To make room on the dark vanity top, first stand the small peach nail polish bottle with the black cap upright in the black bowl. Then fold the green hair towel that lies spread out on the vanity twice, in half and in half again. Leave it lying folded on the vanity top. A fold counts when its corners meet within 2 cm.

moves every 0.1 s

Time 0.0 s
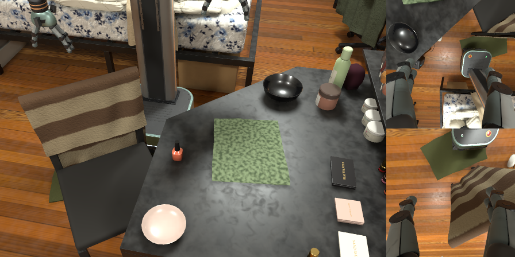C546 R363682536500600500598500480126t500425646i512574647m488574647e379632613 L526642522500600500402500520126t500575645i512426647m488426647e575558579

R499499501 L500499502t500499500i500501500m500501500
L500498498499500500500t500491500i500509500m500509500e500522508
L498498493498500500500t500488500i500512500m500512500
L496499489497500501500t500489500i500511500m500511500
L495499483495500501500t500492500i500511500m500511500
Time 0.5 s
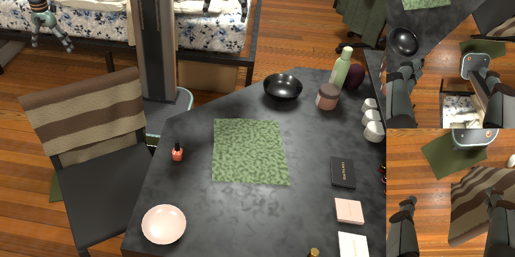C546 R363682536500600500598500480126t500425646i512574647m488574647e379632613 L525642518499600497402499520107t500563646i512438647m488438647e573574584

L493498472491500501500t500493500i500511500m500511500
L489497463487500502500t500494500i500511500m500511500
L487495458484500503500t500494500i500511500m500511500
L486493457483500503500t500494500i500511500m500511500
L485491458483500502500t500493500i500511500m500511500
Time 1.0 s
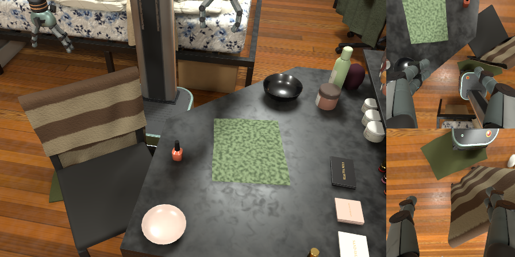C546 R363682536500600500598500480126t500425646i512574647m488574647e379632613 L519640495494596471402500520081t500553646i512455647m488455647e560598582

L484489457485499502500t500492500i500511500m500511500
L482487457490499502500t500491500i500512500m500512500
L480485457494500501500t500491500i500506500m500506500
L479484458t500491500i500505500m500505500
L478482459t500491500i500504500m500504500
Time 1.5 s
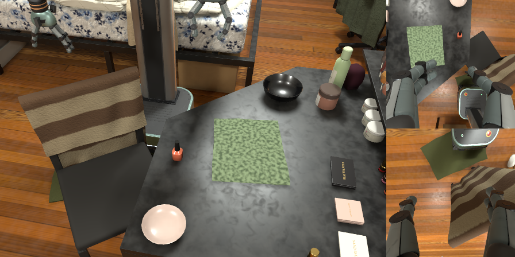C546 R363682536500600500598500480126t500425646i512574647m488574647e379632613 L510634473491591459402500520059t500542646i512466647m488466647e536613566

L477480461t500497500i500501500m500501500
L477478462t500491498i500509498m500509498
L476477462t500497500i500502500m500502500
L477478463t500495500
L477478463
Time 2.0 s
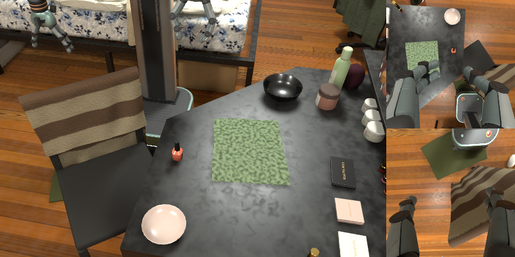C546 R363682536500600500598500480126t500425646i512574647m488574647e379632614 L497623451492591459402500520045t500534646i512471647m488471647e512608545

L478478464t500498500
L479479466i500499500m500499500
L482481471
L486486479
L492492488
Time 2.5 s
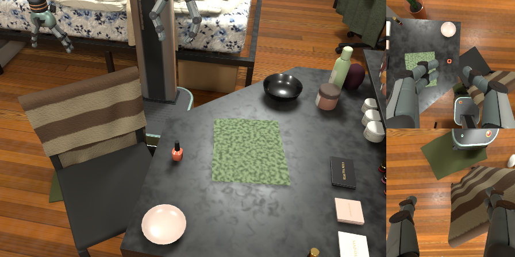C546 R363682536500600500598500480126t500425646i512574647m488574647e379632614 L486613433492591459402500520045t500532646i512470647m488470647e498592531

L497495495
hold
L501499502
hold
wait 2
L500498502
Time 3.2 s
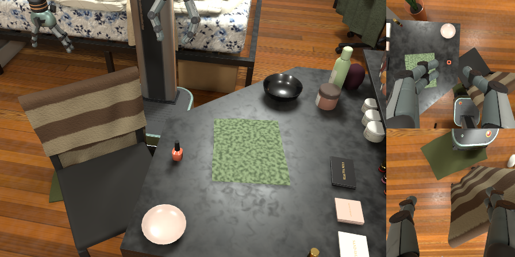C546 R363682536500600500598500480126t500425646i512574647m488574647e379632614 L485613432492591459402500520045t500532646i512470647m488470647e497590530

L500498503
hold
hold
hold
R500500501 L500499501
R500503501e500504499 L500502501e500502499
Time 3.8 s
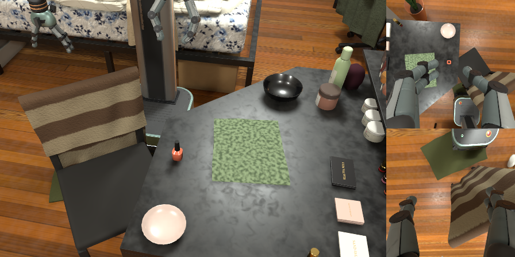C546 R363683536500600500598500480126t500425646i512574647m488574647e379632614 L486613433492591459402500520045t500532646i512470647m488470647e497590530

R500507501e500508499 L500506502e500507499
R500511501e500512498 L500511502e500511499
R500515501e500516498 L500515501e500515499
R500519501e500520499 L500519501e500518499
R500523501e500521499 L500522501e500520500
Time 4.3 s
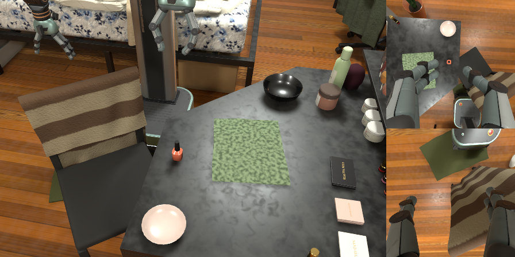C546 R363691536500600500598500480126t500425646i512574647m488574647e379639614 L486621433492591459402500520045t500532646i512470647m488470647e497598530

R500527501e500521499 L500525501e500522501
R500523501e500520499 L500522502e500521500
R500519501e500521499 L500520502e500520500
R500519501e500520499 L500519501e499519499
R500519501e500520498 L500518501e499519499
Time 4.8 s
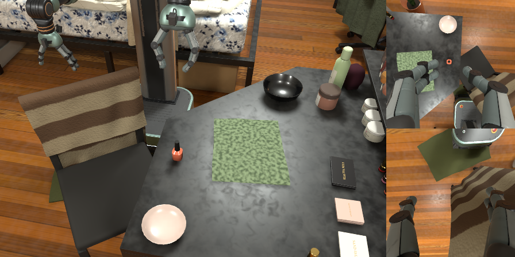C546 R363704536500600500598500480126t500425646i512574647m488574647e379651614 L486634433492591459402500520045t500532646i512470647m488470647e497610530

R500519501e500520498 L500518502e499519499
R500520501e500521498 L500520502e499520500
R500519501e500520499 L500519501e499519499
R500520501e500520499 L500520501e499519499
R500519501e500520499 L500519501e499519499
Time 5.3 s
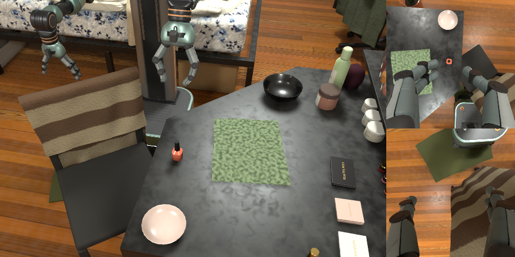C546 R363716536500600500598500480126t500425646i512574647m488574647e379662614 L486646433492591459402500520045t500532646i512470647m488470647e497621530

R500520501e500520499 L500520502e499520500
R500519501e500520498 L500518502e499519499
R500519501e499520498 L500518501e499519499
R500519501e499521498 L500519501e499519499
R500520501e499521498 L500520501e499520499
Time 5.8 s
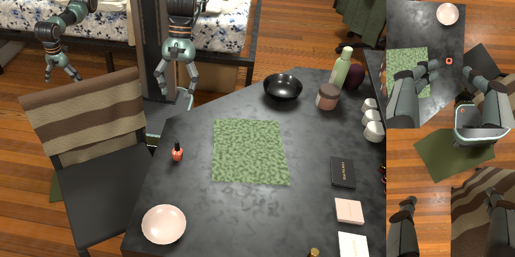C546 R363727536500600500598500480126t500425646i512574647m488574647e379673614 L486657433492591459402500520045t500532646i512470647m488470647e497633530

R500521501e500521499 L500520501e499520500
R500521501e500521498 L500520501e499520499
R500520501e499521498 L500519502e499520499
R500520500e499521498 L500520502e499520500
R500520500e499520498 L500520501e499520500
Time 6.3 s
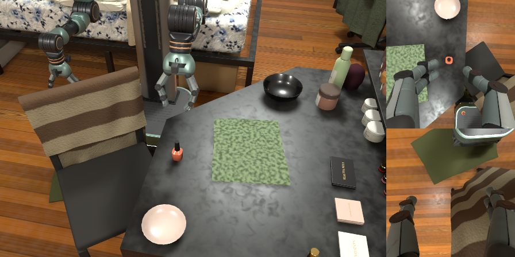C546 R363737536500600500598500480126t500425646i512574647m488574647e379685614 L486667433492591459402500520045t500532646i512470647m488470647e497644530

R500519501e500520499 L500519501e499519499
R500519501e500520499 L500518501e499519499
R500519501e499521499 L500519501e499519499
R500519501e499521498 L499518501e499519499
R500516500e499521498 L499516501e499519499
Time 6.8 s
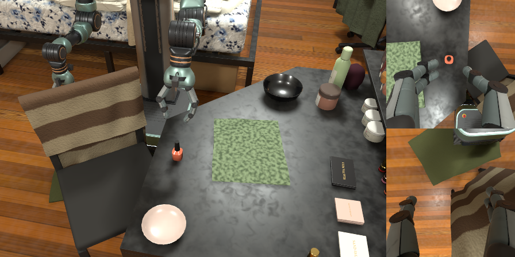C546 R363749536500600500598500480126t500425646i512574647m488574647e379696614 L486679433492591459402500520045t500532646i512470647m488470647e497655530

R500512500e499518498 L500512501e500515498
R500508501e500511499 L500507501e500509499
Re500504499 L500502502
R500501501
hold
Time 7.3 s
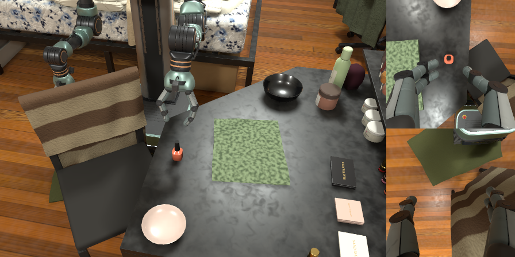C546 R363752536500600500598500480126t500425646i512574647m488574647e379702614 L486682433492591459402500520045t500532646i512470647m488470647e497660530

L500500501
hold
Lt500498500i500502500m500502500
L500505499t500495500i500505500m500505500
L501513496t500495500
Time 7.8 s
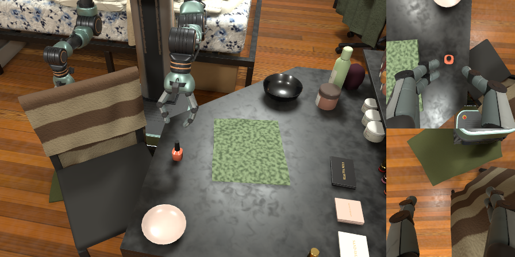C546 R363752536500600500598500480126t500425646i512574647m488574647e379702613 L486683432492591459402500520042t500530646i512471647m488471647e497660530

L501521493t500497499i500503499m500503499
L501527491t500499500i500501500m500501500
L501528490t500499500i500501500m500501500
L500528490499501500500
L499524492
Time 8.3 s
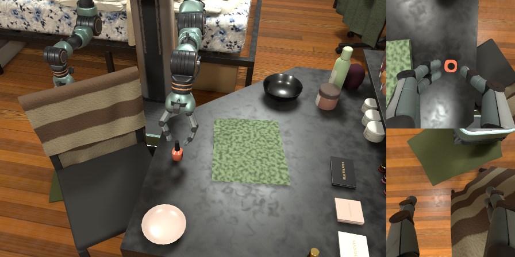C546 R363752536500600500598500480126t500425646i512574647m488574647e379702613 L486697427492591459402500520035t500527645i512474647m488474647e497659529

L499518494
L499509496
hold
hold
Lt500498500i500502500m500502500
Lt500495500i500505500m500505500
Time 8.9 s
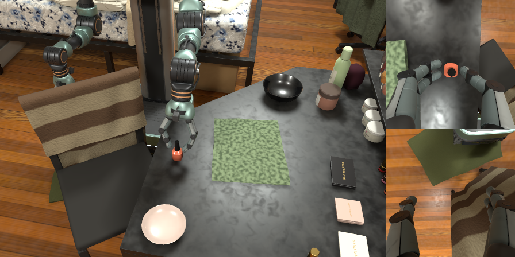C546 R363752536500600500598500480126t500425646i512574647m488574647e379702614 L486703425491591458402500521033t500526645i512476647m488476647e496657528

Li500505500m500505500
Lt500495500i500505500m500505500
Lt500495500i500505500m500505500
Lt500495500i500505500m500505500
Lt500495500i500505500m500505500
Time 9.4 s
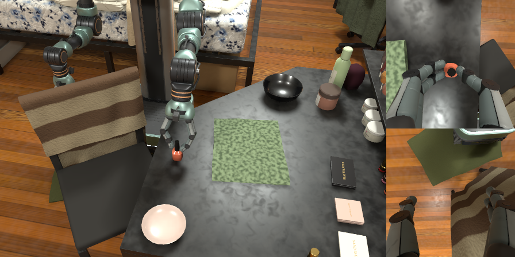C546 R363752536500600500598500480126t500425646i512574647m488574647e379702614 L486703425491591458402500521018t500518645i512483647m488483647e496657528

Lt500495500i500505500m500505500
Lt500495500i500505500m500505500
Lt500495500i500505500m500505500
Lt500501500i500505500m500501500
Li500505500
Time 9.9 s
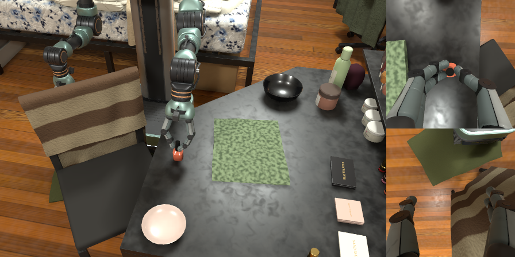C546 R363752536500600500598500480126t500425646i512574647m488574647e379702613 L486703425491591458402500521010t500515646i512490647m488486648e496657528

Lt500501499i500506500
Lt500498499i500503499m500502499
Lt500493498i500503498m500506498
Lt500489496i500505497m500508497
Li500506497m500508497
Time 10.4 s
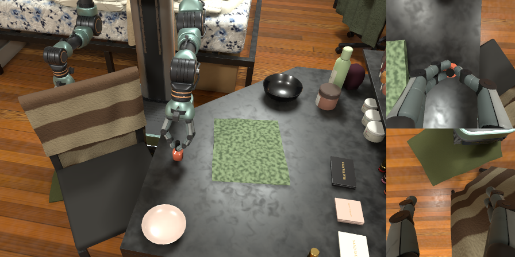C546 R363752536500600500598500480126t500425646i512574647m488574647e379702613 L486703425491591458402500521007t500514645i512493646m488487647e496657528

hold
Lm500509497
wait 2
R500498501 L500498502
R500495501e499495499 L500494502e500493499
R500489501e499488499 L500488501e500486499
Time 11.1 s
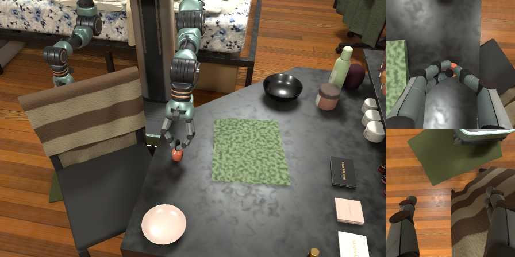C546 R363752536500600500598500480126t500425646i512574647m488574647e379701614 L486703425491591458402500521006t500514645i512493646m488487647e496657529

R500482501e500482499 L500480501e499479499
R500476501e500479498 L500475502e500477499
R500471501e499478498 L500470502e500475498
R500474501e499479498 L500474502t500491497i500503499m500511496e500476498
R500479500e499480498 L500478501t500491496m500512495e499477499
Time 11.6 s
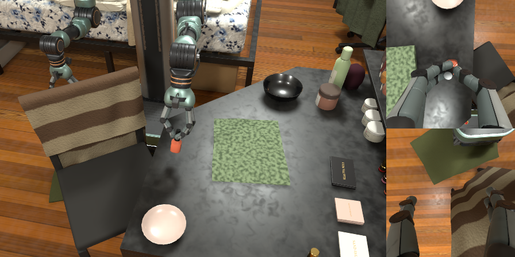C546 R363739536500600500598500480126t500425646i512574647m488574647e379690613 L486689425491591458402500521003t500512645i512497645m488487647e496646528

R500480500e500480498 L500479501t500490496m500513495e499478499
R500480501e500480499 L500479501t500490496m500514494e499478499
R500479501e499479499 L500478502e500477499
R500478501e499479499 L500477502t500490496i500502500m500515494e500477499
R500480501e499479498 L500479502e499477499
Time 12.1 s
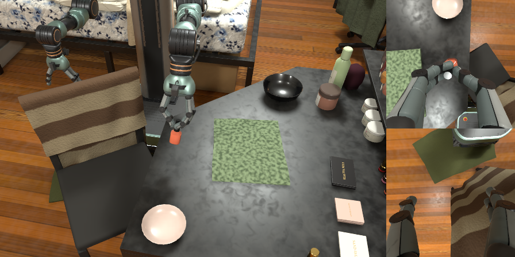C546 R363728536500600500598500480126t500425646i512574647m488574647e379679613 L486678425491591458402500521002t500511645i512497645m488487647e496634528

R500480501e499479499 L500479501e499477499
R500479501e499479499 L500478501e499477499
R500480501e499479499 L500479502e499477499
R500484501e500478499 L500483502e499477499
R500491501e500486499 L500491502e499485499
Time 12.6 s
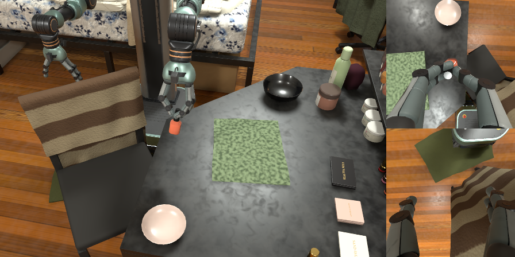C546 R363718536500600500598500480126t500425646i512574647m488574647e379668614 L486668425491591458402500521002t500511645i512497645m488487647e496623528

hold
Lt500489495i500500499m500516493
hold
hold
hold
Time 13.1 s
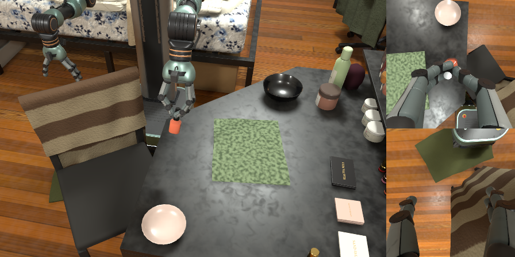C546 R363717536500600500598500480126t500425646i512574647m488574647e379667614 L486668425491591458402500521002t500511645i512497645m488487647e496622529

hold
L500498502
L504499505500499500500
L511500511501499500500i500500501
L521501518501498500500
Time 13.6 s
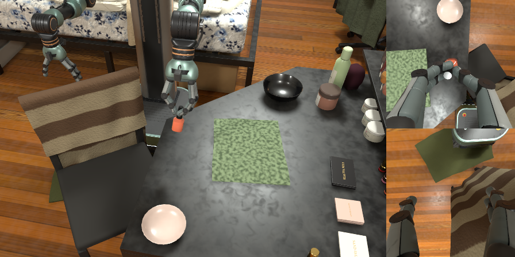C546 R363717536500600500598500480126t500425646i512574647m488574647e379667614 L489668427492591459402500519002t500511645i512497645m488487647e498625530

L530501525502496499500
L536503531503495499500
L538503532504494499500
L540503533504493498500
L541503534505492498500
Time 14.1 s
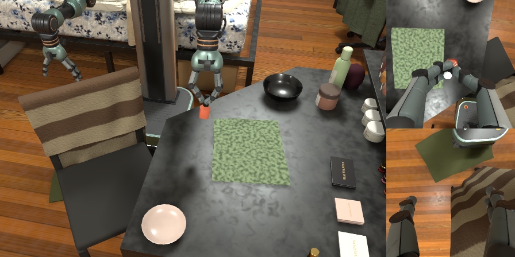C546 R363717536500600500598500480126t500425646i512574647m488574647e379667614 L509671444499593464400502508002t500511645i512497645m488487647e512638540

L540503534505492499500
L539503533505492499500i500499500m500517492
L540504534505491498500
L539503533506491498500
L539503533506492498500
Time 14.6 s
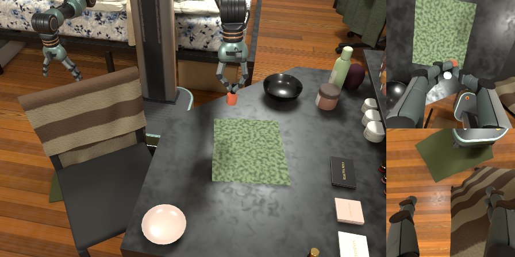C546 R363717536500600500598500480126t500425646i512574647m488574647e379667614 L532673461507596474400505493002t500511645i512496645m488487647e530641552

L540503533505492498500
L540503534505491498500
L540503533505491498500
L540503534505492498500
L539503533505493498500
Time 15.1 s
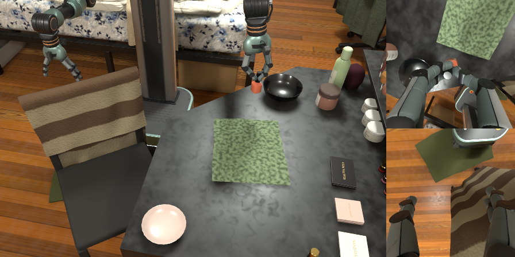C546 R363717536500600500598500480126t500425646i512574647m488574647e379667613 L552676478513598483403509479002t500511645i512496645m488487647e551636565

L539504533504494499500
L540504534503495499500
L539508533503496499500
L538515532502497499500t500491496i500499501
L532524528t500492497i500498501m500515493
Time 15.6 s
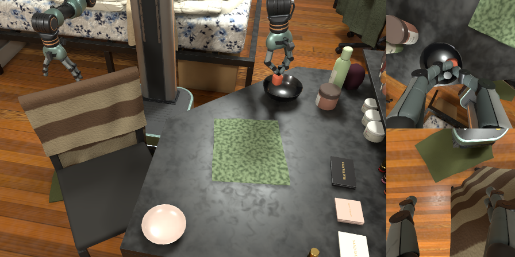C546 R363717536500600500598500480126t500425646i512574647m488574647e379667613 L576683496517598490405513471002t500511645i512496645m488487647e569616580

L524532522t500491496i500499501m500516493
L515535515t500489495m500517492
L508533509t500491496m500516493
L503524504t500490495m500516492
L500515502t500493497i500498500m500513494
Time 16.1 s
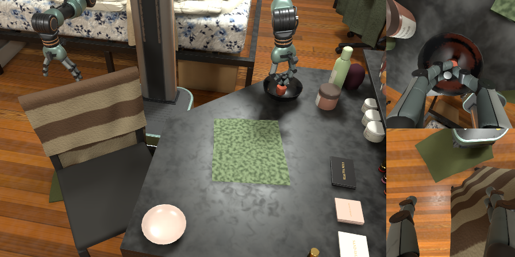C546 R363717536500600500598500480126t500425646i512574647m488574647e379667613 L582700502516598490405513471002t500511645i512496646m488487647e569620584

L499507502
L499502502
Lt500497499i500499501m500507498
Lt500501500i500500501m500501500
Lt500502500i500499501m500499500
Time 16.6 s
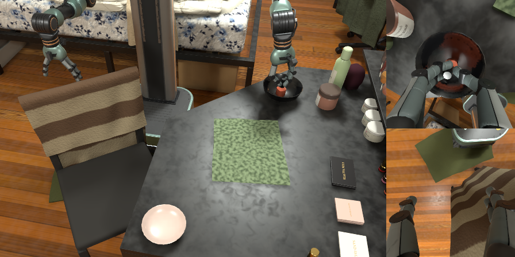C546 R363717536500600500598500480126t500425646i512574647m488574647e379667613 L582701502517598490405513471004t500512645i512496645m488486647e568622584

Lt500503500i500497500m500498499
Lt500504500i500495500m500497499
Lt500508500i500485500m500492499
Lt500510501i500477501m500488500
Li500476501m500489500
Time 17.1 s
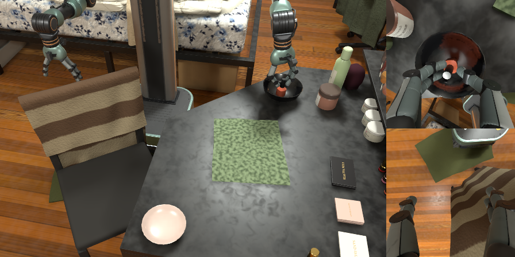C546 R363717536500600500598500480126t500425646i512574647m488574647e379667613 L582701502516598490405513471026t500522645i512481646m488476647e568623584

Li500488501m500496500
Lt500502500i500498501m500501500
Li500503501m500503500
hold
Li500502500
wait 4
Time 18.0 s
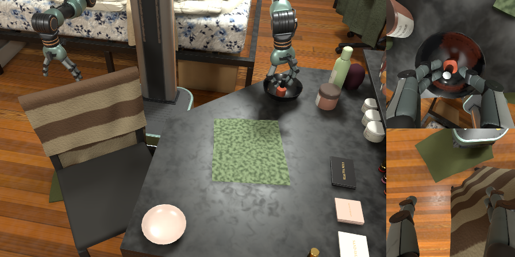C546 R363717536500600500598500480126t500425646i512574647m488574647e379667613 L582701502517598490405513471032t500525645i512475647m488476647e568623584

L499497500
hold
hold
hold
L500488502t500506500i500495500m500494500
L500476501t500505500i500496500m500496500
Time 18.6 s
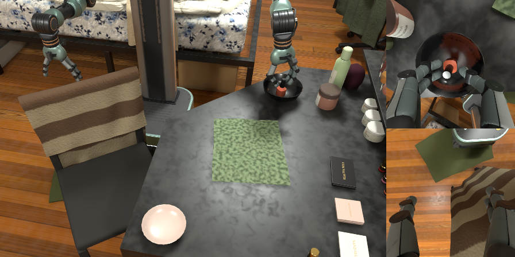C546 R363717536500600500598500480126t500425646i512574647m488574647e379667613 L582700502516598490405513471032t500525645i512475647m488476647e569621584

L499463498t500512500i500489500m500489500
L496455495t500518500i500482500m500483500
L490451486498502501500t500524500i500476500m500476500
L485455477497504501500t500527500i500473500m500473500
L483464472496505501500t500527499i500472499m500472499
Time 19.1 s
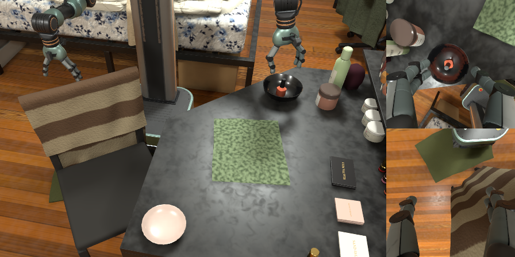C546 R363717536500600500598500480126t500425646i512574647m488574647e379667613 L578677495516598487404512473086t500552646i512449648m488449647e573604581

L481472469495506501500t500522499i500478499m500477499
L479474465494507501500t500514500i500485499m500485499
L476475461494507501500t500507500
L474477458493508500500i500498500
L473480456493509500500
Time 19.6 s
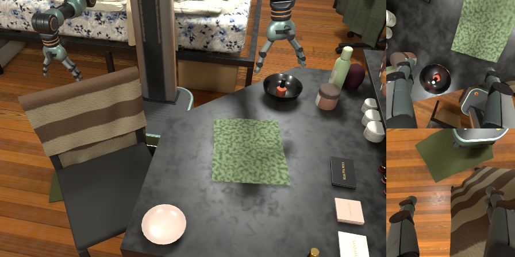C546 R363717536500600500598500480126t500425646i512574647m488574647e379667613 L567663475511596476401508485126t500575646i512426646m488426646e561624567

L473485456493508500500
L473492455493508501500
L474497455493508501500
L474500455493507500500
L474502456494506500500
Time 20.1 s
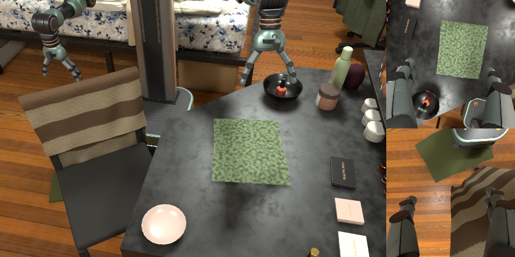C546 R363717536500600500598500480126t500425646i512574647m488574647e379667613 L552660449505593463400505499126t500575645i512426646m488426646e540629547

L475502458495506500500
L480501467496504500500
L486501477497502500500
L492500487
hold
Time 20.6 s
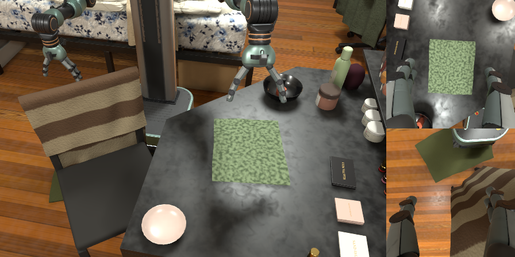C546 R363717536500600500598500480126t500425646i512574647m488574647e379667614 L543661433502591458400504506126t500575645i512426646m488426646e526622534

L500499501499500500500
hold
hold
R499502501 L500501502
R499507501e499507499 L500506502e499507500
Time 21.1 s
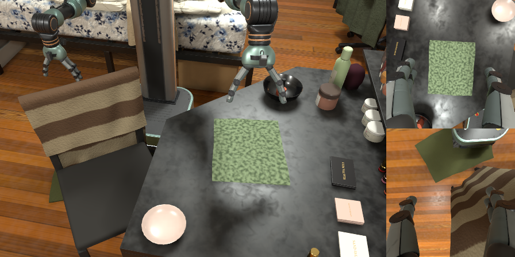C546 R363717536500600500598500480126t500425646i512574647m488574647e379667614 L543661432502591458400505506126t500575645i512426646m488426646e527622535

R499513501e499515499 L499512502e499514499
R500519501e500520498 L499519502e499520499
R500523500e500520499 L499522501e499520499
R500525500e500521499 L500524501e498521499
R500523501e500521499 L500522501e499521499
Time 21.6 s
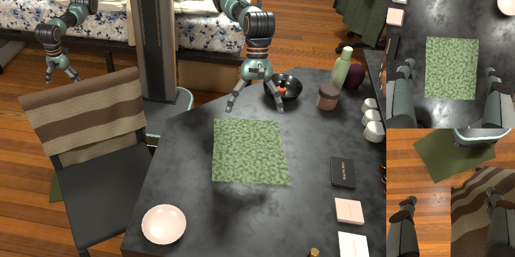C546 R363729536500600500598500480126t500425646i512574647m488574647e379677614 L543673433502591458400505506126t500575645i512426646m488426646e526632535

R499521501e500521499 L499520502e499521499
R499519501e499521499 L499519502e499520499
R499519501e499521499 L499519502e499520499
R500520501e500521499 L499519501e499520499
R500521501e500521499 L500520501e499520499
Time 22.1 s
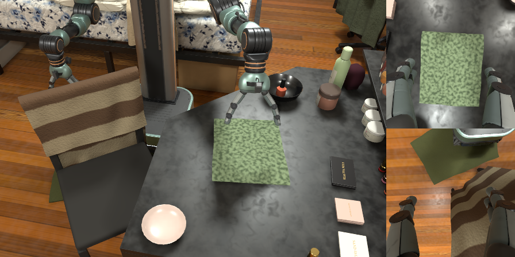C546 R363739536500600500598500480126t500425646i512574647m488574647e379688614 L543683433502591458400505506126t500575645i512426646m488426646e526644535

R500521501e500521499 L500520501e499520499
R500520501e500521499 L499519501e499520499
R500519501e500520499 L499518501e499520499
R499519501e499520499 L499518502e499520499
R499516501e499520499 L500515502e499519499
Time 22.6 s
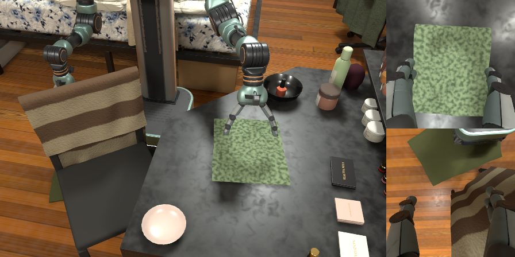C546 R363752536500600500598500480126t500425646i512574647m488574647e379700614 L543696433502591458400505506126t500575645i512426646m488426646e526656535

R499510501e499517498 L500509501e500515498
R500503500 L499502501
hold
hold
hold
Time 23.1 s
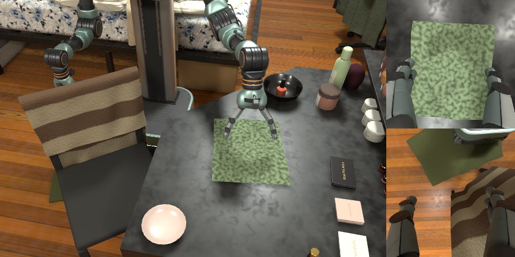C546 R363755536500600500598500480126t500425646i512574647m488574647e379704613 L543699433502591458400505506126t500575645i512426646m488426646e527660535

hold
L500507502
L501516503
L501523503
L501524503
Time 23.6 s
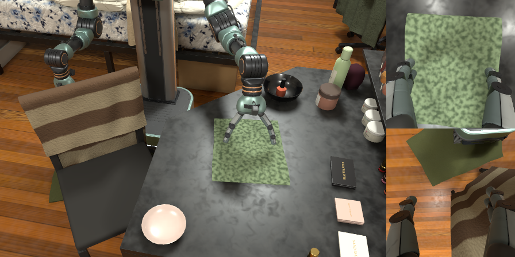C546 R363755536500600500598500480126t500425646i512574647m488574647e379704613 L543707433502591458400504506126t500575645i512426646m488426646e526661536

L500522502
L499516502500501499500
L499508505500503499500
L499503508501506500500
L499502512502509500500
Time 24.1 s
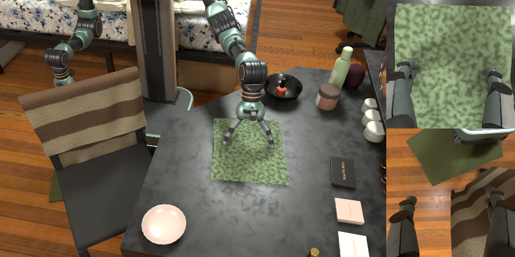C546 R363755536500600500598500480126t500425646i512574647m488574647e379704613 L543712434500591458401505510126t500576645i512426646m488425646e527664537

L499502515503511499500t500499500
L499502517503512499500m500501501
L499502517503512499500m500502501
L500502514502510499500t500498501
L500502511502508499500
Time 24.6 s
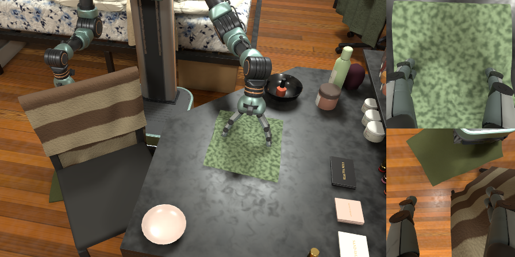C546 R363755536500600500598500480126t500425646i512574647m488574647e379704613 L543712442492592462405505531126t500576645i512426646m488425646e532667542

hold
L499502504
Lm500503501
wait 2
L500502502
hold
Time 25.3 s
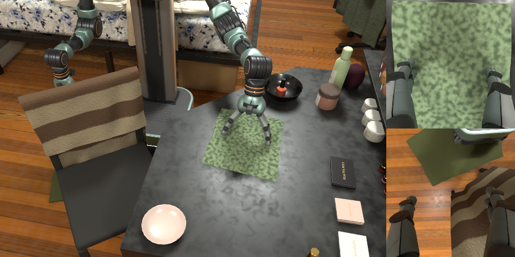C546 R363755536500600500598500480126t500425646i512574647m488574647e379704613 L542712443491592463406504533126t500575645i512426646m488426647e532667542

L500502505501503499500
L500502509501506499500
L499502513502510499500
L499502517503513499500
L499502519503514498500
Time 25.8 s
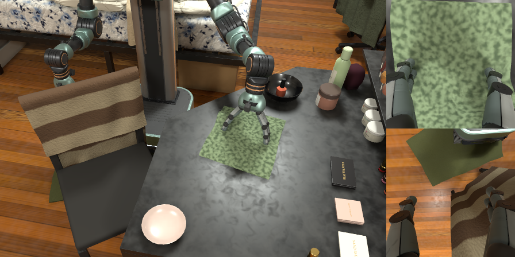C546 R363755536500600500598500480126t500425646i512574647m488574647e379704613 L542712447487593466411504545126t500575645i512426646m488426647e535668544

L499502520503515498500
L498502520503516498500
L498502520503516498500t500499501
L498502520502516498500
L499502521502516498500
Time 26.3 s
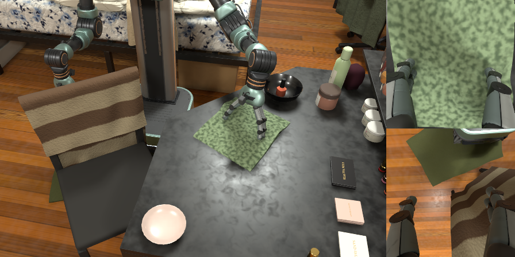C546 R363755536500600500598500480126t500425646i512574647m488574647e379704613 L541712456482595474425504566126t500575646i512426646m488426647e539669549

L498502520503516498500
L498502519503515497500
L499502515502511498500
L499500511501508498500t500495500i500504500m500506501
L499492506t500490500i500509501m500509501
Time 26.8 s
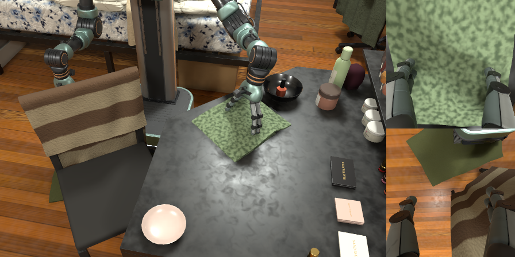C546 R363755536500600500598500480126t500425646i512574647m488574647e379704613 L541712464480596483444503583126t500574646i512427647m488427647e542670552

L499484503500504499500t500495502i500504502m500504502
L498479500500512497500t500490503i500507502m500507502
L496479498500520495500t500487502i500510502m500510502
L492482495500525493500t500502497i500499498m500499498
L489486494500528493500t500504497i500499498m500498498
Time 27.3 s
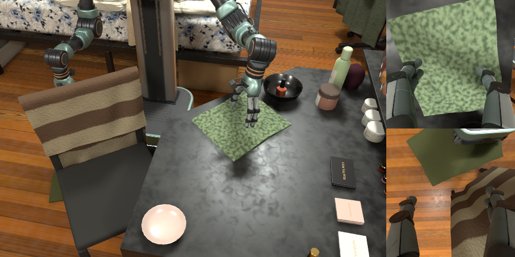C546 R363755536500600500598500480126t500425646i512574647m488574647e379704613 L540704464482598487463505593104t500560649i512438649m488438649e539667547

L488490493500529493500t500505497i500498498m500498498
L488493493500529492500t500498500i500501500m500501500
L487495493500529492500t500499499i500501499m500501499
L487496493500528492500m500501499
L487496492500528493500
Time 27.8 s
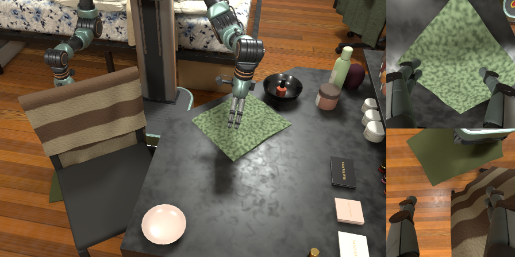C546 R363755536500600500598500480126t500425646i512574647m488574647e379704613 L533700459492600495522506597110t500564645i512437647m488437647e528664538

L487496492500529493500
L486496492500529492500
L486497492500528492500
L486497492500526493500
L487496493499523495500
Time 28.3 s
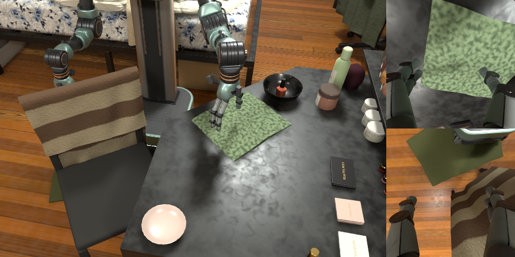C546 R363755536500600500598500480126t500425646i512574647m488574647e379704613 L526699454504600497569499573111t500565645i512437646m488437646e518662533

L488497494499517496500
L491497495500512497500
L495498498500506498500
hold
L499499501500500500500
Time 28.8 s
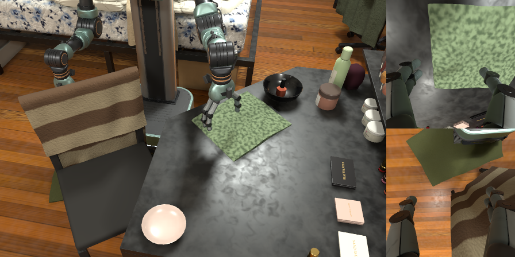C546 R363755536500600500598500480126t500425646i512574647m488574647e379704613 L522698452508600495581496558111t500565645i512437646m488437646e514662531

hold
hold
L500508502
L500518502
L499525501
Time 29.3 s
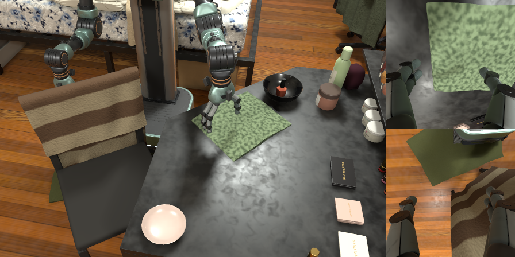C546 R363755536500600500598500480126t500425646i512574647m488574647e379704613 L522702452508600496581496558111t500565645i512437646m488437646e513663532

L499526501499499500500
L499524501
L499517501t500497500i500503500m500503500
L499509501t500496501i500504501m500504501
L498502500500500500500i500504500m500504500
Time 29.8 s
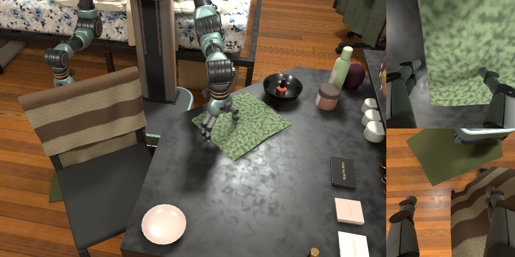C546 R363755536500600500598500480126t500425646i512574647m488574647e379704613 L522713452508600495581496559107t500563645i512439646m488439646e513666534

L497499499t500498501i500503501
L497500499t500493502i500505501m500505501
L497500499t500495500i500504500m500503500
L497500499i500504500m500505500
L497500499t500496500i500504500
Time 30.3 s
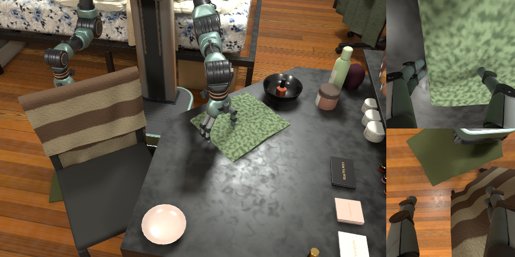C546 R363755536500600500598500480126t500425646i512574647m488574647e379704613 L521713451508600495581496559099t500561645i512444647m488445647e511665533

L497500500500500500500t500496500i500504500m500504500
L497500500t500495500i500504500m500504500
L497500500t500495500i500504500m500503500
L498500500t500495500
Lt500495500
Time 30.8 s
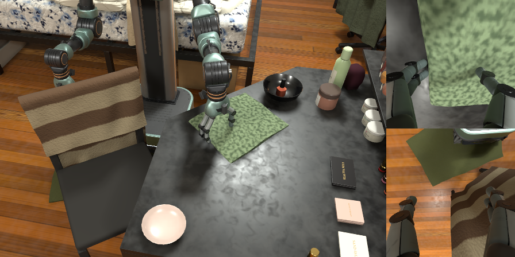C546 R363755536500600500598500480126t500425646i512574647m488574647e379704613 L520713450509600495581496559091t500557645i512448647m488449647e510664532

Lt500497501m500502500
Lt500492501i500506500m500506500
Lt500487501i500511500m500511500
L499500500t500484500i500513500m500512500
L497500500500500500500t500485500i500511500m500511500
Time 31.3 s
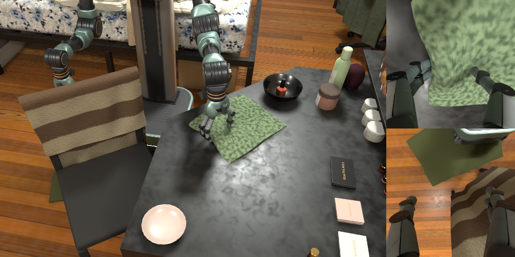C546 R363755536500600500598500480126t500425646i512574647m488574647e379704613 L519713450509600496581495559070t500546646i512458647m488459647e510664532

L497500499t500487499i500510499m500509499
L497500499500500500500t500489499i500509499m500508499
L497500499t500489498i500510499m500510499
L497500499500500500500t500492499
L497500499t500497500i500502500m500502500
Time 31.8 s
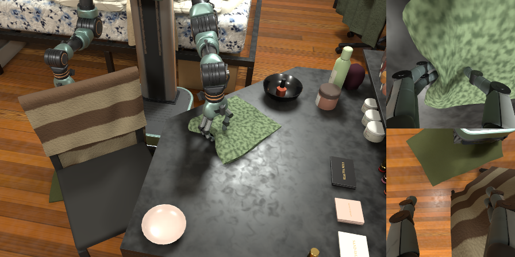C546 R363755536500600500598500480126t500425646i512574647m488574647e379704613 L518713449510599496581495559046t500534644i512470646m488470646e509662531

L497500500t500504501i500494501m500494501
Lt500508501i500490501m500489501
L499500501t500508501i500490501
Lt500508501i500494500m500494500
Li500496500m500497500
Lt500505500
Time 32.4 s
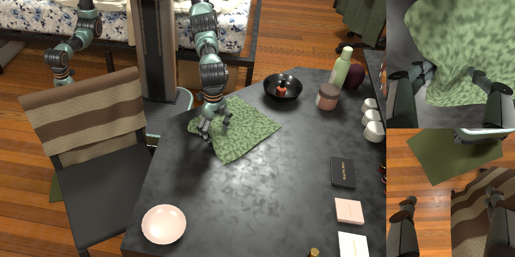C546 R363755536500600500598500480126t500425646i512574647m488574647e379704613 L517713449509599496581495559065t500542646i512460647m488460647e508662530

Li500499500
L500500501t500506500i500496500m500497500
L499500501
L498500500t500507500i500493500m500495500
L498500500t500506500i500493500m500496500
L498500500t500507500i500492500m500495500
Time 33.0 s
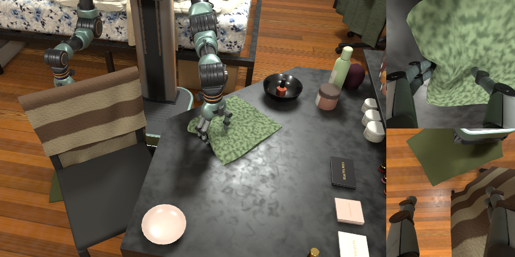C546 R363755536500600500598500480126t500425646i512574647m488574647e379704613 L517713448509599496581495559076t500549645i512455647m488456647e508661530

L498500500t500507500i500492500m500495500
L497500499t500507500i500492500m500495500
L497500499499500501500t500506500i500492500m500495500
L498500500t500506500i500492500m500495500
L498500500t500505499i500493499m500495500
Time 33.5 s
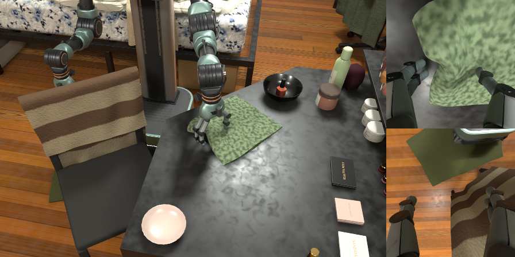C546 R363755536500600500598500480126t500425646i512574647m488574647e379704613 L515713447508600495581496559093t500557646i512444647m488449647e507660529

L498500500t500505499m500495500
L498500500t500505499i500499500m500495500
L498499499t500505500m500495500
L497499499t500506500i500499501m500495500
L497499500
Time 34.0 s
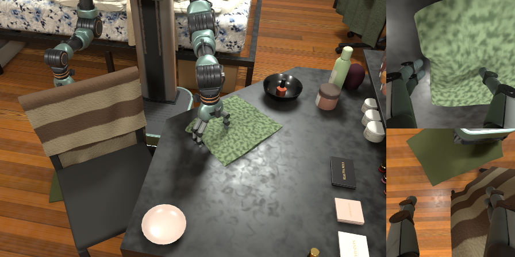C546 R363755536500600500598500480126t500425646i512574647m488574647e379704613 L514713446509600496581496559106t500564645i512441646m488442647e506658528

L497499500t500505499i500496500m500496499
L497500499t500505499i500495500m500496500
L497500499t500506499i500493500m500495500
L497499500i500493500m500496500
hold
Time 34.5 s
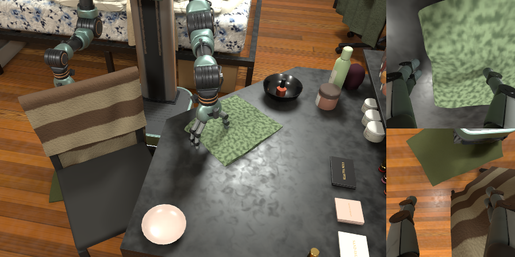C546 R363755536500600500598500480126t500425646i512574647m488574647e379704613 L512713445508600495581496559120t500572644i512433647m488435647e505657528

L500499501t500500501i500499500
Lt500498502i500502500
Lt500497502i500503500
Lt500496502
L500499501499500501500t500496501
L503499503t500496501
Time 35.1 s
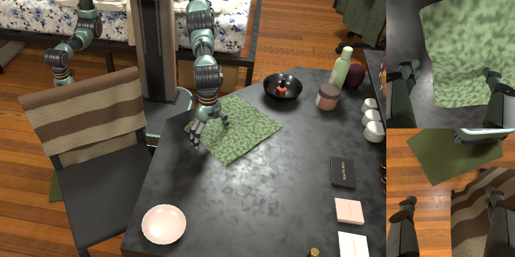C546 R363755536500600500598500480126t500425646i512574647m488574647e379704613 L513713445508600495581497559118t500570645i512434647m488435647e505657528

L508500508t500495501
L512500511
L515500512t500498500
R500499501 L516500513
L515501512
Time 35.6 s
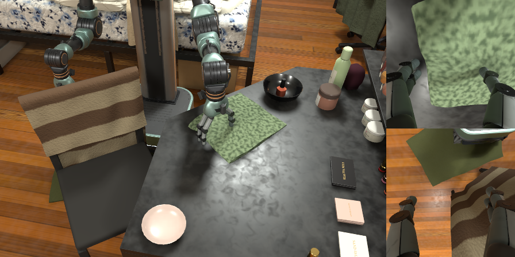C546 R363755536500600500598500480126t500425646i512574647m488574647e379704613 L518713449508600495581497559112t500564646i512434647m488435647e510664532

L512498509t500501499
L506494505t500502499
L501491502
L500490501500500500500t500502500
L500492501t500498500i500501500m500501500
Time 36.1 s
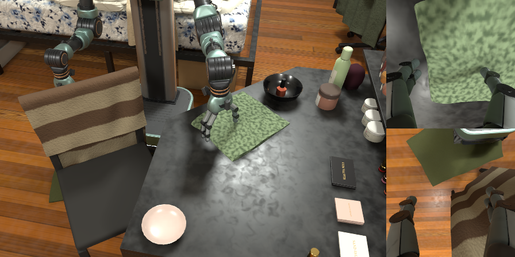C546 R363755536500600500598500480126t500425646i512574647m488574647e379704613 L522710452508600495581497559114t500566645i512434647m488435647e513665533

L499495501499500499500t500493501i500505501m500505501
L499497500498499499500t500495500i500505500m500505500
L499499500498499499500t500497500
L499500501498499499500t500499500i500503500m500503500
L499500501498499499500t500499500i500504500m500504500
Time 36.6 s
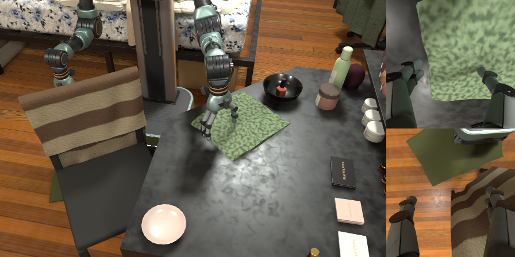C546 R363755536500600500598500480126t500425646i512574647m488574647e379704613 L521710451509599492580497560103t500561646i512440647m488440647e513667534

L499499500498499498500t500498500i500504500m500504500
L499498500498499498500t500497500i500504500m500504500
L499499501498500499500t500496500i500504500m500504500
L499499501498500499500i500504500m500504500
L500499501498499499500t500491500i500504500m500504500
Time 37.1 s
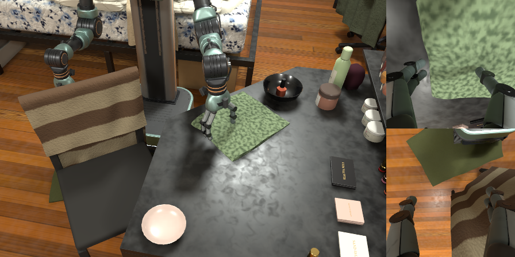C546 R363755536500600500598500480126t500425646i512574647m488574647e379704613 L521710451512599489579497561093t500556646i512446647m488446647e513669535

L499499500498499499500i500504500m500504500
L499499500498499499500t500491500i500504500m500504500
L499499500498499498500i500504500m500504500
Lt500501500i500504500m500504500
L499499501499500500500t500501500i500504500m500504500
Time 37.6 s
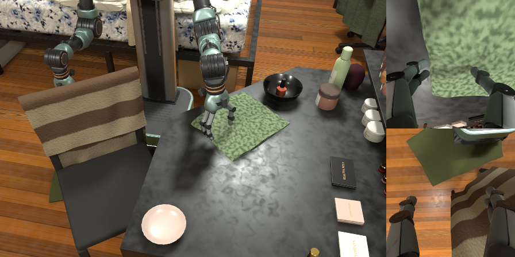C546 R363755536500600500598500480126t500425646i512574647m488574647e379704613 L521710450515598486578497562079t500548646i512452647m488452647e512670536

L499499501499500500500t500500499i500505500m500504500
Lt500498500
Lt500500499i500501500m500501500
Lt500495500i500504500m500505500
L498500499t500500501i500501500m500501500
L494501495t500495501i500505500m500504500
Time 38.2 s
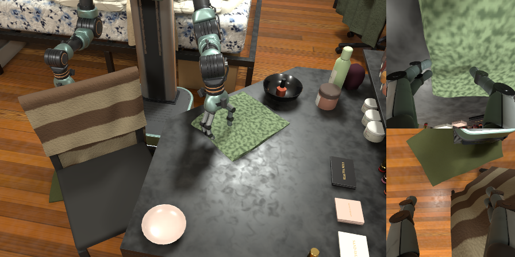C546 R363755536500600500598500480126t500425646i512574647m488574647e379704613 L520710450515598485578498562072t500546646i512457647m488457647e512670536

L493502494t500499500i500499500m500499500
L496504497t500499500i500499500
L499505501
L500505502t500501500
L499503501t500498500i500502500m500502500
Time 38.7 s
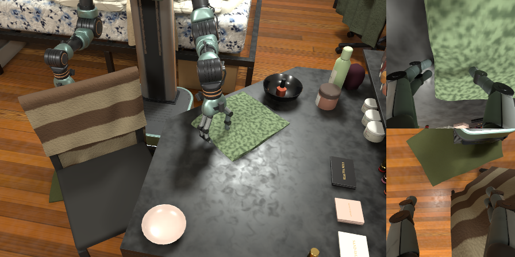C546 R363755536500600500598500480126t500425646i512574647m488574647e379704613 L519713448515598485578498562070t500544646i512456647m488456647e510669535

Lt500494499i500505499m500505499
L498501500500500500500t500495500i500505500m500505500
Lt500498500i500501500m500501500
L498500499500500500500t500494500i500504500m500504500
Lt500499500i500501500m500501500
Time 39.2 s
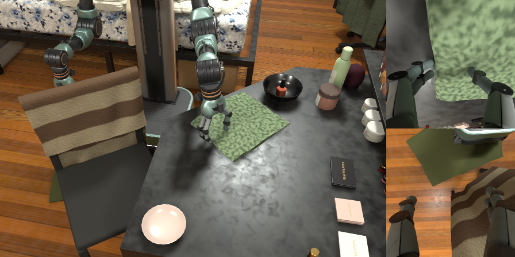C546 R363755536500600500598500480126t500425646i512574647m488574647e379704613 L518713448516598486578497562064t500541645i512460647m488460647e509669535

L498500500500500500500t500495500i500504500m500504500
L498500500i500503500m500503500
L498500500500500500500t500495500i500505500m500505500
L498500500t500495500i500505500m500505500
L498500499t500490500i500505500m500505500
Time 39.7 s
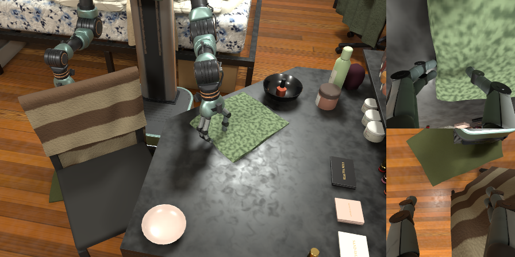C546 R363755536500600500598500480126t500425646i512574647m488574647e379704613 L517713447516598486578496562054t500537646i512466647m488467647e508668534

L498500499500500500500t500495500i500505500m500505500
Lt500495500i500505500m500505500
Lt500495500i500505500m500504500
hold
Lt500497500i500501500m500501500
Lt500493498i500505499m500505499
Lt500488497i500509498m500508498
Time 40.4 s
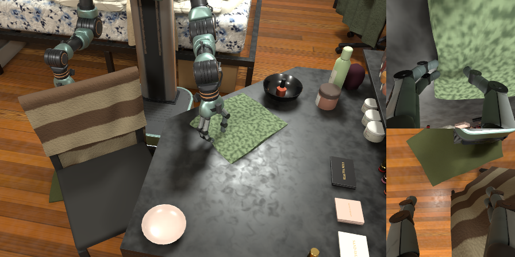C546 R363755536500600500598500480126t500425646i512574647m488574647e379704613 L517713447517598486578496563044t500532646i512470647m488473646e507667533

L499501501t500485496i500512497m500510497
L498501500t500487497i500511497m500509498
L497502499t500490498i500510498m500507499
L497502499t500493499i500508499m500507500
L497501500t500493499i500507499m500506499
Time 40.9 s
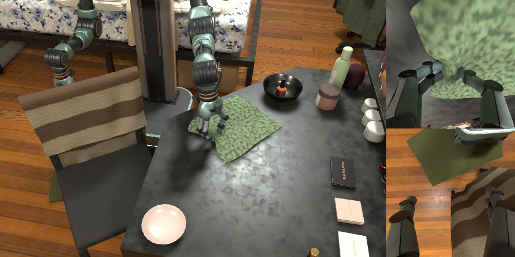C546 R363755536500600500598500480126t500425646i512574647m488574647e379704613 L516713446516598486578496563020t500519642i512481645m488483644e507667533

L497501500t500494499i500507499m500506499
L497502500t500493499i500507499m500506499
Lm500506499
L499502501501500500500t500494499i500506499m500506499
Lt500493498i500507498m500507498
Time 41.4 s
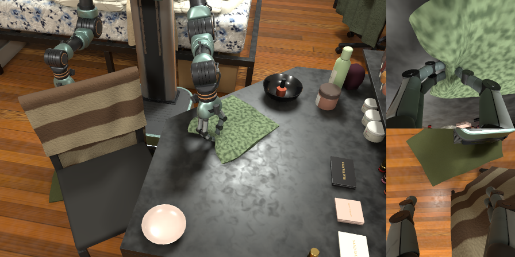C546 R363755536500600500598500480126t500425646i512574647m488574647e379704613 L515712445517598487578495563013t500516643i512484645m488486645e506666532

hold
Lt500495499i500506499m500505499
Lt500496499i500504499m500504499
L500501502499500501500i500505499
L500499502498500502500t500495499m500505499
L501498502498500503500
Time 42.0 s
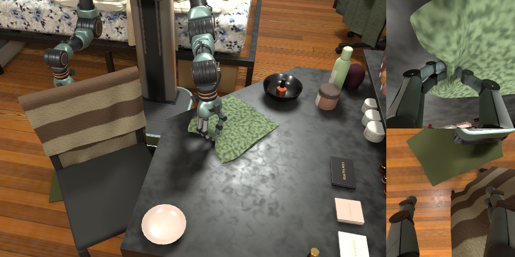C546 R363755536500600500598500480126t500425646i512574647m488574647e379704613 L515712445515598485578498562012t500515643i512485646m488487645e506667533

L500497502t500494499
L500498502499500502500i500506498m500506498
Lt500493498i500507498
L500499501
hold
L500495501m500507498
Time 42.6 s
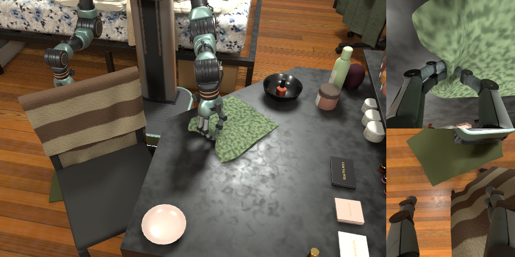C546 R363755536500600500598500480126t500425646i512574647m488574647e379704613 L515712446513598484578500562011t500515644i512485646m488487645e508668534

L502489502
L503483503
L503480504t500493498i500507498
L503480504
L503481504
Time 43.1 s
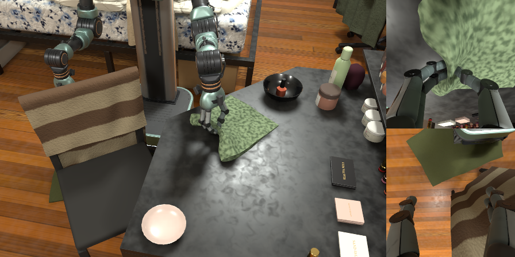C546 R363755536500600500598500480126t500425646i512574647m488574647e379704613 L517705447513598484578500562011t500515644i512485646m488488646e509667533

L502485503i500508497
L501493502t500492497
hold
hold
hold
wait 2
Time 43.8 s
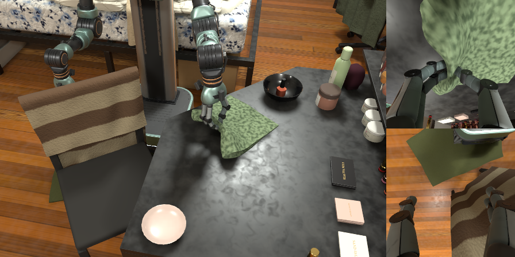C546 R363755536500600500598500480126t500425646i512574647m488574647e379704613 L517700447513598484578500562010t500514644i512485646m488488646e510666533

L498505500
L497512499
L497517499
L496517499
L496516499
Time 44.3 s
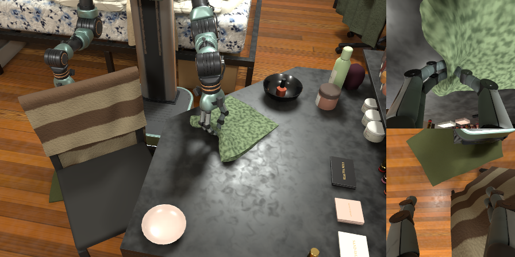C546 R363755536500600500598500480126t500425646i512574647m488574647e379704613 L516707446513598484578500563010t500514644i512485646m488488646e509667533

L497514499
L500509501496500505500t500496499i500505498m500504499
L502505503494500509500t500502500i500499499m500497500
L503502504496500508500t500508501i500494500m500492500
L502501503t500507502i500496500m500493500
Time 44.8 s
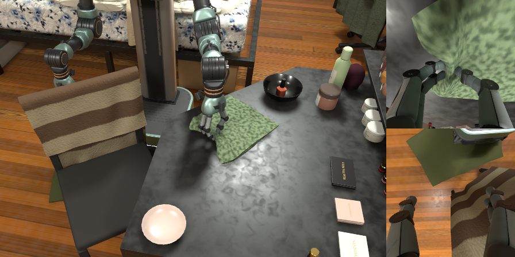C546 R363755536500600500598500480126t500425646i512574647m488574647e379704613 L516712446504598479578510562016t500516644i512483646m488484646e513671537

L501501502501501501500t500511502i500492500m500490500
L501500502502501500500t500509501i500493500
L502500502502500500500t500513501i500493500m500493500
L502500502502500500500t500511501i500497500m500497500
L502500502502500500500t500513501i500496500m500495500
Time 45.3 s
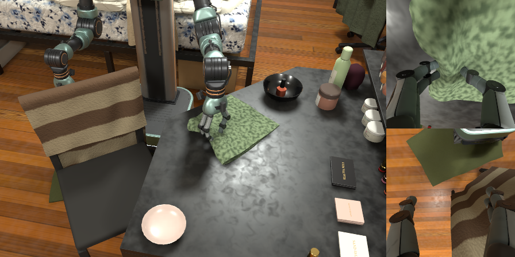C546 R363755536500600500598500480126t500425646i512574647m488574647e379704613 L516712446503598481578509562037t500528645i512474647m488474646e513669536

L502500503502500500500t500513500i500496500m500495500
L502500503502500500500t500513500i500494500m500494500
L502500502502500500500t500511500i500494500m500495500
L502500502502500500500t500510500i500495500m500495500
L502500503502500500500t500510500i500494500m500494500
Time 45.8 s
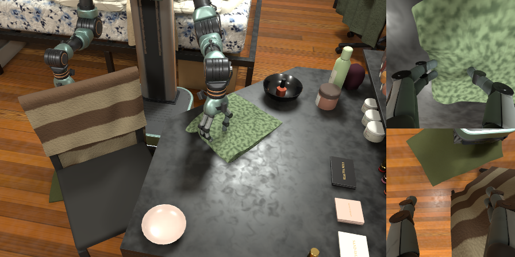C546 R363755536500600500598500480126t500425646i512574647m488574647e379704613 L517712447503599485578507562057t500541645i512467647m488467646e512667534

L502500503502500500500i500495500
L502500502502500500500t500508500i500493500m500494500
L502500502502500500500t500505500i500495500
L502500502502500500500t500506500i500494500m500494500
L502500502502500500500t500504500
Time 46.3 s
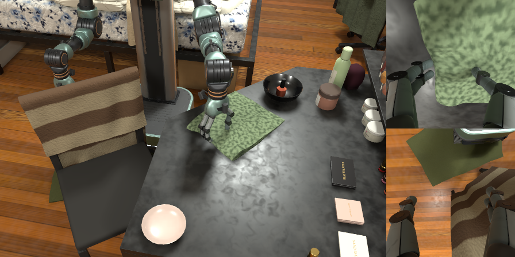C546 R363755536500600500598500480126t500425646i512574647m488574647e379704613 L518712448504599489578504562073t500549645i512459647m488460646e512665533

L501500502502500500500t500505500i500494500m500494500
L501500502502500500500
L501500502
Lt500501501
L501499502500500500500t500500501m500499500
Lt500499501
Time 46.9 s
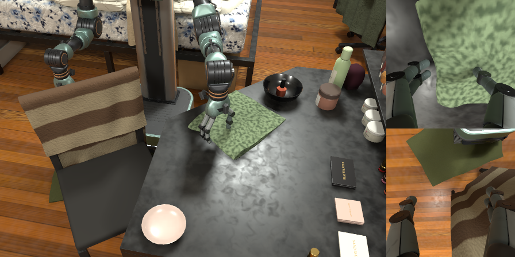C546 R363755536500600500598500480126t500425646i512574647m488574647e379704613 L519712448504600492578502562080t500551646i512453647m488454646e512664532

Lt500499500
L500500501t500501500i500497500m500497500
L498500501500498500500
L496501501501496499500t500502500
L496502501503497497500
L497502501504499495500t500498500i500501500m500501500
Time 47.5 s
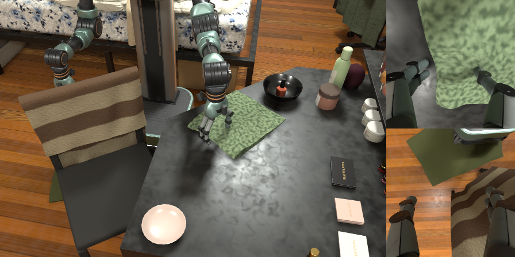C546 R363755536500600500598500480126t500425646i512574647m488574647e379704613 L518713448508600496576497565084t500552645i512451647m488451646e510662531

L498502501t500493500i500504500m500504500
L499501502501500499500t500495500i500503500m500503500
L501501502t500492500i500505500m500505500
L501501502t500487499i500511500m500509500
L501501502t500480498i500517499m500514499
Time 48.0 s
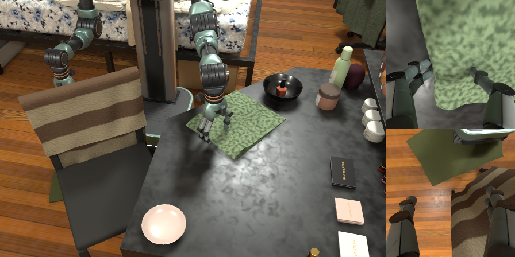C546 R363755536500600500598500480126t500425646i512574647m488574647e379704613 L518713449510599497576494565067t500541645i512456646m488459646e508660529

L501501502t500482498i500516499m500514499
Lt500485498i500515499m500513499
L499500501500500499500t500491499m500509499
L498500500t500498500i500503500m500502500
Lt500505502i500497501m500496501
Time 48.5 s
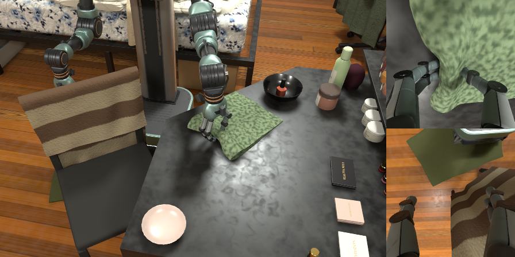C546 R363755536500600500598500480126t500425646i512574647m488574647e379704613 L518713449511599498576493565037t500527643i512472645m488472645e508660529

L498499500499500502500t500511502i500491501m500491501
L498499500497500503500t500508502i500495501m500494501
L499499500496500504500t500508501i500496500
L500498501496500505500t500504501i500501500m500501500
L500498501496500505500
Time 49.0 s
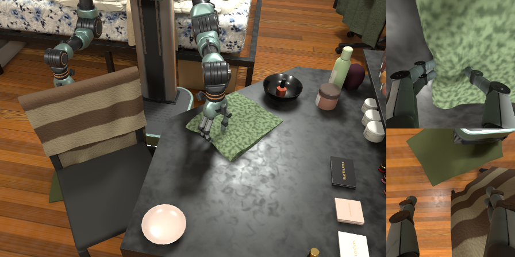C546 R363755536500600500598500480126t500425646i512574647m488574647e379704613 L517713448506600494576500565052t500535645i512466646m488466647e510662531

L500499500496500504500t500501501i500501500m500501500
Lt500494499i500504499m500504499
L500500501499500502500t500489498i500507499m500507499
Lt500499500i500500501m500500501
Lt500503501i500498501m500498501
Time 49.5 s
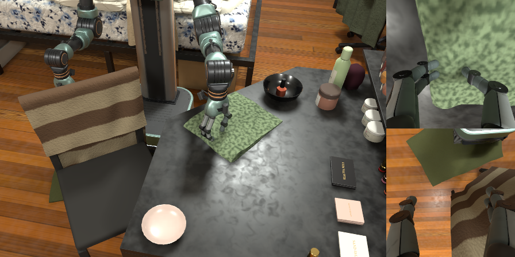C546 R363755536500600500598500480126t500425646i512574647m488574647e379704613 L517712448502600491576505565043t500530645i512470646m488470646e512664532

hold
Lt500506501m500498500
hold
Lt500508501i500497500m500497500
L500500501501500501500t500508501m500497500
L501500502503500502500t500509501i500496500m500496500
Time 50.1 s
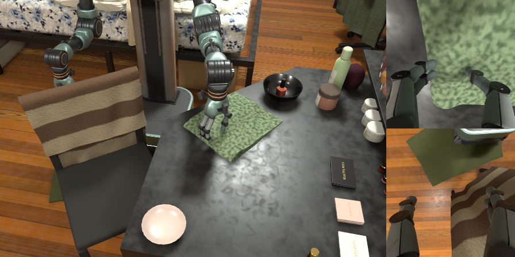C546 R363755536500600500598500480126t500425646i512574647m488574647e379704613 L517712448501600492576505565054t500537646i512466647m488465647e512663532

Lt500509500i500496500m500496500
L502500502t500509500i500496500m500496500
L502500502t500509500i500495500m500495500
L502500502t500509500i500495500m500495500
Lt500509500i500494500m500495500
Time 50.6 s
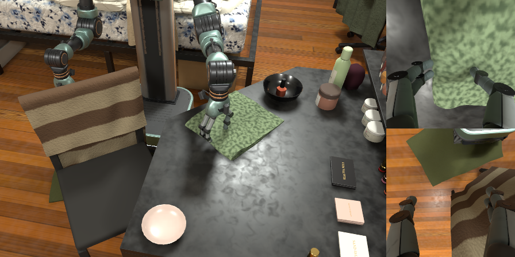C546 R363755536500600500598500480126t500425646i512574647m488574647e379704613 L518712448500600493576504565070t500547646i512459647m488459647e512662531

L501500502t500509499i500494500m500494500
L502500503t500508499i500495500m500495500
Lt500508499i500494500m500494500
L502499502
L501499502500500500500t500504500
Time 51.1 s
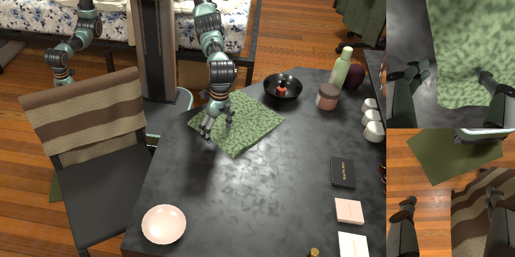C546 R363755536500600500598500480126t500425646i512574647m488574647e379704613 L518712449500600493576504565086t500555645i512452647m488452647e512662531

L500502501504500496500t500502501
L499504500507500492500t500496501i500501500m500500499
L498503501505500493500t500489501i500504500m500504500
L500501502t500492500i500503500m500503500
Lt500494500i500503500
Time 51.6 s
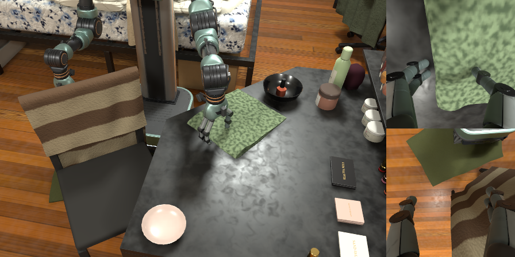C546 R363755536500600500598500480126t500425646i512574647m488574647e379704613 L518713449509600500576493565079t500549645i512452646m488454647e508657528

L502501503t500497500i500505500m500503500
L502501503
L501501502501500499500t500497500i500506500m500505500
Lt500497500i500506500
L499501501t500497500m500505500
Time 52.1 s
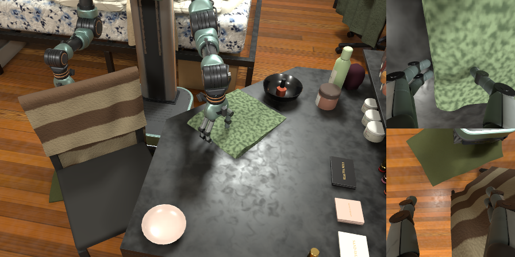C546 R363755536500600500598500480126t500425646i512574647m488574647e379704613 L519713449509600501575492565072t500546645i512455646m488459647e508657528

L499501500t500497500i500506501m500504500
L498501500t500495500m500505500
L498501500i500505501m500504500
L498501500t500491500i500505500m500505500
L498501500t500495500i500505500m500505500
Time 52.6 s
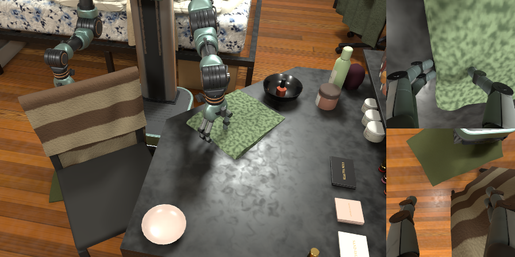C546 R363755536500600500598500480126t500425646i512574647m488574647e379704613 L518713448509600501575492565061t500540646i512460646m488464647e507655527

L497501500t500495500i500505500
Lt500495500i500505500
Li500505500
Lt500499500i500501500
Lt500491498i500507499m500508498
Lt500482496i500513498m500515497
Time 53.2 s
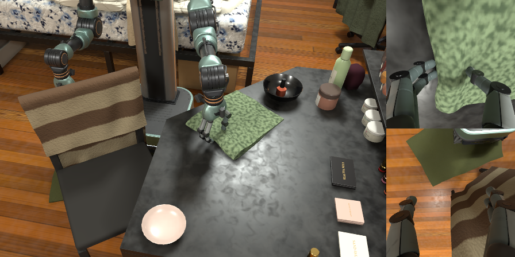C546 R363755536500600500598500480126t500425646i512574647m488574647e379704613 L517713448509600501575492565053t500537645i512465646m488468646e506654527

Lt500477494i500518497m500518496
Lm500514497
Lt500492499i500508499m500508499
Lt500498502i500503501m500504501
L500499501t500501502i500500501m500502501
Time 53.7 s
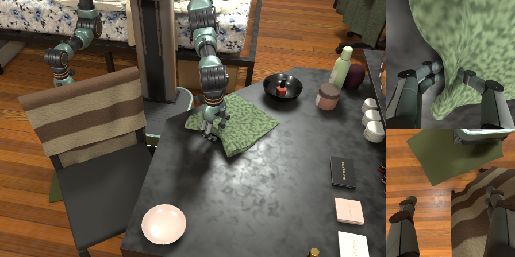C546 R363755536500600500598500480126t500425646i512574647m488574647e379704613 L517713448509600501576492565021t500519642i512479645m488482645e506654527

Lt500501502
Lt500502501i500501500m500502500
Lt500502501i500500501
Lt500502501m500501500
Lt500502501
hold
Lt500505501i500497500m500497500
Lt500510502i500492500m500490501
L502501503t500515502i500487500m500484501
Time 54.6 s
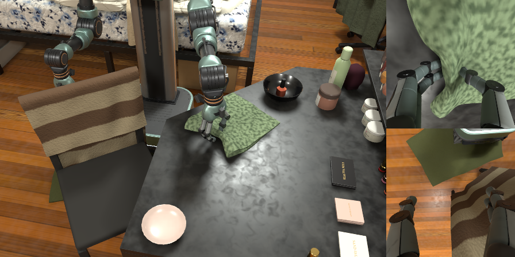C546 R363755536500600500598500480126t500425646i512574647m488574647e379704613 L517713448509600501576492565030t500524644i512475646m488479646e506654527

Lt500514501i500488500m500485500
L502500503t500512501i500490500
L502500503499500501500t500509500i500493500
L502500503t500507500
L502500503t500505500
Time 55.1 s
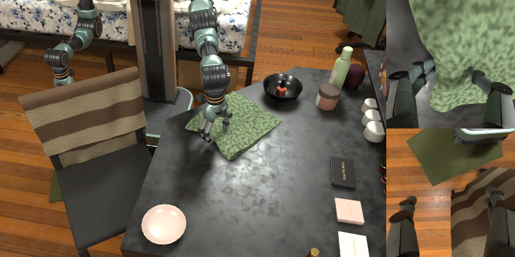C546 R363755536500600500598500480126t500425646i512574647m488574647e379704613 L518713448509600500576493565060t500540645i512462646m488464646e507656528

L501500503
L501500503t500496500i500503500m500503500
L501500503t500495500
L502500503
L502500503i500503500
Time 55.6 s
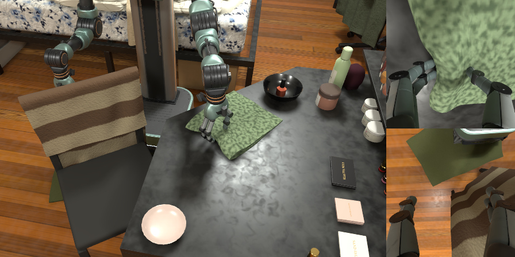C546 R363755536500600500598500480126t500425646i512574647m488574647e379704613 L519713449509600501576493565055t500537645i512464646m488466646e508657528

Lt500498500
L501500503
L502500503t500501500i500499500m500498500
Lt500503500i500498500m500496500
Lt500504500i500497500
Lt500505501m500497500
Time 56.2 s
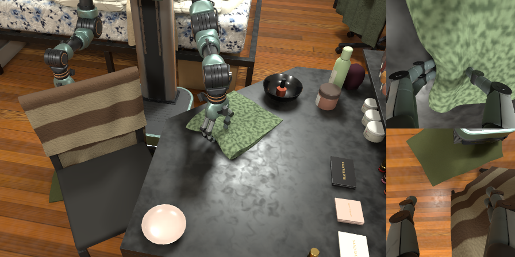C546 R363755536500600500598500480126t500425646i512574647m488574647e379704613 L519713449509600500576493565056t500537645i512463646m488464646e509658529

hold
Lt500504501i500498500
Li500498501
Li500498501
hold
hold
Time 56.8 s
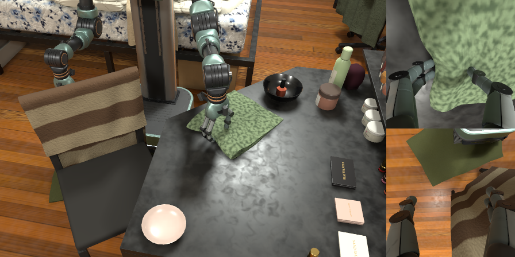C546 R363755536500600500598500480126t500425646i512574647m488574647e379704613 L519713450509600500576493565061t500540646i512462647m488462646e509658529

L502501503499500501500
L503501504498500502500
L504500505498500503500
L504499505497500504500t500504500i500498499m500497500
L503499504496500504500
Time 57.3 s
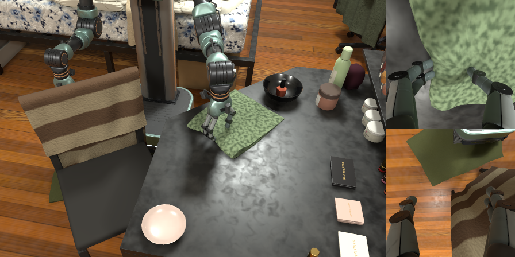C546 R363755536500600500598500480126t500425646i512574647m488574647e379704613 L521713451505600497576498565062t500540645i512460647m488462646e512662531

L503500504497500504500t500507500i500497499m500495500
L503500504498500503500t500507500i500497500
L503500504498500502500t500509500i500496500m500495500
L503500503499500502500t500508500
L503500503t500507500
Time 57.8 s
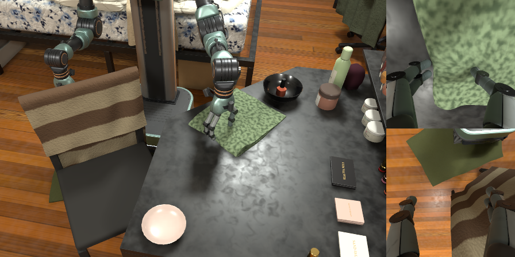C546 R363755536500600500598500480126t500425646i512574647m488574647e379704613 L522712452500600493576504565075t500548645i512455646m488455646e516666534

hold
L501501502
hold
Lt500502500
L501499502t500502501i500499500m500499500
L501491501499500500500
L502484498498500498500t500501501
L506483490494499494500t500499500
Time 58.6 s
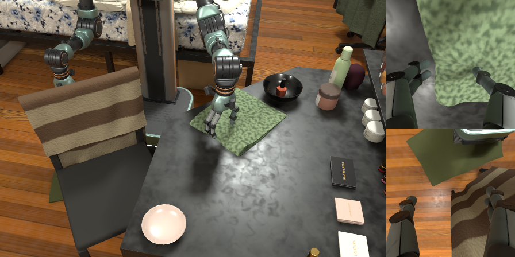C546 R363755536500600500598500480126t500425646i512574647m488574647e379704613 L523709451501600492576504565079t500551646i512455646m488454646e516665534

L509487484491499490500t500497499
L511494483490499488500t500497499
L511498483489499487500
L511499483489498487500t500499500
L511500483489499487500
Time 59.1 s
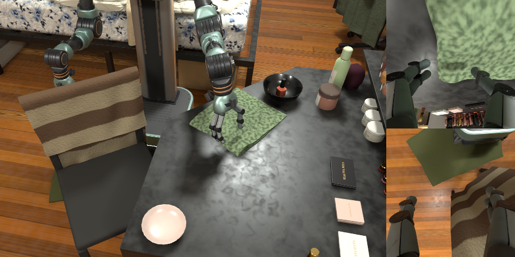C546 R363755536500600500598500480126t500425646i512574647m488574647e379704613 L528706442520595477575500566076t500548645i512454646m488454646e513667534

L511506484490499488500
L509512486492499490500
L505515491
L502514497
L501507501
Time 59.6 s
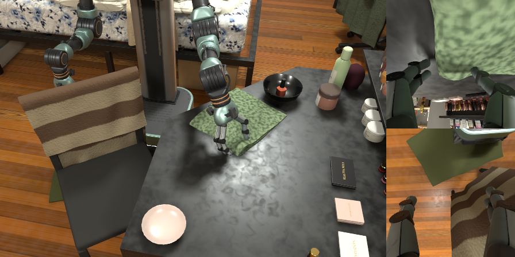C546 R363755536500600500598500480126t500425646i512574647m488574647e379704613 L533712434535587465574497567076t500547645i512455646m488454646e510668534

L500502502
Li500499501
Li500501501m500501500
L500502502t500496500i500504500m500503500
Li500503500
L501502503i500503500m500503500
Lt500497500i500504500m500503500
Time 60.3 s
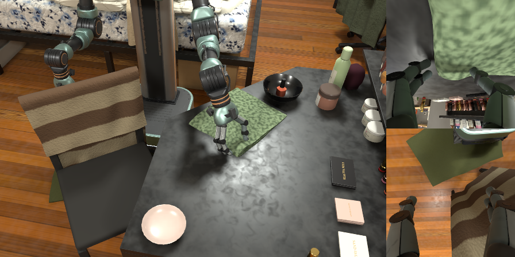C546 R363755536500600500598500480126t500425646i512574647m488574647e379704613 L533712434535587464574498567072t500545645i512455646m488456646e510668535

Lt500497500i500505500m500503500
L501502503t500497500
Lt500497500i500505500m500502500
Lt500497500i500505500m500502500
L500502502t500497500i500505501m500502500
L500502502501500499500t500497500i500505501m500502500
L499502501t500497500i500505501m500502500
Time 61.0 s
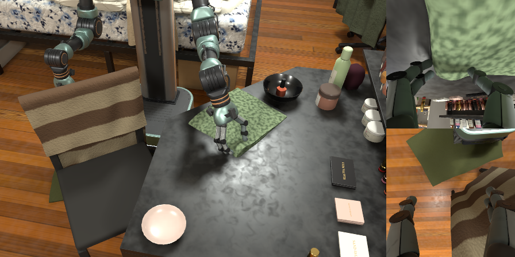C546 R363755536500600500598500480126t500425646i512574647m488574647e379704613 L533712434535586464574498567064t500541645i512459646m488461646e510668535

L499502501t500497500i500505500m500502500
L499502501t500497500i500505500m500502500
L499502501i500505500m500503500
L499502500503500498500t500497500
L499501500504500496500i500505500
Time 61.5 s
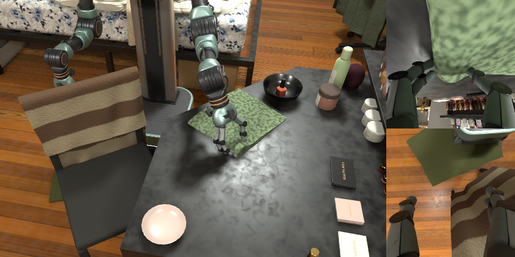C546 R363755536500600500598500480126t500425646i512574647m488574647e379704613 L532712434536587465574496567058t500538645i512462646m488464646e509667533

L498501500504500495500t500497500m500502500
L498501501504500496500t500497500i500504500m500502500
L499501501504499497500i500504501m500503500
L499502501t500497500m500503500
L499502501502500498500i500504501m500503500
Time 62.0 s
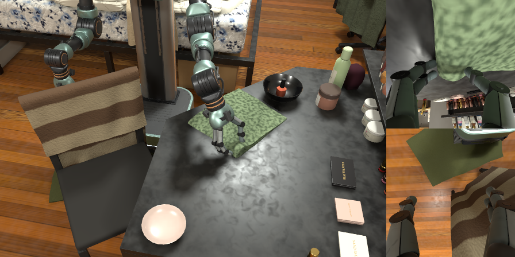C546 R363755536500600500598500480126t500425646i512574647m488574647e379704613 L531712432541586470573488567050t500534645i512467646m488467646e505662530

L499502501t500497500i500504500m500503500
L499502501502500498500i500504500m500503500
Lt500497500m500503500
L500502502502500499500i500503500
Lt500497499i500503500m500502499
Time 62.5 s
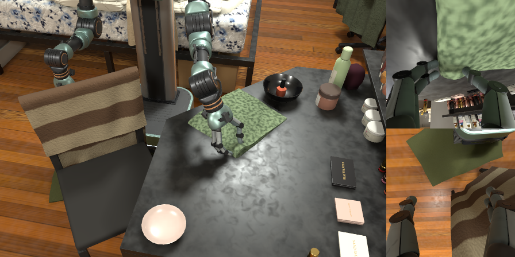C546 R363755536500600500598500480126t500425646i512574647m488574647e379704613 L531712432543586471573486567043t500531645i512470646m488471647e503659528

Li500504500m500502499
Lm500502500
L501501503t500498500i500504500m500502500
L502500501499500499500t500497500i500504500m500503500
L502499499498500498500
L502498500499500498500t500499500i500501500m500501500
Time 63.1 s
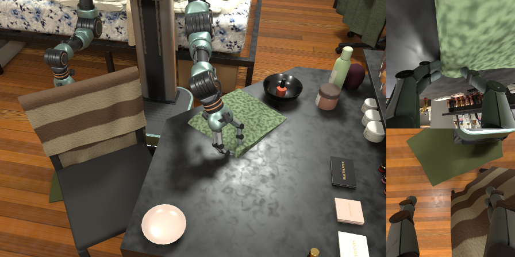C546 R363755536500600500598500480126t500425646i512574647m488574647e379704613 L531712431544584470573486567035t500527645i512475646m488474646e503659528

L501497501t500505501i500495501m500495501
L500497502500500499500t500507501i500492501m500493501
L500497503i500494501
L501498503499500501500t500506500i500493500m500494500
L502498503
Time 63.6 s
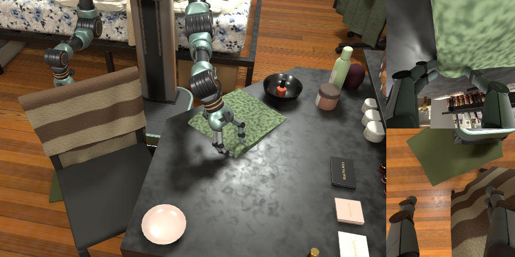C546 R363755536500600500598500480126t500425646i512574647m488574647e379704614 L532711431545584469573486567051t500535646i512467646m488467647e504660529

L502499504498500502500t500505500i500494500m500494500
L502499504t500504500
L502499504499500501500t500505500i500495500m500495500
L502499503499500501500t500504500i500496500m500496500
L502500503498500502500t500505500i500495500m500495500
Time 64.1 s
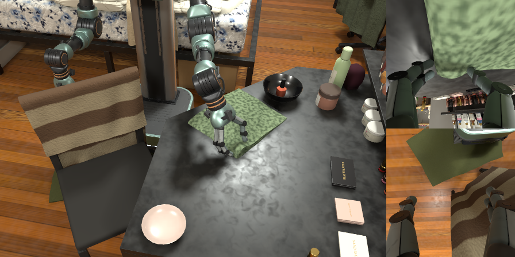C546 R363755536500600500598500480126t500425646i512574647m488574647e379704614 L533711432542584467573489567063t500541646i512460646m488460647e506664531

L502500503498500503500t500504500i500496500m500495500
L502501503495500505500t500504500i500496500
L502503503493500507500i500497500
hold
hold
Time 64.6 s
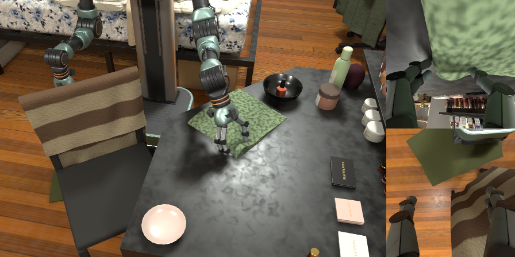C546 R363755536500600500598500480126t500425646i512574647m488574647e379704613 L534712433536585461574500568071t500545645i512456646m488456647e510669535

hold
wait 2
Lt500499500i500501500m500501500
L500500502499500501500t500496500i500504500m500503500
L501500502t500494500i500505500m500504500
Li500504500
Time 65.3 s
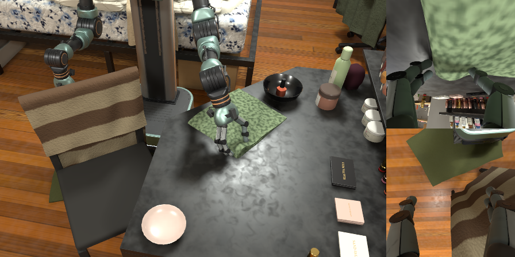C546 R363755536500600500598500480126t500425646i512574647m488574647e379704613 L534712433535585461574501568067t500543645i512459646m488458647e511670536

L499500501t500494500i500504500m500504500
L498500500t500494500i500504500m500505500
L498500499t500494500i500505500
L498500498t500494499m500505499
L498500498t500494499i500505499m500504499
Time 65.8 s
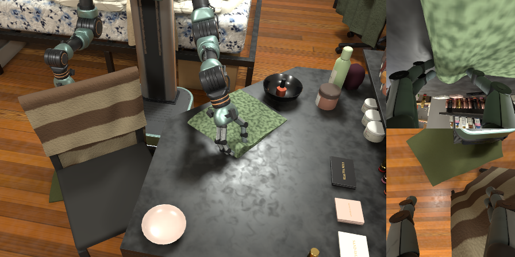C546 R363755536500600500598500480126t500425646i512574647m488574647e379704613 L533712433535585461574501568057t500538645i512463646m488464647e510669535

L497500499t500494499i500505499m500504499
L497500499t500494500m500504500
L497499499i500504500
L497499499t500495500i500504500m500503500
L497500499t500495499i500505500m500503500
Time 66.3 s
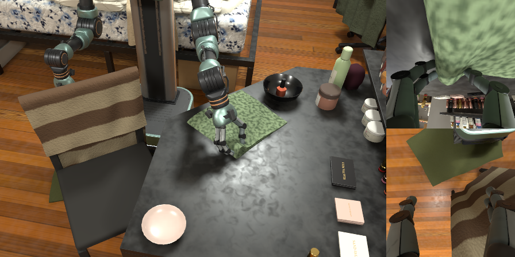C546 R363755536500600500598500480126t500425646i512574647m488574647e379704613 L532712432535585461574501568047t500533645i512467646m488469646e509668534

Lt500495499m500503500
Lt500495499i500504500
Lt500495500i500504500m500502500
Lt500495500m500502500
Li500505500
Lt500495499m500502500
Li500505499m500502500
L500499500498500502500t500497499i500504499m500501500
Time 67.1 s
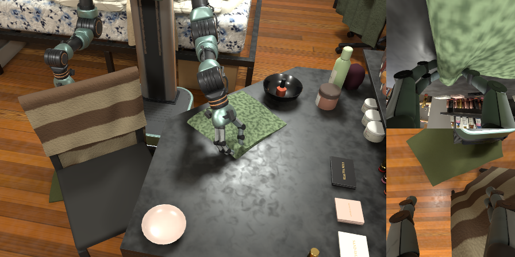C546 R363755536500600500598500480126t500425646i512574647m488574647e379704613 L532712432535585461574501568039t500529645i512470647m488474646e509668534

L500499500497500503500t500502501i500501500m500497501
L500498500497500503500t500504501i500498500m500494501
L499498500497500503500m500495501
L500497501496500504500
L501497501496500504500t500501500m500501500
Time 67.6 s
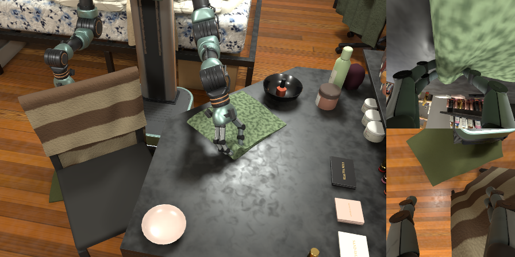C546 R363755536500600500598500480126t500425646i512574647m488574647e379704613 L531712431531585457573508568044t500531645i512470646m488470647e511670536

L500497501499500501500t500496499i500503499m500504499
L499497500502500498500t500495499i500504500m500505499
L498497499503500497500t500496501m500504500
L498497499503500496500t500497501i500504501m500504501
Lt500497501i500504501
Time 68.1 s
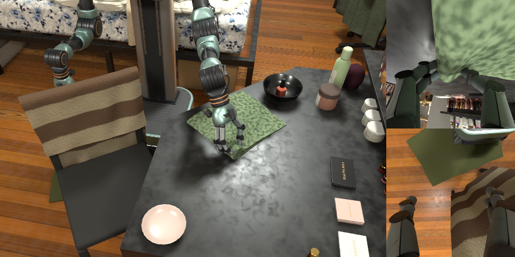C546 R363755536500600500598500480126t500425646i512574647m488574647e379704613 L531711431532585458573506568036t500527645i512473646m488474647e510669535

L499497501t500495500i500505500m500505500
L499498501i500505500
L498499500t500496499i500503499m500504499
Lt500493498i500505498m500506498
L499498500t500493498i500506499m500506499
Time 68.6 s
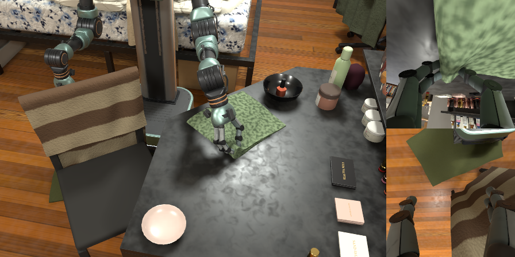C546 R363755536500600500598500480126t500425646i512574647m488574647e379704613 L530711430533585458573505568025t500521645i512478646m488480646e509668534

L499498500
L498498500t500496499
L498498500500500501500t500497499i500504499m500503499
Lt500497499
L500498501m500503499
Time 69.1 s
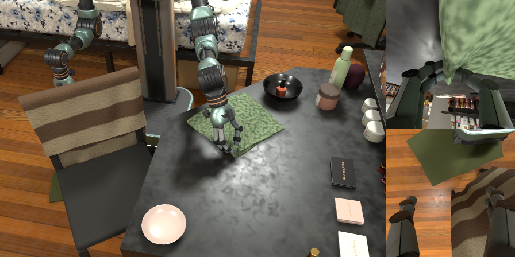C546 R363755536500600500598500480126t500425646i512574647m488574647e379704613 L530710430532585458573506568013t500515643i512483645m488486645e509667534

L499499501499500500500t500498500m500502500
L499498500499500501500t500498500i500502500
L499499500499500501500t500498500
L499498500t500498500i500503500m500501500
Lt500498500m500502500
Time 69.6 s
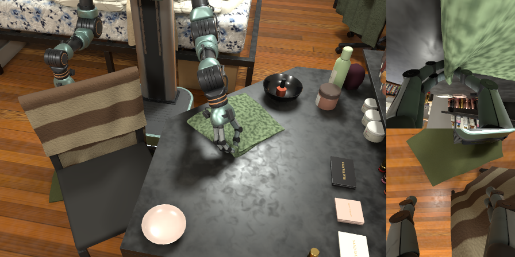C546 R363755536500600500598500480126t500425646i512574647m488574647e379704613 L529710429531585457573507568010t500513644i512485646m488488645e509667534

Lt500498500
Lt500497500i500503500m500502500
Lt500497499
Lt500497499i500503499m500502500
Lt500497499i500503499m500503500
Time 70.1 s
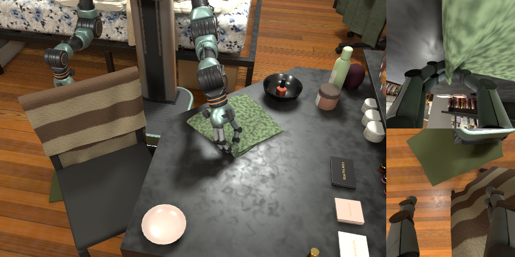C546 R363755536500600500598500480126t500425646i512574647m488574647e379704613 L529710429531585457573507568007t500512644i512487646m488489645e509667534

Lt500497499
hold
L500498502t500495499i500504499m500504499
L502493503t500490496i500508497m500507497
L503489503t500488495i500509497m500509496
L504486503t500488495i500509497m500509496
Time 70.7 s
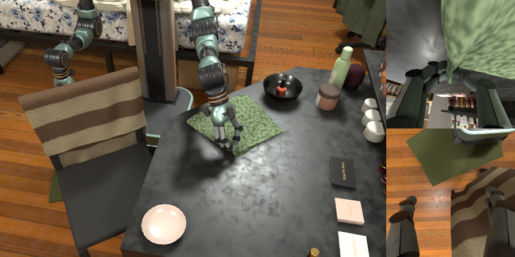C546 R363755536500600500598500480126t500425646i512574647m488574647e379704613 L530709430531585457573507568004t500511644i512488645m488491646e510668534

L504485504i500509497
L504486504
L504487503
L502492502m500510496
L500496501
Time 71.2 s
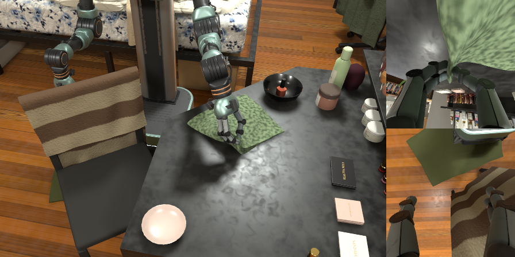C546 R363755536500600500598500480126t500425646i512574647m488574647e379704613 L532702431531585457573507568004t500511644i512489645m488491646e512667534

hold
hold
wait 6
L495503498499500499500
L491509494498499498500
L490512492497497498500
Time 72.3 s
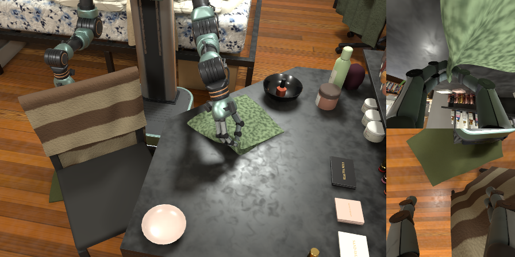C546 R363755536500600500598500480126t500425646i512574647m488574647e379704613 L530704429533584456573507568004t500511644i512489645m488491646e509667534

L490514493497497497500
L492513495497498497500
L493511496498498498500
L496505497t500492497i500506498m500506498
L498501499t500501500i500499500m500499500
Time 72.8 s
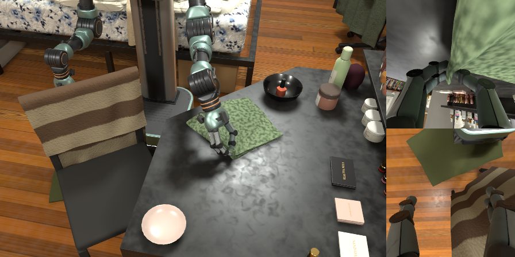C546 R363755536500600500598500480126t500425646i512574647m488574647e379704613 L526710426538581455570507571004t500511644i512490645m488490646e504665532

L499500500t500506501i500494501m500494500
L499500500t500507501m500494500
L499499500t500510501i500491501m500491500
L498496501t500506501i500495501m500495501
L498487502t500511500i500489500m500489500
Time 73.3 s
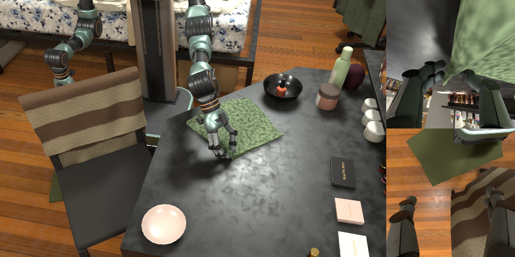C546 R363755536500600500598500480126t500425646i512574647m488574647e379704614 L526711425538581455570507571022t500520646i512482646m488481646e504665531

L497478504t500511500i500488500m500488500
L493470511502501502500
L488468518505502504500
L484476524509504506500t500502500
L481488527513505508500
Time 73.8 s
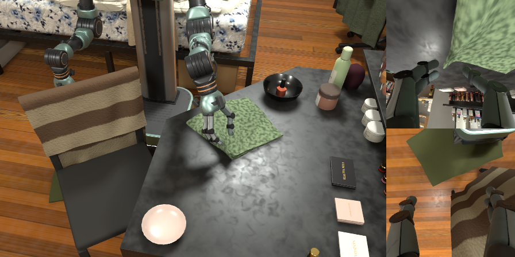C546 R363755536500600500598500480126t500425646i512574647m488574647e379704614 L521698432532586459572506569044t500531646i512470647m488470646e505667533

L481495528515506510500
L482497526516506510500
L482498527516506510500
L482498527515505510500
L483499525511504508500
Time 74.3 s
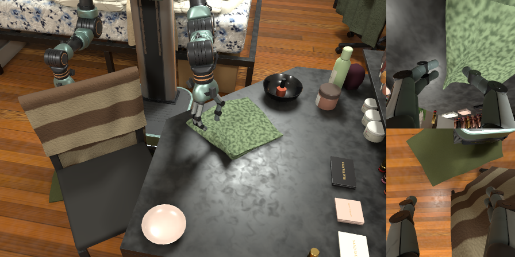C546 R363755536500600500598500480126t500425646i512574647m488574647e379704613 L511697445514597481578501562044t500531646i512470647m488470646e506665532

L486498520508503505500
L492499512
L497498504
hold
L500499501500500501500
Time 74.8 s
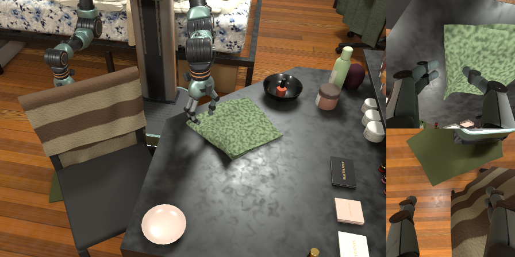C546 R363755536500600500598500480126t500425646i512574647m488574647e379704613 L506697452508599490580500560044t500531646i512470647m488470646e505667533

hold
L501499501500500500500
L501500500t500504500i500496500m500496500
L504507497500502501500t500506500i500494500m500495500
L508515494500504502500m500495500
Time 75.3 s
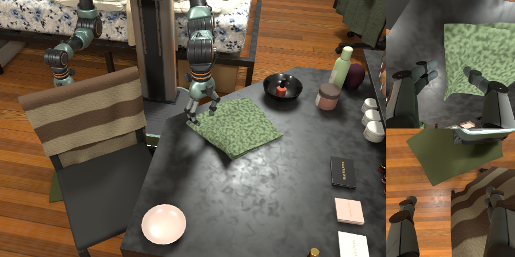C546 R363755536500600500598500480126t500425646i512574647m488574647e379704613 L507698451506599490581501558050t500534646i512467646m488467646e506666532

L511522493499505503500
L510525494499506503500
L506524497
L502519499t500499500
L500510501t500496499i500503500m500503500
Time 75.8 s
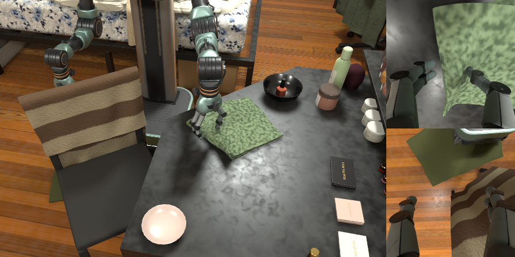C546 R363755536500600500598500480126t500425646i512574647m488574647e379704614 L511711448502599490585504553055t500537646i512464646m488464646e509666533

Lt500496500
L499499501499500500500t500495500i500505500m500505500
Lt500498500i500502500m500502500
L499499501499500501500t500494499i500504499m500504499
L500499501t500495500i500505500m500505500
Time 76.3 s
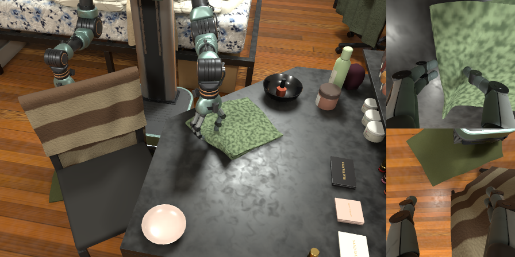C546 R363755536500600500598500480126t500425646i512574647m488574647e379704613 L511712448502599489585505553047t500532645i512468646m488468646e509667534

hold
L500499501500500501500t500496501i500504501m500504501
Lt500495500i500504500m500504500
L500498501499500501500t500495500i500505500m500505500
Lt500494500i500505500m500505500
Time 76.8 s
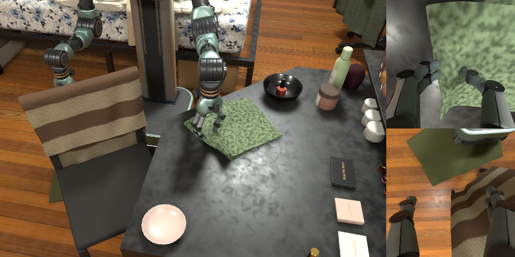C546 R363755536500600500598500480126t500425646i512574647m488574647e379704613 L511711448500599488585506553034t500526646i512475647m488475647e510667534

L500498501499500501500t500495500i500505500m500505500
L499497501t500494500i500505500m500505500
L500497501499500501500t500494500i500505500m500505500
L500498501499500502500t500494500i500506500m500505500
L501498502499500502500t500493500i500506500m500506500
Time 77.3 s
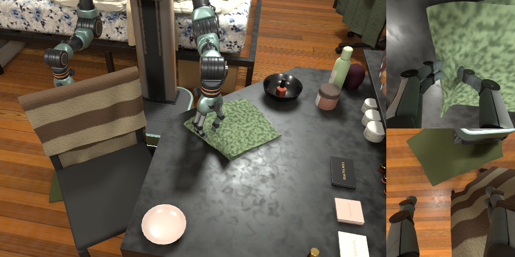C546 R363755536500600500598500480126t500425646i512574647m488574647e379704613 L511711448498599487585509552023t500520646i512480647m488481647e511668534

L500498502499500502500t500493499i500507499
L500499501498500503500t500492499i500507499m500506499
L500499501498500504500t500497499i500507499m500507499
L500499502498500504500i500507499
Li500508499m500506500
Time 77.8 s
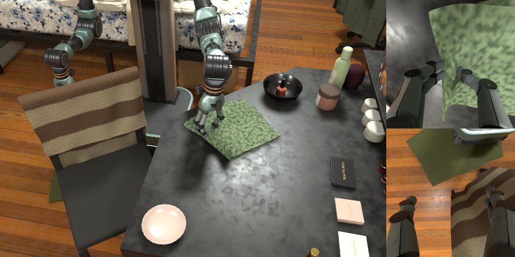C546 R363755536500600500598500480126t500425646i512574647m488574647e379704613 L511710448493598484584515552015t500517647i512483648m488485647e514669536

L501500501499500501500i500508499m500506500
L500500501i500508499m500507499
Li500504499m500508499
Li500504498m500509499
Li500505498m500504499
Lt500492497i500509497m500506497
Lt500488496i500511496m500508496
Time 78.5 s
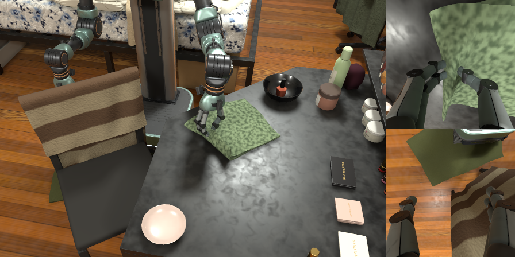C546 R363755536500600500598500480126t500425646i512574647m488574647e379704613 L511710448491598483584517552014t500519647i512486648m488489649e514670536

L500498501t500483493i500515494m500512494
L500495502t500481492i500516493m500514493
L501491502i500514494m500513494
L501489502
L502486502
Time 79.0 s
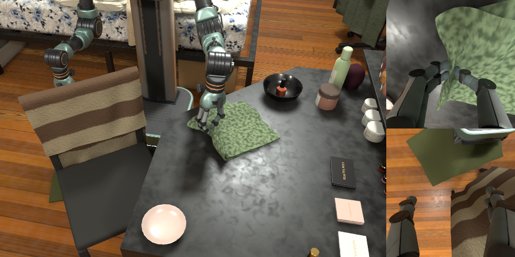C546 R363755536500600500598500480126t500425646i512574647m488574647e379704613 L511707449491598483584517552002t500512644i512492646m488493646e515669536

L504485503
L506484505
L507484506
L505490504
hold
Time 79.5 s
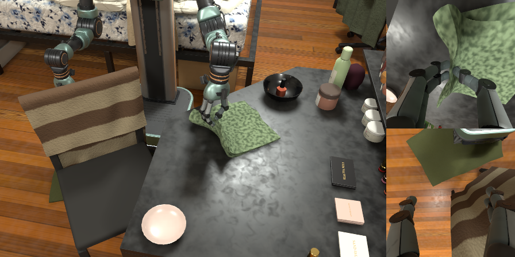C546 R363755536500600500598500480126t500425646i512574647m488574647e379704613 L514700450491598483584517552002t500512644i512492646m488493646e518668536

hold
hold
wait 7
R500498501
R500495501e500495499 L500500501e499496501
R500490501e500490499 Le499493502
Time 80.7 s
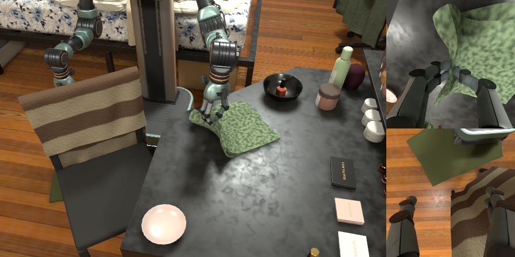C546 R363754536500600500598500480126t500425646i512574647m488574647e379704614 L514701450491598483584516552002t500512644i512492646m488493646e517667536

R500486500e500486499 Le498490502
R500485501e499484499 Le498489503
R499483501e499482499 Le498487503
R499481501e499480499 Le498486503
R500479500e500479499 L499499502e497485503
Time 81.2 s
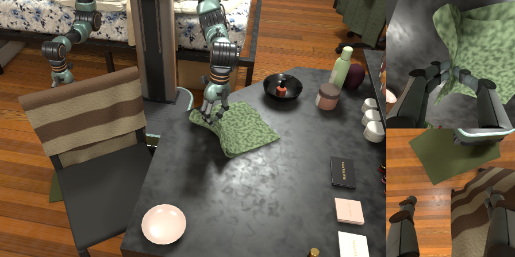C546 R363746536500600500598500480126t500425646i512574647m488574647e379695614 L514701450491598483584516552002t500512644i512492646m488493646e517661538

R500480500e500480499 Le497485503
R500482501e500482499 Le497485502
R500484501e500485499 L500498501e498487501
R500487501e500488499 Le498489500
R500490501e499490499 Le498491500
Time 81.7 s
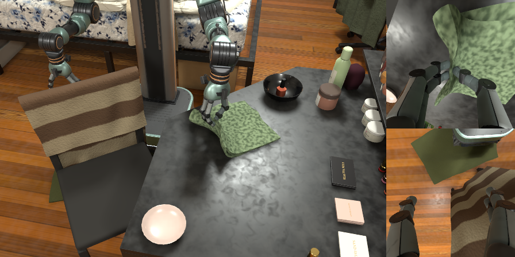C546 R363736536500600500598500480126t500425646i512574647m488574647e379686614 L514701450491598483584516552002t500512644i512492646m488493646e516654539

R499494501
hold
hold
hold
L506491505
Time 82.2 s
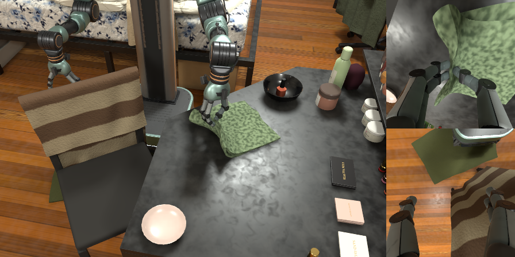C546 R363735536500600500598500480126t500425646i512574647m488574647e379684614 L514701450491598483584516552002t500512644i512492646m488493646e516653540

L513484509t500483491i500515493m500514493
L518479512t500482491m500515493
L520478513i500515493
L521478514501501500500
L521477514
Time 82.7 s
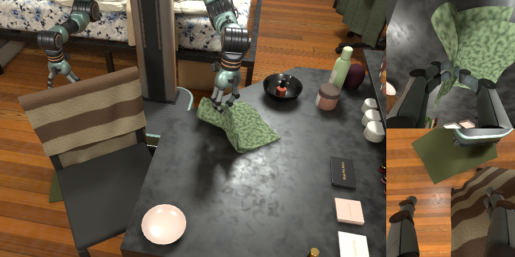C546 R363735536500600500598500480126t500425646i512574647m488574647e379684614 L523692455491598483584516552002t500512644i512493646m488493646e526653543

L520478513
L520478514
L521478514
L521478514501500499500
L521478514
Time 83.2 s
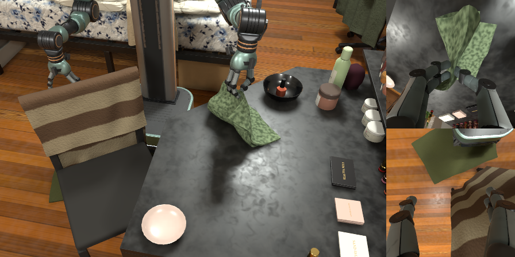C546 R363735536500600500598500480126t500425646i512574647m488574647e378684613 L536680463492598484584515551002t500512644i512493646m488493646e537649547

L521479514
L521479515
R500499501 L520478515
L517481512i500515493
L513486510
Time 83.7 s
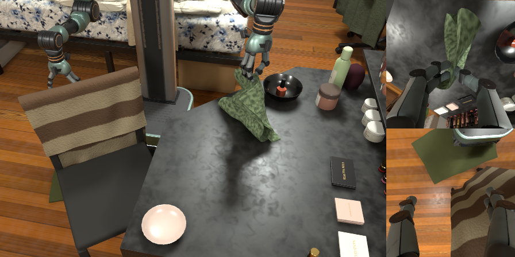C546 R363735536500600500598500480126t500425646i512574647m488574647e379684613 L547669470492598484584515551002t500512644i512493646m488493646e548643552

L506492506
hold
hold
hold
hold
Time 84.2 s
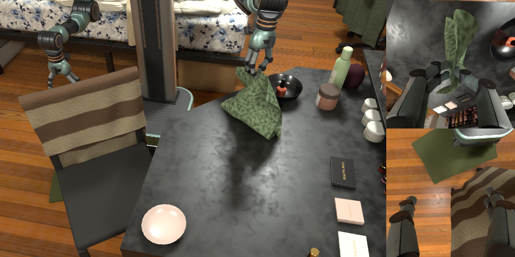C546 R363735536500600500598500480126t500425646i512574647m488574647e379684613 L548667471492598484584515551002t500512644i512493646m488493646e550642553

hold
hold
hold
hold
hold
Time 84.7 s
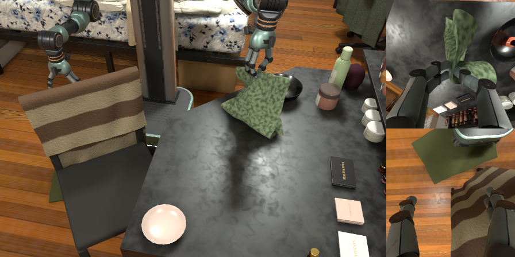C546 R363735536500600500598500480126t500425646i512574647m488574647e379684613 L549667471492598484584515551002t500512644i512493646m488493646e550642553

hold
hold
hold
hold
hold
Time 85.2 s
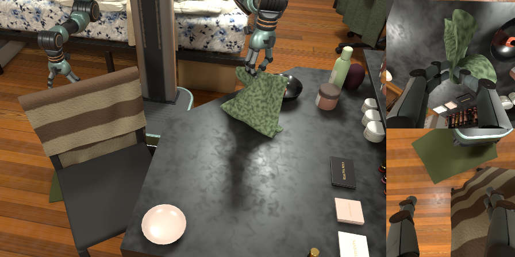C546 R363735536500600500598500480126t500425646i512574647m488574647e379684613 L548667471492598484584515551002t500512644i512493646m488493646e550642553

hold
hold
hold
hold
hold
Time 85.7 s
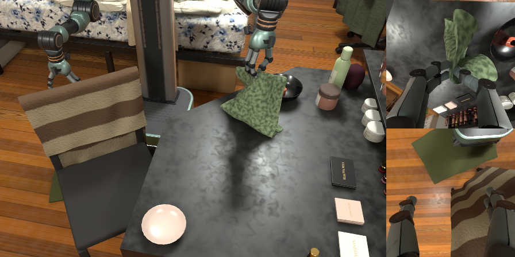C546 R363735536500600500598500480126t500425646i512574647m488574647e379684613 L548667471492598484584515551002t500512644i512493646m488493646e550642553

hold
hold
hold
hold
hold
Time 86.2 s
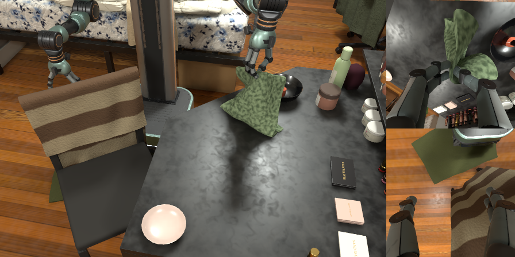C546 R363735536500600500598500480126t500425646i512574647m488574647e379684613 L548667471492598484584515551002t500512644i512493646m488493646e550642553

hold
hold
hold
hold
hold
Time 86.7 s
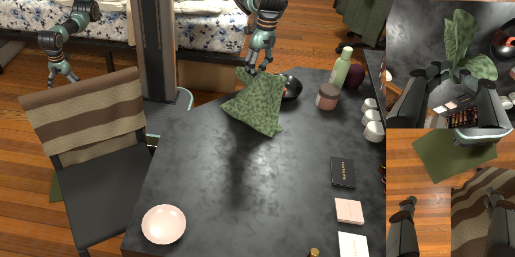C546 R363735536500600500598500480126t500425646i512574647m488574647e379684613 L548667471492598484584515551002t500512644i512493646m488493646e550642553

hold
L493493497
L485489492499500499500
L479488489498500499500
L475490487498500499500
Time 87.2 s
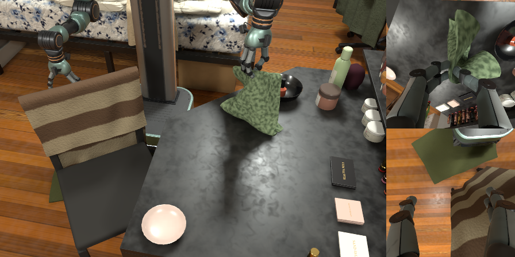C546 R363735536500600500598500480126t500425646i512574647m488574647e379684613 L543664468493598483585515551002t500512644i512493646m488493646e545643548

L475494486498500499500
L475498486499500499500
L474501486
L475503487
L478504488
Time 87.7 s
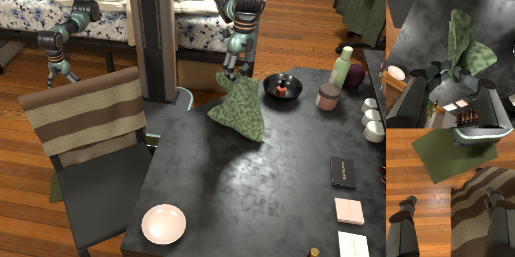C546 R363735536500600500598500480126t500425646i512574647m488574647e379684613 L530664459494598482585515551002t500512644i512493646m488493646e532645540

L482504491
L489502496
hold
hold
hold
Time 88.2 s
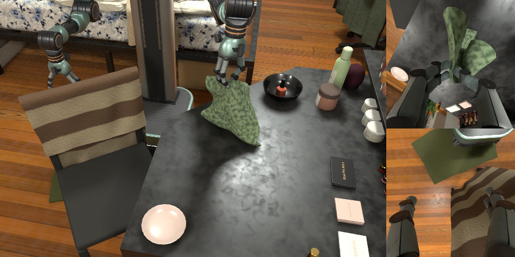C546 R363735536500600500598500480126t500425646i512574647m488574647e379684614 L525666457494598482585515551002t500512644i512493646m488493646e527645538

hold
hold
hold
hold
hold
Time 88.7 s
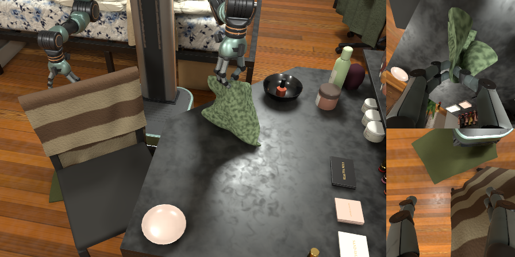C546 R363735536500600500598500480126t500425646i512574647m488574647e379684614 L525666457494598482585515551002t500512644i512493646m488493646e527645538

hold
hold
hold
hold
hold
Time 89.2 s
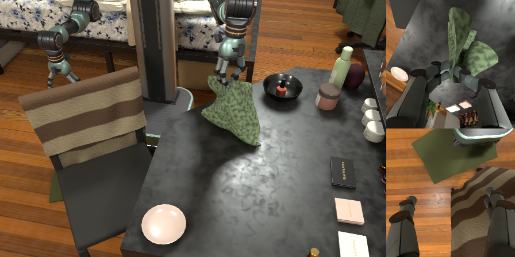C546 R363735536500600500598500480126t500425646i512574647m488574647e379684614 L525666457494598482585515551002t500512644i512493646m488493646e527645538

hold
hold
hold
hold
hold
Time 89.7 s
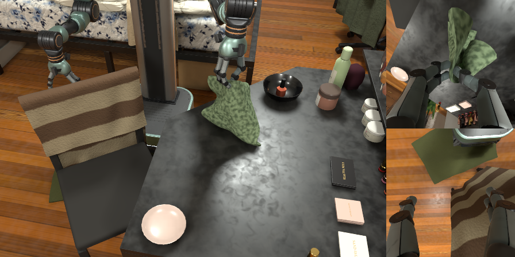C546 R363735536500600500598500480126t500425646i512574647m488574647e379684614 L525666457494598482585515551002t500512644i512493646m488493646e527645538

hold
hold
hold
hold
hold
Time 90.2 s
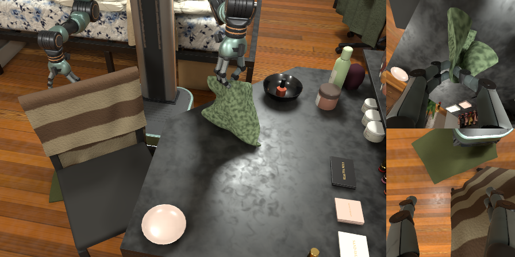C546 R363735536500600500598500480126t500425646i512574647m488574647e379684614 L525666457494598482585515551002t500512644i512493646m488493646e527645538

hold
hold
hold
hold
hold
L498500501
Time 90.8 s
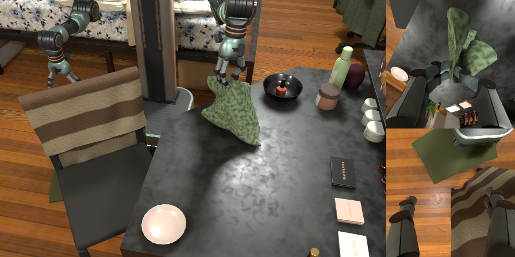C546 R363735536500600500598500480126t500425646i512574647m488574647e379684614 L525666457494598482585515551002t500512644i512493646m488493646e527645538

L492504499501500498500
L485510497502500496500
L479514495503500495500
L477516495504500494500
L478516496504500493500t500481491
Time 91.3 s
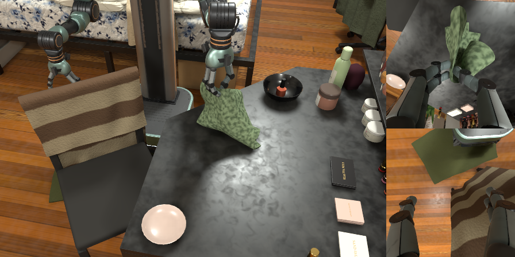C546 R363735536500600500598500480126t500425646i512574647m488574647e379684614 L516673454502599487585505552002t500512644i512493646m488493646e517647535

L479517497504500492500
L478517497504500491500
L478517497505500492500
L479517497505500493500m500515493
L480517497504500493500
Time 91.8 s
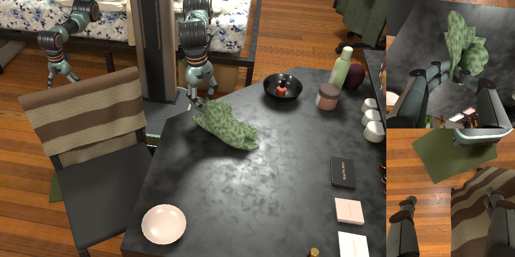C546 R363735536500600500598500480126t500425646i512574647m488574647e379684614 L505683452516599496585488551002t500512645i512493646m488493646e502646532

L481517499503500494500i500515493
L484513499501500496500
L491507500
Lt500481490
L501499502500500500500
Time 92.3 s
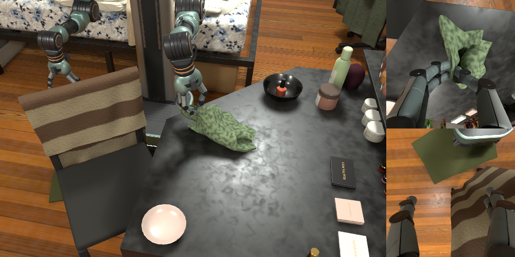C546 R363735536500600500598500480126t500425646i512574647m488574647e379684614 L500689451521598498584483551002t500512645i512493646m488493646e495645531

L501499502
hold
hold
hold
hold
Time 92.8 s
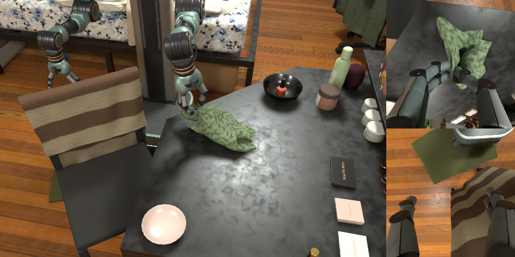C546 R363735536500600500598500480126t500425646i512574647m488574647e379684614 L500689451521598498584483551002t500512645i512493646m488493646e495645531

hold
hold
hold
hold
hold
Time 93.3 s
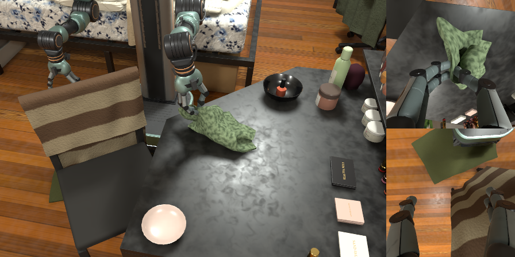C546 R363735536500600500598500480126t500425646i512574647m488574647e379684614 L500689452521598498584483551002t500512645i512493646m488493646e495645531

hold
hold
L500499501
hold
hold
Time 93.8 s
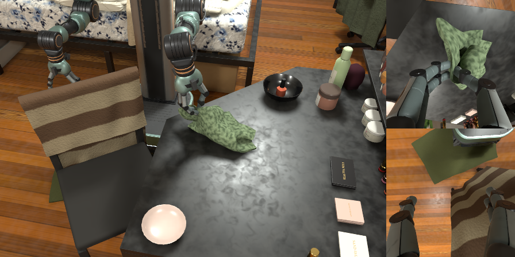C546 R363735536500600500598500480126t500425646i512574647m488574647e379684614 L500689451521598498584483551002t500512645i512493646m488493646e495645531

L500499502
hold
hold
hold
hold
hold
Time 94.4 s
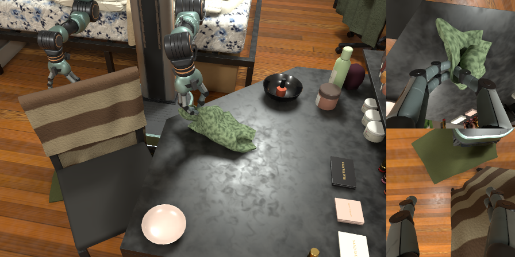C546 R363735536500600500598500480126t500425646i512574647m488574647e379684614 L500689452521598498584483551002t500512645i512493646m488493646e495645531

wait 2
R500501501 L500498501
R500504501e500504499 Le499500497
R500509501e500510498 L500498501e499504497
R500513500e500514498 Le499508496
R500514500e500516498 Le499509496
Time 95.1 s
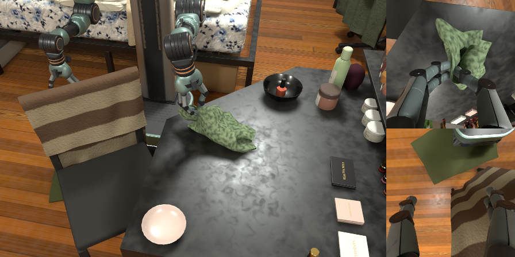C546 R363739536500600500598500480126t500425646i512574647m488574647e379688614 L500689451521598498584483551002t500512645i512493646m488493646e495647531

R500516501e499518499 Le499510496
R500517501e499519499 Le499510495
R500518501e499519499 Le499510495
R500516501e500518499 Le499509496
R500514501e500515499 Le499507496
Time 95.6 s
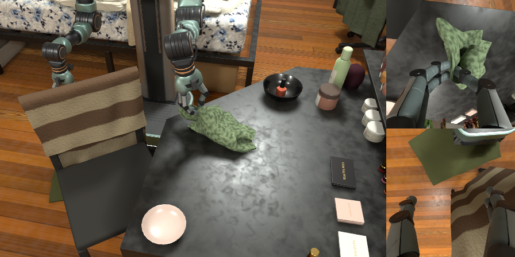C546 R363748536500600500598500480126t500425646i512574647m488574647e379698614 L500689451521598498584483551002t500512645i512493646m488493646e495654529

R500511500e499512498 L500499501e499505497
R500507500e499508498 Le499503497
R500503501
hold
hold
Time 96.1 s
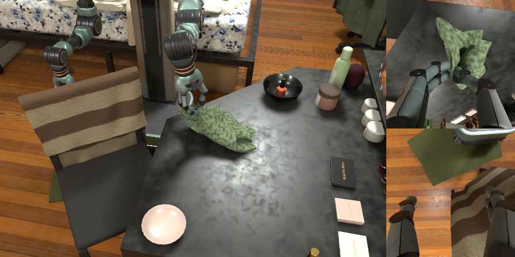C546 R363752536500600500598500480126t500425646i512574647m488574647e379702614 L500689451521598498584483551002t500512645i512493646m488493646e495656528

hold
hold
hold
L494505499
L488510496498500501500
L484512493497500501500
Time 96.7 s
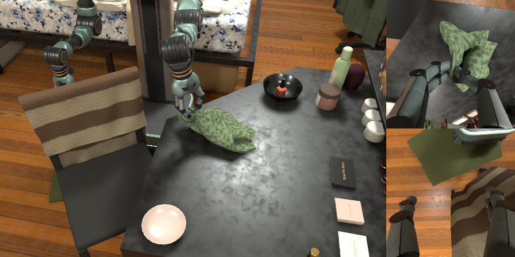C546 R363752536500600500598500480126t500425646i512574647m488574647e379702614 L498691450521598497584484551002t500512645i512493646m488493646e494656528

L484513493496500501500
L483514493495501502500
L484514493495500502500
L484513492495500502500
L483514492495500502500
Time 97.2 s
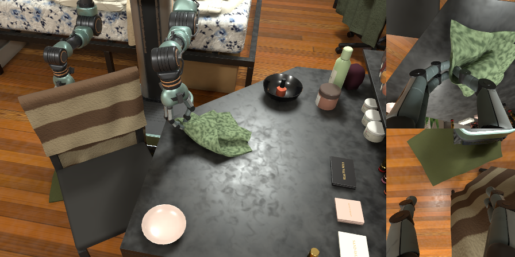C546 R363752536500600500598500480126t500425646i512574647m488574647e379702614 L488700445517598488585491552002t500512645i512493646m488493646e489658529

L484514493495501502500
L484514493495501502500
L483514493495500502500
L484512493495500501500
L485511493496500501500
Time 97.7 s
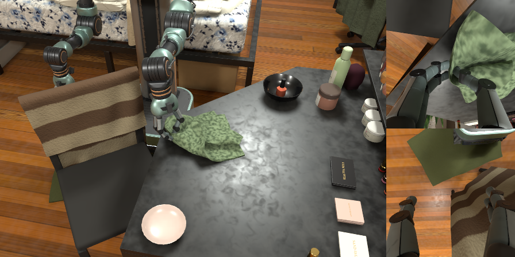C546 R363752536500600500598500480126t500425646i512574647m488574647e379702614 L479708440514597480585498552002t500512645i512493646m488493646e485658530

L487510494
L493505497499500501500
L498501500
hold
hold
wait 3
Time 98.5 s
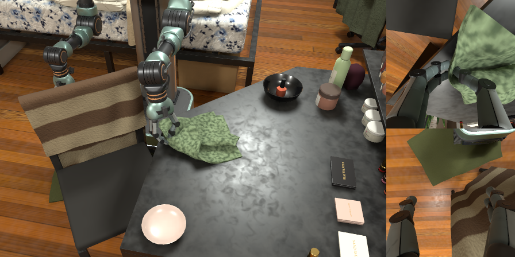C546 R363752536500600500598500480126t500425646i512574647m488574647e379702614 L476710438513597479585500552002t500512644i512493646m488493646e483656529

L496502501496500499500
L492504500493500498500
L490504500492500498500
L491504500492500498500
L493504500t500485493i500511495m500511494
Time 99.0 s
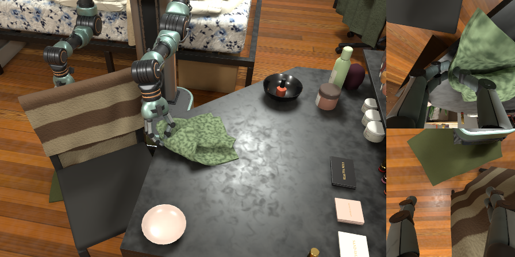C546 R363752536500600500598500480126t500425646i512574647m488574647e379702614 L472710437517593467585503552002t500512644i512493646m488493646e481663534

L494503500t500495498i500501498m500501498
L496502499500500500500t500502501i500495501m500495500
L496502499t500504501i500493500m500493500
L496501499t500507502i500492501m500492500
L496500499t500507502i500493500m500493500
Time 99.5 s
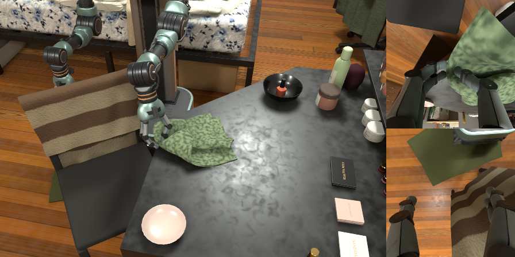C546 R363752536500600500598500480126t500425646i512574647m488574647e379702613 L469711436517593467585503552014t500516645i512484647m488484647e479661533

L496498499t500508501i500494500m500494500
L496498499t500508500
L496499499t500508500i500497500m500497500
L496499499t500507500i500497500m500497500
L497498499t500507500i500496500m500496500
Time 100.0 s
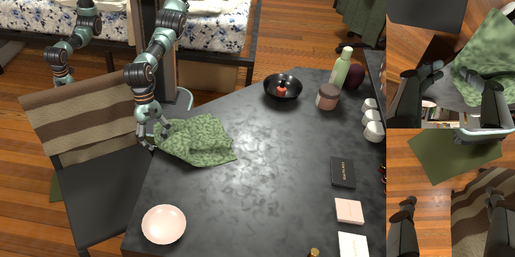C546 R363752536500600500598500480126t500425646i512574647m488574647e379702614 L467711435517593467585503552031t500527646i512479647m488479647e478658532

L497498499t500505499
L498499500t500503499
Lt500500499
Lt500496500
Lt500495501
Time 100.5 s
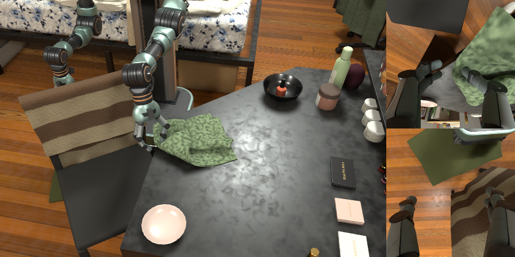C546 R363752536500600500598500480126t500425646i512574647m488574647e379702614 L466711434517593467585503552035t500529645i512476647m488476647e477656531

hold
Lt500497500
hold
Lt500498500
Lt500499500
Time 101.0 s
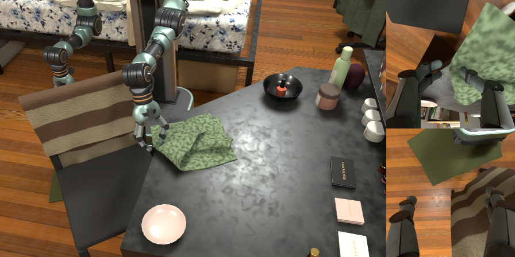C546 R363752536500600500598500480126t500425646i512574647m488574647e379702614 L466711434517593467585503552032t500525646i512476647m488476647e477656531

hold
hold
L500492504t500501500
L499482508
L501472514
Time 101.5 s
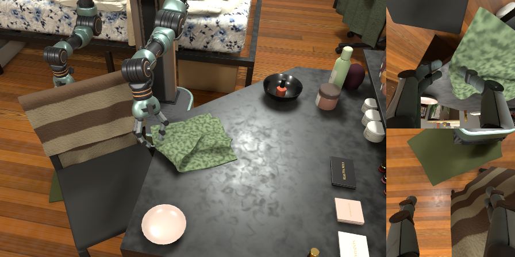C546 R363752536500600500598500480126t500425646i512574647m488574647e379702614 L466706436517593467585503552032t500525646i512476647m488476647e477658532

L507465519t500501500i500499500m500499500
L518467522501506498500t500509500i500490500m500490500
L528472524502514495500t500514500i500486500m500486500
L532483522504520494500
L533488519505524493500
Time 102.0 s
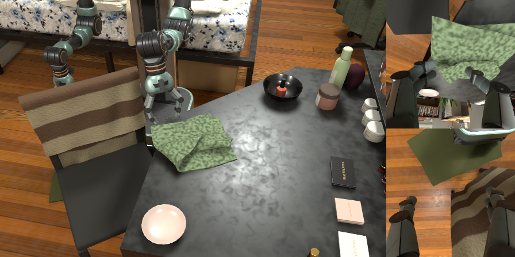C546 R363752536500600500598500480126t500425646i512574647m488574647e379702614 L478693448515593466595496532057t500538646i512464647m488464647e482670538

L531492516505525492500
L528493515505526492500
L526494514505525492500
L525494513504525492500
L525496513504526492500
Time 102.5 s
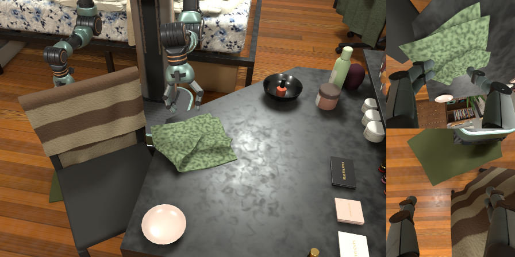C546 R363752536500600500598500480126t500425646i512574647m488574647e379702614 L491690454514593467598482488060t500539646i512462647m488462647e495676541

L525496513504525492500
L525497513505525492500
L525497512505525493500
L525498512505525493500
L527498513504526492500
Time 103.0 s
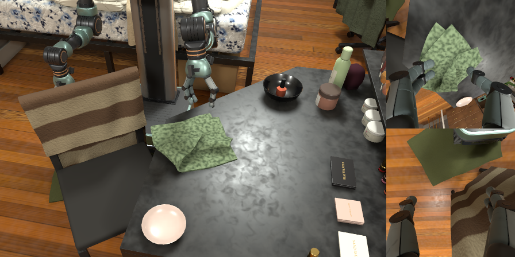C546 R363752536500600500598500480126t500425646i512574647m488574647e379702614 L506688461512594469574471439060t500539646i512462647m488462647e510678544

L528499514504525492500
L530500514504525492500
L533500515504524493500
L535500516504522494500
L531500515503515496500
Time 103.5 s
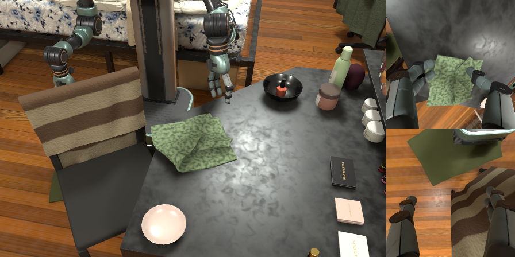C546 R363752536500600500598500480126t500425646i512574647m488574647e379702614 L524689469511595471536469412060t500539646i512462647m488462647e530676551

L525500512501507498500
L514499507
L505499504
hold
hold
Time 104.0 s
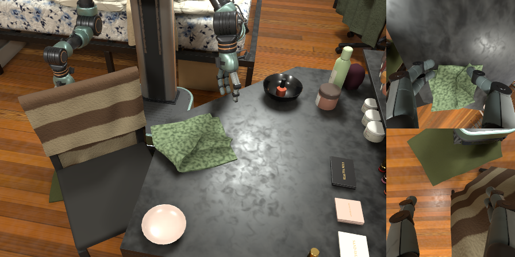C546 R363752536500600500598500480126t500425646i512574647m488574647e379702613 L529689471511595471533469411060t500539646i512462647m488462647e539674555

L493500497500495501500t500501500i500498500m500498500
L485502494500490502500t500510500i500490500m500490500
L480504492500484504500t500518500i500482500m500482500
L479504492500480505500t500525500i500475500m500475500
L480504492500478506500t500527500i500473500m500473500
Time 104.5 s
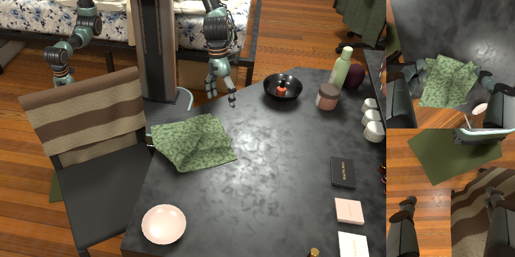C546 R363752536500600500598500480126t500425646i512574647m488574647e379702613 L522691468512596474554472421092t500555646i512446647m488446647e528676550

L481504492500477506500t500518500i500483500m500482500
L482504492500477506500i500489499m500489499
L483503493500478506500t500504499
L483503493500477507500t500502499
L484503493500477506500
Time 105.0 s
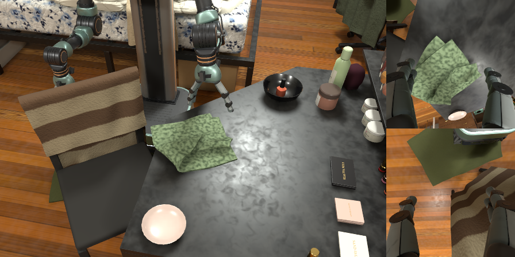C546 R363752536500600500598500480126t500425646i512574647m488574647e379702614 L511694463510597479588482455126t500575646i512426646m488426647e516676544

L484503493500477506500
L484503493500478506500
L484504492500478506500
L483504492500477507500
L482505492500477506500
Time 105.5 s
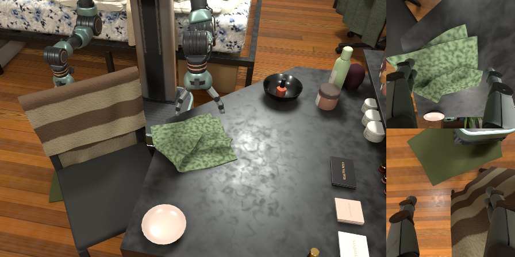C546 R363752536500600500598500480126t500425646i512574647m488574647e379702614 L503697459506598483599492492126t500575645i512426646m488426647e507673540

L482508492500478506500
L482514492500478506500
L484519493500481505500
L491519496499489503500
L496517499
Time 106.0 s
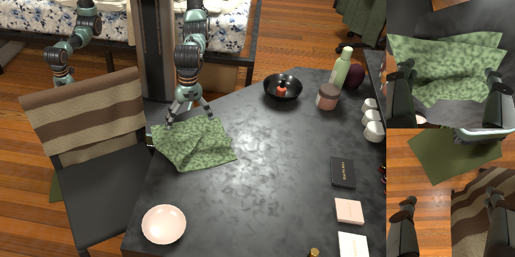C546 R363752536500600500598500480126t500425646i512574647m488574647e379702614 L495705454503599485596501526126t500575645i512426646m488426647e501672538

L499511500
hold
L500499501
hold
hold
L500504501
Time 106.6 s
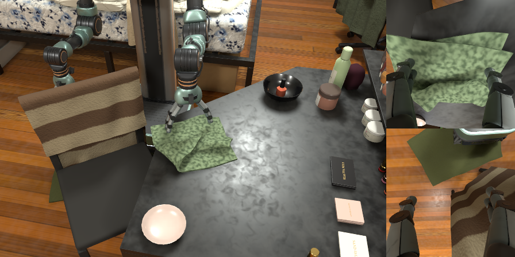C546 R363752536500600500598500480126t500425646i512574647m488574647e379702614 L495708454503599485596502526126t500575645i512426646m488426647e501673539

L500508501
L500509502
L500507501
L500505501
L501503501
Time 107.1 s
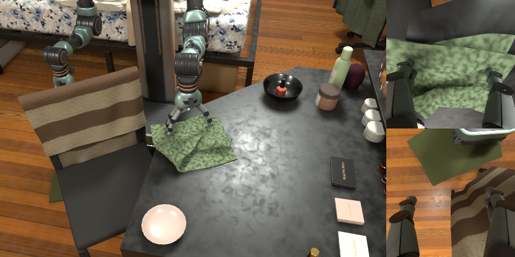C546 R363752536500600500598500480126t500425646i512574647m488574647e379702614 L495712454503599484596502526126t500575645i512426646m488426647e501674540

L507502502
L514502504500499500500
L519502505500494500500i500502501
L519502507501488500500
L517502507501485500500t500501500i500503501
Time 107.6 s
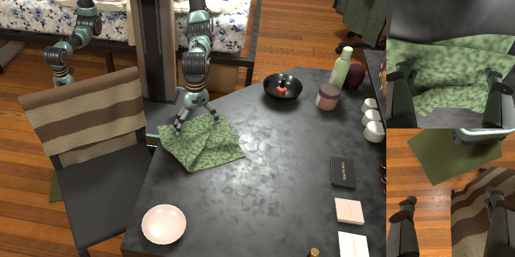C546 R363752536500600500598500480126t500425646i512574647m488574647e379702613 L502712456505599485593501537126t500575645i512424646m488426647e505675541

L514502506500484500500
L511502505500483500500i500504501
L509502505500483500500
L508502505500484500500
L508502505500484501500i500503502
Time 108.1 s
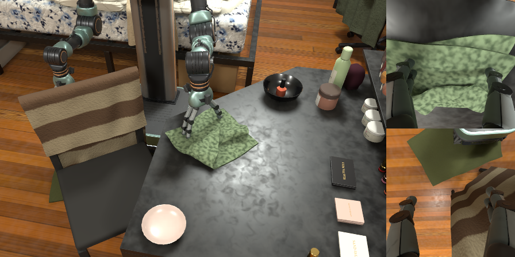C546 R363752536500600500598500480126t500425646i512574647m488574647e379702613 L507712458509599486580502560126t500576645i512426646m488426647e508676542

L507502504501483501500
L506502504501483500500
L505502503500483500500
L504502503500484500500t500499501
L505502503500484500500
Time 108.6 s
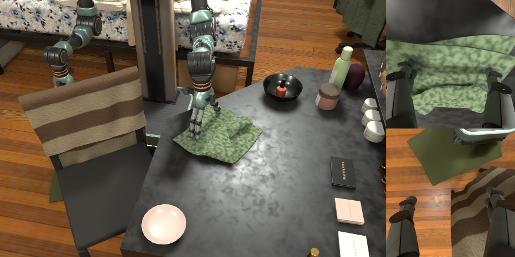C546 R363752536500600500598500480126t500425646i512574647m488574647e379702613 L510712459512599490556502583126t500576646i512426647m488426647e508675542

L504502502500483500500
L504502502500483500500
L504503502500484500500
L505503502501483500500t500499500i500502500
L505502502501483500500
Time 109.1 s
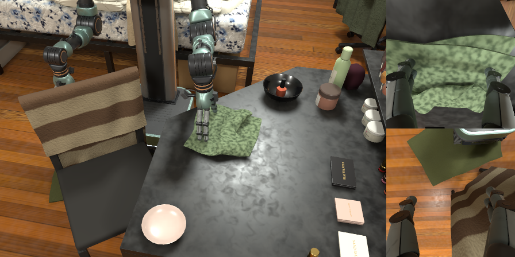C546 R363752536500600500598500480126t500425646i512574647m488574647e379702613 L512712459514599494529501596126t500575646i512426647m488426647e508673540

L504502501500483500500
L504502501500483500500
L505502502500484500500
L505502502500484500500
L505502502500483500500
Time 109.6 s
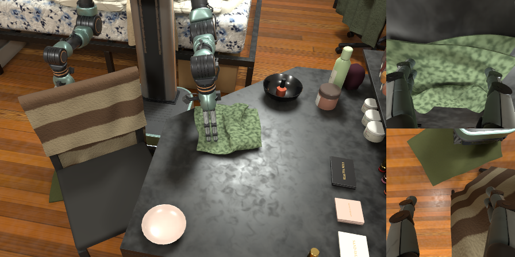C546 R363752536500600500598500480126t500425646i512574647m488574647e379702613 L514712459515599498500502600126t500575645i512426646m488426647e508671538

L505502502500483500500
L505502503500484500500
L505502503500483500500i500501501
L506502504500483500500t500498500
L505502506500484500500
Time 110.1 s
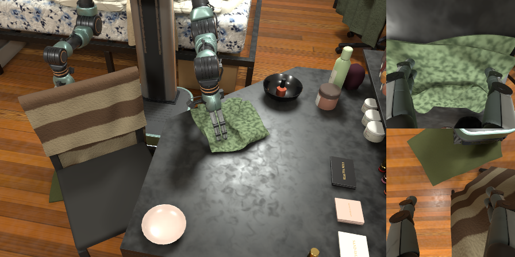C546 R363752536500600500598500480126t500425646i512574647m488574647e379702613 L517712460515599503471502596126t500575645i512426646m488426647e509669537

L505502509500484500500
L504502511500486500500
L502502515501491500500
L500502516t500501500i500503501
L499502512
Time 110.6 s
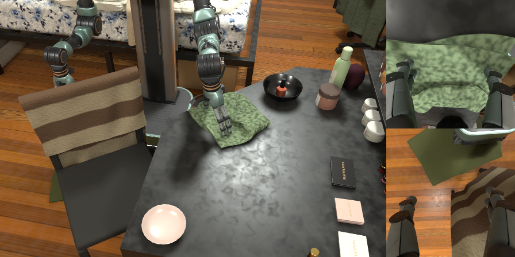C546 R363752536500600500598500480126t500425646i512574647m488574647e379702613 L518712465514599505456502590126t500573645i512424646m488426647e512672540

Li500504502
Lt500501500
Li500505502
R500499500 Lt500502500
R500495500e499496499 L500498502e499497500
R500487501e500488499 L500490502e499489500
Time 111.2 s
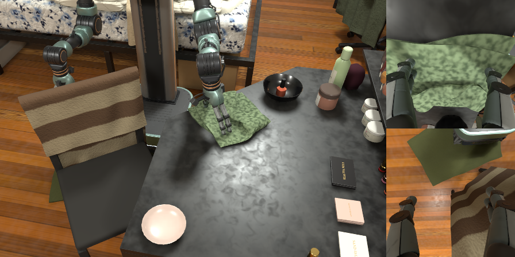C546 R363751536500600500598500480126t500425646i512574647m488574647e379701613 L518711466514599505456501590126t500576646i512427647m488426647e512673541

R500480501e500481499 L500481502i500504501e499482500
R500474501e499479499 L500474502i500501500e499478499
R500475501e499479498 L500474502t500499500i500498499e499478499
R500477501e499479499 L500476501i500496499e499478499
R500479501e499479499 L500478500e499479499
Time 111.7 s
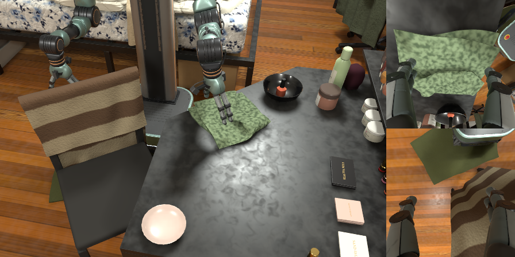C546 R363738536500600500598500480126t500425646i512574647m488574647e379690613 L518699467514599506456501590126t500575646i512427647m488426647e512662541

R500480500e499480499 L500480501e499480499
R499480500e499480499 L499480501e499480500
R499483501e499480499 L499482501e499480500
R500487501e500480500 L499486501e498481501
hold
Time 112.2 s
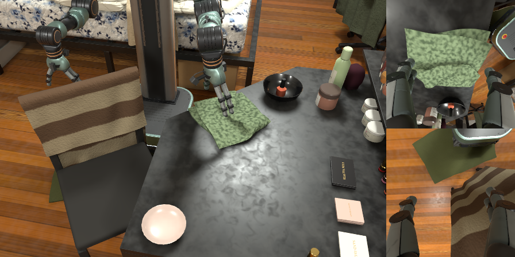C546 R363730536500600500598500480126t500425646i512574647m488574647e379680613 L518691467514599506456501590126t500575645i512426647m488426647e512651541

hold
L500499501
hold
hold
L495499511495500498500t500494500i500506500m500506500
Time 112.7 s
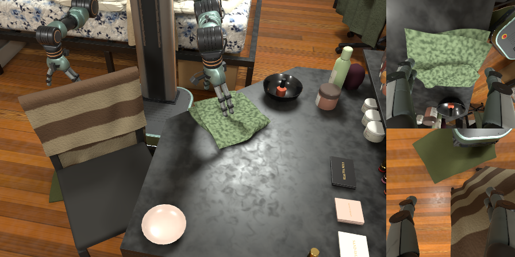C546 R363730536500600500598500480126t500425646i512574647m488574647e379679613 L518690467515599505456502590126t500575646i512426647m488426647e512651541

L489499521490500496500t500488500i500512500m500512500
L485500528485501495500t500488500m500512500
L485500528483502494500t500490499i500510499m500511499
L485500528482502494500t500493500i500510500m500511500
L485500525481501494500t500495500i500511500m500511500
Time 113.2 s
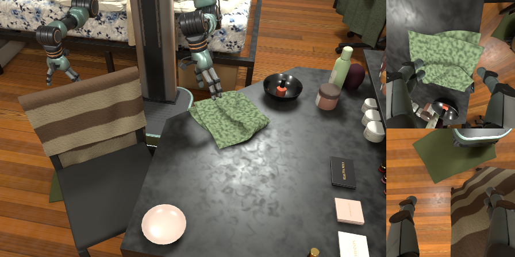C546 R363730536500600500598500480126t500425646i512574647m488574647e379679614 L511691479523595478460530586100t500560645i512442647m488443647e514668563

L486501524481501494500t500495500i500512500m500512500
L486503524480501493500t500494500i500511500m500512500
L487505524480502493500t500493500i500511500m500512500
L487507523481502493500t500492500i500512500m500512500
L487510522481501493500t500491500i500512500m500510500
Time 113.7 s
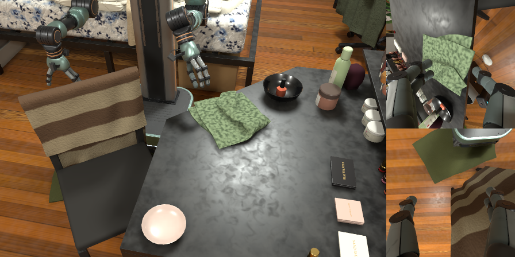C546 R363730536500600500598500480126t500425646i512574647m488574647e379679613 L504694492533575442468566568071t500549646i512460647m488462647e502679594

L487514522481501494500t500491500i500505500m500505500
L487517521482501494500t500491500i500505500m500504500
L491513514488501496500t500491500
L496506506t500499500
Lt500492499i500508499m500508499
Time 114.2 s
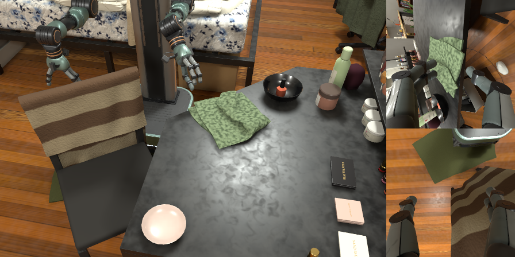C546 R363730536500600500598500480126t500425646i512574647m488574647e379679613 L499699499537558428474581552055t500539646i512466647m488467647e487677619

Lt500495500i500501500m500501500
Lt500491499i500506499m500505499
L500499501t500498500i500500501m500499500
L500505499t500498500i500502500m500502500
L501513497499499499500t500497500i500502500
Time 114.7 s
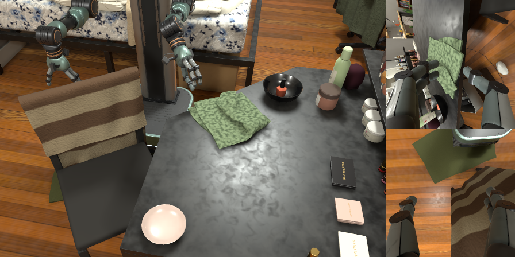C546 R363730536500600500598500480126t500425646i512574647m488574647e379679613 L499701498537558428474581552044t500532645i512471647m488471646e488677619

L501517495499498499500t500496499i500504499m500503500
L501518494499497500500t500498500i500503500m500502500
L502517493499497500500t500499500i500501500m500500501
L503515492499498500500t500495499i500504499m500504499
L505512490499498500500t500499500i500502500m500502500
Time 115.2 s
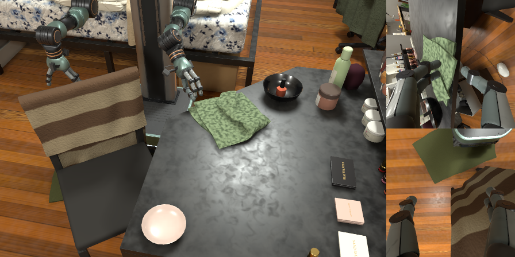C546 R363730536500600500598500480126t500425646i512574647m488574647e379679613 L500711494541557429472582549035t500527645i512475646m488474646e489678615

L507510489499498500500t500496501i500504500m500505500
L507506488t500497501i500503501m500504501
L506503489m500504500
L504500494t500496499i500503499
Lt500490497i500508498m500508498
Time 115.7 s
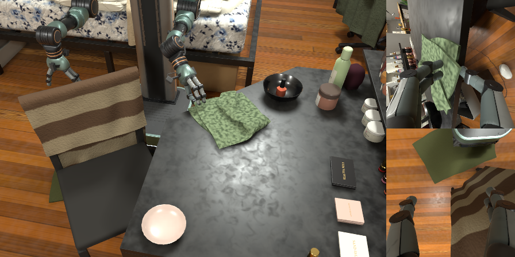C546 R363730536500600500598500480126t500425646i512574647m488574647e379679613 L503713489542556429472583549028t500524645i512478647m488478647e494679609

Lt500498500i500502500m500502500
Lt500494499i500505499m500505499
Lt500504502i500497501m500497501
Lt500503501i500497501
Lt500502501i500498501m500499501
Lt500497499i500502499m500503499
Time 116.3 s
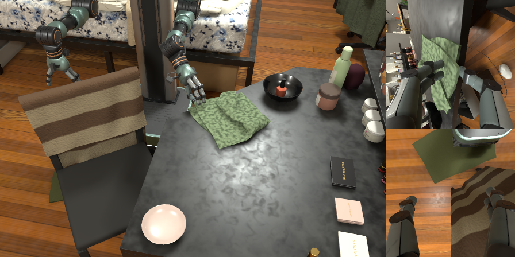C546 R363730536500600500598500480126t500425646i512574647m488574647e379679613 L503713489542556429472583549023t500521645i512480647m488481647e494679609

L499498502t500498500i500502500m500502500
L499497502
L499497502t500495498i500504499m500504499
L500498502t500496500i500504500m500504500
L500499502i500504500m500504500
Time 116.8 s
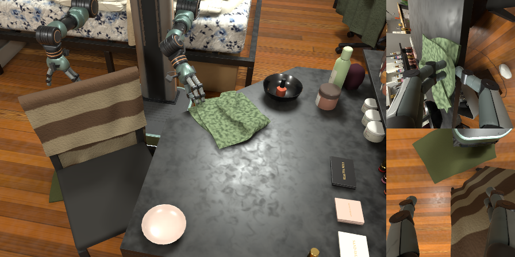C546 R363730536500600500598500480126t500425646i512574647m488574647e379679613 L503713489542556429472583549013t500515644i512485646m488485646e493679609

L499499502t500498502i500503501m500503501
L499499502t500497501i500504501m500504501
L500500502t500496500i500504500m500505500
L500500502t500495500i500505500m500506500
Lt500495500i500506500m500506500
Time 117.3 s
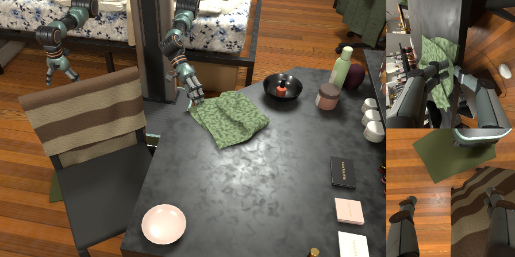C546 R363730536500600500598500480126t500425646i512574647m488574647e379679613 L502713490542556429472583549005t500512645i512489647m488490647e493679610

Lt500495500m500506500
Lt500494499i500507499m500507499
Lt500498499i500508499m500508499
L500495500i500506498m500509498
L500490500t500491496i500508496m500509496
L500487499t500483493i500512494m500512494
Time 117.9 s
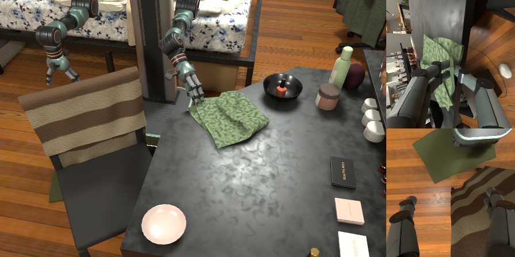C546 R363730536500600500598500480126t500425646i512574647m488574647e379679613 L502710490542556429472583549001t500511646i512493648m488494648e492679610

L499484497t500479491i500515493m500514492
L498484496t500481491
L498486497
L499490498i500513494
hold
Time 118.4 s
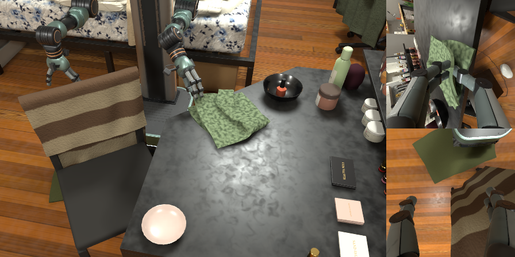C546 R363730536500600500598500480126t500425646i512574647m488574647e379679613 L502704488542556429472583549000t500509646i512494647m488493648e491679608

hold
hold
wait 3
L496498497500502500500
L492497493500503500500
L490499491500504500500
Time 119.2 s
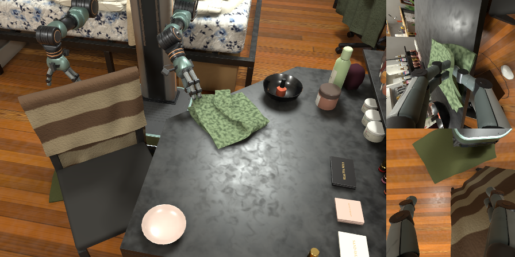C546 R363730536500600500598500480126t500425646i512574647m488574647e379679613 L499703486540556428473583549000t500509646i512494647m488493648e490679606

L490504492500504500500
L493509495499504500500
L496511498499504500500
L498513500
L499511501
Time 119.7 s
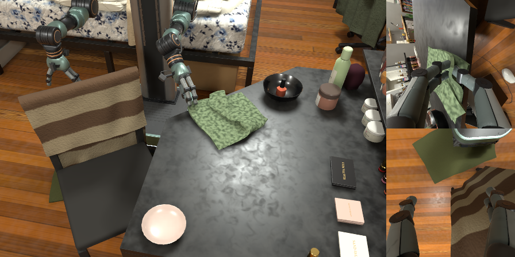C546 R363730536500600500598500480126t500425646i512574647m488574647e379679613 L496709483536556425476583550000t500509646i512494647m488493648e490679605

L500506501
hold
hold
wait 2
L501498499t500484492i500512494m500514493
L501497498t500491496i500506497m500508496
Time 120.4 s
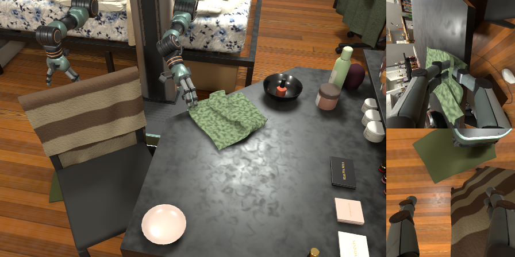C546 R363730536500600500598500480126t500425646i512574647m488574647e379679613 L497710483536556425476583550000t500509646i512493647m488492648e490679605

L501496498t500503499i500495499m500496498
L501496499t500502499i500497499m500498498
L501496499t500510500i500490499m500490499
L501496500t500506500i500495500m500495500
L500496502t500510500i500491500m500491500
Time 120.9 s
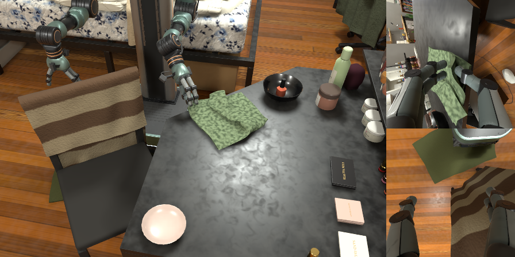C546 R363730536500600500598500480126t500425646i512574647m488574647e379679613 L497708482536556425476583550015t500517646i512485647m488485647e491680604

L498498506t500503500i500496500m500496500
R500499501 L495499510t500505500i500494500m500494500
L495499512t500503500
L497498515501502500500t500505500i500495500m500495500
L500498519502503501500
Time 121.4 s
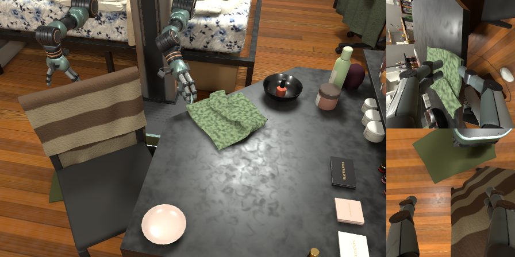C546 R363730536500600500598500480126t500425646i512574647m488574647e379679613 L495708487535556425477583551027t500523645i512478647m488479647e488679610

L506499520502504501500
L512499518502505501500
L516499516502505501500
L518499515503505501500
L519499514502504501500
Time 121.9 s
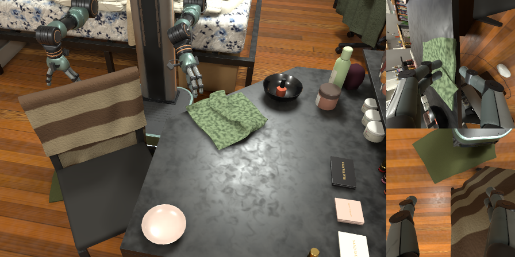C546 R363730536500600500598500480126t500425646i512574647m488574647e379679613 L502708497526561425480579557032t500525646i512476647m488476647e501678618

L519499514502503501500
L516499513
L514498511
L508499507
hold
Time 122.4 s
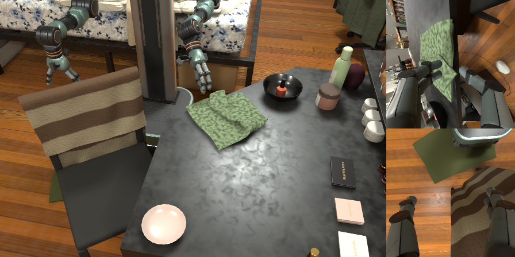C546 R363730536500600500598500480126t500425646i512574647m488574647e379679613 L509708502524562425481579559032t500525646i512476647m488476647e516675622

hold
hold
hold
L500499502501504494500t500499500i500501500m500501500
L500499503503510488500
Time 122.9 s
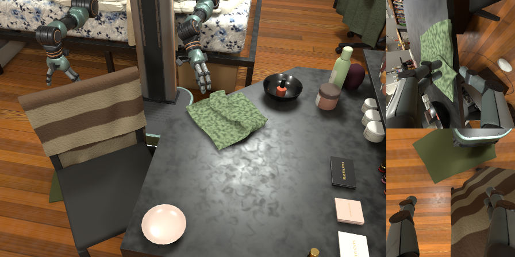C546 R363730536500600500598500480126t500425646i512574647m488574647e379679613 L509708503525561425488579561031t500525646i512476647m488477647e516675623

L499500505506515480500
L498501506507520474500
L498502507509523470500
L499501507510526466500
L499501506511526465500
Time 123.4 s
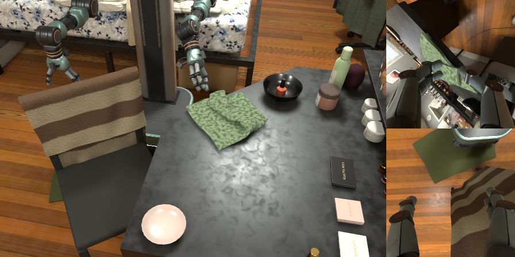C546 R363730536500600500598500480126t500425646i512574647m488574647e379679613 L508709505526559424546562564030t500524645i512477647m488477646e513674626

L500501505511525466500
L500502504512526465500
L500502504512526465500
L501501503512526465500
L502501502513525464500
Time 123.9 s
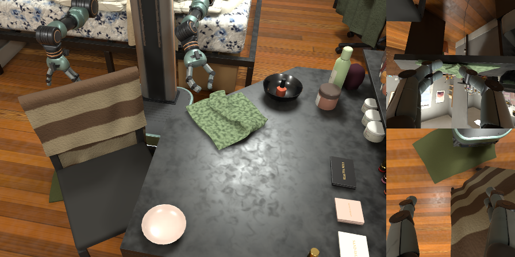C546 R363730536500600500598500480126t500425646i512574647m488574647e379679613 L508710507528558423595496532030t500524645i512477647m488477646e511674629

L502501501513525464500
L502501501513525465500
L503501501513524466500
L503501501514525465500
L503501501514524465500
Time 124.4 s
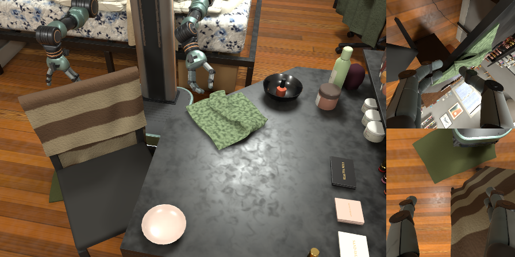C546 R363730536500600500598500480126t500425646i512574647m488574647e379679613 L510711507531557424573435481030t500524645i512477647m488477646e510674629

L503502500514524465500
L503501499514523466500
L504501498514522468500
L504501495513518473500
L504500493509513480500
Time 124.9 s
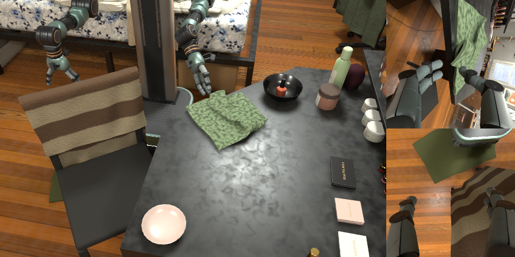C546 R363730536500600500598500480126t500425646i512574647m488574647e379679613 L512712506534556425518417447030t500524645i512477647m488477646e510675627

L505500490505507487500
L507499489503503494500
L507499489
L507499490500500500500
L507499490
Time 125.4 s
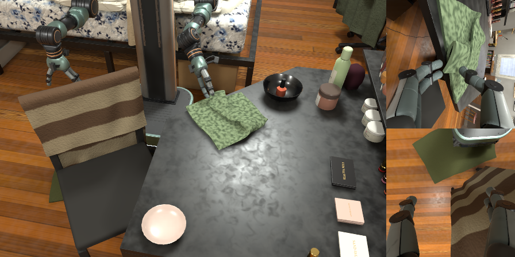C546 R363730536500600500598500480126t500425646i512574647m488574647e379679613 L515712499536556425504419441030t500524645i512477647m488477646e514676620

L506499491
L504499495
hold
hold
hold
L499498502
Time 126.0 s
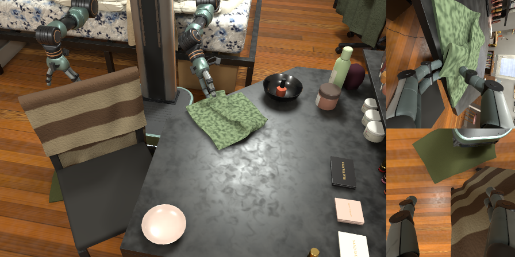C546 R363730536500600500598500480126t500425646i512574647m488574647e379679613 L517712497536556426505419441031t500524645i512476647m488477646e516676617

L498496503t500497500i500501500m500502500
L498494504t500496499i500503499m500503499
L499492504t500493498i500505499m500505499
L500491503t500497500i500505500m500504500
L501491501t500497501m500503501
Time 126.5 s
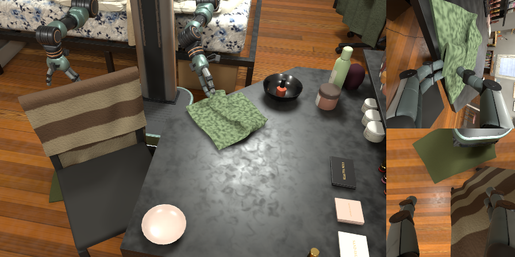C546 R363730536500600500598500480126t500425646i512574647m488574647e379679613 L516709498536556425505419441021t500519644i512480646m488481646e516676619

L502494499t500498501i500503501m500503501
L503497498t500498500i500502500m500502500
L503499498t500492497i500506498m500506498
L502501499t500495500i500505500m500505500
L501502501
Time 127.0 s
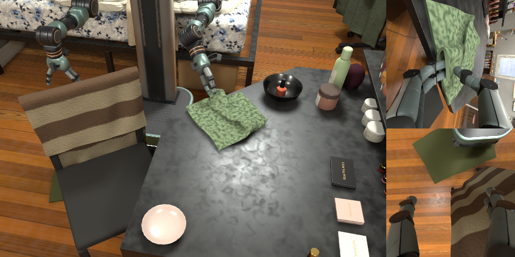C546 R363730536500600500598500480126t500425646i512574647m488574647e379679613 L517708497536556425505419441012t500514644i512485646m488485646e518675617

L500501502t500499502i500503501m500503501
L500501502t500497501i500504500m500504500
L500501502t500496500i500505500m500505500
L500501502t500495500i500505500m500505500
Lt500494500i500505500m500505500
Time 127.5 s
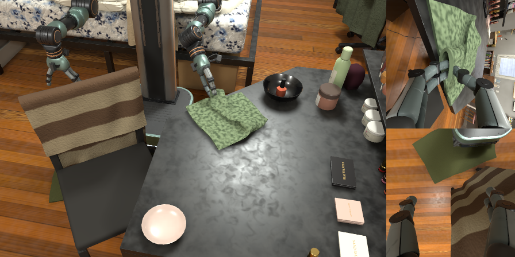C546 R363730536500600500598500480126t500425646i512574647m488574647e379679613 L517709498536556425505419441003t500510646i512490647m488491647e518675618

L500498501i500506500m500506500
L500497501t500498499i500506499m500507499
L500497501i500508499m500509498
Lt500493497i500505498m500506497
Lt500486494i500508496m500509495
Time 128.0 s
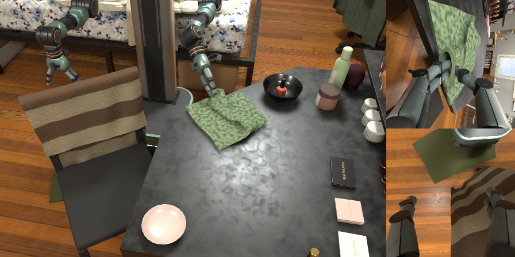C546 R363730536500600500598500480126t500425646i512574647m488574647e379679613 L517709498536556425505419441001t500512647i512494648m488493648e518675618

Lt500480491i500512493m500513493
Lt500479490i500514493m500515493
hold
L500499501499500500500
L501496501496497503500
L501493501492494508500
L501491500487491513500
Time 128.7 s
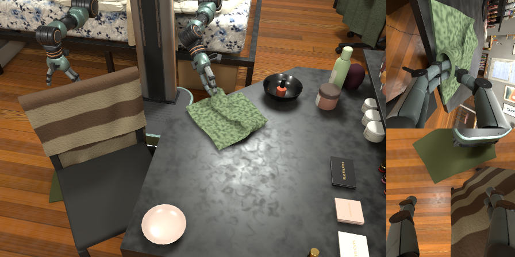C546 R363730536500600500598500480126t500425646i512574647m488574647e379679613 L518707498536553423515415449000t500509647i512494647m488492648e518675619

L503489500484489517500
L504488501482488520500
L505488501481487523500
L505489501483488524500
L506491501484489525500
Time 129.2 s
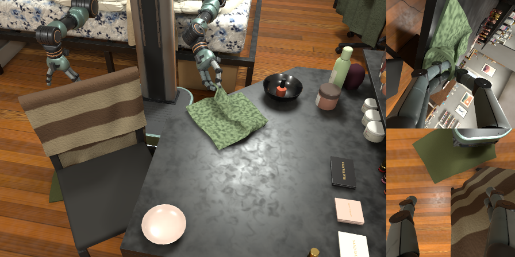C546 R363730536500600500598500480126t500425646i512574647m488574647e379679613 L520701498535542416557420484000t500509646i512493647m488492648e523673622

L507493502484489526500
L508492503485489526500
L509493503486490526500
L509493503486491528500
L510495504487491528500
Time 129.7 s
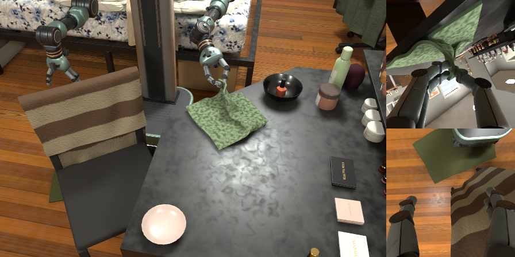C546 R363730536500600500598500480126t500425646i512574647m488574647e379679613 L525698499531536412590458515000t500508646i512493647m488492648e533668624

L511496504488491529500
L510497503489492529500
L510498503490492529500
L510500503492491530500
L510500503494491530500
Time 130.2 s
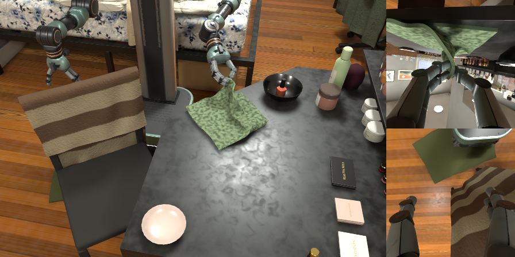C546 R363730536500600500598500480126t500425646i512574647m488574647e379679613 L530697500526536410595508531000t500508646i512494647m488493648e547659622

L510501503496491530500
L510503502498491530500
L510504502500490529500
L509504502501490527500i500513494
L507504502501492522500
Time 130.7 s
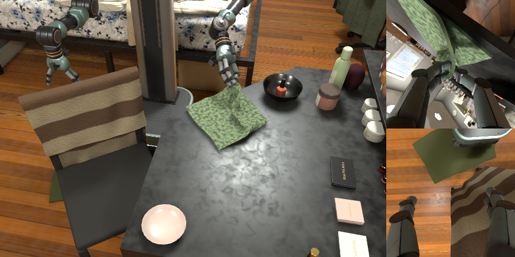C546 R363730536500600500598500480126t500425646i512574647m488574647e379679613 L535700500519547414567558546000t500508646i512494647m488492648e562645615

L505502502501494515500
L502501502501496508500
L500499501
hold
hold
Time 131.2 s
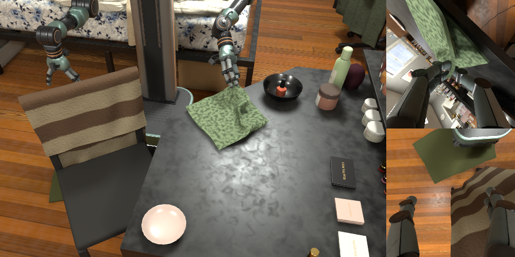C546 R363730536500600500598500480126t500425646i512574647m488574647e379679613 L536701501517550415558564550000t500508646i512494647m488492648e566640612

hold
hold
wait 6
L502501502501498505500
L504503502501495511500
L505505501502493515500
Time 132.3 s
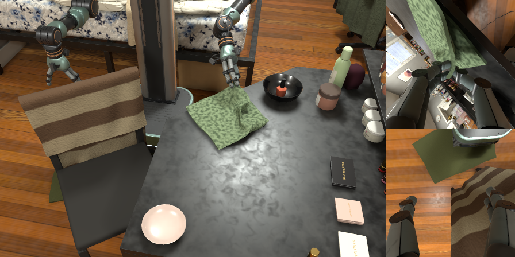C546 R363730536500600500598500480126t500425646i512574647m488574647e379679613 L537702501516552416551568553000t500508646i512494647m488492648e568638610

L506506501503491518500
L507507501504489520500
L506508501505488519500
L505509501505488518500
L504509501505488517500
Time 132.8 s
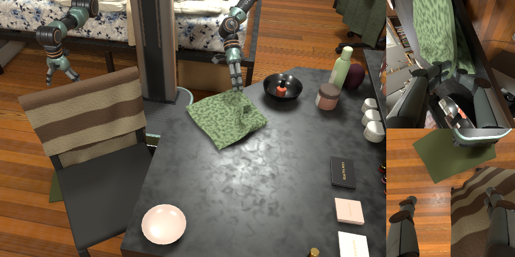C546 R363730536500600500598500480126t500425646i512574647m488574647e379679613 L540706501513563423518575564000t500508646i512494647m488493648e572630603

L503507501504491513500
L501505501504494509500
L500502501502497504500
hold
hold
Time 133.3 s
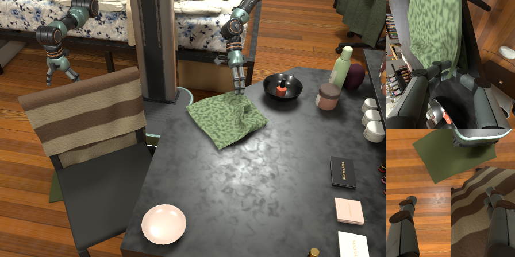C546 R363730536500600500598500480126t500425646i512574647m488574647e379679613 L541710501510569429497572569000t500508646i512494647m488493648e572630602

hold
L500498500m500515493
L500498498t500487494i500509496m500511495
L500497498t500499497i500499498m500500497
L499497499t500502499i500498499m500499499
L499497499t500511499i500489499m500490499
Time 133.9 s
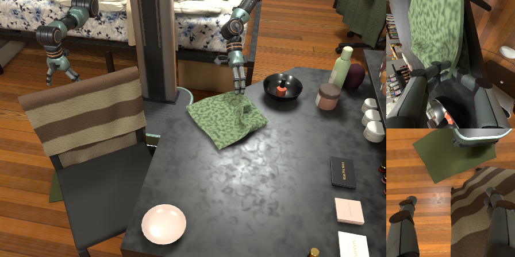C546 R363730536500600500598500480126t500425646i512574647m488574647e379679613 L541709500510569429497572569000t500509646i512493647m488492647e572630601

L499497499500499500500t500512500i500487500m500488500
L498497503500498500500i500489500
L495498507500496500500t500503500i500496500m500496500
L493498511500494500500
L492498513500491500500i500502500m500501500
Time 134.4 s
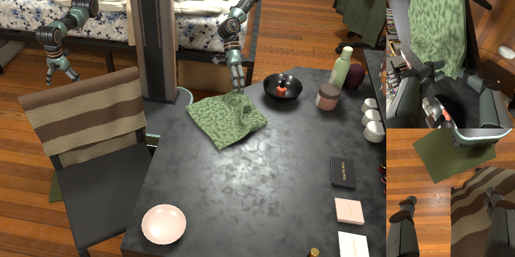C546 R363730536500600500598500480126t500425646i512574647m488574647e379679613 L540709501513570430494572570022t500520645i512481646m488481646e570633603

L492499514500489500500t500499500m500501500
L491497513501488499500t500502500i500498500m500498500
L491484508505490495500
L491471502510495490500t500505500i500495500m500495500
L494470495514505487500
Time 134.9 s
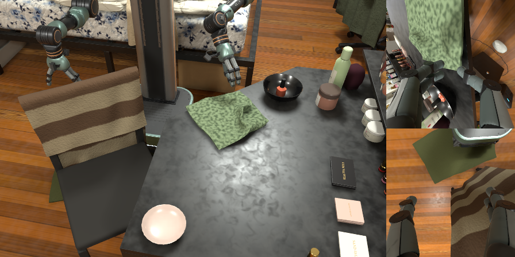C546 R363730536500600500598500480126t500425646i512574647m488574647e379679613 L536703507531573439486567573025t500522645i512480646m488480646e562647607

L499473489516514486500t500504500i500495500m500496500
L504478484516518487500t500504500m500496500
L507482482516520487500t500504500i500495500m500496500
L508487480515522488500t500504500i500495500m500495500
L508491480514523489500t500504500m500496500
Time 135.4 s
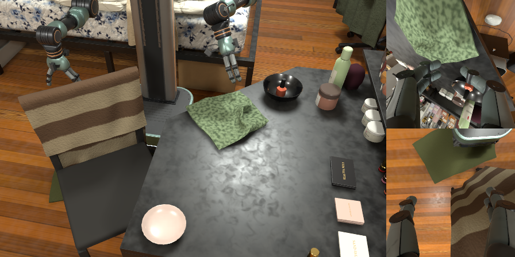C546 R363730536500600500598500480126t500425646i512574647m488574647e379679613 L538692498532581450527542586037t500528645i512473646m488474646e563645593

L508494480513523489500t500505500i500495500m500495500
L508497479512524489500m500496500
L509499478511524490500t500505500i500495500m500495500
L510499478511524490500t500504500m500496500
L510498479509524490500t500505500i500494500m500494500
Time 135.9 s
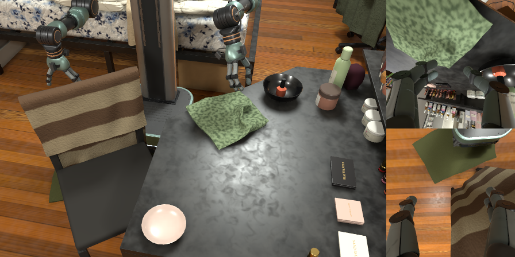C546 R363730536500600500598500480126t500425646i512574647m488574647e379679613 L543691486528585456568514572050t500534645i512467646m488467646e558649584

L510498480508522492500t500504500m500496500
L508498485506517494500t500506500i500494500m500494500
L505499490503512495500
L502499495501506497500t500503500
L501498499
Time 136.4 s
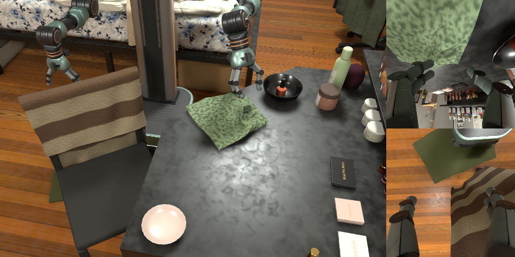C546 R363730536500600500598500480126t500425646i512574647m488574647e379679613 L547692478525587457586500551062t500540645i512461646m488461646e555651579

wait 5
L499498501
hold
hold
hold
L500499500504507498500
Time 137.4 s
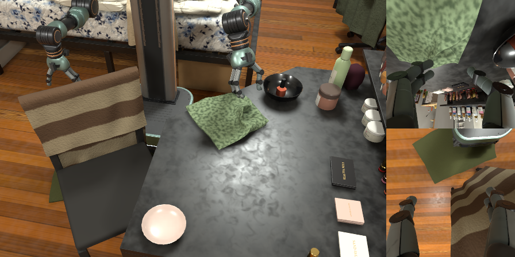C546 R363730536500600500598500480126t500425646i512574647m488574647e379679613 L547691478525587457587499549063t500541645i512460646m488460646e555651579

L501499499508515496500
L502500498510520495500
L502500498512523494500
L502500498512524494500
L502500498512525495500
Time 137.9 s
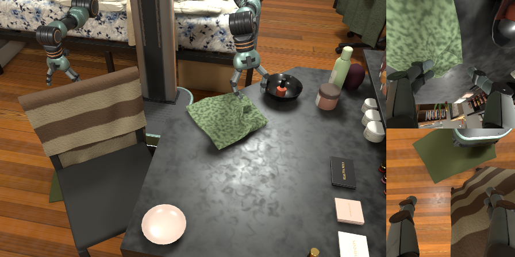C546 R363730536500600500598500480126t500425646i512574647m488574647e379679613 L548692477520592466598484514063t500541645i512460646m488460646e553651573

L502500498512525496500
L502500497511525496500
L502500497510526496500
L502500498510526497500
L502500498509525498500
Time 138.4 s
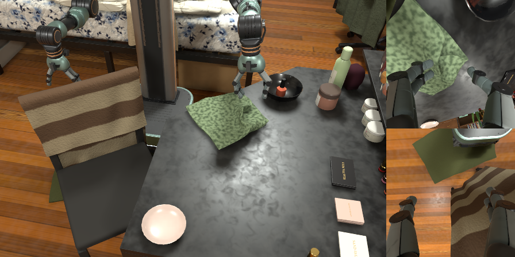C546 R363730536500600500598500480126t500425646i512574647m488574647e379679613 L549693475512597479589480459063t500541645i512460646m488460646e548651566

L501500498508523499500
L501499499506518499500
L501499499504512499500
L500499500502506500500
L499499501501502500500
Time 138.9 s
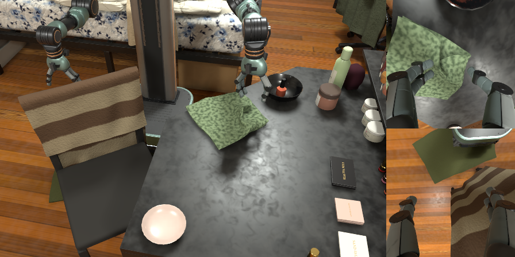C546 R363730536500600500598500480126t500425646i512574647m488574647e379679613 L550694474509599485577484438063t500541645i512460646m488460646e545650561

hold
hold
L494504502502500501500t500497500i500503500m500503500
L489511503504500503500t500496500
L488515502505500503500t500497500m500503500
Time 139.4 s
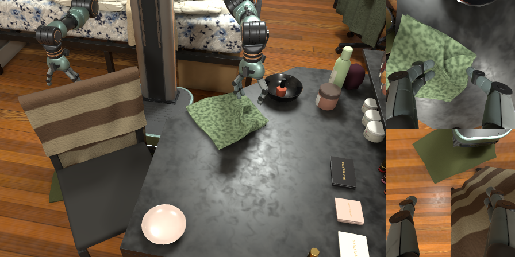C546 R363730536500600500598500480126t500425646i512574647m488574647e379679613 L547697475506599490577489437059t500538645i512462646m488462646e543651560

L490517502504500502500t500498500
L493517502503500501500t500493499i500505500m500505500
L495518503502500501500t500495500
L497516502t500495500i500505500m500505500
L498514502t500500501i500501500m500501500
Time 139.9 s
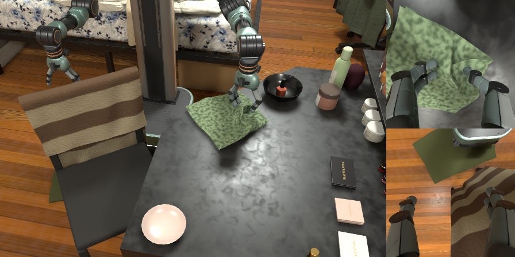C546 R363730536500600500598500480126t500425646i512574647m488574647e379679613 L544707475504600494577493436048t500532645i512467646m488467647e538654558

L499507501500500500500t500496500i500503500m500504500
L499501501t500499500m500503500
Lt500495499i500504500m500504500
Lt500497500m500503500
Lt500496500i500504500m500505500
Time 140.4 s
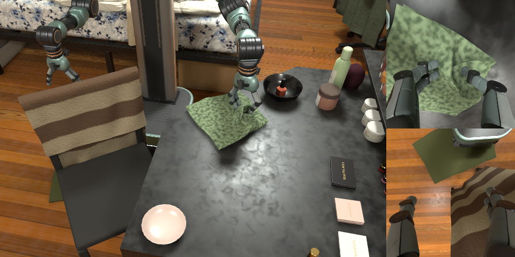C546 R363730536500600500598500480126t500425646i512574647m488574647e379679613 L544709475504600494577493436040t500528645i512471646m488471647e537655558

Lt500496500i500504500m500505500
Lt500496500i500504500m500505500
Lt500496500i500504500m500505500
Lt500496500i500504500m500505500
Lt500496500i500504500m500505500
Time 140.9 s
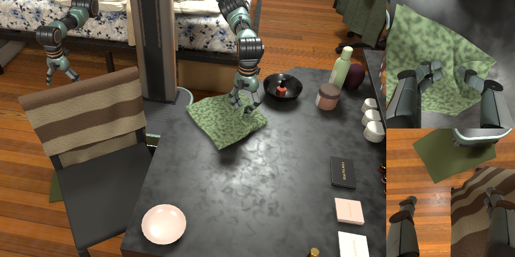C546 R363730536500600500598500480126t500425646i512574647m488574647e379679613 L544709475504600494577493436028t500522645i512477646m488479647e537655558

Lt500496500i500504500m500505500
Lt500496500i500504500m500505500
Lt500496500i500504500m500505500
Lt500496500i500504500m500505500
Lt500496500i500504500m500505500
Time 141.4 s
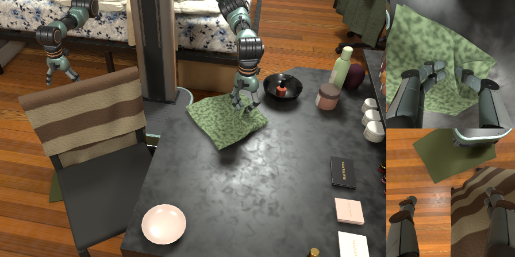C546 R363730536500600500598500480126t500425646i512574647m488574647e379679613 L544709475504600494577493436017t500517645i512482646m488485647e537655558

Lt500496501i500504501m500505500
Lt500496501i500504501m500505500
Lt500496500i500505500m500506500
Lt500494500i500506500m500506500
Lt500494500i500506500m500506500
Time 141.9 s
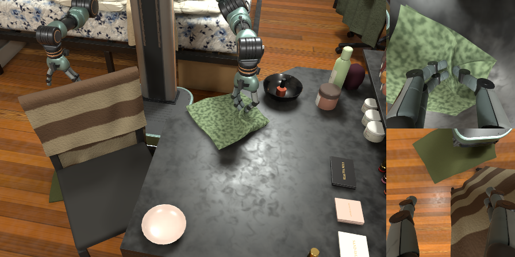C546 R363730536500600500598500480126t500425646i512574647m488574647e379679613 L544709475504600494577493436006t500512646i512487648m488491648e537655558

Lt500494499i500507499m500507499
Lt500498499i500508499m500508499
Li500509498m500506498
Li500509498m500504498
Li500509498
Li500506498
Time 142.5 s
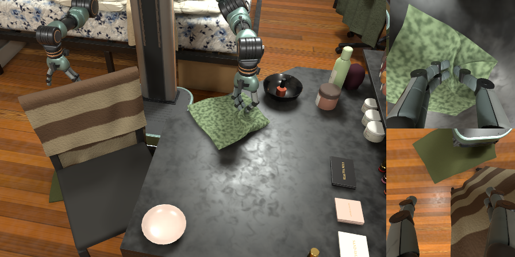C546 R363730536500600500598500480126t500425646i512574647m488574647e379679613 L544709475504600494577493436005t500514647i512492648m488492648e537655558

Lt500490496i500507497m500509497
Lt500484493i500511494m500513494
Lt500480491i500515493m500516493
Li500515493
hold
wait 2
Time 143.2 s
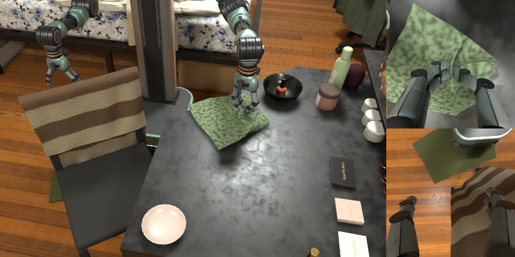C546 R363730536500600500598500480126t500425646i512574647m488574647e379679613 L544709475504600494577493436003t500513647i512492648m488493648e537655558

L502491500500496500500
L504484499499491500500
L506481498498486500500
L508485499498484501500
L510489498498483501500
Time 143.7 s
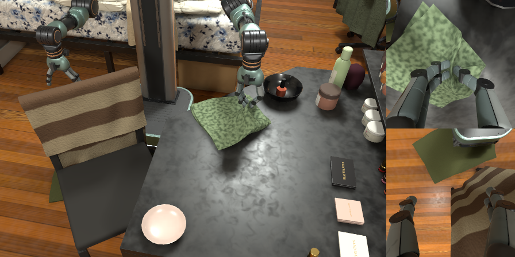C546 R363730536500600500598500480126t500425646i512574647m488574647e379679613 L547702474504600493589493454003t500513647i512492648m488493648e540652558

L510494498498482500500
L510496498497481500500
L510497498497482500500
L511497498497483501500
L511497497497483501500
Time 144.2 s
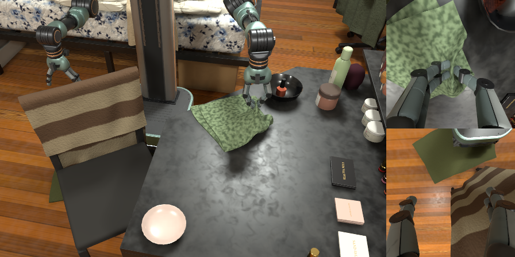C546 R363730536500600500598500480126t500425646i512574647m488574647e379679613 L553701472506599490599493487003t500513647i512492648m488493648e542650557

L510498498497485500500
L507498499498488500500
L504498500499493500500
hold
L499499501
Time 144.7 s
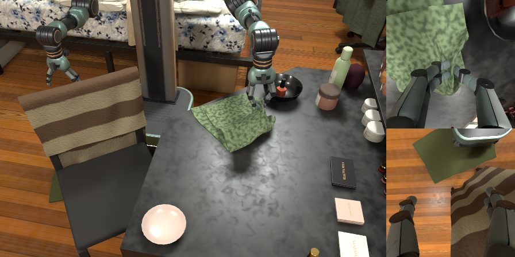C546 R363730536500600500598500480126t500425646i512574647m488574647e379679613 L556700471507599488600493501003t500513647i512492647m488493648e543649557

hold
hold
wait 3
L495502499500497501500
L490505497499493501500
L488506496499492501500
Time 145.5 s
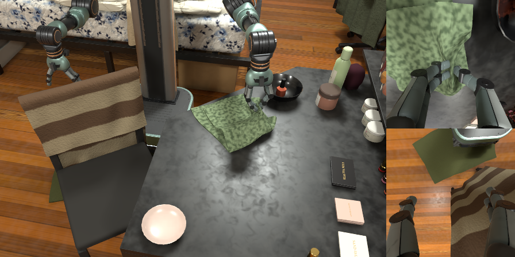C546 R363730536500600500598500480126t500425646i512574647m488574647e379679613 L554702470507599488600494507003t500513647i512492647m488493648e541650556

L488506496499492501500
L488506495499492501500
L490505496499493500500
L494503498500496500500
L498500500
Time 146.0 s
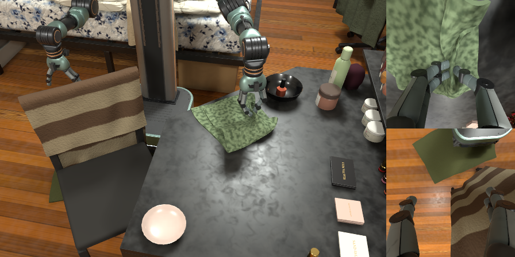C546 R363730536500600500598500480126t500425646i512574647m488574647e379679613 L549705468507599488598495518003t500513647i512492647m488493648e536652554

hold
hold
hold
hold
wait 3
L503497504500504499500
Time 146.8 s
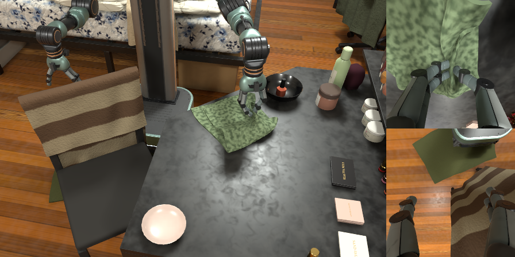C546 R363730536500600500598500480126t500425646i512574647m488574647e379679613 L549705468507599489598495518003t500513647i512492647m488493648e536652554

L508496508500509499500
L512495511501513499500
L512494511501515498500
L511495510501514498500
L508496507500510499500
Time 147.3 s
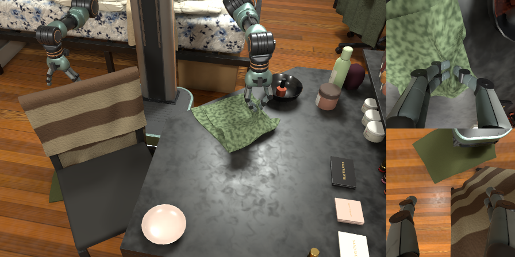C546 R363730536500600500598500480126t500425646i512574647m488574647e379679613 L555704472507599488600492495003t500513647i512492647m488493648e542651558

L505497505500505500500t500485493i500510495m500511494
L501498503500502500500t500493497i500503498m500503497
L499498501t500499499i500498499m500497499
Li500497499m500497499
Lm500497499
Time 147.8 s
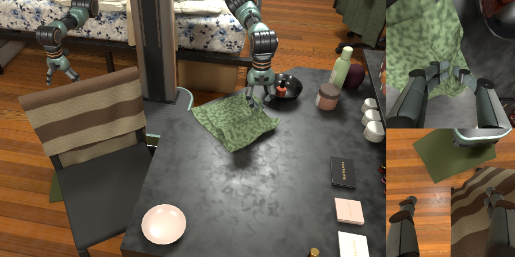C546 R363730536500600500598500480126t500425646i512574647m488574647e379679613 L556703473507599488599492490005t500512646i512490647m488490647e544650559

Lt500502499i500496499m500496499
Lt500503499
Li500498500
Lt500501500m500499500
Lt500503500i500497500m500497500
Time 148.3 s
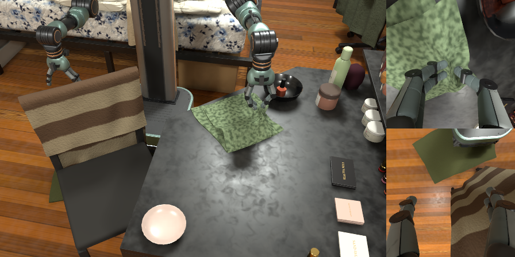C546 R363730536500600500598500480126t500425646i512574647m488574647e379679613 L556703473507599488599492490011t500515645i512486646m488486646e544650559

Li500497500
hold
hold
Lt500503500i500497500m500497500
Lm500497500
hold
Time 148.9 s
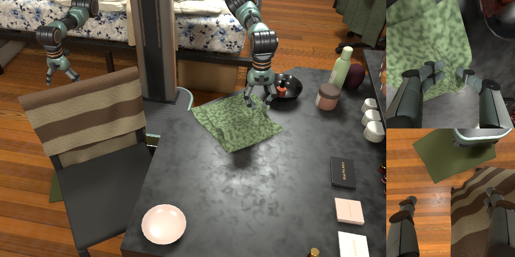C546 R363730536500600500598500480126t500425646i512574647m488574647e379679613 L556703473507599488599492490021t500520645i512481646m488481646e544650559

hold
Lt500504500i500496500m500496500
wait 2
Lm500499500
Lt500503500i500497500m500497500
hold
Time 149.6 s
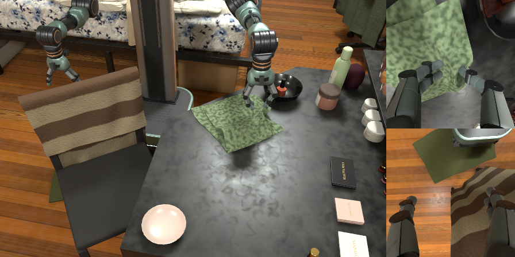C546 R363730536500600500598500480126t500425646i512574647m488574647e379679613 L556703473507599488599492490031t500525645i512477646m488477647e544650559

hold
hold
Lt500503500i500497500m500497500
Li500497500m500497500
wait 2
L499497501
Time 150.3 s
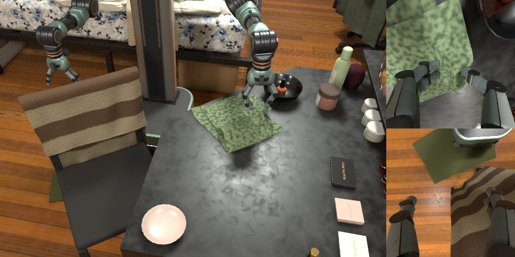C546 R363730536500600500598500480126t500425646i512574647m488574647e379679613 L556703473507599488599492490039t500529645i512472646m488472647e544650559

L499486502
L498474503
L495469506
L489469509500498500500
L483473512499496499500
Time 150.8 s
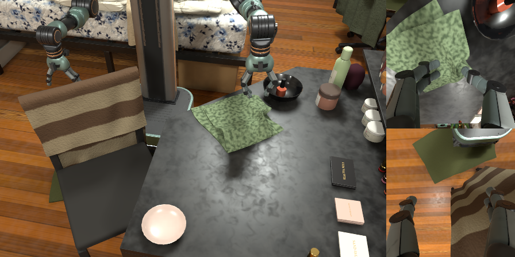C546 R363730536500600500598500480126t500425646i512574647m488574647e379679613 L554691475507599488599492492039t500529645i512472646m488472647e547648560

L477480514498494500500
L477486514498494500500
L480491512498495500500
L488496507499497500500
hold
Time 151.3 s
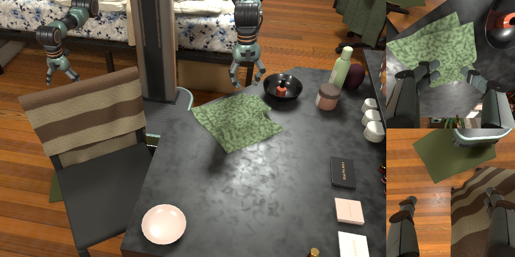C546 R363730536500600500598500480126t500425646i512574647m488574647e379679613 L544685481509598485600491501039t500529645i512472646m488472647e550649565

hold
hold
L496501500500496501500t500504500i500495500m500495500
L493505499500491502500t500513500i500487500m500487500
L491508497500487502500t500521500i500479500m500479500
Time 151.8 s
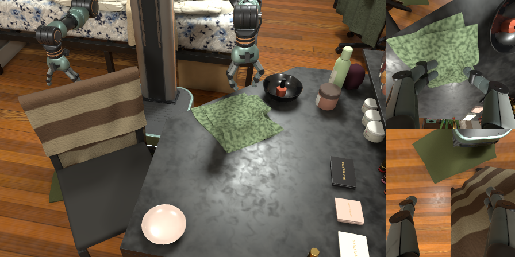C546 R363730536500600500598500480126t500425646i512574647m488574647e379679613 L542687480508599486599493510054t500536645i512465647m488465647e548650564

L490510496500485503500t500519500i500481500m500481500
L489511497500485503500i500488500
L489513498500484502500t500505500
L490513498500486502500
L490513498500487502500
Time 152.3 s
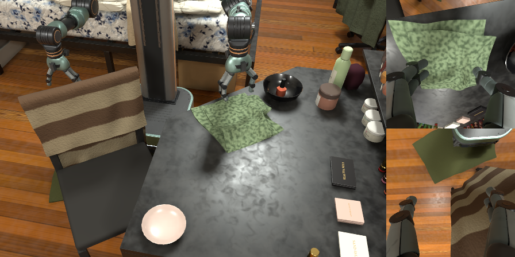C546 R363730536500600500598500480126t500425646i512574647m488574647e379679613 L537694478507599489593498537085t500552645i512450647m488450647e541655562

L492514498500489502500
L494516499500491502500
L495516500500494501500
L496516501501495501500
L497516501
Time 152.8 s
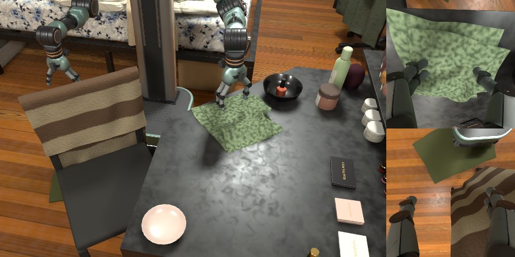C546 R363730536500600500598500480126t500425646i512574647m488574647e379679613 L534703477506599491587500550085t500552646i512450647m488449647e536658561

L498516501500498501500
L499514501
L500511501
L499510501
L499508501
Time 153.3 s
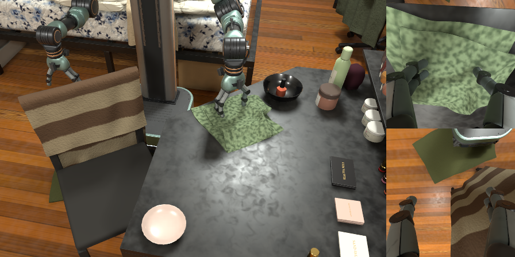C546 R363730536500600500598500480126t500425646i512574647m488574647e379679613 L534711477505599491586500551085t500552646i512450647m488449647e533660562

L499505501
L499503502
L497502507i500499500
L494501512
L492501515
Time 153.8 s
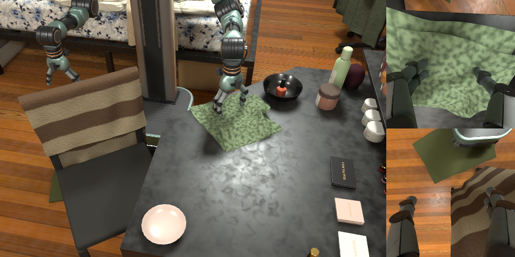C546 R363730536500600500598500480126t500425646i512574647m488574647e379679613 L532712480505599490586501550085t500552646i512449647m488449647e534661564

L491501516
L491501516
L491501516
L491501516
L492499514
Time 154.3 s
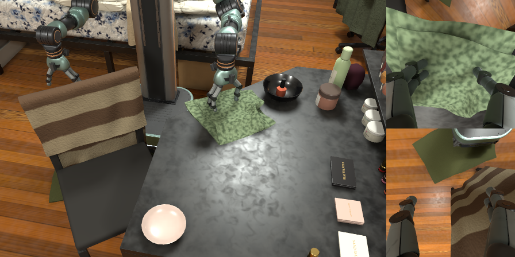C546 R363730536500600500598500480126t500425646i512574647m488574647e379679613 L528712486505599490586501550085t500552646i512449646m488449647e536663570

L495491510
L498482505500500499500t500497500i500503500m500503500
L498475504498503497500t500494500i500505500m500504500
L496472506496507496500t500489500i500508500m500508500
L493476510494513494500t500497500i500504500m500504500
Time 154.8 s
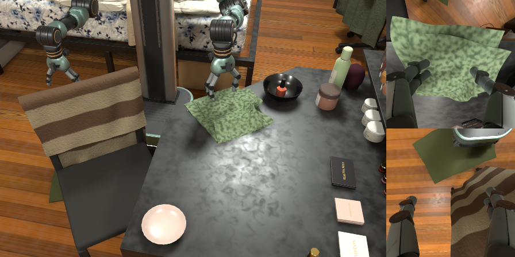C546 R363730536500600500598500480126t500425646i512574647m488574647e379679613 L526701490509599486590499544073t500544646i512455647m488454647e539662573

L490483512493518492500t500502500i500501500m500501500
L489489514493521491500t500498500i500505500m500504500
L489492513494521491500t500499500m500505500
L489493513495521490500t500497500i500505500
L489494512495520490500t500495500i500505500m500505500
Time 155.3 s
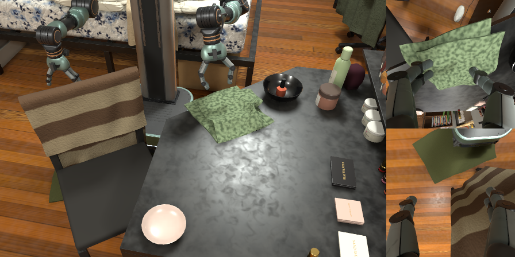C546 R363730536500600500598500480126t500425646i512574647m488574647e379679613 L520696496517594469599485507067t500544646i512460647m488459647e541664583

L490495512495519489500m500505500
L490496512495519488500t500495500i500505500m500505500
L490498511495520487500t500495500i500504500m500505500
L491499509495519487500t500495500i500505500m500505500
L492500508495518487500t500495500i500505500m500505500
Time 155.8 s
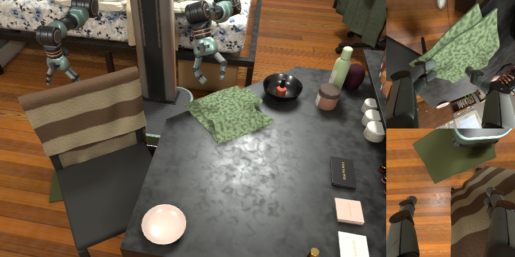C546 R363730536500600500598500480126t500425646i512574647m488574647e379679613 L515695501523585453589462475053t500536646i512466647m488466647e535670595

L492502507495518486500t500495500i500505500m500505500
L493503507495518485500t500495500i500505500m500505500
L493504507495518485500t500495500i500505500m500505500
L493505507496518484500t500495500i500505500m500505500
L493507506496517484500t500497499i500502499m500502499
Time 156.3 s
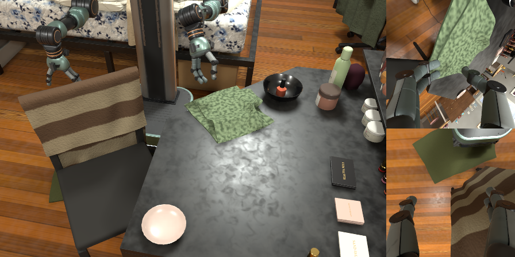C546 R363730536500600500598500480126t500425646i512574647m488574647e379679613 L512697504528573437562437453039t500529646i512473647m488473647e524675611

L493509505495516483500t500492498i500506499m500506499
L494510505495515483500t500497500i500502500m500502500
L494510505496514484500t500493498i500506499m500506499
L495510503496513485500t500502501i500499501m500499501
L497508502497510488500
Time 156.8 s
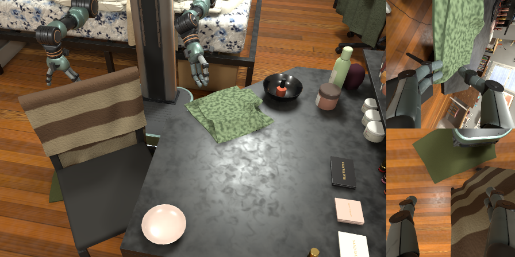C546 R363730536500600500598500480126t500425646i512574647m488574647e379679613 L509702506529560425529420447028t500523644i512478646m488478646e512675626

L498506502498507491500
L499503501
Li500499500m500499500
L500499501499500500500
hold
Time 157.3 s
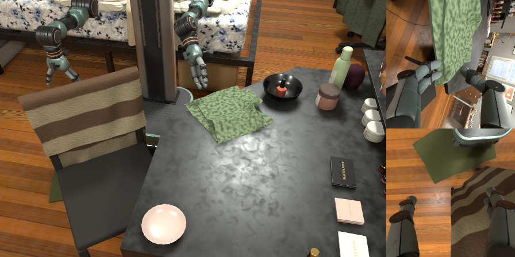C546 R363730536500600500598500480126t500425646i512574647m488574647e379679613 L508704506529556422519417448034t500526645i512475647m488475647e510674628

L500499501500500500500
hold
L500499500
L503500496
L506502492
L507504489
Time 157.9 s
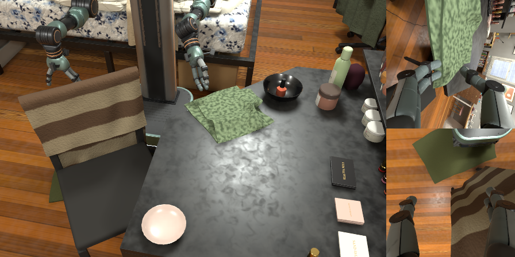C546 R363730536500600500598500480126t500425646i512574647m488574647e379679613 L509704504529556422519417447034t500526645i512475647m488475647e512674626

L507506489
L506508492
L504509495
L502510498
L501510500
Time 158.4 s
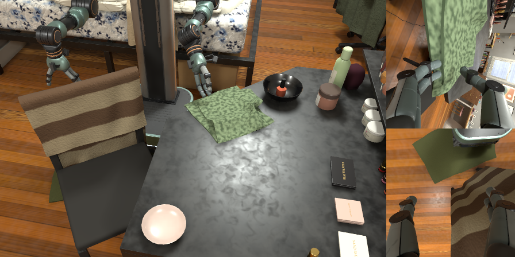C546 R363730536500600500598500480126t500425646i512574647m488574647e379679613 L512710500529556422519417448034t500526645i512475647m488475647e516675622

L500509500
L501507499
L502505498
L502502498
L501500499
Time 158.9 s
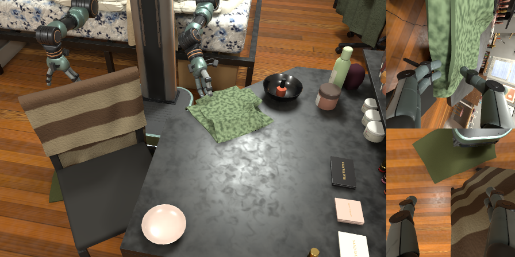C546 R363730536500600500598500480126t500425646i512574647m488574647e379679613 L512713498529556422519417448034t500526645i512475647m488475647e516675621

hold
hold
L501496498
L503493496
L503492495
L503492496t500497500i500503500m500503500
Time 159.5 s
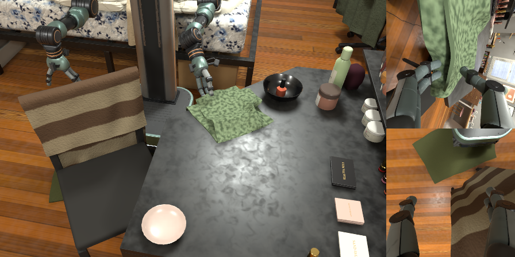C546 R363730536500600500598500480126t500425646i512574647m488574647e379679613 L513711497529556422519417447034t500526645i512475647m488475647e517675619

L503493497t500496499i500504499m500504499
L502493498t500497500i500504500m500504500
L501494498t500498499i500502499m500502499
L502495498t500494499i500505499m500505499
L502496499t500496500i500505500m500505500
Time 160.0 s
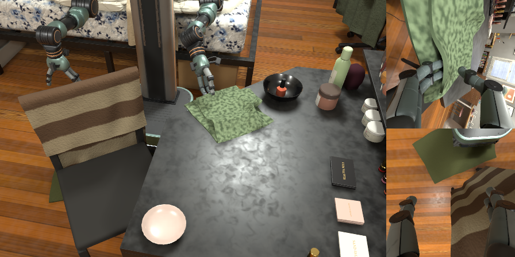C546 R363730536500600500598500480126t500425646i512574647m488574647e379679613 L514708495529556422519417447027t500522645i512478646m488479646e520675617

Lt500497501i500504501
Lt500497501i500503501m500503501
L500500501t500496500i500504500m500504500
L500501502t500495500i500505500m500505500
L499502503t500495500i500505500m500505500
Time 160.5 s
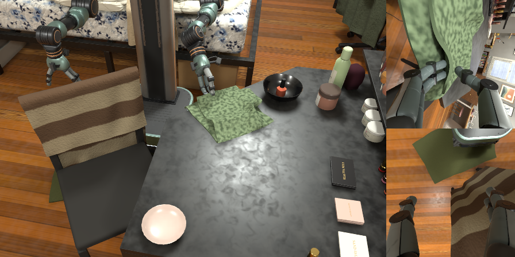C546 R363730536500600500598500480126t500425646i512574647m488574647e379679613 L515708495529556422519417447013t500515645i512485647m488485647e520675617

L499502503t500496500i500505500m500505500
L499501502t500498499i500502499m500502499
Lt500494498i500506498m500506498
L500500501t500498499i500502499m500502499
Lt500493497i500506498m500505498
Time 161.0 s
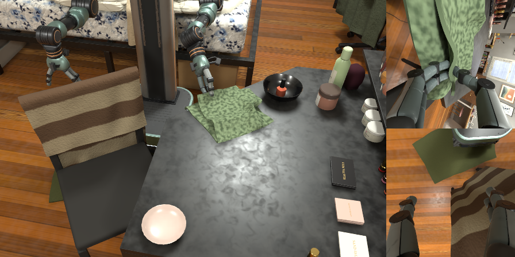C546 R363730536500600500598500480126t500425646i512574647m488574647e379679613 L515709495529556422519417447002t500510644i512491646m488491646e519675617

Lt500490496i500508497m500508497
Lt500488494i500509496m500509496
Lt500489495
hold
Li500508497
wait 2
Lm500509497
L500498501
L499493501
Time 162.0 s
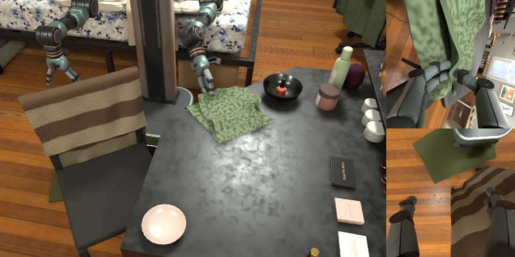C546 R363730536500600500598500480126t500425646i512574647m488574647e379679613 L515709496529556422519417447000t500508644i512492645m488492645e519675617

L497487501499500500500m500509496
L496485500498500499500t500489495i500508497
L494486500498500499500
L491490500498500499500
L488494500497500499500
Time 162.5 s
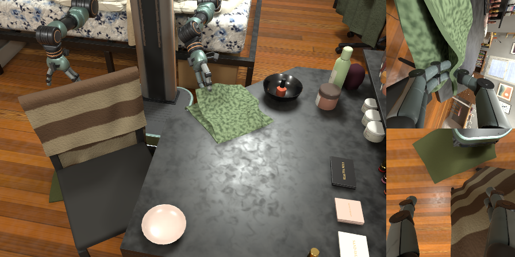C546 R363730536500600500598500480126t500425646i512574647m488574647e379679613 L512703495530554421518416450000t500509644i512493645m488492645e516676618

L485497500
L484500500498500500500
L485501500498500499500
L487502500i500508496
L492501500499500500500
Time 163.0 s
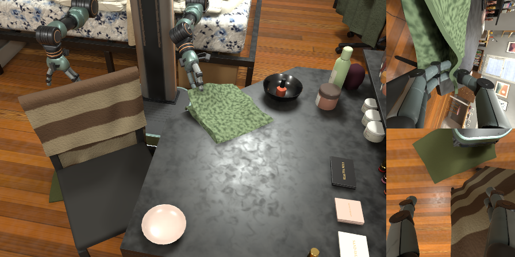C546 R363730536500600500598500480126t500425646i512574647m488574647e379679613 L504703495531550419517414453000t500509644i512493645m488492645e502677620

hold
hold
hold
hold
hold
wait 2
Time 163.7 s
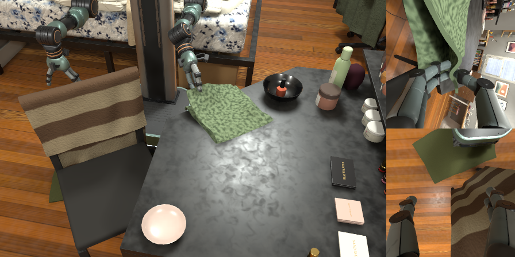C546 R363730536500600500598500480126t500425646i512574647m488574647e379679613 L503703495530550419517413453000t500508644i512493645m488492645e502677620

L501504502499500500500
L501509504498500499500
L501511504498500499500
L500511504498500499500
L501511504497500499500
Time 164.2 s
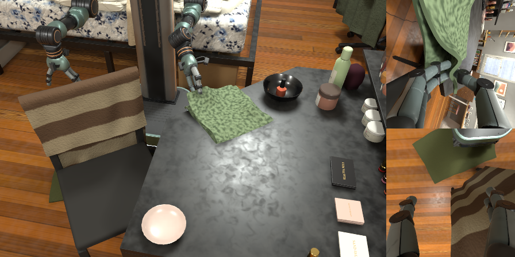C546 R363730536500600500598500480126t500425646i512574647m488574647e379679613 L504708496531547418516412455000t500509644i512493645m488492645e501677622

L501511504
L501511504498500499500
L501509504498500499500
L501505503
hold
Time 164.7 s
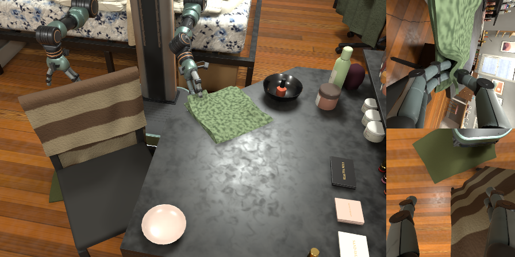C546 R363730536500600500598500480126t500425646i512574647m488574647e379679613 L504713497532544416515410458000t500509644i512493645m488492645e501676624

hold
hold
hold
L500500500
hold
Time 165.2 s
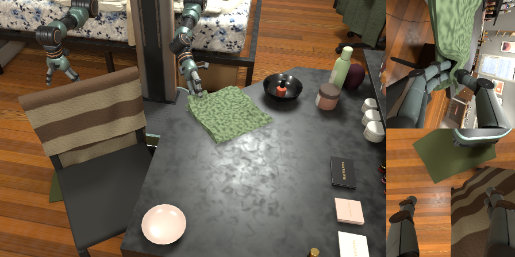C546 R363730536500600500598500480126t500425646i512574647m488574647e379679613 L504713497532544416515410458000t500509644i512493645m488492645e501677624

hold
L501499501
hold
hold
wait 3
L499500504498498499500
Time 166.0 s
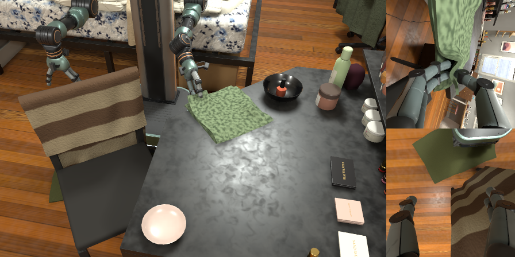C546 R363730536500600500598500480126t500425646i512574647m488574647e379679613 L504713497532544416515410459000t500509644i512493645m488492645e502676624

L498501507496496499500
L497501508495495498500
L497500507496496498500
L498500505498498499500
L500500503499499500500
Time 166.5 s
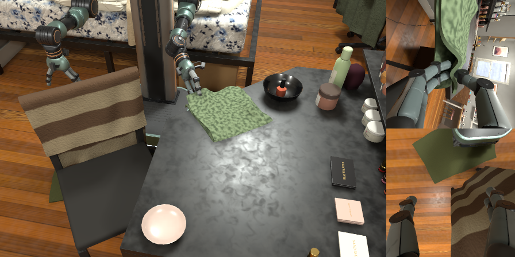C546 R363730536500600500598500480126t500425646i512574647m488574647e379679613 L503714500538538416515407465000t500509644i512493645m488492645e495676626

hold
hold
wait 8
L501493499502500501500
L503487499503501502500
L503484499504501502500
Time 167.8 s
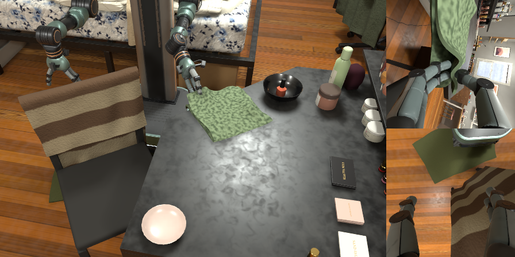C546 R363730536500600500598500480126t500425646i512574647m488574647e379679613 L504711500537540416516408463000t500509644i512493645m488492645e496676626

L503484500505501502500
L502484500504501502500
L501484501504501502500
L501484501504501502500
L501484502504501501500
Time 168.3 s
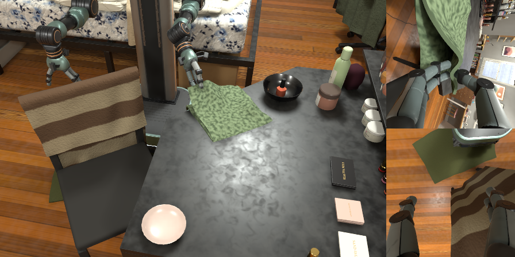C546 R363730536500600500598500480126t500425646i512574647m488574647e379679613 L505703500534548419519412455000t500508644i512493645m488492645e500676625

L501484502504501501500
L501486502504500502500
L501492502502500501500
L500497501
hold
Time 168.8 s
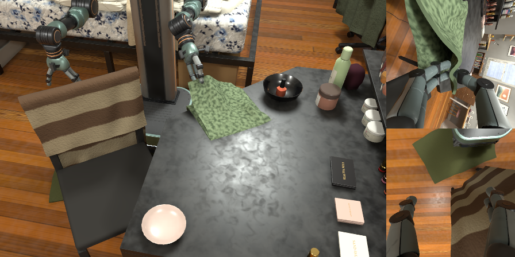C546 R363730536500600500598500480126t500425646i512574647m488574647e379679613 L505698501533553422520415451000t500508644i512493645m488492645e501676624

hold
hold
hold
hold
hold
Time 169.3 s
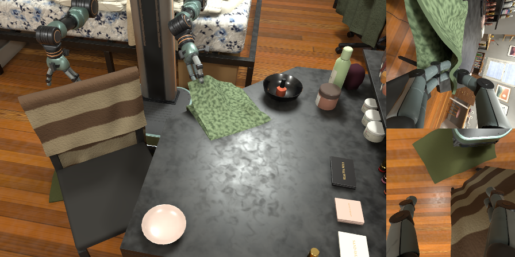C546 R363730536500600500598500480126t500425646i512574647m488574647e379679613 L505698500533553422520415451000t500508644i512493645m488492645e501676624

hold
hold
hold
hold
L496504502498502500500
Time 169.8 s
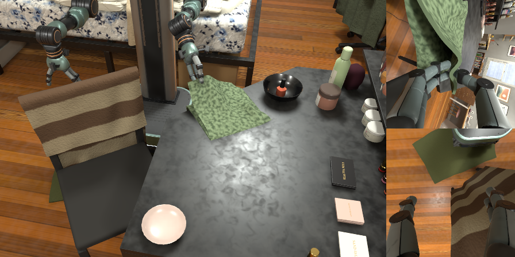C546 R363730536500600500598500480126t500425646i512574647m488574647e379679613 L505698500533553422520415451000t500508644i512493645m488492645e501676624

L493509502496504499500
L492513502496505498500
L492515502495505498500
L492516501495505498500
L493516501495505499500
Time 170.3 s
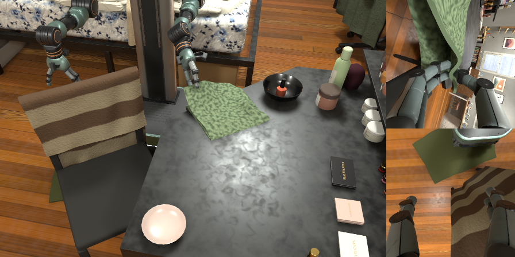C546 R363730536500600500598500480126t500425646i512574647m488574647e379679613 L501705501527545415513411457000t500508644i512493645m488492645e499675628

L493516500495504499500
L494516500496504499500
L494515500496504499500
L495513500496503499500i500508497
L497508500t500492497i500505498m500506498
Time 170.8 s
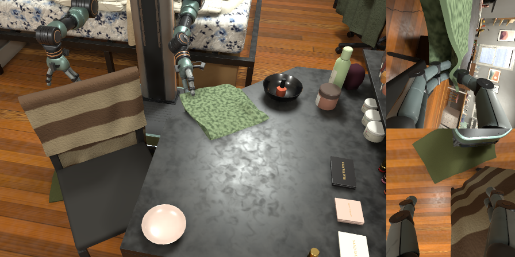C546 R363730536500600500598500480126t500425646i512574647m488574647e379679613 L497714500522538410509407463000t500508644i512493645m488492645e499675629

L500501500t500501500i500498500m500499500
L501497500t500506501i500493501m500494501
L501496499t500508501i500492501m500493501
L500496499t500510501i500490501m500490501
L500496500t500506501i500495501m500495501
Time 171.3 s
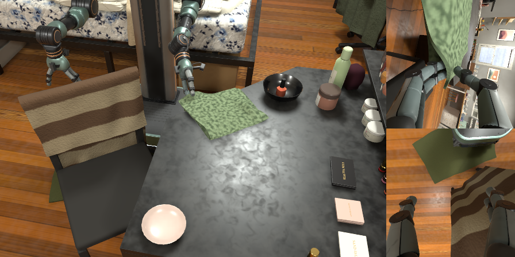C546 R363730536500600500598500480126t500425646i512574647m488574647e379679613 L497713500522538410509407463013t500516645i512485646m488485647e499675629

L500497503t500504500i500496500m500495500
L499499507t500504500i500496500m500496500
L498499511500501500500t500504500i500496500m500496500
L497497513500502500500t500504500i500496500m500496500
L497494515500503500500t500504500i500496500m500496500
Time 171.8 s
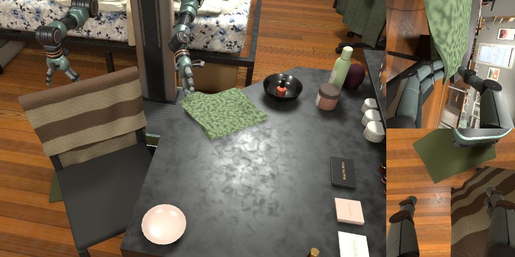C546 R363730536500600500598500480126t500425646i512574647m488574647e379679613 L496712503520538410508407463026t500522645i512479646m488479647e498673633

L497492514500504500500
L498494509499503500500
hold
hold
hold
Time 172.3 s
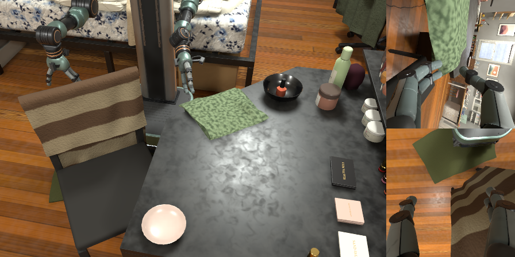C546 R363730536500600500598500480126t500425646i512574647m488574647e379679613 L495710507517537409507407463032t500525645i512476646m488476647e499671637

hold
hold
hold
hold
hold
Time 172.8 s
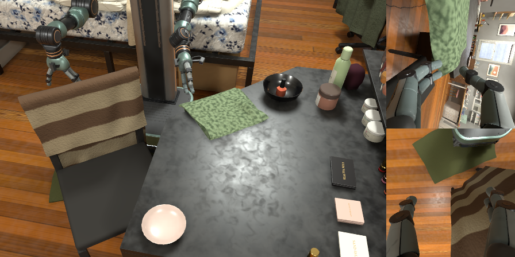C546 R363730536500600500598500480126t500425646i512574647m488574647e379679613 L495711507517537409507407463032t500525645i512476646m488476647e499671637

hold
hold
hold
hold
hold
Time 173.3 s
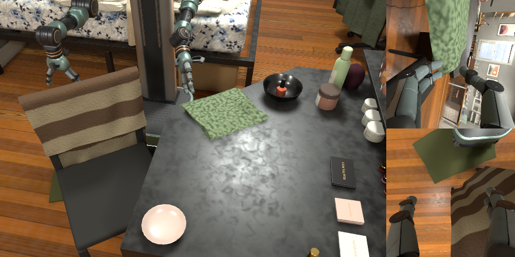C546 R363730536500600500598500480126t500425646i512574647m488574647e379679613 L495711507517537409507407463032t500525645i512476646m488476647e499671637

hold
hold
hold
hold
hold
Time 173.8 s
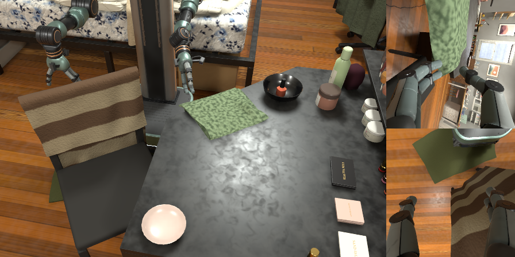C546 R363730536500600500598500480126t500425646i512574647m488574647e379679613 L495711507517537409507407463032t500525645i512476646m488476647e499671637

hold
hold
hold
L502490500503498503500t500503500i500497500m500497500
L504481499506496506500t500504500i500495500m500496500
L505478497507494509500t500505500i500495500m500495500
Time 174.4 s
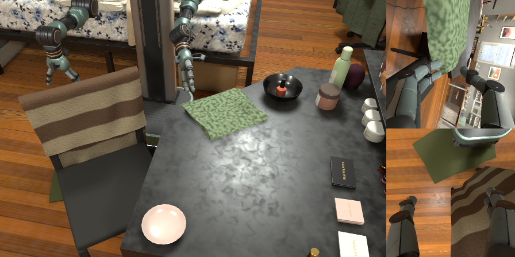C546 R363730536500600500598500480126t500425646i512574647m488574647e379679613 L496707507518542411512409460036t500527645i512474646m488474647e499672636

L506481496508492512500i500496500
L507484495508490514500t500505500i500495500m500495500
L507487496508490513500
L508489495508490513500t500506500i500494500m500494500
L508491494507489513500t500504500i500496500m500496500
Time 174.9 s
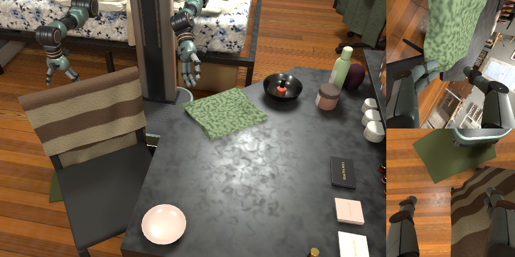C546 R363730536500600500598500480126t500425646i512574647m488574647e379679613 L500699504520559422540422451049t500534645i512468646m488468647e505675627

L509493494507488512500t500506500i500494500m500494500
L510493493507488512500t500504500i500496500m500496500
L510494492506488512500t500506500i500494500m500494500
L510495492506487512500t500503500i500496500m500496500
L510495492506487512500t500505500i500494500m500494500
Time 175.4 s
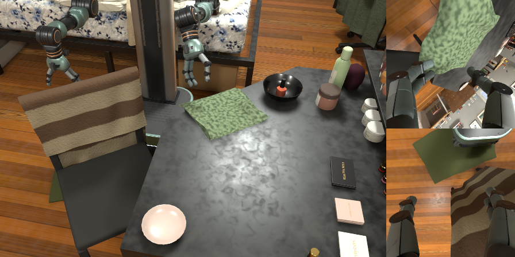C546 R363730536500600500598500480126t500425646i512574647m488574647e379679613 L504697501521572434564439454062t500540645i512461646m488461647e516677610

L510495492506487512500i500496500
L510496492506486511500t500506500i500494500m500494500
L510496492506486511500t500504500i500497500m500496500
L509496492506486511500t500506500i500494500m500494500
L509496491506486510500t500504500i500496500m500496500
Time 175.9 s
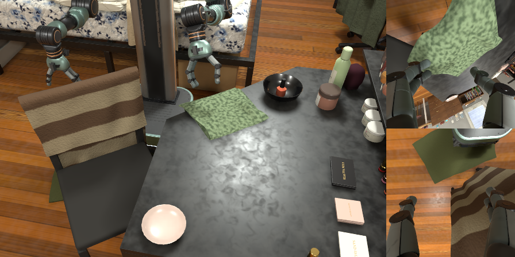C546 R363730536500600500598500480126t500425646i512574647m488574647e379679613 L510695496519583448586460468074t500546645i512455646m488455647e528674594

L510496491506486509500t500505500i500495500m500496500
L510496491506486509500t500503500
L509497492506485509500
L509498492506485509500
L510499491506485509500
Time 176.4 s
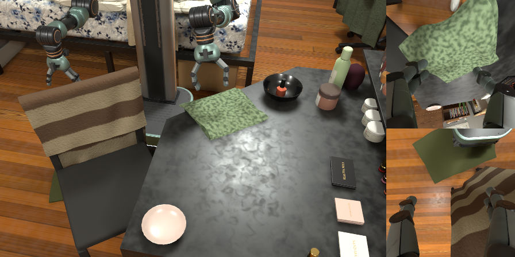C546 R363730536500600500598500480126t500425646i512574647m488574647e379679613 L515695491516592465598481492084t500552645i512450647m488450647e533669581

L510500491506485508500
L509501491506485507500
L508503491506485507500
L509506490507484507500
L510508490507484507500
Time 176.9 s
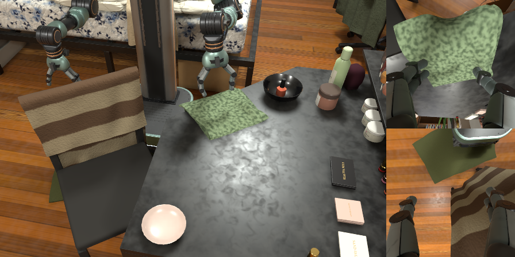C546 R363730536500600500598500480126t500425646i512574647m488574647e379679613 L520697485510598480598494520084t500552645i512450647m488450647e534664570

L509509491507485506500
L509512491507485506500
L508519491506486505500
L507525493505488504500
L504524496503493502500
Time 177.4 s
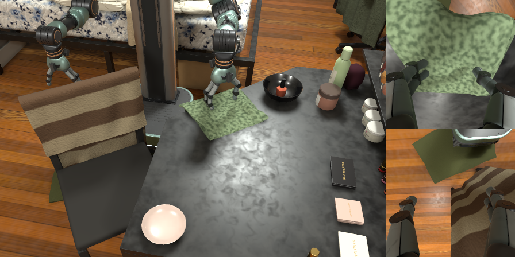C546 R363730536500600500598500480126t500425646i512574647m488574647e379679613 L525707480503600495589500545084t500552645i512450647m488450647e530662562

L502518498
L503509495499499500500
L505502492499498500500
L507499488
L507500487500499500500
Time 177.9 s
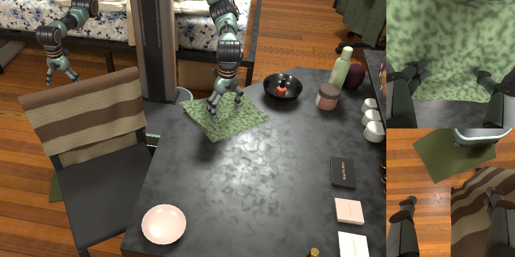C546 R363730536500600500598500480126t500425646i512574647m488574647e379679613 L528712476502600495587500549085t500552645i512449646m488450647e528660558

L507500486500498500500
L507499487500498499500
L508499487m500499499
L508499487500499500500
L508499487499498500500
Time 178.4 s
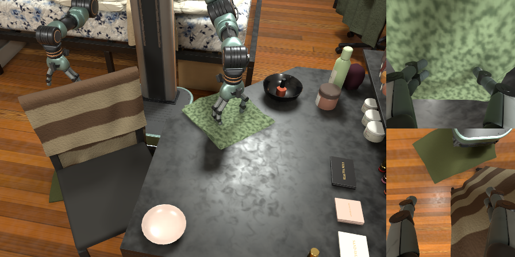C546 R363730536500600500598500480126t500425646i512574647m488574647e379679613 L532712469502600496586500551085t500552645i512449646m488450646e525655550

L508499487499498499500m500499500
L507499487500498499500
L506499489
L503499494
hold
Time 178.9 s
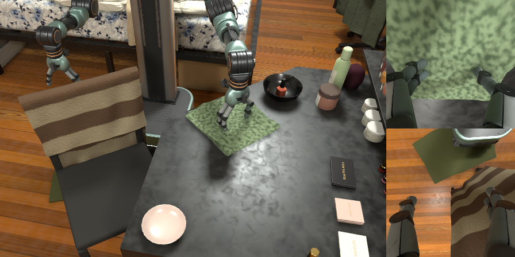C546 R363730536500600500598500480126t500425646i512574647m488574647e379679613 L535712462503600496585500553085t500552645i512449646m488449646e523650543

Li500501501
hold
hold
hold
L499490501i500501500
L496481501
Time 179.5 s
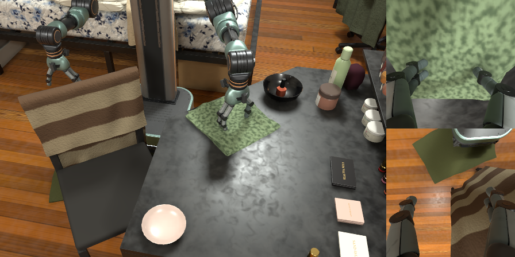C546 R363730536500600500598500480126t500425646i512574647m488574647e379679613 L535711462503600496585500553085t500552645i512450647m488449646e523650544

L485477502499499500500
L472479502499500501500t500497500i500502499m500503500
L462487502499500502500t500496500m500504500
L457495502499500503500t500497500i500502500
L456498503499500503500t500497500i500503500m500504500
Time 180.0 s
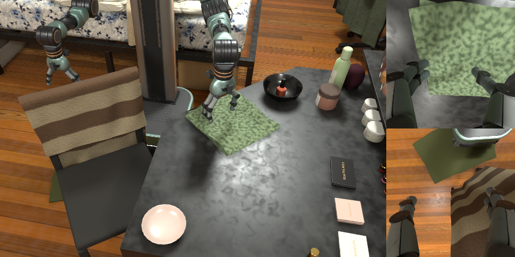C546 R363730536500600500598500480126t500425646i512574647m488574647e379679613 L520703463500600494585503553080t500549645i512452646m488452646e518654545

L455498503498500503500t500497500i500505500m500506500
L455498503498500503500i500505500
L457498502498500503500t500497500i500505500m500505500
L458499502498500503500t500497500i500505500m500504500
L462501502499500502500t500493500i500505500m500505500
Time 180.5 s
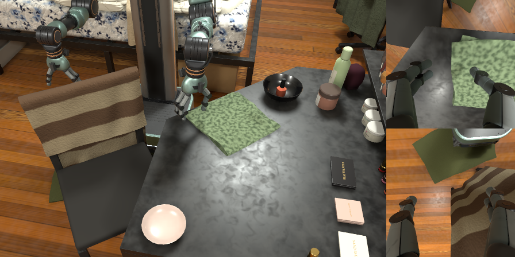C546 R363730536500600500598500480126t500425646i512574647m488574647e379679613 L496703464495599491584509553069t500545645i512458646m488459646e506659547

L471505502t500495500i500505500m500505500
L482508501t500495500
L493506501t500498500m500502500
Lt500493499i500506499m500505499
L500499501t500497500i500502500m500502500
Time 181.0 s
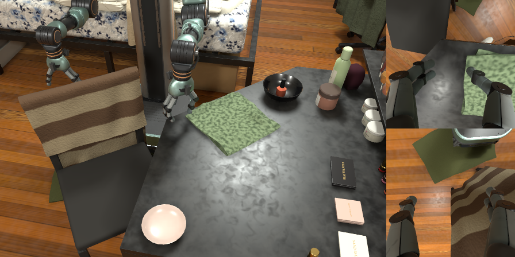C546 R363730536500600500598500480126t500425646i512574647m488574647e379679614 L487705464494599491584510553057t500538645i512464646m488464646e500660548

L500499501t500499500i500500501m500500501
L500500501i500498501m500498501
L499505501
L498511502t500501500
L498512502
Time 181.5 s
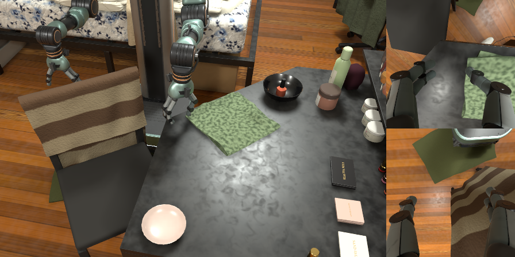C546 R363730536500600500598500480126t500425646i512574647m488574647e379679614 L486709464494599491584510553056t500537645i512464647m488464647e500660548

L499511501
L499507501
L499504501
L499501503
L499500505
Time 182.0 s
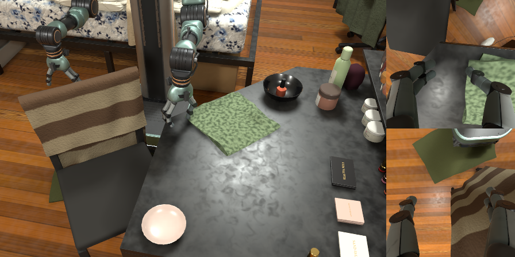C546 R363730536500600500598500480126t500425646i512574647m488574647e379679614 L486712464494599491584510553056t500537645i512464647m488464647e499661549

L499499507
L499499508
L499499507
L499499507
L499498505
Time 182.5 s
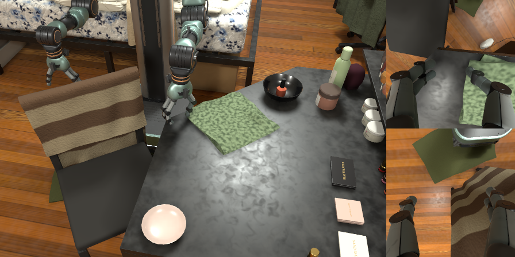C546 R363730536500600500598500480126t500425646i512574647m488574647e379679614 L485712467494599491584510553056t500537645i512464647m488464647e500663552

L499496502
L500489499t500501501
L500483495
L501483490
L501487488t500499500
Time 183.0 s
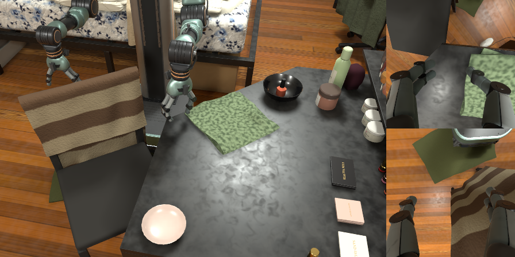C546 R363730536500600500598500480126t500425646i512574647m488574647e379679613 L485706465494599491584510553057t500538646i512464647m488464647e499661549

L501492491
hold
hold
hold
hold
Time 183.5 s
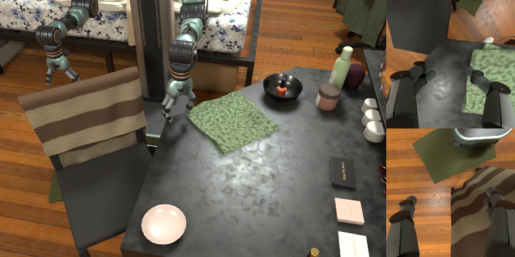C546 R363730536500600500598500480126t500425646i512574647m488574647e379679614 L486705463494599491584510553057t500538646i512464647m488464647e499659547

L509497501t500503500i500497500m500497500
L519495501501501499500t500504500i500496500m500496500
L527494501t500505500i500494500m500495500
L532493501502501499500i500497500
L534494503503502498500t500505500i500495500m500495500
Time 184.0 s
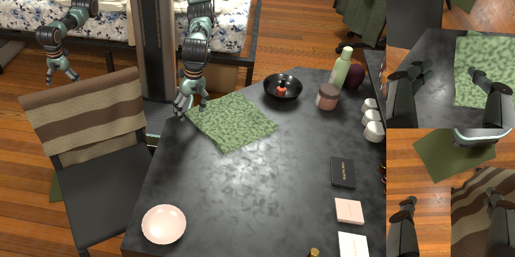C546 R363730536500600500598500480126t500425646i512574647m488574647e379679614 L498703463495600493585507552066t500542646i512459647m488459647e506658546

L533496504502502497500
L533498505502502497500t500506500i500494500m500494500
L533499506503502498500
L533500506502501498500t500506500i500494500m500494500
L534501506502501498500
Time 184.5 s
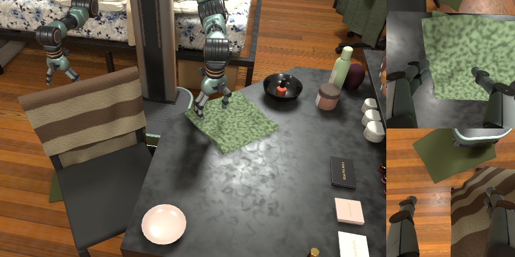C546 R363730536500600500598500480126t500425646i512574647m488574647e379679614 L517703465500600498587501549081t500550646i512452647m488452647e516655546

L533501507t500506500i500494500m500494500
L532502506t500503500m500496500
L528510506t500505500i500494500m500494500
L522516504
L513519503500500499500t500503499i500497499
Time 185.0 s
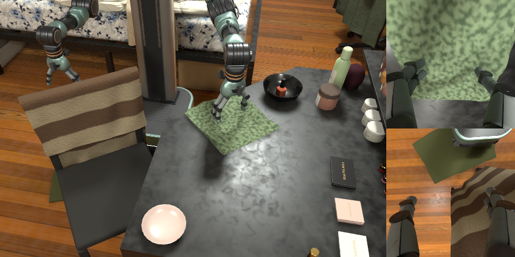C546 R363730536500600500598500480126t500425646i512574647m488574647e379679614 L531707468500600499587501549093t500556646i512445647m488445647e525653548

L505516502
L500509501500497500500
L500501500500494500500
L501498499500490500500
L501499499500486499500
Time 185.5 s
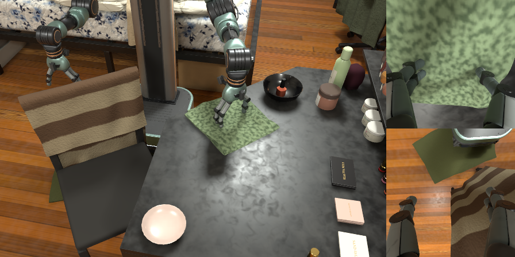C546 R363730536500600500598500480126t500425646i512574647m488574647e379679613 L533712467501600499581500559096t500557645i512444646m488444647e525653547

L501499499500485499500
L501499499499485500500
L501499500499485500500m500500499
L501499501500485500500
L501499501500485500500
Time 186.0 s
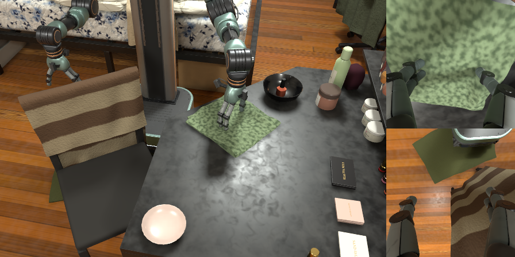C546 R363730536500600500598500480126t500425646i512574647m488574647e379679613 L533712467501600499564500577096t500557645i512444646m488444646e524652547

L501499501500485500500m500501500
L501499502500485500500t500501501i500499501
L500498502500485500500
L500499503500485500500
L501499503500485500500
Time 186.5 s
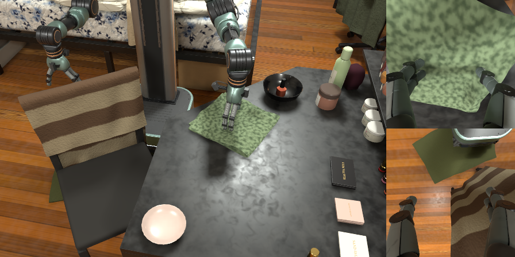C546 R363730536500600500598500480126t500425646i512574647m488574647e379679613 L534712467501600499539500592097t500558646i512443647m488444646e525652547

L501499504500485500500
L501499504500485499500i500501500
L501499504500485499500
L501499504500485500500t500499499
L500499505500484500500
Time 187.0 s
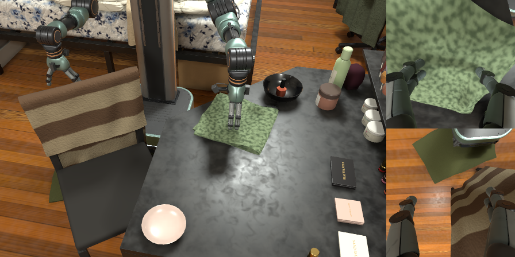C546 R363730536500600500598500480126t500425646i512574647m488574647e379679613 L535712469502600500509500600096t500557646i512444647m488444646e526653548

L500499506500484500500i500501499
L499499507500485500500
L499499508500485500500
L499499509500486500500t500501500
L498499510500485500500
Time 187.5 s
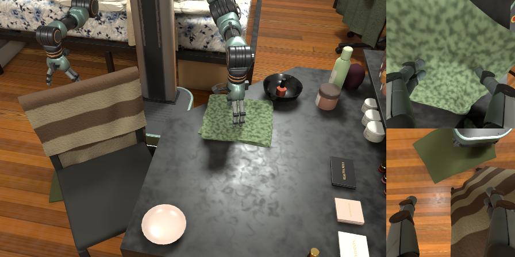C546 R363730536500600500598500480126t500425646i512574647m488574647e379679613 L534712472502600500483500599095t500556645i512444646m488444646e528655551

L498499512500485500500
L497499512500485500500
L496499513501486500500
L495499514501486500500i500500501
L495499515500489500500
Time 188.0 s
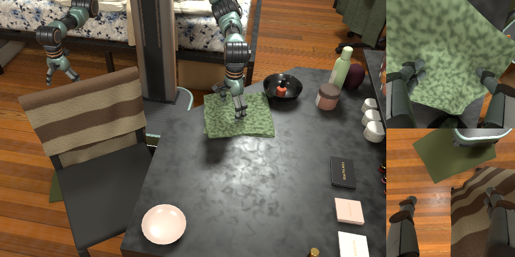C546 R363730536500600500598500480126t500425646i512574647m488574647e379679613 L532712479502600501454500589096t500557645i512444646m488444646e530658557

L495499514500492500500
L497499508
L499499503
hold
hold
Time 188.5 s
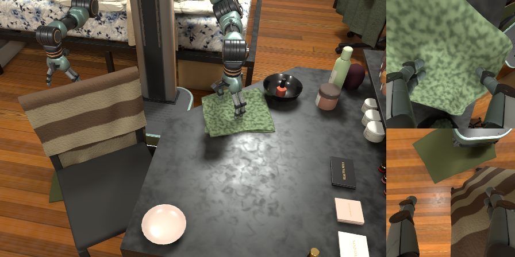C546 R363730536500600500598500480126t500425646i512574647m488574647e379679613 L532712482502600501450500587096t500557645i512443647m488444646e532660561

Li500502500
hold
hold
hold
hold
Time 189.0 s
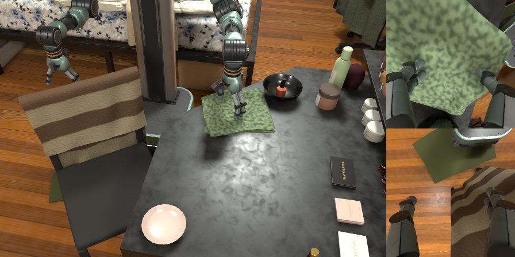C546 R363730536500600500598500480126t500425646i512574647m488574647e379679613 L532712482502600501450500587096t500557645i512444647m488444646e532660560

hold
Li500502500
hold
hold
L500500501
L500501501500498500500
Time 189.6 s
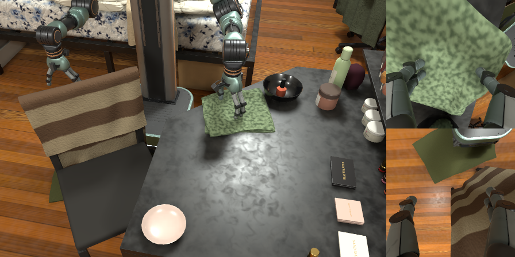C546 R363730536500600500598500480126t500425646i512574647m488574647e379679613 L532712482502600501450500587096t500557645i512444646m488444646e532660560

L499500501500495500500
L499500501500493500500
L499500501500491500500
L499500500500490500500m500499501
L500500500500490500500i500500501
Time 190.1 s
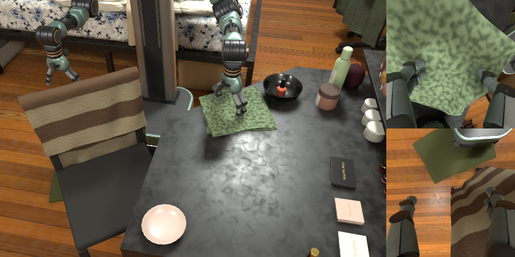C546 R363730536500600500598500480126t500425646i512574647m488574647e379679613 L531712481502600501439500579096t500557645i512445646m488444646e532660560

L500500500500490500500t500499501
L500500500500490500500
L500500500501492500500
L500500500501495500500m500501500
hold
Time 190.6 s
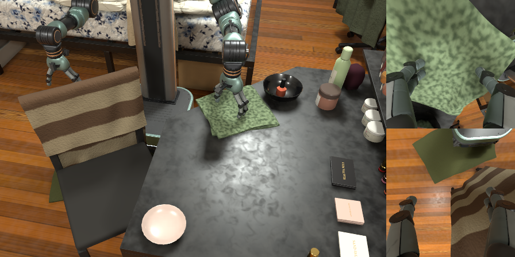C546 R363730536500600500598500480126t500425646i512574647m488574647e379679613 L531712481502600501428500569096t500557646i512445647m488443647e531660559

L500500501i500499500
hold
L500500501500500501500i500499499
Lt500500499
hold
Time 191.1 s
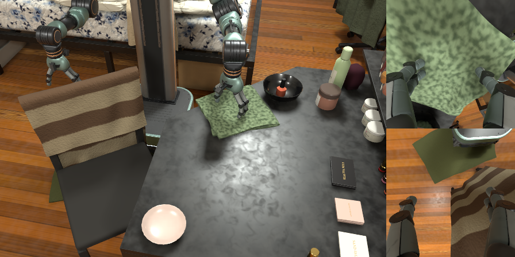C546 R363730536500600500598500480126t500425646i512574647m488574647e379679613 L531712481501600501428500569096t500557646i512444647m488444647e531660560

hold
Li500499500
Lm500501499
hold
L500497501
L500491501500500500500m500501500
L498484503498501498500t500496501i500503501m500504501
L495478506494503496500t500490501i500509501m500509501
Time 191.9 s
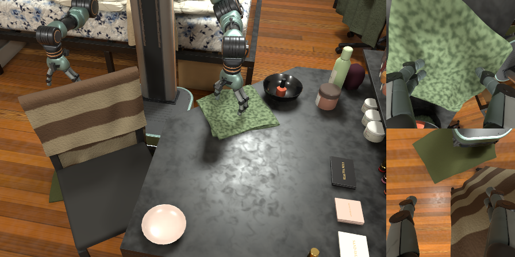C546 R363730536500600500598500480126t500425646i512574647m488574647e379679613 L531709481502600500428501570095t500556645i512444646m488445646e532659560

L491477511491506493500t500487501i500511501m500511501
L487480515489507491500t500499500i500499500m500501500
L485485517488508490500t500501500i500501500m500502500
L483491519488509490500t500505499i500501499m500500499
L481495520489509491500t500499500m500504500
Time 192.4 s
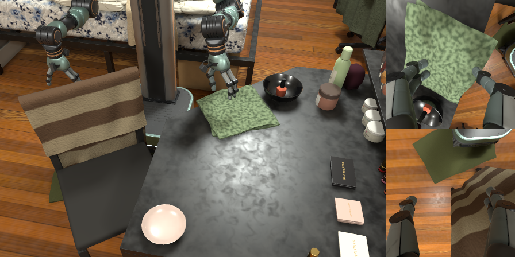C546 R363730536500600500598500480126t500425646i512574647m488574647e379679613 L524700489518595476442530576081t500551646i512452647m488453646e536665575

L480496520488508491500t500496500i500504500
L481496519487508491500t500494500i500505500m500505500
L481497519487508492500i500505500
L481498519487508492500i500505500m500505500
L482500519487508492500t500498500i500505500m500504500
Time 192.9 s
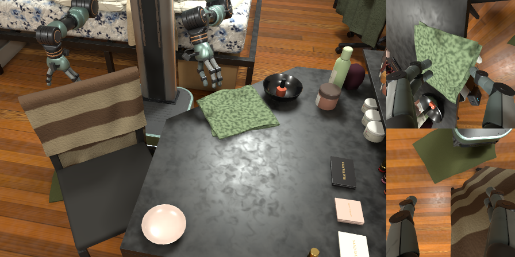C546 R363730536500600500598500480126t500425646i512574647m488574647e379679613 L513698499526583450461556573070t500545646i512458647m488458647e527674596

L483502517486508493500t500492500i500505500m500505500
L483505515486508493500t500496500i500505500m500505500
L485510514486507493500t500495500i500505500m500505500
L486517514485507494500t500495500i500505500m500505500
L487520512486506495500i500505500m500505500
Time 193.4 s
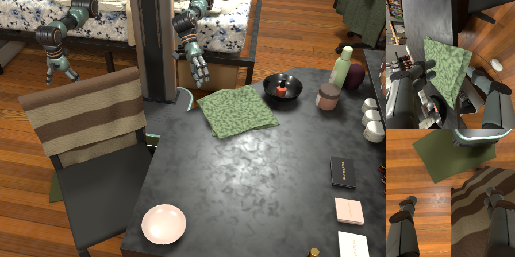C546 R363730536500600500598500480126t500425646i512574647m488574647e379679613 L505704506527563427478577559055t500538646i512465647m488465647e509676623

L490518509489505496500t500495500i500505500m500505500
L494513505493503497500t500499500i500501500m500501500
Lt500494499i500504499m500504499
L499500500t500497500i500502500m500501500
Lt500494499i500505499m500504499
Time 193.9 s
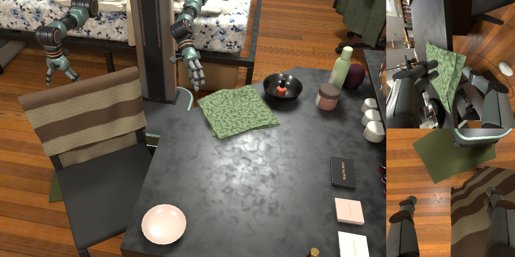C546 R363730536500600500598500480126t500425646i512574647m488574647e379679613 L503708507527556421483583553045t500532645i512469646m488469646e503674632

Lt500499500i500500501m500500501
L502502499t500499500i500501500m500501500
L503509495t500494499i500504500m500504500
L504513491t500500501i500501500m500501500
L505513489t500495499i500504499m500504499
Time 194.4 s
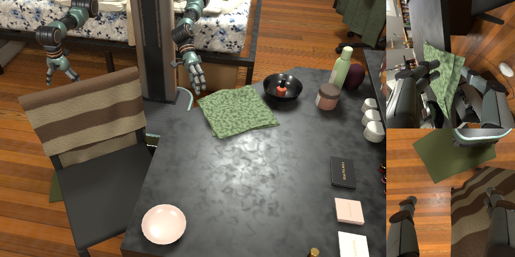C546 R363730536500600500598500480126t500425646i512574647m488574647e379679613 L504712504527556421483583553039t500528645i512472646m488472646e505675629

L506510489t500499500i500503500m500503500
L505506488t500496500
L505503488t500492498i500506499m500506499
L505501489t500498500i500501500m500501500
L504498491t500502501
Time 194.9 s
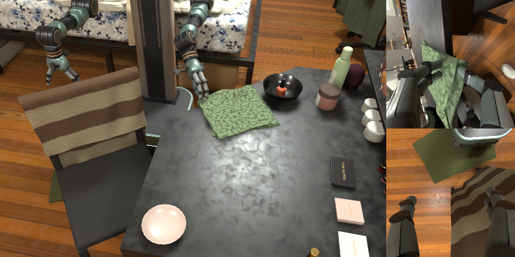C546 R363730536500600500598500480126t500425646i512574647m488574647e379679613 L507715498527556421483583553028t500522644i512477646m488477646e509676622

L502496493i500498501m500498501
L501495496t500500501i500501500m500500501
L501493499t500493498i500505499m500504499
L501491499t500495500i500505500m500505500
L501491500t500497499i500502500m500502499
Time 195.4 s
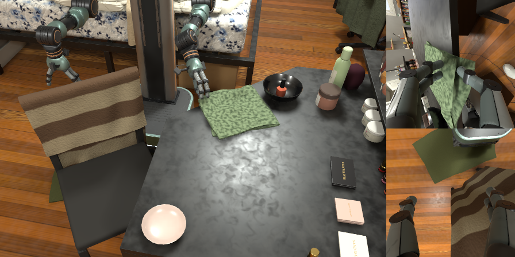C546 R363730536500600500598500480126t500425646i512574647m488574647e379679613 L507713496527556422483583553025t500521645i512479646m488478646e510677619

L500491499t500493498i500505499m500506499
L500493499t500487495i500510497m500510497
L501494499t500487495i500510497m500511497
L501496500t500490497i500508498m500509498
L500497501i500506499m500506499
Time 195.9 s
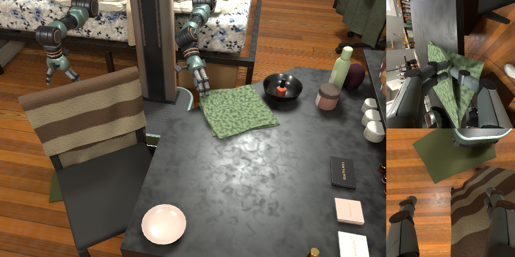C546 R363730536500600500598500480126t500425646i512574647m488574647e379679613 L508710495527556422483583553001t500508641i512489644m488489644e511677618

L499499502t500495499i500505499m500505499
L499500503t500495499i500505499m500506499
L499500503t500494499i500505499
L499500502t500494498i500505499m500507498
L500500502t500493498i500505499m500508498
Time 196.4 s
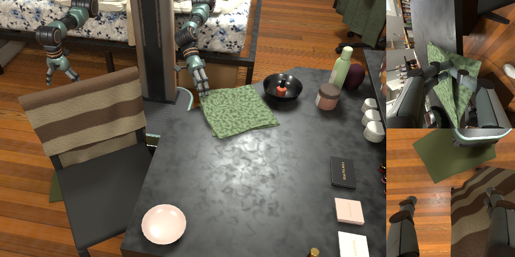C546 R363730536500600500598500480126t500425646i512574647m488574647e379679613 L507710496527556422483583553000t500507642i512492644m488489645e511677619

L501498501t500492497
L501494501i500505498m500509497
L500493501t500491496i500506498
Lm500510496
hold
L500499501
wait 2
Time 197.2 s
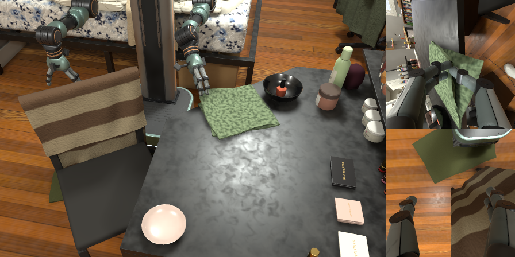C546 R363730536500600500598500480126t500425646i512574647m488574647e379679613 L508708496527556421483583553000t500507643i512494644m488489646e511677619

L501493500
L503486500
L503483499
L504484499
L504483499
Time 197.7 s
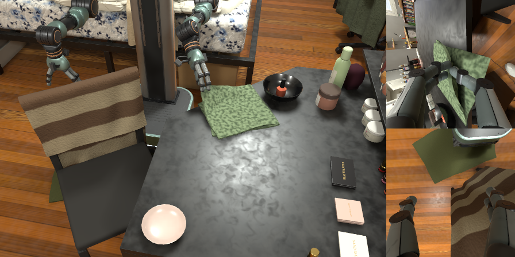C546 R363730536500600500598500480126t500425646i512574647m488574647e379679613 L509702496526556422483583553000t500507643i512494644m488489646e515676618

L504483499
L505484499501500501500
L506484500
L506485500502500501500
L506486500
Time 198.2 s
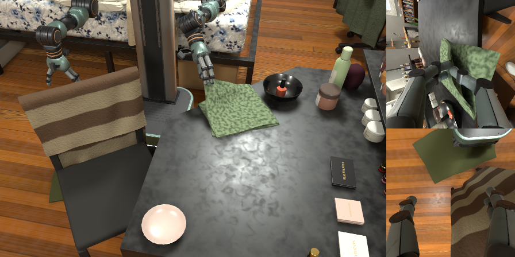C546 R363730536500600500598500480126t500425646i512574647m488574647e379679613 L512694495526558423482582555000t500507643i512494644m488489646e523675614

L504491500501500500500
hold
hold
hold
hold
hold
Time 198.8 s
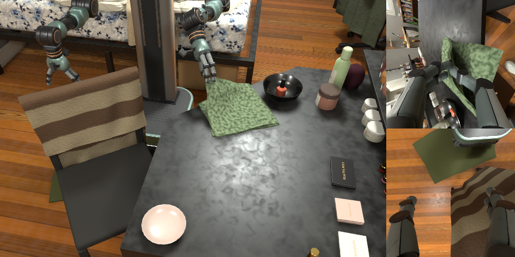C546 R363730536500600500598500480126t500425646i512574647m488574647e379679613 L513692495526559423482581556000t500507643i512494644m488489646e526674612

L496504503
L492509505499501499500
L490511507498501499500
L490511507497501500500
L491512506
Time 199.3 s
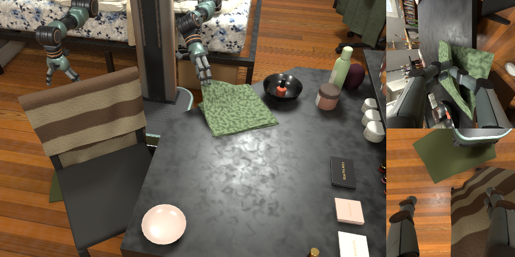C546 R363730536500600500598500480126t500425646i512574647m488574647e379679613 L508697497525556421483583554000t500507643i512494644m488489646e518675618

L493512504498501499500
L494513504497501499500
L494514504497501499500
L494513504497501499500
L495514504
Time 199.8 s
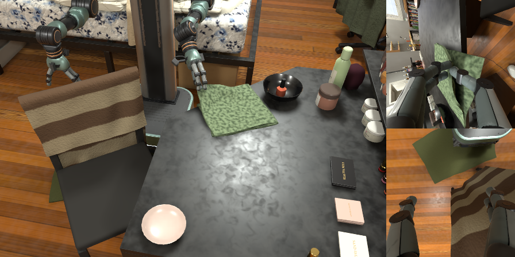C546 R363730536500600500598500480126t500425646i512574647m488574647e379679613 L505704498525552418485585550000t500507643i512494644m488489646e510676623

L496514503498500500500
L497512502498501499500
L499507502t500494497i500503499m500508497
L500502502499500500500t500495498
Lt500498499i500501500m500505498
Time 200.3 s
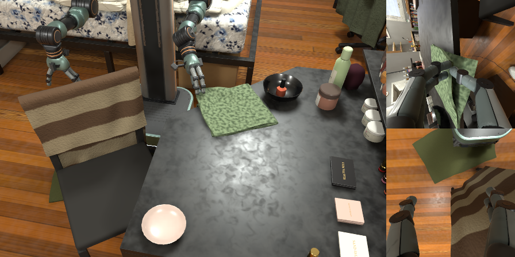C546 R363730536500600500598500480126t500425646i512574647m488574647e379679613 L504710499525550417486587548000t500507643i512493645m488489646e507675625

L499500502t500505501i500495501m500499500
L499501503t500511503i500490502m500495501
L499501505
L499500507t500511502i500490501m500492501
L498500508t500505500i500495500m500496500
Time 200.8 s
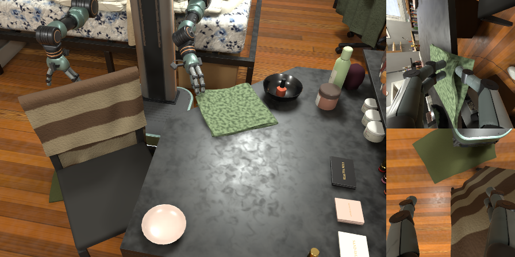C546 R363730536500600500598500480126t500425646i512574647m488574647e379679613 L504710501525550417486587548019t500519646i512483646m488483647e506675627

L497500509t500506500i500494500m500493500
L497500511t500503500i500497500m500496500
L499501514501499500500t500506500i500494500m500494500
L502501515503499501500t500504500i500496500
L508501514503499501500t500505500i500494500m500495500
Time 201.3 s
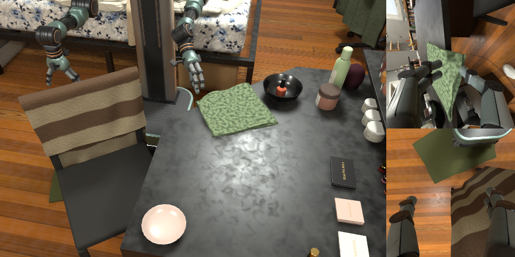C546 R363730536500600500598500480126t500425646i512574647m488574647e379679613 L503711508525552419485585550032t500526646i512476646m488476647e504673633

L513501512503499501500m500496500
L514501509503500501500
L512501506503500501500
L507500504
hold
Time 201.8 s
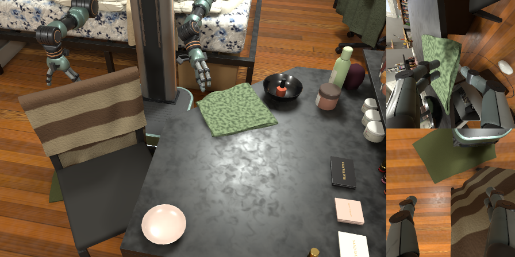C546 R363730536500600500598500480126t500425646i512574647m488574647e379679613 L509712511525556421484583554038t500528646i512472646m488473647e514671634

hold
hold
hold
hold
hold
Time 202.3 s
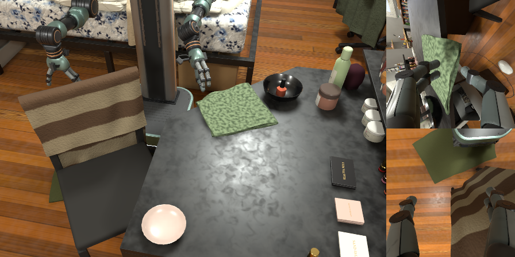C546 R363730536500600500598500480126t500425646i512574647m488574647e379679613 L509712511525556421484583554038t500528646i512472646m488473647e514671634

hold
hold
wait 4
L501489499503502498500t500503500i500497500m500497500
L502480497507504496500t500504500i500496500m500496500
L504476495510506495500t500506500i500495500m500495500
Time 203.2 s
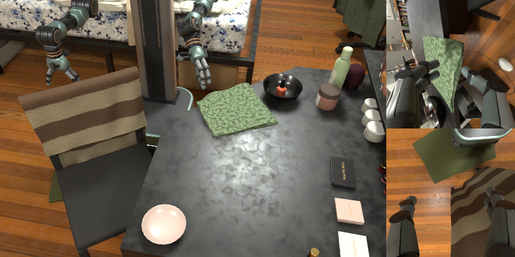C546 R363730536500600500598500480126t500425646i512574647m488574647e379679613 L509708511524559423488580558042t500530646i512471647m488471647e517671632

L505475493513508494500t500503500i500497500
L505479491514510493500t500505500i500495500m500495500
L505484490513511493500
L506489490513511493500t500506500i500494500m500494500
L507493490513511494500t500503500i500497500m500497500
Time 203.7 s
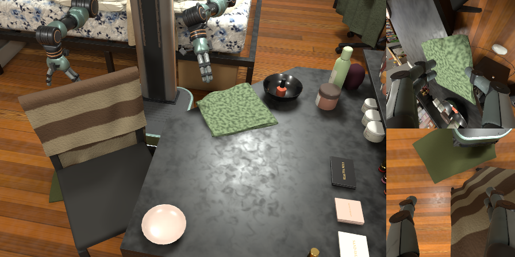C546 R363730536500600500598500480126t500425646i512574647m488574647e379679613 L512699506520574435509564576055t500537646i512465647m488465647e534670614

L507496489512511494500t500506500i500494500m500494500
L507498489512512494500t500504500i500496500m500496500
L507498489512512495500t500506500i500493500m500493500
L508498488511512495500t500503500i500496500m500496500
L508498487511513495500t500505500i500495500m500495500
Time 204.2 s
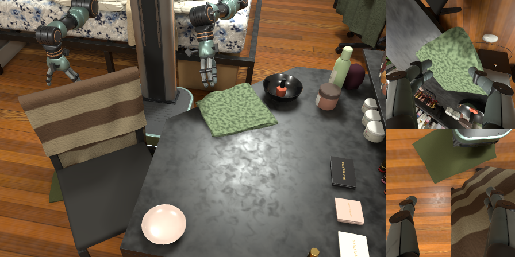C546 R363730536500600500598500480126t500425646i512574647m488574647e379679613 L516698500516585450534543584069t500544646i512457647m488457647e543666598

L508498486511514496500t500503500
L508498486511514496500i500498500m500498500
L508498487510514496500
L508498487510514497500
L509499486510514498500
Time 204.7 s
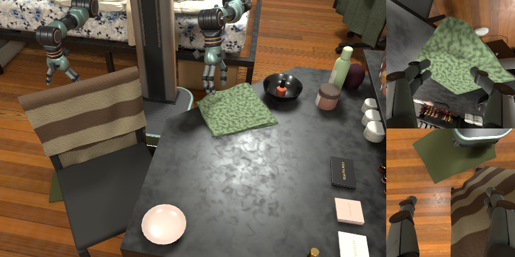C546 R363730536500600500598500480126t500425646i512574647m488574647e379679613 L520698492511593464558523578074t500546646i512455647m488455647e544663584

L509499485510515498500
L509498486510515498500
L509498485509515498500
L509500485509515499500
L510502484509516499500
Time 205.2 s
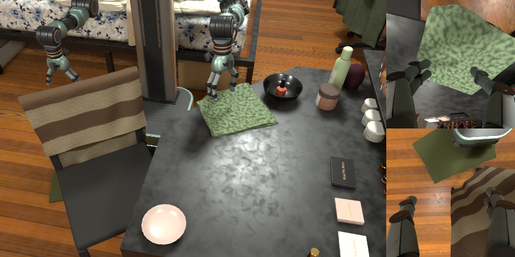C546 R363730536500600500598500480126t500425646i512574647m488574647e379679613 L526698483506598480579508561074t500546646i512455647m488455647e539661570

L510503484508516499500
L510506483508516500500
L510509484507515501500
L508516486506514501500
L506522490505512500500
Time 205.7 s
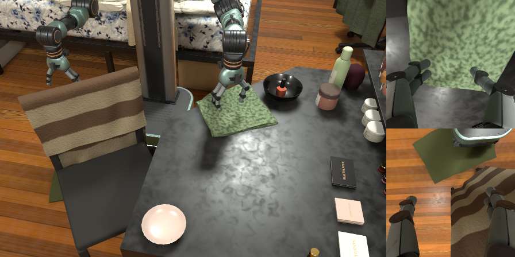C546 R363730536500600500598500480126t500425646i512574647m488574647e379679613 L531704475501600494593501537074t500546646i512455647m488455647e532657557

L503523495503508500500
L502517498501503500500
L502509498
L502502496
L502500495
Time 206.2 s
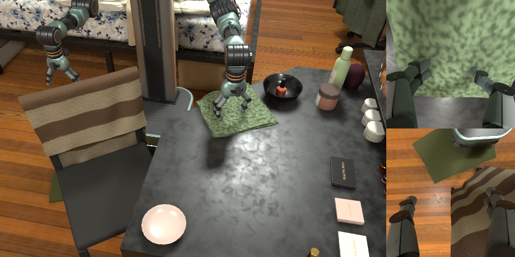C546 R363730536500600500598500480126t500425646i512574647m488574647e379679614 L532712472501600497595500530074t500546646i512455646m488455647e528656553

L502500494
L503500494500499500500
L503498495
L501489499498500499500
L499480503497503498500t500501499
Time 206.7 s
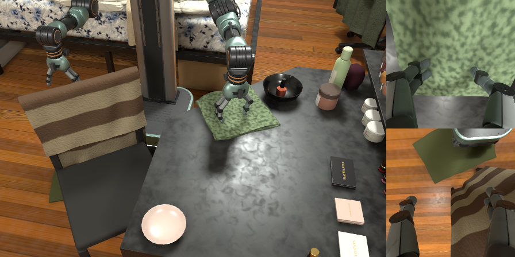C546 R363730536500600500598500480126t500425646i512574647m488574647e379679613 L534710469501600496595500531075t500546646i512454646m488455647e527655551

L496474508494507497500
L493474513491511496500t500497500i500503500m500503500
L491481516490514495500t500495500
L491488516490514494500t500496500i500503500
L491492515491514493500t500497500i500502500m500502500
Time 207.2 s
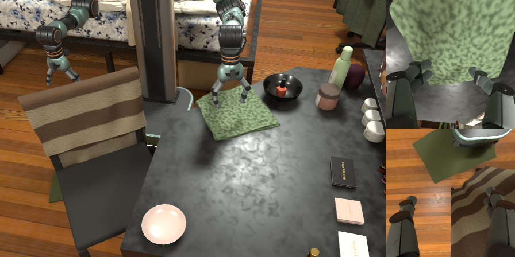C546 R363730536500600500598500480126t500425646i512574647m488574647e379679613 L530700475507598480599495511069t500543645i512457646m488457647e536660564

L490494515491514493500t500493500i500506500m500506500
L490495516491514493500t500496500i500505500m500505500
L491495517491514492500t500495500i500505500m500505500
L490495517491514491500t500497500i500505500m500505500
L490496516491513491500t500497500i500502500m500502500
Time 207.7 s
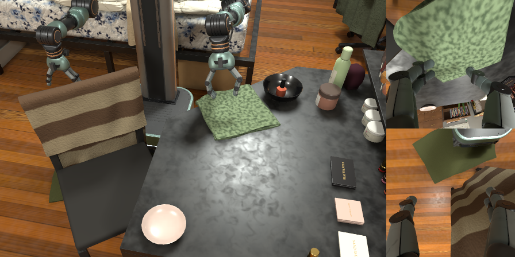C546 R363730536500600500598500480126t500425646i512574647m488574647e379679613 L526697482513592462598482488058t500538645i512462647m488462647e542662579

L491496516492512491500t500497500i500503500m500503500
L491497516492513490500t500498500
L491498516492513490500t500494499i500506499m500506499
L490499516492512489500t500495500i500505500m500505500
L490500516492511488500i500505500m500505500
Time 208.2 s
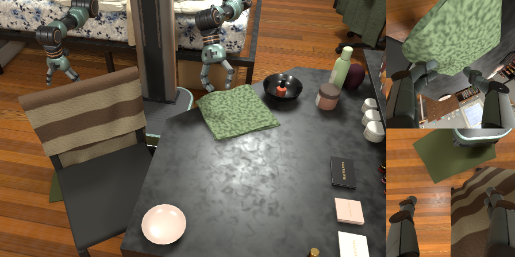C546 R363730536500600500598500480126t500425646i512574647m488574647e379679613 L521696491518580443586459469046t500531645i512468646m488468646e544664594

L491501515492511488500t500497501i500504501m500505501
L491502515492511488500t500498500i500501500m500502500
L491504516492511487500t500493499i500505499m500505499
L491506516493510486500t500497499i500502499m500503499
L491507516493510486500t500493499i500506499m500506499
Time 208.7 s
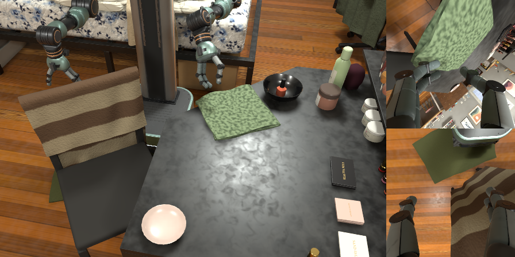C546 R363730536500600500598500480126t500425646i512574647m488574647e379679613 L516698498523566429565435461035t500526645i512473646m488474646e535670612

L491507516493509486500t500503501i500500501m500499501
L492508516493509485500
L492510515493508485500
L492511514493507485500
L493513512493507484500
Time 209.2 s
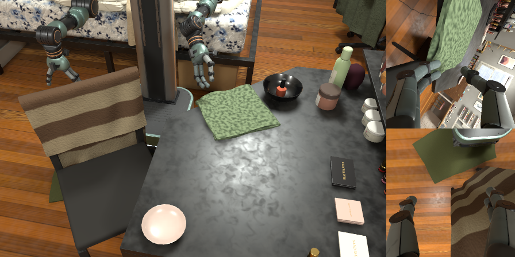C546 R363730536500600500598500480126t500425646i512574647m488574647e379679613 L512703506527549417538416462037t500528646i512473647m488473647e519671631

L495515510493507484500
L496517509494506485500
L496519508494505486500
L496518505495503490500
L497515503497502494500
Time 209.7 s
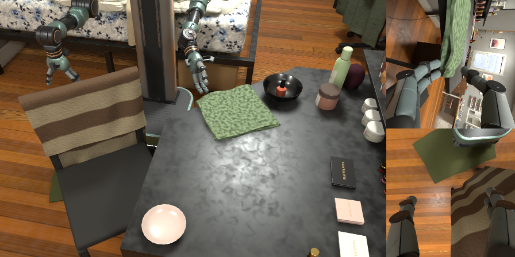C546 R363730536500600500598500480126t500425646i512574647m488574647e379679613 L509712510529532410511405470038t500528646i512473647m488473647e508670637

L499508501
hold
hold
L501499501
hold
L500500500t500503500i500497500m500497500
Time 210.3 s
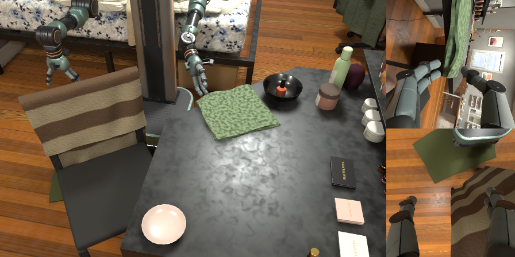C546 R363730536500600500598500480126t500425646i512574647m488574647e379679613 L509714510529531409509405471038t500528646i512473647m488473647e508671637

L501503498496500499500
L501506495492500497500i500497500
L502507491492500497500
L503505488494500498500
L504502487495500499500
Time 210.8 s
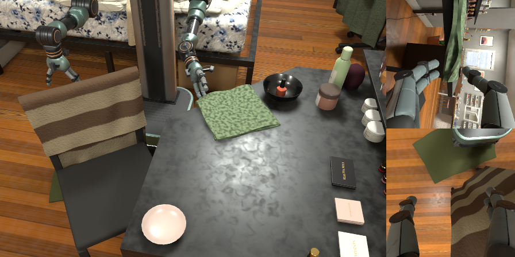C546 R363730536500600500598500480126t500425646i512574647m488574647e379679613 L510717506529520407505402480043t500531646i512470647m488470647e507673632

L505501486
L505499487499500500500
L504497487t500499500i500501500m500501500
L503494489501500500500t500495499i500504499m500504499
L503492492502500500500t500499500i500501500m500501500
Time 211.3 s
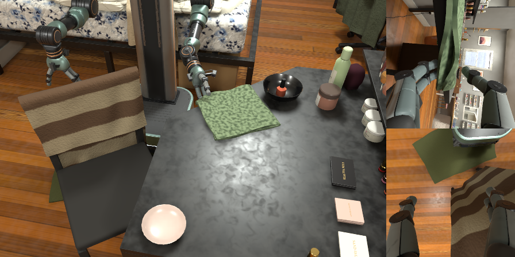C546 R363730536500600500598500480126t500425646i512574647m488574647e379679613 L512716498529518406505402482039t500529645i512472646m488472647e509675625

L502493496t500499500i500501500m500501500
hold
hold
hold
L500498500501500501500t500498500m500502500
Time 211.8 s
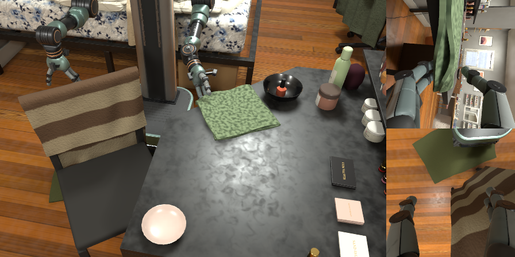C546 R363730536500600500598500480126t500425646i512574647m488574647e379679613 L512715497529519406505402481040t500529645i512471647m488472647e510675625

L500497500502500501500t500494499i500505499m500505499
L500496501504500501500t500489497i500509498m500509498
L500495502505500502500t500489497i500509498m500509498
L500496502506500502500t500488497i500510498m500510498
L500497502507500502500t500493499
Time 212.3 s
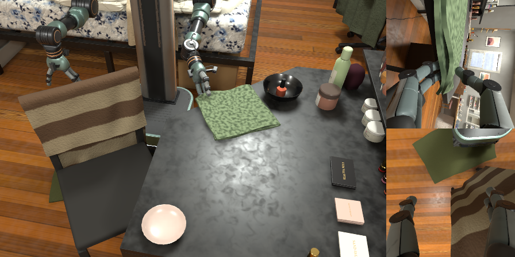C546 R363730536500600500598500480126t500425646i512574647m488574647e379679613 L512714498529528408508404474019t500517643i512480645m488482645e512675626

L500497501508500502500t500502503i500501502m500501502
L500496501508500503500t500502503i500500502m500501502
L500497501508500503500i500501502
L500498501508500503500t500497501i500504500m500504500
L500498501509500503500i500505500
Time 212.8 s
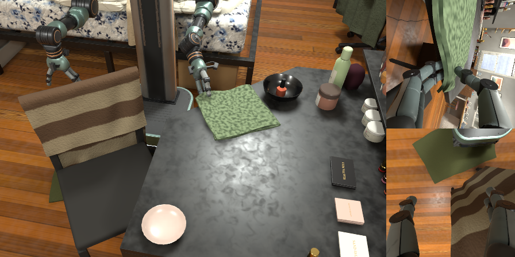C546 R363730536500600500598500480126t500425646i512574647m488574647e379679613 L512713498527544414513410458013t500515645i512484646m488486646e515674624

L500498501509500503500t500496500i500505500m500505500
L499498501507500502500t500495500i500504500m500504500
L499498501505500501500t500495500i500505500m500504500
Lt500495500i500505500m500505500
Lt500494500i500505500m500506500
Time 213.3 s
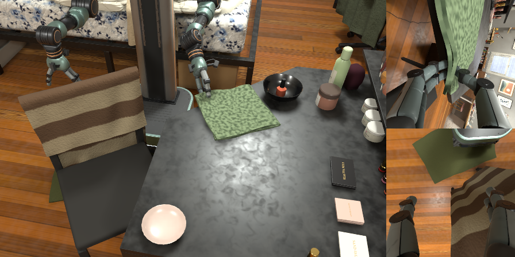C546 R363730536500600500598500480126t500425646i512574647m488574647e379679613 L512713498526553419515415449006t500512647i512489648m488489648e517675622

Lt500498499i500506499m500507499
Li500507499m500508499
Li500508499m500504498
Li500508499
Li500508499
Lt500493497i500505497m500506498
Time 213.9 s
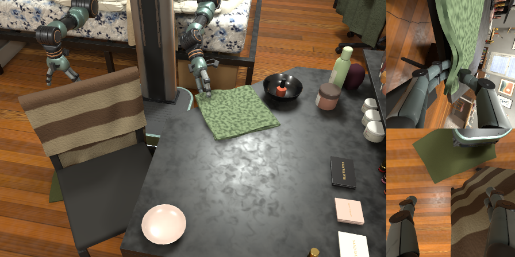C546 R363730536500600500598500480126t500425646i512574647m488574647e379679613 L512713498526553419515415449006t500515647i512493649m488490648e517675622

Lt500487494i500509495m500511496
Lt500481492i500513493m500515494
Lt500481491i500514493m500515493
Lm500514494
hold
L500494500502500501500
L500487499505500502500
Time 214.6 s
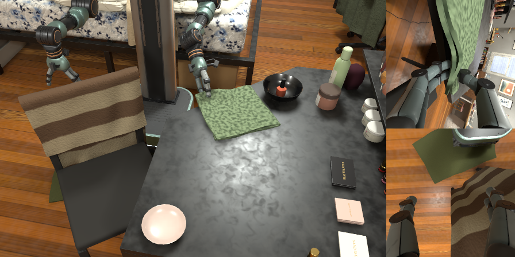C546 R363730536500600500598500480126t500425646i512574647m488574647e379679613 L512712498525554420516416448003t500513646i512494647m488492647e518674622

L501482497508500503500
L501480496510500503500
L502478492511500504500
L503477489512500504500
L505476485513500504500
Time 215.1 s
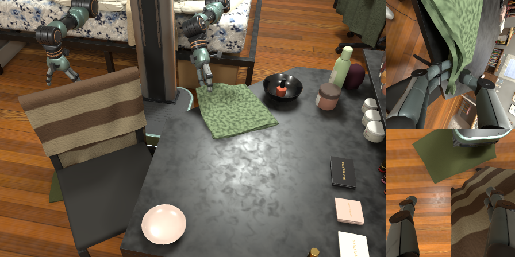C546 R363730536500600500598500480126t500425646i512574647m488574647e379679613 L513702495522569431521428434003t500513646i512494647m488492647e528674608

L506477482514500504500
L508479477515500505500
L509481473515500505500
L510483470516500505500
L510487468516500505500
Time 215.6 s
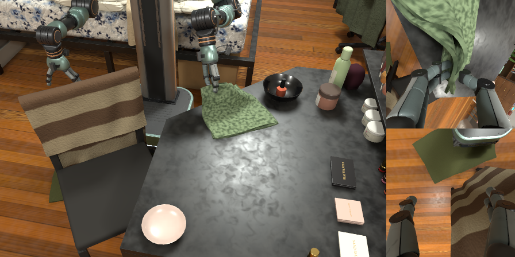C546 R363730536500600500598500480126t500425646i512574647m488574647e379679613 L517692482515587453526451417003t500513646i512494647m488492647e534668579

L511492467516500505500
L510496467516500505500
L507498476511500504500
hold
hold
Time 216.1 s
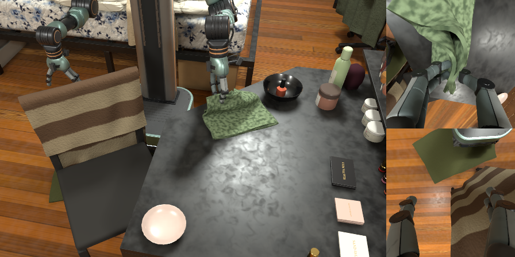C546 R363730536500600500598500480126t500425646i512574647m488574647e379679613 L521691468508596475528474408003t500513646i512493647m488492647e527660558

L500498502
hold
hold
hold
hold
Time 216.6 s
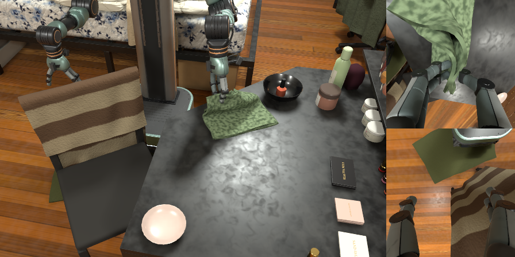C546 R363730536500600500598500480126t500425646i512574647m488574647e379679613 L521691468508596474528473408003t500513646i512493647m488492647e527660558

hold
hold
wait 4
L504508491506500502500
L507517481513500504500
L507519477514500504500
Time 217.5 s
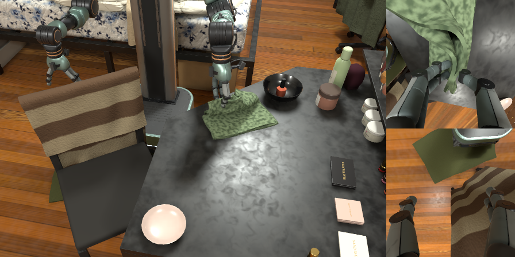C546 R363730536500600500598500480126t500425646i512574647m488574647e379679613 L523695464505598483529482406003t500512646i512493647m488492647e524657551

L506518478510500503500
L506516482505500502500
L505513487502500501500
L504509492
L501504496
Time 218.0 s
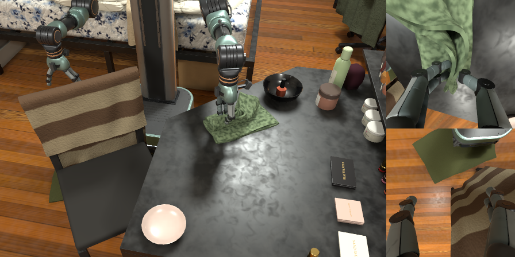C546 R363730536500600500598500480126t500425646i512574647m488574647e379679614 L526703455502600494530494405003t500512646i512493647m488492647e517645538

L500501500
hold
hold
hold
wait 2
L499498502
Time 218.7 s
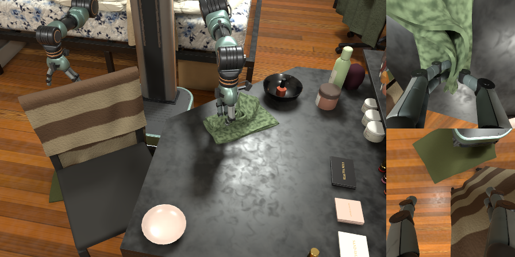C546 R363730536500600500598500480126t500425646i512574647m488574647e379679614 L526704454502600494530493405003t500512646i512493647m488492647e517645538

hold
hold
L500499501
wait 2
L500503498
L501507494499500499500
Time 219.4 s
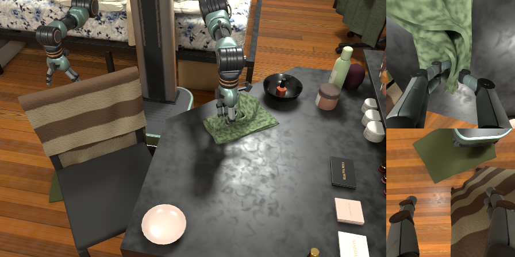C546 R363730536500600500598500480126t500425646i512574647m488574647e379679614 L526705454502600494530493405003t500512646i512493647m488492647e516645537

L500508494498500499500
L500507496
L500506498
L500505499
hold
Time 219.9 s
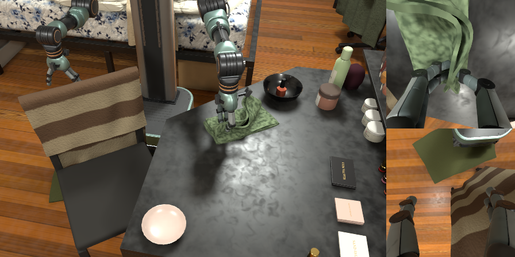C546 R363730536500600500598500480126t500425646i512574647m488574647e379679614 L526708451503600492530492405003t500513646i512494647m488492647e515642535

hold
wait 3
L500501499499500500500t500483493i500512495m500513495
L500500497498500500500t500490496i500505497m500506497
L500500497t500499498i500496499m500497499
L500500498498500499500t500500499i500495499m500496499
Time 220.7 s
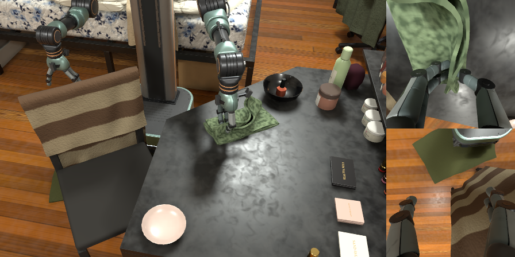C546 R363730536500600500598500480126t500425646i512574647m488574647e379679613 L526708450503600491530490405005t500514646i512492647m488491647e514641534

L500499499498500499500t500504499i500490500m500491500
L501499499498500499500t500503499i500492500m500493500
L501497499t500507499i500490500m500489500
L500497499498500500500t500504500i500496500m500495500
L500497498498500500500t500505500i500495500m500495500
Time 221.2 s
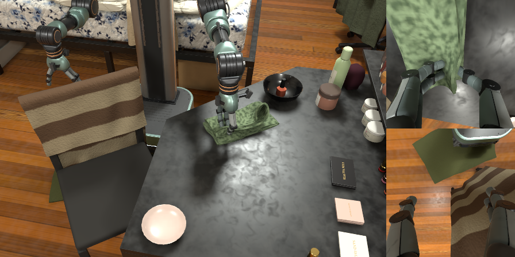C546 R363730536500600500598500480126t500425646i512574647m488574647e379679614 L527708448504599488529487405022t500520645i512480646m488481646e515642535

L501498499498500499500t500505500i500496500m500496500
L501497499498500499500t500505500i500495500m500495500
L500498499t500504500i500496500
L500497499498500500500t500505500i500495500m500495500
L500497498498500499500i500496500m500496500
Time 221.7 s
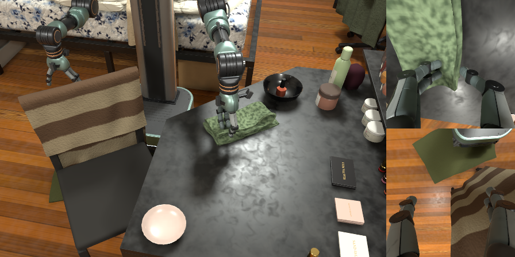C546 R363730536500600500598500480126t500425646i512574647m488574647e379679614 L527707447505599484529484406034t500526645i512475646m488475646e515642535

L501498499498500499500t500505500i500495500m500495500
L501498499t500504500i500496500m500496500
L501497499498500500500t500505500i500495500m500495500
L501497499498500499500m500496500
L500498500
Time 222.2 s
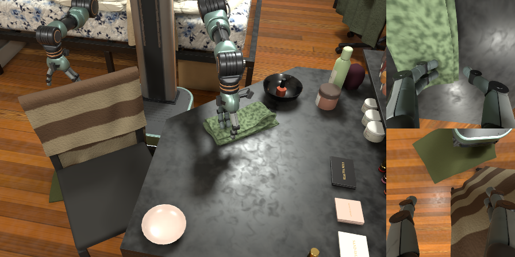C546 R363730536500600500598500480126t500425646i512574647m488574647e379679614 L528707445506598481529480406047t500533645i512468647m488469646e515643535

hold
hold
hold
hold
L499490502
L500480503499500500500
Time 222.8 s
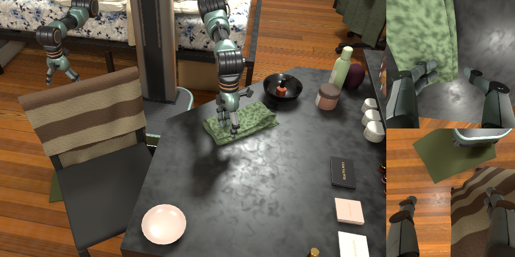C546 R363730536500600500598500480126t500425646i512574647m488574647e379679614 L528704445506598481529480406049t500534645i512467647m488467646e515643535

L502473507
L504471513499500500500
L508472519499500500500
L510475524499500500500
L511480526499500500500
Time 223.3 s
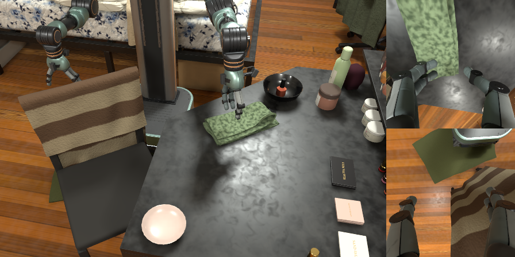C546 R363730536500600500598500480126t500425646i512574647m488574647e379679614 L531690454507597478529477407049t500534645i512467647m488467646e523649543

L513483526499500499500
L512488524499500500500
L510491521499500500500
L506495513
hold
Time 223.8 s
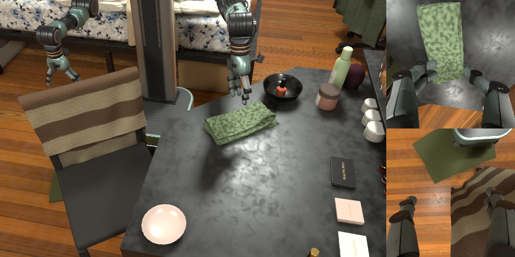C546 R363730536500600500598500480126t500425646i512574647m488574647e379679613 L537686464507597477529476407049t500534645i512467647m488467646e535652553

L499498501
hold
L501498501
L509499500500498500500
L519499498499496500500
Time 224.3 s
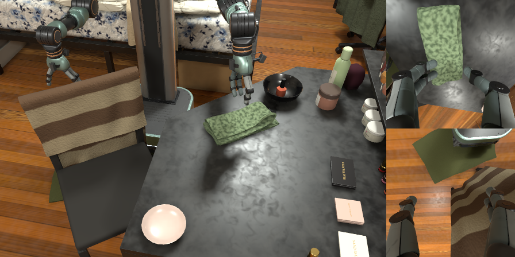C546 R363730536500600500598500480126t500425646i512574647m488574647e379679613 L539686463508597477531476408049t500534645i512467647m488467646e536651553

L528501496499494500500
L533503495499493499500
L535505495499493499500
L534507496499493500500
L533511497499494500500
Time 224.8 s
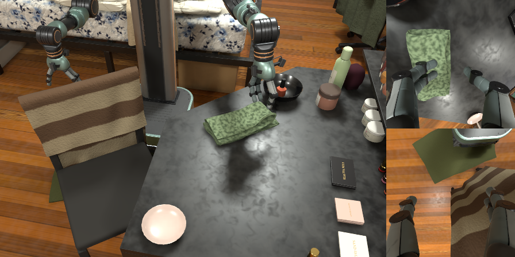C546 R363730536500600500598500480126t500425646i512574647m488574647e379679613 L558689460511597477542475413049t500534645i512467647m488467646e540646551

L530514498499495499500
L523515500500497499500
L514515501500498500500
L507514500
L503514500
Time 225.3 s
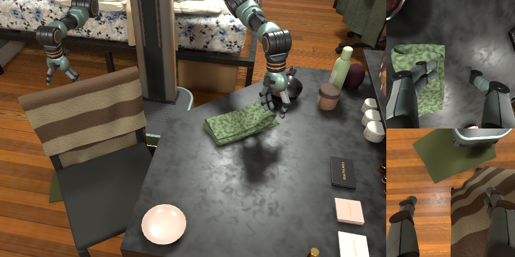C546 R363730536500600500598500480126t500425646i512574647m488574647e379679613 L567698459512597478546475415049t500534645i512467647m488467646e541644549

L501512500
L501511500
L502509499
L502509499
L502507500
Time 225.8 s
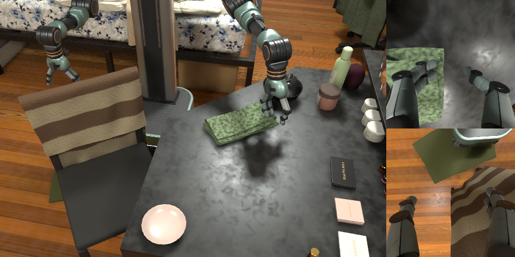C546 R363730536500600500598500480126t500425646i512574647m488574647e379679613 L569705458512597478546475415049t500534645i512467647m488467646e538643547

L501505501
L500502501
L500499501
L500495501
L499490501
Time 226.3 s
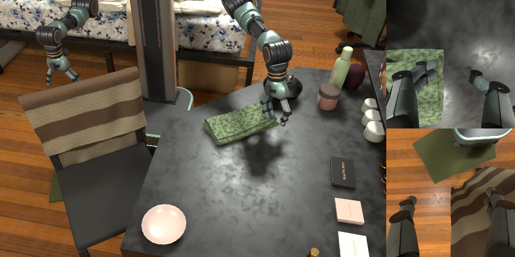C546 R363730536500600500598500480126t500425646i512574647m488574647e379679613 L569705458512597477546475415049t500534645i512467647m488467646e538643547

L498483502
L498478503
L497474505
L495471507
L492471512
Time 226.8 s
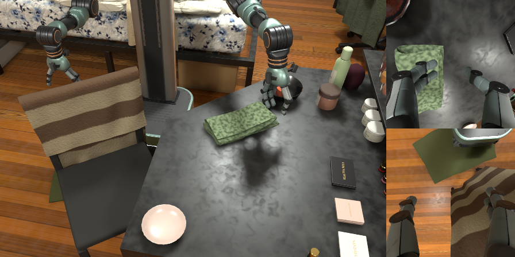C546 R363730536500600500598500480126t500425646i512574647m488574647e379679613 L567692460512597477546474415049t500534645i512467647m488467646e542643550

L488473518
L485477522
L483482523
L485487521
L488491517
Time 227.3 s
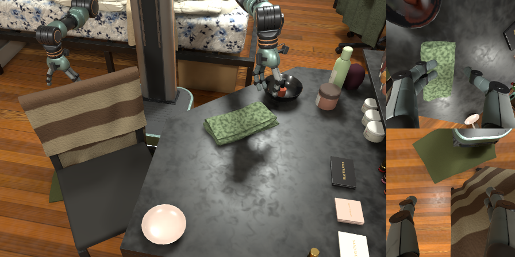C546 R363730536500600500598500480126t500425646i512574647m488574647e379679613 L560683470512597477546474415049t500534645i512467647m488467646e551644561

L493495510
hold
L499499501
hold
L498497503t500505500i500495500m500495500
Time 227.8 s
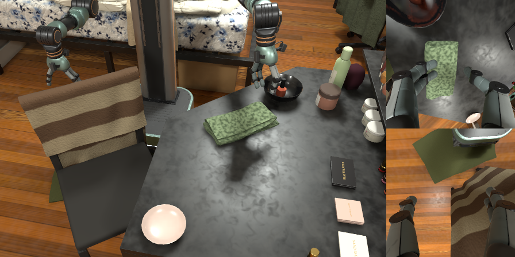C546 R363730536500600500598500480126t500425646i512574647m488574647e379679613 L559682472512597477546475415049t500534645i512467647m488467646e553644563

L492492511499500499500t500510500i500490500m500490500
L484487520497499498500i500490500
L478483528496500498500
L474481532496500498500
L473480533496500498500
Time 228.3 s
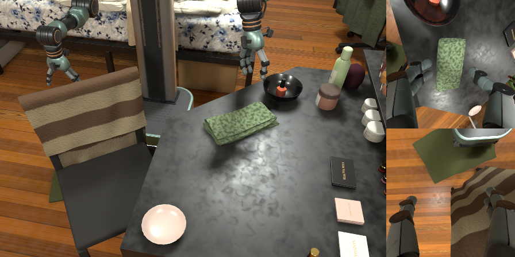C546 R363730536500600500598500480126t500425646i512574647m488574647e379679613 L549675484516595472545467417069t500543645i512457647m488458646e563637574

L474481531496500498500
L480486524497500499500
L488490516498500499500
L491492512e510436499
L493495508e504452496
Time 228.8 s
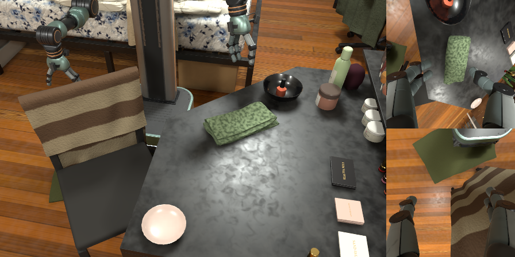C546 R363730536500600500598500480126t500425646i512574647m488574647e379679613 L541669494519593467544462418069t500543645i512457647m488458646e574607579

L495497504e501480498
Le501497500
hold
hold
hold
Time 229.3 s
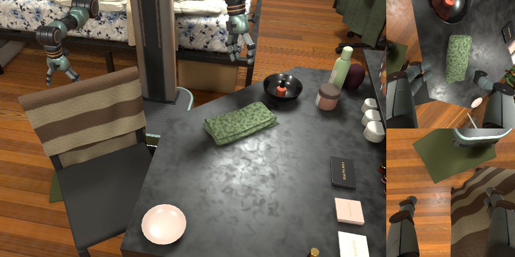C546 R363730536500600500598500480126t500425646i512574647m488574647e379680613 L540669494518593468544463418069t500543645i512457647m488458646e574601578

hold
hold
hold
hold
hold
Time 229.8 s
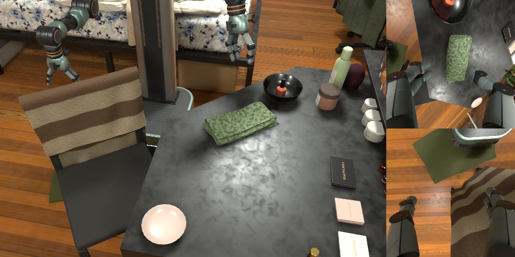C546 R363730536500600500598500480126t500425646i512574647m488574647e379680613 L540669494518593468544463418069t500543645i512457647m488458646e574602578

done
